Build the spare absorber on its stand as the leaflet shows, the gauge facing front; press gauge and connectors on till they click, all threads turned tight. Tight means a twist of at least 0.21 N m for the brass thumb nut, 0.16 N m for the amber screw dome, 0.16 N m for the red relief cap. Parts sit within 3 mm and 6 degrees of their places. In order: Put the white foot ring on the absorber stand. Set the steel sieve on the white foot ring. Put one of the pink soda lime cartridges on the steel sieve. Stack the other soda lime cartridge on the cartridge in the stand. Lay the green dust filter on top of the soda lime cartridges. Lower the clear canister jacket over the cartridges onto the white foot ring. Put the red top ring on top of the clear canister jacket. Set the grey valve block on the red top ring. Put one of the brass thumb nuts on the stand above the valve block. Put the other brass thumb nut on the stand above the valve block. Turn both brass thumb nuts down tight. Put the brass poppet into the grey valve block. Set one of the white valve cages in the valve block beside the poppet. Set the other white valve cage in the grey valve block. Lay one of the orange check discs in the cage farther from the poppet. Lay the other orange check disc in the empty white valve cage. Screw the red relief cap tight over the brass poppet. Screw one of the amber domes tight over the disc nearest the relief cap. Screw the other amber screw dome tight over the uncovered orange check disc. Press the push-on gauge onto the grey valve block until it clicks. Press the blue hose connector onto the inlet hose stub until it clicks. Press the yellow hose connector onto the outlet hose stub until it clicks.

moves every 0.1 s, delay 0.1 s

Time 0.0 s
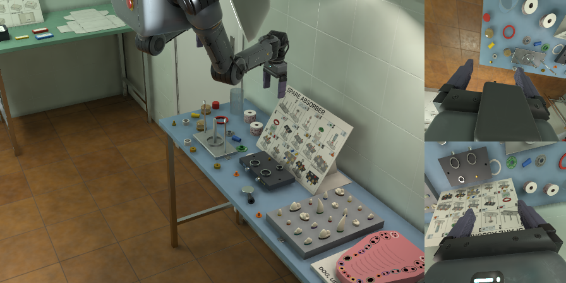C531 R564737734500600500453500588094e515678658 L494725819500600500547500412094e441687748

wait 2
R499502497
R497505493501499500500
R493509488502499501500
R489512483502500502500
R485514479502499503500
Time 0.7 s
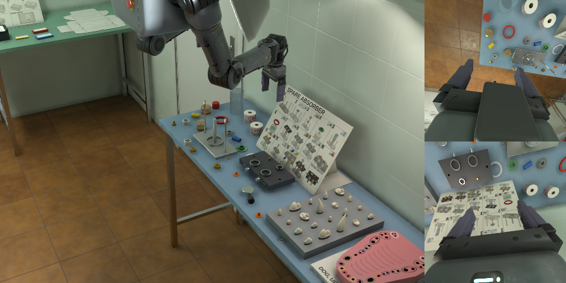C531 R561740729499600502452497588094e511681653 L494725819500600500547500412094e442687748

R481516474502499503500
R479517468501499503500
R476517463501499503500
R475516459501499503500
R473514454501499502500
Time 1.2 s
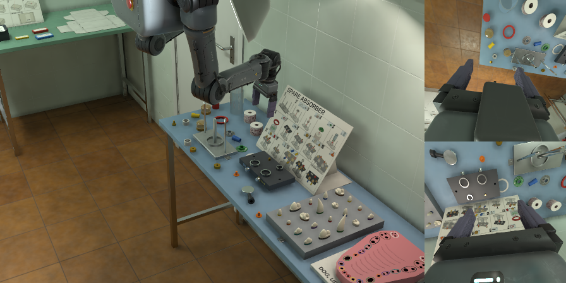C531 R550748713493600505451492587094e500687642 L494725819500600500547500412094e442687748

R472511451501499502500
R471509448500499501500
R471506447499498500500
R471501447498498500500
R471497448498497500500e464490466
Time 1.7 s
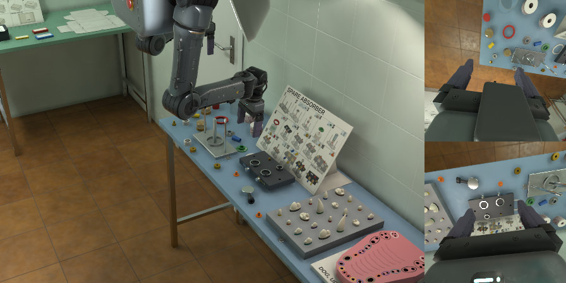C531 R533753682492600505448491585094e474687616 L494725819500600500547500412094e442687748

R473494449497496500500
R475491452497496499500
R476489457497497499500
R479488462497496499500
R482487468497496499500
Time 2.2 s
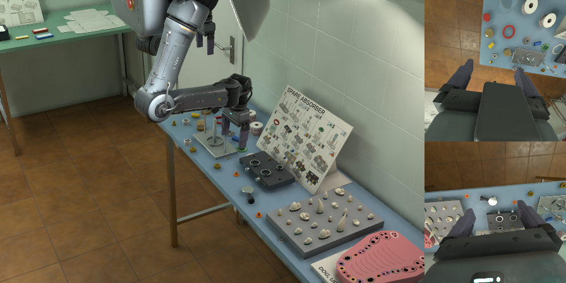C531 R520748659493600500443496582094e460680601 L494725819500600500547500412094e442687748

R485488473498496500500e481485485
R488490478498497500500e484487491
R491492485498498499500e490490491
R495494490e494493493
R497497495499499500500e496497497
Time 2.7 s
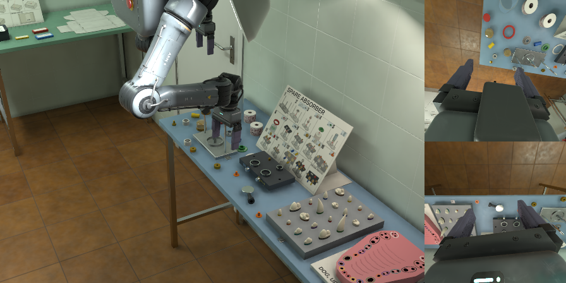C531 R513742646495600496438500578094e450672592 L494725819500600500547500412094e442687748

Re498499500
hold
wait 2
L499501499
L496502497501500501500
L492505493502501503500
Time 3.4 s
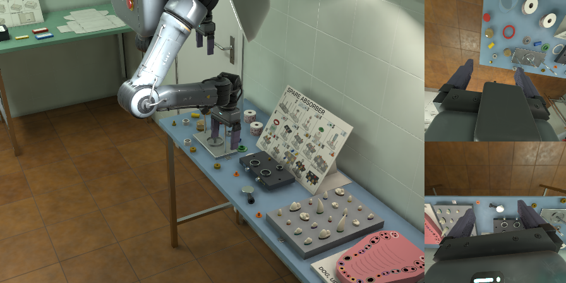C531 R513742646495600495438500578094e450671591 L494725819500600500547500412094e441687747

L488508487504502504500
L485511481505503505500
L484514474505504506500
L486516464505505506500
L489519450504506506500e459496483
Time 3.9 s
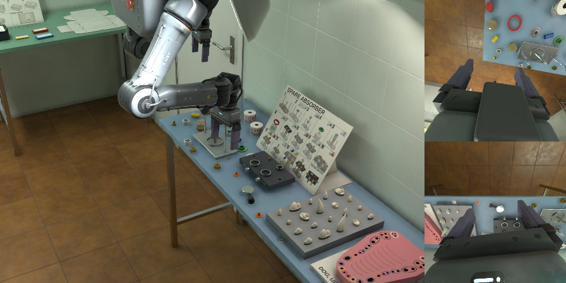C531 R513742646495600495438500578094e450672591 L486731808491599509542512410094e423688742

L493521436503508504500e459494479
L495520426502509502500e460492479
L494517420499508500500e463490480
L491514416497507499500e466488480
L488510416495506498500e469487480
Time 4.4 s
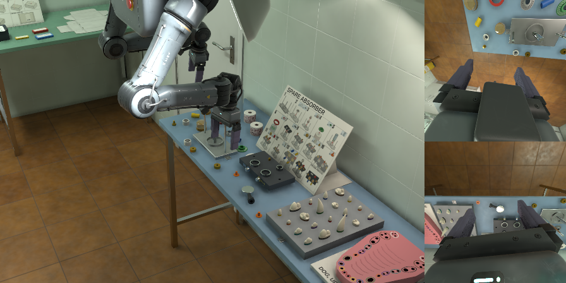C531 R513742646495600495438500578094e450671591 L482741774487598515528518406094e405684734

L485505420492505497500e472487481
L484501426491504497500e475487482
L484497437492503498500e480488484
L486496452493502498500e485490487
L490497468495501499500e490493490
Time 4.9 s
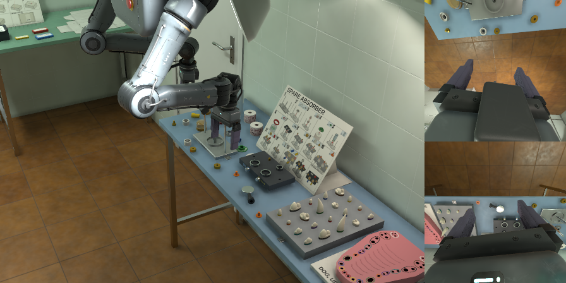C531 R512742646495600495438500578094e450671591 L474743732492600504520505402094e390677727

L495498484497500500500
hold
hold
L500500500
hold
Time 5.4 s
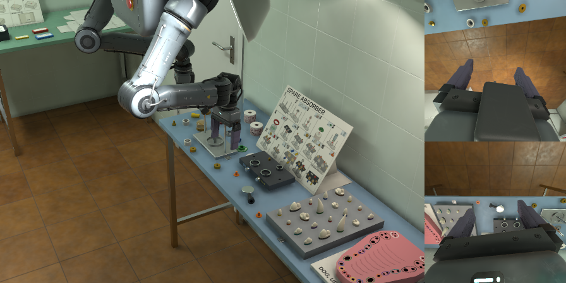C531 R513742646495600495438500578094e450671591 L471742723493600499519500402094e387675724

B501501500
B506507500
B514516500
B523525500
B530532500
B536538500
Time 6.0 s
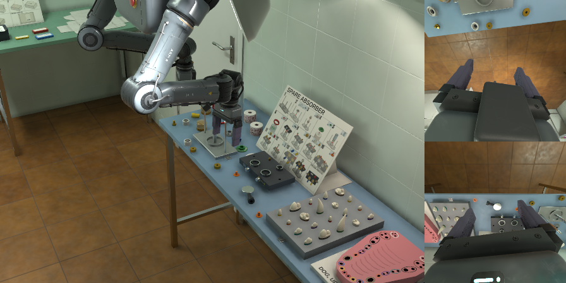C531 R514742654495600495438500578094e452671599 L473742731493600499519500402094e389675732

B540543499
B542546499
B542546500
B541544500
B538541500
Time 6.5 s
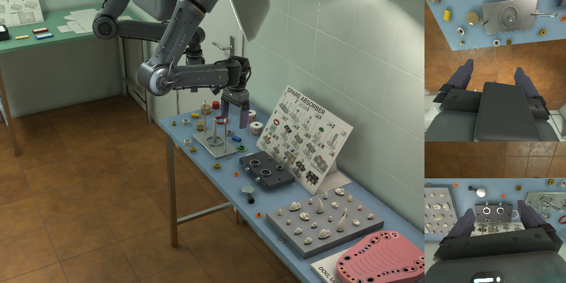C531 R524742688495600495438500578094e462671637 L482742766493600499519500402094e399675770

B534536500
B528530500
B520522499
B512513500
hold
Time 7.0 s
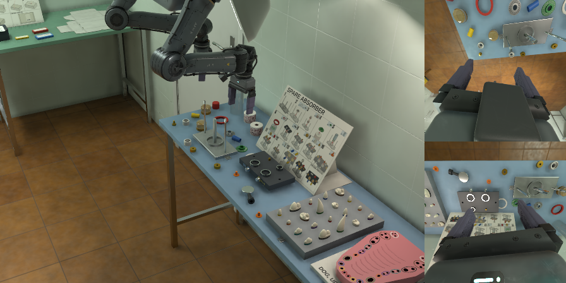C531 R529742710495600495438500578094e467671655 L488742788493600499519500402094e404675788

hold
hold
hold
L501500501
hold
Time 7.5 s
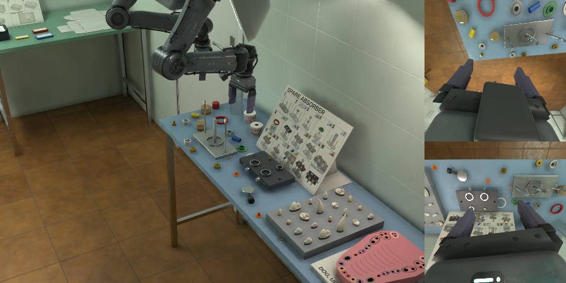C531 R530742711495600495438500578094e467671656 L489742788493600499519500402094e404675789

hold
hold
R500503500 L500503500
R500509500e500509500 L500509500e500509500
R500517500e500518500 L500517500e500518500
R500523500e501522499 L500523500e500522501
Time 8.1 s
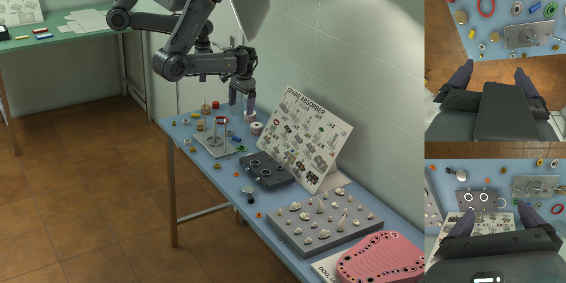C531 R530746711495600495438500578094e467675656 L489746789493600499519500402094e405679790

R500525500e503521498 L500525500e501521503
R500522500e502520499 L500522500e500520502
R500518500e499519501 L500518500e499519499
R500512500e495518504 L500512500e499518494
hold
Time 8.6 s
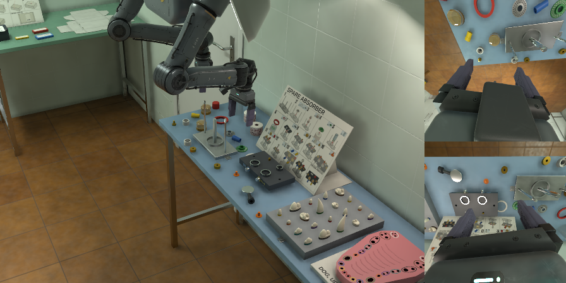C531 R530757711495600495438500578094e467686656 L489757789493600499519500402094e405690790

hold
R500500500
hold
hold
R494498507500507499500
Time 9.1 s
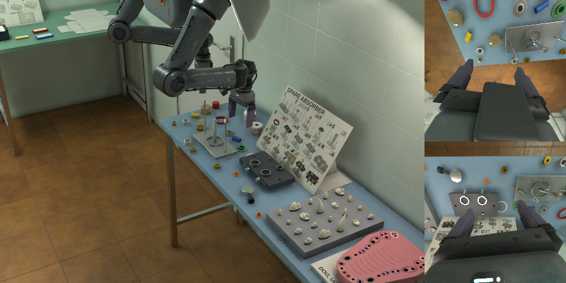C531 R530757711495600495438500578094e467687656 L489757789493600499519500402094e405690789

R487497515500516499500
R484500520499526498500
R484504525499534498496
R489510523500537498500
R494516522500538498500
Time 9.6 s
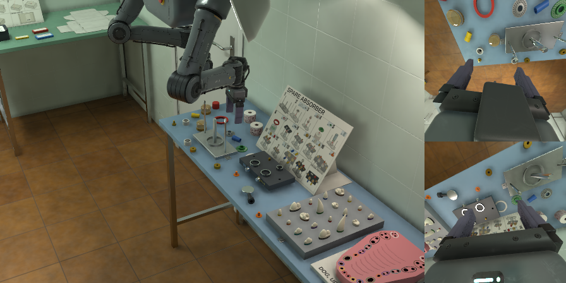C531 R522759722496600496485503599094e484689645 L489757789493600499519500402094e405690790

R501522518500538498500
R508527515500538498500
R515533511501538498500
R521538509501538498500
R527543505501536498500
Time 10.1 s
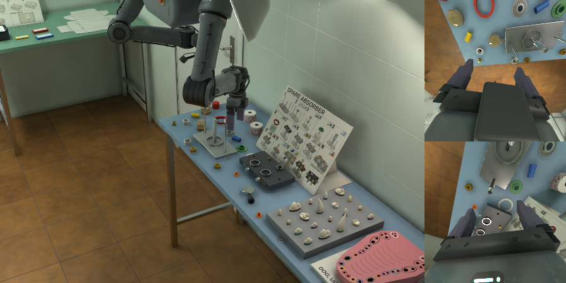C531 R528775730498600498556503583090e491695653 L489757788493600499519500402094e405691790

R531546502501534498500e494512533
R531544499501529498500
R529539497501523499500
R520530497500515499500
R511521498500507499500
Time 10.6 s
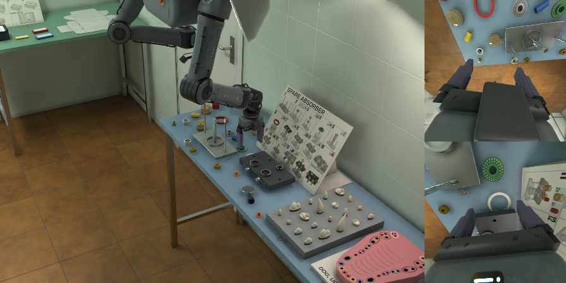C531 R543796730499600500588501548090e489700668 L489757789493600499519500402094e405691790

R505513498
R501506500500501500500
R500502500
hold
hold
R500500500
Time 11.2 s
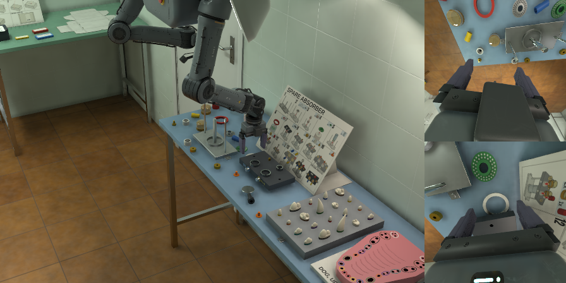C531 R545801729500600500590500544090e490701672 L489757789493600499519500402094e405691789

R500502500
R500511500500499500500
R500519501
R500521501
R500518500
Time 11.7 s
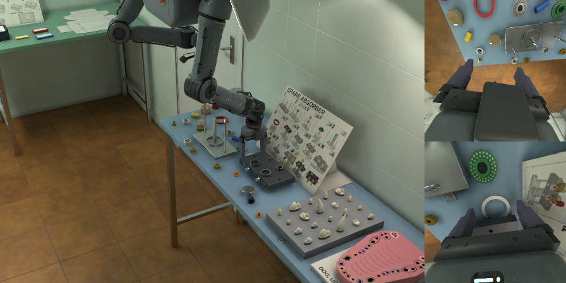C531 R545807729500600500590500545090e492702674 L489757789493600499519500402094e405691789

R500510500
hold
hold
R499500499500500500474
hold
hold
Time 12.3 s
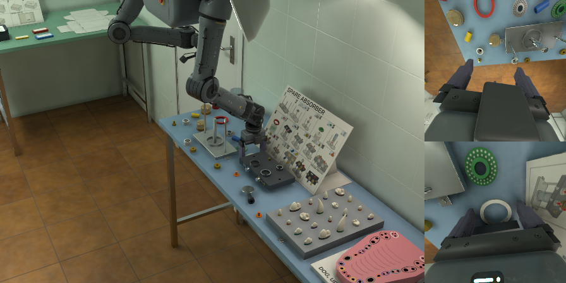C531 R545811729500600500590500545090e494703677 L489757789493600499519500402094e405691789

hold
hold
hold
hold
R500500500500500500494
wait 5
R496500505
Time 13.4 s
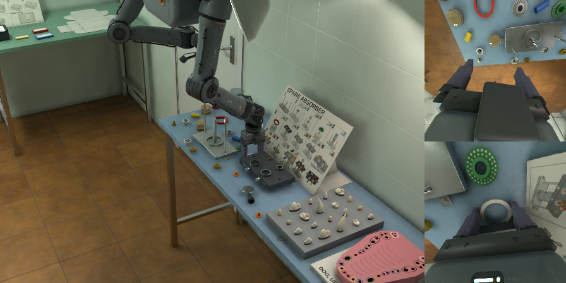C531 R544811729500600500590500545068e494703677 L489757789493600499519500402094e405691789

R492500510
R491500512e501500501
R492499510
R496499505
R498500502
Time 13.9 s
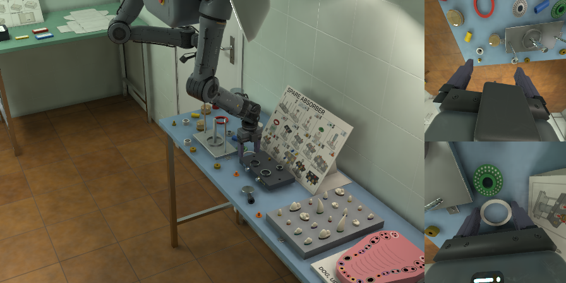C531 R541811734500600500590500544068e494703678 L489757789493600499519500402094e405691789

hold
hold
R500500500500500500517
hold
hold
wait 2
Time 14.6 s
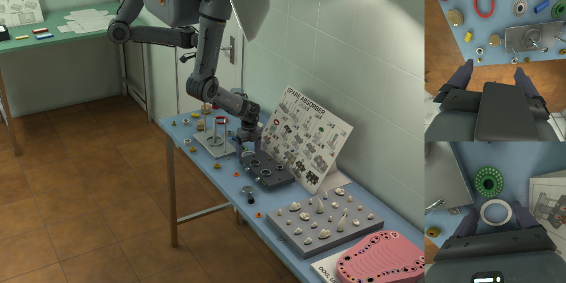C531 R540811734500600500590500544085e494703678 L489757789493600499519500402094e405691789

hold
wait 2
R500491500
R500482499500499500500
R497478493500493500500
R495476485500485500500
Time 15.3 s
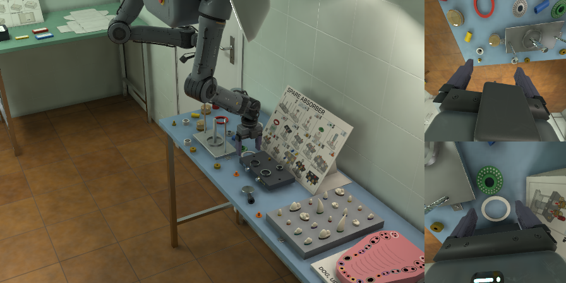C531 R540804733500600500587500548085e491702673 L489757789493600499519500402094e405691789

R491473475500474500500
R489471467500466500500e495485452
R488471463500463500500e497481451
R488472463500463500500e497479455
R487473464500463501500e498477458
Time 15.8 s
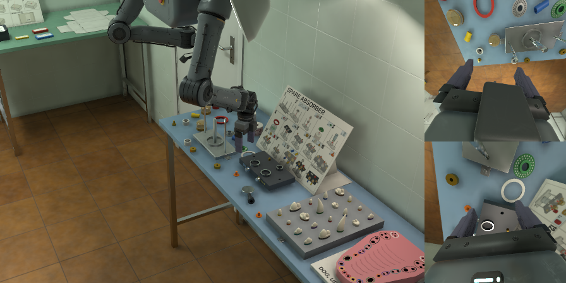C531 R534788716501600500544500590085e489693649 L489757788493600499519500402094e405691789

R487476465500463501500e501476461
R489480468500467500500
R491486473500473500500
R494495482500481501500
R497502491500490500500
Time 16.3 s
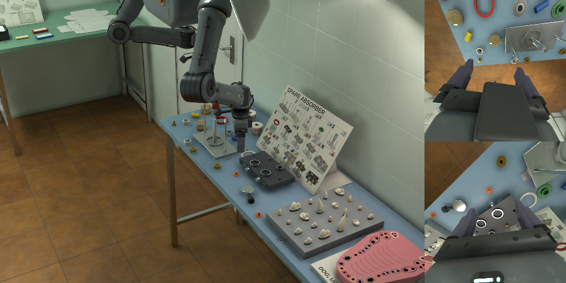C531 R529779701500600500491500600085e491682632 L489757788493600499519500402094e405691789

R499506497500496500500
R500506498
hold
hold
hold
R500500501e510500497
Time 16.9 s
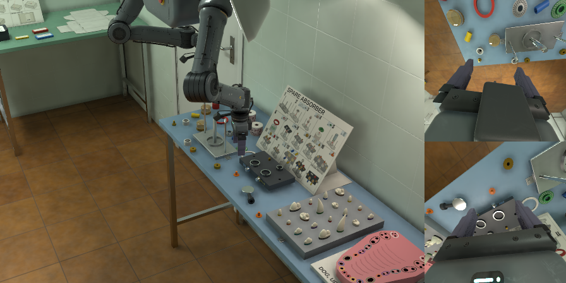C531 R528781699500600500485500599085e494681630 L489757789493600499519500402094e405691789

Re526498492
Re536496490
Re539495492
Re538495495
Re537494497
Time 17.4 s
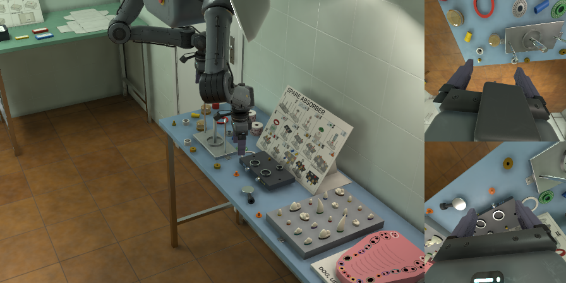C531 R528781699500600500485500599085e512679626 L489757789493600499519500402094e405691789

Re537494499
Re536494501
Re533494503
Re532494505
Re530494506
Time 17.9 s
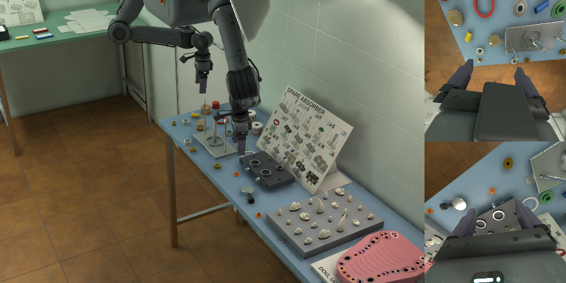C531 R528781699500600500485500599085e528676626 L489757789493600499519500402094e405691789

Re522496505
hold
hold
hold
hold
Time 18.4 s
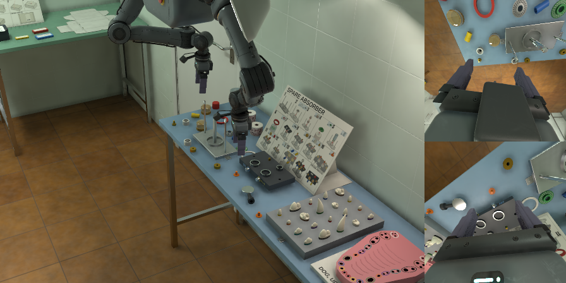C531 R528781699500600500485500599085e537674628 L489757789493600499519500402094e405691789

R503503510500500500503
R507507522500500500505
R512511537
R515515546
R514515544499501500500
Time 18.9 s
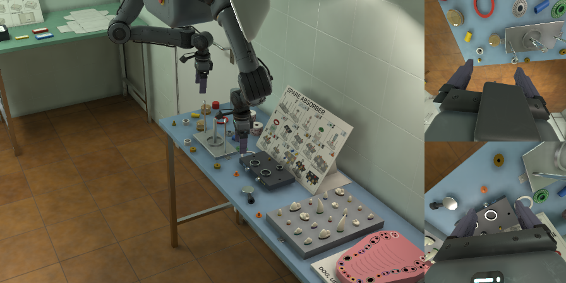C531 R532785711500600500485500599087e535685639 L489757788493600499519500402094e405691789

R511513536498503499500
R510510524494511495500e495519532
R508508516491520491500
R507507512489525488500
R506506508488528485500
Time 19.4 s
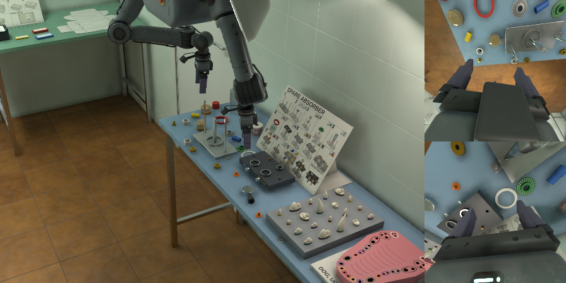C531 R538791726506599492502508600090e532695654 L489757789493600499519500402094e405691790

R506505506488529482500
R506504505489529481500
R505504504491528479500
R504505504492527477500
R504505503494523478500
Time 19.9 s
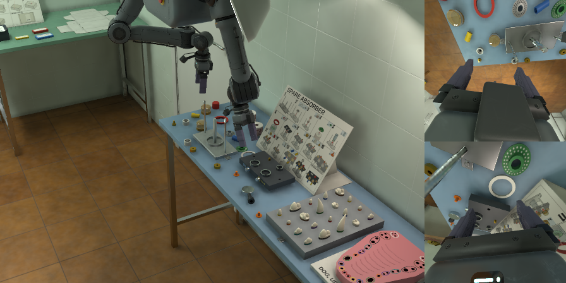C531 R541794729528587459563515576090e531701676 L489757789493600499519500402094e405691790

R503506503496518481500
R502508501497512487500
R501508500499506493500
R501507500500502497500
R501505500
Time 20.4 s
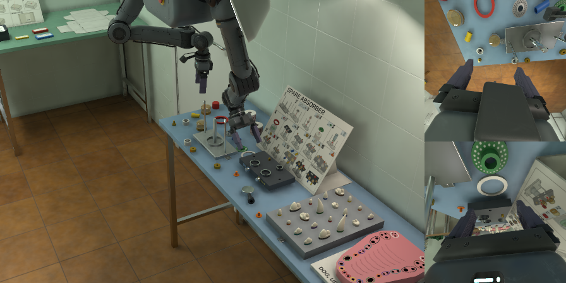C531 R542798730537576446583500556090e531702688 L489757789493600499519500402094e405691790

hold
R499501500
hold
hold
R500510500
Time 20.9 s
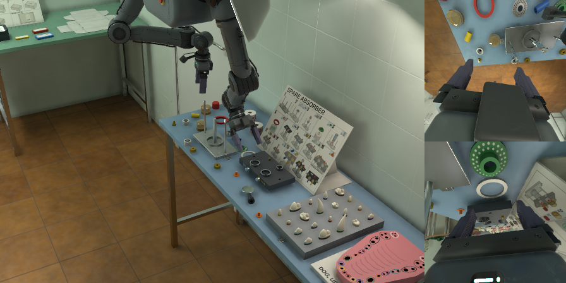C531 R543799730537576446583500556090e530702689 L489757789493600499519500402094e405691789

R499520500
R499522501
R500518501e488501516
R500510500
hold
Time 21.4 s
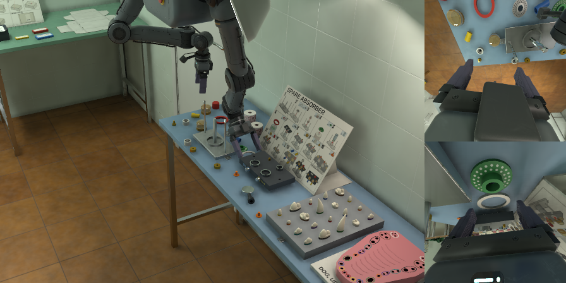C531 R543808731537575446583500556090e526703696 L489757789493600499519500402094e405691789

R501500500500500500500
R501500500500500500475
hold
hold
hold
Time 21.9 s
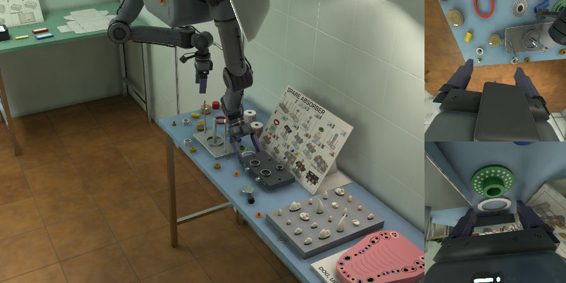C531 R542809731537576446583500556090e525703697 L489757789493600499519500402094e405691789

hold
hold
R500500500500500500497
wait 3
R500495501
R499491501
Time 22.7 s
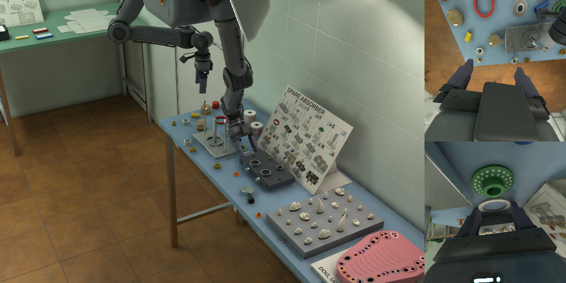C531 R542808731537576446583500556066e526703696 L489757789493600499519500402094e405691789

R500492501
R499495501
hold
hold
hold
hold
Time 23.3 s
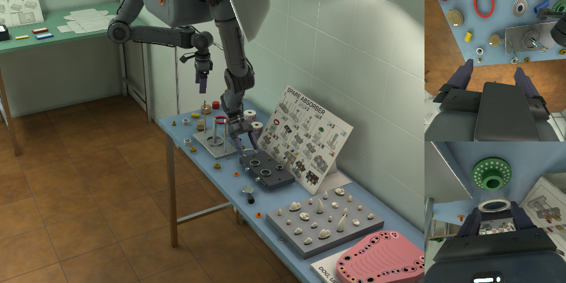C531 R542805731537576446583500556066e527703694 L489757788493600499519500402094e405691789

R504491506500494500500
R508480514499488500500
R513469521499481500500
R514460527500475500500
R515455529500473500500
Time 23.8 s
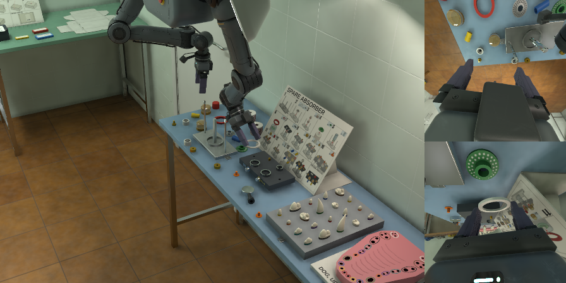C531 R547792740551575458564500577066e538700690 L489757789493600499519500402094e405691789

R514453530500473500500
R513452531500473500500
R513451531499473499500
R512450532499473499500
R510450532500474500500
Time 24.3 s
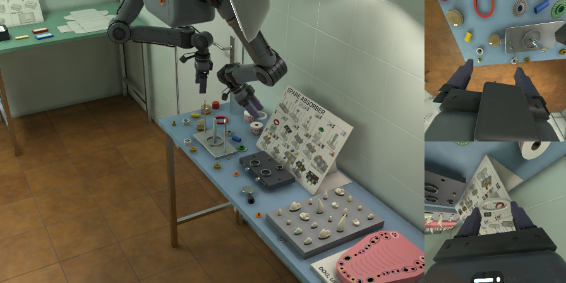C531 R554765757565575489516500599066e558690689 L489757789493600499519500402094e405691789

R509449531500474500500
R508449531500474500500
R505449532500474500500
R503450530500473500500
R501452529500473500500
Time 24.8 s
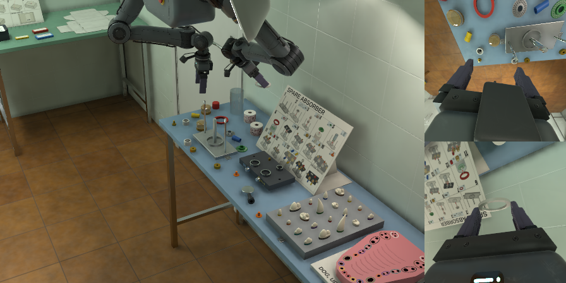C531 R557739773563575519471500596066e568681687 L489757789493600499519500402094e405691789

R499455526500473500500
R494460523500473500500
R491466520500473500500
R488473516500473500500
R485479511501474500500
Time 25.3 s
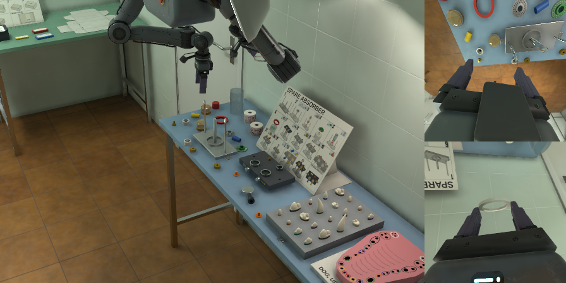C531 R553716786542576550423500564066e559687676 L489757789493600499519500402094e405691789

R483486507501474499500
R482494502501474499500e446527498
R480502497500473500500e461517500
R479510493500473500500e487504495
R477515491500473500500e504496486
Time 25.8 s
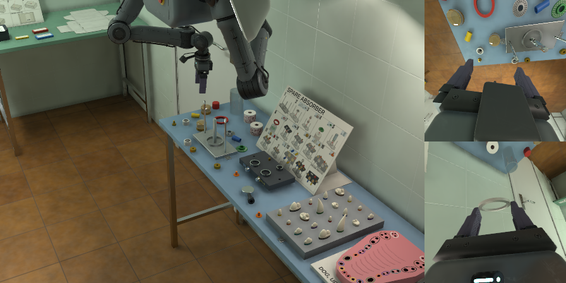C531 R542714787512575565402500518066e537699672 L489757789493600499519500402094e405691789

R475521488499473500500
R474525486500473500500
R474528484500473500500
R475531482500473500500
R475533481500473500500
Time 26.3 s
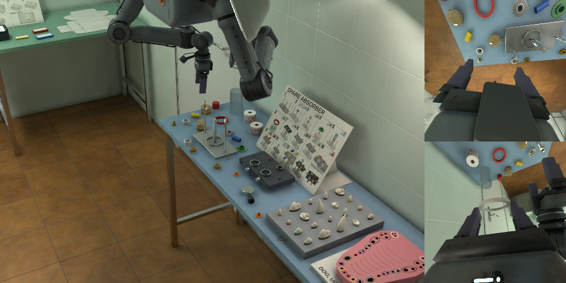C531 R529727779481575563404500471066e540696664 L489757788493600499519500402094e405691789

R475535480500473500500
R475537479500473500500
R476539478500473500500
R476541477500473500500
R477542476500473500500
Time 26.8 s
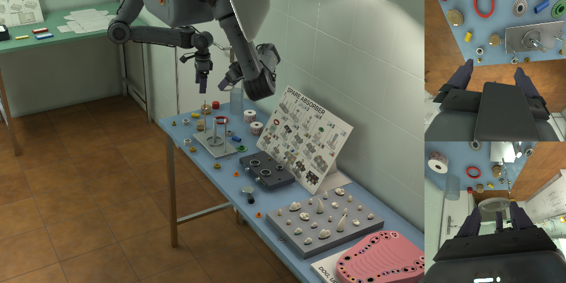C531 R516747768452575545432501427066e542694662 L489757788493600499519500402094e405691789

R478543476499473500500
R480542477499475500500
R483541479500477500500
R489543485500484500500
R495546494500493499500
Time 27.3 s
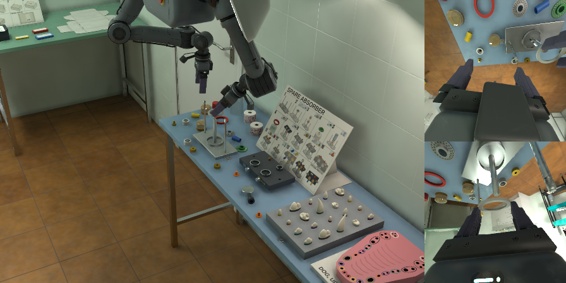C531 R504774755436575517474500403066e544696675 L489757789493600499519500402094e405691790

R498549498500498499500
R500550499
R501541500
R501530500
R501518499
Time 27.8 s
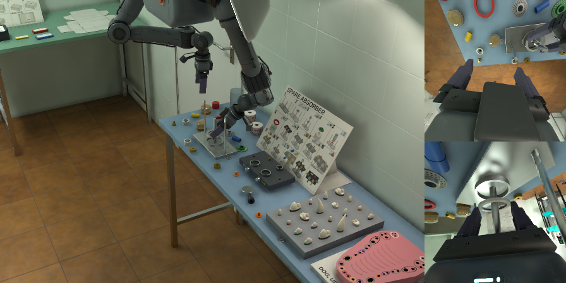C531 R504797755436575516476500403066e540699687 L489757789493600499519500402094e405691790

R501509499
R501504500
R500502501
hold
hold
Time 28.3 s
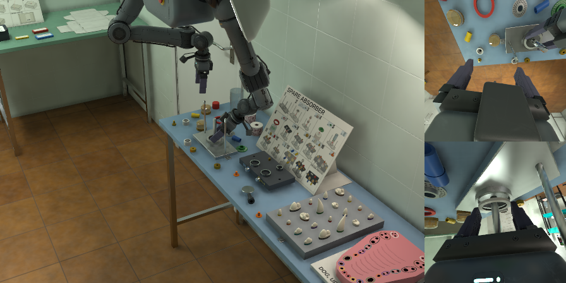C531 R504800755436575516476500403066e540699689 L489757789493600499519500402094e405691789

hold
R500500499500500501500
R500501499501500503500
R501501500501500504500
R501502500
R500504500
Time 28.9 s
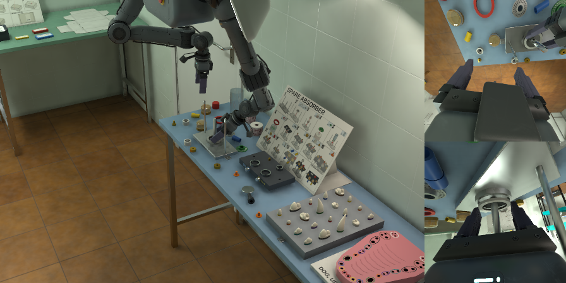C531 R504801754433572517476500403066e540699691 L489757789493600499519500402094e405691789

R499504500
R500503500
hold
hold
hold
R500500500500500500514
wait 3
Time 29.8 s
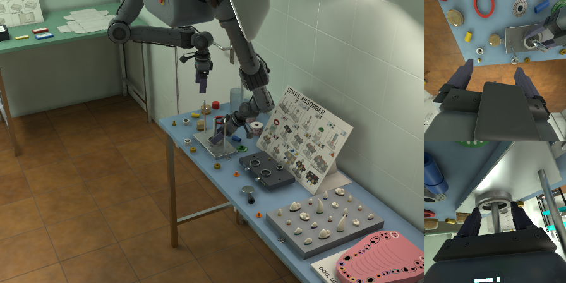C531 R504802754433572517476500403066e540699693 L489757789493600499519500402094e405691789

hold
hold
hold
hold
R507493498 L510503498500500500479
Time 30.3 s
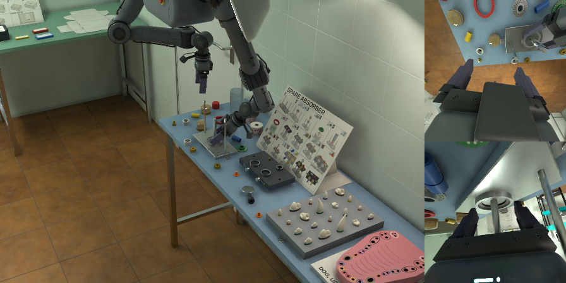C531 R504802754433572517476500403080e540699693 L489757789493600499519500402094e405691789

R514485497 L521507495500500500460
R520482496 L532515492499502499460
R520484500498503499500 L535523491498505497460
R525487509492510495500 L532526491494511492460
R531491518487518491500 L527525492490518487471
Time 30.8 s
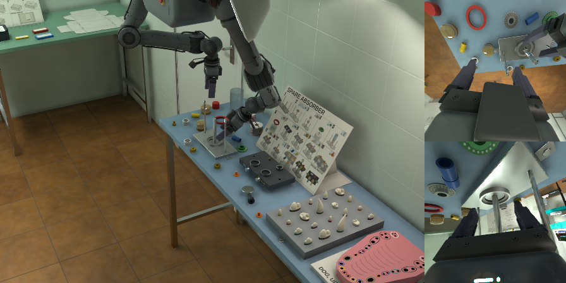C531 R512795753434573517474499403080e544697687 L501764785495600497515498401077e416697792

R535494525485524488500 L523524492490521484500
R538496527484528487500 L521523493490523481500
R539496529486529487500 L519522494491524479500
R538497528488530487500 L517522494492523478500
R537497528491531487500 L516523495494523477500
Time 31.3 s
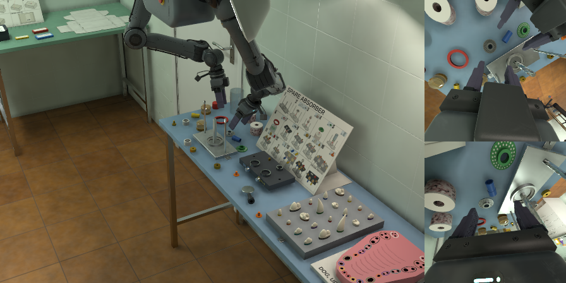C531 R534791768464591519428486432080e545697689 L515779781523594475468483407048e420699801

R536498527493531487500 L515524495495522477500
R532500524495528489500 L513525495496519478500
R526503520497523491500 L510526496498515480500
R517506513499515494500 L506524498499510485500
R508508506500507496500 L503520499500505492500
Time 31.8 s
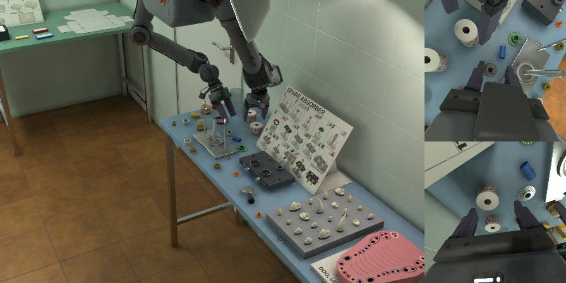C531 R551791781493598520402498478080e543698694 L523793778545578456433497426048e427700810

R503507502500503498500 L502514499500502496500
R501506500 L500508499
hold
L500500500
L500500500
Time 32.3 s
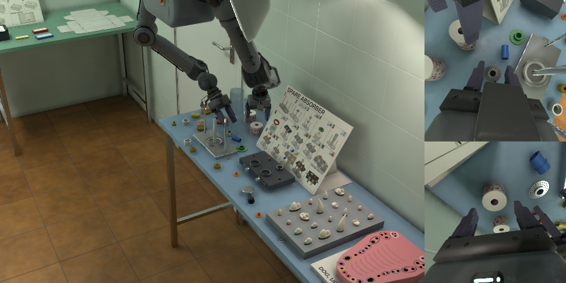C531 R552794782496598520402500482080e542698696 L523798778548575455431500428048e429701810

hold
L500502500
L500510500
L500519500
L500521501500500501500
L500518501
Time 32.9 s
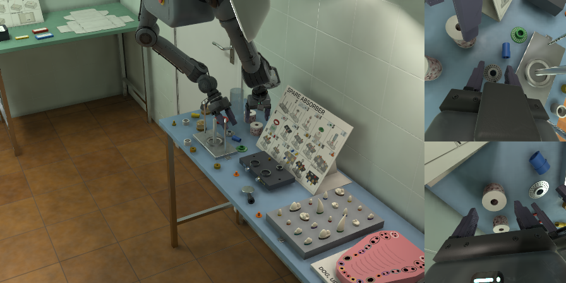C531 R552794782496598520402500482080e542698695 L523802778548575455431500428048e432702809

L500510500
hold
hold
L499500501500500500474
hold
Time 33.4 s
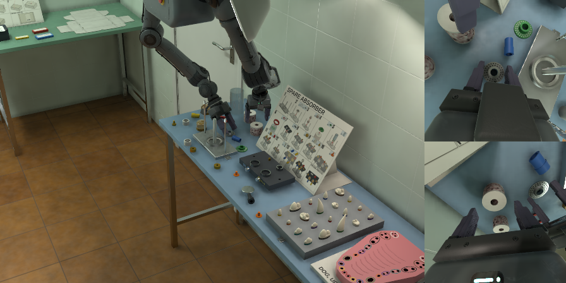C531 R552794782496598520402500482080e542698695 L523807778547576455431500428048e436702809

hold
hold
hold
hold
hold
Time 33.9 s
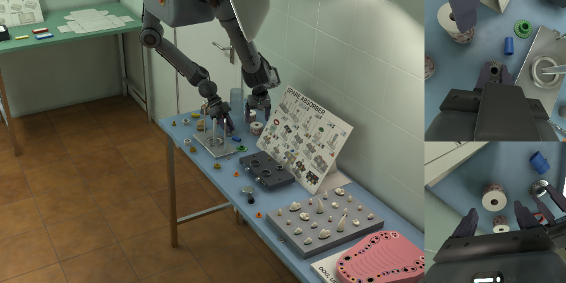C531 R552794782496598520402500482080e542698696 L523807778547576455431500428025e436702809

hold
L501500500500500500496
hold
L500500500
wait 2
L500492500
L501483500
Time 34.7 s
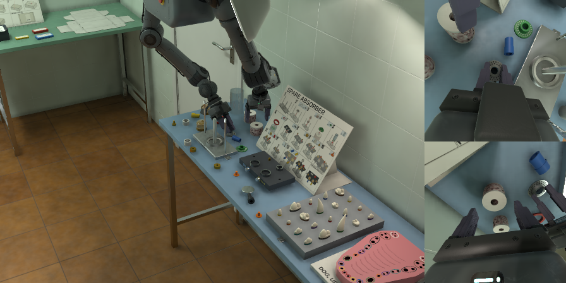C531 R552794782496598520402500482080e542698695 L523807778547576455431500428024e436702809

L505471498
L509460495
L507456491500496500500
L502456487500491500500
L493460481500486500500e462489473
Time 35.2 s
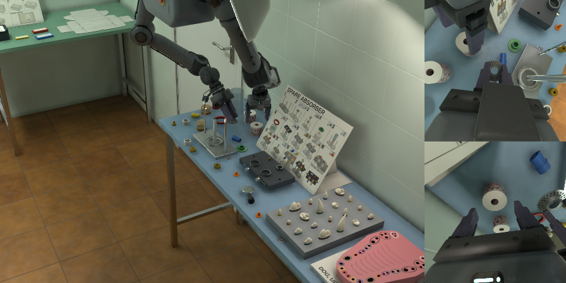C531 R553794782496598520402500482080e542698695 L526788775549576457434500425024e426700809

L486465477500482500500
L476471471500481500500
L469477469500483499500
L467486470500489499500
L470495473500495499500
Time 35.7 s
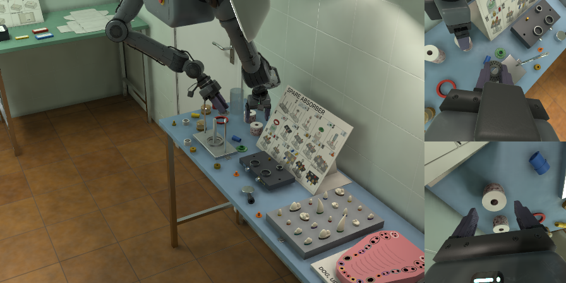C531 R552794782496598520402500482080e542698696 L514771761559576474460499408024e403690791

L480502482
L488506490
L495506496
L499504498
L500503500
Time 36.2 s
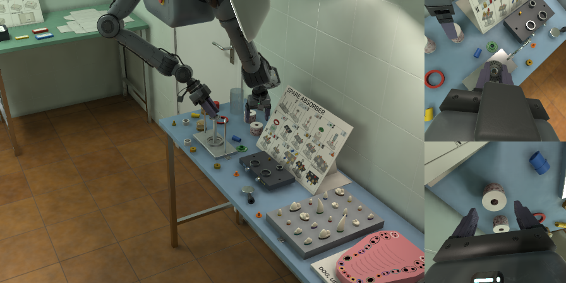C531 R552794782496598520402500482080e542698696 L506773754561576475463500407024e397684786

hold
hold
L501500500
hold
hold
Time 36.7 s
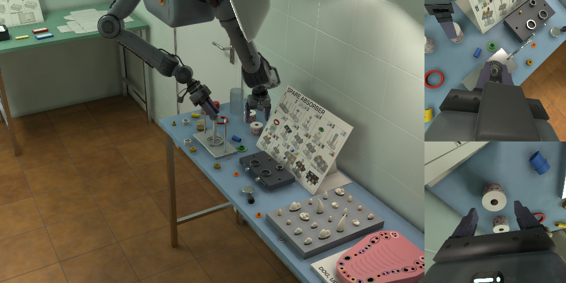C531 R552794782496598520402500482080e542698695 L506773754561576475462500407024e397685786

hold
L499500500
L499501500
L500503500
L500504500
L500505500
L500505500
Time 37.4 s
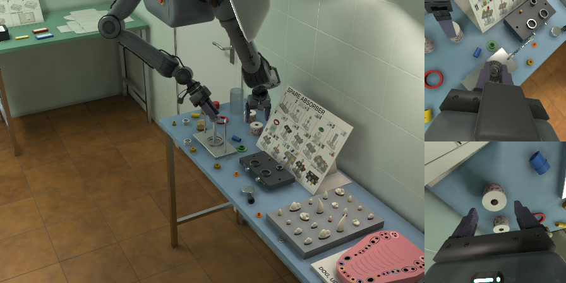C531 R552794782496598520402500482080e542698695 L506775754561576475462500407024e398685786

L500505500
L500504500
hold
L500501500
hold
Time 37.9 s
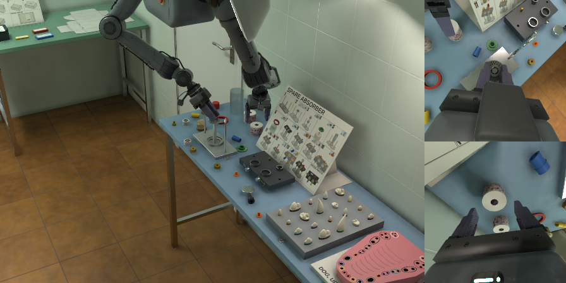C531 R552794782496598520402500482080e542698695 L506777754561576475462500407024e399686786

hold
L500509500
L500520500
R500500500 L500528500
L500535500
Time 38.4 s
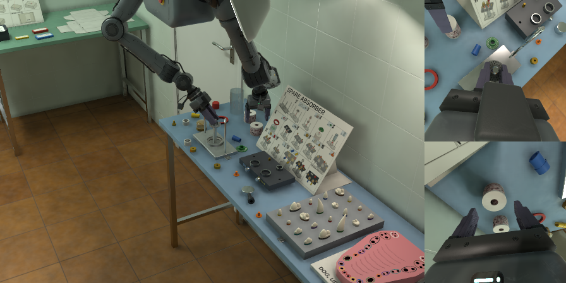C531 R552794782496598520402500482080e542698696 L506783754561576475462500407024e401687786

L500537500
L500535500
L500528500
L500520500
L499512500
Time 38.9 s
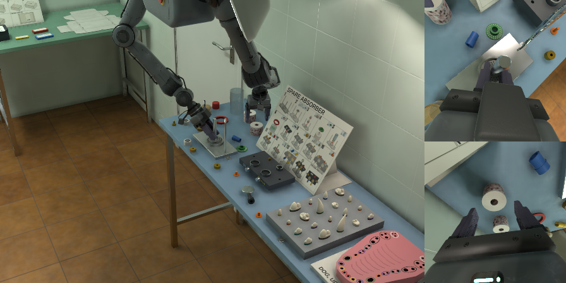C531 R552794782496598520402500482080e542698696 L506801754561575475462500407024e411694785

L499507500
hold
hold
R500510500 L500500501500500500510
R500520500
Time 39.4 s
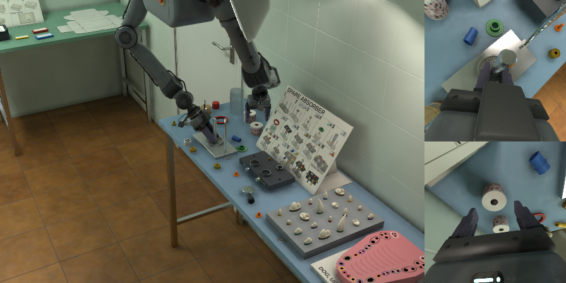C531 R552796782496598520402500482080e542698696 L506803754561575475462500407024e413695785

R500522500
R501518500
R501510500
hold
hold
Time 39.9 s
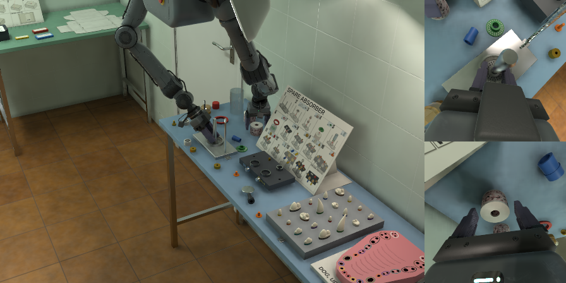C531 R552804782496598520402500482080e541697701 L506803754561575475462500407034e413695785

R500500499500500500471
hold
hold
hold
hold
hold
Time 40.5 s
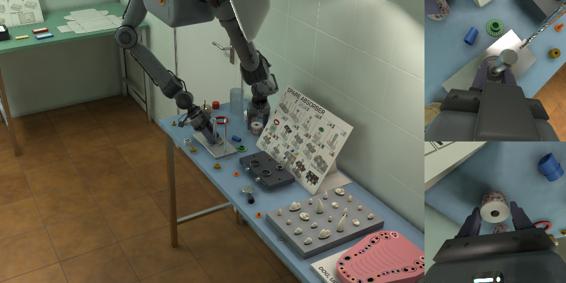C531 R552804782496598520402500482057e541697701 L506803754561575475462500407034e413695785

hold
hold
R500500500500500500490 L500489499
L500476499
L499464500
L501456500500500500505
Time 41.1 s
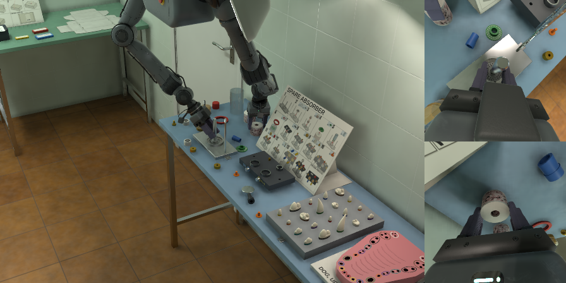C531 R552804782496598520402500482057e541697701 L506796754561576475462500407034e410693786

L505454498e479485496
L511455497500500500525
L518454500
L524452505500499500540
L527457512500500500531
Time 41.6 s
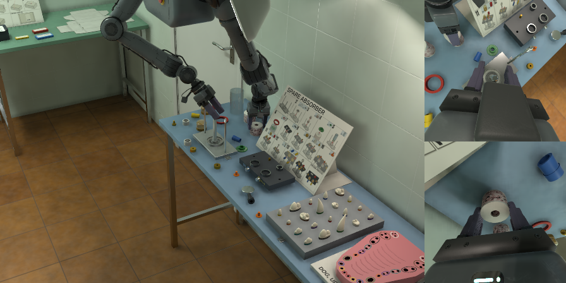C531 R552804782496598520402500482057e541697701 L511770754560576475463500407053e400687784

L529465519501501500519
L531475528504503502500
L531485533507507505500
L530497540512512508500e538524520
L528506544516516511500e547525519
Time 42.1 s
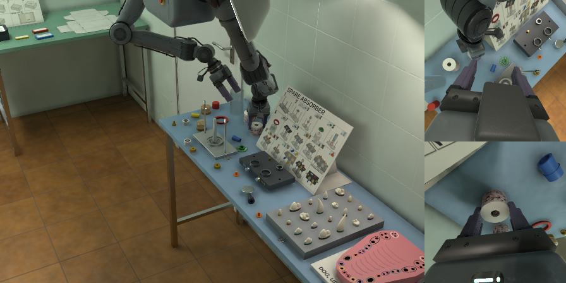C531 R552804782496598520402500482057e541697701 L529756770552583478452507412079e412695792

L525514545517518514500e554523514
L522521546516520515500
L520527545514520515500
R500499500 L518532543513520516500
R500494500 L515537541511520515500
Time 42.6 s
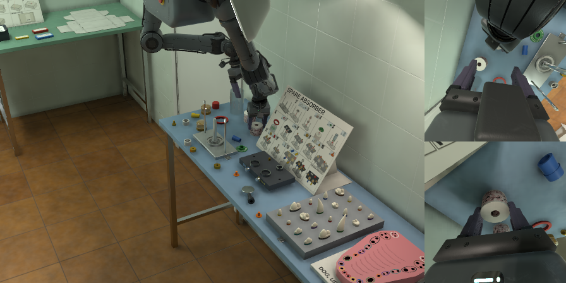C531 R552804782496598520402500482057e541697701 L540767793524597490424512436079e437704797

R499486499 L513540537509518514500
R492478496500499500500 L510542530507514512500
R484472491500499500500 L507542523504510509500
R474468486500498500500 L502535513502506505500
R467465483500497500500 L500525505
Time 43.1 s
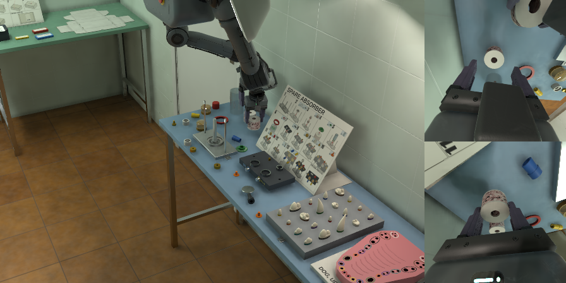C531 R546791778496598520402501480057e540699689 L547791810500600500408500462079e466702813

R463464480500497501500e490503469 L499515501
R462466479500497501500 L500507501
R460470478500496500500 L500503500
R457473478500496500500
R456476477500497501500
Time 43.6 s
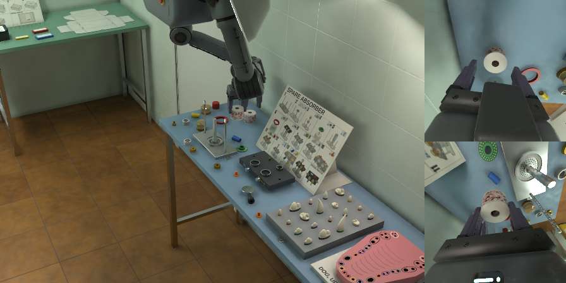C531 R527774767495598521403501475057e534700675 L547795811500600500408500462079e468701814

R456481476500497501500
R461488478500496500500
R468495483500497500500 L500500500
R479502489
R489506495500499500500
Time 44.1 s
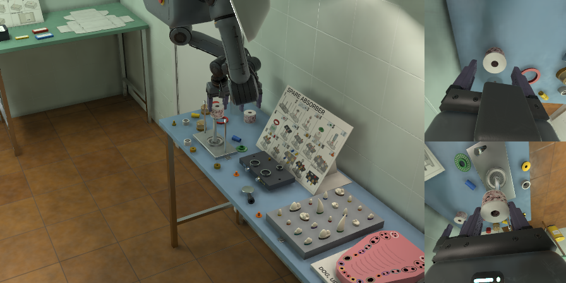C531 R506767756494598520405500469057e529699663 L547795810500600500408500462079e468701814

R497506498
R500504500
R500502500
R500501500
hold
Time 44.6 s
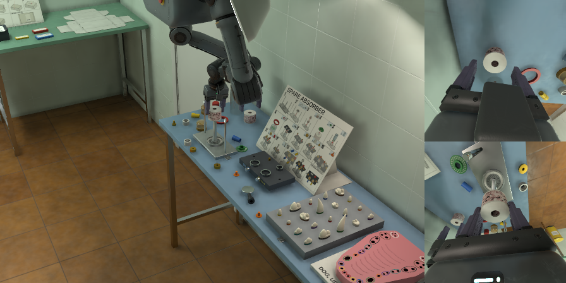C531 R504769755494598520405500469057e531698662 L547795810500600500408500462079e468701814

hold
R500500500
hold
R500501500
R500503500
R500504500
R500505500
R501505500
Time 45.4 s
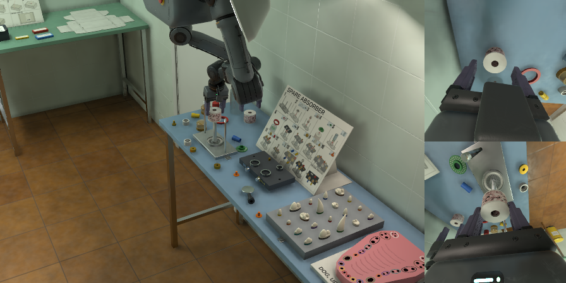C531 R504771755494598520405500469057e532698662 L547795810500600500408500462079e468701814

R501505500
R500504500
hold
hold
hold
R500509500
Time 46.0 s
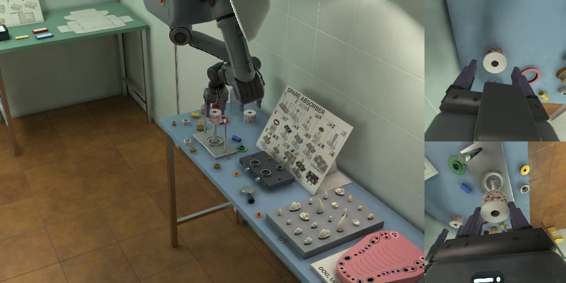C531 R504773755494598520405500469057e533698663 L547795810500600500408500462079e468701814

R500518500
R500526500
R500532500
R500533500
R500530500
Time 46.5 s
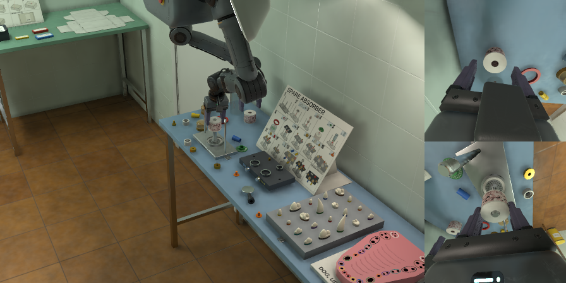C531 R504784755494598520405500469057e535698666 L547795810500600500408500462079e468701814

R500524500
R500517500
R500510500e501501506
R500505499e502500504
hold
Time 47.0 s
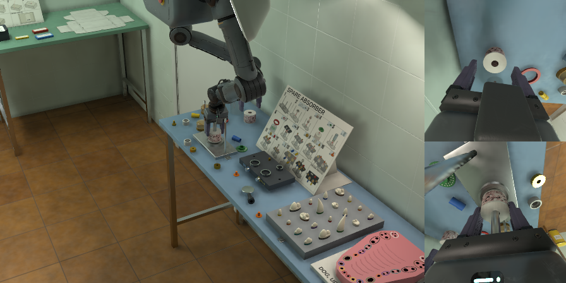C531 R504796755494598520405500469057e535699670 L546795810500600500408500462079e468701814

hold
hold
R500501500499500500512 L500510500
L500520500
L501522500
L501518501
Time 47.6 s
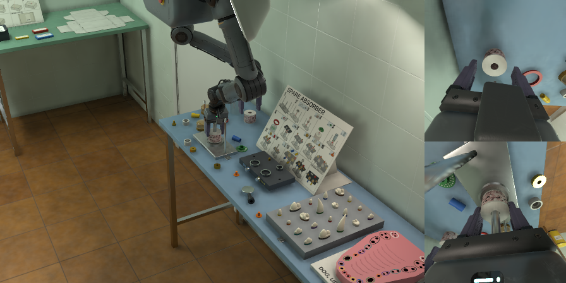C531 R504797755494598519405500469060e535699671 L546800810500600500408500462079e470701815

L500510501
hold
hold
L500500500500500500471
L500500500
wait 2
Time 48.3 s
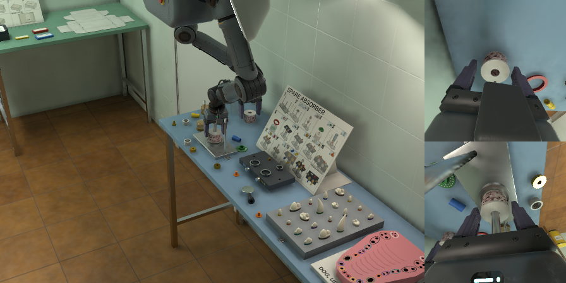C531 R504797755494598519405500469069e535699671 L547805811500600500408500462079e473700815

hold
hold
hold
hold
L500500500500500500492
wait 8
L500500499
hold
hold
hold
R500488500
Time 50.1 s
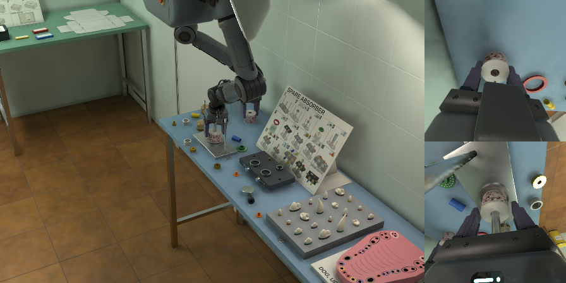C531 R504797755494598519405500469069e535699671 L547805810500600500408500462056e473700814

R500475500 L500499500
R500463500 L500494500
R500457500 L499487499
R503464499 L494480492500495500500
R509476497500499500465 L488475484500489501500
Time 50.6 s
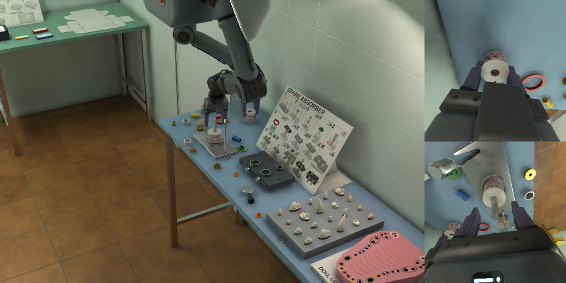C531 R504780755494598520405500469069e535698664 L546800810500600500408500461056e468701814

R523486493500496500500e505496492 L481471474500483501500
R538494490500493500500e513493493 L476468468500479500500
R545504488500492500500 L474468464500476500500
R542512488500493501500 L472470462500474500500
R535521490500494500500 L471472460500474500500
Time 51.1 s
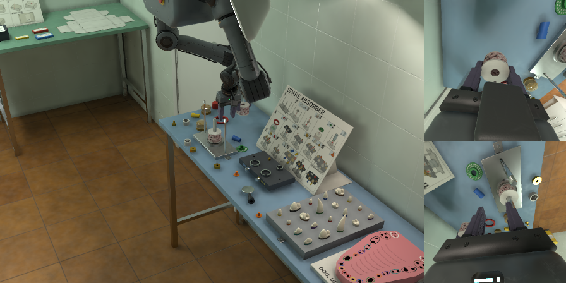C531 R522776750491598519409500459034e541694660 L534784794500600500429500430056e447704802

R527529492500495500500 L470475460500473501500
R519536495500497500500 L469478460500472501500
R513539497500498500500 L469480458500472500500
R506533499 L468483458500472500500
R502524500 L469486458500472500500
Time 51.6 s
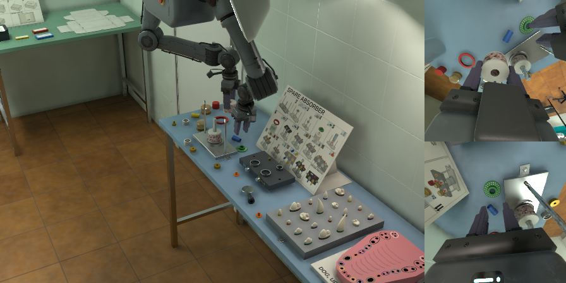C531 R533792747490598518412499453034e544693663 L519772773500600500469500405056e434703802

R500514500 L473491462500475500500
R500507500 L477497469499479500500
R500503500 L485503479499486500500
L492506489500493500500
L497506496500497500500
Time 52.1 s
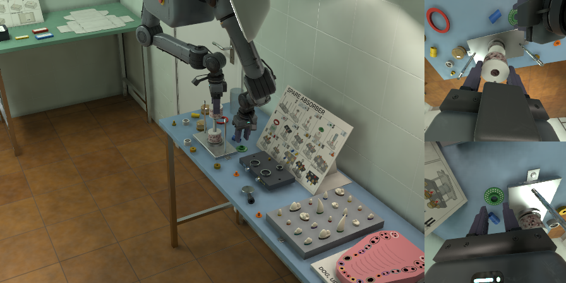C531 R533800747490598518412500453034e543695666 L505768755500600500512500401056e434702810

L499504499
L500502500
L501501500
hold
hold
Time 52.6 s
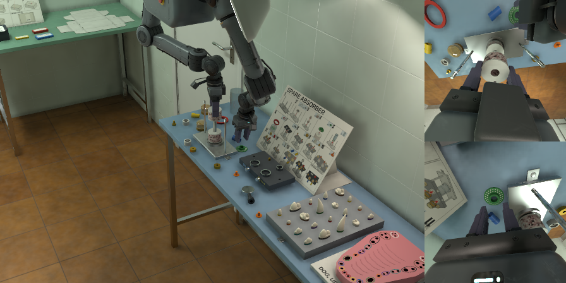C531 R533800747490598518412500453034e543695666 L504770754500600500514500401056e434702809

hold
L500500500
L500501500
L500503500
L500504500
L500504500
L499505500
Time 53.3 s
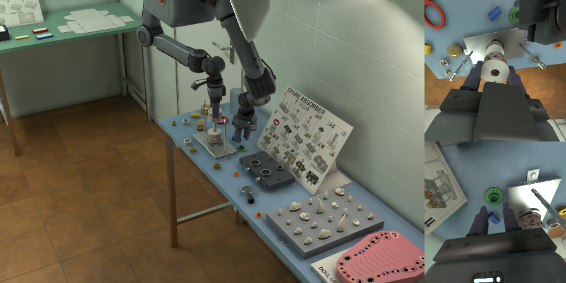C531 R534800747490598518412500453034e543695666 L504772754500600500514500401056e434702809

L499505500
L500504500
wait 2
L500500500
hold
L500502500
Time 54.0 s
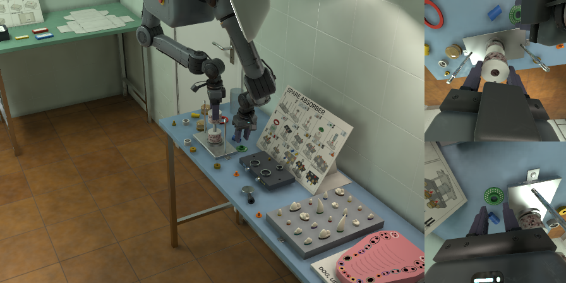C531 R534800747490598518412500453034e543695666 L504774754500600500514500401056e434702808

L500511500
L500521500
L500524500
L500523500
R500500500 L500516500
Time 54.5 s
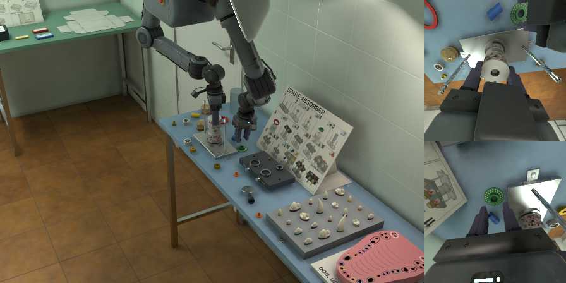C531 R534800747490598518412500453034e543695666 L504782754500600500514500401056e434703806

L500508500
hold
hold
hold
hold
R500510499 L500501500500500500513
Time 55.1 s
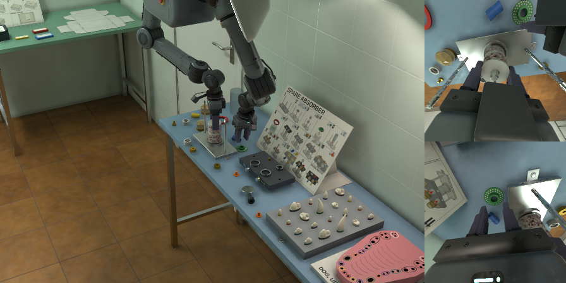C531 R534800747490598518412500453034e543695666 L504786754500600500514500401056e435703805

R501520499
R500522500
R501518500
R500510500
hold
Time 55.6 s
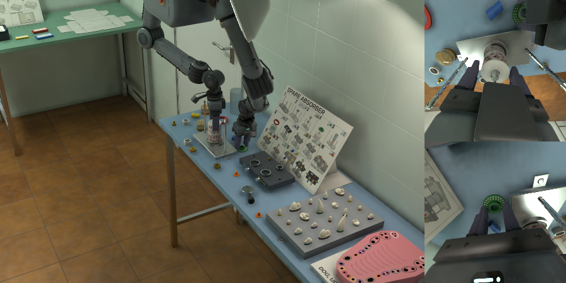C531 R534808747490598519412500453034e541697670 L504787754500600500514500401069e435703804

hold
R500500500500500499488
hold
hold
hold
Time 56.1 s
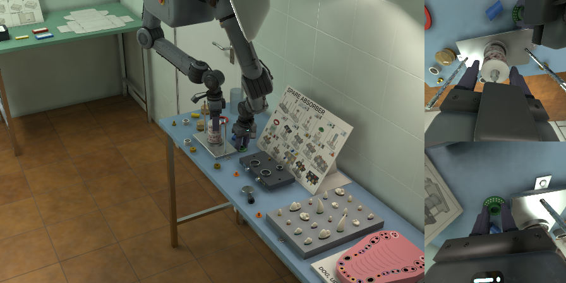C531 R534809747491598518412500453026e541697670 L504787754500600500514500401069e435703804

hold
hold
R500500500500500500495 L500490500
L501480500
L502479501
R500498499 L504482504500500501514
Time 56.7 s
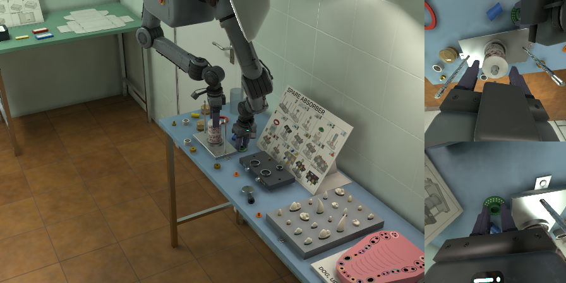C531 R534809747491598518412500453025e541697670 L505781754500600500514500401069e434703806

R501490498 L510486514500502501500
R502480496 L517490526500506500521
R502466495499503501500 L521494540500515500500
R499455494499507501500 L521496549500524500500
R493454497499513500500e499492476 L520497553500527500500
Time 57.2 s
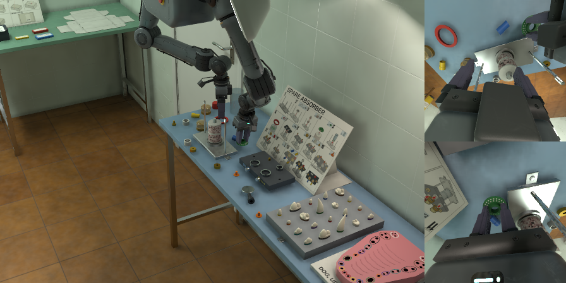C531 R534797745491598518410500456025e542695664 L513775768500600500497500400090e432702805

R486458501499519499500 L518498555500527500500
R478463507500524499500 L517499555501526500500
R469468511500526500500 L517499556501523500500
R461475515500521500500 L517500556500519500500
R457481518500514500500 L516500556500516500500
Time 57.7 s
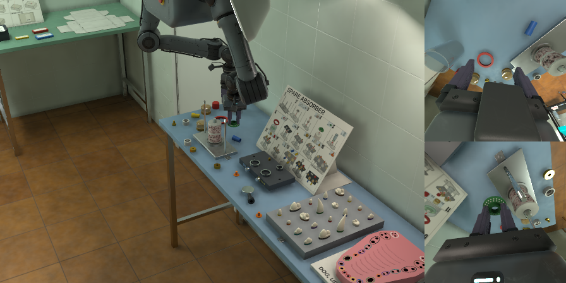C531 R520775749500598519400500497025e533695655 L523774802499600499448499414090e436704797

R460488517500507500500 L515500556501511500500
R467495514 L515501555501506499500
R479503510501500500500 L513502550
R489508505 L511503542
R496507501 L508506528
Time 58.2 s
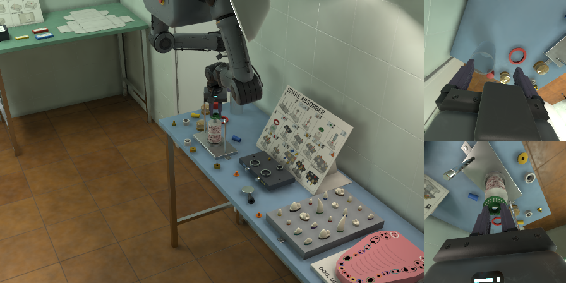C531 R505773755501598520400501503025e531698661 L530775828500600500439500421090e447705799

R499504500 L504507516
L501507506
R500501500 L500505501
hold
L500501500
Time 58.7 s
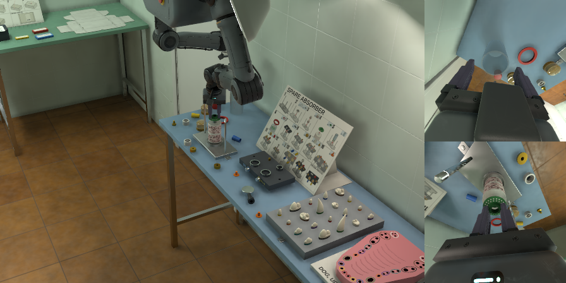C531 R505775755501598520400500503025e532698662 L532778834500600500439500421090e452704804

R500500500
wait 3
R500501500
R500503500499500500500
R500505500
R499505500
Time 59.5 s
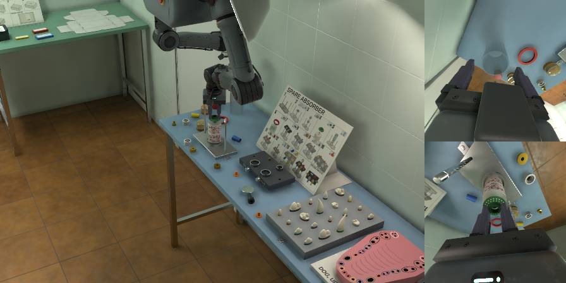C531 R505776755501598519400500503025e532698662 L532778834500600500439500421090e451704804

R500505500
R500505500
R500505500
R500505500
R500505500
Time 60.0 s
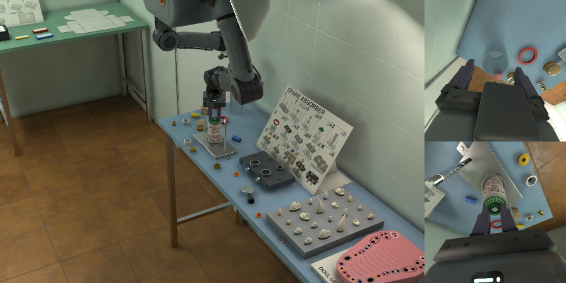C531 R505779755501598519400500503025e532698663 L532778834500600500439500421090e451704804

hold
R500501500
R500500500
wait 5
R500500500500500500512 L500511500
L500522500
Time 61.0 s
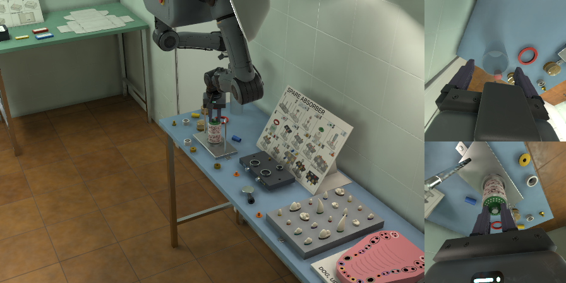C531 R505780755501598519400500503025e532698664 L532779834500600500439500421090e451704805

L500529500
L500532500
L499528500
L499520501
L500511500
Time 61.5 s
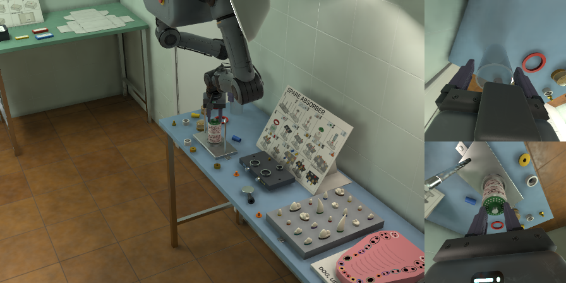C531 R505780755501598519400500503037e532698664 L532794834500600500439500421090e454703812

hold
hold
L499499500500500500476
hold
L500500500
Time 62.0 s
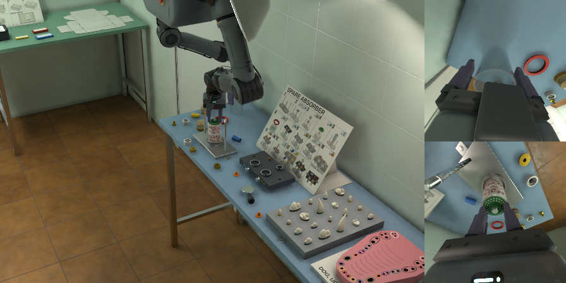C531 R505780755501598519400500503037e532698664 L532796834500600500439500421090e454703812

hold
hold
L500500500500500500494
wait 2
R500491500 L501494500
R501482500 L500486498
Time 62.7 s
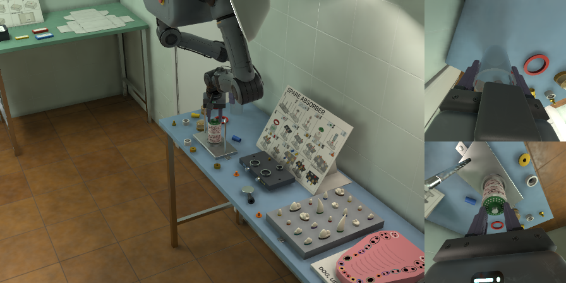C531 R505778755501598519400500503037e532698663 L532795834500600500439500421069e454703812

R505479498 L496480488
R512479495500500500511 L492475477
R525482488 L488471464
R537486482500500500523 L486470457500498500500
R544492474 L484471453500492500500
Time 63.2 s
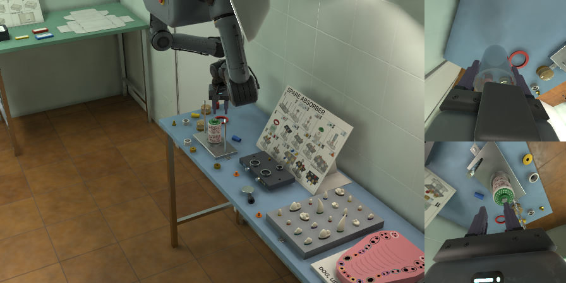C531 R515768751501598520400500503042e526696654 L527781820500600501440501420069e443704802

R546499468500501500521e499488475 L484472451500487500500
R543506463499502500500 L483475450500482501500
R540512460498504500500 L483477450499477501500
R533518456496509501500 L482478449499475500500
R528521453494512502500 L482480449500474500500
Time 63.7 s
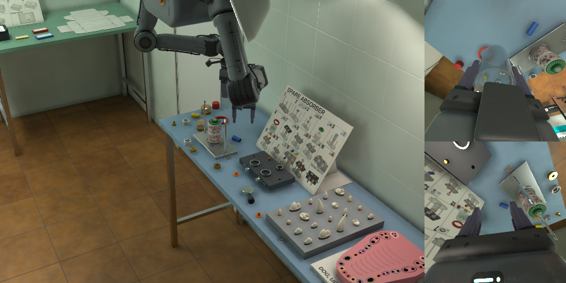C531 R538772729501599516401499510063e528688640 L517766791500600500473500404069e428701797

R521525452492514503500 L483483448500474500500
R516528452492516502500 L483485447500476500500
R509528456492516501500 L482488447500481500500
R504526463493514501500 L483493450499487500500
R501521477496509500500 L487498460499494500500
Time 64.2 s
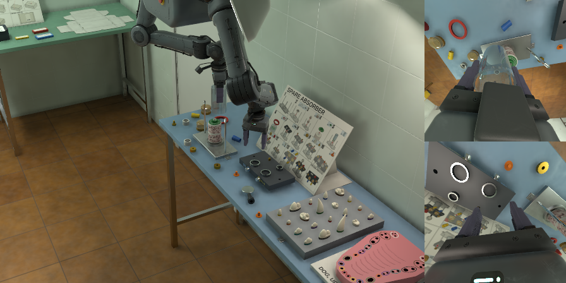C531 R545787705500600502407499538063e526684634 L507759763500600501513501401069e430701810

R500515487498505500500 L491502471
R499509495 L495508484
R500506500 L499512494
L500510499
L500506500
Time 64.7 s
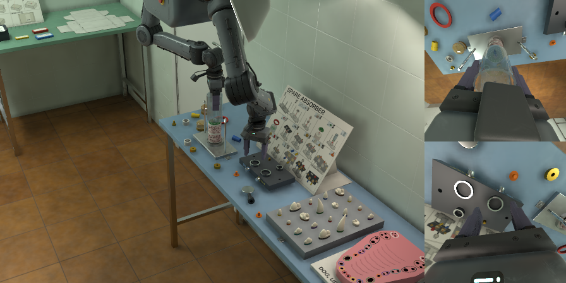C531 R545792701500600500409499542063e526684634 L504763754500600500514500401069e433702810

L500503500
hold
hold
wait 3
L500500501
hold
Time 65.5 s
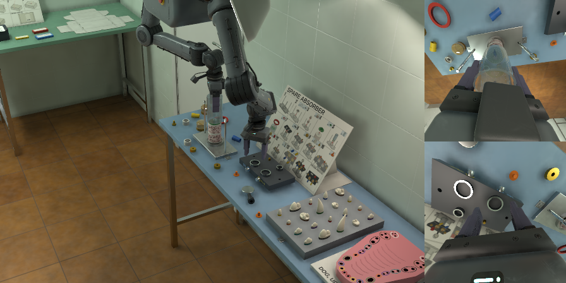C531 R545792701500600500409500542063e526684634 L504764754500600500514500401069e433702810

hold
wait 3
L500501499
L500503499
L500504500
L500505500
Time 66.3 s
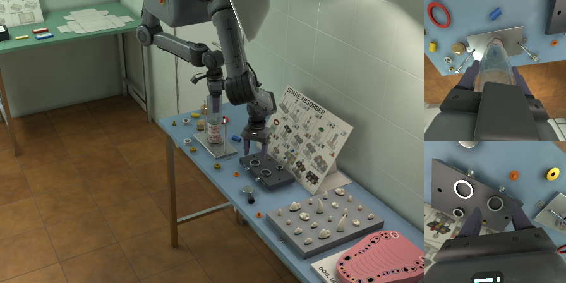C531 R545792701500600500409500542063e526684634 L504765754500600500514500401069e434702810

L500505500
L500504500
L500504500
L500504500
L500503500
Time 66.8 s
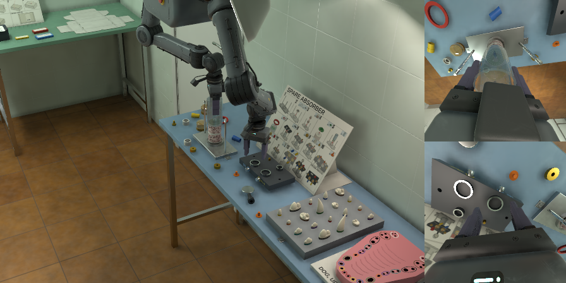C531 R545792701500600500409500542063e526684634 L504768754500600500514500401069e434702810

hold
hold
hold
L500511500
L500523500
L500533500
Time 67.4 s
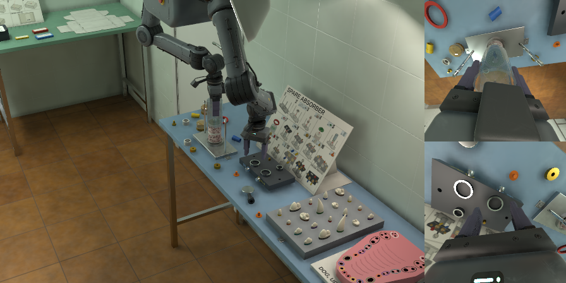C531 R545792702500600500409500542063e526684634 L504772754500600500514500401069e434702809

L500537500
L500533500500500500500
L500526500
L501516500
L501507500
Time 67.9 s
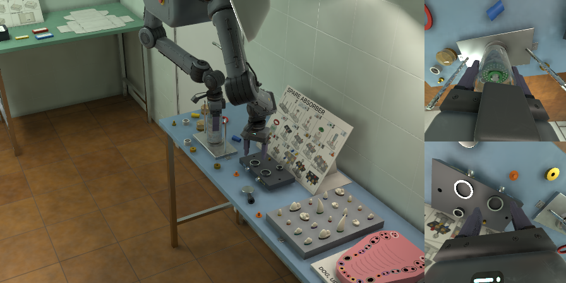C531 R545792701500600500409500542063e526684634 L504788754500600501514501401069e437703807

L500503500
hold
hold
L499501500
L499500499
L500500500
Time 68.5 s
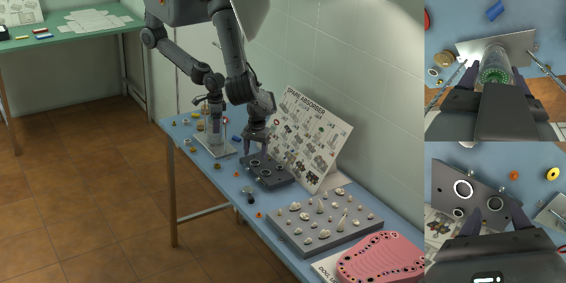C531 R545792702500600500409499542063e526684634 L505789754500600501514501401069e438703806

hold
L500499502
hold
L499500501
L498500501
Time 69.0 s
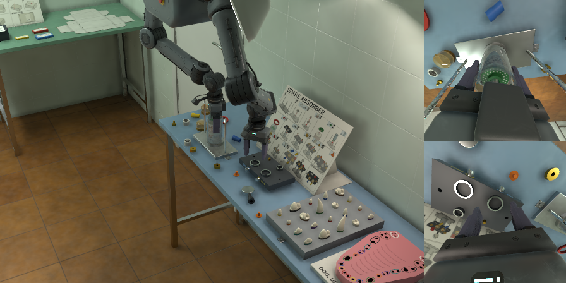C531 R545792701500600500409499542063e526684634 L505789754500600500514500401069e437703806

L498500501
L497500500
L498500499
L499500498
L500500499
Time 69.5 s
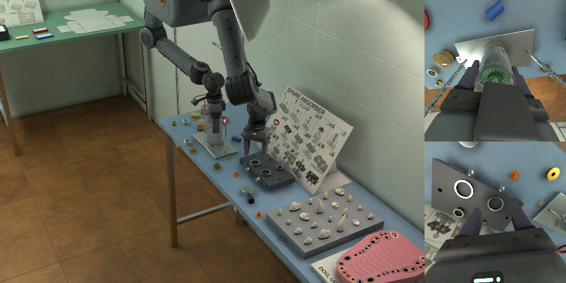C531 R545792701500600500409500542063e526684634 L504789754501600500514500401069e437703807

hold
L500500500
L500501501
hold
hold
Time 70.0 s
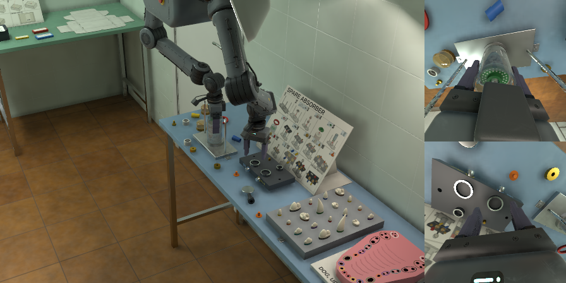C531 R545792701500600500409500542063e526684634 L505790754500600500514500401069e438703806

hold
L499501500
L499503500500500500511
hold
L500501500
hold
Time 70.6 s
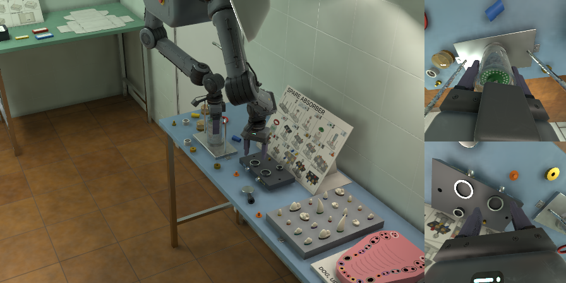C531 R545792702500600500409500542063e526684634 L504791754500600500514500401076e438703806

L500500500
hold
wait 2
L500489500
L500476500
L500468501
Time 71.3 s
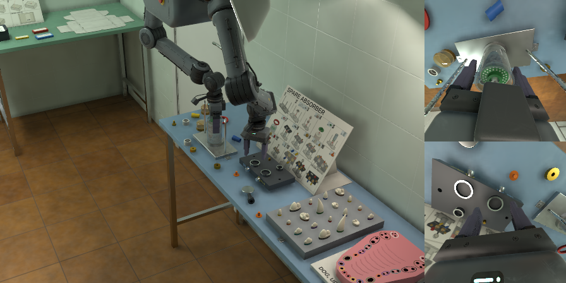C531 R545792701500600500409500542063e526684634 L504787754500600500514500401080e437703807

L500464501
L501470505
L502480513500501501509
L504488529500504501500
L507494545500507500513
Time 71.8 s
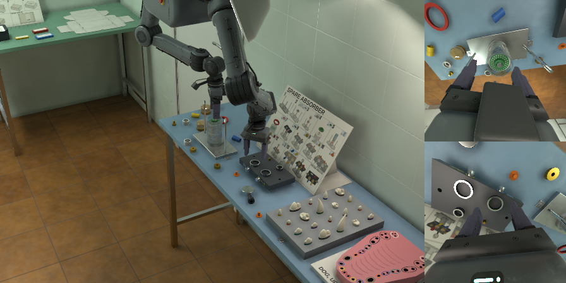C531 R545792701500600500409499542063e526684634 L505772759499600500513500401080e433702809

L507502554500508500500
L507509555500508500500
L508516554501508500500
R500500500 L508521553501507499500
L508527550500507499500
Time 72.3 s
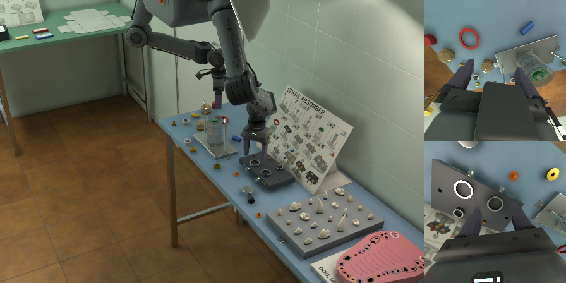C531 R545792702500600500409500542063e526684634 L510778791500600500496500400093e423700802

L506533545500506500500
L506536537501505500500
L505535529501504500500
L502529518
L501522507500501499500
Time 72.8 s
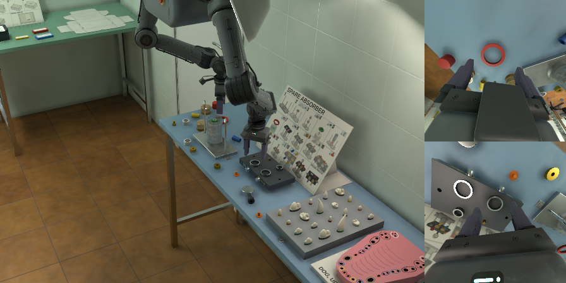C531 R545792702500600500409500542063e526684634 L512795809499600500487500401093e431702805

L500514501
L500507500500500500500
hold
hold
hold
hold
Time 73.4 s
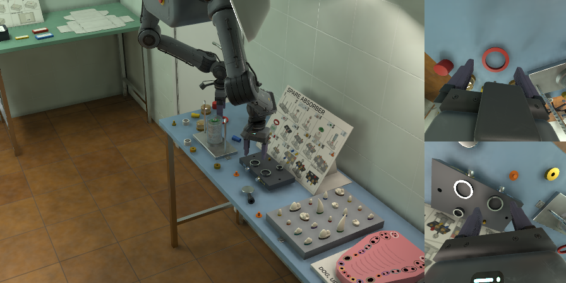C531 R545792701500600500409500542063e526684634 L512800809500600500487500401093e434702807

L500511500
L499521500
L500522500
L500518500
L500510500
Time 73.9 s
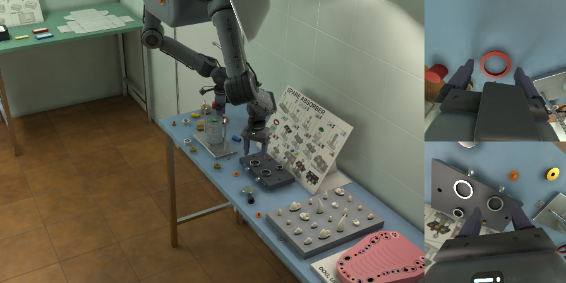C531 R545792702500600500409500542063e526684634 L512808809500600500487500401093e437703808

hold
L500500500
L500500500500500500474
hold
hold
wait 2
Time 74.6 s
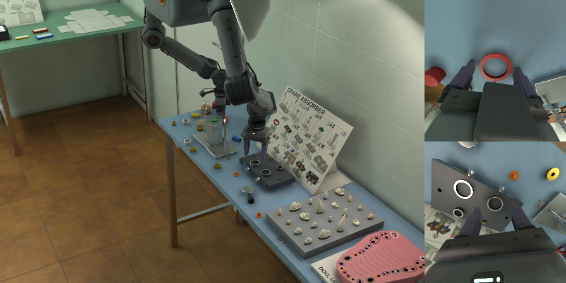C531 R545792702500600500409499542063e526684634 L512810809500600500487500401072e439703808

hold
hold
hold
L500493500500500500495
L499484498
L498473490500499500500
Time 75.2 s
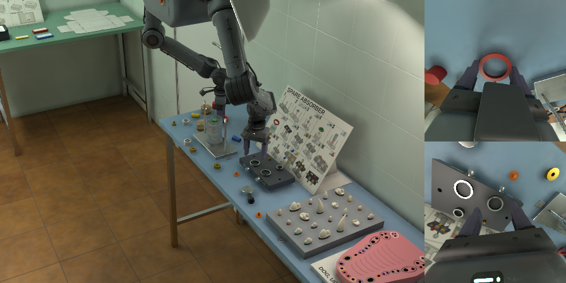C531 R545792701500600500409500542063e526684634 L512808809500600500487500401070e438703808

L498463481500497500500
L497457472500496500500
L496456466500495500500
L495457461500494500500
L494460458500494500500
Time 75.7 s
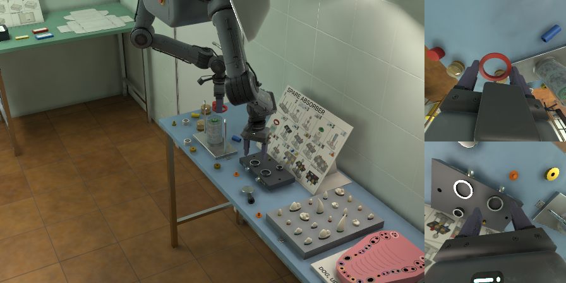C531 R545792701500600500409499542063e526684634 L510784794500600500495500400070e425700803

L494464454500494500500
L494469451500493500500
L494477449500492500500
L493486449500493500500
L494497454499494500500
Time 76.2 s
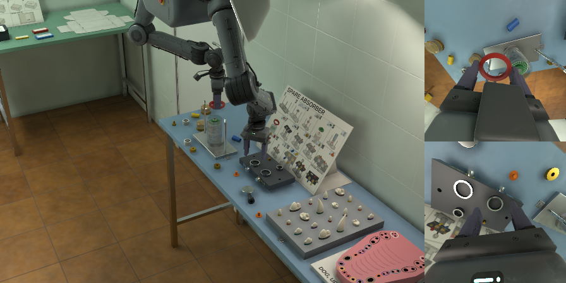C531 R545792702500600500409500542063e526684634 L507769769501600501507501400070e425700809

L494506462499495500500
L496510474499496500500
L498511486
L499509494
L500506498
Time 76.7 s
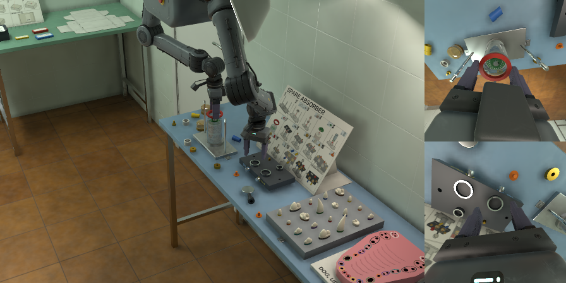C531 R545792701500600500409500542063e526684634 L504773754501600500514500401070e434702810

hold
L500501500
hold
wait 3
L500501501
L500502501
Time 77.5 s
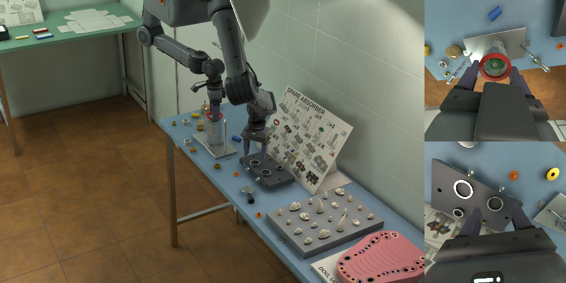C531 R545792701500600500409499542063e526684634 L505774754501600500514500401070e434702809

L499503500
L500504500
L500504500
L500504500
L500504500
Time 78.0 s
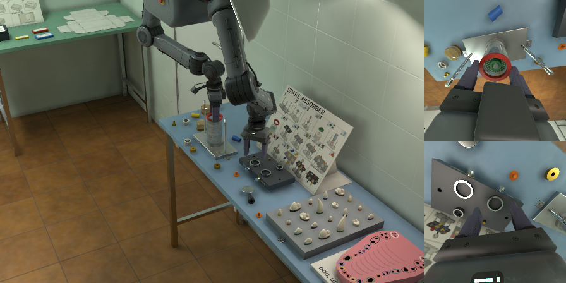C531 R545792702500600500409500542063e526684634 L504776754501600500514500401070e434702809

L500503500
hold
L500501500
hold
hold
R500510500499500500500 L500501500501499500513
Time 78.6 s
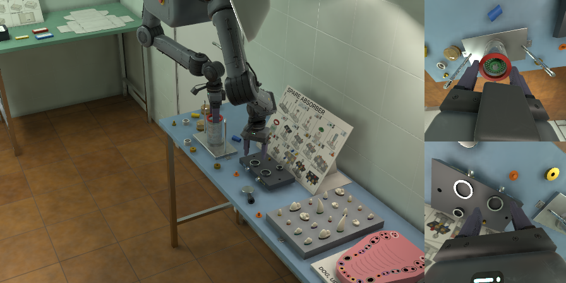C531 R545792702500600500409500542063e526684634 L504777754501600500514500401070e434702809

R500520500
R500522500 L500501501500500500500
R500518499500500499500
R500510500
hold
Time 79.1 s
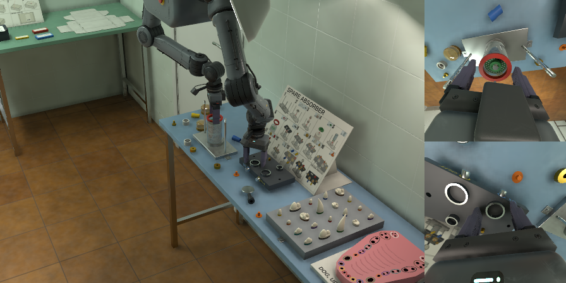C531 R545801701500600499409500542063e526687638 L504777754501600500515500401083e435702809

hold
R500500500500500500467
hold
hold
hold
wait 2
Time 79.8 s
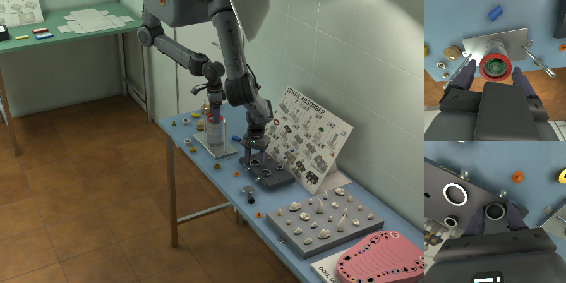C531 R545801702500600500409500542040e525688638 L504777754501600500515500401083e435702809

hold
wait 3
L500490500
R500499500 L499480501
R500493500 L496474504500501500500
R498485499 L490472509499502499493
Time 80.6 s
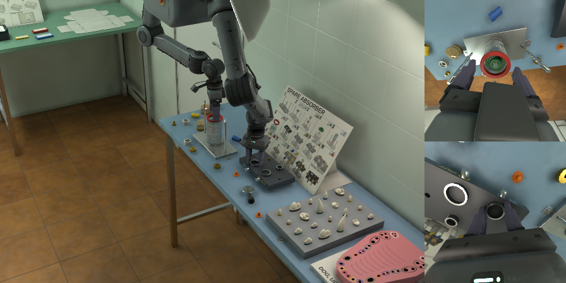C531 R545801702500600500409500542040e525687638 L504771755501600500514500401083e433702811

R493473496 L482474518498504497500
R484463494 L474478526498506496479
R478460494 L465485531497509494500
R476460496 L460492532496512492466
R474461499 L459501528496513490500e477455562
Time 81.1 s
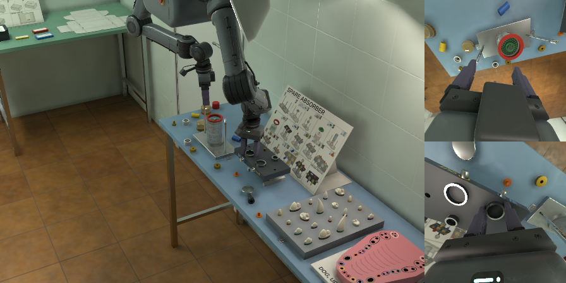C531 R537784699500600500409500542040e523679627 L490759767509599495502495400068e413688828

R474462501 L461508520496514489500e497456565
R475462505 L468513513497514489500e498466542
R473463507 L471516501497513489500
R471466512 L477521492498513488500
R471468518 L484525483498513488500
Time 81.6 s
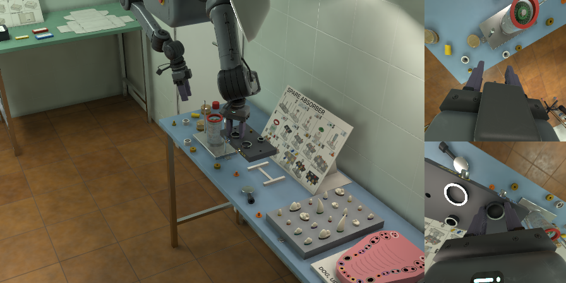C531 R522764701500600500409500542040e516675623 L471765774526595484475491404049e410673848

R472470523 L493530470499513488500
R473474527 L500534461499513488500
R474479530e442519535 L506536457499511489500
R476482536 L512536458500508491500
R480487540 L518535463500505494500
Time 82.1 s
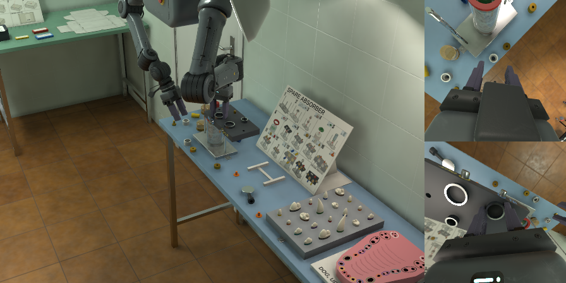C531 R507751713500600500409500542040e489684635 L469782758541588475453497412049e411683835

R481492542 L518533471500503497500
R483496543 L515526482500502499500
R485499544500500499500 L511519490
R487503545e504519542 L506512496500500500500
R490506545e507517543 L503506498
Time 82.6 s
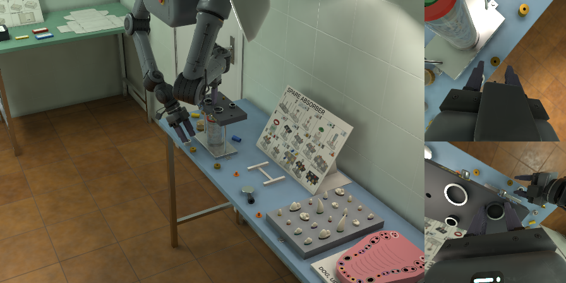C531 R497748739500600499409500542040e484697661 L478798743545585473448500415049e420695818

R492508542e512515540
R494510538e516512536
R497511526
R499509514
R500506505
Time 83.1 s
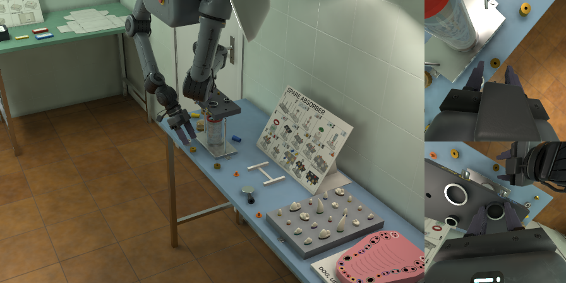C531 R493754758500600500409500542040e490702676 L478799743545585473448500415049e420696818

R500503501
R501501500
hold
R500498500
R500498500499500498500
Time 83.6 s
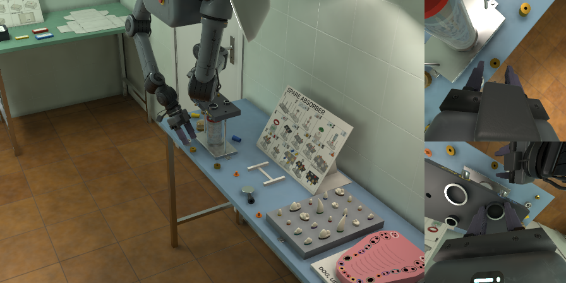C531 R493757759500600500409500542040e494703677 L478799743545585473448500415049e420696818

hold
hold
hold
hold
R501498500499500499500
R501498500498501499500
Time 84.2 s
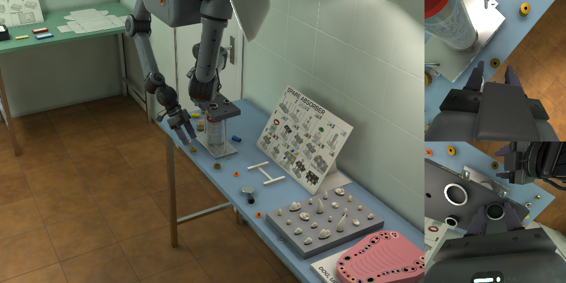C531 R493757759500600499409501542040e494703677 L478799743545585473448500415049e420696818

R500500500497501499500
R500502500
R500503500
R501503499500500499500
R501503500
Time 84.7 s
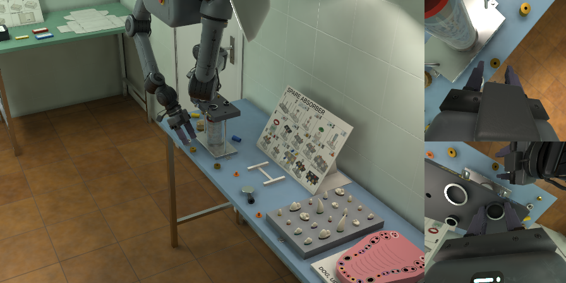C531 R493759759500600497410501543040e494703679 L478799743545585473448500415049e420696818

R501503500
R500503500
R500503500
R501502500
R501502500
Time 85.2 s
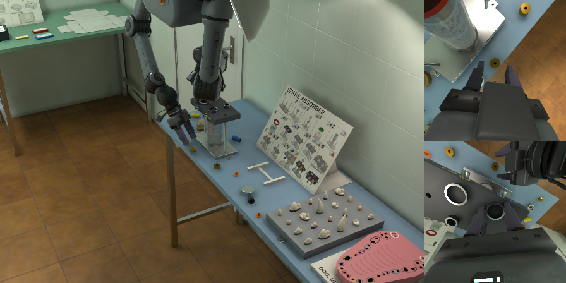C531 R493761759500600497410501543040e498704679 L478799743545585473448500415049e420696818

R500503500
R500503500
R501503500
R501503500
R500503500
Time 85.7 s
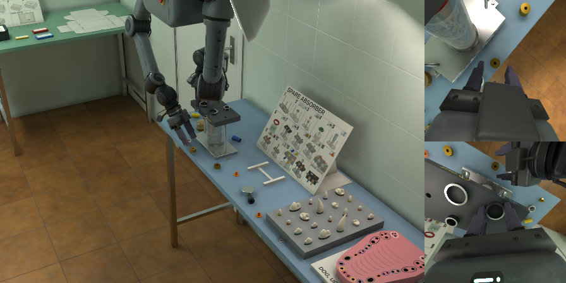C531 R493764759500600497410501543040e502704679 L478799743545585473448500415049e420696818

R500503500
R500503500
R501503500
R501503500
R500503499
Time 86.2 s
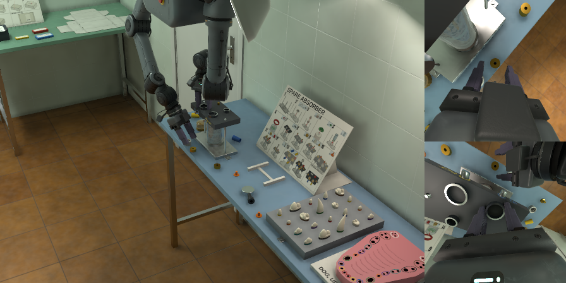C531 R493767759500600497410501543040e505704679 L478799743545585473448500415049e420696818

R500503499
R501503500
R500501500
R500499500
hold
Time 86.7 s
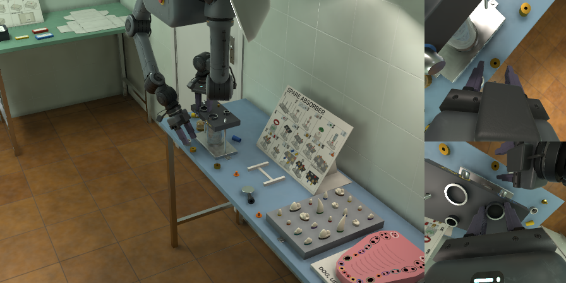C531 R493769759500600497410501543040e509704680 L478799743545585473448500415049e420696818

hold
R500500500500500500513 L503505498
L506511496e510506494
L509515494
L509518494500501500500
L507515494
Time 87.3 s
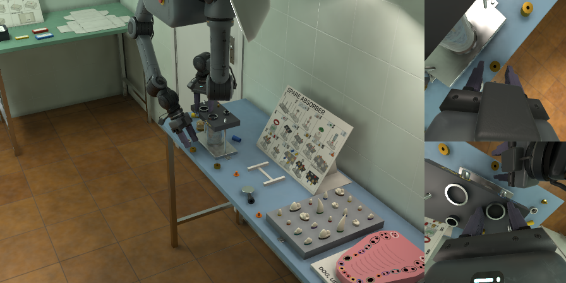C531 R493769759500600497410501543053e509705680 L481803742545585473448500415049e423698815

L505509497
L502504499
hold
hold
L500500501500500500474
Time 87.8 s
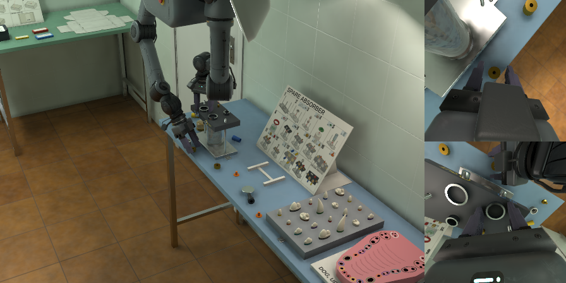C531 R493769759500600497410501543053e509705680 L483808740545585472447500415049e426700811

hold
hold
hold
hold
hold
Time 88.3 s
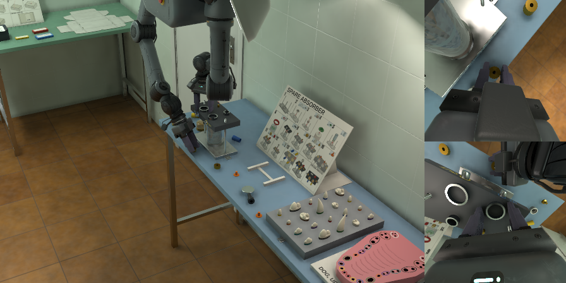C531 R493769759500600497410501543053e509705680 L483808740545585472447500415027e426700812

hold
L500500500500500500494
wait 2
R500492500 L495490503
R500484499500501500500 L489479506
R501481494500507500500 L480467510
R506482486500514500500 L476457513500499500500
R511483475500525499500e481493472 L477452515500497500500
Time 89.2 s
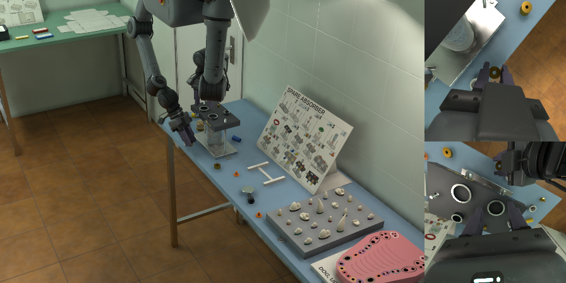C531 R494763757500600497413501550053e499703675 L477797744545585472447500415027e417693822

R513483468500534498497 L482451516500496499500
R513486466500538499500 L491455517500496499500e484479525
R512490468500538499500 L500461519500496500500
R511494471500538499500 L514465524500495500500
R511498472500539499500 L524467529500495499500
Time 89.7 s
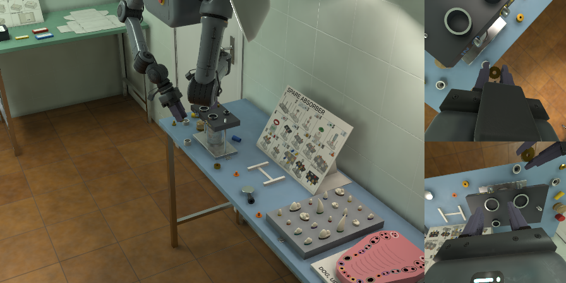C531 R500755742500600498456502590053e495699658 L471774752546585475453500412027e410684833

R510501474500539499500 L533472531500495499500
R509503476500538499500 L540477532500495500500
R507506477500538499500 L540483529500496500500
R506508477501538499500 L535490525500497499500
R506511479501538499500 L523497517500498499500
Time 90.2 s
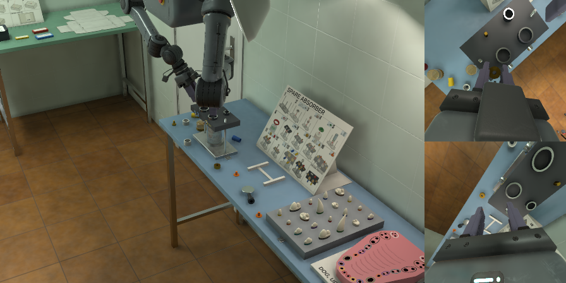C531 R505757726500600498536502593050e506689638 L491760770549585480461500408027e414677846

R506513480500538500500 L513503509500499500500e510500506
R504516482500539500500 L506505504
R503518484500539500500e506488486 L502504501
R504521485501538499500e487491489 L500503500
R501523486501538499500e464495496
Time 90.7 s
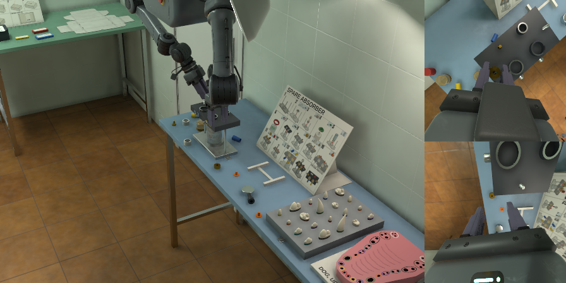C531 R508764717499600499586501550050e511684631 L496761774549585480463500407027e417677848

R501526488500539500500e445498506
R502529490500538500500e429499519
R500533491500538499500e427499530
R498536492500538499500e431499544
R499538495500536499500e437500558
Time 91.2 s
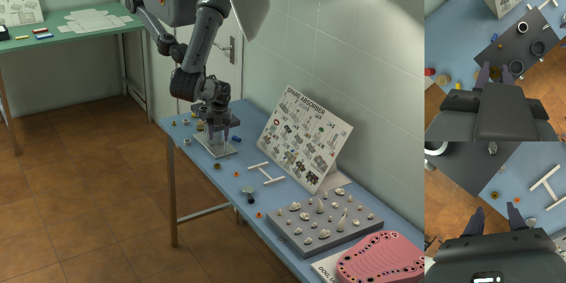C531 R508779711499600500598501479050e478682638 L496761774549585480463500407027e417678848

R497539496500533499500e448500565
R496533498500524500500e468502556
R497525500500515500500e484503541
R499516501500507500500e495503522
R499508501
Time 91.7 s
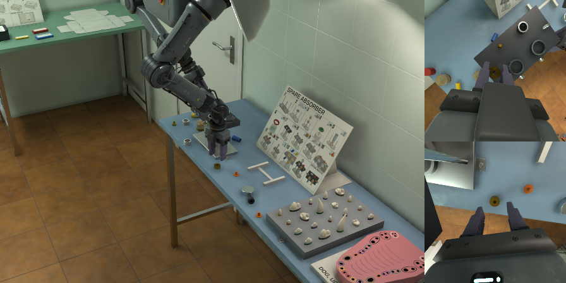C531 R507799709500600500572500431050e455683669 L496761774549585480463500407027e417678848

R500503500
hold
hold
hold
hold
L500501500
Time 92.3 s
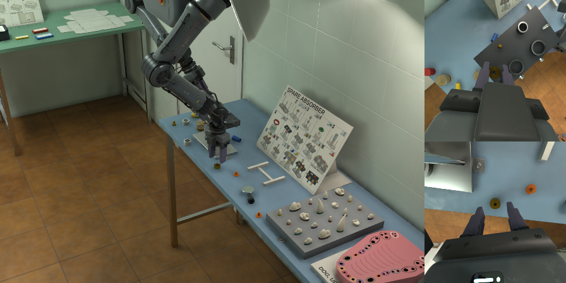C531 R507800709500600500572500431050e456683669 L496761774549585480463500407027e417678848

L500503500
L500504500
L500505500
L500505500
L500505500
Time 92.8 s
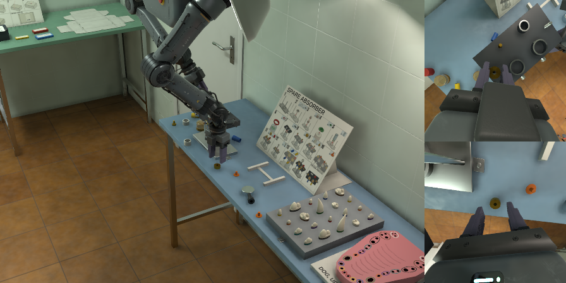C531 R507800709500600500572500431050e456683669 L496764774549585480463500407027e417678847

L500505500
L500505500
L500504500
L500502500
hold
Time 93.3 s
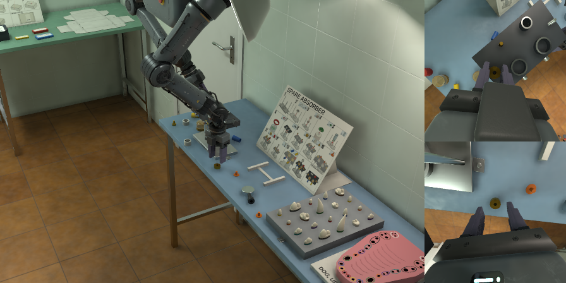C531 R507800709500600500572500431050e456683669 L496766774549585480463500407027e418679847

hold
R500510500
R500520500
R501522501
R500518500
R500510500500500499500
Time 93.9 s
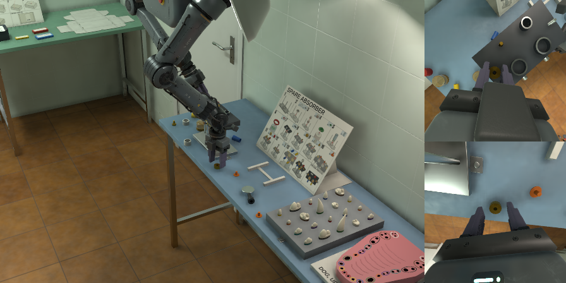C531 R507808709500600500572500431050e459687673 L496766774549585480463500407027e417679847

hold
hold
R500500500500500500473
hold
hold
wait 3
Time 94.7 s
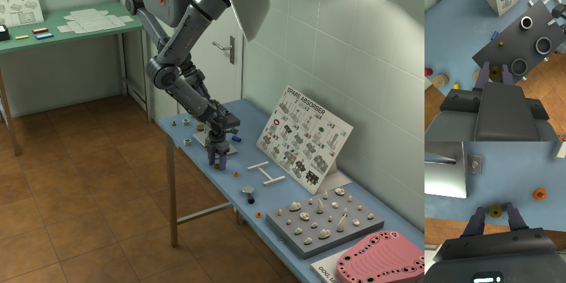C531 R507810709500600500572500431036e459687673 L496766774549585480463500407027e417679847

hold
hold
hold
R500500500500500500496
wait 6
R500489500e496496493
R500477499500497500500e492491487
R498467499500487500500e492487477
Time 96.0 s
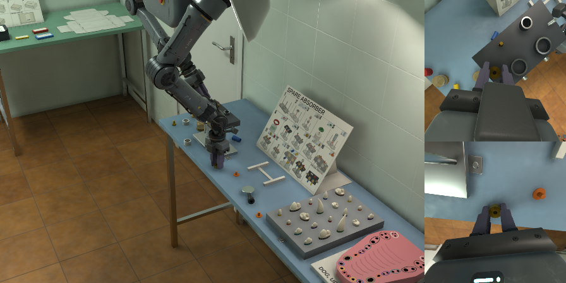C531 R507808709500600500572500431025e459687672 L496766774549585480463500407027e417679847

R496461500500477500500e498486466
R495463500500470500500e507489459
R494468501500465500500e517493457
R494474501500462500500e525497459
R495478501500462500500e530499463
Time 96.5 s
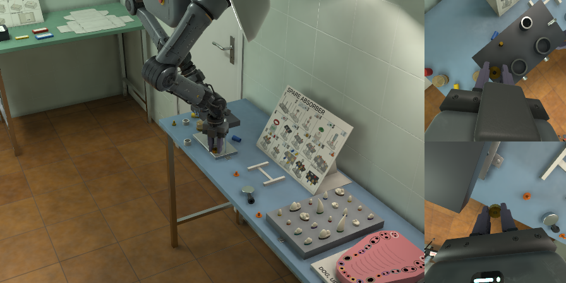C531 R505789709501600500595500470025e460680653 L496766774549585480463500407027e418679847

R496480502500463501500e534501468
R496482502500463501500
R497484502500463500500
R497485502500463500500
R497485503500463500500e544503484
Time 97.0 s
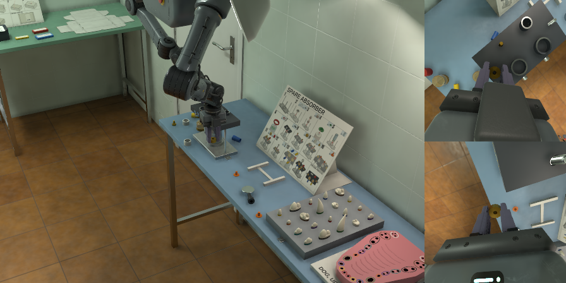C531 R503778710500600500591500541025e479681636 L496766774549585480463500407027e417679847

R497486503500463500500e546503488
R498487503500463500500e543503492
R498488503500463501500e539502496
R499489503499463501500e537501498
R499489504500462500500e534501501
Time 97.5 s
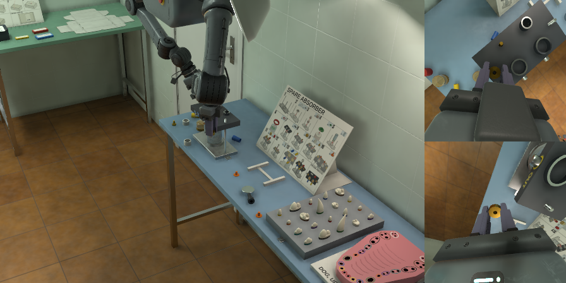C531 R501770712500600500541500591025e504682629 L496766774549585480463500407027e417679847

R498489504500463500500e529501502
R499490504500463501500e525499502
R500491505500463501500e520499502
R500491504500463500500e514499502
R499491504500463500500e509500502
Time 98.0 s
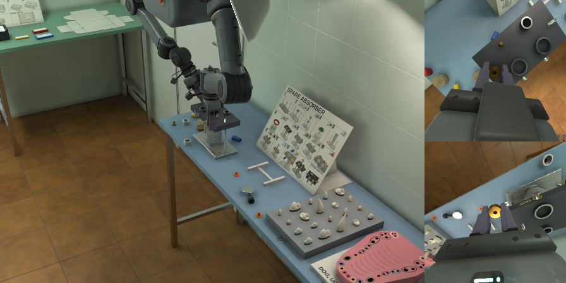C531 R501764714500600500463500593025e522682631 L496766774549585480463500407027e418679846

R501492504500463500500e505500501
R501492505500463500500e500501501
R501493505500463500500e496502501
R502493505500463500500e493502500
R503493505500462500500e491503501
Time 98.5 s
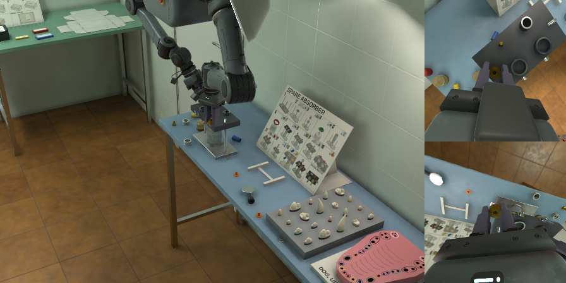C531 R501760716500600500415500552025e523682631 L496766774549585480463500407027e418679846

R503494505500463500500e486504502
R501495505499463500500e482505502
R502495505499463500500
R504495506500463500500
R504495506500463500500
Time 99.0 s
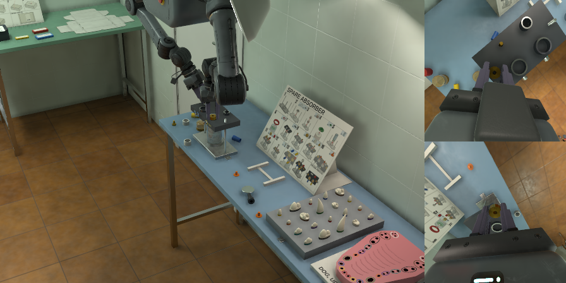C531 R503757719500600499402500482025e516685632 L496766774549585480463500407027e417679847

R504496506500462500500
R505496506500462500500
R504497506500463500500
R505497507500463500500
R506498507500463500500
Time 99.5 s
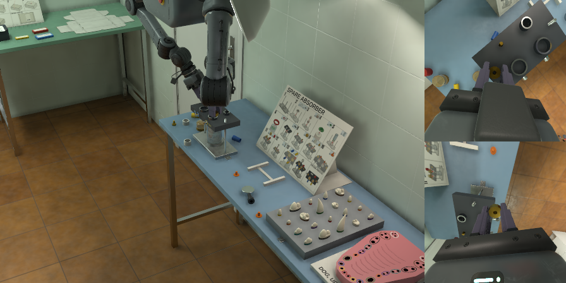C531 R505755723500600500438500422025e504688636 L496766774549585480463500407027e417679847

R506498507500462500500
R506499507500462500500
R506500508500463500500
R507500508500463500500
R508500508500462500500
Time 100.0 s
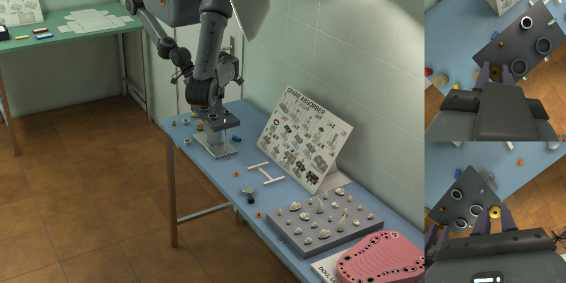C531 R509754727500600500513500401025e491692646 L496766774549585480463500407027e417679847

R508502508500462500500
R508504508500463500500
R509505508500464500500
R509507508500467500500
R507509507500472500500
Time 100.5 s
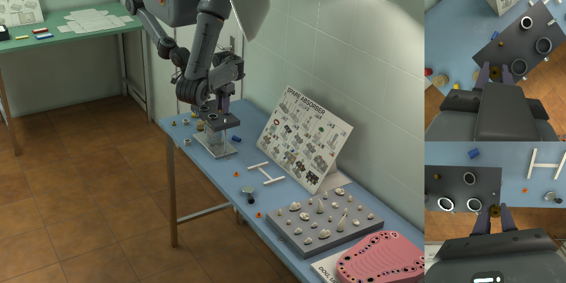C531 R513756732500600500574500433025e486696656 L496766774549585480463500407027e417679847

R505512505500481500500e521506501
R503513502500489500500
R502509500500495500500
R500505500
R499503500
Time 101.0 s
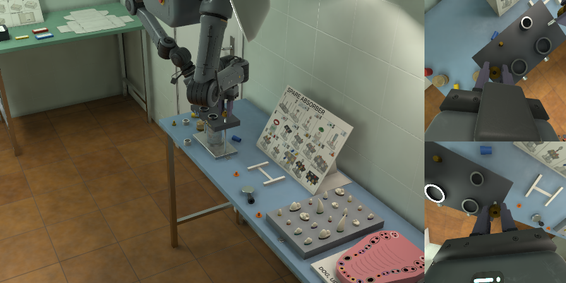C531 R516762733500600500589500455025e496698656 L496766774549585480463500407027e418679846

R500502500500500500500
hold
hold
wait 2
R500500500
R500501500
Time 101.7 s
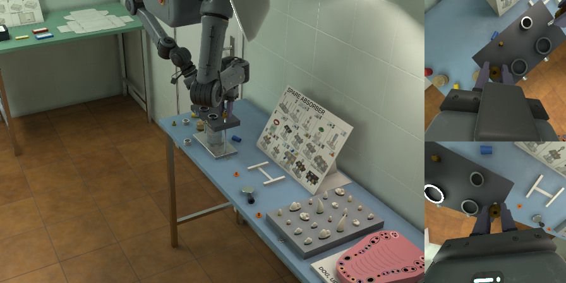C531 R515763734500600500589500455025e497698655 L496766774549585480463500407027e418679846

R500504500
R500505500
R500505500
R500505500
R500505499
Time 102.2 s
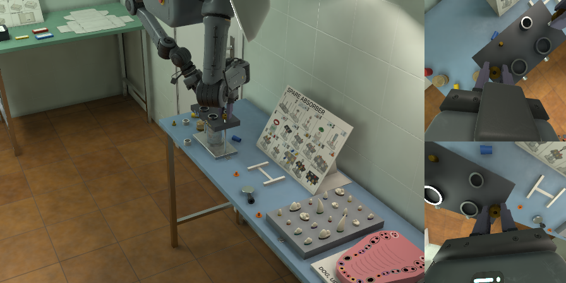C531 R516765734500600500589500455025e502698655 L496766774549585480463500407027e417679847

R500505500
R500505500
R500504500
hold
R500500500 L500500500
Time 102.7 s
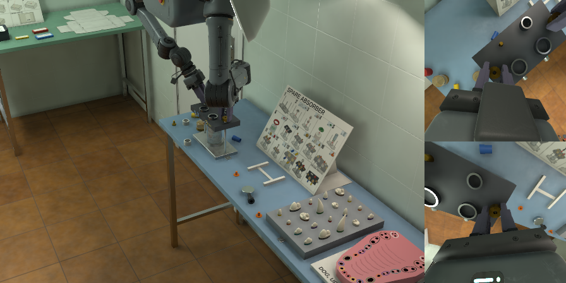C531 R516767734500600500589500455025e509698654 L496766774549585480463500407027e417679847

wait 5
L500500500500500500510
L500500500500500500508
hold
hold
L500500500500500501500
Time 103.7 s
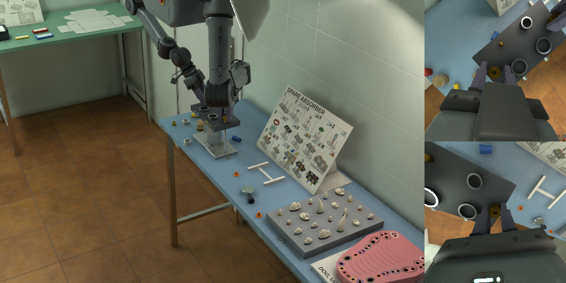C531 R516767734500600500589500455025e509698654 L496766774549585480463500407035e417679847

L499500500502500507500
L499501500505500513500
L498502500506500516500
L498502501507500517500
L498501501507500517500
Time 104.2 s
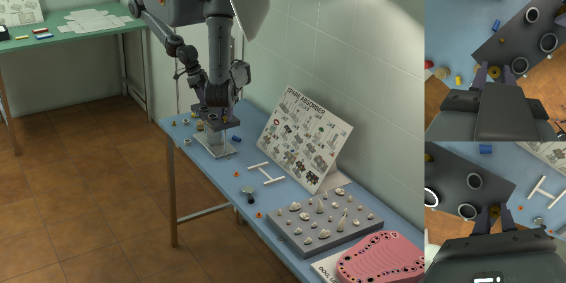C531 R516767734500600500589500455025e509698654 L495766774531594487463499407035e421682845

L498501500507501517500
L497502501507501517500
L496503502506497516500
L495503502503479512500
L497501501501460505500
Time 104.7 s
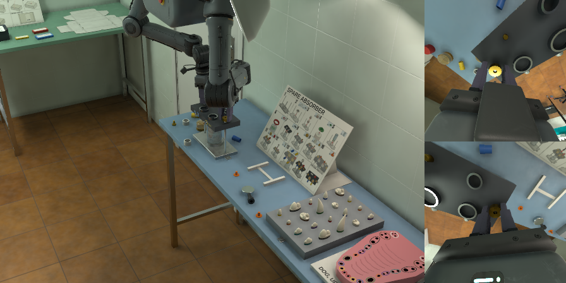C531 R516767734500600500589500455025e509698654 L494767775502600499468500405035e418694820

L499500500501451501500
L500500500500448500500
L500500499500448500500
L500500500500449500500
L500500500500449499500
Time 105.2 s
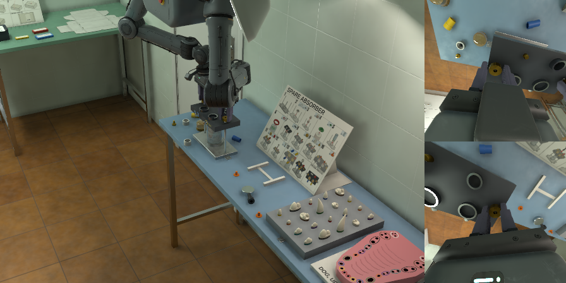C531 R516767734500600500589500455025e509698654 L493767775499600500559500419035e414694814

L500500500500449499500
L500500500500449500500
L500500500500448500500
L500500500501449500500
L501500501501449500500
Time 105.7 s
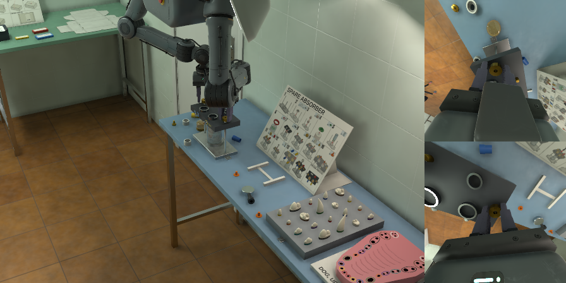C531 R516767734500600500589500455025e509698654 L493767775500600500600500505035e414694813

L501500500500449500500
L500500499500449500500e502502496
L499501500500449500500
L500501501501448500500
L500500499500448500500
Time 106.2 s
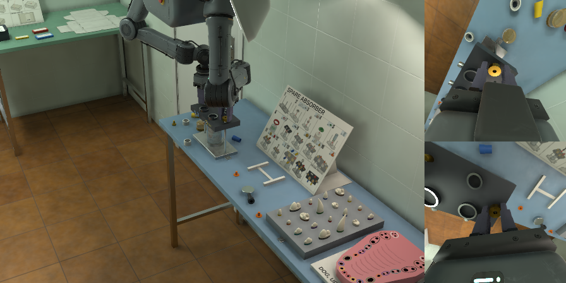C531 R516767734500600500589500455025e509698654 L493767775500600500550500587035e416695811

L501500501500452500500e510507488
L499500500500469500500
L500500500501489500500
Le504501501
L501501501500501500488
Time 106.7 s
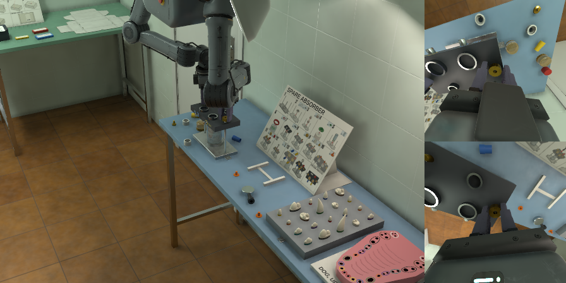C531 R516767734500600500589500455025e509698654 L493767775500600500494500600035e420698807

hold
hold
hold
hold
hold
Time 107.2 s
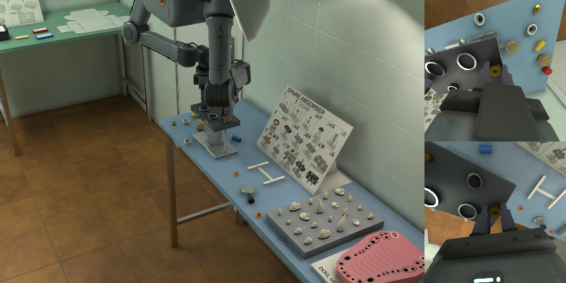C531 R516767734500600500589500455025e509698654 L493767775500600500495500600026e419698806

L500499501500500500496
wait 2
R499500500500523500500 L500500501500523500500
R499500500500546500500 L500500501500546500500
R499500500500554501500 L500500500500554500500
R499500500500555501500 L500500500500554500500
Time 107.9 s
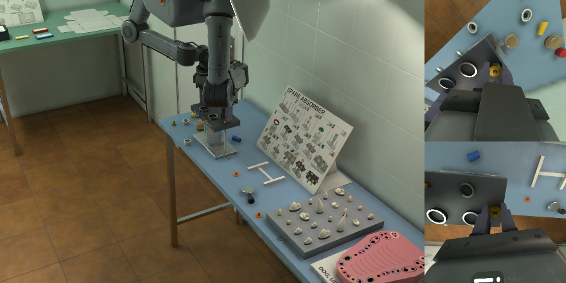C531 R516767734500600500561500421025e508697652 L493767775500600500539500592025e418697808

R499500500500555500500 L500500500500554500500
R499500500500555500500 L500500500500555500500
R499500500500555500500 L500500500500554500500
R499500500500554500500 L500500500500554500500
R499500500500554500500 L500500500500554500500
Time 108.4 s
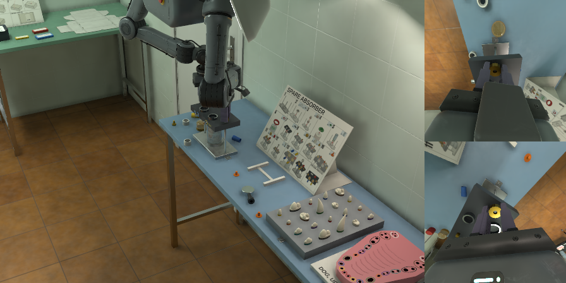C531 R516767734500600500452500412025e504694647 L493767775500600500600500502025e415694813

R499500500500555500500 L499500500500554500500
R500500500500555500500 L499500500500554500500
R500500500500554500500 L499500500500554500500
R500500500500554500500 L499500500500554500500
R500500501500554500500 L499500500500554500500
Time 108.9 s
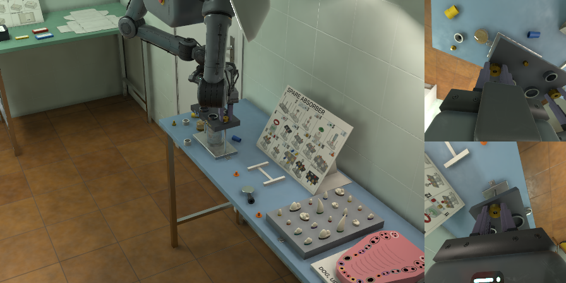C531 R516767734500600500401500487025e503694646 L494768775500600500561500421025e414694815

R500500501500554500500 L499500500500554500500
R500500501500554500500 L499500500500554500500
R500500501500554500500 L498500500500554500500
R500500501500554500500 L498500500500554500500
R500500500500554500500 L498500501500554501500e511506498
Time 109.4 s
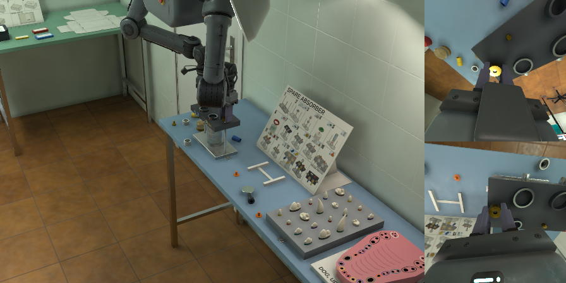C531 R516768734500600500447500585025e502695648 L494768775501600500452500412025e417695815

R500500500500554500500 L499500501500554501500
R500500500500554500500 L499500501501554500500
R500500500500554500500e497507516 L499500501501554500500
R500500500500554500500 L499500501501554500500
R500500500500554500500e496504511 L499500501501554500500e511503504
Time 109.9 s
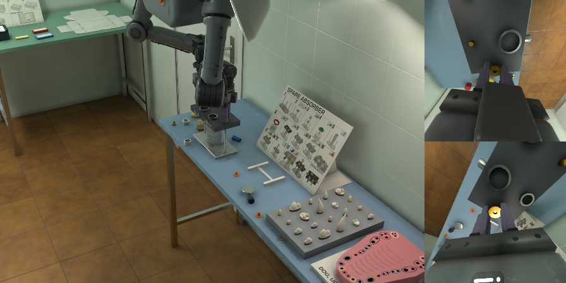C531 R516768734500600500547500588025e499698656 L494768775500600499400500497025e425698815

R500500500500554500500e500501504 L499500501501554500500e505500503
R500500500500554500500e501500501 L499500501501554500500e502499502
R500500500500554500500e503500500 L499500501500554500500e501499502
R500500500500555500500e502500500 L500500501500554500500e500499502
R500500500500555500500e502500500 L500500501500554500500e500500501
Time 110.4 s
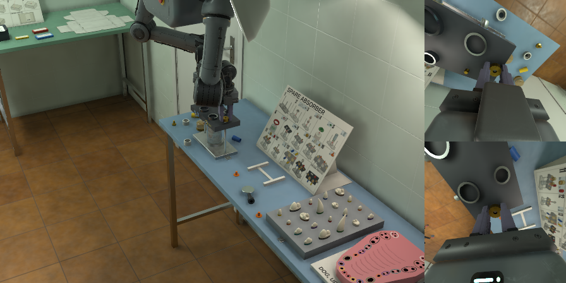C531 R516768734500600500600500504025e499698657 L493768775500600500447500585025e426698816

R500500500500554500500e502500500 L500500501500554500500e500500501
R500500500500554500500e500501502 L500500501500553500500e500499502
R500500500500551500500e496502506 L500500501500550500500e499500501
R500500500500531500500 L500500501500531500500
R500500500500510500500
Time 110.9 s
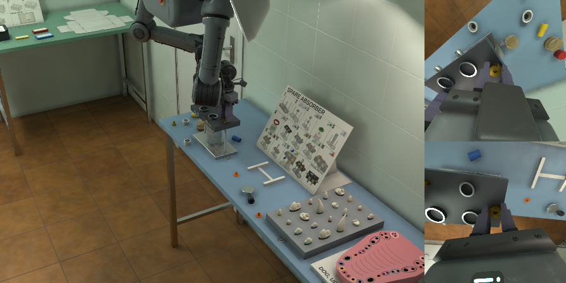C531 R516768734500600500567500426025e497699658 L493768775500600500531500595025e426698816

hold
hold
R500500500500500500510 L500500500500499500510
hold
hold
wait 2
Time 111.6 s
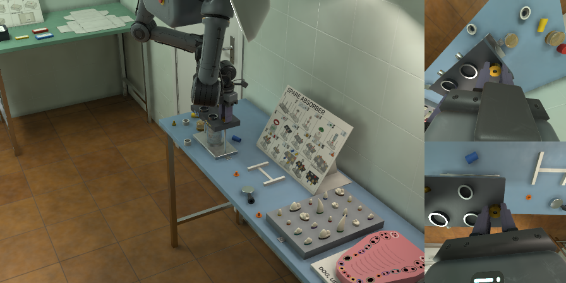C531 R516768734500600500564500423030e497699659 L493768775500600500534500594027e426699816

hold
R500500500500488500500 L500500500500488500500
R500500500500466500500 L500500500500467500500
R500500500500452500500 L500499499500452500500
R500500500500448500500 L500499499500448500500
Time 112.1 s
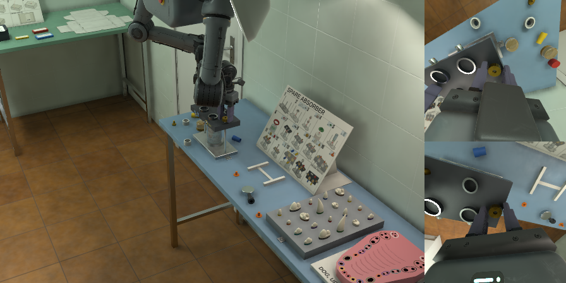C531 R516768734500600499591500458035e500698655 L493768775499600500491500600035e422698814

R500499500500448500500 L500500500500447499500
R500499501500448500500 L500500501501448499500
R500500501500448501500 L501499501500448500500
R500500500500448501500 L500500499500448500500
R499499500501448501500 L499500499500448500500
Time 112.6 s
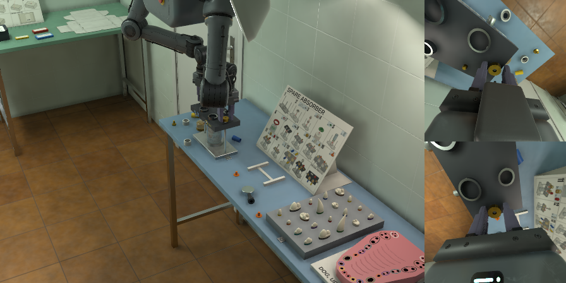C531 R516768734500600499589500546035e504696650 L493768775500600500415500553035e417695814

R500499500501448500500 L501500501500448499500
R499500499500448500500 L500500500500448500500
R501500500500448500500 L501500500500448500500
R500500501500448500500 L500499500500448500500
R499500501500448500500 L500500501501448500500
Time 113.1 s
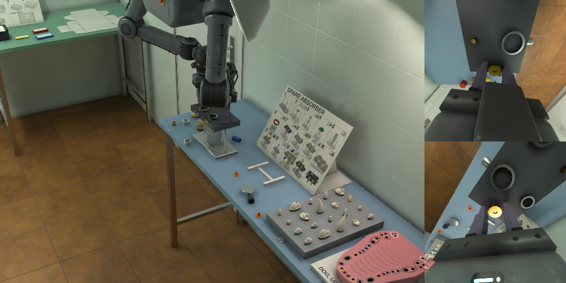C531 R516768734501600500498500600035e505694646 L493768775500600499415499448035e413694813

R500500500500448501500 L500500500501448500500
R501500500500448501500 L501500500500448500500
R499500500500448500500 L500500500500448500500
R500500500500448500500 L500500500500448500500
R500500500500448500500 L501500501500448500500
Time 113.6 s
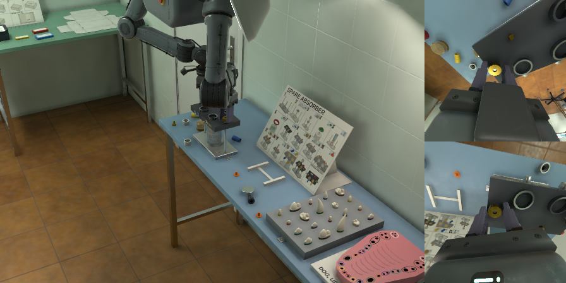C531 R516768734501600500420500559035e505694646 L493768775500600500489500401035e414694813

R499500500500448501500 L499500500500448500500
R500500500500448500500e502505510 L500500500501448500500e509505495
R499500501500448500500 L501500500501448500500
R502500500500448500500 L501500500500448500500
R500501499499448500500 L499500500500448500500
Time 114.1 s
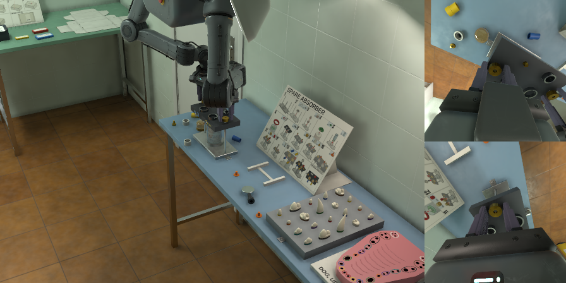C531 R516768734500600501411500454035e507696650 L494767775500600499584499446035e417697808

R499500500500448500500 L499500500500448500500
R500500500500448500500 L501500501501448500500e507504492
R500500499499448500500e504504510 L500501500501448501500e505502500
R500500501499448500500e496503506 L500501501500448500500e502501503
R498501500500448501500e495502502 L499500500500448500500e501501500
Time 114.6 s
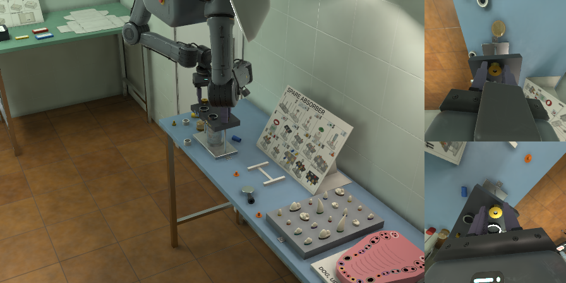C531 R516767734500600500491500400035e511698655 L493768775500600500591500542035e419698804

R499501499500447501500e497500500 L499500500500448500500e501501499
R501500500500447500500e498500499 L501500500500447500500e501500500
R500500501500448500500e500500500 L500500500500447500500e500500501
R500499500500448500500e502500501 L500500500500448500500e501500499
R501499500500448500500e503500500 L500500500500448500500e502501495
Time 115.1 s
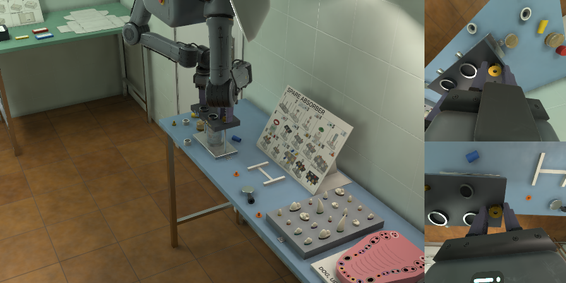C531 R515768734500600500573500432035e510698655 L493768775500600500522500598035e420698804

R500500500500459500488e502500499 L500500500500459500488
R499500500500480500500 L499500500500481500500
L500500500500496500500
hold
hold
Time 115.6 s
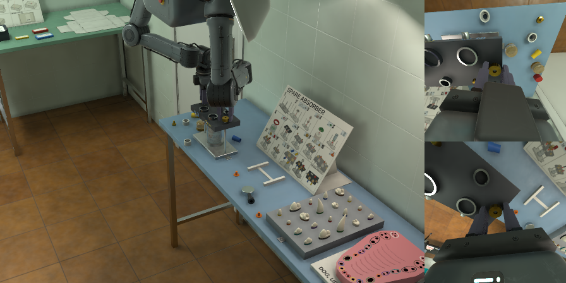C531 R516768734500600500596500473027e511698655 L493767775500600500475500597027e420699800

R500500500500500500494 L500500501500500500495
R500500500500512500500 L500500501500512500500
R500500500500534500500 L500501501500534500500
R500500500500548500500 L500501501500548500500
R500500500500552500500 L500501501501553500500
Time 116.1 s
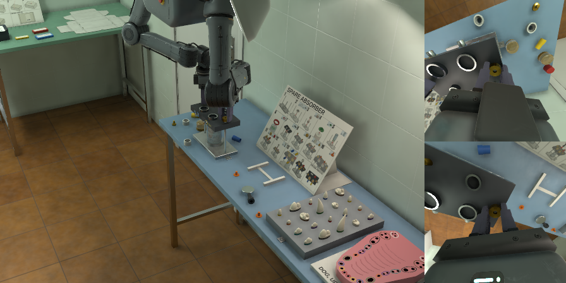C531 R516768734500600500582500443026e509698654 L493768775500600500509500600026e419698803

R500500500500553500500 L500501500500553500500
R500500500500554500500 L500500500500553500500
R499500500500553500500 L500500500500553500500
R499500500500553500500 L500500500500553500500
R499500501500552500500 L500500500500554500500
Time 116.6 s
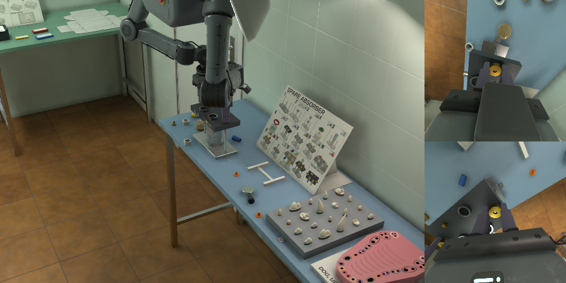C531 R516768734500600500495500400026e505695648 L493768775500600500589500546025e416696810

R499500501500552501500 L500500500500553500500
R499500501501553501500 L499500500500553500500
R500500501501553500500 L499500500500552500500
R500500501500552500500 L499500500500552500500
R500500501500552500500 L499500500500552500500
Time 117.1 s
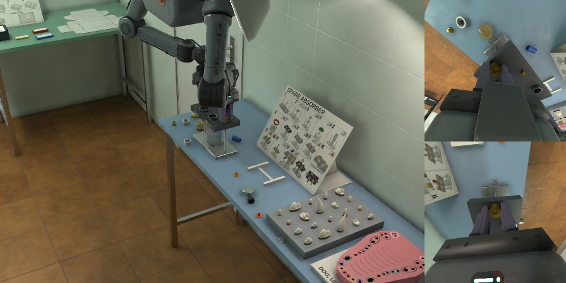C531 R516768733500600500408500461026e503694646 L494768775500600500580500440025e414694814

R500500501500552500500 L499500500500553500500
R500500501500552500500 L499500500500552500500
R500500501500552500500 L499500500500552500500
R500500501500552500500 L499500500500553500500
R500500501500552500500 L499500500500552500500
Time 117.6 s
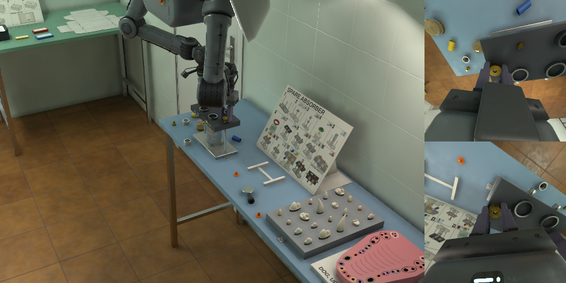C531 R516768733500600500413500549026e502694647 L494768775500600500502500400025e414694815

R500500501500552500500 L499500500500552500500
R501500501500552499500 L499500500500552500500e510505499
R501500501500552499500e497507513 L499500501500552500500
R501501501500553500500 L499500501500553500500
R500501501500552500500 L499500501501553500500
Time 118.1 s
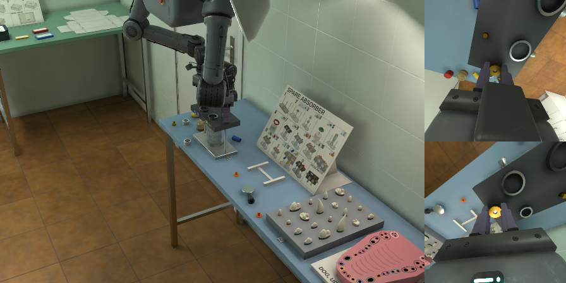C531 R516768734500600500495500600026e501696651 L494768775500600499416500445025e419696815

R500501501500552500500 L499500501501552500500
R499500501500552500500e496504509 L499500501500552500500
R499500501500552499500e499501502 L499500501501552500500e510504502
R499500501500552500500e501500500 L499500501501552500500e503501501
R500500501500552500500e502500499 L499500501500553500500e501500501
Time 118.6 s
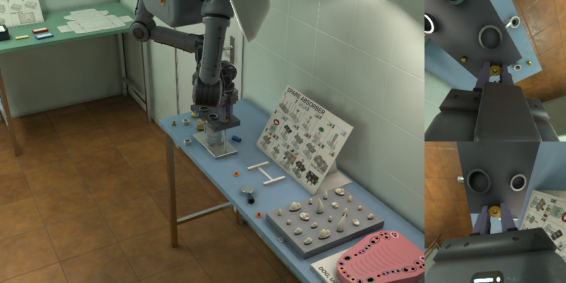C531 R516768733500600500587500549025e498698657 L493768775500600500414500551025e426698817

R500500501500552500500e502500499 L499500501500552500500e502501500
R500500501500553500500e501500500 L499500501500552500500e502500501
R500500501500553500500e501500500 L499500501500552500500e500500502
R500500501500553500500e499501502 L499500501500552500500e499499501
R500501501500553500500e495502507 L499500501500553500500e499499501
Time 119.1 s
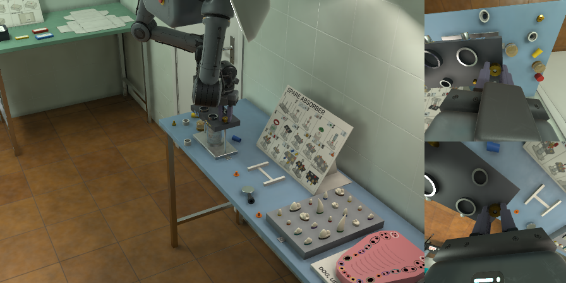C531 R516768733500600500592500461025e498698657 L493768775500600500487500599025e427698817

R500500501500540500500 L499500501500541500500e500499502
R500500501500519500500 L499500501500519500500
hold
hold
R501500501500500500510 L499500500500499500510
hold
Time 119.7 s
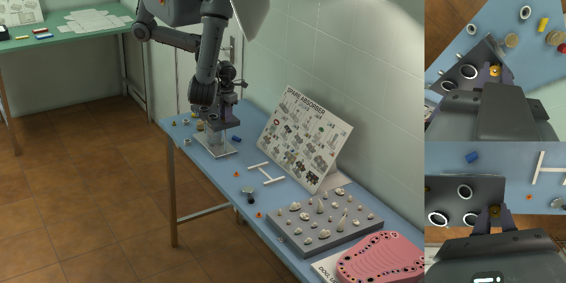C531 R515768733500600500564500423025e494699659 L493768775500600500535500594025e427698817

hold
L500500501
R500501500500496500500 L501500500500496500500
R499501499500477500500 L501500499500477500500
R499500499500457500500 L500500499500457500500
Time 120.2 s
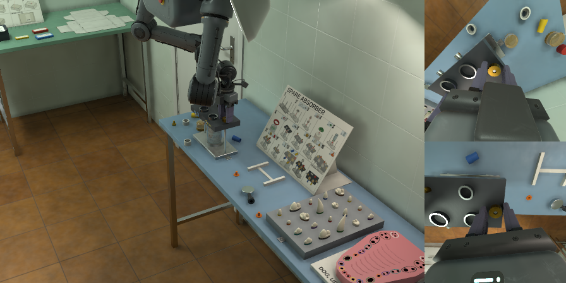C531 R516768734500600500569500428035e495698658 L493768775500600500528500596035e425698816

R501500499500449500500 L500500500500449500500
R500499501500448500500 L500500501501448500500
R500499501500448500500 L500499501501448500500
R500500500500448500500 L501499500500448499500
R499500500501448500500 L500500499500448499500
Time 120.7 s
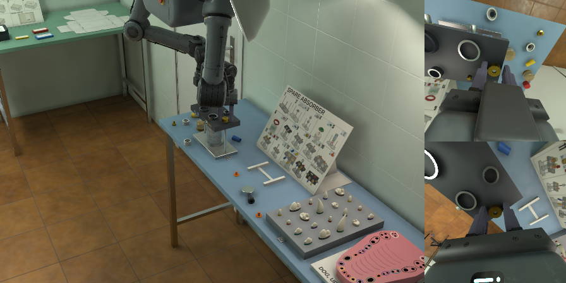C531 R516768734500600499600500508035e502697652 L493768775499600500444499583035e419696814

R500499500501448500500 L500500500500448500500
R500499500500448500500 L500500500500447500500
R500500500500448500500 L501500500500447499500
R500500501500448501500 L500500501501448500500
R499500500500447501500 L500500500500448500500
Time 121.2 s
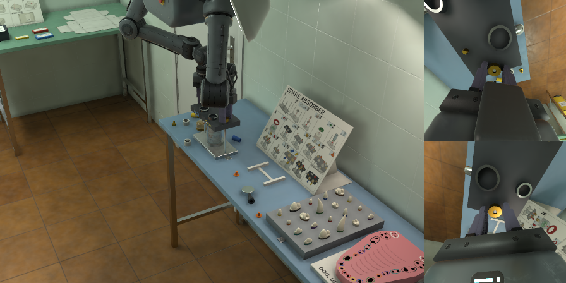C531 R516768734501600500537500593035e504694647 L493768775500600500401500485035e414694814

R500500500500448500500 L501500499500448500500
R500500500500448500500 L501500500500448500500
R501500500500448500500 L500499500500448500500
R499500500500448501500 L499499500501448500500
R499500500500448501500 L500500500501448500500
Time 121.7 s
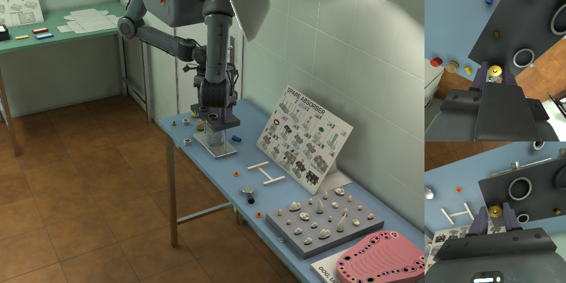C531 R516768734501600500450500586035e505694646 L493768775500600499451499413035e413694813

R500500501500448500500 L501501501500448500500
R501500500500448500500 L500500500500448500500
R500500499500448500500 L500500500500448500500e507505493
R499500501500448500500e506505509 L500500501501448500500
R500500500500448500500 L500500499500448500500
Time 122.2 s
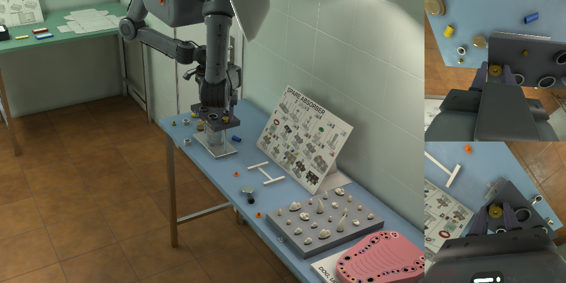C531 R515768734500600501400500493035e507696648 L493768775500600499556500417035e416696810

R500500501500448500500 L501500502500448500500
R499500499499448500500 L499501500500448500500
R500500500499448500500 L500501500501448500500
R500501500500448501500 L500500500501448500500e507503496
R500501500500448501500e505503507 L500500500500448500500e503501503
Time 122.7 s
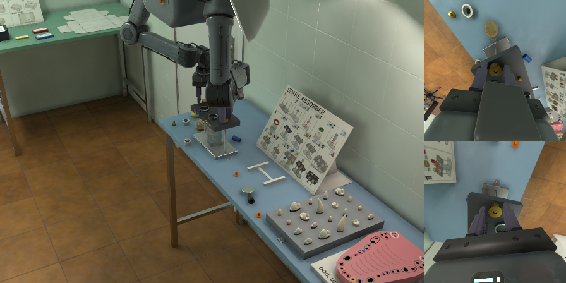C531 R516768734500600500444500417035e510698653 L493768775500600500600500494035e419698802

R500500500500448500500e498501502 L499500501500448500500e501500503
R499500499500448500500e496500501 L499500500500448500500e501500502
R500500500500448500500e500500501 L501500500500448500500e500500501
R500500500500447500500e501500502 L501500501500447500500e500500501
R500500500500447500500e501500501 L500500501500447500500e500500499
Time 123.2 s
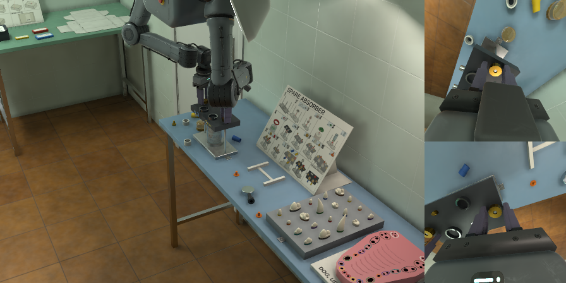C531 R516768734500600500549500413035e512699655 L493768775500600500551500586035e419698803

R500500500500448500500e500500500 L500500500500448500500e501501496
R500500500500451500488e500500499 L500500499500451500488
R500500500500470500500 L500500500500470500500
R500500499500490500500 L499501499500490500500
R500500501
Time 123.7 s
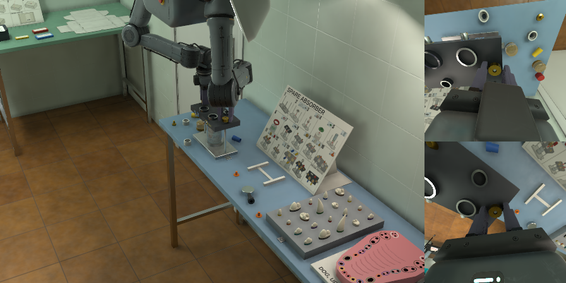C531 R516768733500600499596500471035e512699655 L493768775500600500477500597034e420699798

R500500500500500500500 L500500501500500500494
hold
hold
R500500501500500500494
R500500501500504500500 L500500501500504500500
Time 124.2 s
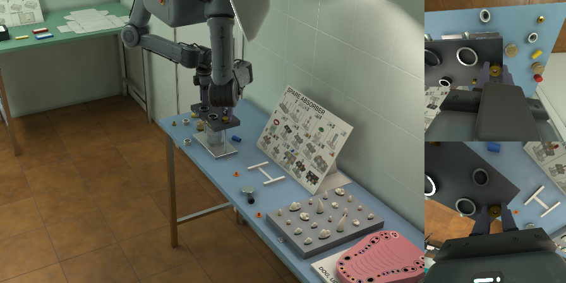C531 R516768734500600500596500473027e512699655 L493768775500600500475500597026e419699798

R500500501500522500500 L500500501500523500500
R500500501500542500500 L500500501500543500500
R500500501500551500500 L500500501501551500500
R500500501500553500500 L500500500501553500500
R500500501500553500500 L500500500500553500500
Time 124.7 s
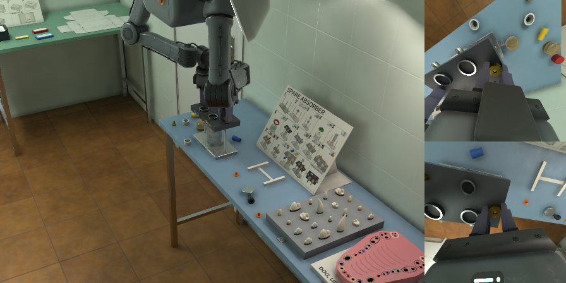C531 R516768734500600500561500421026e507697651 L493768775500600500538500593026e418697807

R500500501500552500500 L500500500500554500500
R500500501500552500500 L500500500500554500500
R500500501500552500500 L500500500500553500500
R500500501500552500500 L499500500500552500500
R500500501500552500500 L499500500500552500500
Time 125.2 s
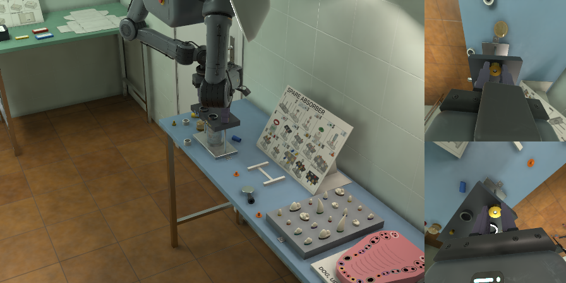C531 R516768734500600500474500403026e505695648 L494768775500600500597500526026e415695811

R500500501500553500500 L499500501500553500500
R500500501500553500500 L500500501500552500500
R500500501500552500500 L500500501500552500506
R500500501500552500500 L500500501501552500500
R500500501500552500500 L500500501501552500500
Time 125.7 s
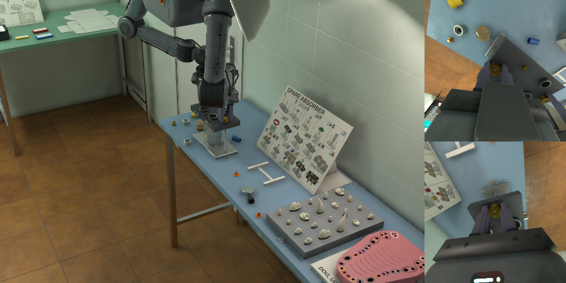C531 R516768734500600500402500480026e503694646 L493768775500600500566500425025e414694814

R500500501500552500500 L500500501500552500500
R500500501500552500500 L500500501500553500500
R500500501500552500500 L500500501500553500500
R500500501500552500500 L500500500500552500500
R500500501500552500500e495505510 L500500500500552500500e511505503
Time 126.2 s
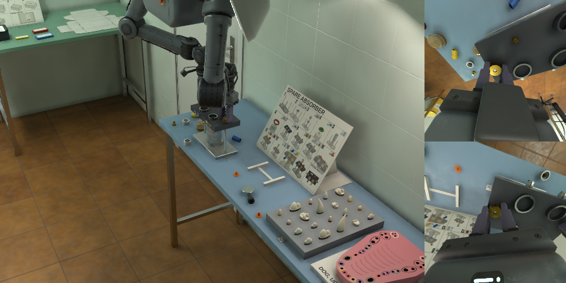C531 R516768734500600500431500573026e502695648 L493768775500600500471500404025e415694814

R500500501500552500500 L500500500500552500500
R500500501500552500500 L500500500500552500500
R500500501500553500500 L500500500500552500500
R500500501500553500500 L500500500500552500500
R500500501500552500500 L499500500500552500500
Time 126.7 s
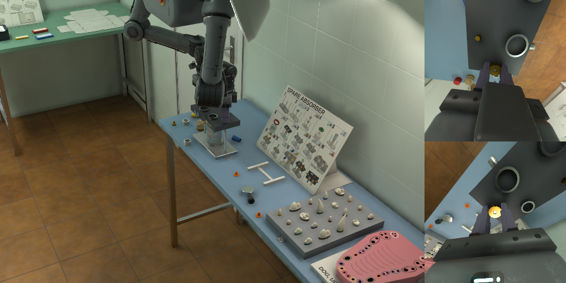C531 R516768734500600500515500599026e500697653 L493768775500600500407500464025e421697815

R500500500500552500500e492503509 L499500500500552500500
R500500501500552500500e497501502 L499500500500552500500e513502510
R500500501500552500500e500500500 L499500500500552500500e505499508
R500500501500552500500e501501500 L499500500500552500500e501499505
R500500501500552500500e502501500 L499500500500553500500e499500503
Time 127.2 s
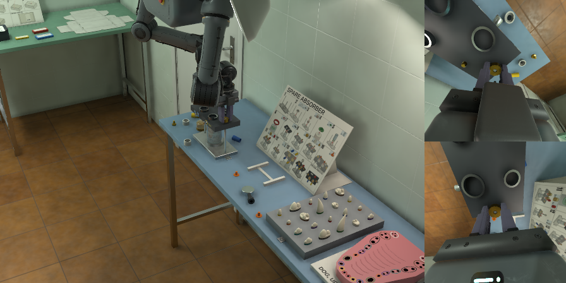C531 R516768734500600499595500530026e497698657 L494768775500600500426500567025e428698817

R500500501500552499500e501501500 L499500500500553500500e499500503
R500500501500553499500e499501501 L499500500500552500500e499499503
R500500501500553500500e496501504 L499500500500552500500e499499502
R500500501500549500500 L499500500500548500500e499500501
R500500500500530500500 L499500501500530500500
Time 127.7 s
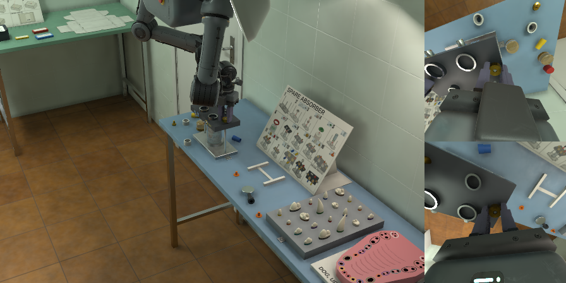C531 R516768734500600500583500444026e496699658 L494768775500600500508500600025e427698818

R500500500500510500500
hold
hold
L500500500500500500500
hold
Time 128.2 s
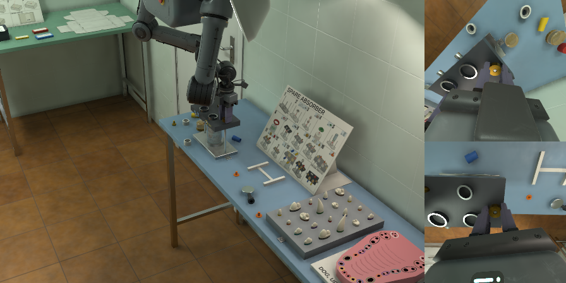C531 R516768734499600500564500424026e493699661 L494768775500600500535500594025e428698819

hold
hold
R500500500500500500510 L500500500500499500510
R500500500500500500509
hold
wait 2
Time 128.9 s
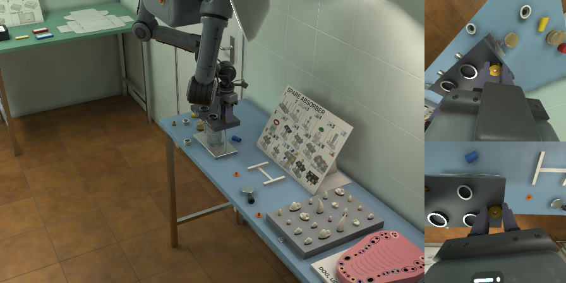C531 R516768734499600500565500424035e493699661 L494768775500600500535500594025e428698818

hold
R500500501500492500500 L500500500500491500500
R500500501500471500500e514498487 L499500501500471500500
R500500500500454500500 L499500500500454500500
R500500499500449500500 L499500499500449500500
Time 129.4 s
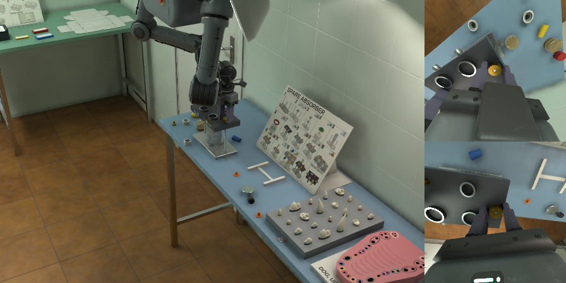C531 R516768734500600499578500438035e496699658 L494768775500600500515500599035e426698817

R500500500501448500500 L500500500500448500500
R500499500501448500500 L500500501500448500500
R499499500500448500500 L500500500500448499500
R500500500500449500500 L500499500501449499500
R500500501500449501500 L500499501500449500500
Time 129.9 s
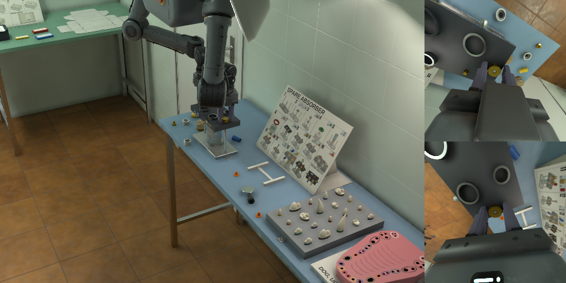C531 R516768734501600499594500533035e503696651 L493768775500600500424500565035e418695815

R499499500500449501500 L500500499500449500500
R500500500501449500500 L501500500500449500500
R501500500501448500500 L501500501500448500500
R500500500500448500500 L499500500500448500500
R500500500500448500500 L500500500501449500500
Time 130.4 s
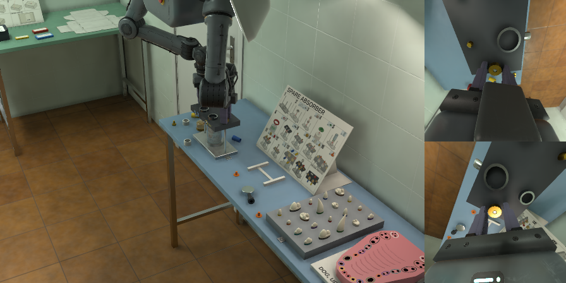C531 R516768734501600500514500599035e504694646 L493768775499600499407499462035e414694813

R500500501500449500500 L501500501501449500500
R499500500500449501500 L500500500500448499500
R500500500500449501500 L500500500500448499500
R499500500500448500500 L500500500500449500500
R500500500500448499500 L501500500500449500500
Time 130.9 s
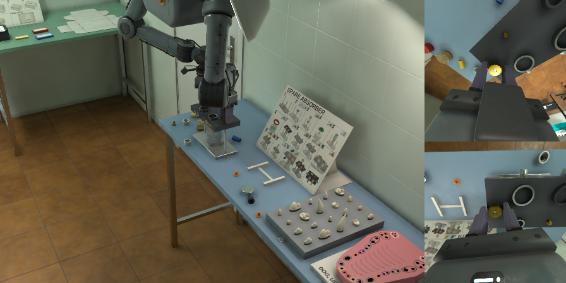C531 R515768734500600501424499565035e505694646 L493768775500600500482500402035e414694812

R501500500500449500500 L500500500500448500500
R500500500500449501500 L500500501500448500500
R499500500500448500500 L500500500500448500500
R500500500500448500500e509507511 L500500500500449500500
R501500500499448500500 L501500500500449500500e510507488
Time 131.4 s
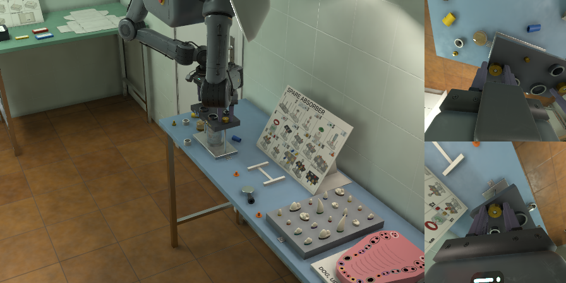C531 R515768734500600501402500481035e507695648 L493768775500600500566499425035e415696809

R499500501500449500500 L500500501500449501500
R499500500500449500500 L500500500500448501500
R500500500499448500500 L500501500501448500500e505502489
R500500501499448500500e503502507 L499501500501449500500e501500497
R499501501500449501500e497500500 L499501501500449500500e501500501
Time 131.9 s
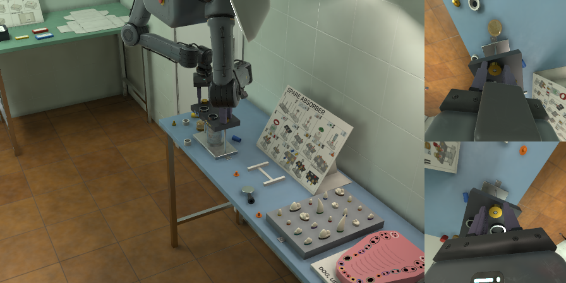C531 R516768734500600500463500407035e513698655 L494768775500600500599500515035e419698801

R499501498500449501500e496500499 L500500500500448500500e501501502
R500500499500448500500e498500499 L500500500500448500500e501500502
R500500500500448500500e501500501 L500500500500448500500e500500501
R500500500500448500500e503500501 L499500500500448500500e500500501
R501500501500448500500e502500500 L500500500500448500500e501500497
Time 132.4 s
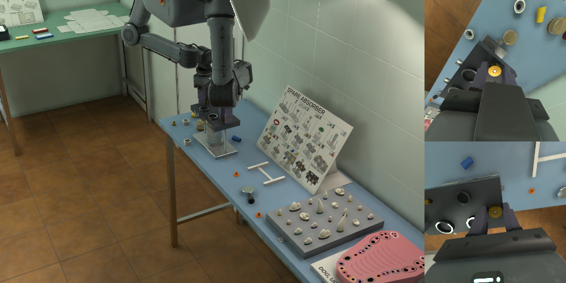C531 R515768734499600500558500419035e512699655 L493768775500600500541500591035e419698801

R500500500500456500480e501500499 L500500500500456500480e501501493
R499500499500477500500 L500500499500477500500
L500500500
hold
R500500501500500500500 L500500501500500500500
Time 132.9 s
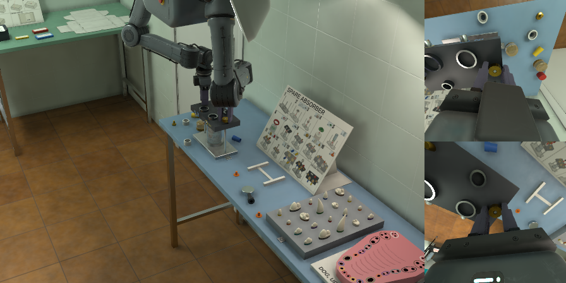C531 R516768734500600499594500466027e513698655 L493768775500600500482500598027e420699799

hold
R500500501500508500500 L500500501500508500500
R500500501500529500500 L500500501500529500500
R500500501500546500500 L500500501500546500500
R500500501500552500500 L500500500500552500500
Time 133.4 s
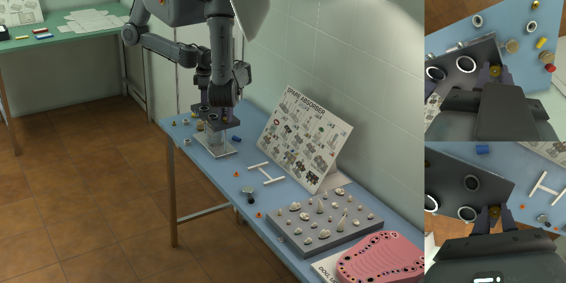C531 R516768734500600499580500440027e511698654 L493768775500600500511500599026e419698802

R500500501500552500500 L500500500500553500500
R500500501500552500500 L500500500500552500500
R500500501500552500500 L500500500500552500500
R500500501500552500500 L500500500500552500500
R500500501500552500500 L500500500500552500500
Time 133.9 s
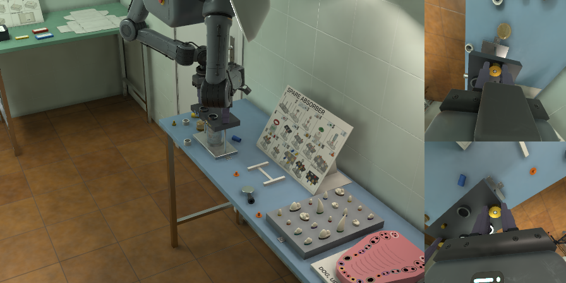C531 R516769734500600500493500400027e506696649 L493768775500600500590500543026e416696810

R500500501500552500500 L500500500500551500500
R500500501500552500500 L499500499500551500500
R500500500500552500500 L499500499500552500500
R500500500500552500500 L499500499500552500500
R500500500500552500500 L499500500500552500500
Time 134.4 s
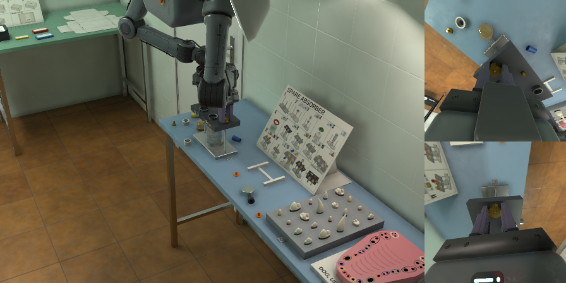C531 R516769734500600500412500452027e503694646 L494768775500600500585500448026e414694813

R500500500500552500500 L499500500500552500500
R500500500500552500500 L499500500500552500500
R500500500500552500500 L498500500500551500500
R500500500500552500500 L498500500500551500500
R500500500500551500500 L498500500500552500500
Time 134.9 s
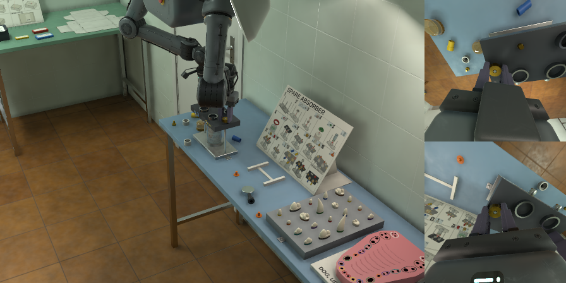C531 R516769734500600501418500557027e502694647 L494768775500600500492500400026e415694815

R500500500500551500500 L498500500500552500500
R500500500500552500500 L498500501501552501500e511505502
R500500500500552500500e495506513 L498500501501551501500
R500500500500552500500 L498500501501551500500
R500500501500552500500 L499500501501552500500
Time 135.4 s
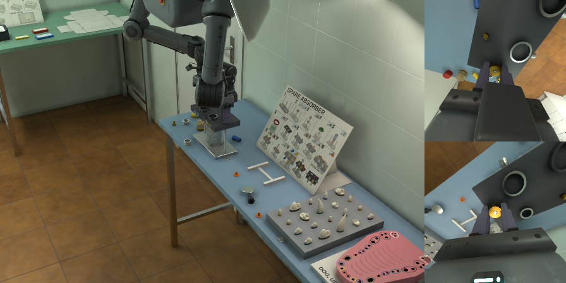C531 R516769734501600500493500600027e500696651 L494768775500600499417500444026e419696815

R500500501500552500500 L499500501501552500500
R499500501500552500500e487503514 L499500501501553500500
R499500501500546500500e491501508 L499500501500548500500
R500500501500481500500e504500496 L499500500500480500500
hold
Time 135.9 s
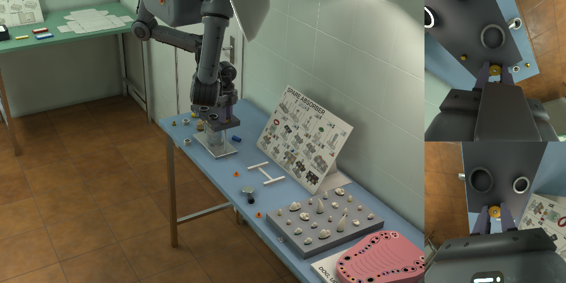C531 R516769734500600499555500584025e497698657 L493768775500600500400500505027e425697818

R500500500
L499500501
hold
R500500500500508500500
R500500500500527500500e497501504
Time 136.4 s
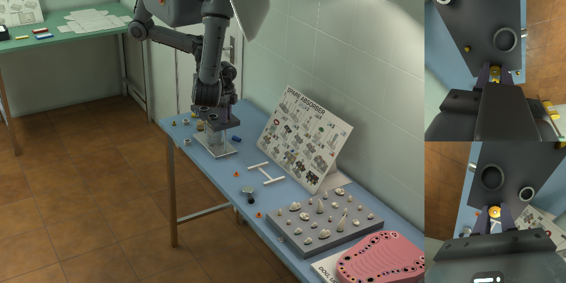C531 R516769733501600500546500589025e497698656 L494769775500600500400500492026e424697817

R500500501500543500500e498501503
R499500500500490500500e500500499 L499500500500500500500
hold
hold
hold
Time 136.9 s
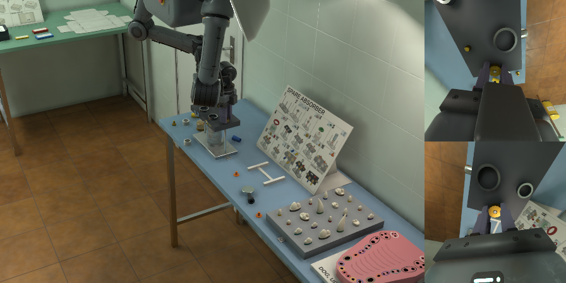C531 R516769733501600500554500584025e497698657 L494769775500600500400500492026e424697817

hold
R499500500500521500500e499500502 L499500500500524500500
R499500500500540500511e498501502 L499500500500543500510
R499500500500532500500 L499500500500532500500
R499500500500514500500 L499500500500513500500
hold
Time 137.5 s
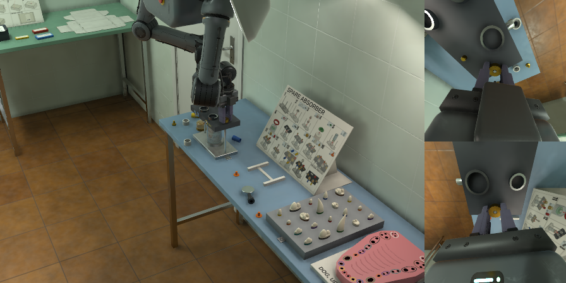C531 R516769733501600499580500560026e497699658 L493768775500600500405500531027e428698820

hold
hold
hold
hold
R500499500500490500500 L500499500500490500500
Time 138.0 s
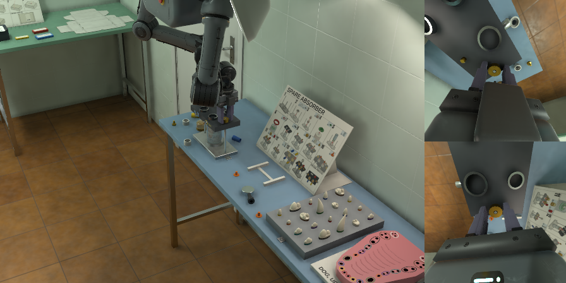C531 R516769733501600499582500557036e496699658 L493768775500600500406500533036e428698820

R500498500500479500500 L500498500500478500500
R501496500500471500500 L500496499500469500500
R500494500500466501500 L501493499500465500500
R500491500500466501500 L500490499500466500500
R500490500500470500500 L500490500500470500500
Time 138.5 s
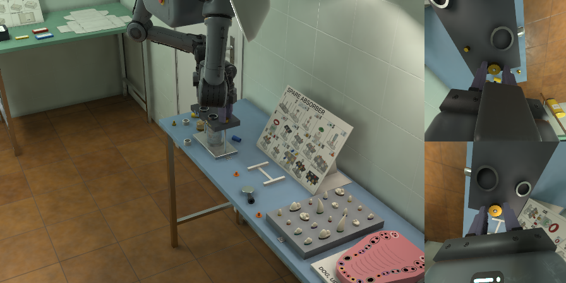C531 R516766733500600499547500588036e506698653 L493766775500600500401500484036e420697811

R500491500500478500500 L500491501500479500500
R498493498500485500500 L499493502500486500500
R489494491501488500500 L490495507500487500500
R480496483503486500506 L478498515500483500503
R467501477505479499500 L465505524500476500500
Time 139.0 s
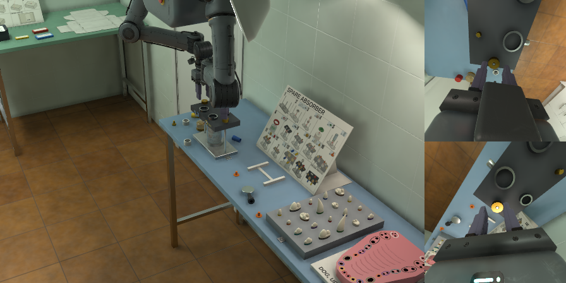C531 R514762732501600500514500599036e513696649 L492762776500600499412500452036e414695807

R458506475507472497510e500478465 L457512531500469500500
R457511481508468495500e512483476 L455520533500467500500
R459516490507468495500e511493492 L457527531500469500500
R462520502507467494500 L462534529500473500500
R465524511507466493500 L469539522500478500500e494486511
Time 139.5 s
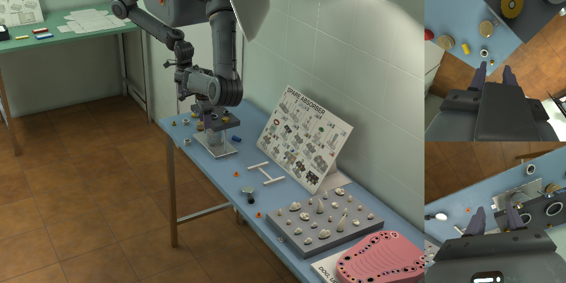C531 R493767721504599513462489592046e513688636 L469771792500600500451500413039e403676837

R470528522507466491500 L479544515500484500500
R474530533506467490500 L488545511500490499500
R479531540505470490500 L493537505500495500500
R484531545505473491500 L497526502
R490529545504477492500e498517542 L500516500
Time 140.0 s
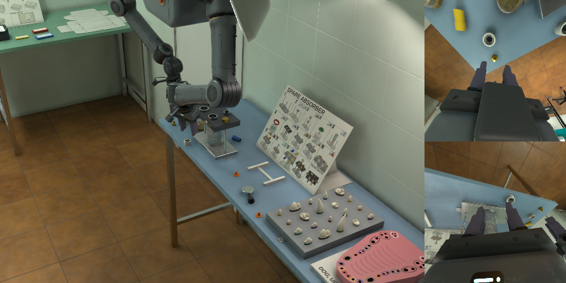C531 R477783735508595529414492550046e511697651 L458794799500600499476499403039e403677836

R494525540503482493500e499513539 L500508500
R497519529502489496500e498508527
R499514517501495498500
R501510507
R501506503
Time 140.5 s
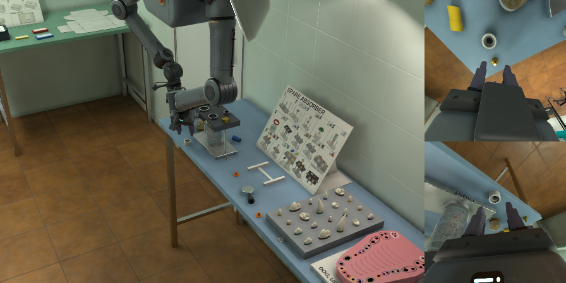C531 R474796754509593536402501522046e509703669 L458798800500600500476500403039e404679834

hold
hold
hold
L500511500
L500521500501499499500
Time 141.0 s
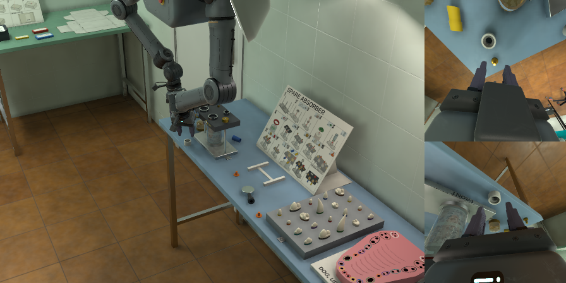C531 R474797755509593536403501522046e509703670 L458799800500600500476499403039e404679834

L501522499
L500517500500500500500
L500510501
hold
hold
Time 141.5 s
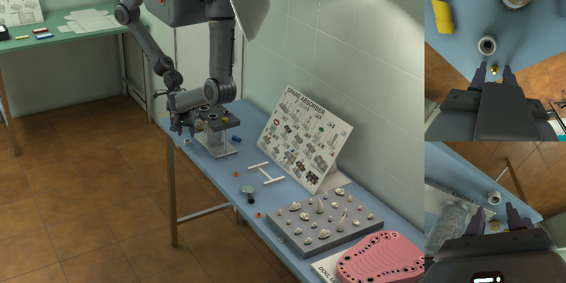C531 R474797755509593536403501522046e509703670 L458808799500600500477500403039e407684830

L500500500500500500468
hold
hold
hold
hold
hold
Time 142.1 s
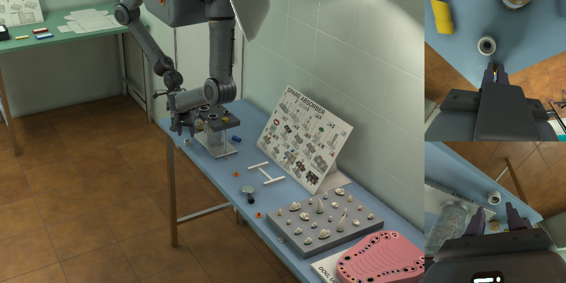C531 R474797755509593536403501522046e509703670 L458808799500600500477500403008e407684830

hold
L500500501500500500497
hold
hold
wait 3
L500489499
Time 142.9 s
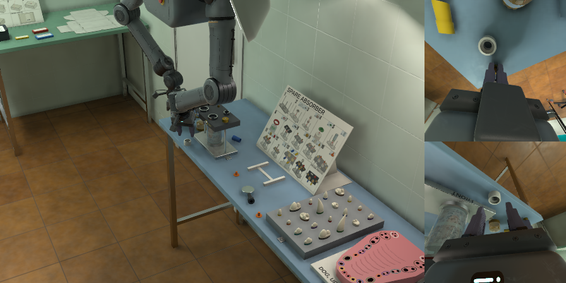C531 R474797755509593536403501522046e509703670 L458808800500600500477500403007e407684830

L501476499500499500500
L504462496500496500500
L510451492500493500500
L516448486500490500500
L522449483500487500500
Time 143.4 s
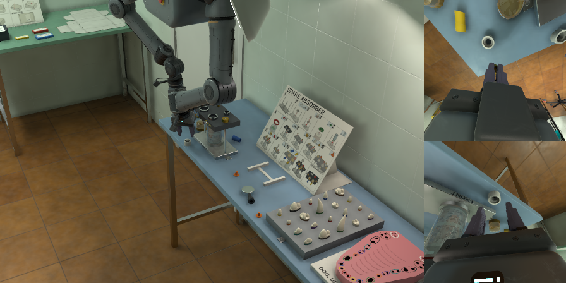C531 R474797755509593536403501522046e509703670 L461789797500600500484500401007e402678834

L526453479500485500500
L530457476500484501500
L534461473500483501500
L536465471500483500500
L539470469500485500500
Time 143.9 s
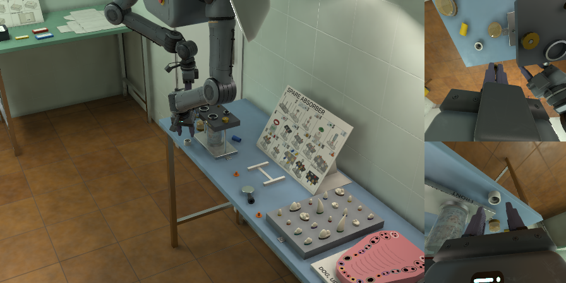C531 R474797755509593536403501522046e509703670 L479763783500600500517500402007e401684820

L541475468500488500500
L543481466500491500500
L544487465500495500500
L545495464500498500500
L545502464
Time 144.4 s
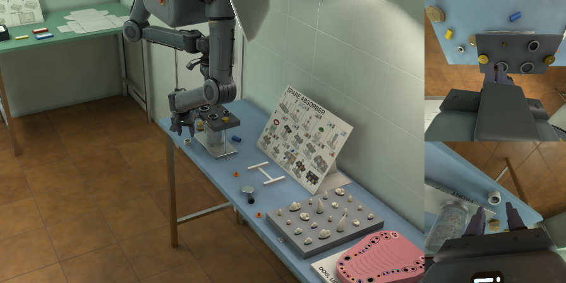C531 R474797755509593536403501522046e509703670 L501753766500600500531500405007e419697812

L540509468
L533514473
L521515483
L511513491
L504509497
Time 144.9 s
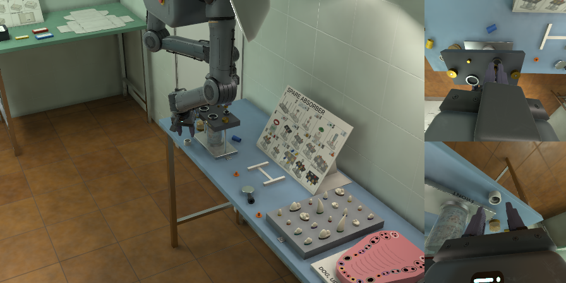C531 R474797755509593536403501522046e509703670 L518759751499600501531501405007e442704800

L501505499
L500503500
hold
hold
L500500500
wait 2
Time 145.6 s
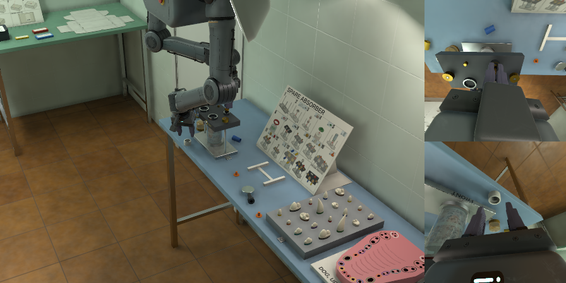C531 R474797755509593536403501522046e509703670 L519762751500600500531500405007e443704800

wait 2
L500502500
L500503500
L500504500
L500504500
L500504500
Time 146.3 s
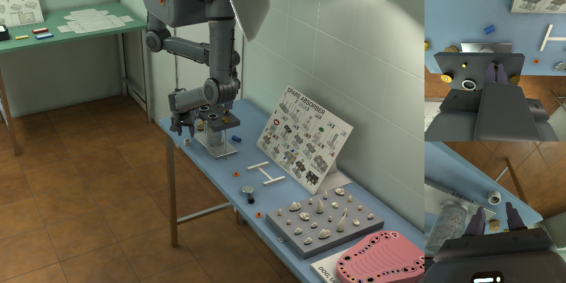C531 R474797755509593536403501522046e509703670 L519763751500600500531500405007e443704800

L500505500
L500505500
L500504500
L500504500
L500504500
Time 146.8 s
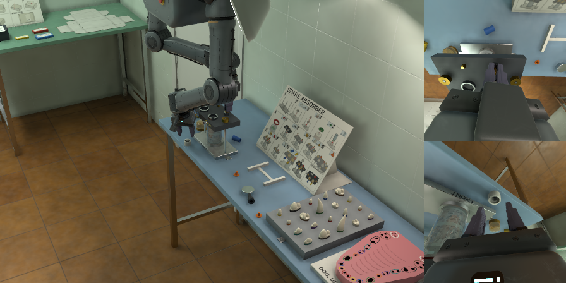C531 R474797755509593536403501522046e509703670 L519766751500600500531500405007e444704800

L500503500
hold
hold
L500500500
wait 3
R500506502 L500500500500500500516
R501512504
R501517506500500501500
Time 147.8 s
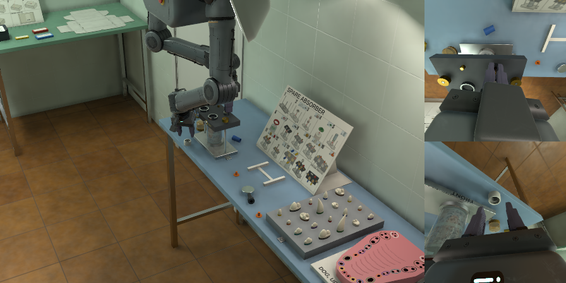C531 R474798755509593536403501522046e508703670 L519766751500600500531500405007e444704800

R501519507
R502515506
R501510504
R501505501
hold
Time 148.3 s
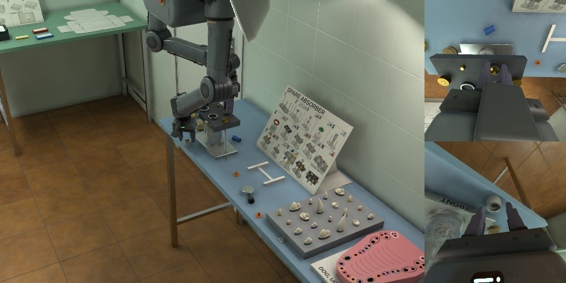C531 R474806758508593536403500522046e505704675 L519766751500600500531500405023e444704800

hold
R500500500500500500482
hold
hold
hold
hold
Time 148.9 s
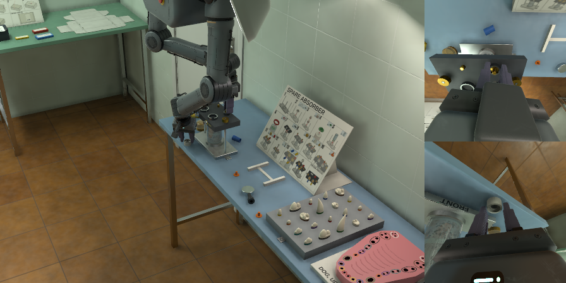C531 R475807758508593536403500522032e505704675 L519766751500600500531500405023e444704800

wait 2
R500500501500500500495
hold
R500500500
hold
R500495498 L500496500
R499487495 L500489500
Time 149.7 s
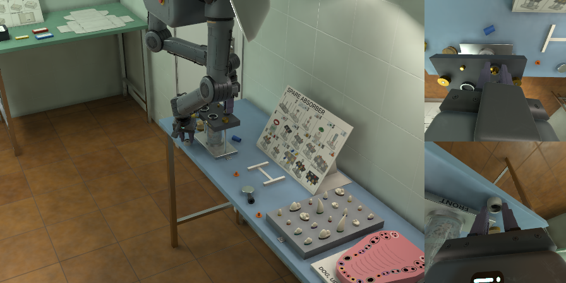C531 R475807758508593536403500522031e506704675 L519766751500600500531500405023e444704800

R497478489500498500500 L498485502
R495469483500494500500 L494484507500499500500
R497461479499488500500e527493474 L486486518500498500510
R502454478499483500500e536490473 L476487532500497500500
R509451480499480500500e539487472 L468490542500496500521
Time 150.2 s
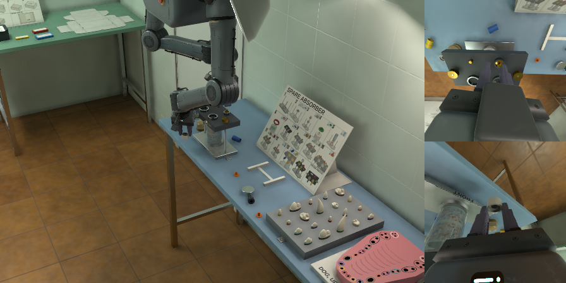C531 R473792751505593536401500513031e513702665 L516759755500600500533500406023e439704802

R516450482499479500500e541484472 L464494545500496500500
R524453487500480500500e539480473 L464499544500496500518
R531458492501481500500 L466503542500495500500
R534464497501482500500 L467508539501495500500
R535472499501484500500 L468514537501495500500
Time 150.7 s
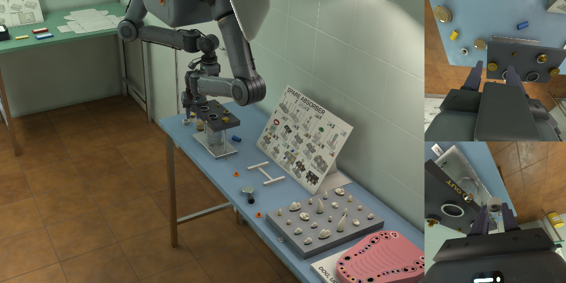C531 R483766743491593535403500476031e534692650 L497757779500600499540499409054e411694808

R534479501501486500500 L468519535501495500500
R529489501501489501500 L468527532500494500500
R522499502501492501500 L469535530500494500500
R513508501500495500500 L472543523501494500500
R506512501 L477549518501494500500e500500501
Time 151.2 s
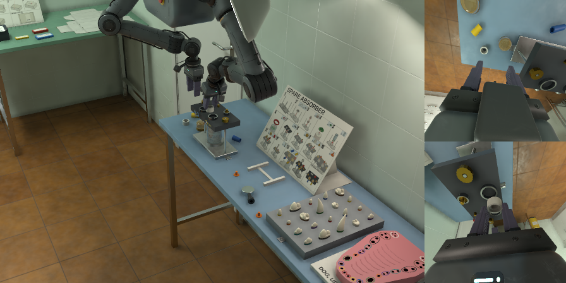C531 R501758743482592534412500453031e542686645 L478772798500600499551499414054e394682793

R503509501 L483549511500495500500
R501505500 L489546504500497500500
R500503499 L495536500
L498524500500499500500
L499514500
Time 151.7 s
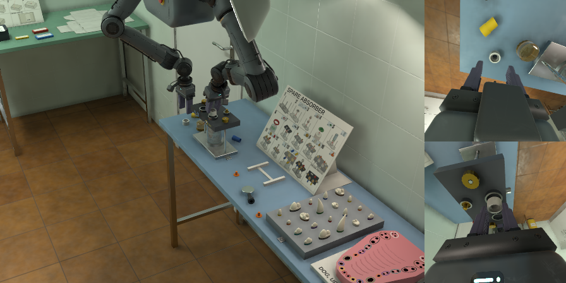C531 R502761743482592534412501452031e542686645 L471796803500600500556500417054e399687794

L500507499
L500503500
hold
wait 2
R500501500
R501501500
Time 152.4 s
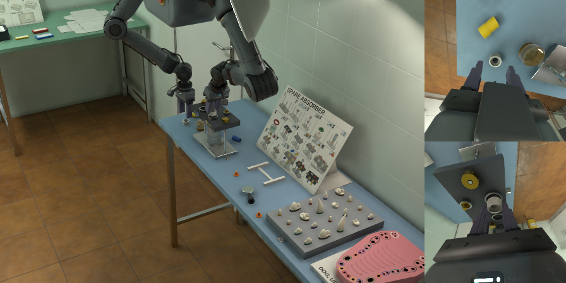C531 R502761743482592534412501452031e542686645 L471799803500600500557500418054e400688794

R501502500
R500504500
R499505501
R500505501
R500505500
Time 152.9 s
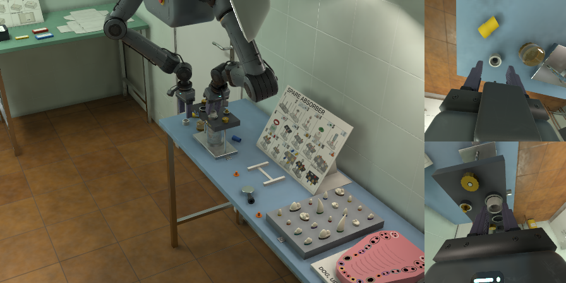C531 R502763743482592534412500452031e542686646 L470799802500600500557500418054e400687794

R500500500
hold
hold
hold
hold
hold
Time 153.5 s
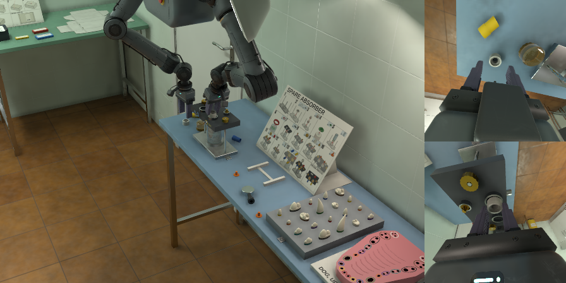C531 R502763744482592534412501452031e542687646 L470799802500600500557500418054e400688794

R501500499
hold
R501500500
R501500501
hold
R500500501
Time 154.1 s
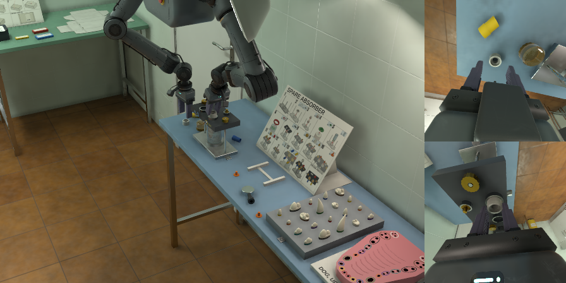C531 R502763743482593533412500452031e542686646 L470799802500600500557500418054e400687794

R499500501
hold
R499500500
hold
R499500499
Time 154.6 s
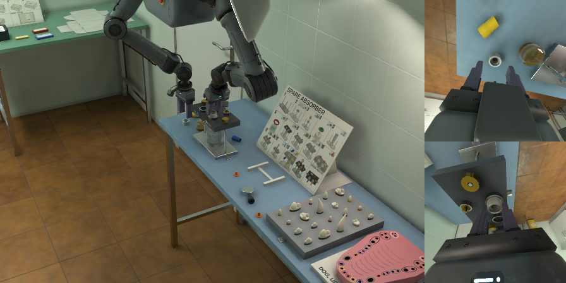C531 R502763743482593533412501452031e542687646 L471799802500600500557500418054e400688794

hold
hold
R500501499
R500501500
R500501501
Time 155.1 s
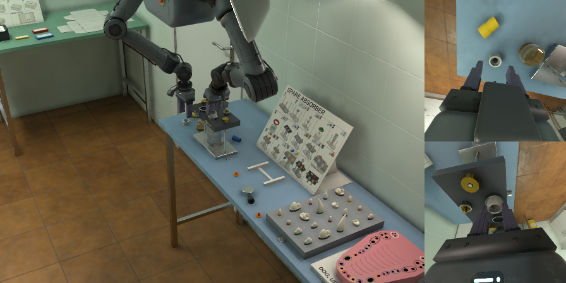C531 R502763743482592534412501452031e542686645 L471799803500600500557500418054e400688794

hold
hold
R500498501
R500496501
R500495500
R500496500
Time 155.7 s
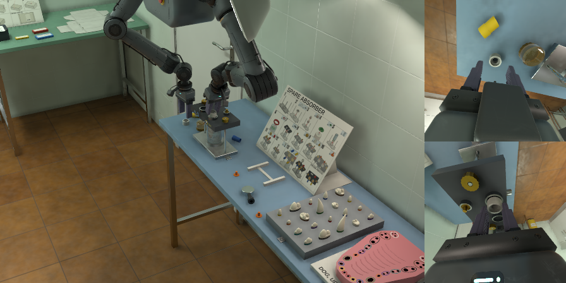C531 R502763743482592534412500452031e542686645 L470799803500600500557500418054e400688794

hold
hold
hold
hold
R500501500499500500500
R500501500498500499500
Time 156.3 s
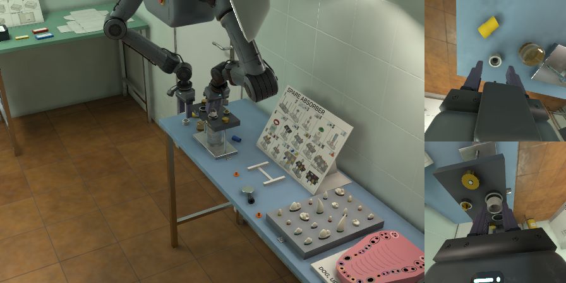C531 R502762743482593533412500452031e542686646 L470799802500600500557500418054e400687794

R501502500
R500504500
R500505500
R500504500
R500504500
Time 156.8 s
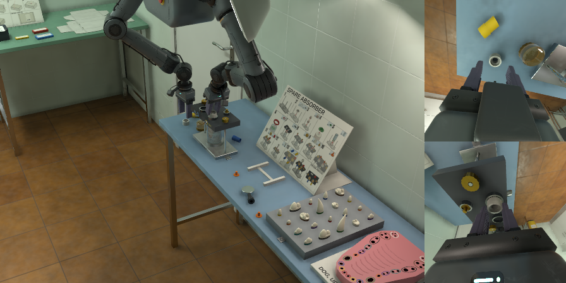C531 R502763743483593532412500452031e541687647 L470799802500600500557500418054e400688794

R500500500
hold
hold
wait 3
R500500499
R501500499
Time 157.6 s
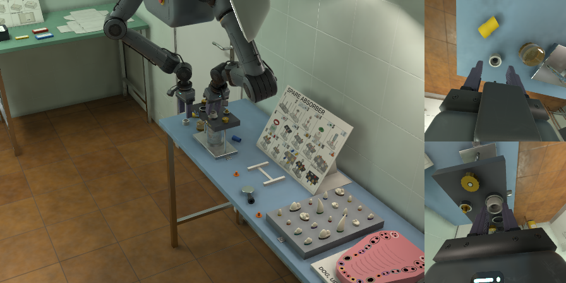C531 R502763743483593532412500452031e541687646 L470799802500600500557500418054e400688794

hold
R501500501
hold
R500500502
R499500502
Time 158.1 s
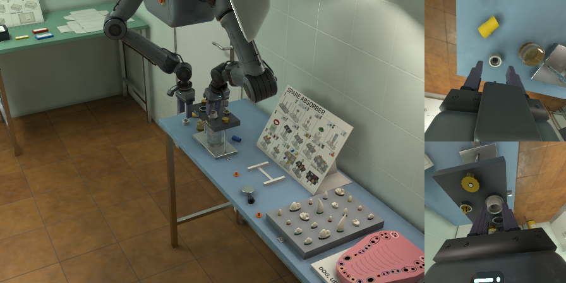C531 R502763743483593532412500452031e542687646 L470799802500600500557500418054e400687794

hold
R499500501
R498500500
R499500499
hold
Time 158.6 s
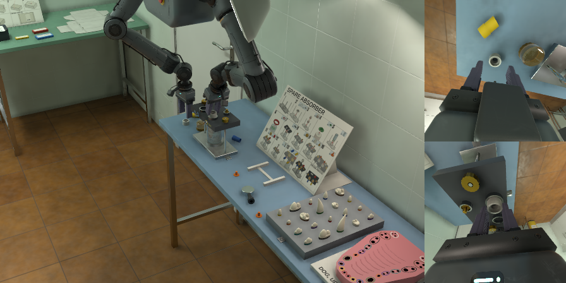C531 R502763743483593532412501452031e541687646 L471799802500600500557500418054e400688794

R500501499
hold
R500501500
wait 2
R500499501
R500496501
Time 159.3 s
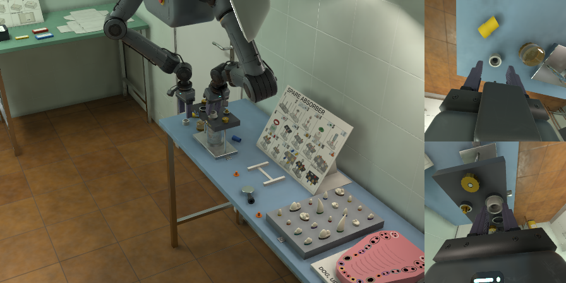C531 R502763743483593532412501452031e541687646 L470799802500600500557500418054e400688794

R500495500
R500496500
hold
hold
hold
R500500500499500500500
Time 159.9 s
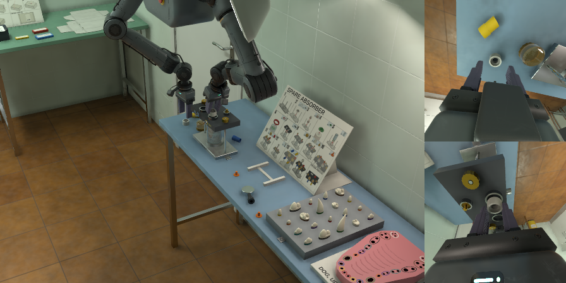C531 R502762743483593532412500452031e541687646 L470799803500600500557500418054e400688794

R501500500498500499500
R501499500497500498500
R500499500497500498500
R500500500497500499500
R500500499
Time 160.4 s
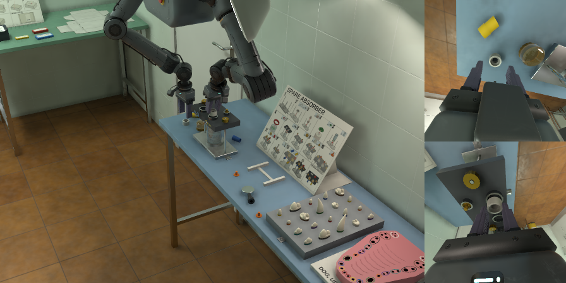C531 R502761743485595528412501452031e541689648 L470799802500600500557500418054e400688794

R500500500499500499500
R500500500
hold
hold
hold
hold
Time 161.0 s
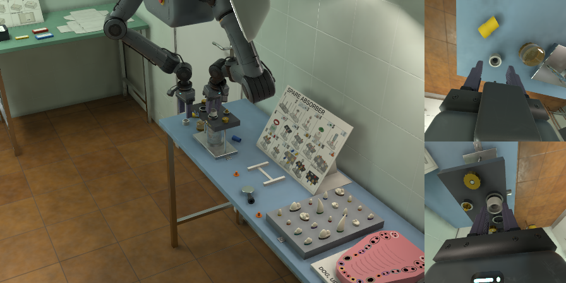C531 R502762743486595527412501452031e540689649 L470799802500600500557500418054e400688794

R500501500500500501500
R500503500
R500504500
R499505500
R500505500
R500504500
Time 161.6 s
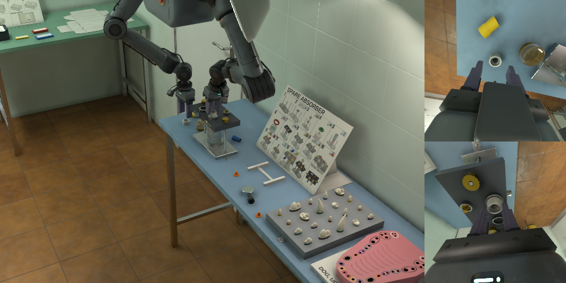C531 R502763743485595526412500452031e540689650 L470799802500600500557500418054e400688794

R500504500
R500505500
R500505500
hold
hold
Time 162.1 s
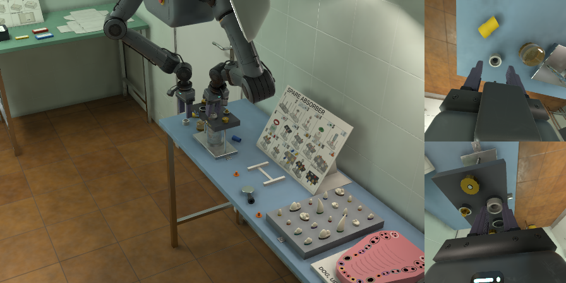C531 R502766743485595527412500452031e540690650 L470799802500600500557500418054e400688794

R500501500500500500513 L500510500
L500520500
L500521499
L500518500
L500510500
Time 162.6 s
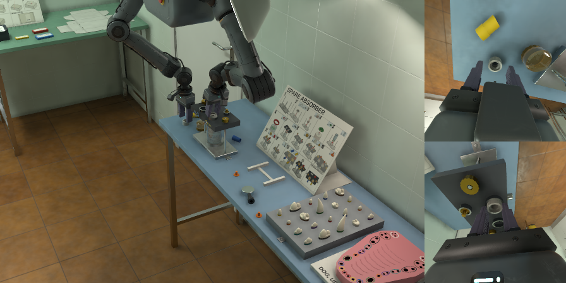C531 R502766743485595527412500452031e540689650 L470805802500600500557500418054e403690795

L500503500
hold
L499500500500500500474
hold
hold
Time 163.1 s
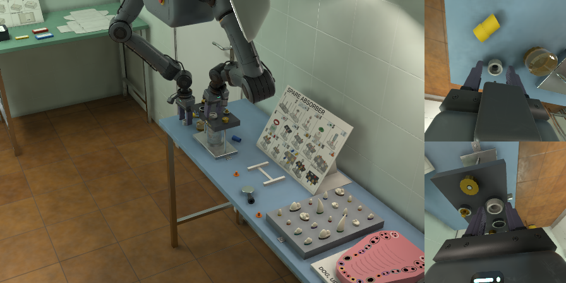C531 R502766743485595527412500452044e540690650 L470808802500600500557500418054e405691795

hold
hold
hold
hold
L500500500500500500496
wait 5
R500492500 L500490500500502500500
R500485498499501500500 L500477500500505500500
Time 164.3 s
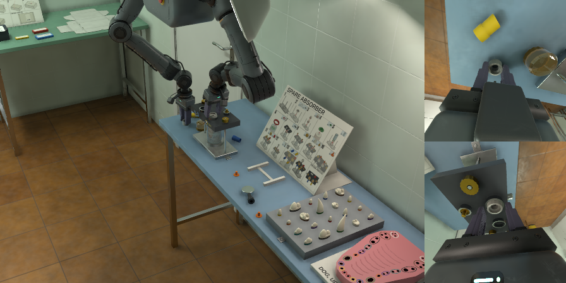C531 R502766743485595527412500452044e540690650 L470808802500600500557500418031e405691795

R498486491498504500500 L500461501500515500500
R496492480496509501495 L501449499500526500500
R497500463493519502500 L503444493500533500500
R501508448490529503494 L507444486500534500500
R510514442488534502500 L512448477499532500500
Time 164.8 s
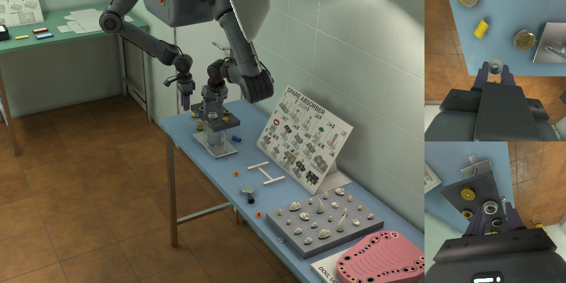C531 R501761734488597523406496467044e538686642 L471786802500600500524500403031e394682804

R520518446488536501500e499474470 L516454470500527500500
R529524452490535500500 L521461463500519500500
R536529459491533499500 L524469457500511500500
R538534467492529499500 L526479451
R537539477494525498500 L526488452
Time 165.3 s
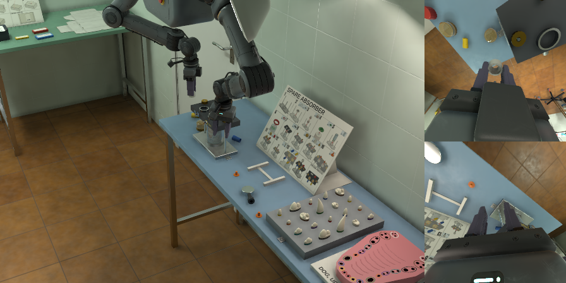C531 R513773706496600508406494534038e536673627 L480761783500600500481500402031e400684819

R530543485495518498500 L525496453499500500500
R520543490497511499500 L521503458
R511535497499506499500 L514508472
R505526499 L508509485
R501516501 L503507494
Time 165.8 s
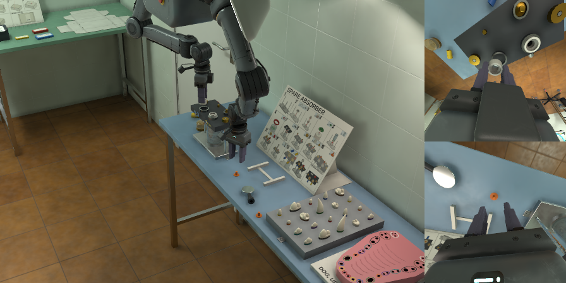C531 R527795698500600501421499561038e533679631 L492760761501600500480500402031e423696819

R500508500 L501505499
L500503500
hold
R500500500 L500501500
hold
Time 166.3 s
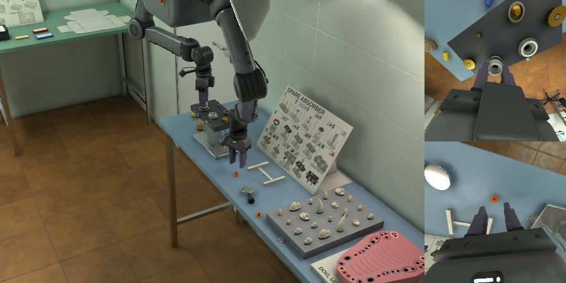C531 R527799698500600501421500561038e532681633 L493763759500600499480500402031e424697818

hold
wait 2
L500500499
L500502499
L500504500
L500504500
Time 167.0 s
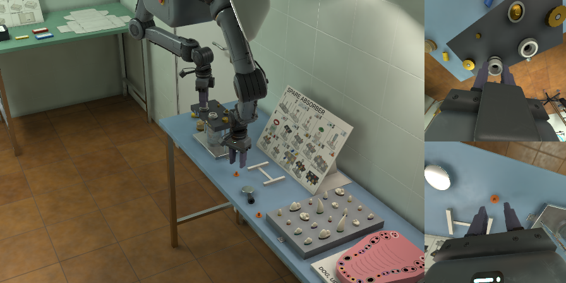C531 R527799698500600501421500561038e532681633 L493763759501600500480500402031e424697818

L500504500
L500505500
L500505500
L500500500
hold
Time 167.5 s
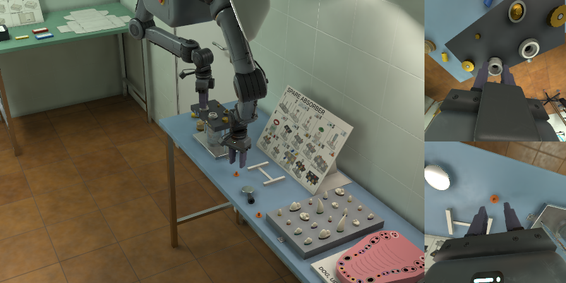C531 R527800698500600501421500561038e532681633 L493764759501600499480499402031e425697818

hold
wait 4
L500500499
L501500500
hold
L500500501
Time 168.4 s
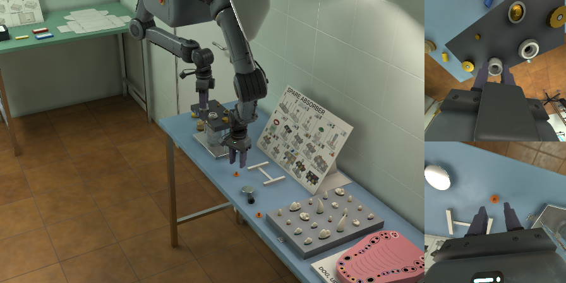C531 R527799698500600501421500561038e532681633 L493764759501600500480500402031e425697818

L499500501
hold
L499500500
hold
L499500499
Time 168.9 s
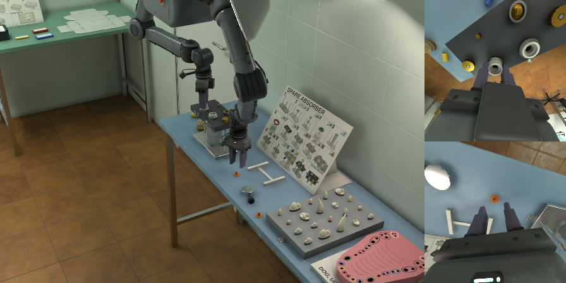C531 R527799698500600501421500561038e532681633 L493765759500600499480500402031e425697818

hold
L500501499
L501501499
hold
hold
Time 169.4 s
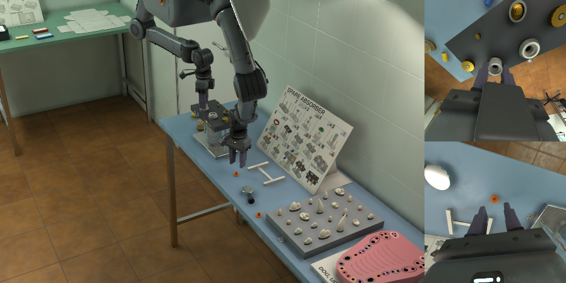C531 R527799698500600501421500561038e532681633 L493765759500600500480500402031e425697818

L500501500
hold
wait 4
L500501500
L500503500
L500504500
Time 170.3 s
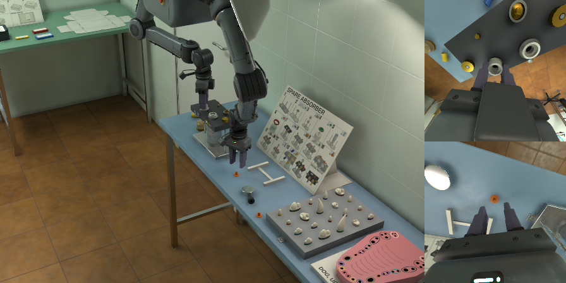C531 R527799698500600501421500561038e532681633 L493766759500600500480500402031e425697818

L500504500
L500503500
hold
hold
R500510500 L500501500500500500513
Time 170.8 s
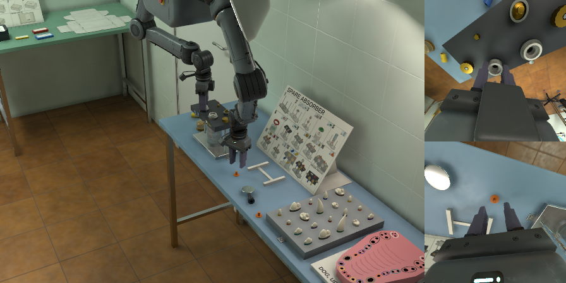C531 R527799698500600501421500561038e532681633 L493767759501600500480500402031e425697818

R500520500
R500522500
R500518499
R499510499
hold
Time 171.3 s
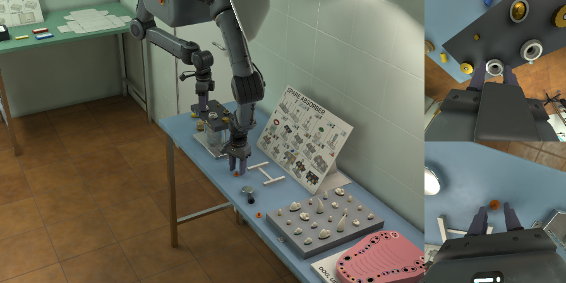C531 R527809698500600501421499561038e531686638 L493767759500600500480500402044e425698818

hold
R501500500500500500469
hold
hold
hold
hold
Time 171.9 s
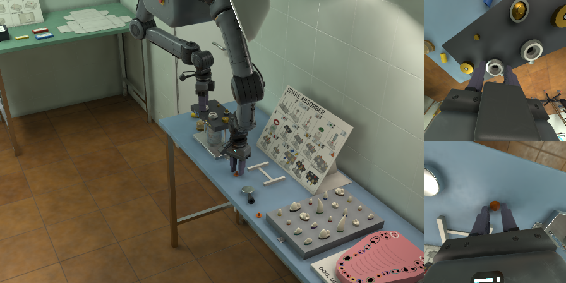C531 R527809698500600501421499561014e530686638 L493767759501600500480500402044e425697818

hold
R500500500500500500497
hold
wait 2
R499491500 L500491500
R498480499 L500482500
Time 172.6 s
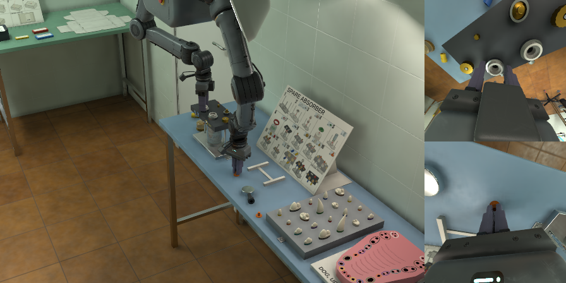C531 R527809698500600501421499561007e530686638 L493767759501600500480500402044e425697818

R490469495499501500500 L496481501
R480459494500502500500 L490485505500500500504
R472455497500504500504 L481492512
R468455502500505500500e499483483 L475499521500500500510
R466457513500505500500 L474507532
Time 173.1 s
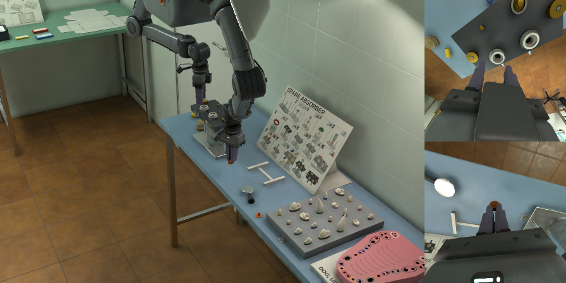C531 R518788696500600500423500564007e531675626 L487759763501600499480499402044e418692825

R467460522500505500500 L478513540500500500512
R469464532500505500500 L485515542
R473468540500505500500 L493516541500498500500
R478473546500505500500 L501516540501494500500
R483478550500505500500 L506517543501490500500e486500463
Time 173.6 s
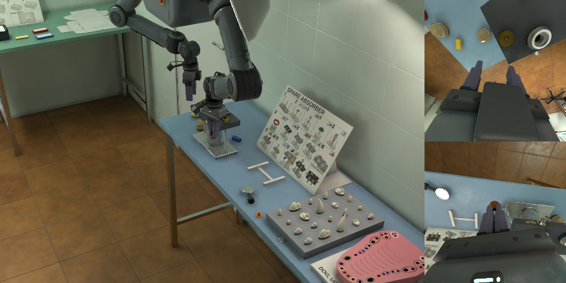C531 R503769709500600500429500570007e527679629 L479766782501600499481499402056e401684821

R486483553500504500500 L511518548501486500500e497508454
R489486555501504500500 L513519550501483500500e509515451
R492489556501503500500 L517520551500480500500e523521458
R495492557500503500500 L522520551500478500500e535524470
R497496553500503500500 L525520551501477500500e541525484
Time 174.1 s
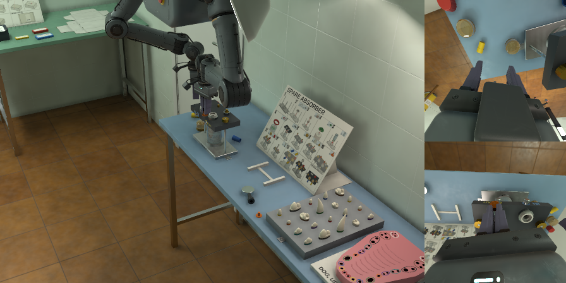C531 R495760739500600501435499576007e520696652 L484776808500600499509499400056e403689796

R499499545500502500500 L527521549501477500500e543523497
R500502531 L529522547501477500500e544520508
R500505518501501500500 L530522545501477501500e543516516
R500506507 L527522538500480500500e539511520
R501504502 L523521530501485500500e532507521
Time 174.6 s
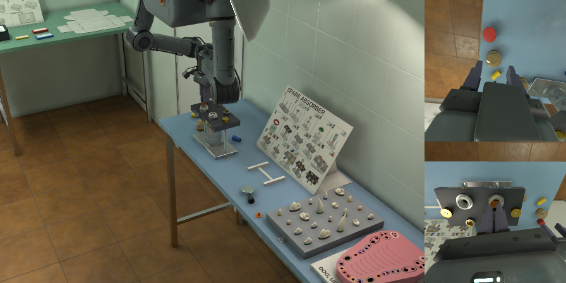C531 R494760760500600501438499578007e513703671 L499789834500600499551500414056e427701795

R500502500 L513519520501491500500e520504517
R499502499 L506516510501495500500
L502511503
L501506500
L500503500
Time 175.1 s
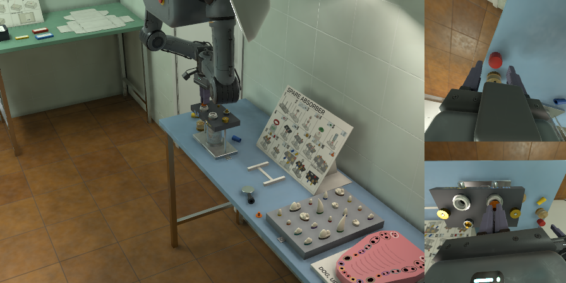C531 R494761760500600501438499578007e513703671 L506799844500600500565500424056e438703803

hold
hold
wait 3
R501502500
R501504500
R500505500
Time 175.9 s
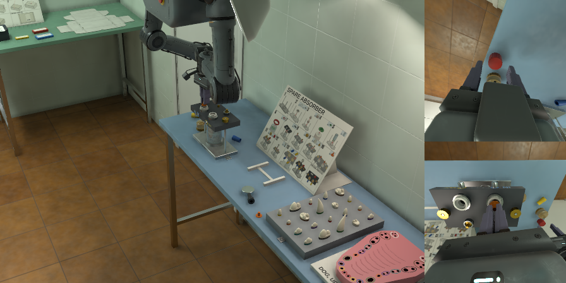C531 R495761760500600501438499578007e513703671 L506799844500600500565500424056e438703803

R499505500
R500505500
R500505500
R500504500
hold
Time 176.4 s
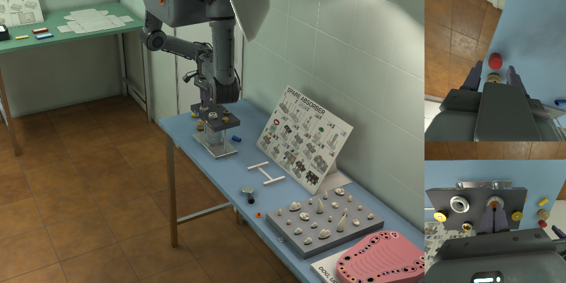C531 R494764760500600501438499578007e513703671 L506799844500600500565500424056e438703803

hold
R500501500500500500516
hold
hold
hold
hold
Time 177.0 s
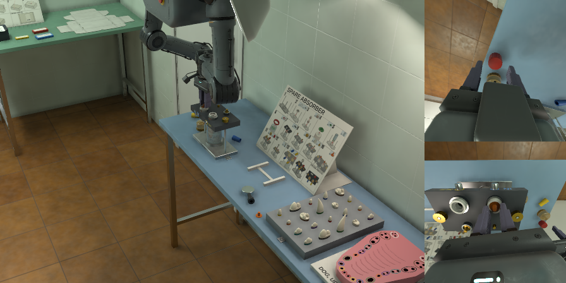C531 R494765760500600501438499578023e513703671 L506799844500600500565500424056e438703803

hold
R500491500
R501482500
R502482496499499500500
R504486489499497500503
R510492474500494500500
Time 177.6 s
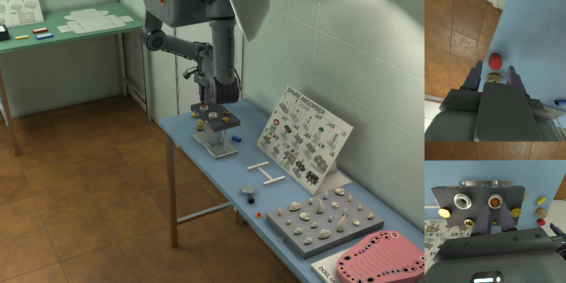C531 R495759760500600501437499578023e513703670 L506799844500600500565500424056e438703803

R516498458500490500507
R519505449500488500500
R520510448500487500504
R521513447500487499500
R521514447500487499503
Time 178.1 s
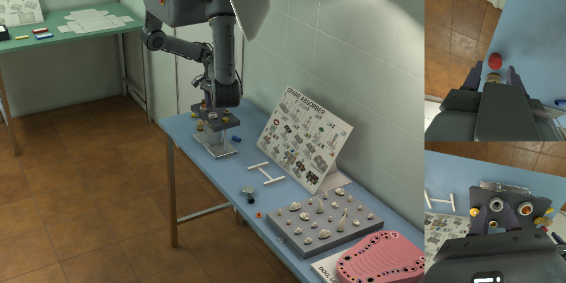C531 R504760735500600501422499563034e513692642 L506799844500600500565500424056e438703803

R521515447500487500500
R519516448499488500500
R520516448499488500500e486471471
R523517448500487499500e499471473
R522517448500487499500e511472475
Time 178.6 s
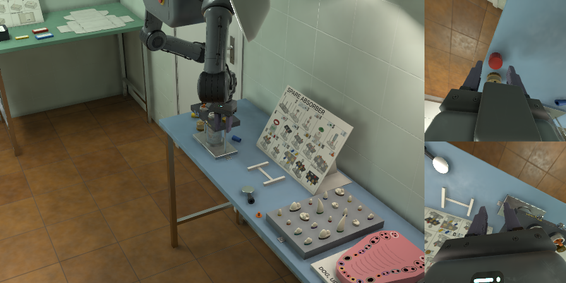C531 R514768708500600500410499544037e503678626 L506799844500600500565500424056e438703803

R520518448500488500500e521472478
R520518449500488500500
R521518449499488500500
R520518449499488500500 L500500500
R520519449500488500500
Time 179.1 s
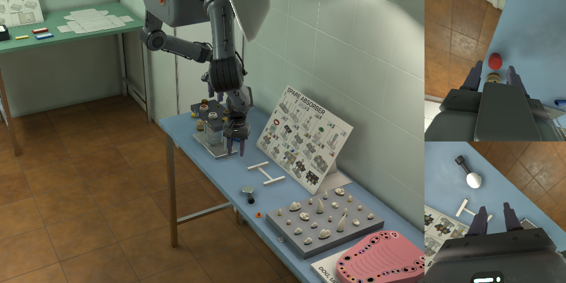C531 R527779677500600500402500519037e517660613 L506799844500600500565500424056e438703803

R520519448500487500500
R520519449500487500500
R520520450500488500500
R519520450500488500500
R517519455500489499500
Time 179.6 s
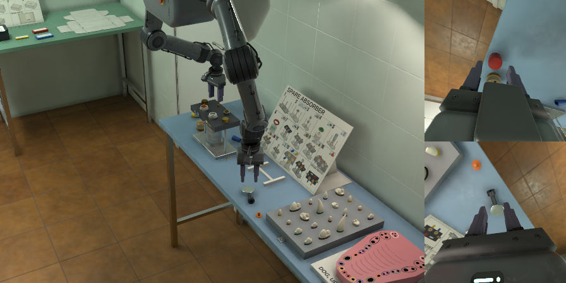C531 R538790648500600500400500495037e524654611 L506799844500600500565500424056e438703803

R515518462500491499500
R510516475499494500500
R505512487499497500500
R501509495500499500500
R500506499
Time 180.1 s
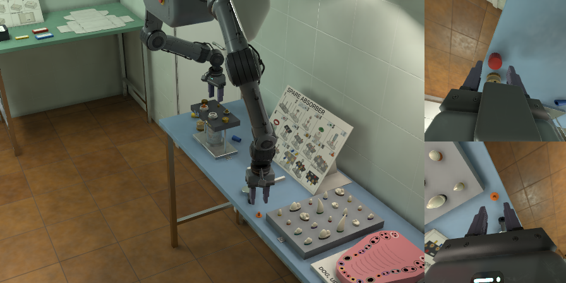C531 R544798633500600500402500482037e525657613 L506799844500600500565500424056e438703803

hold
hold
hold
R500510499
R501521498
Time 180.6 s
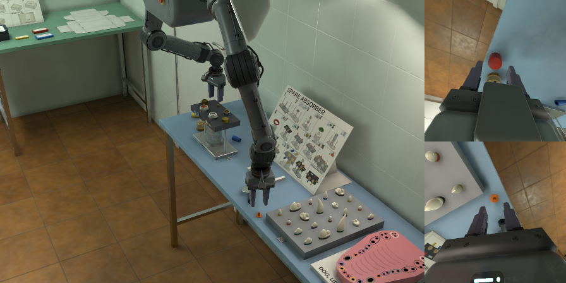C531 R544801633500600500402500482037e524661614 L506799844500600500565500424056e438703803

R500523500
R500518500
R500510500
hold
hold
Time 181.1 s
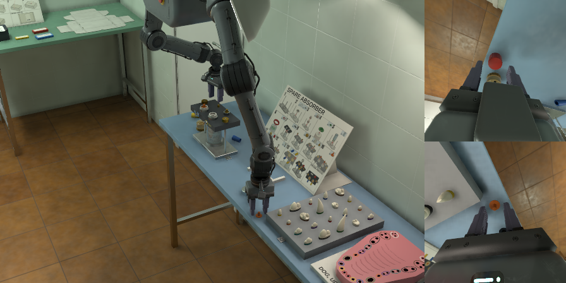C531 R544809633500600500402500482037e522668618 L506799844500600500565500424056e438703803

R500499499500500500470
hold
hold
hold
hold
R500500500499500500497
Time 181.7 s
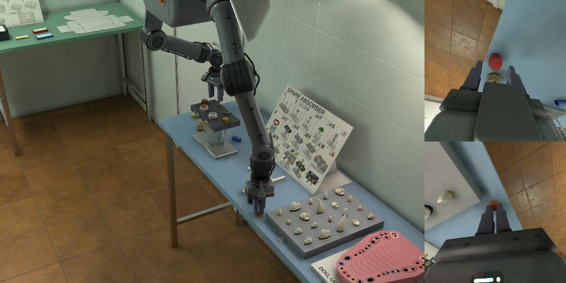C531 R544809633500600500402500482008e522668618 L506799844500600500565500424056e438703803

hold
hold
hold
hold
R500494500
R499487502501501500500
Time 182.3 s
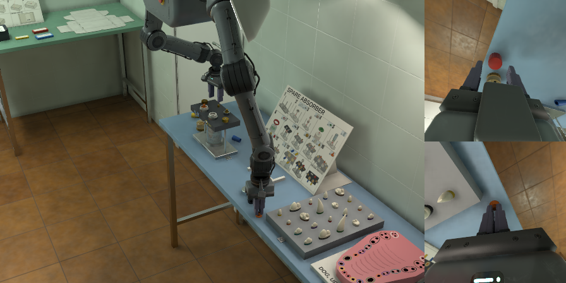C531 R544809633500600500402500482008e522668618 L506799844500600500565500424056e438703803

R496480512500508500500
R491476524500515500500
R486473537500521500500
R484470544500524500500
R483471548500524500500
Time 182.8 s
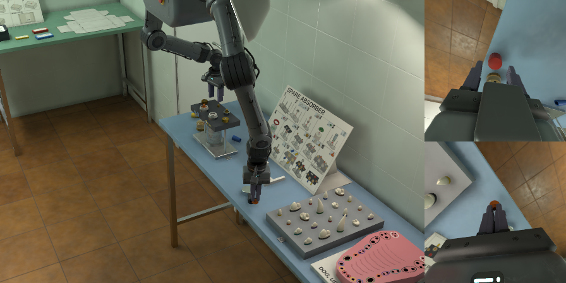C531 R539796645500600500400500508008e520659612 L506799844500600500565500424056e438703803

R482472550500524500500
R481474551500523500500
R481475550500521500500
R482475551500518500500
R481476551500516501500
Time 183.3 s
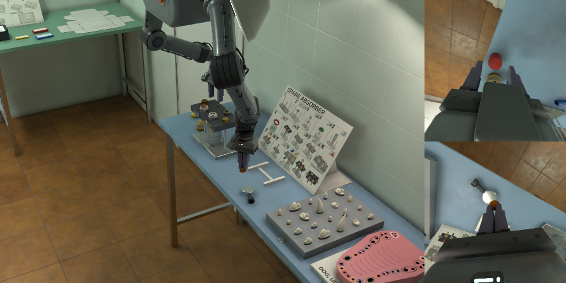C531 R530782670500600499411500546008e512661613 L506799844500600500565500424056e438703803

R481478552500514500500
R482479552500511500500
R481480552501507500500
R481481553501504500500
R481483553500502500500
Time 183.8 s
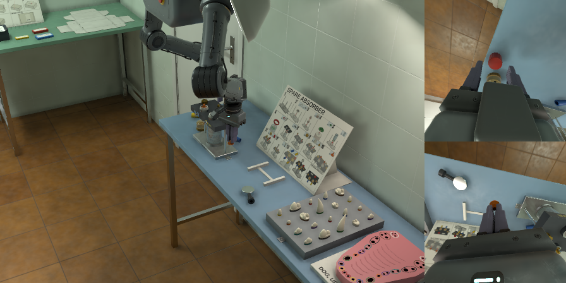C531 R520769699500600500424500565008e500674622 L506799844500600500565500424056e438703803

R480484554
R481485554
R481487553
R481490550
R483494543
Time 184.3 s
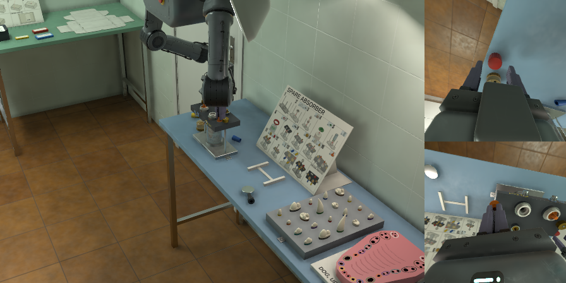C531 R509760729500600499426501567008e507690640 L506799844500600500565500424056e438703803

R488500530
R493504518
R497505507
R499504502
R500503500
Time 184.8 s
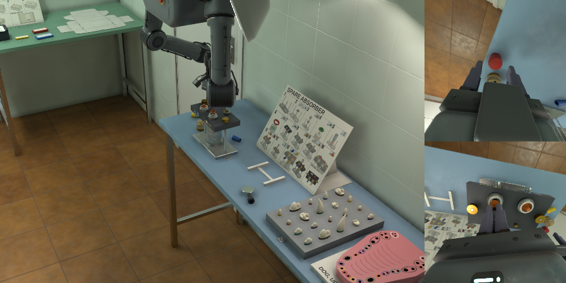C531 R504760743500600499425500567008e510698654 L506799844500600500565500424056e438703803

hold
hold
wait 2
R500501500
R499502500
R500503500
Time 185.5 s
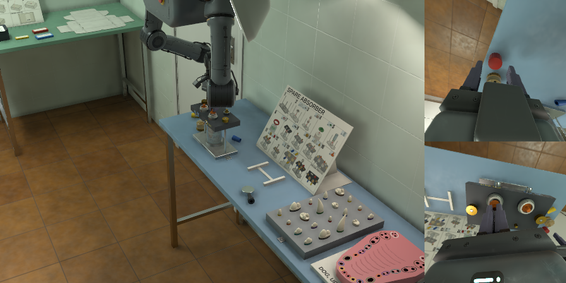C531 R504761743500600500425500567008e510698654 L506799844500600500565500424056e438703803

R500504500
R500504500
R500503500
R501504500
R500504500
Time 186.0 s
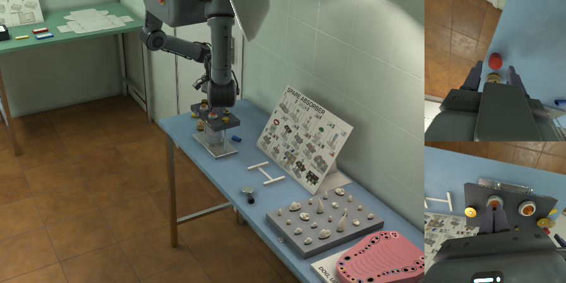C531 R504763743500600500425500567008e510698654 L506799844500600500565500424056e438703803

R500504500
R500503500
hold
hold
R500501500500500500516 L500510500
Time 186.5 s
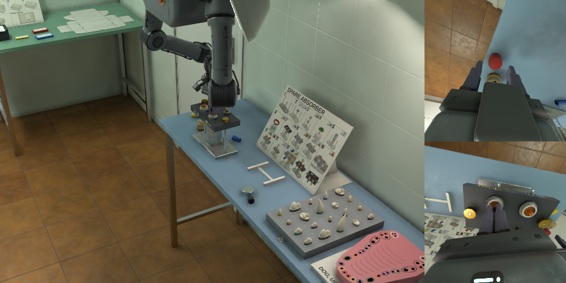C531 R504765743500600500425500567008e511698654 L506799844500600500565500424056e438703803

L500520500
L500521500
L500518500
L500510500
hold
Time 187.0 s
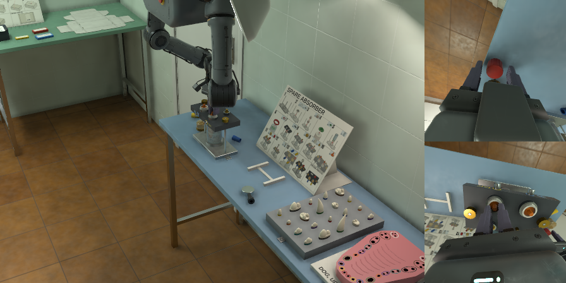C531 R504765743500600500425500567024e511698654 L506808844500600500565500424056e442703806

L500500500
L500500500500500500474
hold
hold
hold
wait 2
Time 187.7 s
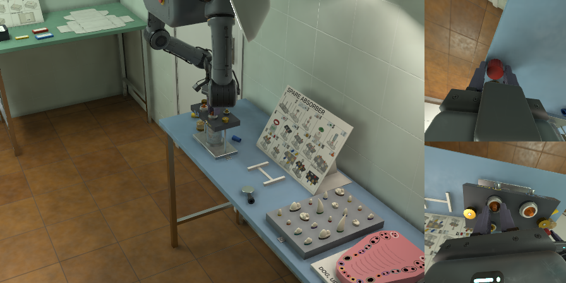C531 R504765743500600500425500567024e511698654 L506808844500600500565500424034e441703806

hold
L500500500500500500494
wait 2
R500492500 L500493499
R500485499 L501485497499499500500
R502485495500498500500 L501476488499493500500
R505489487500496500504 L503468476500486500500
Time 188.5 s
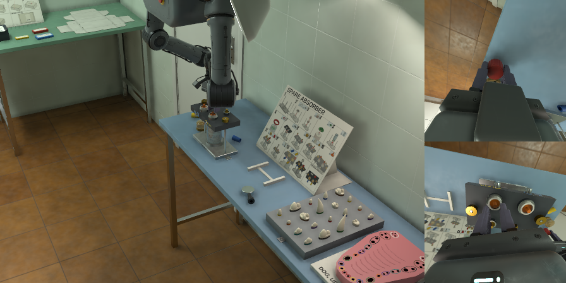C531 R504760743500600500425500566024e509697653 L507802842500600500568500427034e439703802

R511495470500492500500 L504462465500479500500
R517500455500488500508 L504460459500475500500
R520504448500486500500 L505461455500473501500
R520508448500485500500 L506462453500472501500
R520511449500485500500e483471467 L506464452500471500500
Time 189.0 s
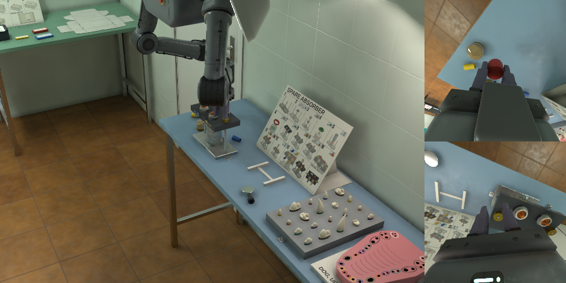C531 R512760722499600500413499550032e503688637 L509782822500600500592500460034e430702788

R520513448500485499500e492471472 L506466451500470500500
R522516448500485499500e506472472 L507469449500469500500
R521518449500486500503e521472473 L507471447500468500500
R521520451500486500500e530471475 L507474447500468500500
R520522451499486500500 L507478447499468500500
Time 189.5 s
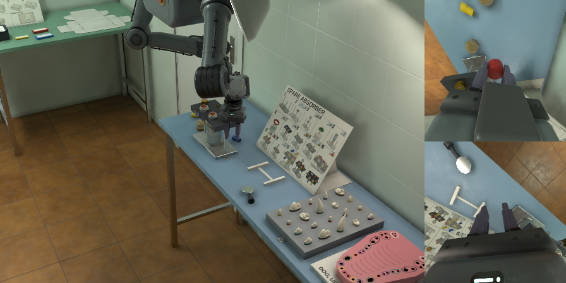C531 R524770691500600500402500520032e506669618 L513763791500600501597499524034e425700803

R518524451499486500500 L506482445499468500500
R518526452500487500500 L506485444499466501500
R519529454500487499500 L507489444500465501500
R517532457500488499500 L507494444500466500500
R514533463500490500500 L506500453500472500500
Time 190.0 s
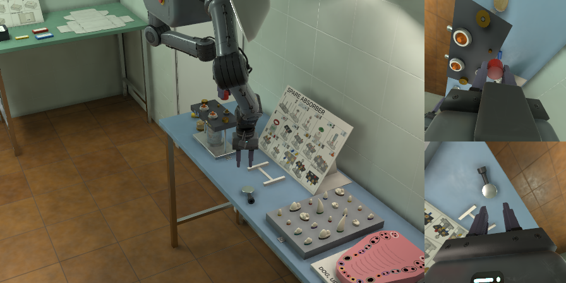C531 R534785665500600500400500495035e517660613 L516756760500600501563500578034e447703812

R511533470500491500500 L505505465500479500500
R506528482500494500500 L503510480500487500500
R502521492 L501514493
R500514498 L499511499499499500500
R501507499500500500500 L500506500
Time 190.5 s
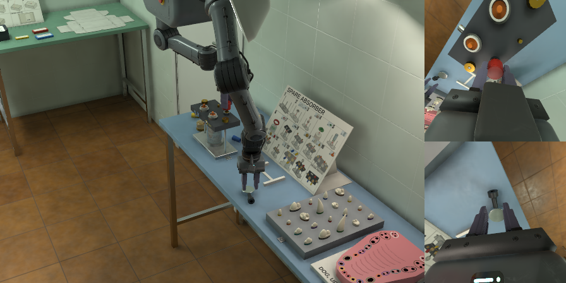C531 R537799656500600500401500486035e517665616 L517761751499600500545500589034e452704806

R500502500 L501503500
hold
hold
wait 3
L501501500
L501502500
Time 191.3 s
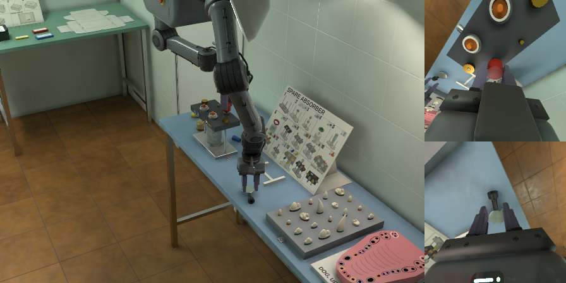C531 R537800656500600500401500486035e517667617 L517762750499600500545500589034e450704804

L500503499
L499503500
L500504500
L501504500
L501504500
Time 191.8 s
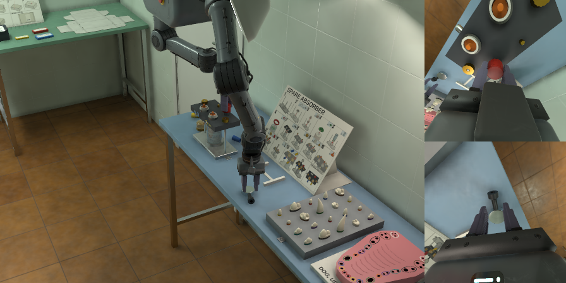C531 R537800656500600500401500486035e517667617 L517764750499600500545500589034e449705802

L500504500
L500504500
L500503500
L500500500
hold
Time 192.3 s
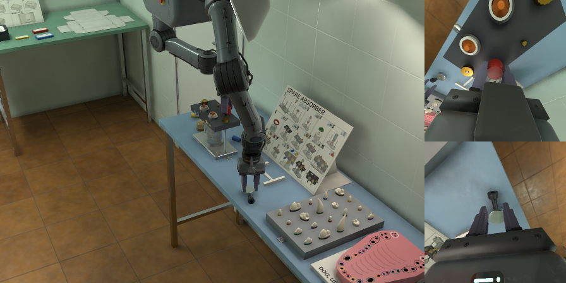C531 R537800656500600500401500486035e517667617 L517765750499600500545500589034e449705801

hold
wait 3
L500500501500504500500
L500500501500523500500
L500500501501544500500
L500500501501553500500
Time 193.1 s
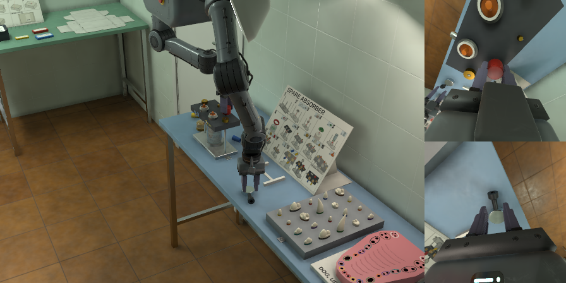C531 R537800656500600500401500486035e517667617 L517765750500600500565500576034e448705801

L500500501500554500500
L500500501500554500500
L500500501501555500500
L501500501501555500500
L501500501500554500500
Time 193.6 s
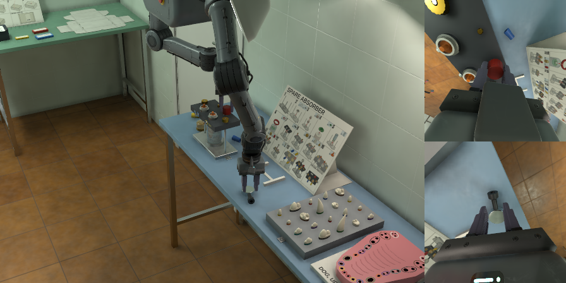C531 R537800656500600500401500486035e517667617 L517766750500600501596500472034e444704802

L501500501500554500500
L501500501500555500500
L501500500500555500500
L501500500500554500500
L501500500500554500500
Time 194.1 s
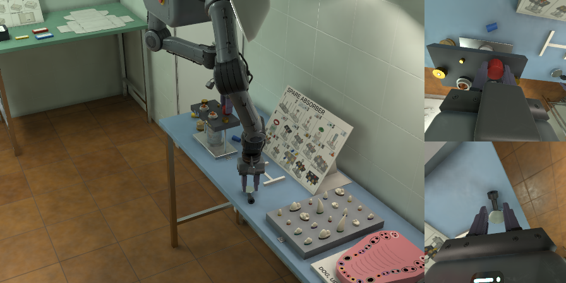C531 R537800656500600500401500486035e517667617 L517766750500600500533500406034e443704802

L501500500500554500500
L501500500500554500500
L501500500500554500500
L501500500500553500500
L501500499500554500500e510501490
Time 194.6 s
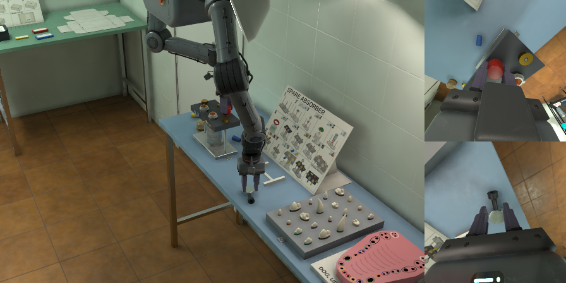C531 R537800656500600500401500486035e517667617 L517766750501600500435500424034e444704799

L501500499500554500500
L501500499500554500500
L501500499500554500500
L501500499500554500500e507500493
L501500499500554500500e503500496
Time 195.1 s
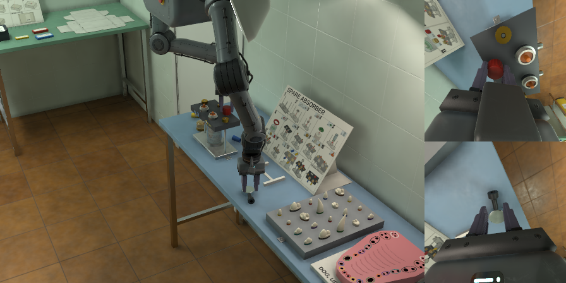C531 R537800656500600500401500486035e517667617 L517766750500600499404500528034e449705794

L500500499500554500500e501500497
L500500499500554500500e499500498
L500500499500554500500e500500498
L500500500500555500500e500499499
L500500500500555500500e500499499
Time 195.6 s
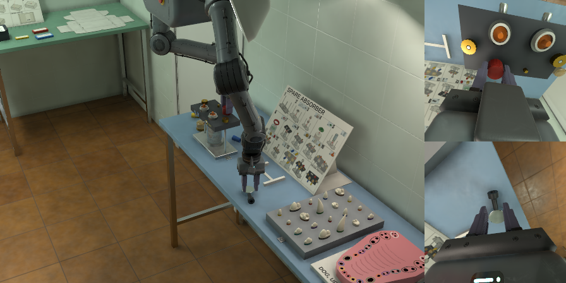C531 R538800656500600500401500486035e517667616 L517766750500600500476500597034e450705793

L500500500500554500500e500500499
L500500500500554500500e500500499
L500500500500555500500e500500500
L500500500500551500500e501499500
L500500500500531500500
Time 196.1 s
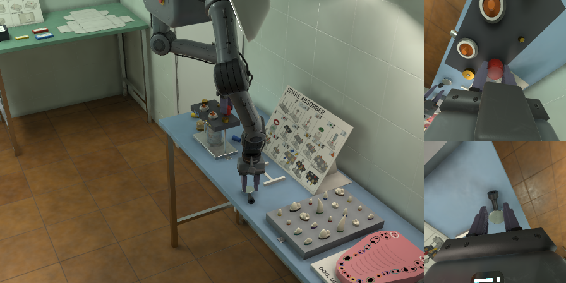C531 R537800656500600500401500486035e517667616 L517766750500600500563500577034e450705792

hold
L500500500500502500500
hold
hold
L500500500500500500510
L500500500500500500509
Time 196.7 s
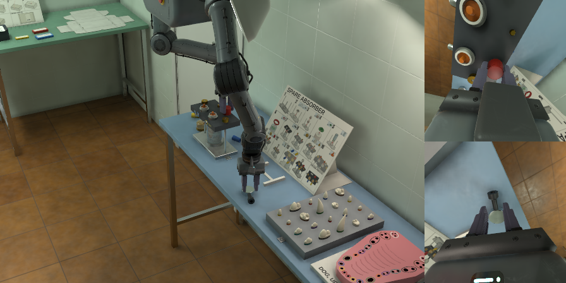C531 R537800656500600500401500486035e517667617 L517766750500600500577500564034e450705792

hold
hold
L500500500500496500500
L500500500500477500500
L500500500500458500500
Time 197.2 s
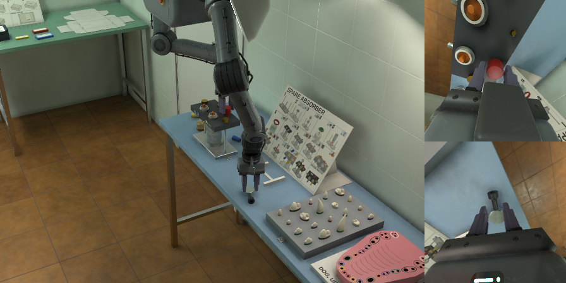C531 R538800656500600500401500486035e517667617 L518766750499600500566500575043e450705793

L500500500500450500500
L500500500500448500500
L500500500500447500500
L499500500500448500500
L500500500500448500500
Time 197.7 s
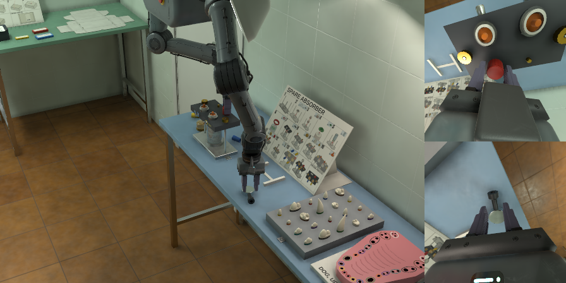C531 R537800656500600500401500486035e517667617 L517766750499600500482500598043e446705796

L500500500500448500500
L500500500500448500500
L500500500501448500500
L501500500501448500500
L501500500500449499500
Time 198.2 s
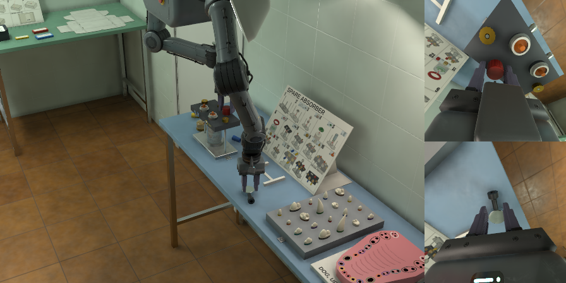C531 R537800656500600500401500486035e517667617 L517766750499600499407500537043e443704799

L500500500500448499500
L500500501500448500500
L501500500500448500500
L500500499500448500500
L500500500500448500500
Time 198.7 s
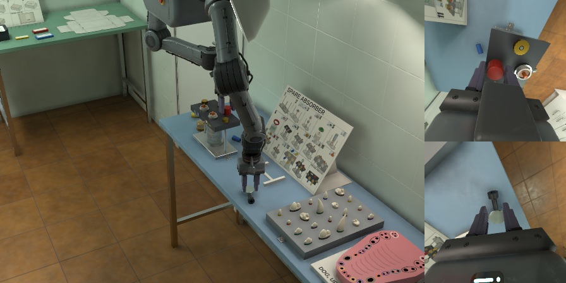C531 R537800656500600500401500486035e517667617 L518766750501600499425500434043e443704802

L500500501500448500500
L500500500500448500500
L500500500500448500500
L500500500500448500500e512501497
L500500500500448500500
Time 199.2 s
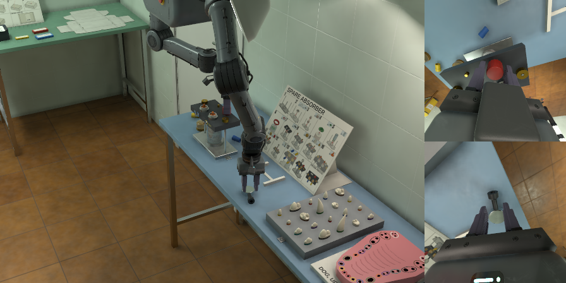C531 R537800656500600500401500486035e517667617 L518766750501600500516500401043e447704801

L500500500500448500500
L500500501501448500500
L500500500500448500500
L500500500500448500500
L499500499500448501500e508500497
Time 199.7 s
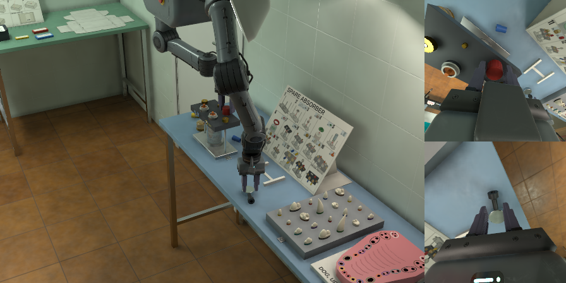C531 R537800656500600500401500486035e517667616 L517766750500600501592500461043e453705799

L500500500500449500500e504500500
L500500501500448500500e501500501
L500500500500448500500e500499500
L500500500500448500500e499499500
L500500500500451500487e500500499
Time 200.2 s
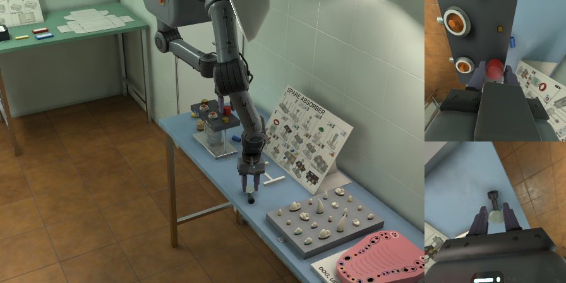C531 R537799656500600500401500486035e517667616 L517766750500600501588500548043e454705799

L500500500500470500500
L501500500500490500500
hold
hold
hold
L500500500500504500493
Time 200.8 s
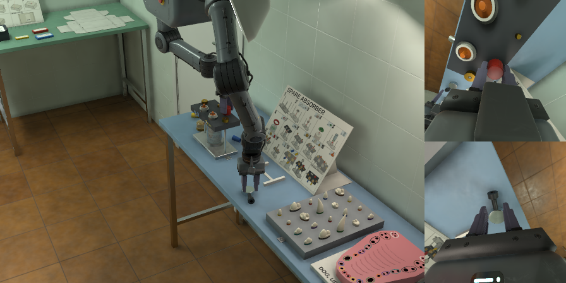C531 R537800656500600500401500486035e517667616 L517766750499600500565500576035e454705798

L500500500500522500504
L500500500500542500500
L500500501500551500500
L501500501500553500500
L501500501500553500500
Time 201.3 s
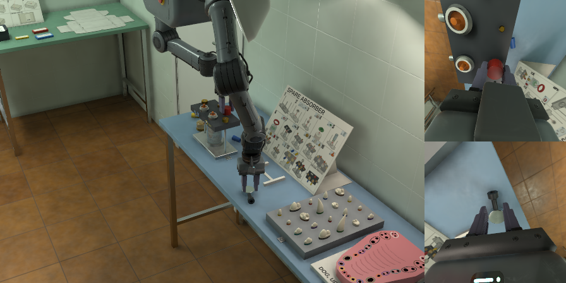C531 R537800656500600500401500486035e517667616 L517766750500600501597500523035e450705801

L501500501500553500500
L501500501500553500500
L501500501500553500500
L501500500500552500500
L501500500500552500500
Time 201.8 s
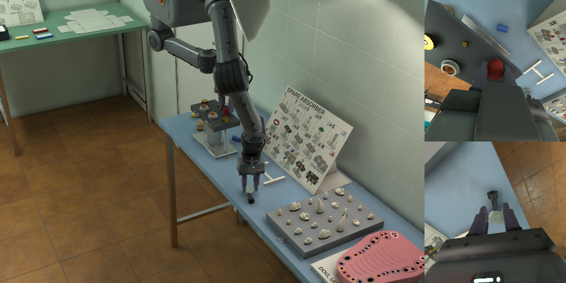C531 R537800656500600500401500486035e517667616 L517766750500600501578500437035e446704802

L502500500500553500500
L502500500500553500500
L502500500500553500500
L502500500500553500500
L502500500500553500500
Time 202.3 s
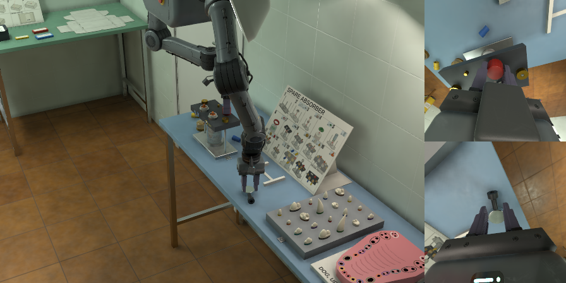C531 R537800656500600500401500486035e517667616 L517766750501600500479500402035e443704802

L502500499500553500500
L502500499500552500500
L501500499500552500500
L501500499500553500500
L501500499500553500500
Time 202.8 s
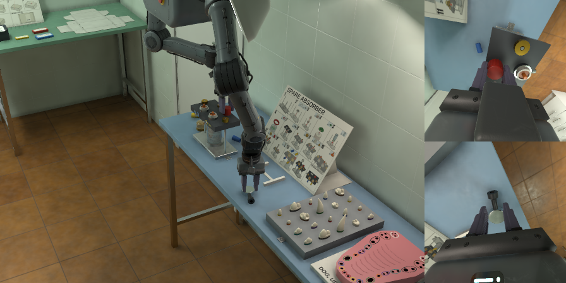C531 R537800656500600500401500486035e517667616 L517766750500600499410500456035e443704800

L501500499500553500500
L501500499500553500500
L501500499500553500500
L500500499500553500500
L500500499500553500500
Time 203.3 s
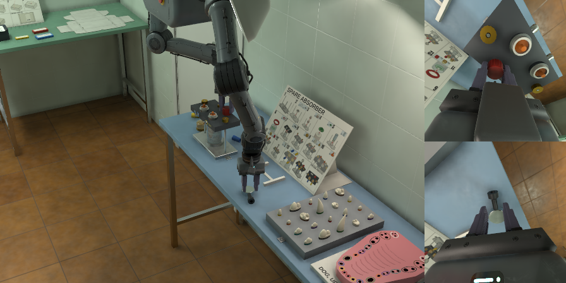C531 R537800656500600500401500486035e517667616 L517766750500600499421500561035e447705795

L500500499500552500500
L500500499500552500500e508500494
L500500500500553500500e503499497
L500500500500552500500e501499499
L500500500500552500500e500500500
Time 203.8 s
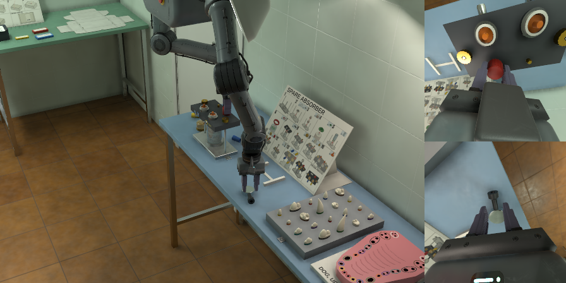C531 R537800656500600500401500486035e517667616 L517767750499600500500500600035e450705793

L500500500500553500500e500500499
L500500500500549500500e500500500
L500500500500530500500
hold
hold
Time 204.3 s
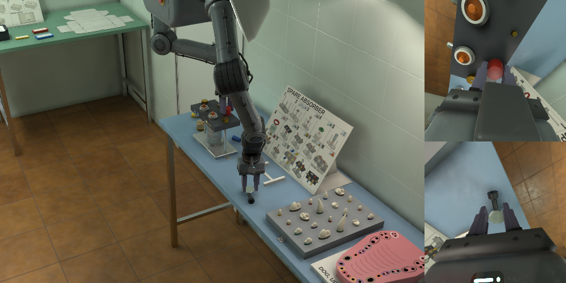C531 R537800656500600500401500486035e517667616 L517767750500600500576500565035e451705793

L500500500500500500510
L500500500500500500508
hold
hold
hold
hold
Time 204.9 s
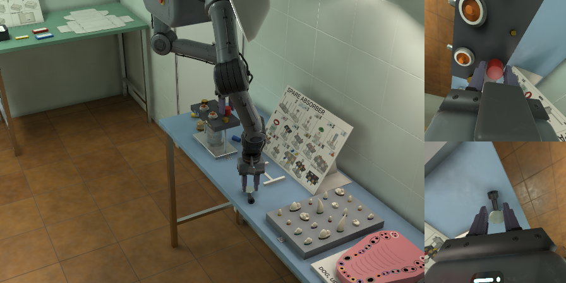C531 R537800656500600500401500486035e517667616 L517767750500600500576500565043e451705793

L500500500500496500500
L500500500500478500500
L500500500500458500500
L500500500500449500500
L500500500500448500500
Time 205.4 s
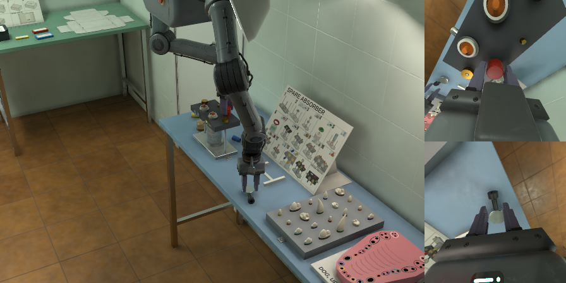C531 R537800656500600500401500486035e517667616 L517767750499600500542500591043e449705794

L500499500500448500500
L500500500500448500500
L500500500500448500500
L500500500500448500500
L500500500500448500500
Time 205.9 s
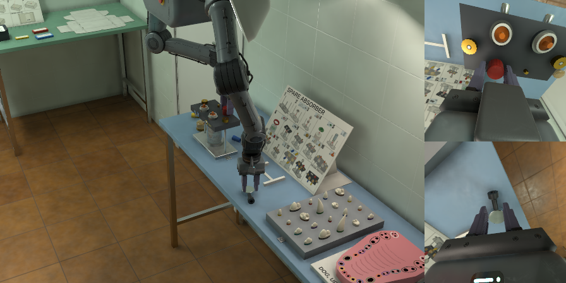C531 R537800656500600500401500486035e517667616 L517767750499600499437500578043e443705798

L500500500501448499500
L500500500501448500500
L501500500500448500500
L500500500500448500500
L500500501500448500500
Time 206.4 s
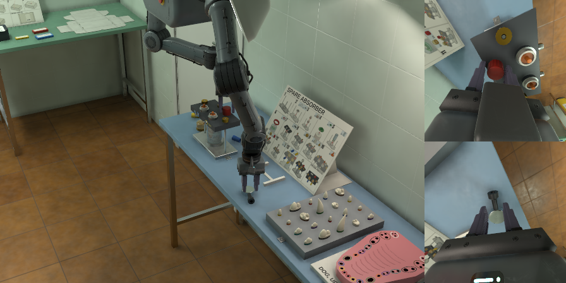C531 R537800656500600500401500486035e517667616 L518767750500600499400500498043e443704800

L500500500500449500500
L500500500500448500500
L500500500501448500500
L500500500501448500500
L501500500500448499500
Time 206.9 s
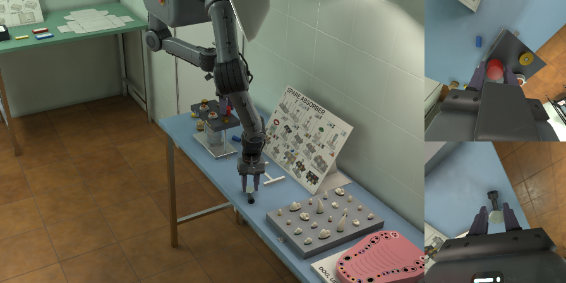C531 R537800656500600500401500486035e517667616 L517767750500600500448500415043e444704802

L500500500500448499500e510500497
L500500500500448500500
L500500499500448500500
L500500500500448500500
L500499501500448500500
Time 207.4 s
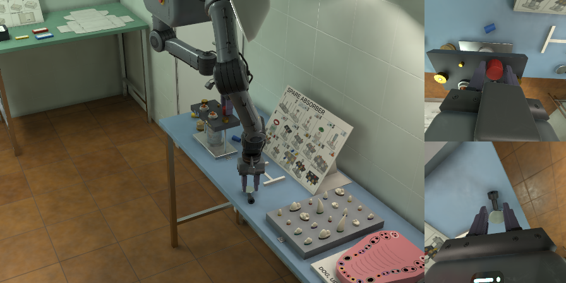C531 R537800656500600500401500486035e516667617 L518767750501600500544500410043e448704800

L500500501500448500500
L500500500500448500500
L500500500500448501500e507500499
L500500500500448501500e502500502
L500500501500448500500e500500501
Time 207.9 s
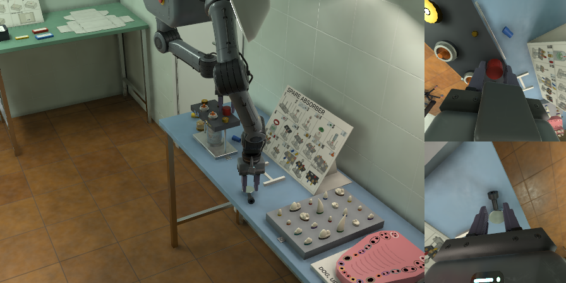C531 R538800656500600500401500486035e516667617 L518766750500600501599501490043e453705798

L500500499500448499500e500500500
L500500499500448500500e500500500
L500500500500451500486e500500499
L500500500500470500500
L499500500500490500500
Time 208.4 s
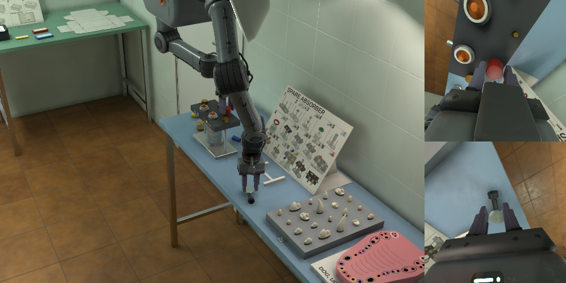C531 R537800656500600500401500486035e517667616 L517767750499600500565500576038e454705797

L500500500
L500500500500504500500
L500500500500523500500
L500500500500543500500
L500500501500551500492
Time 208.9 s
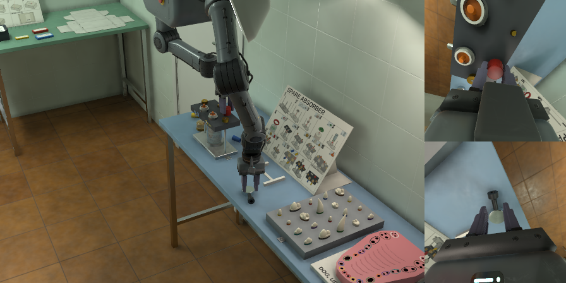C531 R537800656500600500401500486035e517667616 L517767750499600500581500559035e453705798

L501500501500552500500
L501500501500553500500
L501500501500553500500
L501500501500552500500
L501500501500552500500
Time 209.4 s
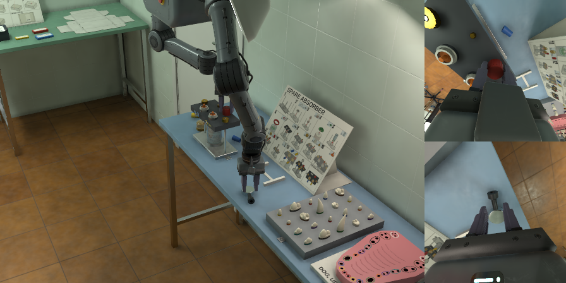C531 R537800656500600500401500486035e517667616 L517767750500600501593500463035e448705801

L501500500500553500500
L501500500500553500500
L502500500500553500500
L502500500500552500500
L502500500500552500500
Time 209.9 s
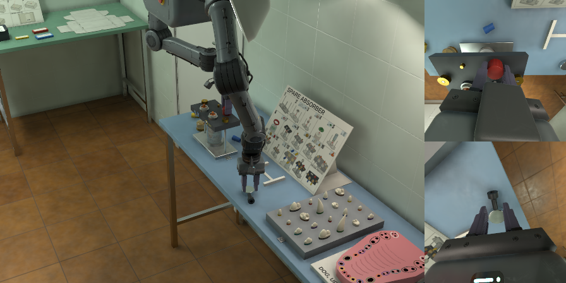C531 R537800656500600500401500486035e517667617 L517767750500600500518500402035e444704802

L502500500500553500500
L502500500500553500500
L502500499500552500500
L501500499500552500500
L501500499500552500500
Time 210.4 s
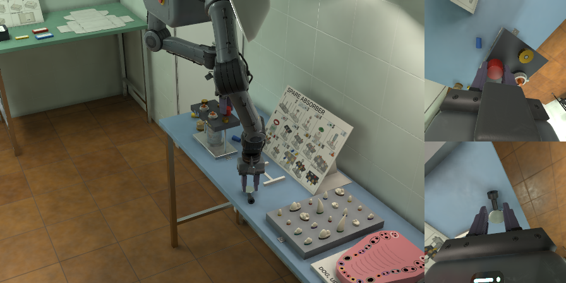C531 R537800656500600500401500486035e517667616 L517767750501600500427500432035e443704801

L501500499500552500500
L501500499500552500500
L501500499500552500500
L501500499500553500500
L501500499500553500500
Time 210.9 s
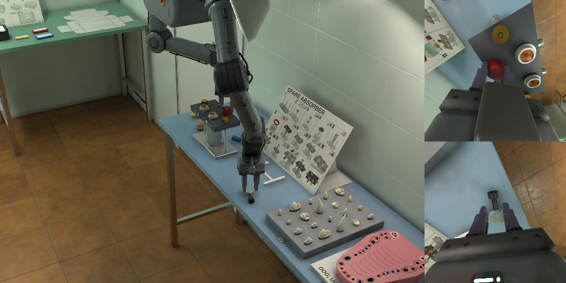C531 R537800656500600500401500486035e517667616 L517767750500600499403500525035e445705799

L500500499500552500500
L500500499500552500500
L500500499500552501500
L500500499500552500500e508500494
L500500500500552500500e503500499
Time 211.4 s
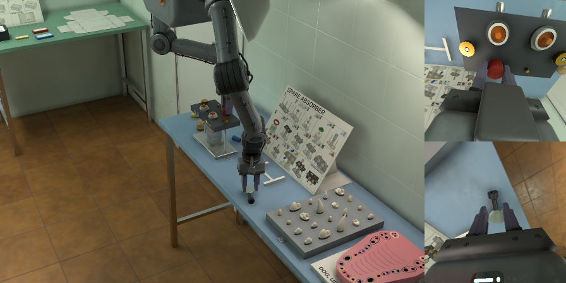C531 R538800656500600500401500486035e517667616 L517767750499600499479500598035e451705794

L500500500500553500500e500500500
L500500500500553500500e500500500
L500500500500553500500e501500500
L500500500500551500500e502500501
L500500500500533500500
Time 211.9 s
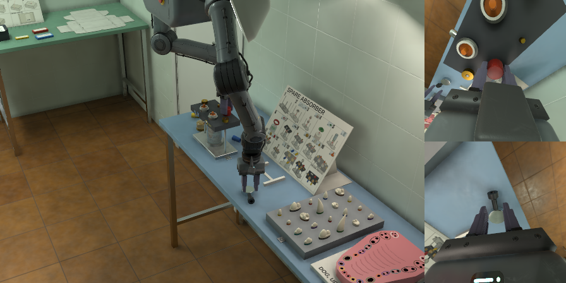C531 R537800656500600500401500486035e517667617 L517767750499600500561500579036e451705794

L500500500500514500500
hold
hold
L500500500500501500510
L500500500500501500509
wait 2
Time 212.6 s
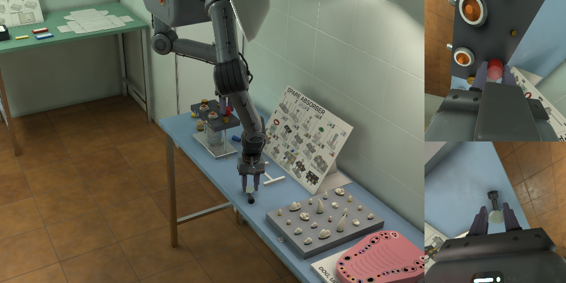C531 R537800656500600500401500486035e516667617 L517767750499600500576500565039e451705794

hold
hold
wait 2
L500499500500490500500
L500498500500478500500
L500494500500469500500
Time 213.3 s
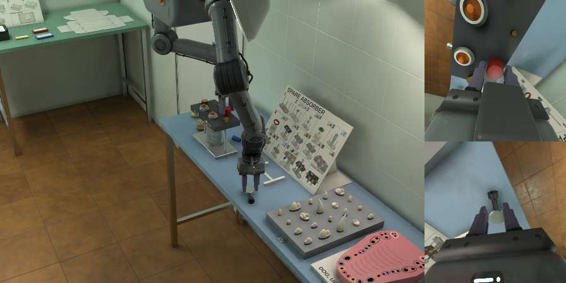C531 R537800656500600500401500486035e516667617 L518767750499600500572500569043e451705794

L500490500500465500500
L500487500501466500500
L500486500501471500500
L500488500500479499500
L496490502500486499503
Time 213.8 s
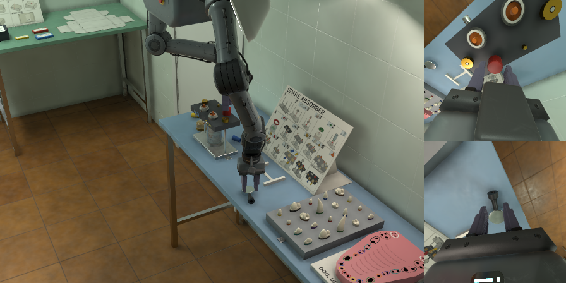C531 R537800656500600500401500486035e516667617 L517761750499600500520500598043e444704790

L482490509500485500500
L468490517499479499513
L457492524498472499500
L453494528497467499518e446484538
L455497529497464499500e450479546
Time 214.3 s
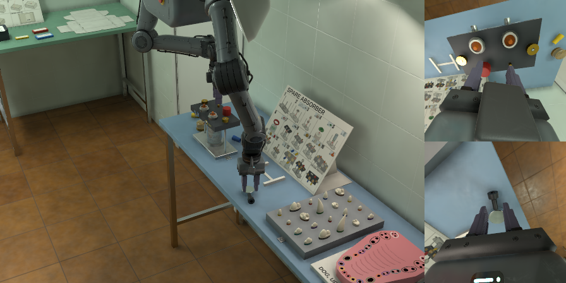C531 R537800656500600500401500486035e517667617 L505756757501600498481502598056e427701794

L461500529497462499505e459476546
L468503526496462499500
L473505524496462500500
L479508524495462501500
L484511522495462501500
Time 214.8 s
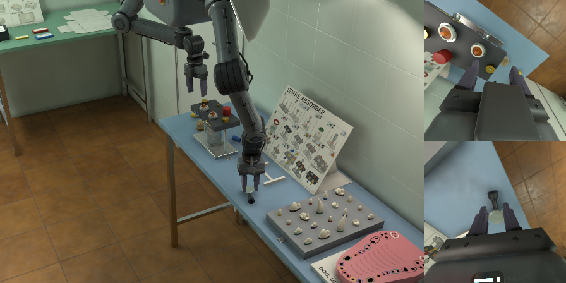C531 R537800656500600500401500486035e517667617 L484756772505600493421508560069e405688818

L490515520495462501500
L497517520495463501500
L502521518494463502500
L507527517494463502500
L513534515494464502500
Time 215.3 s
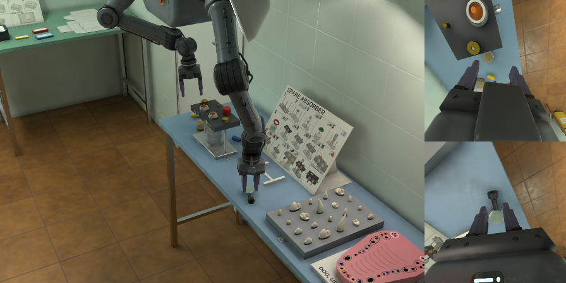C531 R537800656500600500401500486035e517667617 L480765784509599488401508491069e393681805

L518539513494467503500
L519544509495473503500e528521475
L517545506497481502500e527519488
L510538504499490501500e520513498
L504527501500496500500
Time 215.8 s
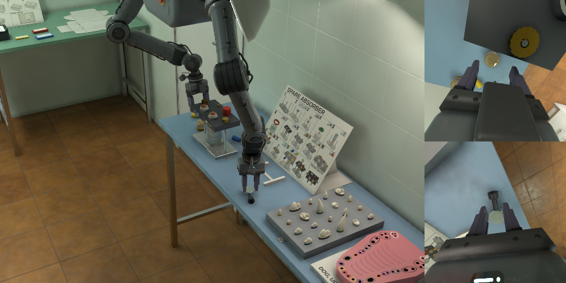C531 R537800656500600500401500486035e517667617 L489790790513598484422500437069e407692788

L501515500
L500507500
L500503501
hold
hold
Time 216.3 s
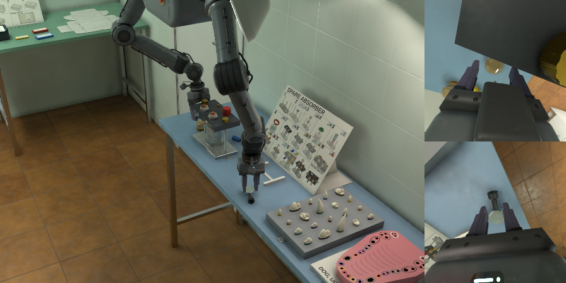C531 R537800656500600500401500486035e516667617 L490796790513598484424500435069e408693789

L500506500
L500513500
L500518500
L500521500
L500518500
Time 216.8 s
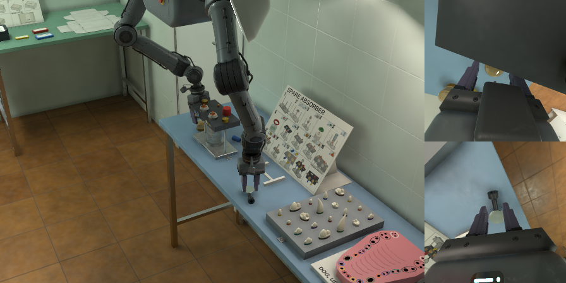C531 R537800656500600500401500486035e516667617 L490801790513598484424500436069e411694790

L500512499
hold
L499501500
L499500501500500500475
hold
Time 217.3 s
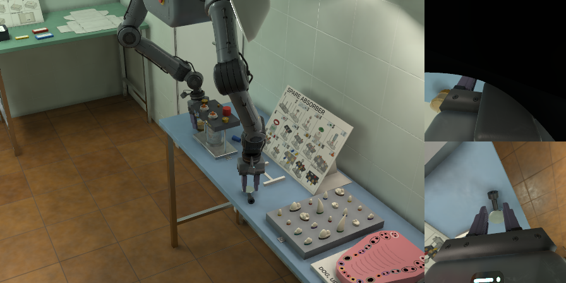C531 R537800656500600500401500486035e516667617 L490807790513598484423500436069e414696791

L500500500
hold
hold
hold
L500500500500500500495
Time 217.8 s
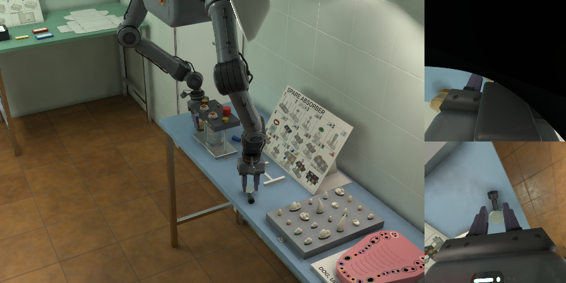C531 R537800656500600500401500486035e516667617 L490807790513598484423500436047e414696792

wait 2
L499488502
L497474504
L494459506e478487492
L492448506500501500500e475484487
L492442502500502500500
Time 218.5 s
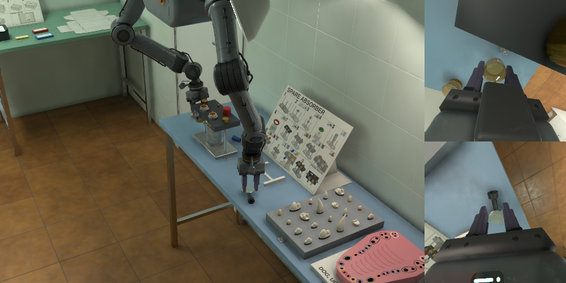C531 R537800656500600500401500486035e517667617 L488790792513598484423500436047e405690788

L494440497500503500500
L498443488500504500500
L502448479500505501500
L507455469499505501500
L512461461499505500500
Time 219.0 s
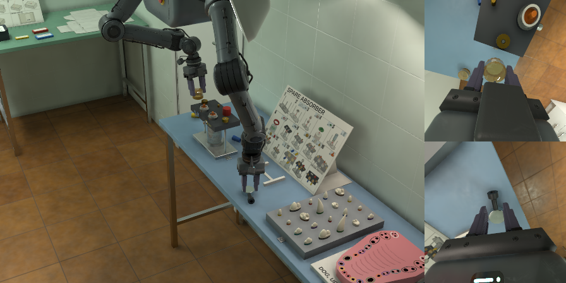C531 R537800656500600500401500486035e517667617 L487760784512598483419500442047e399684777

L515470455500505500500
L516478453500505500500
L518486451499505500500
L520493447499504500500
L520501447499504500500
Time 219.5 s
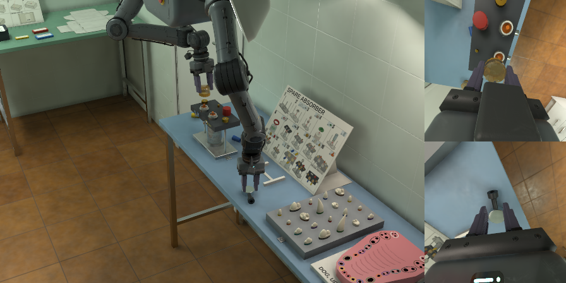C531 R537800656500600500401500486035e516667617 L495749760510598483414500449047e404690797

L519508453499503500500
L515513464499502500500
L510517477
L505520489
L502521496
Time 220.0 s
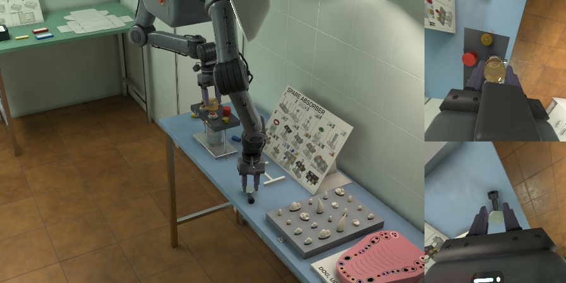C531 R537800656500600500401500486035e517667617 L503755741509598482412500452047e426700805

L501515500
L501507500
L500503500
L500502500
hold
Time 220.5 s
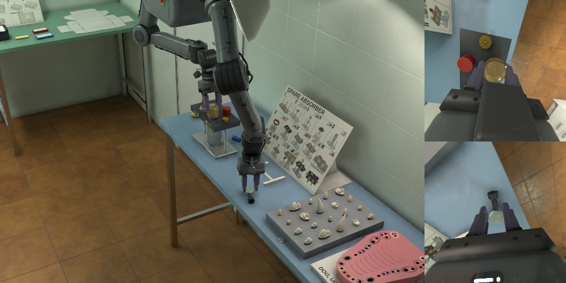C531 R537800656500600500401500486035e517667617 L503761741509598482412500452047e430701809

hold
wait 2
L500500500501501500500
L500502500
L501503500
L500504500
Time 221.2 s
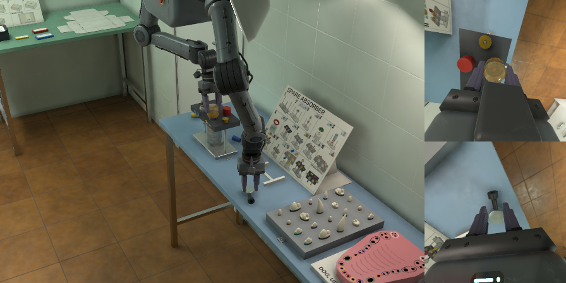C531 R537800656500600500401500486035e517667617 L503761741509598483412500453047e431701809

L500505500
L500505500
L500504500
L500504500
L500500500
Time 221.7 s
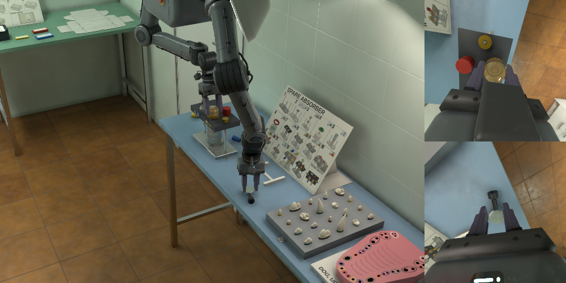C531 R537800656500600500401500486035e517667617 L503763741509598482412500453047e432701810

hold
hold
hold
hold
hold
L500500499
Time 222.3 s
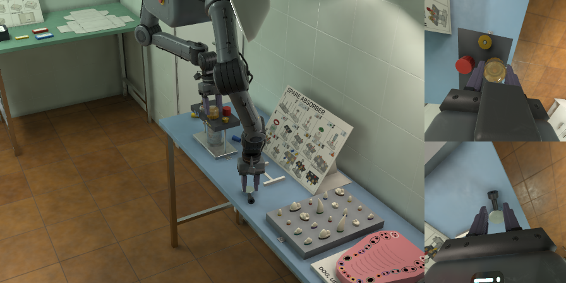C531 R537800656500600500401500486035e517667617 L503763741509598483412500453047e432701810

L501500499
hold
L501500501
hold
L500501502
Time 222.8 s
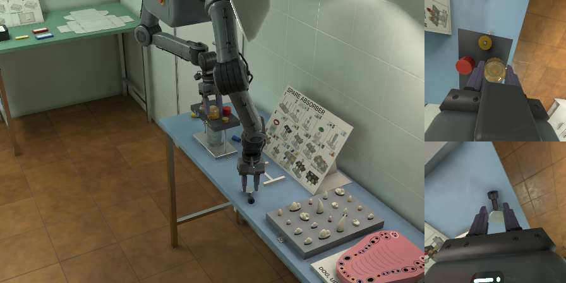C531 R537800656500600500401500486035e517667617 L503763741509598482412500453047e432701810

L499501502
hold
L499501500
L499501499
hold
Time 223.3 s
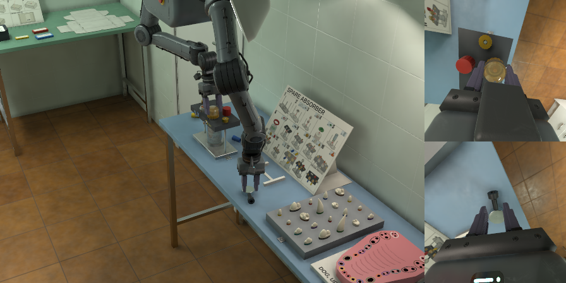C531 R537800656500600500401500486035e517667617 L503763741509598482412500453047e432701810

L499501498
L500501498
L501501499
L501501500
L500502500
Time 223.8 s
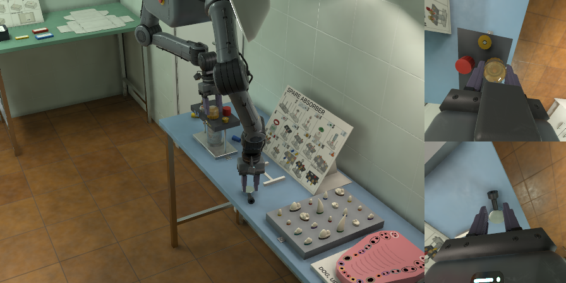C531 R537800656500600500401500486035e517667617 L503763741509598483412500453047e432701810

hold
hold
L500499500
L500496500
L500494500
hold
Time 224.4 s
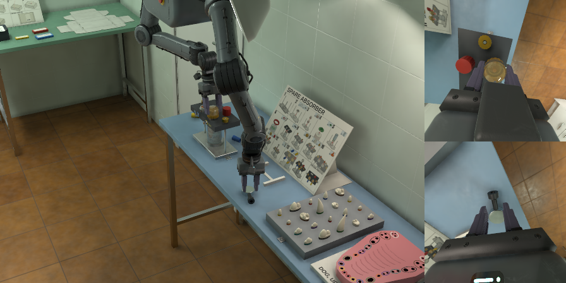C531 R537800656500600500401500486035e517667617 L503762741509598483412500453047e432701810

L500498500
hold
hold
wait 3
L500502500
L500503500
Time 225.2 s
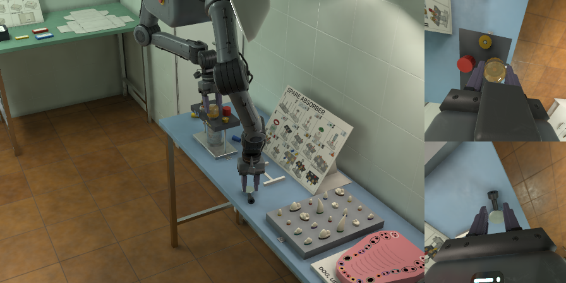C531 R537800656500600500401500486035e517667617 L503761741509598483412500453047e431701809

L500504500
L500504500
L500504500
L500504500
L500503500
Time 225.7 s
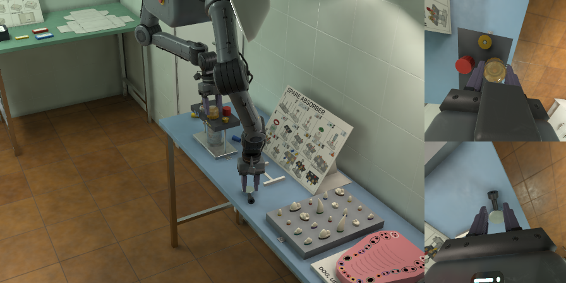C531 R537800656500600500401500486035e517667617 L503763741509598483412500453047e432701810

L500500500
hold
hold
hold
hold
hold
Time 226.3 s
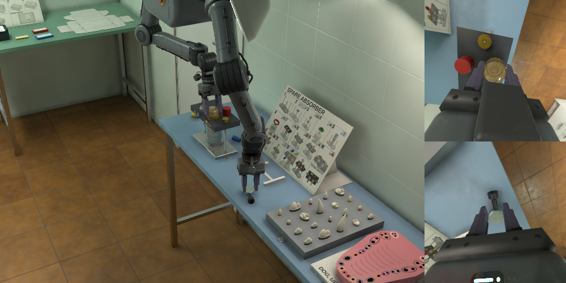C531 R537800656500600500401500486035e517667617 L503764741509598483412500453047e432701811

L501500500500500500510
L501500499500500500508
hold
hold
hold
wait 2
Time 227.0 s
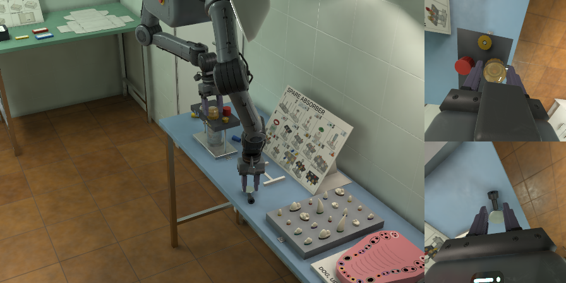C531 R537800656500600500401500486035e517667617 L503764741509598482412500453055e433701810

L499500501503500501500
L499501502508500504500
L499502502510500506500
L499501502511499506500
L499501502509486505500
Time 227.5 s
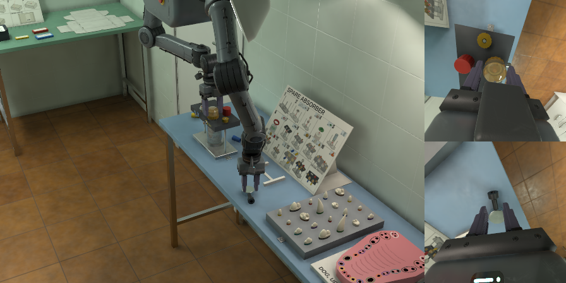C531 R538800656500600500401500486035e517667617 L503764741503600494412500453055e436703808

L500501501504467503500
L499501500500454501500
L499500500500451500500
L500499500500451500500
L501500500500451500500
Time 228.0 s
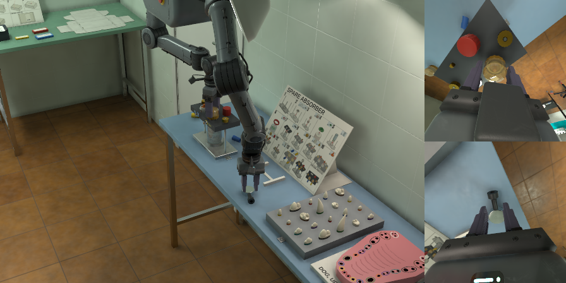C531 R537800656500600500401500486035e517667617 L503765742500600500474500403055e440703807

L500500500500451500500
L500500500500451499500
L500500501500451499500
L500500501500451500500
L500500500500451500500
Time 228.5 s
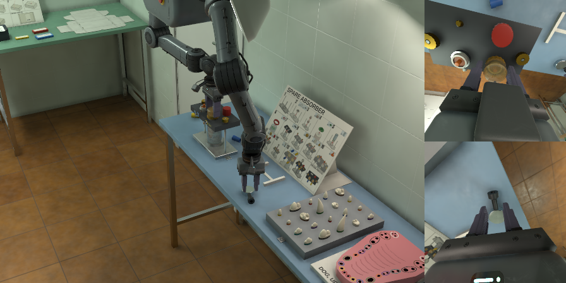C531 R537800656500600500401500486035e517667617 L503765742500600500564500423055e443703808

L500500499500451500500
L500500500500451500500
L500500500500451500500
L500500500500451500500
L500500500500451500500
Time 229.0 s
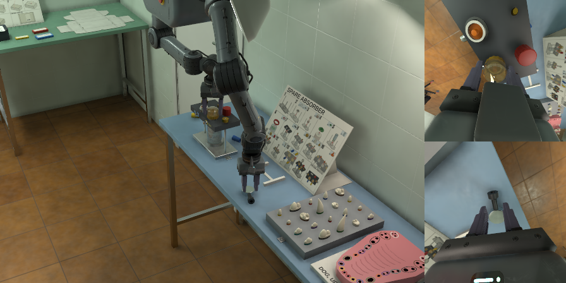C531 R537800656500600500401500486035e517667617 L503765742500600500600500498055e446704807

L500500500500451500500
L500500500500451500500
L500500500500451500500
L500500500500451500500e510500496
L500500500501451501500e507500498
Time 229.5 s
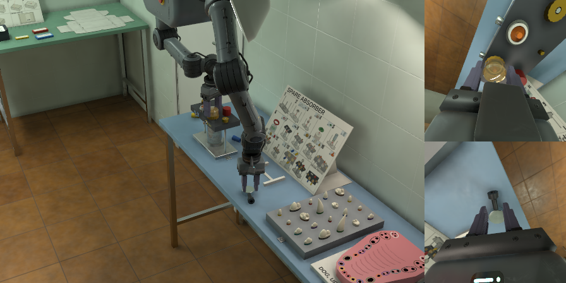C531 R537800656500600500401500486035e517667617 L502765742500600499560500580055e451704804

L500500500500451501500
L501500500500464500500
L500500499500485500500
hold
L499501500500500500489
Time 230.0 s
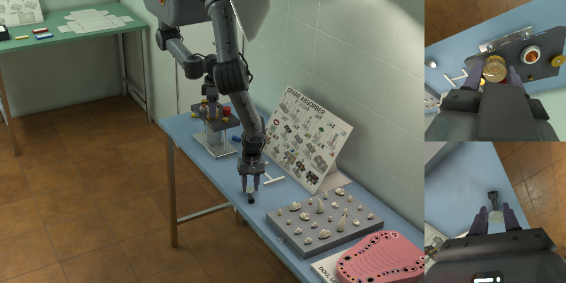C531 R537800656500600500401500486035e516667617 L503765742500600500503501600055e454704803

hold
L500500500
hold
hold
hold
L501499500501523500495
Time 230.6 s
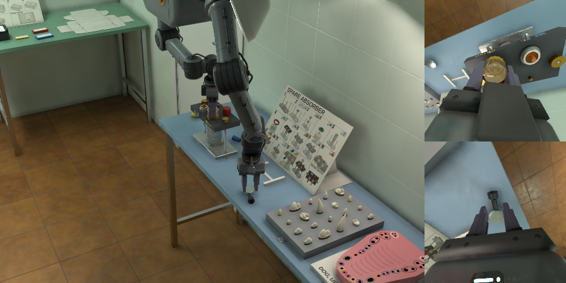C531 R537800656500600500401500486035e516667617 L502765742500600499503501600048e454704802

L501500500501547500500
L501500500500554500500
L501500500500554500500
L501500500500554500500
L500500500500554500500
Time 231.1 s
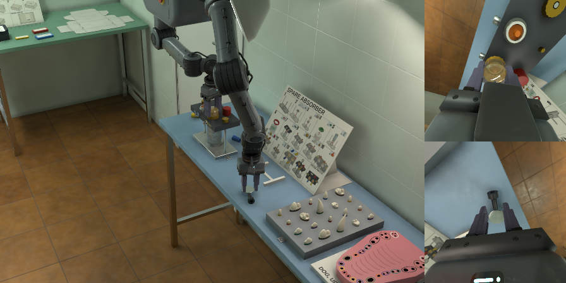C531 R537800656500600500401500486035e516667617 L502765742500600500579500562047e449704805

L500500500500554500500
L500500500500554500500
L500500500500554500500
L500500500500554500500
L500500500500554500500
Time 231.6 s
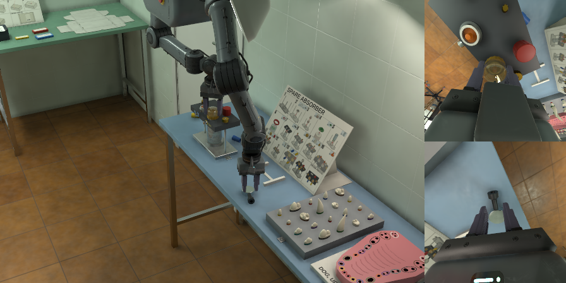C531 R537800656500600500401500486035e516667617 L503765742500600500589500453047e443703808

L500500500500554500500
L499500500500554500500
L499500500500554500500
L499500500500554500500
L499500500500554500500
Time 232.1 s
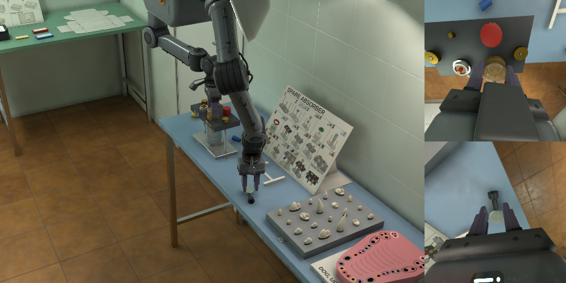C531 R538800656500600500401500486035e516667617 L503765742500600500504500400047e441703808

L499500500500554500500
L499500500500554500500
L499500501500554500500
L499500501500554500500
L499500501500554500500
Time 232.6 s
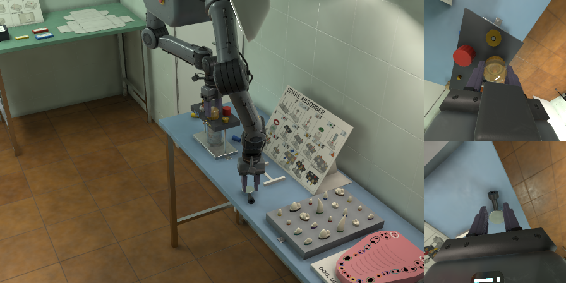C531 R538799656500600500401500486035e516667617 L503765742500600500416500446047e440703805

L499500501500554500500
L499500501500554500500e503502487
L500500501500554500500
L500500501500554500500
L500500501500553500500
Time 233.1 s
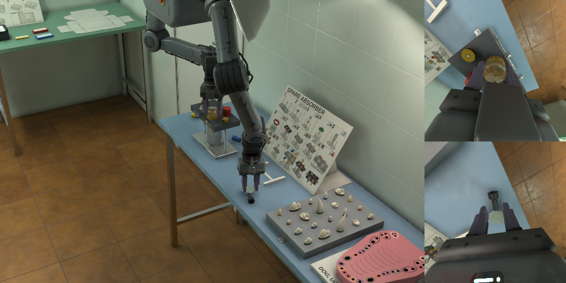C531 R538799656500600500401500486035e517667617 L502765742500600499407500536047e441704800

L500500501501554500500
L500500501501554500500e503500494
L500500501500554500500e500500498
L500500501500554500500e500500499
L501500501500554500500e500500500
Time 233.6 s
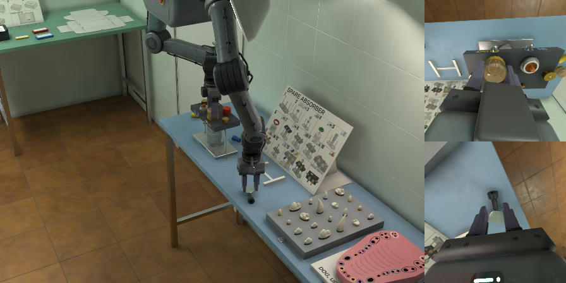C531 R537800656500600500401500486035e517667617 L502765742500600500495500600047e443704796

L501500500500550500500e499500501
L501500500500531500500
L500499500500511500500
hold
hold
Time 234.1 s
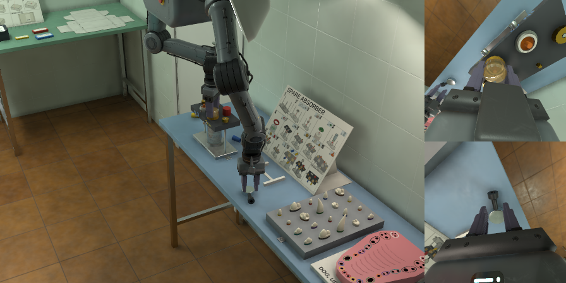C531 R538800656500600500401500486035e517667617 L502765742500600500542500591047e443704796

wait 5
L500498500500500500510
L500498500500500500508
hold
hold
hold
hold
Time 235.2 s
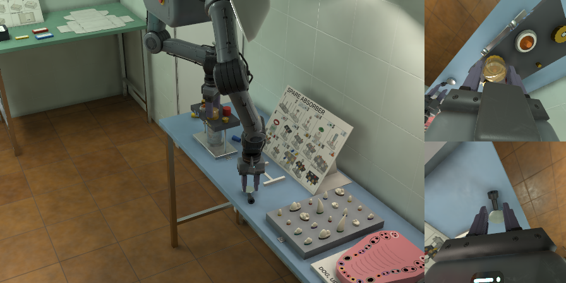C531 R537800656500600500401500486035e517667617 L502765742500600500542500591055e443704795

L500501500500488500500
L500501500500466500500
L500500500500452500500
L500500500500448500500
L500500500500448500500
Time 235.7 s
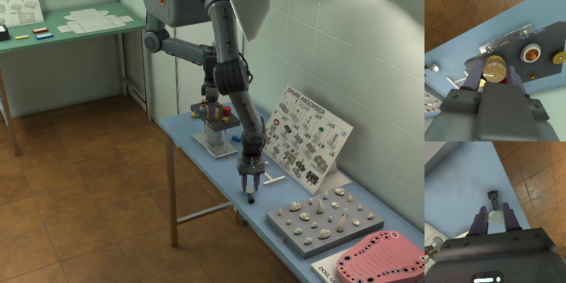C531 R537800656500600500401500486035e517667617 L502765742500600500489500599055e441704799

L500500500500448500500
L500500500500448500500
L500500500501448500500
L500500500501448500500
L500500500500448499500
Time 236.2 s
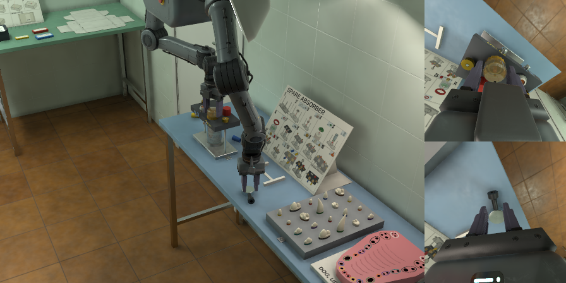C531 R537800656500600500401500486035e517667617 L502765742499600500415500553055e440704803

L500500501500448499500
L500500501500448500500
L500500499500448500500
L500500499500448500500
L500500501500448500500
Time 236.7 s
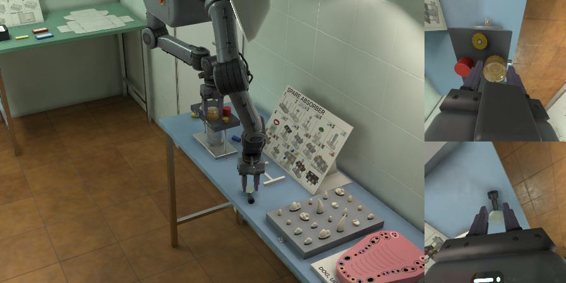C531 R537800656500600500401500486035e517667616 L502765742500600500410500456055e440703807

L500500501500448500500
L500500500500448500500
L500500500500448500500
L500500500500448500500
L500500500500448500500
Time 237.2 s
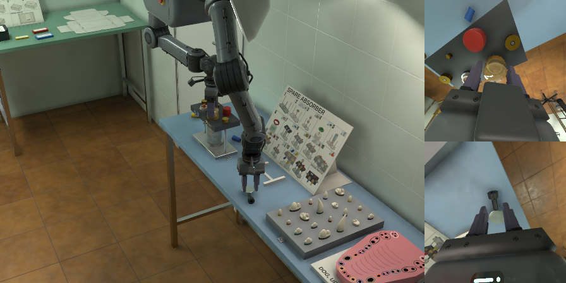C531 R537800656500600500401500486035e517667617 L502765742500600500499500400055e442703808

L500500500500448500500
L500500500501449500500
L500500499501449500500
L501499500500448500500
L500500500500448500500
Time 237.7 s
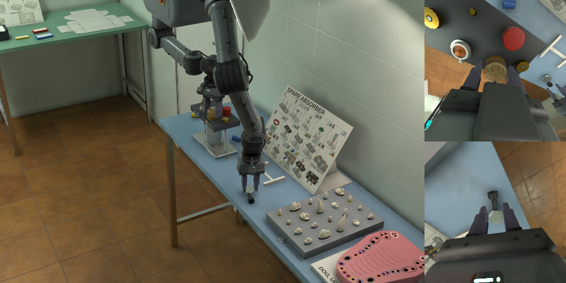C531 R537800656500600500401500486035e517667617 L502765742500600500578500437055e447704807

L500500500500448500500
L500500500500448500500
L500500500500448500500
L500500500501448500500e506500499
L500500500501448500500e501500502
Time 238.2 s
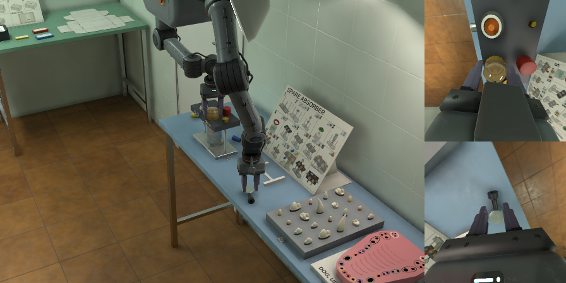C531 R537800656500600500401500486035e517667617 L502765742500600499591500542055e452704804

L500500501500448500500e500500500
L500500500500448500500e502501499
L500500499500460500500
L500500500500481500500
hold
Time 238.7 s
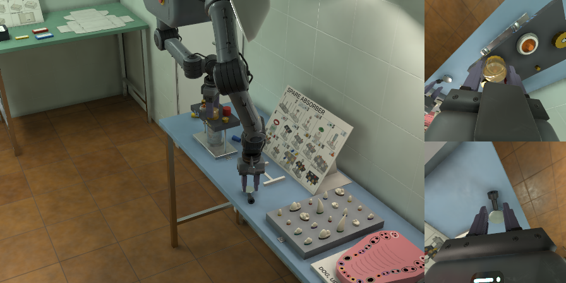C531 R537800656500600500401500486035e517667617 L502765742500600500528500596055e453704803

hold
L500500500500501500489
hold
hold
hold
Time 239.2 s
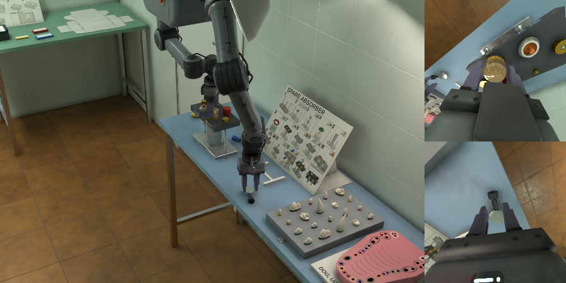C531 R537800656500600500401500486035e517667617 L502765742500600500527500596053e453704803

hold
L500500500500500500495
L500500500500512500500
L500500500500533500500
L500500500500547500500
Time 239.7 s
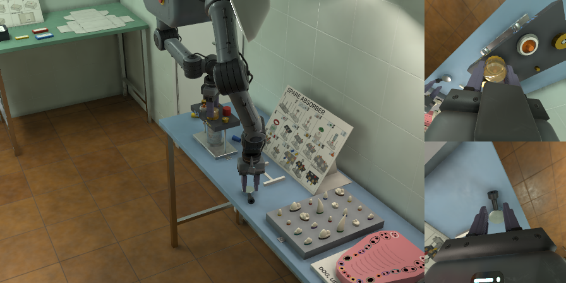C531 R537800656500600500401500486035e517667617 L502765742500600500540500592047e452704804

L500500500500552500500
L500500500500552500500
L500500500500552500500
L500500499500553500500
L500500499500552500500
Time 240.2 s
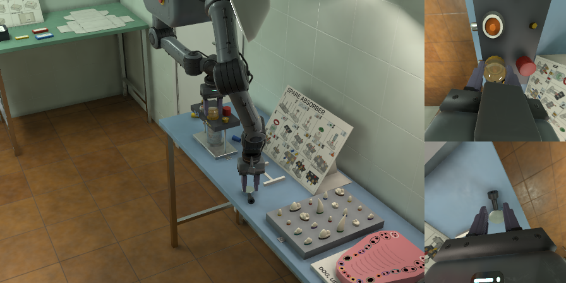C531 R537800656500600500401500486035e517667617 L503765742500600500599500516047e447704807

L500500499500552500500
L500500499500552500500
L499500499500552500500
L499500499500552500500
L499500499500552500500
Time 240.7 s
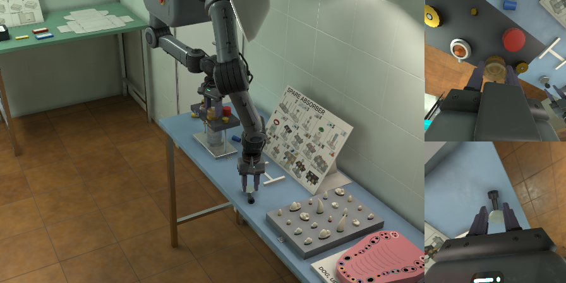C531 R538800656500600500401500486035e517667617 L503765742500600500566500425047e443703808

L499500500500552500500
L499500500500552500500
L499500500500553500500
L499500500500552500500
L499500500500552500500
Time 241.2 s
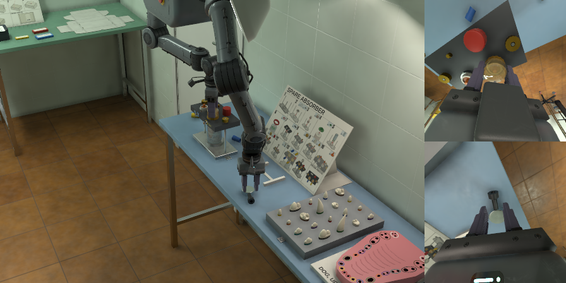C531 R538800656500600500401500486035e517667616 L503765742500600500472500404047e440703807

L499500500500552500500
L499500500500552500500
L499500501500552500500
L499500501500552500500
L499500501500552500500
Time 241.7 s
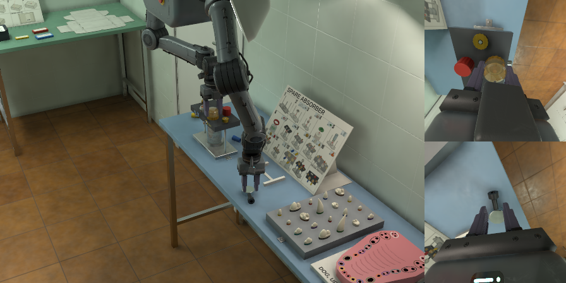C531 R538799656500600500401500486035e517667616 L503765742500600500402500482047e440704804

L499500501500552500500
L499500501500552500500
L500500501500552500500
L500500501500552500500e508501486
L500500501500552500500
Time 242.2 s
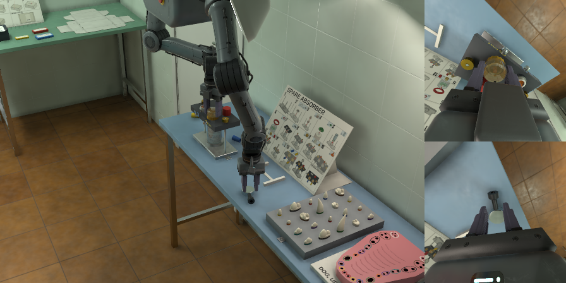C531 R537800656500600500401500486035e516667617 L502765742500600500432500574047e443704798

L500500501500552500500e503501495
L500500501500552500500e500500502
L500500500500552500500e500500501
L500500500500552500500e500501500
L500500500500541500500
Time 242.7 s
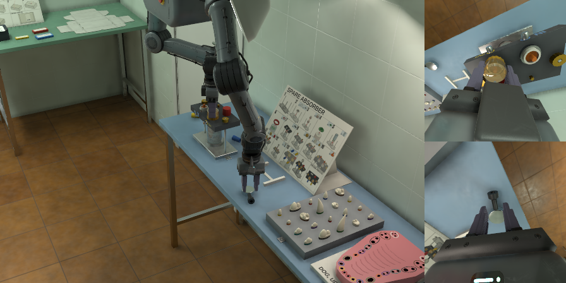C531 R537800656500600500401500486035e516667617 L502765742500600500516500599047e444704797

L500500500500519500500
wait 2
L500500500500500500500
hold
L500500500500500500510
L500500500500500500509
hold
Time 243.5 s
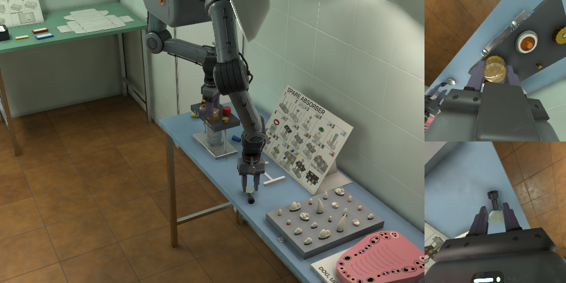C531 R537800656500600500401500486035e516667617 L502765742500600500542500591047e444704796

hold
hold
hold
L500500500500488500500
L500500500500467500500
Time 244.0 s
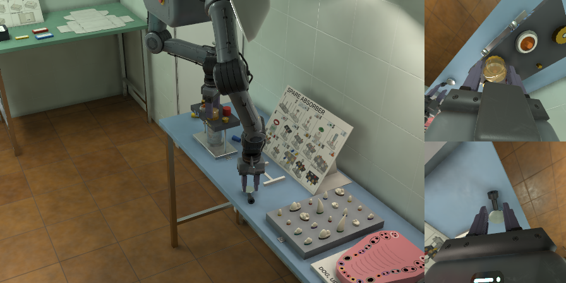C531 R537800656500600500401500486035e516667617 L502765742500600500535500594056e444704796

L500500500500452500500
L500500499500448500500
L500500500500448500500
L500500500500448499500
L500500500500448499500
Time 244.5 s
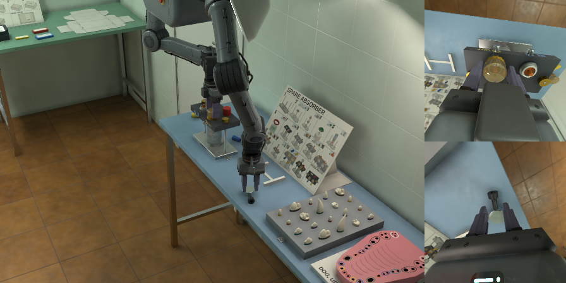C531 R537800656500600500401500486035e516667617 L502766742500600500442500582056e441704802

L500500500500448500500
L500500500500448500500
L500500500500448500500
L500500501500448500500
L500500500500448500500
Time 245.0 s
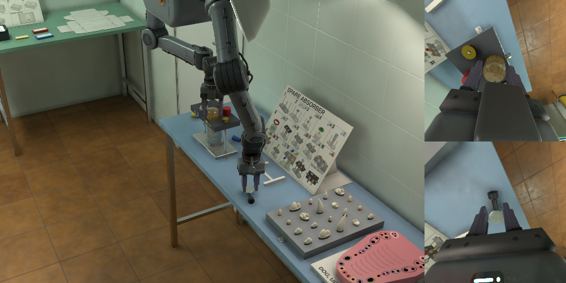C531 R537800656500600500401500486035e516667617 L502766742500600500400500505056e440703805

L501500499500448500500
L501500500500448500500
L500500500500448500500
L499500500500448500500
L500500500500448500500
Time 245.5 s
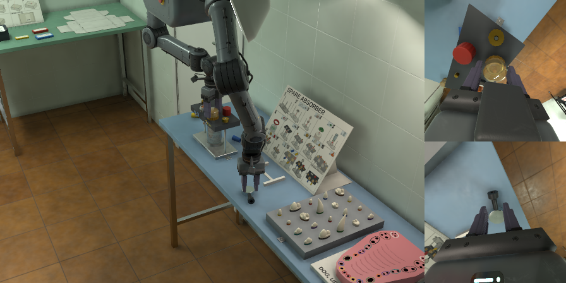C531 R537800656500600500401500486035e516667617 L502766742500600500443500418056e440703807

L500500500501448500500
L500500500501448500500
L500500500500449500500
L500500500500448500500
L500500500500448500500
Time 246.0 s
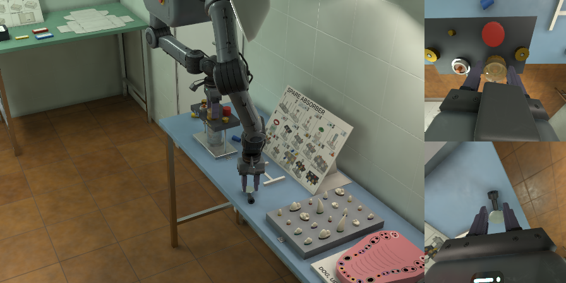C531 R537800656500600500401500486035e516667617 L502766742500600500548500412056e444704807

L501499500500448499500
L500500500500448500500
L500500500500448500500e514502493
L500500500500448500500
L500500500500448500500
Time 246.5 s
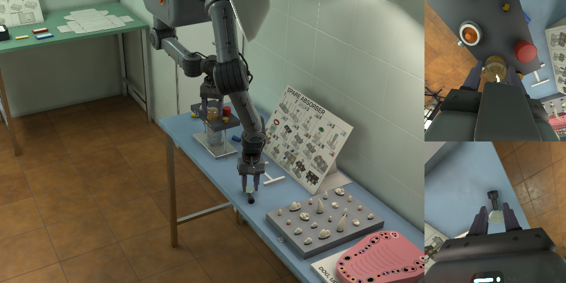C531 R537800656500600500401500486035e517667616 L502765742500600499600500493056e449704804

L500500500501448500500e507500498
L500500500501449500500e503500501
L500500501500448500500e500500500
L500500500500448500500e501501499
L500500500500448500500
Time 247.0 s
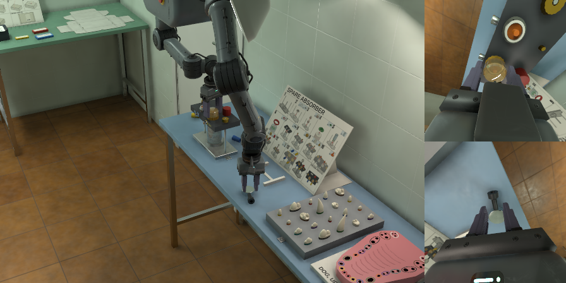C531 R537800656500600500401500486035e516667617 L502765742500600500567500574056e451704803

L500500500500459500500e503501498
L500500499500481500500
hold
hold
L500500500500500500488
hold
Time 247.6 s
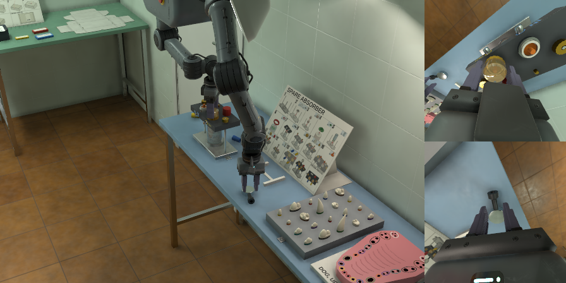C531 R537800656500600500401500486035e517667617 L502765742500600500526500597056e452704803

hold
hold
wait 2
L500500500500500500494
hold
L500500500500512500500
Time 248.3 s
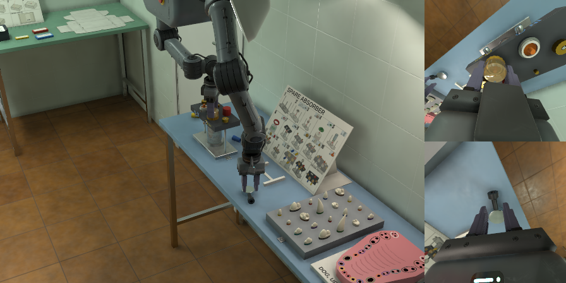C531 R537800656500600500401500486035e517667617 L502765742500600500526500597047e452704803

L500500500500534500500
L500500500500548500500
L500500500500552500500
L500500500500552500500
L500500500500552500500
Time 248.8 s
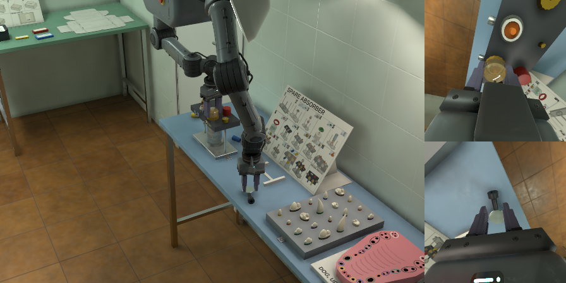C531 R537800656500600500401500486035e517667617 L502766742500600500585500553047e448704805

L500500500500552500500
L500500499500552500500
L500500499500552500500
L499500499500552500500
L499500499500553500500
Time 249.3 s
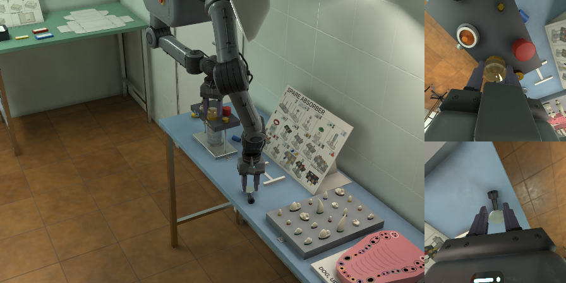C531 R538800656500600500401500486035e517667617 L503766742500600500586500448047e443703808

L499500500500552500500
L499500500500552500500
L499500500500552500500
L499500500500552500500
L499500500500552500500
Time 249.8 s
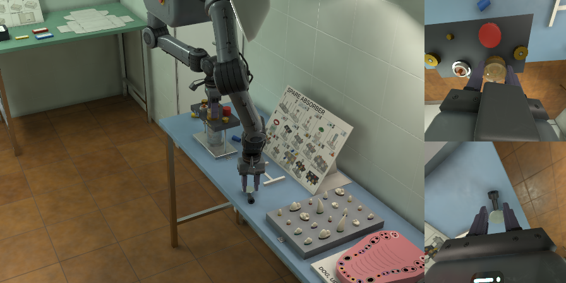C531 R538800656500600500401500486035e517667617 L503766742500600500512500401047e440703808

L499500500500552500500
L499500500500552500500
L499500500500553500500
L499500500500553500500
L499500501500552500500
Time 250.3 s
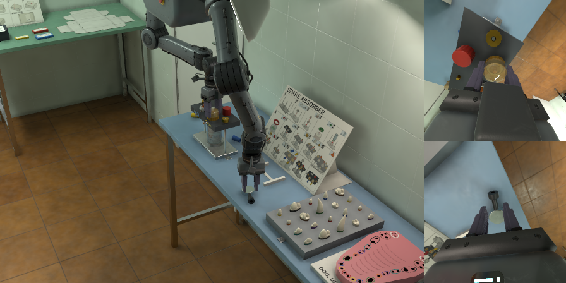C531 R538800656500600500401500486035e517667617 L503766742500600500422500437047e440703805

L499500501500552500500
L499500501500552500500
L499500501500552500500
L500500501500552500500
L500500501500552500500
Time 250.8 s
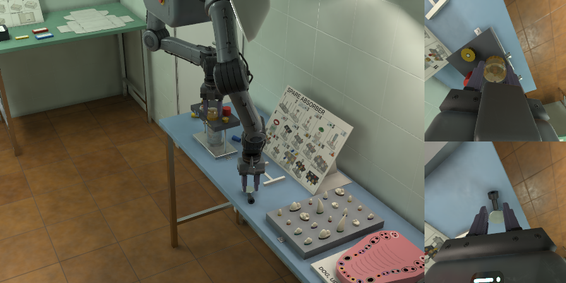C531 R538800656500600500401500486035e517667617 L502766742500600500405500532047e441704802

L500500501500552500500
L500500501500552500500
L500500501500552500500e504501495
L500500500500552500500e501500499
L500500500500553500500e501500499
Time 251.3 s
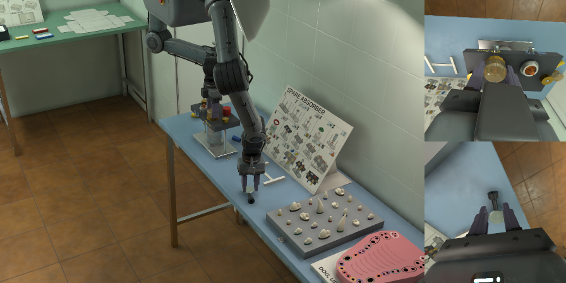C531 R537800656500600500401500486035e517667617 L502766742500600500475500597048e444704797

L500500500500554500500e500500500
L500500500500545500500
L501500500500523500500
Le500500502
hold
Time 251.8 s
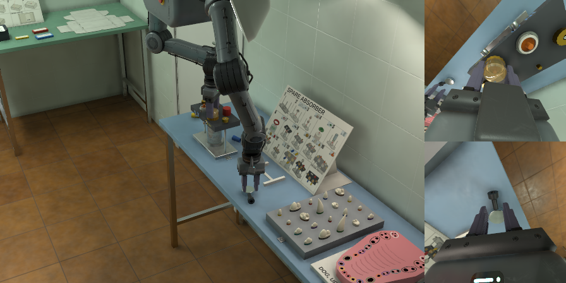C531 R537800656500600500401500486035e517667617 L502766742500600500541500591047e444704797

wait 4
L500501500
hold
hold
L500501500500502500510
L500501500500502500509
hold
hold
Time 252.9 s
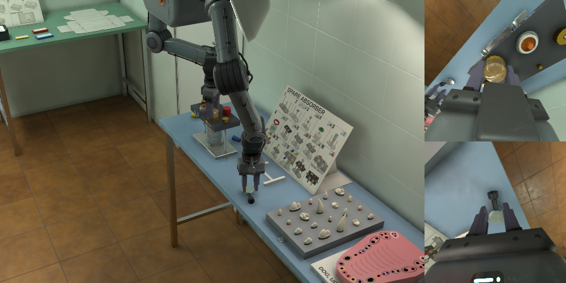C531 R537800656500600500401500486035e516667617 L502766742500600500541500591057e445704798

hold
L500500500500500500500
hold
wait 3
L500499500500490500500
L500497500500479500500
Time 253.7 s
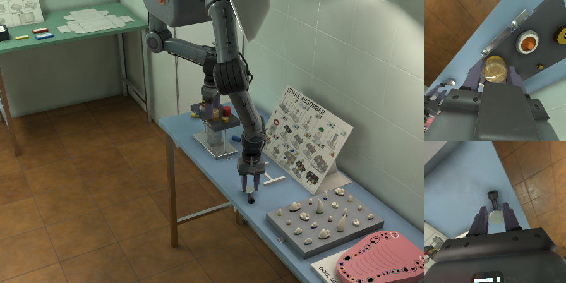C531 R537800656500600500401500486035e516667617 L502766742500600500542500591056e445704798

L500493500500471500500
L500488500500465500500
L500484500500466500500
L499483500500470500500
L499484500500478500500
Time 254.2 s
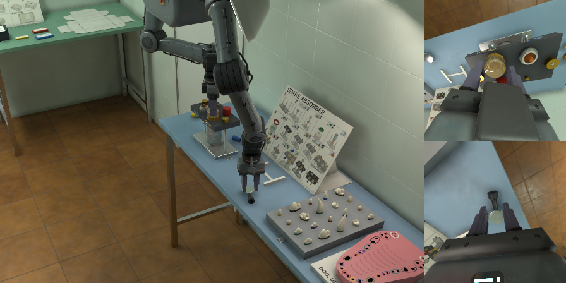C531 R537800656500600500401500486035e517667617 L502761742500600500488500599056e438704796

L498487502501487500500
L492488509501494500500
L483490519
L473498532
L468505542500501500503
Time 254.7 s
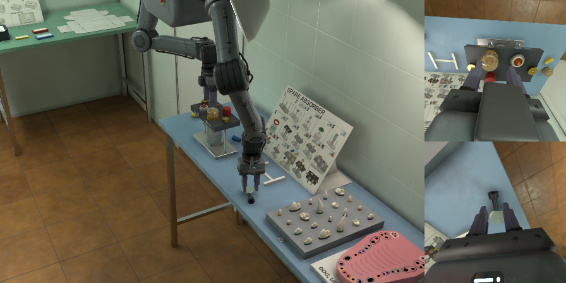C531 R538800656500600500401500486035e517667617 L498754746500600500465500594056e429702794

L467510548500502500500
L470514549500504500504
L475518550500507500500
L479520551500511500500
L484522552500514500500
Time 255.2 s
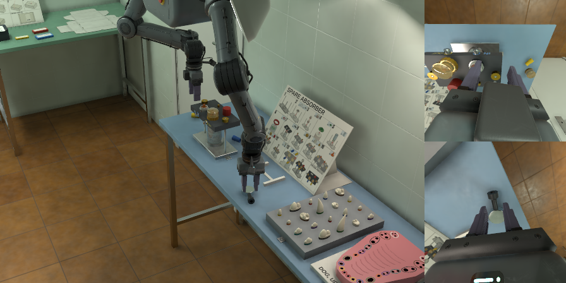C531 R537800656500600500401500486035e517667617 L482760772500600500471500596060e412692817

L488524553500516500500
L493526553500517500500
L498527552500518500500e509475536
L506527550499518500500e508485522
L513528549500516500500
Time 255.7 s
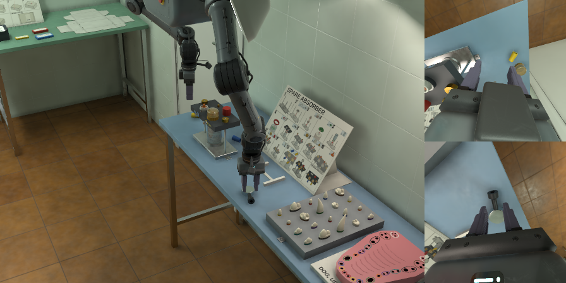C531 R537800656500600500401500486035e517667617 L476773801500600500502500600060e419677850

L520529547500513500500
L525529543500509500500
L529526536500505500500
L528523528
L520518517
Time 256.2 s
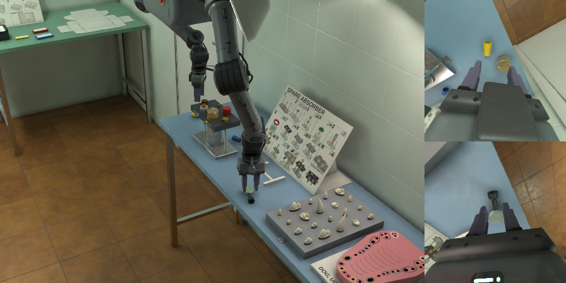C531 R537800656500600500401500486035e517667616 L488789826500600500524500597060e429678854

L510514508
L504509503
L501506501
hold
hold
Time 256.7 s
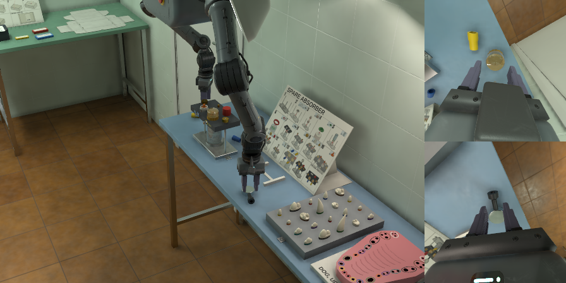C531 R537800656500600500401500486035e517667616 L494796831499600500524500597060e435682852

hold
hold
L500506500
L500513500
L501519500
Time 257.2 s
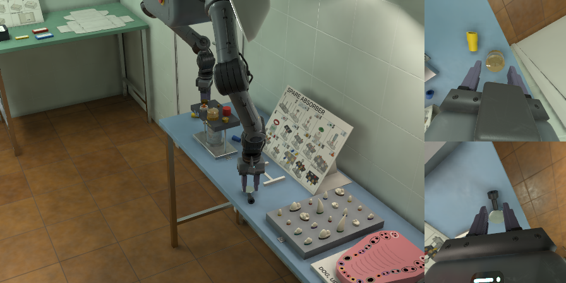C531 R537800656500600500401500486035e517667616 L494799831500600500524500597060e435683851

L501522501
L500518500
L500511500
L500505500
L500502500
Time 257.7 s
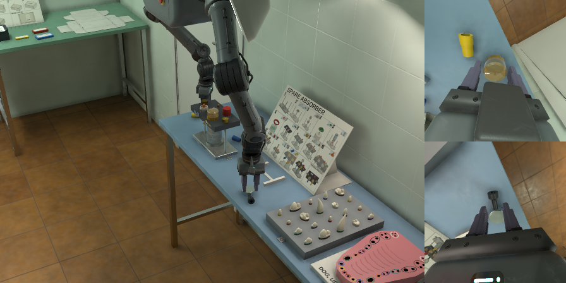C531 R537800656500600500401500486035e517667616 L494807831500600500524500597060e439686847

hold
L500500500500500499484
hold
L499500500500500500500
hold
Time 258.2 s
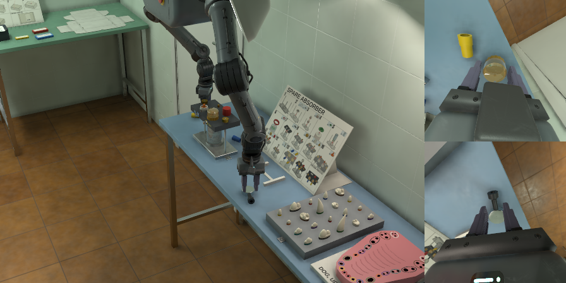C531 R537800656500600500401500486035e517667616 L494808831500600500524500597060e438686847

hold
hold
L500500500500500500495
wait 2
L500492500
L500484498500497500500
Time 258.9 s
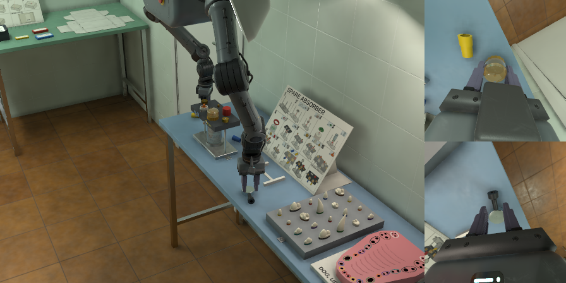C531 R537800656500600500401500486035e517667616 L494807831500600500524500597047e438686847

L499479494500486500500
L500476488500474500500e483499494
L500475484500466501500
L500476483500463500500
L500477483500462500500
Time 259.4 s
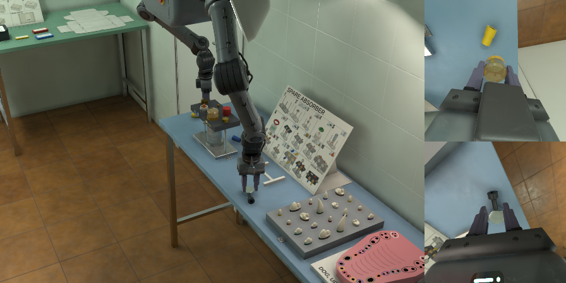C531 R537800656500600500401500486035e516667617 L494793824500600500474500597047e429685845

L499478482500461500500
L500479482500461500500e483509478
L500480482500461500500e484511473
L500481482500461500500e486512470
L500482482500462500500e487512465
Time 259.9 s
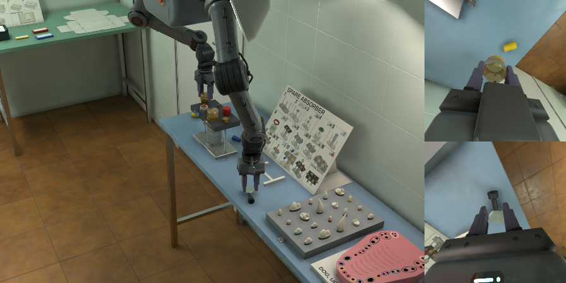C531 R537800656500600500401500486035e517667616 L494781814500600500415500553047e420690833

L500483483500462500500
L499483482500461500500
L500484482500461500500
L500485482500462501500
L500485483500462500500
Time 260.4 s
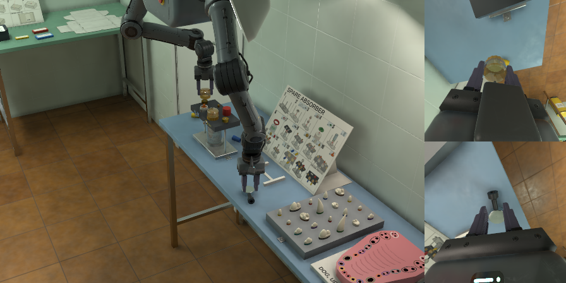C531 R537800656500600500401500486035e517667616 L494772805500600500402500482047e413695808

L500486482500462500500
L500486483500462500500
L501487483500462500500
L500488483500462500500
L499488482500462500500
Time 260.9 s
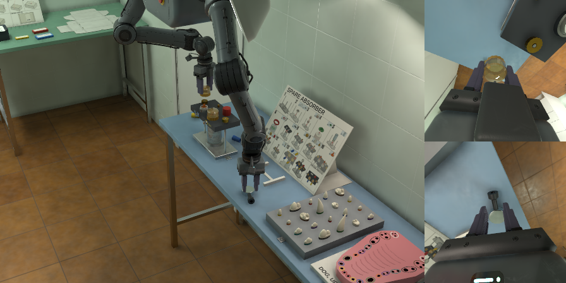C531 R537800656500600500401500486035e517667616 L494765796500600500434500425047e409694796

L500489482500462500500
L500490483500462500500
L500491483500462500500
L500491483500462500500
L500491483500462499500
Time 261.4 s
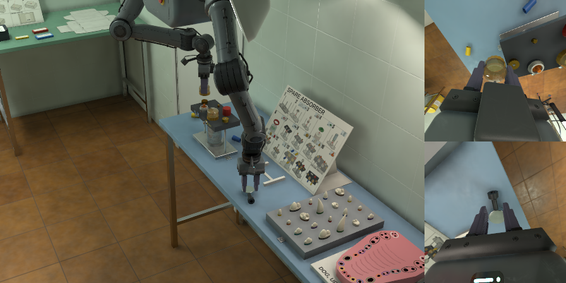C531 R537800656500600500401500486035e517667616 L493759786500600500502500400047e406692801

L500492482500462499500
L500494482499461500500
L500494482499461500500
L500494482499462500500
L500495483500462500500
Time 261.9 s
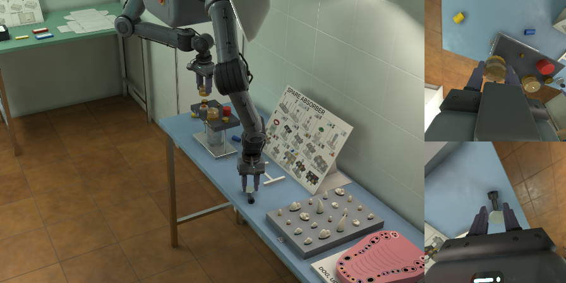C531 R537800656500600500401500486035e517667616 L493755775500600500575499433047e412693815

L500496482500461500500
L500497483500461500500
L500498483499461500500
L500500482499462500500
L499501482499463500500
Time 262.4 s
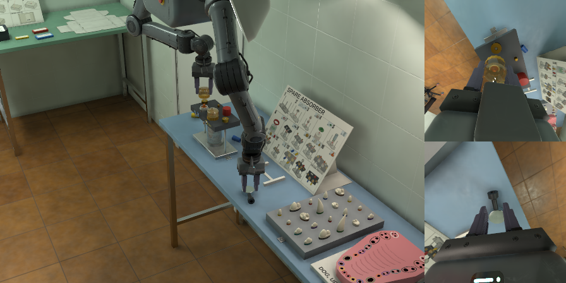C531 R537800656500600500401500486035e517667616 L493754767501600500600499494047e421695822

L500502484500464500500
L500504487500471501500
L500506491499480501500
L499512495500489500500
L499517498
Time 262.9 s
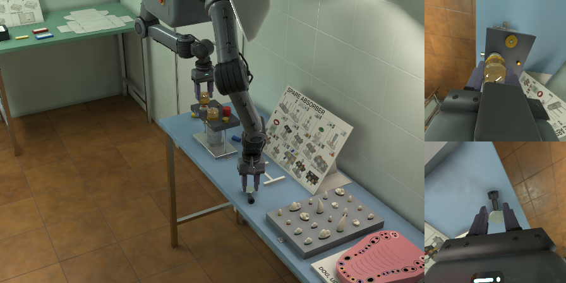C531 R537800656500600500401500486035e517667616 L493756760500600499589501546047e429697823

L501514500
L500507500
L500503500
L500502501500500500500
hold
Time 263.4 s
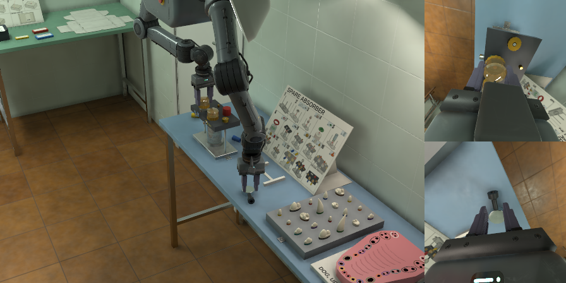C531 R537800656500600500401500486035e517667616 L493762760500600500588500547047e429698821

L500500500
hold
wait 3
L500501499
L500503499
L500504500
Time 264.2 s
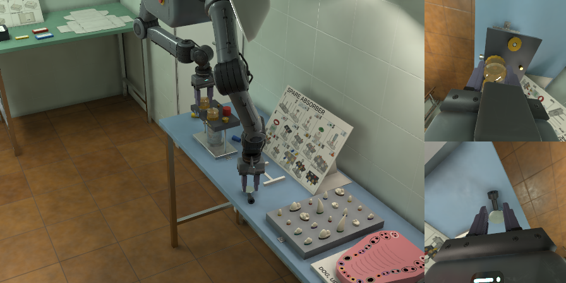C531 R537800656500600500401500486035e517667616 L493762759500600500588500547047e429698821

L500504500
L500504500
L500504500
L500504500
L500503500
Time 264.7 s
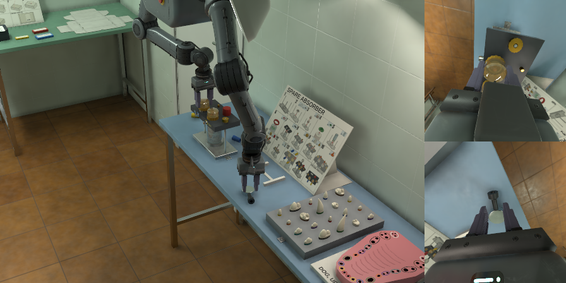C531 R537800656500600500401500486035e517667616 L493764759500600500588500547047e428698819

L500500500
hold
hold
hold
hold
hold
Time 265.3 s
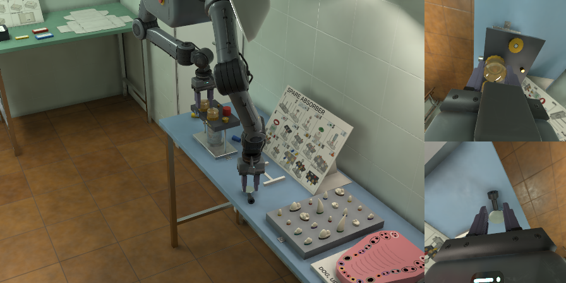C531 R537800656500600500401500486035e517667616 L493765759500600500588500547047e428698819

L500500500500523500500
L500500500500546500500
L500500500499553500500
L500500500499554500500
L500500500500554500500
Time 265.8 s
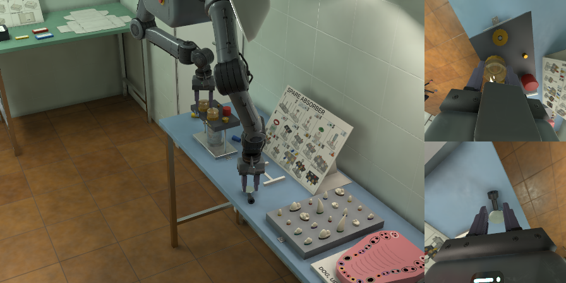C531 R537800656500600500401500486035e517667616 L493765759500600499596500473047e425697818

L500500500500554500500
L500500500500554500500
L500500500500554500500
L500500500500554500500
L500500500500554500500
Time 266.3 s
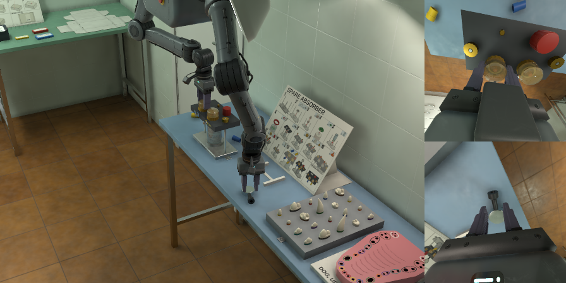C531 R537800656500600500401500486035e517667616 L493765759500600500525500403047e424698816

L500500500500554500500
L500500500500554500500
L500500500500554500500
L500500500500554500500e507505489
L500500500500554500500
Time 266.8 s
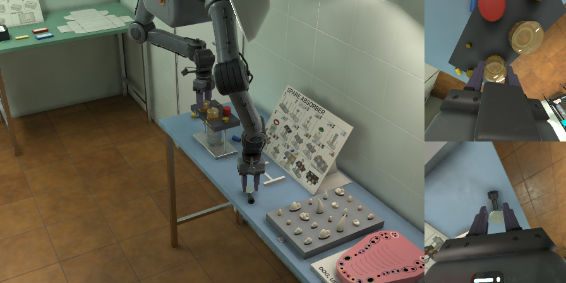C531 R537800656500600500401500486035e517667616 L493765759499600500429500430047e426700811

L500500500500554500500
L500500500500554500500
L500500499500554500500
L500500499500554500500e504501499
L500500499500554500500e502500504
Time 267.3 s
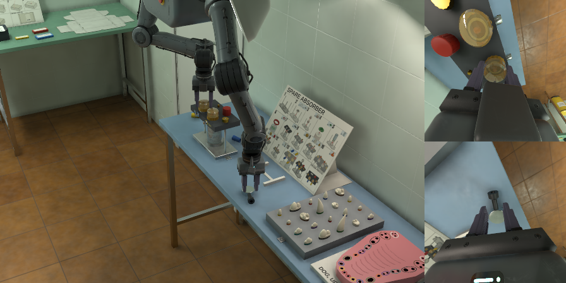C531 R537800656500600500401500486035e517667617 L493765760500600501403500526047e430701807

L500500499500554500500e501500503
L500500499500554500500e501500504
L500500499500554500500e501500503
L500500499500555500500e501500502
L500500499500555500500e500500502
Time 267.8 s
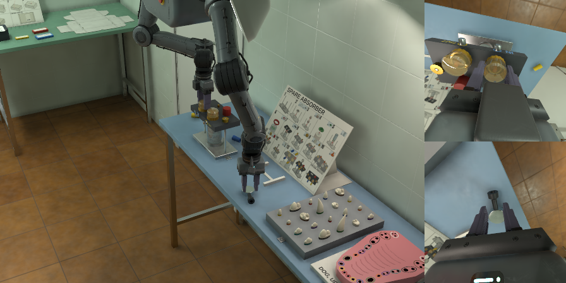C531 R537800656500600500401500486035e517667617 L493765759501600500474500597047e430701809

L500500499500554500500e500500502
L500500499500554500500e500500501
L500500500500554500500e500500499
L500500500500555500500e500500499
L500500500500555500500e500501498
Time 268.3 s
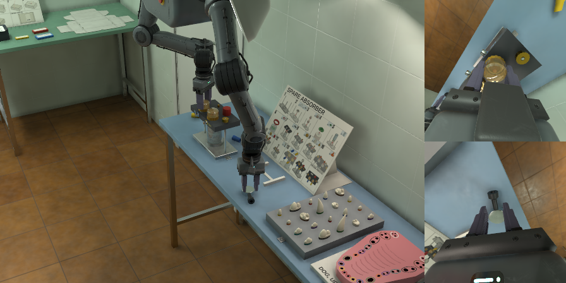C531 R537800656500600500401500486035e517667616 L493765759501600500562500578047e430701809

L500500500500554500500e501501495
L500500500500550500500
L500500500500531500500e502501495
L500500500500511500500
hold
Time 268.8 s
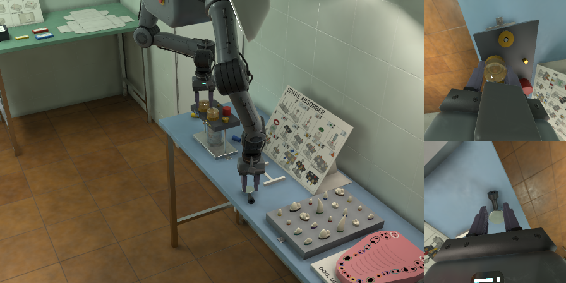C531 R537800656500600500401500486035e517667616 L493765759500600499600500509047e431702807

hold
L500500500500500500510
L500500500500500500508
hold
hold
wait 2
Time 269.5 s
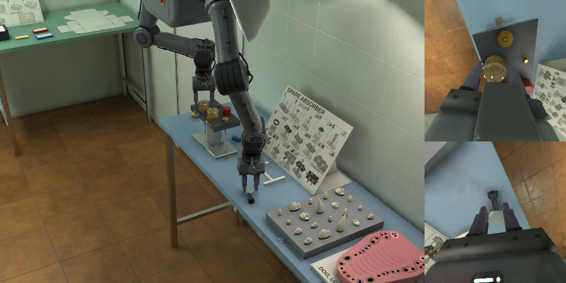C531 R537800656500600500401500486035e517667616 L493765759500600499600500509055e431702807

L500500500500496500500
L500500500500477500500
L500500500500458500500
L500500500500449500500
L500500500500448500500
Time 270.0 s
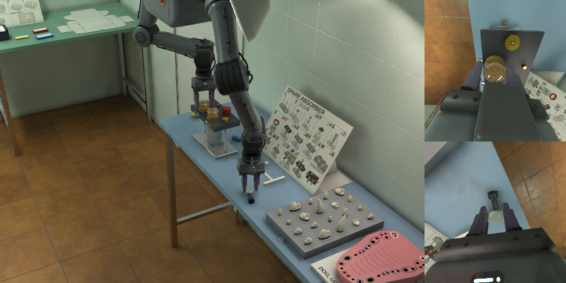C531 R537800656500600500401500486035e517667616 L493765759500600500591500542055e430701809

L500499500500448500500
L500499500500448499500
L500500500500448499500
L501500501500448500500
L500500500500448500500
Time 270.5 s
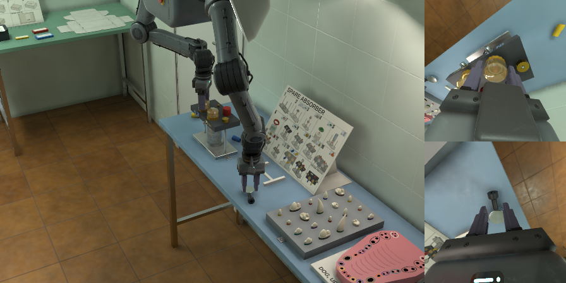C531 R537800656500600500401500486035e517667616 L493765759501600500503500600055e426699815

L500500500500448500500
L501500501500448500500
L500500500500448500500
L500500499501448500500
L500500500501448500500
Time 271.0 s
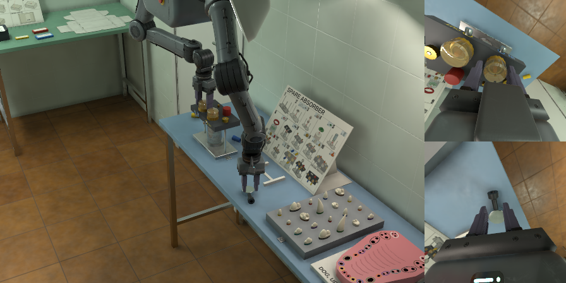C531 R537800656500600500401500486035e517667616 L493765759500600500417500556055e426698817

L500500500500448499500
L500500500500448499500
L500500501500448500500
L500500500500449500500
L499500499500448500500
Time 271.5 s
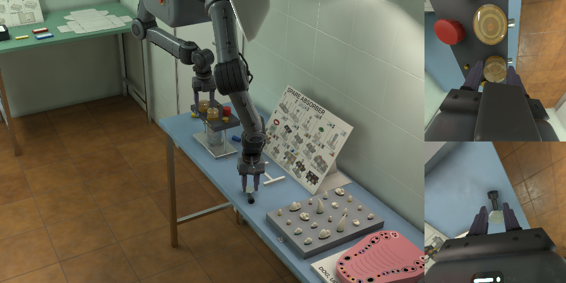C531 R537800656500600500401500486035e517667616 L493765760500600501405500469055e427698819

L500500500500448500500e509503499
L501500500500448500500
L500500500500448500500
L500500501500448500500
L500500500500448500500
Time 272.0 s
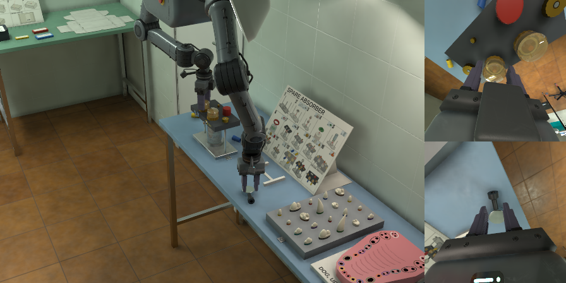C531 R537800656500600500401500486035e517667616 L493765759499600500475500403055e430699818

L500500499500448500500
L500500500500448500500
L500500501501448500500
L500500500500448501500
L501500500500448500500e502501496
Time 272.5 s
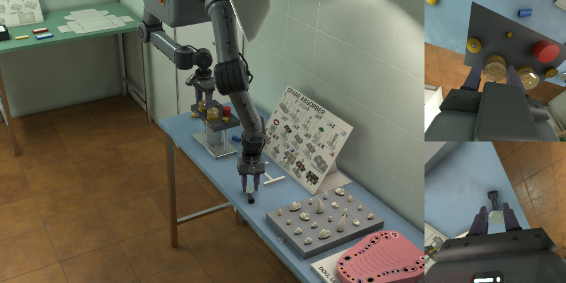C531 R537800656500600500401500486035e517667616 L493765759500600499569500427055e435701816

L500500499500448500500e500500501
L500500501500448500500e500500502
L500500500500451500489e500500500
L500500500500470500500
L501500500500490500500
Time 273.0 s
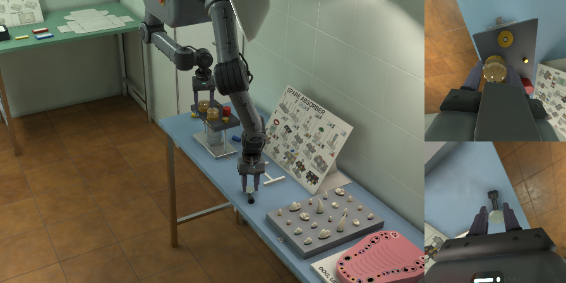C531 R537799656500600500401500486035e517667616 L493765759500600499598500522055e435701815

hold
L500500500500504500500
L500500500500523500500
L500500500500543500495
L500500500500551500500
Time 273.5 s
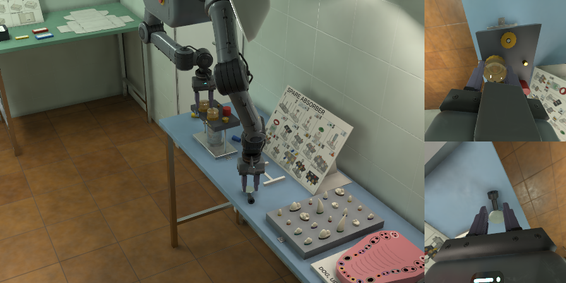C531 R537800656500600500401500486035e517667616 L493765759500600499600500502047e433701816

L500500500500552500500
L500500500500552500500
L500500500500552500500
L501500500500552500500
L501500500500552500500
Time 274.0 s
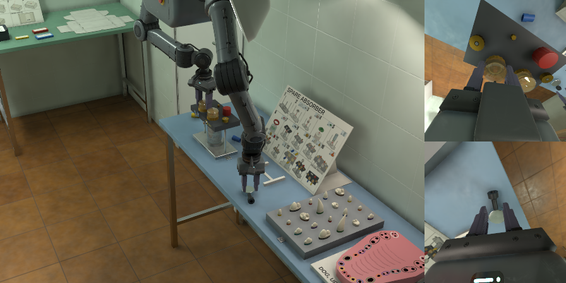C531 R537800656500600500401500486035e517667616 L493765759499600499555500417047e428699818

L501500500500552500500
L501500500500552500500
L501500500500552500500
L501500500500552500500
L501500499500552500500
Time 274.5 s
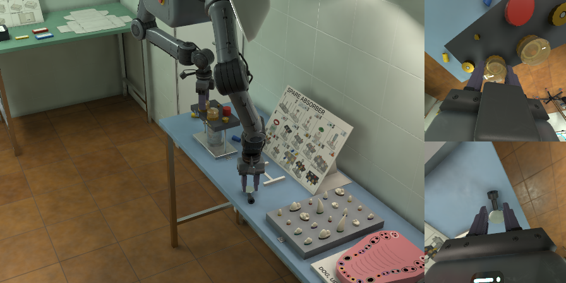C531 R537800656500600500401500486035e517667616 L493765759499600500468500405047e426698818

L501500499500552500500
L501500499500552500500
L501500499500552500500
L501500499500552500500
L501500499500552500500
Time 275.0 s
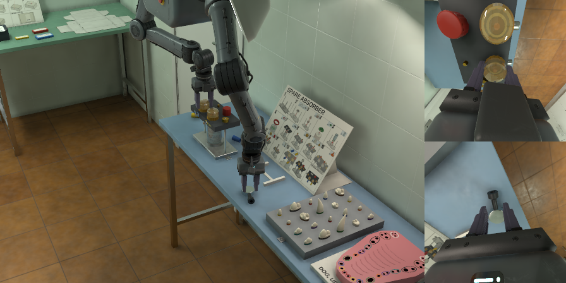C531 R537800656500600500401500486035e517667616 L493765760500600501401500486047e426698817

L500500499500552500500
L500500499500552500500
L500500499500552500500
L500500499500552500500
L500500499500552500500
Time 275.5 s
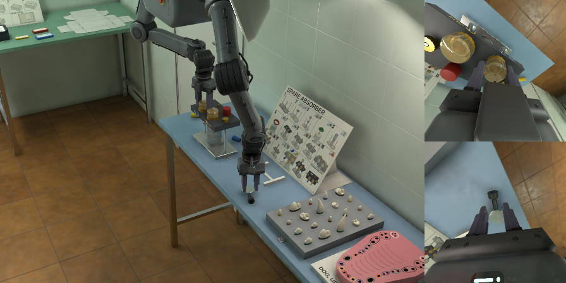C531 R537800656500600500401500486035e517667616 L493765760501600501428500569047e427699815

L500500499500552500500
L500500499500552500500
L500500499500552500500
L500500499500552500500e504502494
L500500500500552500500e501501497
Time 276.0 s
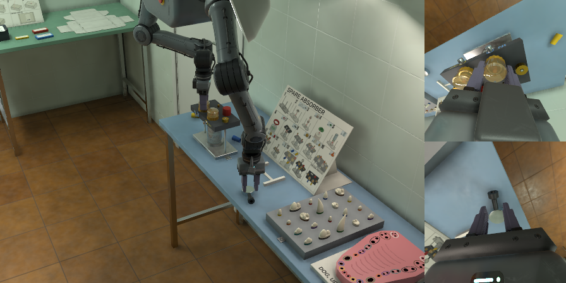C531 R538800656500600500401500486035e517667616 L493766759501600500530500595047e431701810

L500500500500553500500e500500498
L500500500500552500500e501501497
L500500500500552500500e501501495
L500500500500549500500e501501496
L500500500500530500500
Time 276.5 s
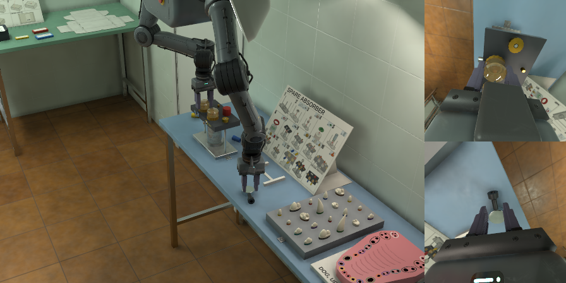C531 R537800656500600500401500486035e517667616 L493766759500600499596500526047e431701808

L500500500500510500500
hold
hold
L500500500500500500510
L500500500500500500508
hold
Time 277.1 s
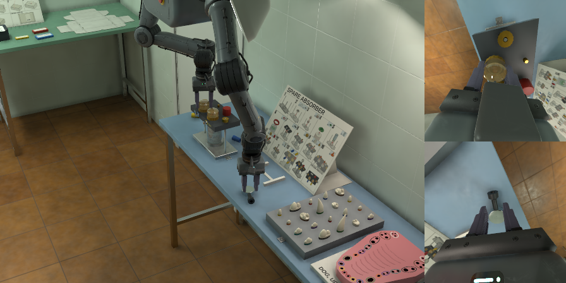C531 R537800656500600500401500486035e517667617 L493766759500600499600500509047e432702808

hold
hold
hold
L500500500500488500500
L500500500500466500500
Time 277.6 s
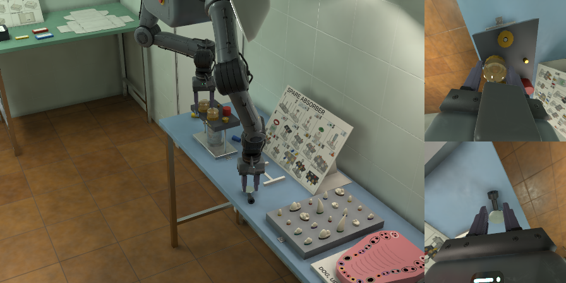C531 R537800656500600500401500486035e517667617 L493766759500600499599500512055e432702808

L500500500500452500500
L500500500500448500500
L500500500500448500500
L500500500500448500500
L500500500500448499500
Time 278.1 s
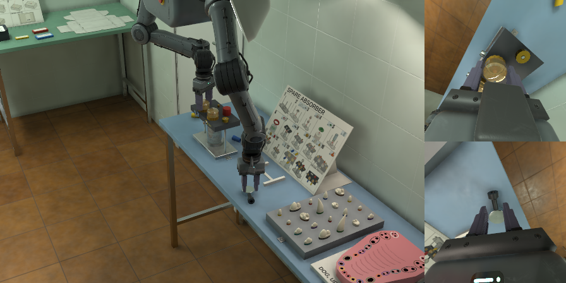C531 R537800656500600500401500486035e517667617 L493766759500600500542500591055e427700813

L500499500500448499500
L500499501500448500500
L500500500500448500500
L500501500500448500500
L501500500500448500500
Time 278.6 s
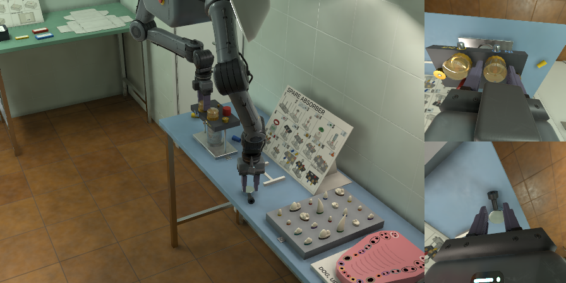C531 R537800656500600500401500486035e517667617 L493766759500600500445500584055e426698817

L500500500500448500500
L500500500500449500500
L500500500501448500500
L500500500501448500500
L500500500500448500500
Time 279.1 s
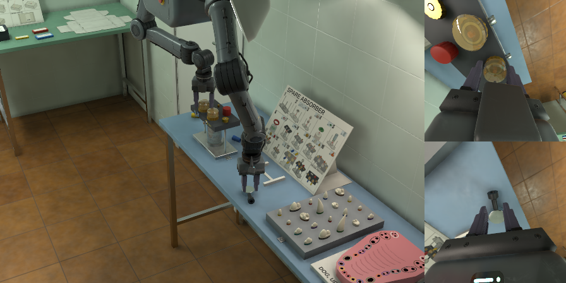C531 R537800656500600500401500486035e517667617 L493766759500600501400500509055e426698818

L500500500500448500500
L500500499500448500500
L500500500500448500500e508503501
L500500500500449500500
L500500501500448500500
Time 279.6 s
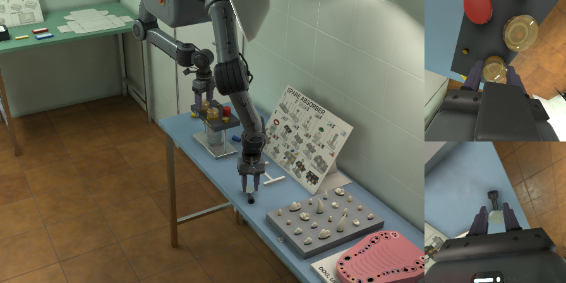C531 R537800656500600500401500486035e517667616 L493766759499600500439499421055e428699818

L500500501501448500500
L500500500501448500500
L501500500500448500500
L500500499500448500500
L500500500500448500500
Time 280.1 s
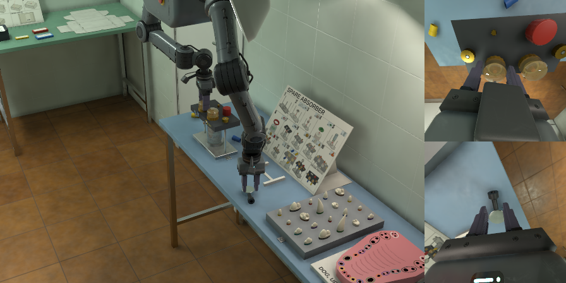C531 R537800656500600500401500486035e517667616 L493766759499600499535500406055e432700817

L501500500500448500500
L499500500500448500500e505501495
L500500500500448500500e501499499
L500500500500448500500e499499500
L500500500500448500500e500499501
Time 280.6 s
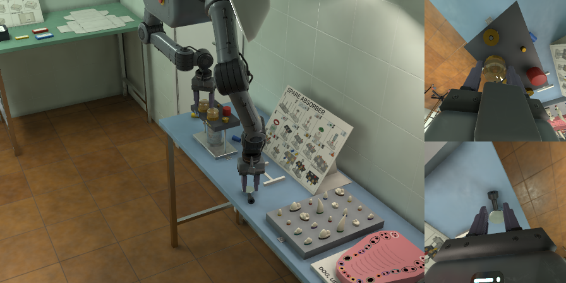C531 R537800656500600500401500486035e517667616 L493766759500600499599500489055e434701814

L500500500500460500489
L500500500500481500500
hold
hold
hold
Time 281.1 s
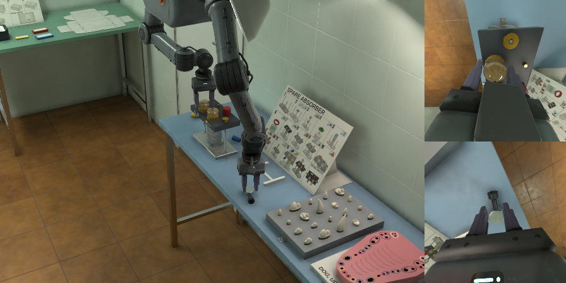C531 R537800656500600500401500486035e517667616 L493766759500600499597500526048e435701813

L500500501500500500494
L500500501500512500500
L500500501500534500500
L500501501500548500500
L500501501500552500500
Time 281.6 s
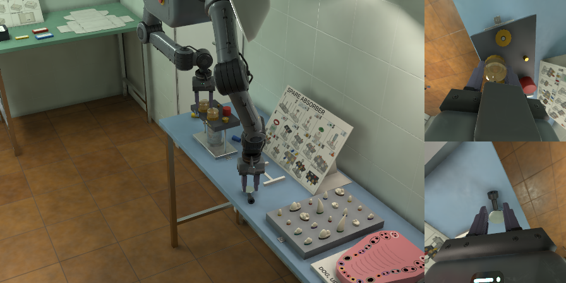C531 R537800656500600500401500486035e517667616 L493766759500600499599500483047e432700815

L500501501501553500500
L501501501501553500500
L501501501500553500500
L501501500500554500500
L501501500500554500500
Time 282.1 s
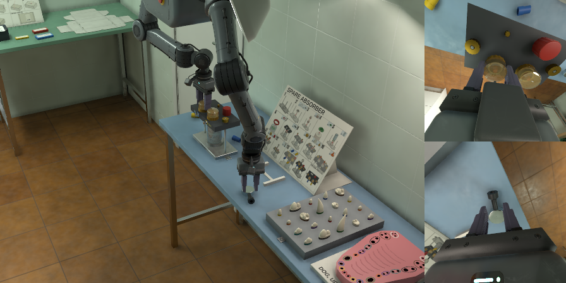C531 R537800656500600500401500486035e517667616 L493766759499600499548500412047e429699817

L501501500500553500500
L501501500500553500500
L501501500500553500500
L501501499500553500500
L501501499500553500500
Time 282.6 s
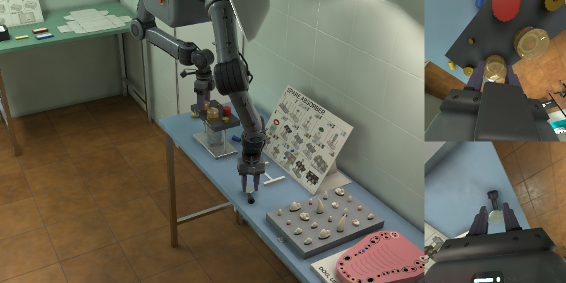C531 R537800656500600500401500486035e517667616 L493766760499600500451500413047e426698818

L501501499500554500500
L501501499500554500500
L501501499500553500500
L501501499500553500500
L501501498500553500500
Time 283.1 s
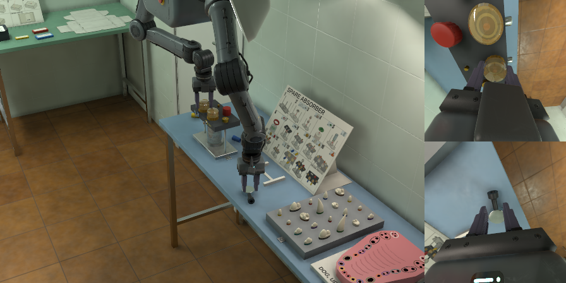C531 R537800656500600500401500486035e517667616 L493766760500600501400500505047e426698817

L500501498500553500500
L500501498500553500500
L500501498500554500500
L500501499500554500500
L500501499500553500500
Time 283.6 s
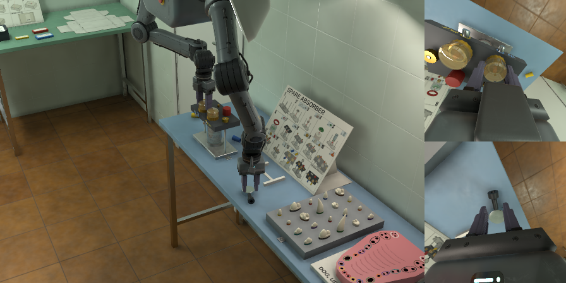C531 R538800656500600500401500486035e517667616 L493766760500600501443500582047e427699815

L499501499500553500500
L499501499500554500500
L499501499500553500500e507503494
L499501499500553500500e504501497
L499501500500553500500e501500500
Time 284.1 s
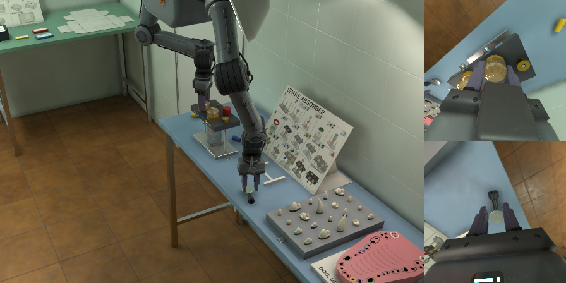C531 R538800656500600500401500486035e517667616 L493766759501600500538500592047e431701811

L499501500500554500500e500499500
L499501500500554500500e502500497
L500500500500554500500e505501496
L500500500500543500500
L500500500500522500500
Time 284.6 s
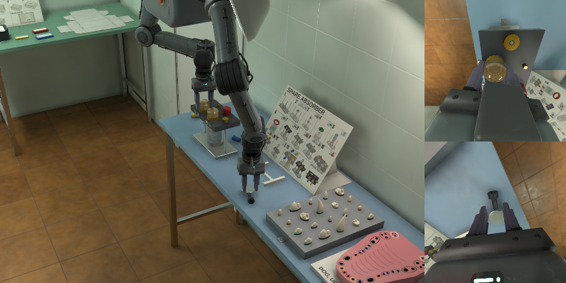C531 R537800656500600500401500486035e517667616 L493766759500600499598500521048e432702810

Le499500499
hold
L500500500500504500500
hold
R500503500 L500500500500504500510
R500510500 L500500500500504500509
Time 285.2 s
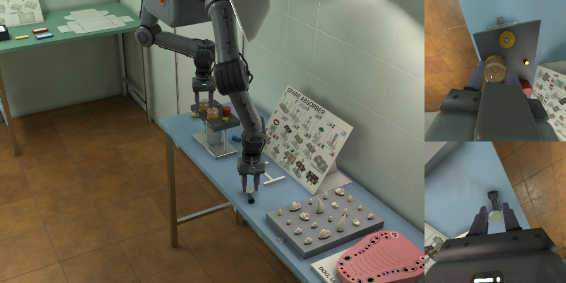C531 R537800656500600500401500486035e516667617 L493766759500600499599500512047e432702809

R501516500500501500500
R501521500
R501520500
R500515501
R500508500
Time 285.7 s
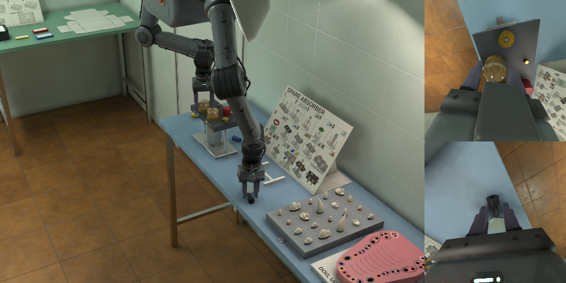C531 R538808656500600500401500487035e515673621 L493766759500600499599500510056e432702809

R500503499
hold
hold
R500500501500500500466
hold
hold
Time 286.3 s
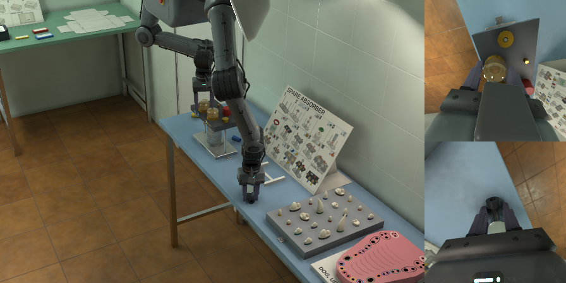C531 R538811656500600500401500487035e515675623 L493766759500600499600500509056e433702809

hold
hold
hold
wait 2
R500493500 L500499500500489500500
R498486501501500500500 L500497500500478500500
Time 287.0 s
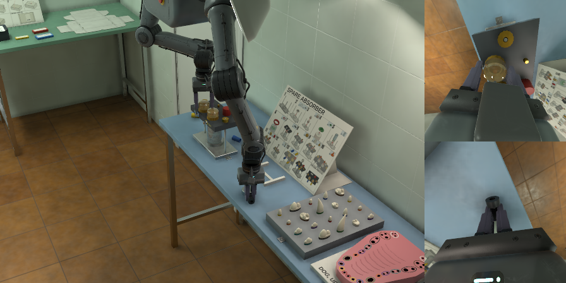C531 R538810656500600500401500487012e515674622 L493766759500600499599500511056e432702809

R492480508504498502500 L500493500500471500500
R484475518508496505500 L500488500500466500500
R476471528512494507500 L500484500500466500500
R469469535515492509500 L500482500501469500500e480495484
R466470539517491509500 L500482500501477500500e484495486
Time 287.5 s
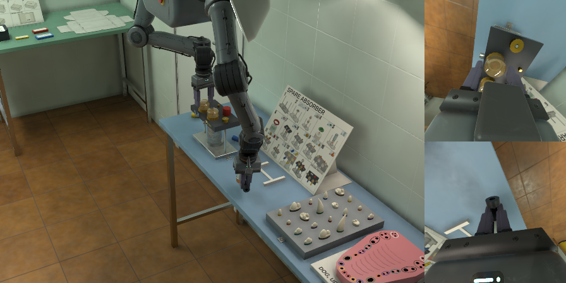C531 R531799663493599511402496481012e516667616 L493761759500600499580501560056e424700803

R466472540518491509500 L501483500500484500500e488495486
R466475539518492508500 L504482499497483499500
R466478540518492507500 L507481498495477498504
R465480540519492507500 L507482496494470497500
R466482540519492507500 L507486494492465498506
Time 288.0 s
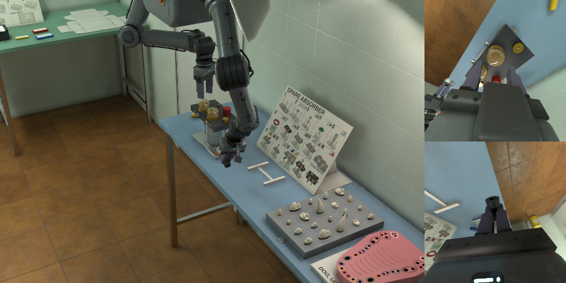C531 R510783687472586542409490460012e517663614 L495750758503600494543504590056e415697795

R466485541519493506500 L505490493491463499500
R465487540519494506500 L503492491490463500504
R467490538518494505500 L500495490489463501500
R471493534516495504500 L499497489489463501500
R479497527511497503500 L497498489488464503500
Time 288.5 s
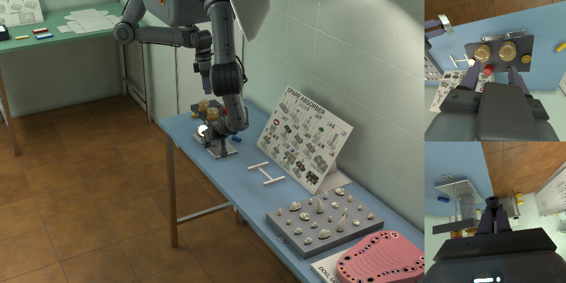C531 R491775709458563565415498447012e512672620 L497745753512597481473522594064e411694802

R486500519505499501500 L495500488487464504500
R492501510 L493501484486464505500
R497501506501500500500 L493502487486465506500e490490521
R499500502 L490504484485466507500e483488506
L488506483485466508500e477486494
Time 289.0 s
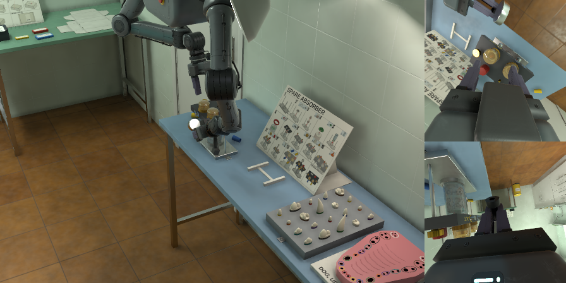C531 R486775717455557569416500445012e510676623 L494745747520593469423535554064e407690812

L487506483484466509500e472484482
L486507482483467509500e471481476
L484509480483468510500e473480474
L481510479483469511500
L481511479483472511500
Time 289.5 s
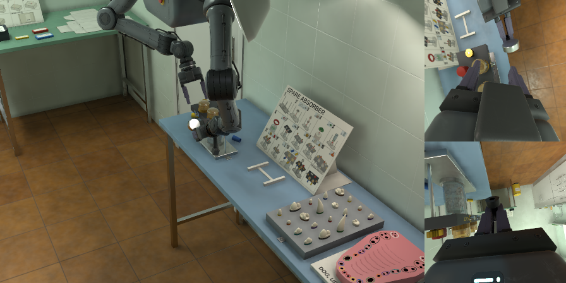C531 R486775717455557569416500445012e509676623 L486750736529584455405522479064e390679799

L483512481485476511500
L489511485490483508500
L494509489494490504500
L498507493497496502500
L501505497
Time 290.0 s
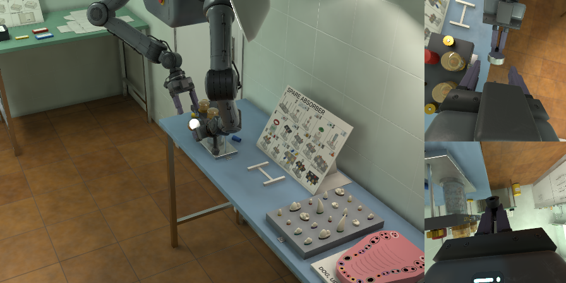C531 R486775717455557569416500445012e509676623 L479755728534579449416501446064e386675792

hold
hold
hold
L504508494500500500497
L508517488
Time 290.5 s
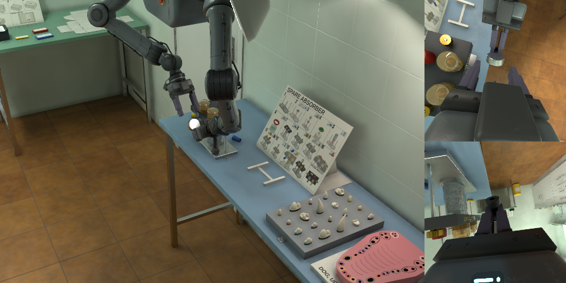C531 R486775717455557569416500445012e509676623 L479757726533579449416500445064e387675792

L511524483
L512529482
L513530480
L513528481e521515482
L510522485e517510485
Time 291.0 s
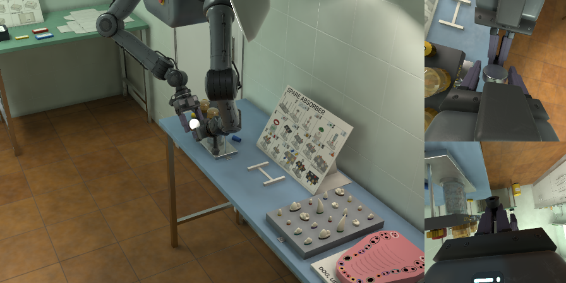C531 R486775717455557569416500445012e509676623 L486772717534579448416500445061e397684784

L506515490e512507491
L502508496e506504496
hold
hold
L500500500500500500460
L500500500500500500460
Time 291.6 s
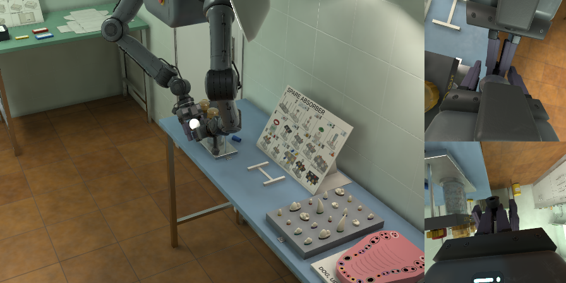C531 R486775717455557569416500445012e509676623 L488777713533579449416500445061e402687779

L500500500500500500460
hold
L500499500500500499460
L500499500500500500490
L500500499500500500490
L501500500500500500490
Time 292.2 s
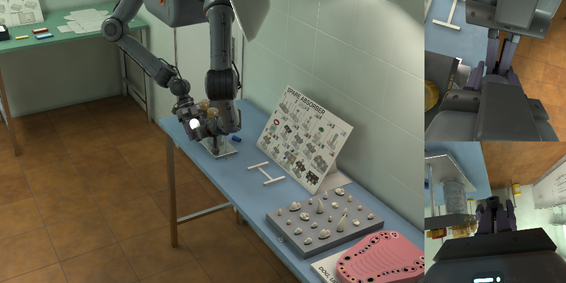C531 R486775717455557569416500445012e509676623 L488777713534579449416500445048e402687779

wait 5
R499500500500500500510
R499500500500500500509
hold
hold
hold
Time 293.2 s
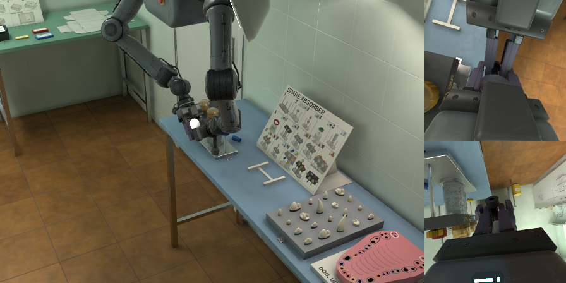C531 R485775717455557569416500445021e509676623 L488777713534579449416500445048e402687779

hold
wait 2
R506493492
R511486483
R514484478499500500500
R513485480497501500507 L499499500
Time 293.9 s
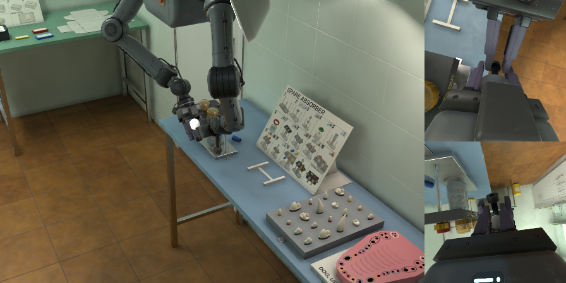C531 R489771712455558568416500445021e511672620 L488777713534579448416500445048e402687779

R512490483491503499500 L496492506
R510496485485506498515 L494482512
R510500488481508497500 L495471521500498502500
R510502488479509497519e494490494 L498463528500495505500
R510503489479510496500 L506460533501491508500
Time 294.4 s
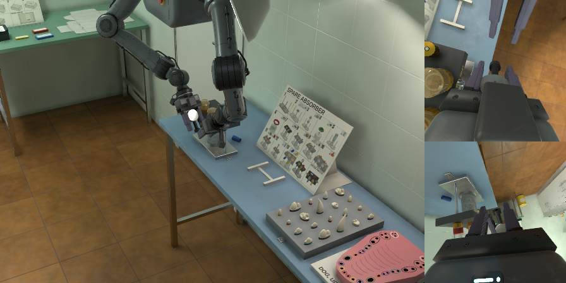C531 R496768702465577553410489457040e514661613 L486765722533580450418497442048e395682784

R509503489479511495500 L513460535501488511500e490489494
R509503488479512494500 L520462537501484513500
R509503488479512493500 L524466539502480515500
R509503489480512492500 L526471540504476518500
R509503490481512491500 L528476540505472519500
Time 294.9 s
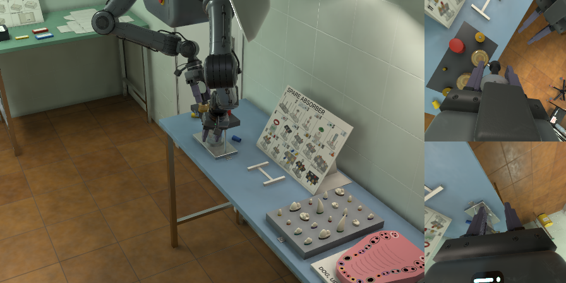C531 R500769697482595527403487481040e509660612 L495747740526588461441482421048e393679779

R509503490483511491500 L526483536505470518500
R507504492485510492500 L522492534506470517500e553537561
R505505493488508494500 L518501530507470516500e549524544
R502506494492505496500 L514508526507469515500e546517533
R502506497496502497500 L510516522507470512500e538511527
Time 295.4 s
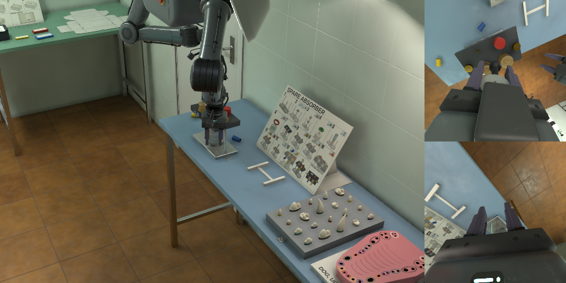C531 R504772692498600502400498502040e499665616 L507742759512598482499482402048e417697804

R501506499 L506522518508472510500e529506520
R500504500500500500500 L501530513508476508500e521503513
L499535509507480506500
L498530505504487503500
L499522502502495501500
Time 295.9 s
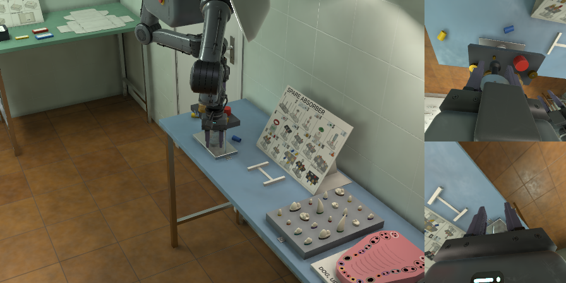C531 R504774692500600500400500503040e498667618 L509758767500600499547499411048e432701813

L499514501
L500507500
hold
L500501500
hold
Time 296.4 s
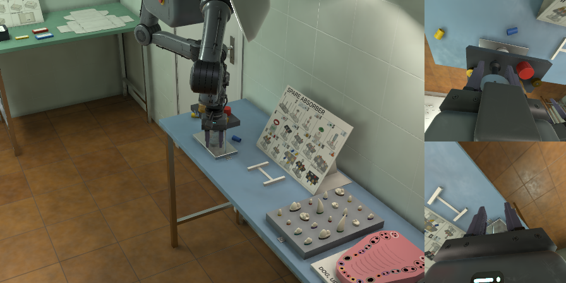C531 R504774692500600500400500503040e498667617 L509762767500600500547500412048e432701811

L500500500500499500500
hold
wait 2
L500500499
L499501499500501499500
L500502499
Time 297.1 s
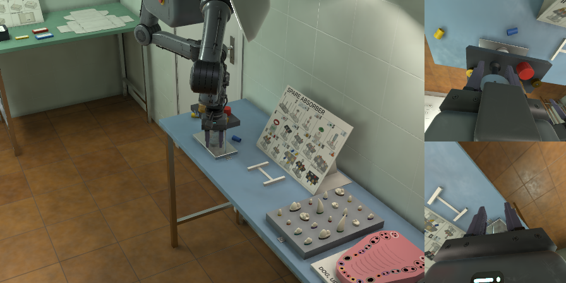C531 R504774692500600500400500503040e498667617 L509762767500600500548500412048e431701811

L500503500
L500504500
L500505500
L500505500
L500504499
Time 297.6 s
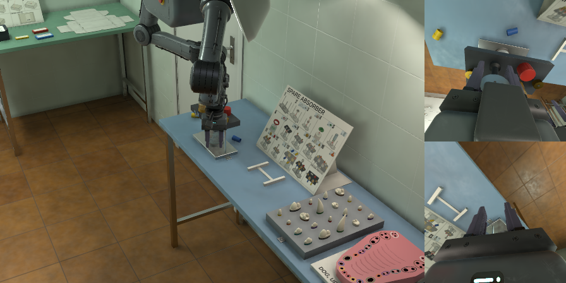C531 R504774692500600500400500503040e498667617 L509764767501600500547500412048e431701810

L500504500
L500505500
L500505499
L500505500
L500507500
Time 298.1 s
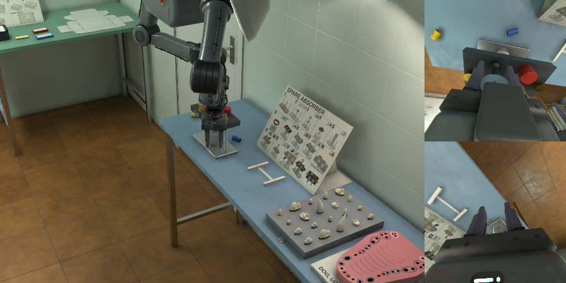C531 R504774692500600500400500503040e498667618 L509766767500600500547500412048e430701808

L499509500
L499511499500500500500
L499513499
hold
hold
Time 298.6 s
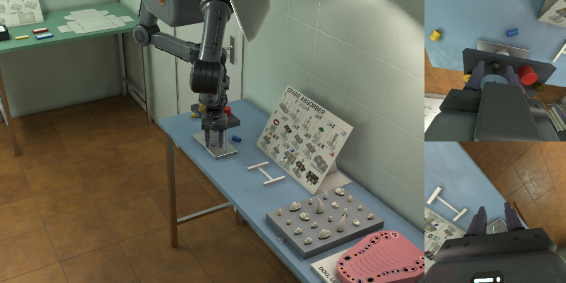C531 R504774692500600500400500503040e498667618 L509767767501600500548500412048e430701808

hold
L498507499
L498502499
L498499499
L499497499
hold
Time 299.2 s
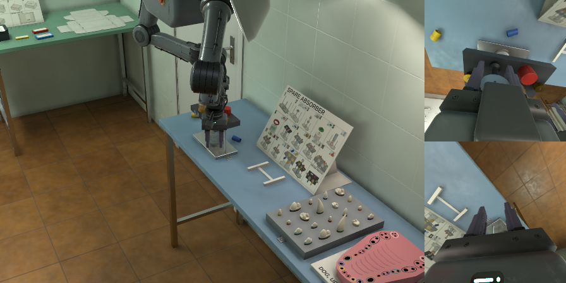C531 R504774692500600500400500503040e498667617 L509767767501600500548500412048e430701809

hold
hold
L499498499
L499499499500500500512
L499500499
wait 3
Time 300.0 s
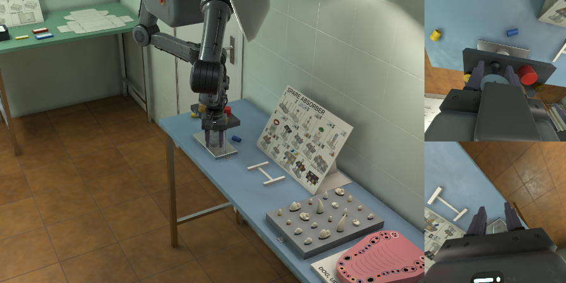C531 R504774692500600500400500503040e498667617 L509767767501600500548499412057e430701808

hold
hold
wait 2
R506497510503493503500 L508497505
R513494520505486505500 L516495509
R518492525506483506500 L518495509
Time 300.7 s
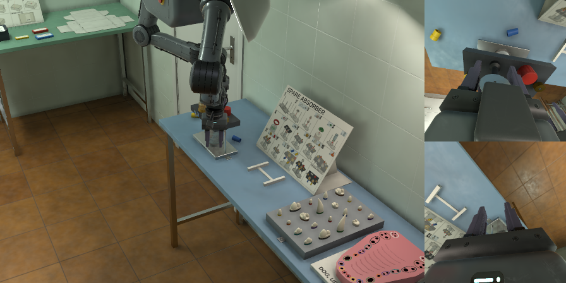C531 R505773693498600502400498499040e498668618 L510766768501600500548500412060e431701808

R517491526507481507500 L513496507
R516490527508481507500e511527521 L510497507500500501494
R519489533510478507500e531532525 L510502515
R525486541513473507500 L510509528
R525484548515471508500e555532537 L504515539500503499485
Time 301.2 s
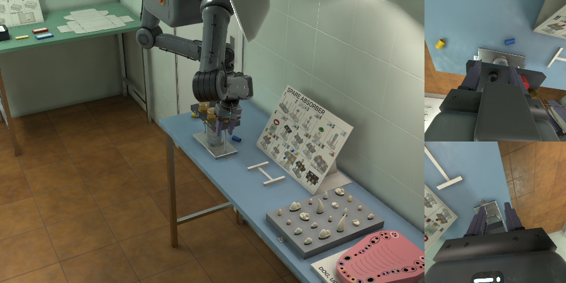C531 R515768709484598513408490462040e503680628 L517765773500600500548500412059e434702804

R524484551516472507500e570519534 L496521545500507500500
R524486552515476506500e573508533 L488525546500513500497
R522489553512482504500e567502537 L481527545501521500500
R518495551508489502500e556500538 L473528543501526500500
R514503546504495501500e541500538 L468527539500528500500
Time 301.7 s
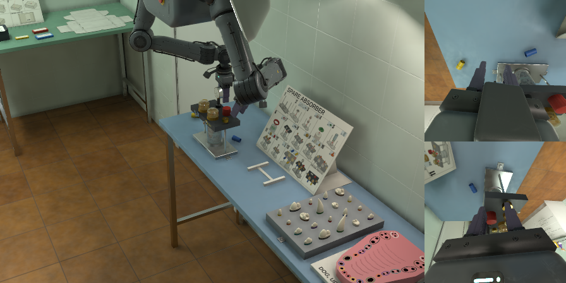C531 R528760737465590527436498423040e537690647 L514777797500600500528500404041e426701793

R509512537e522504535 L463526532500525500500
R504522531 L460526528501521500500
R500534525 L459525524501514500500
R499546520 L462522518500506500500
R499553513 L471519510
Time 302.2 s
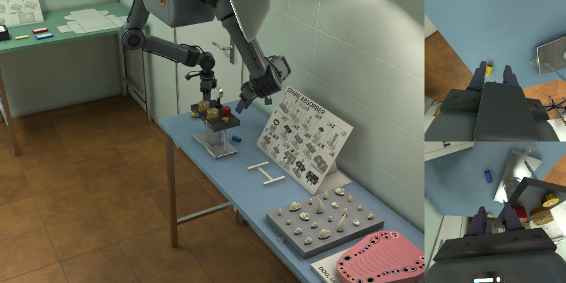C531 R532769757462588528440500420040e547693666 L493792815500600500486500401041e416697790

R498553506 L483515505
R499545502 L493511502
R500533500 L499507501
R501521500 L500504500
R501511500
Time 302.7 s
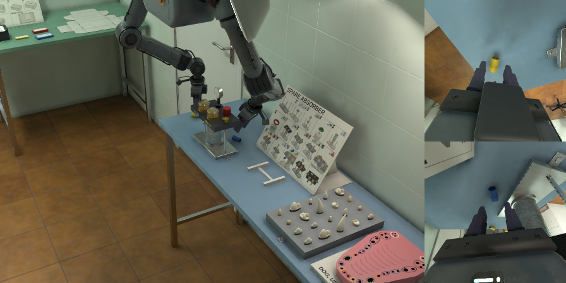C531 R532796761462588528440500420040e543698679 L485799818500600500485500401041e414696790

R500504500
R500501500
hold
hold
R500506500
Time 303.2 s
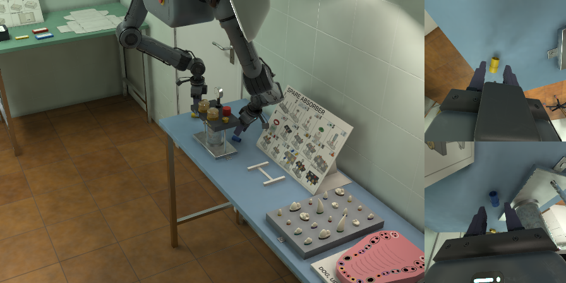C531 R532798761463588528440500420040e543698679 L484800818500600500485500401041e414696790

R501514500
R501519500
R501521499500501500500
R500518499
R500512500
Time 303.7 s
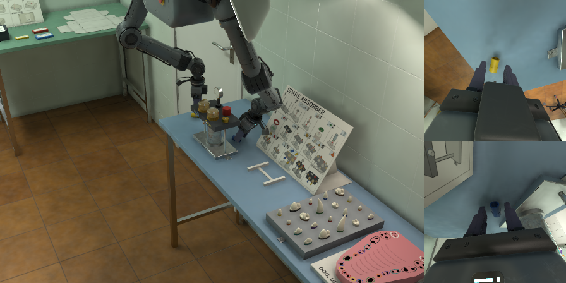C531 R532808761463588529439500421040e541699685 L484800818500600500485500401041e414696790

R500505500
R501502500
hold
R500500500500500500468
hold
hold
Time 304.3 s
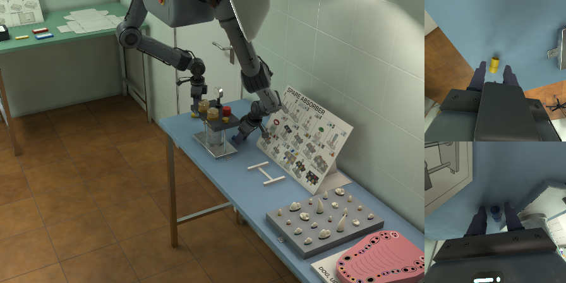C531 R532809761463588529439500421040e541699687 L484800818500600500485500401041e414696790

hold
hold
hold
hold
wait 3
R504490497
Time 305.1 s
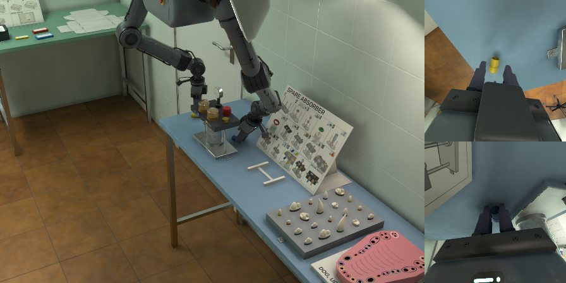C531 R532809761463588529439500421020e541699687 L484800818500600500485500401041e414696790

R509478493
R515465487
R518455483
R518451478
R516450475
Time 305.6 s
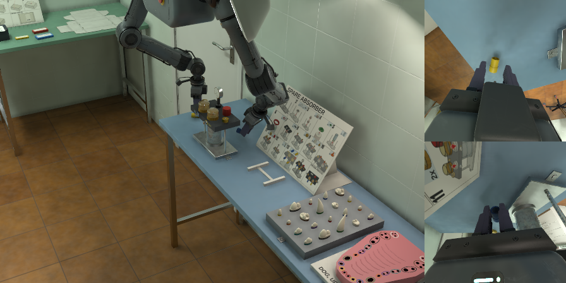C531 R539792754463588529439500421020e547694669 L484800818500600500485500401041e414696790

R513451471
R509453468
R502456464
R496459461 L500500500
R488464460
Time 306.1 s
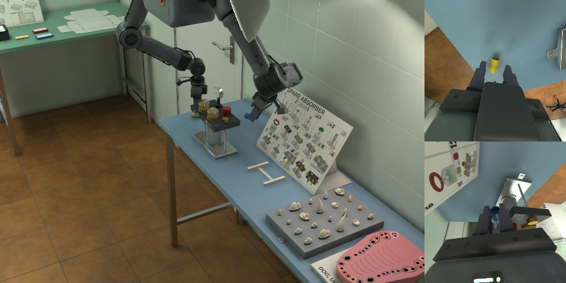C531 R544768739463589529439500421020e551685651 L484800818500600500485500401041e414696790

R481471460
R471478461
R463485464
R455492469
R449498475499502500500
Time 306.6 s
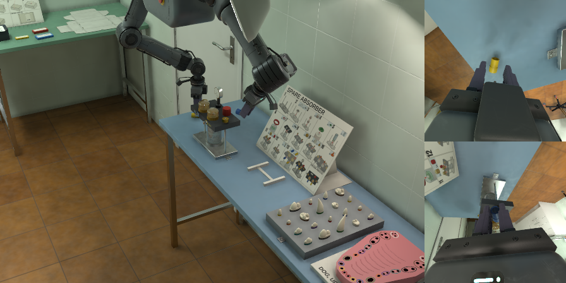C531 R532753717463588528439500421020e547669628 L485800818500600500485500401041e414696790

R446503482497508499500
R446507488494515499500
R446510494492522498500
R447512500492527497500
R454512503492527497500e443508491
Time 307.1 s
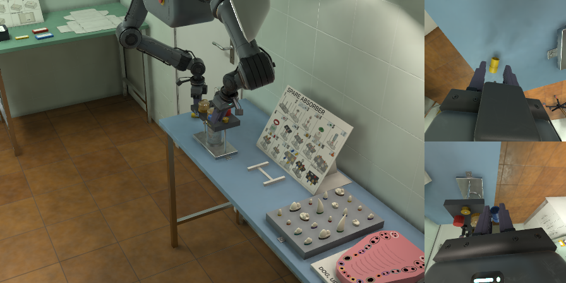C531 R499756709473592528420495440020e528664617 L485800818500600500485500401041e414696790

R463511505493526497500e439509497
R467511507494526496500
R468511509495527496500
R469512511496528496500
R470512515497531495500
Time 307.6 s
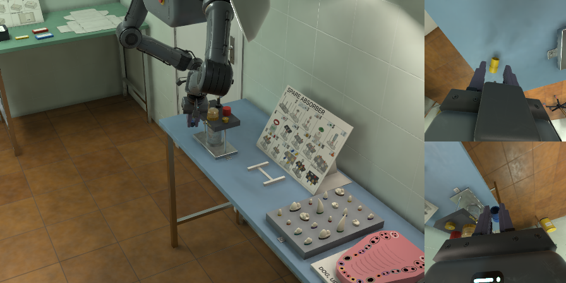C531 R480761711489596526402494483020e501668618 L484800818500600500485500401041e414696791

R469513520498535494500
R470513525500537494500
R474513529502537494500
R481512531504536494500
R487510532506533494500
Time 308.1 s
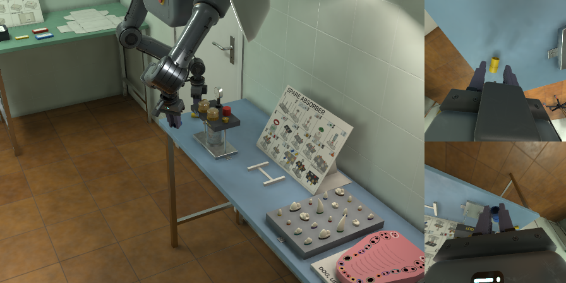C531 R463768722514596523412502547020e465673638 L484800818500600500485500401041e414696791

R495509533506528495500
R505507533506524496500
R516505532505519497500
R525504530504512498500
R528503525503507498500
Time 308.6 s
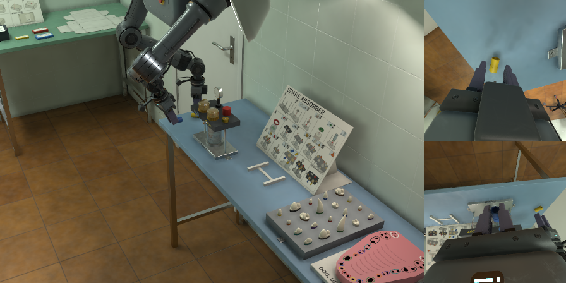C531 R463773740534592520447501585020e450675662 L484800818500600500485500401041e414696791

R525501518
R517500510500501500500
R510499505
R504500502
R502500501
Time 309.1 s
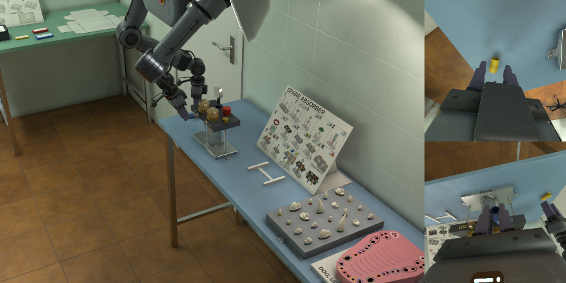C531 R475773749537591520453500588020e452679669 L484800818500600500485500401041e414696791

hold
hold
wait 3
R502500501
R503500502500499500500
R504500503
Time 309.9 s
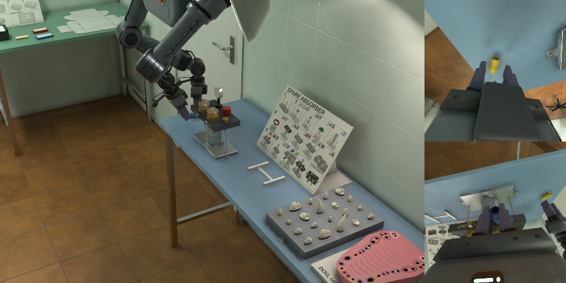C531 R475773750537591520453500588020e452680669 L484800818500600500485500401041e414696791

R504500502
R504500502
R505500502
R506500502
R508500503
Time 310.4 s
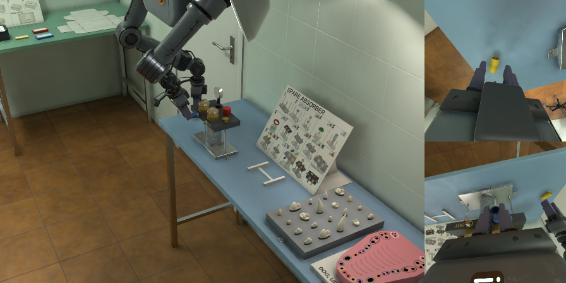C531 R477773751537591520452500588020e452680669 L484800818500600500485500401041e414696791

R509500504
R510500505
R512501506
R514501506
R514500507
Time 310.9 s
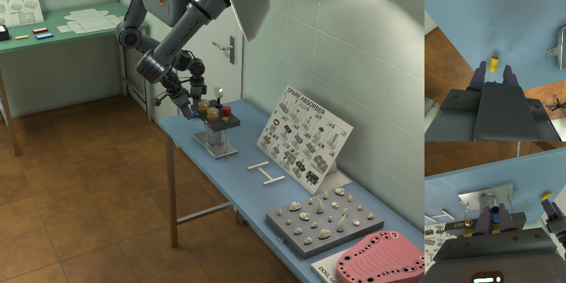C531 R477774751536591520452500588020e453681670 L484800817500600500485500401041e414696791

R516500508
R517500509
R519499509
R519499510
hold
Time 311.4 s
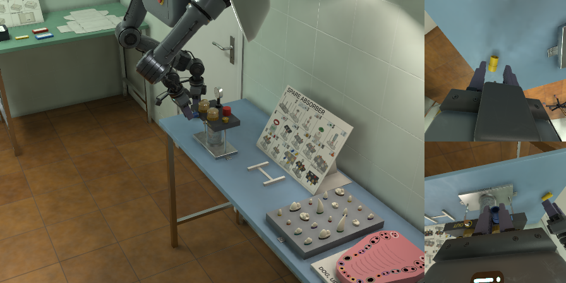C531 R478774751534592519451500587020e453681670 L483800817499600500485500401041e414696791

hold
R520499510
R521499511e507508503
R522499511
R523499512
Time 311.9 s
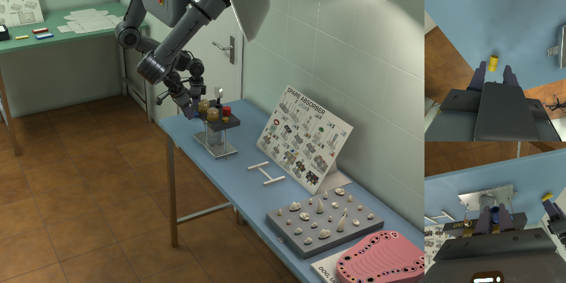C531 R478774751533593518451500587020e453682670 L483800817499600500485500401041e414696791

hold
hold
hold
hold
R512499506
R503499501
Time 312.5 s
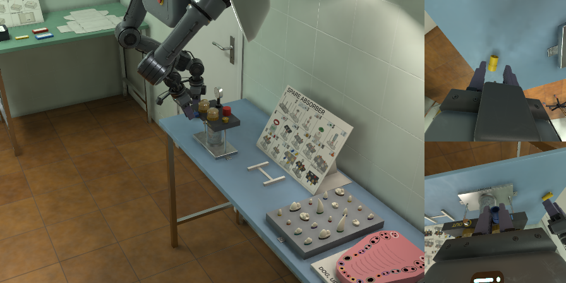C531 R479774752533593518451500587020e454682671 L483800817499600500485500401041e414696790

R499499499
R497499498
R497499498
hold
hold
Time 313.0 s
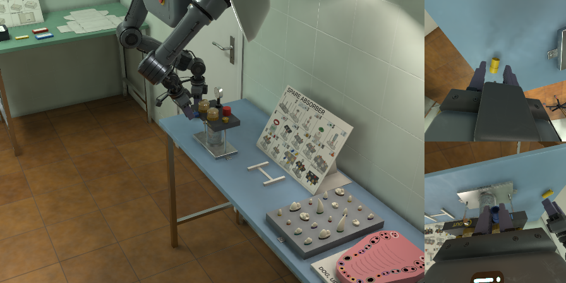C531 R479774752537591520452500588020e453682670 L485800818500600500485500401041e414696791

R499499499 L499507499500501500500
R500499500500501500512 L499514499
R501499500 L500519500500501500500
L500521500500501500500
L500517500
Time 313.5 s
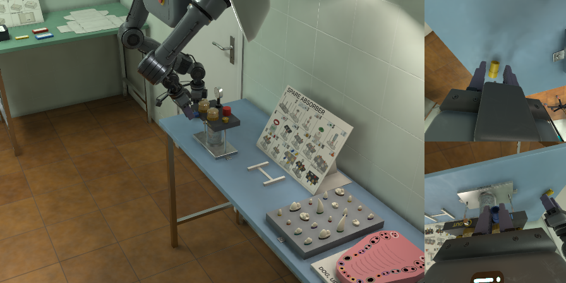C531 R479774752537591520452500588021e453682670 L484807818500600500484500401041e417698793

L501512500
hold
L500501500
L499500500500500500468
hold
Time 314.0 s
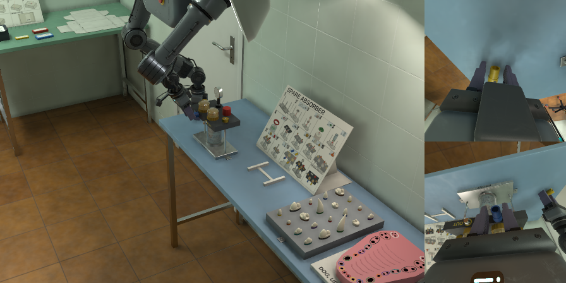C531 R479774752537591520453500588032e453682670 L485811818500600500483500401041e419698794

hold
hold
hold
hold
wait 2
R491500495 L500491500500501500500
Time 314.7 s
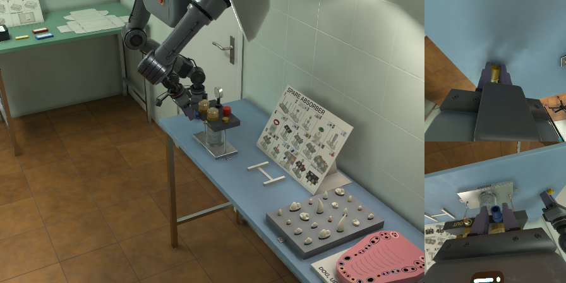C531 R479774752537591520453500588032e453682670 L484811818500600500483500401020e419698794

R482500490 L499481499500503500500
R480500488500499501500 L494467493500510500500
R485501486499497501504 L492455488500518500500
R496504475494490502500 L490449482500526501500
R507506461490483503508 L489448478499530501500
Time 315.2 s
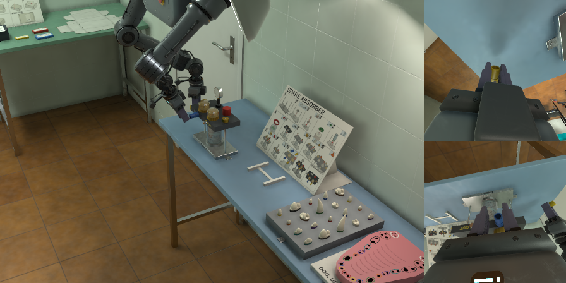C531 R472774747536591520451500587032e452679666 L483796815500600500469500405020e409694794

R516508452488477505500 L491451471498534501500
R520510447487474506500e533503456 L491455467499536501500
R523510447487473506500 L492460464499537500500
R523510448488472507500 L493466461498538500500
R523511448490471508500 L495473457498538501500
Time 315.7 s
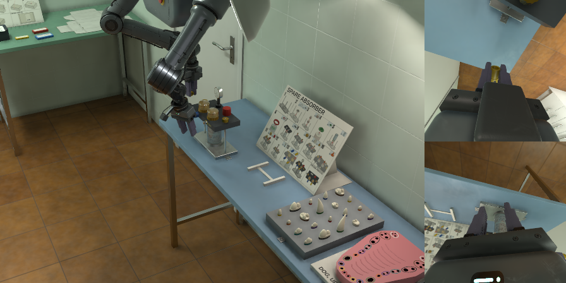C531 R481779718518598510415511552040e470679640 L477768797499600499414499449020e394682807

R524511449491472509500 L497479455499537501500
R522512453493475508500 L498486452498537501500
R517512462495480507500 L498492451498538501500
R510511475497487505500 L499499447498538500500
R505511488498493503500 L501505448498537500500
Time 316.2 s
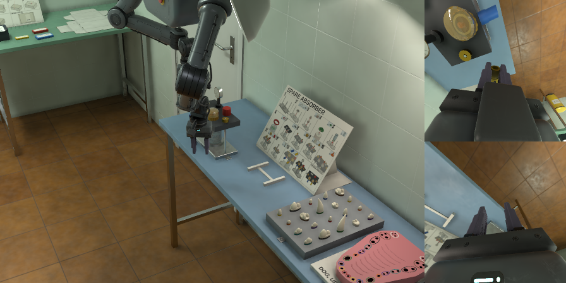C531 R491785695503600501400503510040e488674625 L475759774497600499401497511020e405686821

R502509497 L503511446498536501500
R500506498 L505516442497535501500
L508521445498533500500
L509524450498530500500
L509523460498524500500
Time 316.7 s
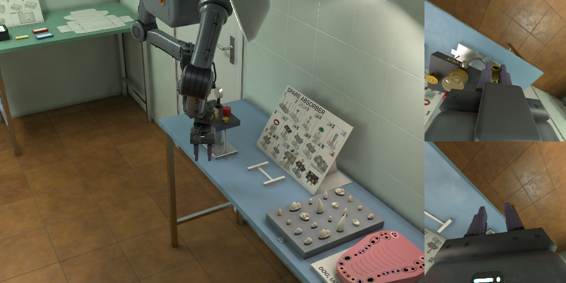C531 R493789691500600500400500503040e490674624 L477766744496600498430498571020e431700815

L509520471498516500500
L510513487499509500500
L512505499
L509502503500501500500
L505501502
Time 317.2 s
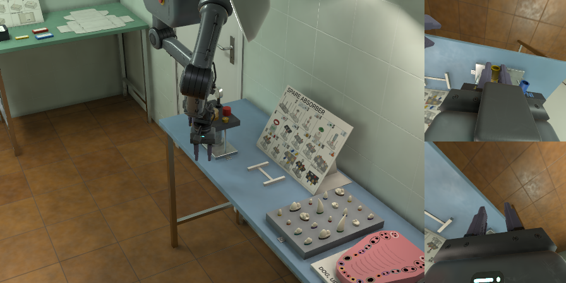C531 R493789691500600500400500503040e490674624 L483775731495600498452500588020e447704807

L503500501
hold
hold
hold
L501499501
L501499501499499501500
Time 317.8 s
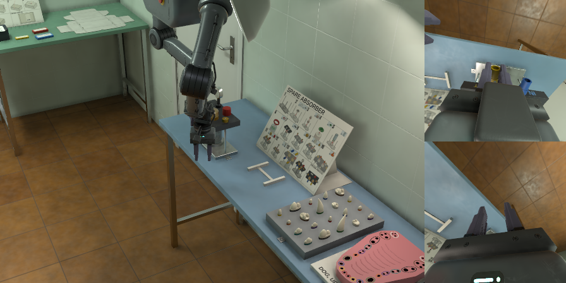C531 R493789691500600500400500503040e490674624 L484775732495600498453500588020e447704807

L502500501
L504500502500500500500
L505500502
L505500502
L504500502
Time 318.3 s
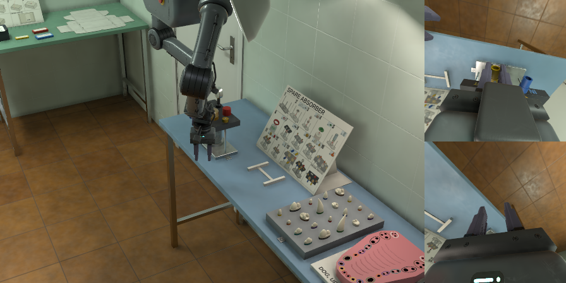C531 R493789691500600500400500503040e490674624 L486775733495600497452500588020e447704806

L504500503
L506500503
L507500503
L508500504
L510500505
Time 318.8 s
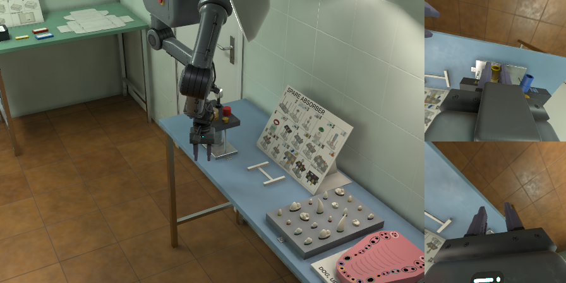C531 R492789691500600500400500503040e490674624 L487775733494600497453500588020e446704805

L511500506
L511500506
L513500507
L515500508
L517500508
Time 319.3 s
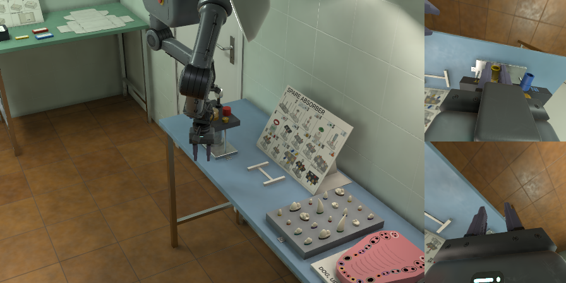C531 R492789691500600500400500503040e490674624 L488775734493600496453500588020e445704804

L518500509
R505500502
hold
hold
L518501509
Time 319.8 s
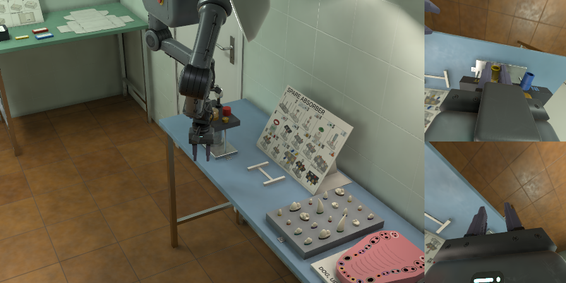C531 R492789691500600500400500503040e490674624 L488775734492600496453500588020e445704803

L518500509
L518500509
L519500510
hold
hold
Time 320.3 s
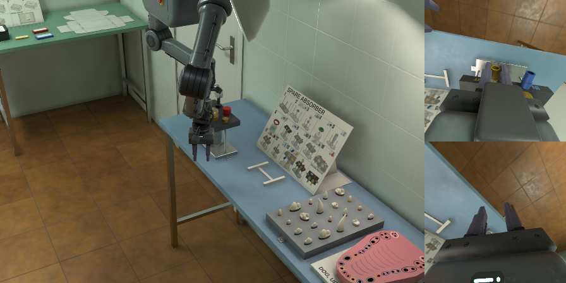C531 R491789691500600500400500503040e490674624 L489775734492600496453500588020e445704803

L511500505
L504500501
L500500499
L497500498
hold
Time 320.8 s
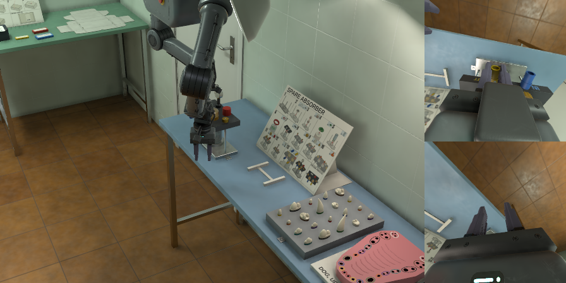C531 R493789691500600500400500503040e490674624 L489775734494600497452500588020e447704806

hold
hold
L499500499
L501500500500500500512
hold
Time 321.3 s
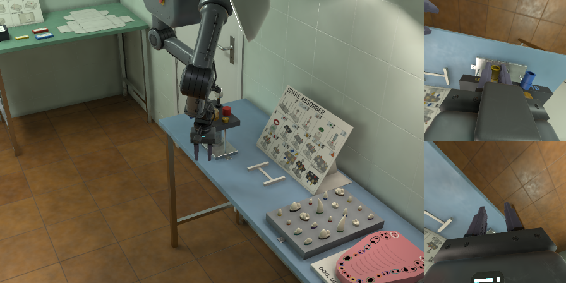C531 R493789691500600500400500503040e490674624 L489775734495600497452500588020e447704806

hold
hold
hold
hold
hold
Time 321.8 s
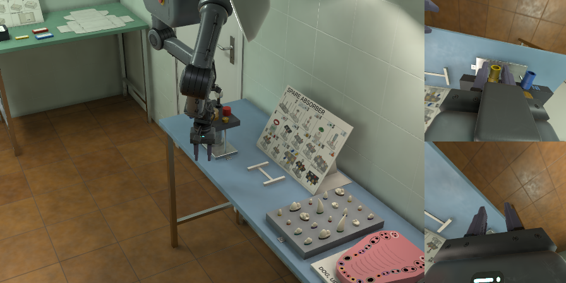C531 R493789691500600500400500503040e490674624 L489775734495600497452500588032e447704806

hold
L500489500
L500478500
L499473501500498500500
L498471505500495500500
L496471515501488500500
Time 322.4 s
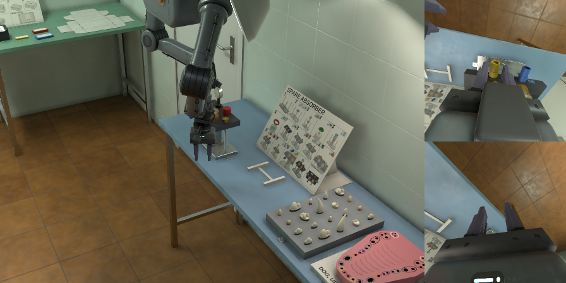C531 R493789691500600500400500503040e490674624 L489767735495600497451500587032e438704800

L494473525502480500505
L492477535502472500500
L490482540502466500508
L489489542503464500500
L490496541503465500500
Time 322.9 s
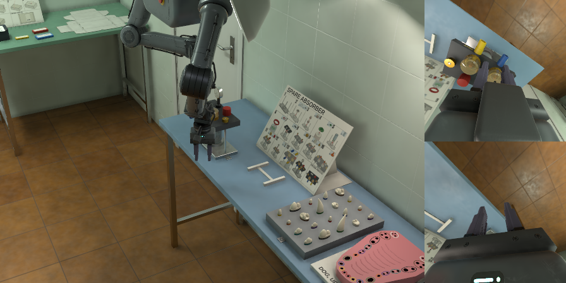C531 R493789691500600500400500503040e490674624 L485753750496600497419499559036e417697798

L491501541502465500500
L490506541502465499500
L489510541502465499500
L490514543501464499500
L490519542501464500500
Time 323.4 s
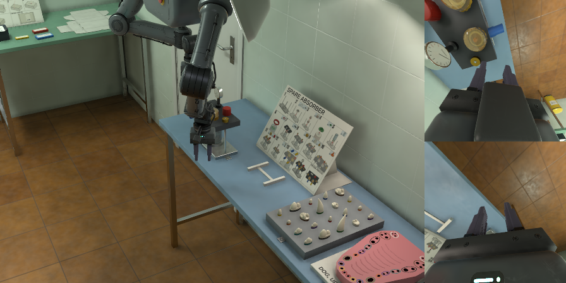C531 R493789691500600500400500503040e490674624 L480755773498600499400498494040e403688812

L490522541501465500500
L490527541501465499500
L491531541501466499500
L492532536501470499500e493497485
L493530528501476499500e498501487
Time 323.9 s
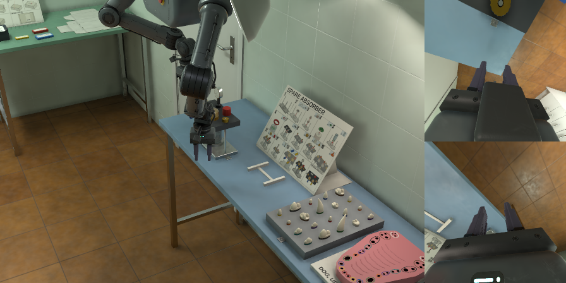C531 R493789691500600500400500503040e490674624 L474768796499600499427499432040e393680811

L495524519501485500500
L498517510501492500500
L500511503
L500506500
L500502500500500500500
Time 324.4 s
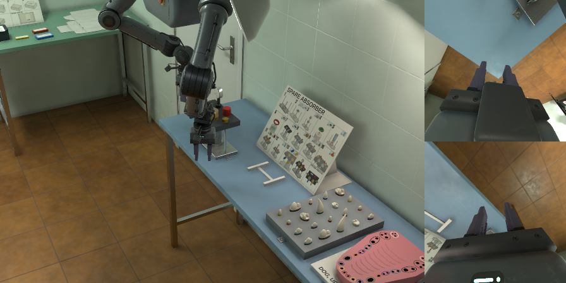C531 R493789691500600500400500503040e490674624 L472780805500600500448500415040e394681808

L500500500
hold
hold
hold
hold
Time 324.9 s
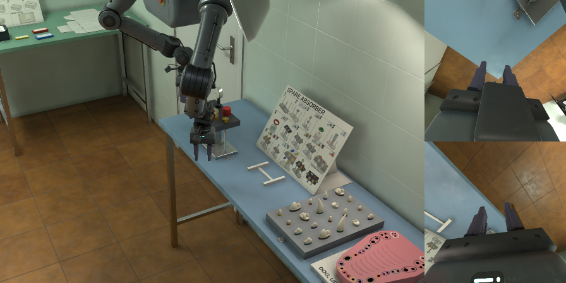C531 R493789691500600500400500503040e490674624 L472781805500600500448500415040e394681808

hold
hold
hold
hold
hold
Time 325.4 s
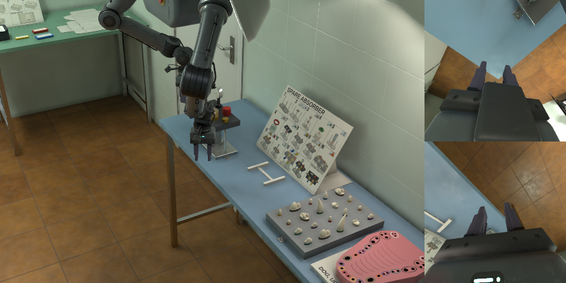C531 R493789691500600500400500503040e490674624 L472781805500600500448500415040e394681808

done
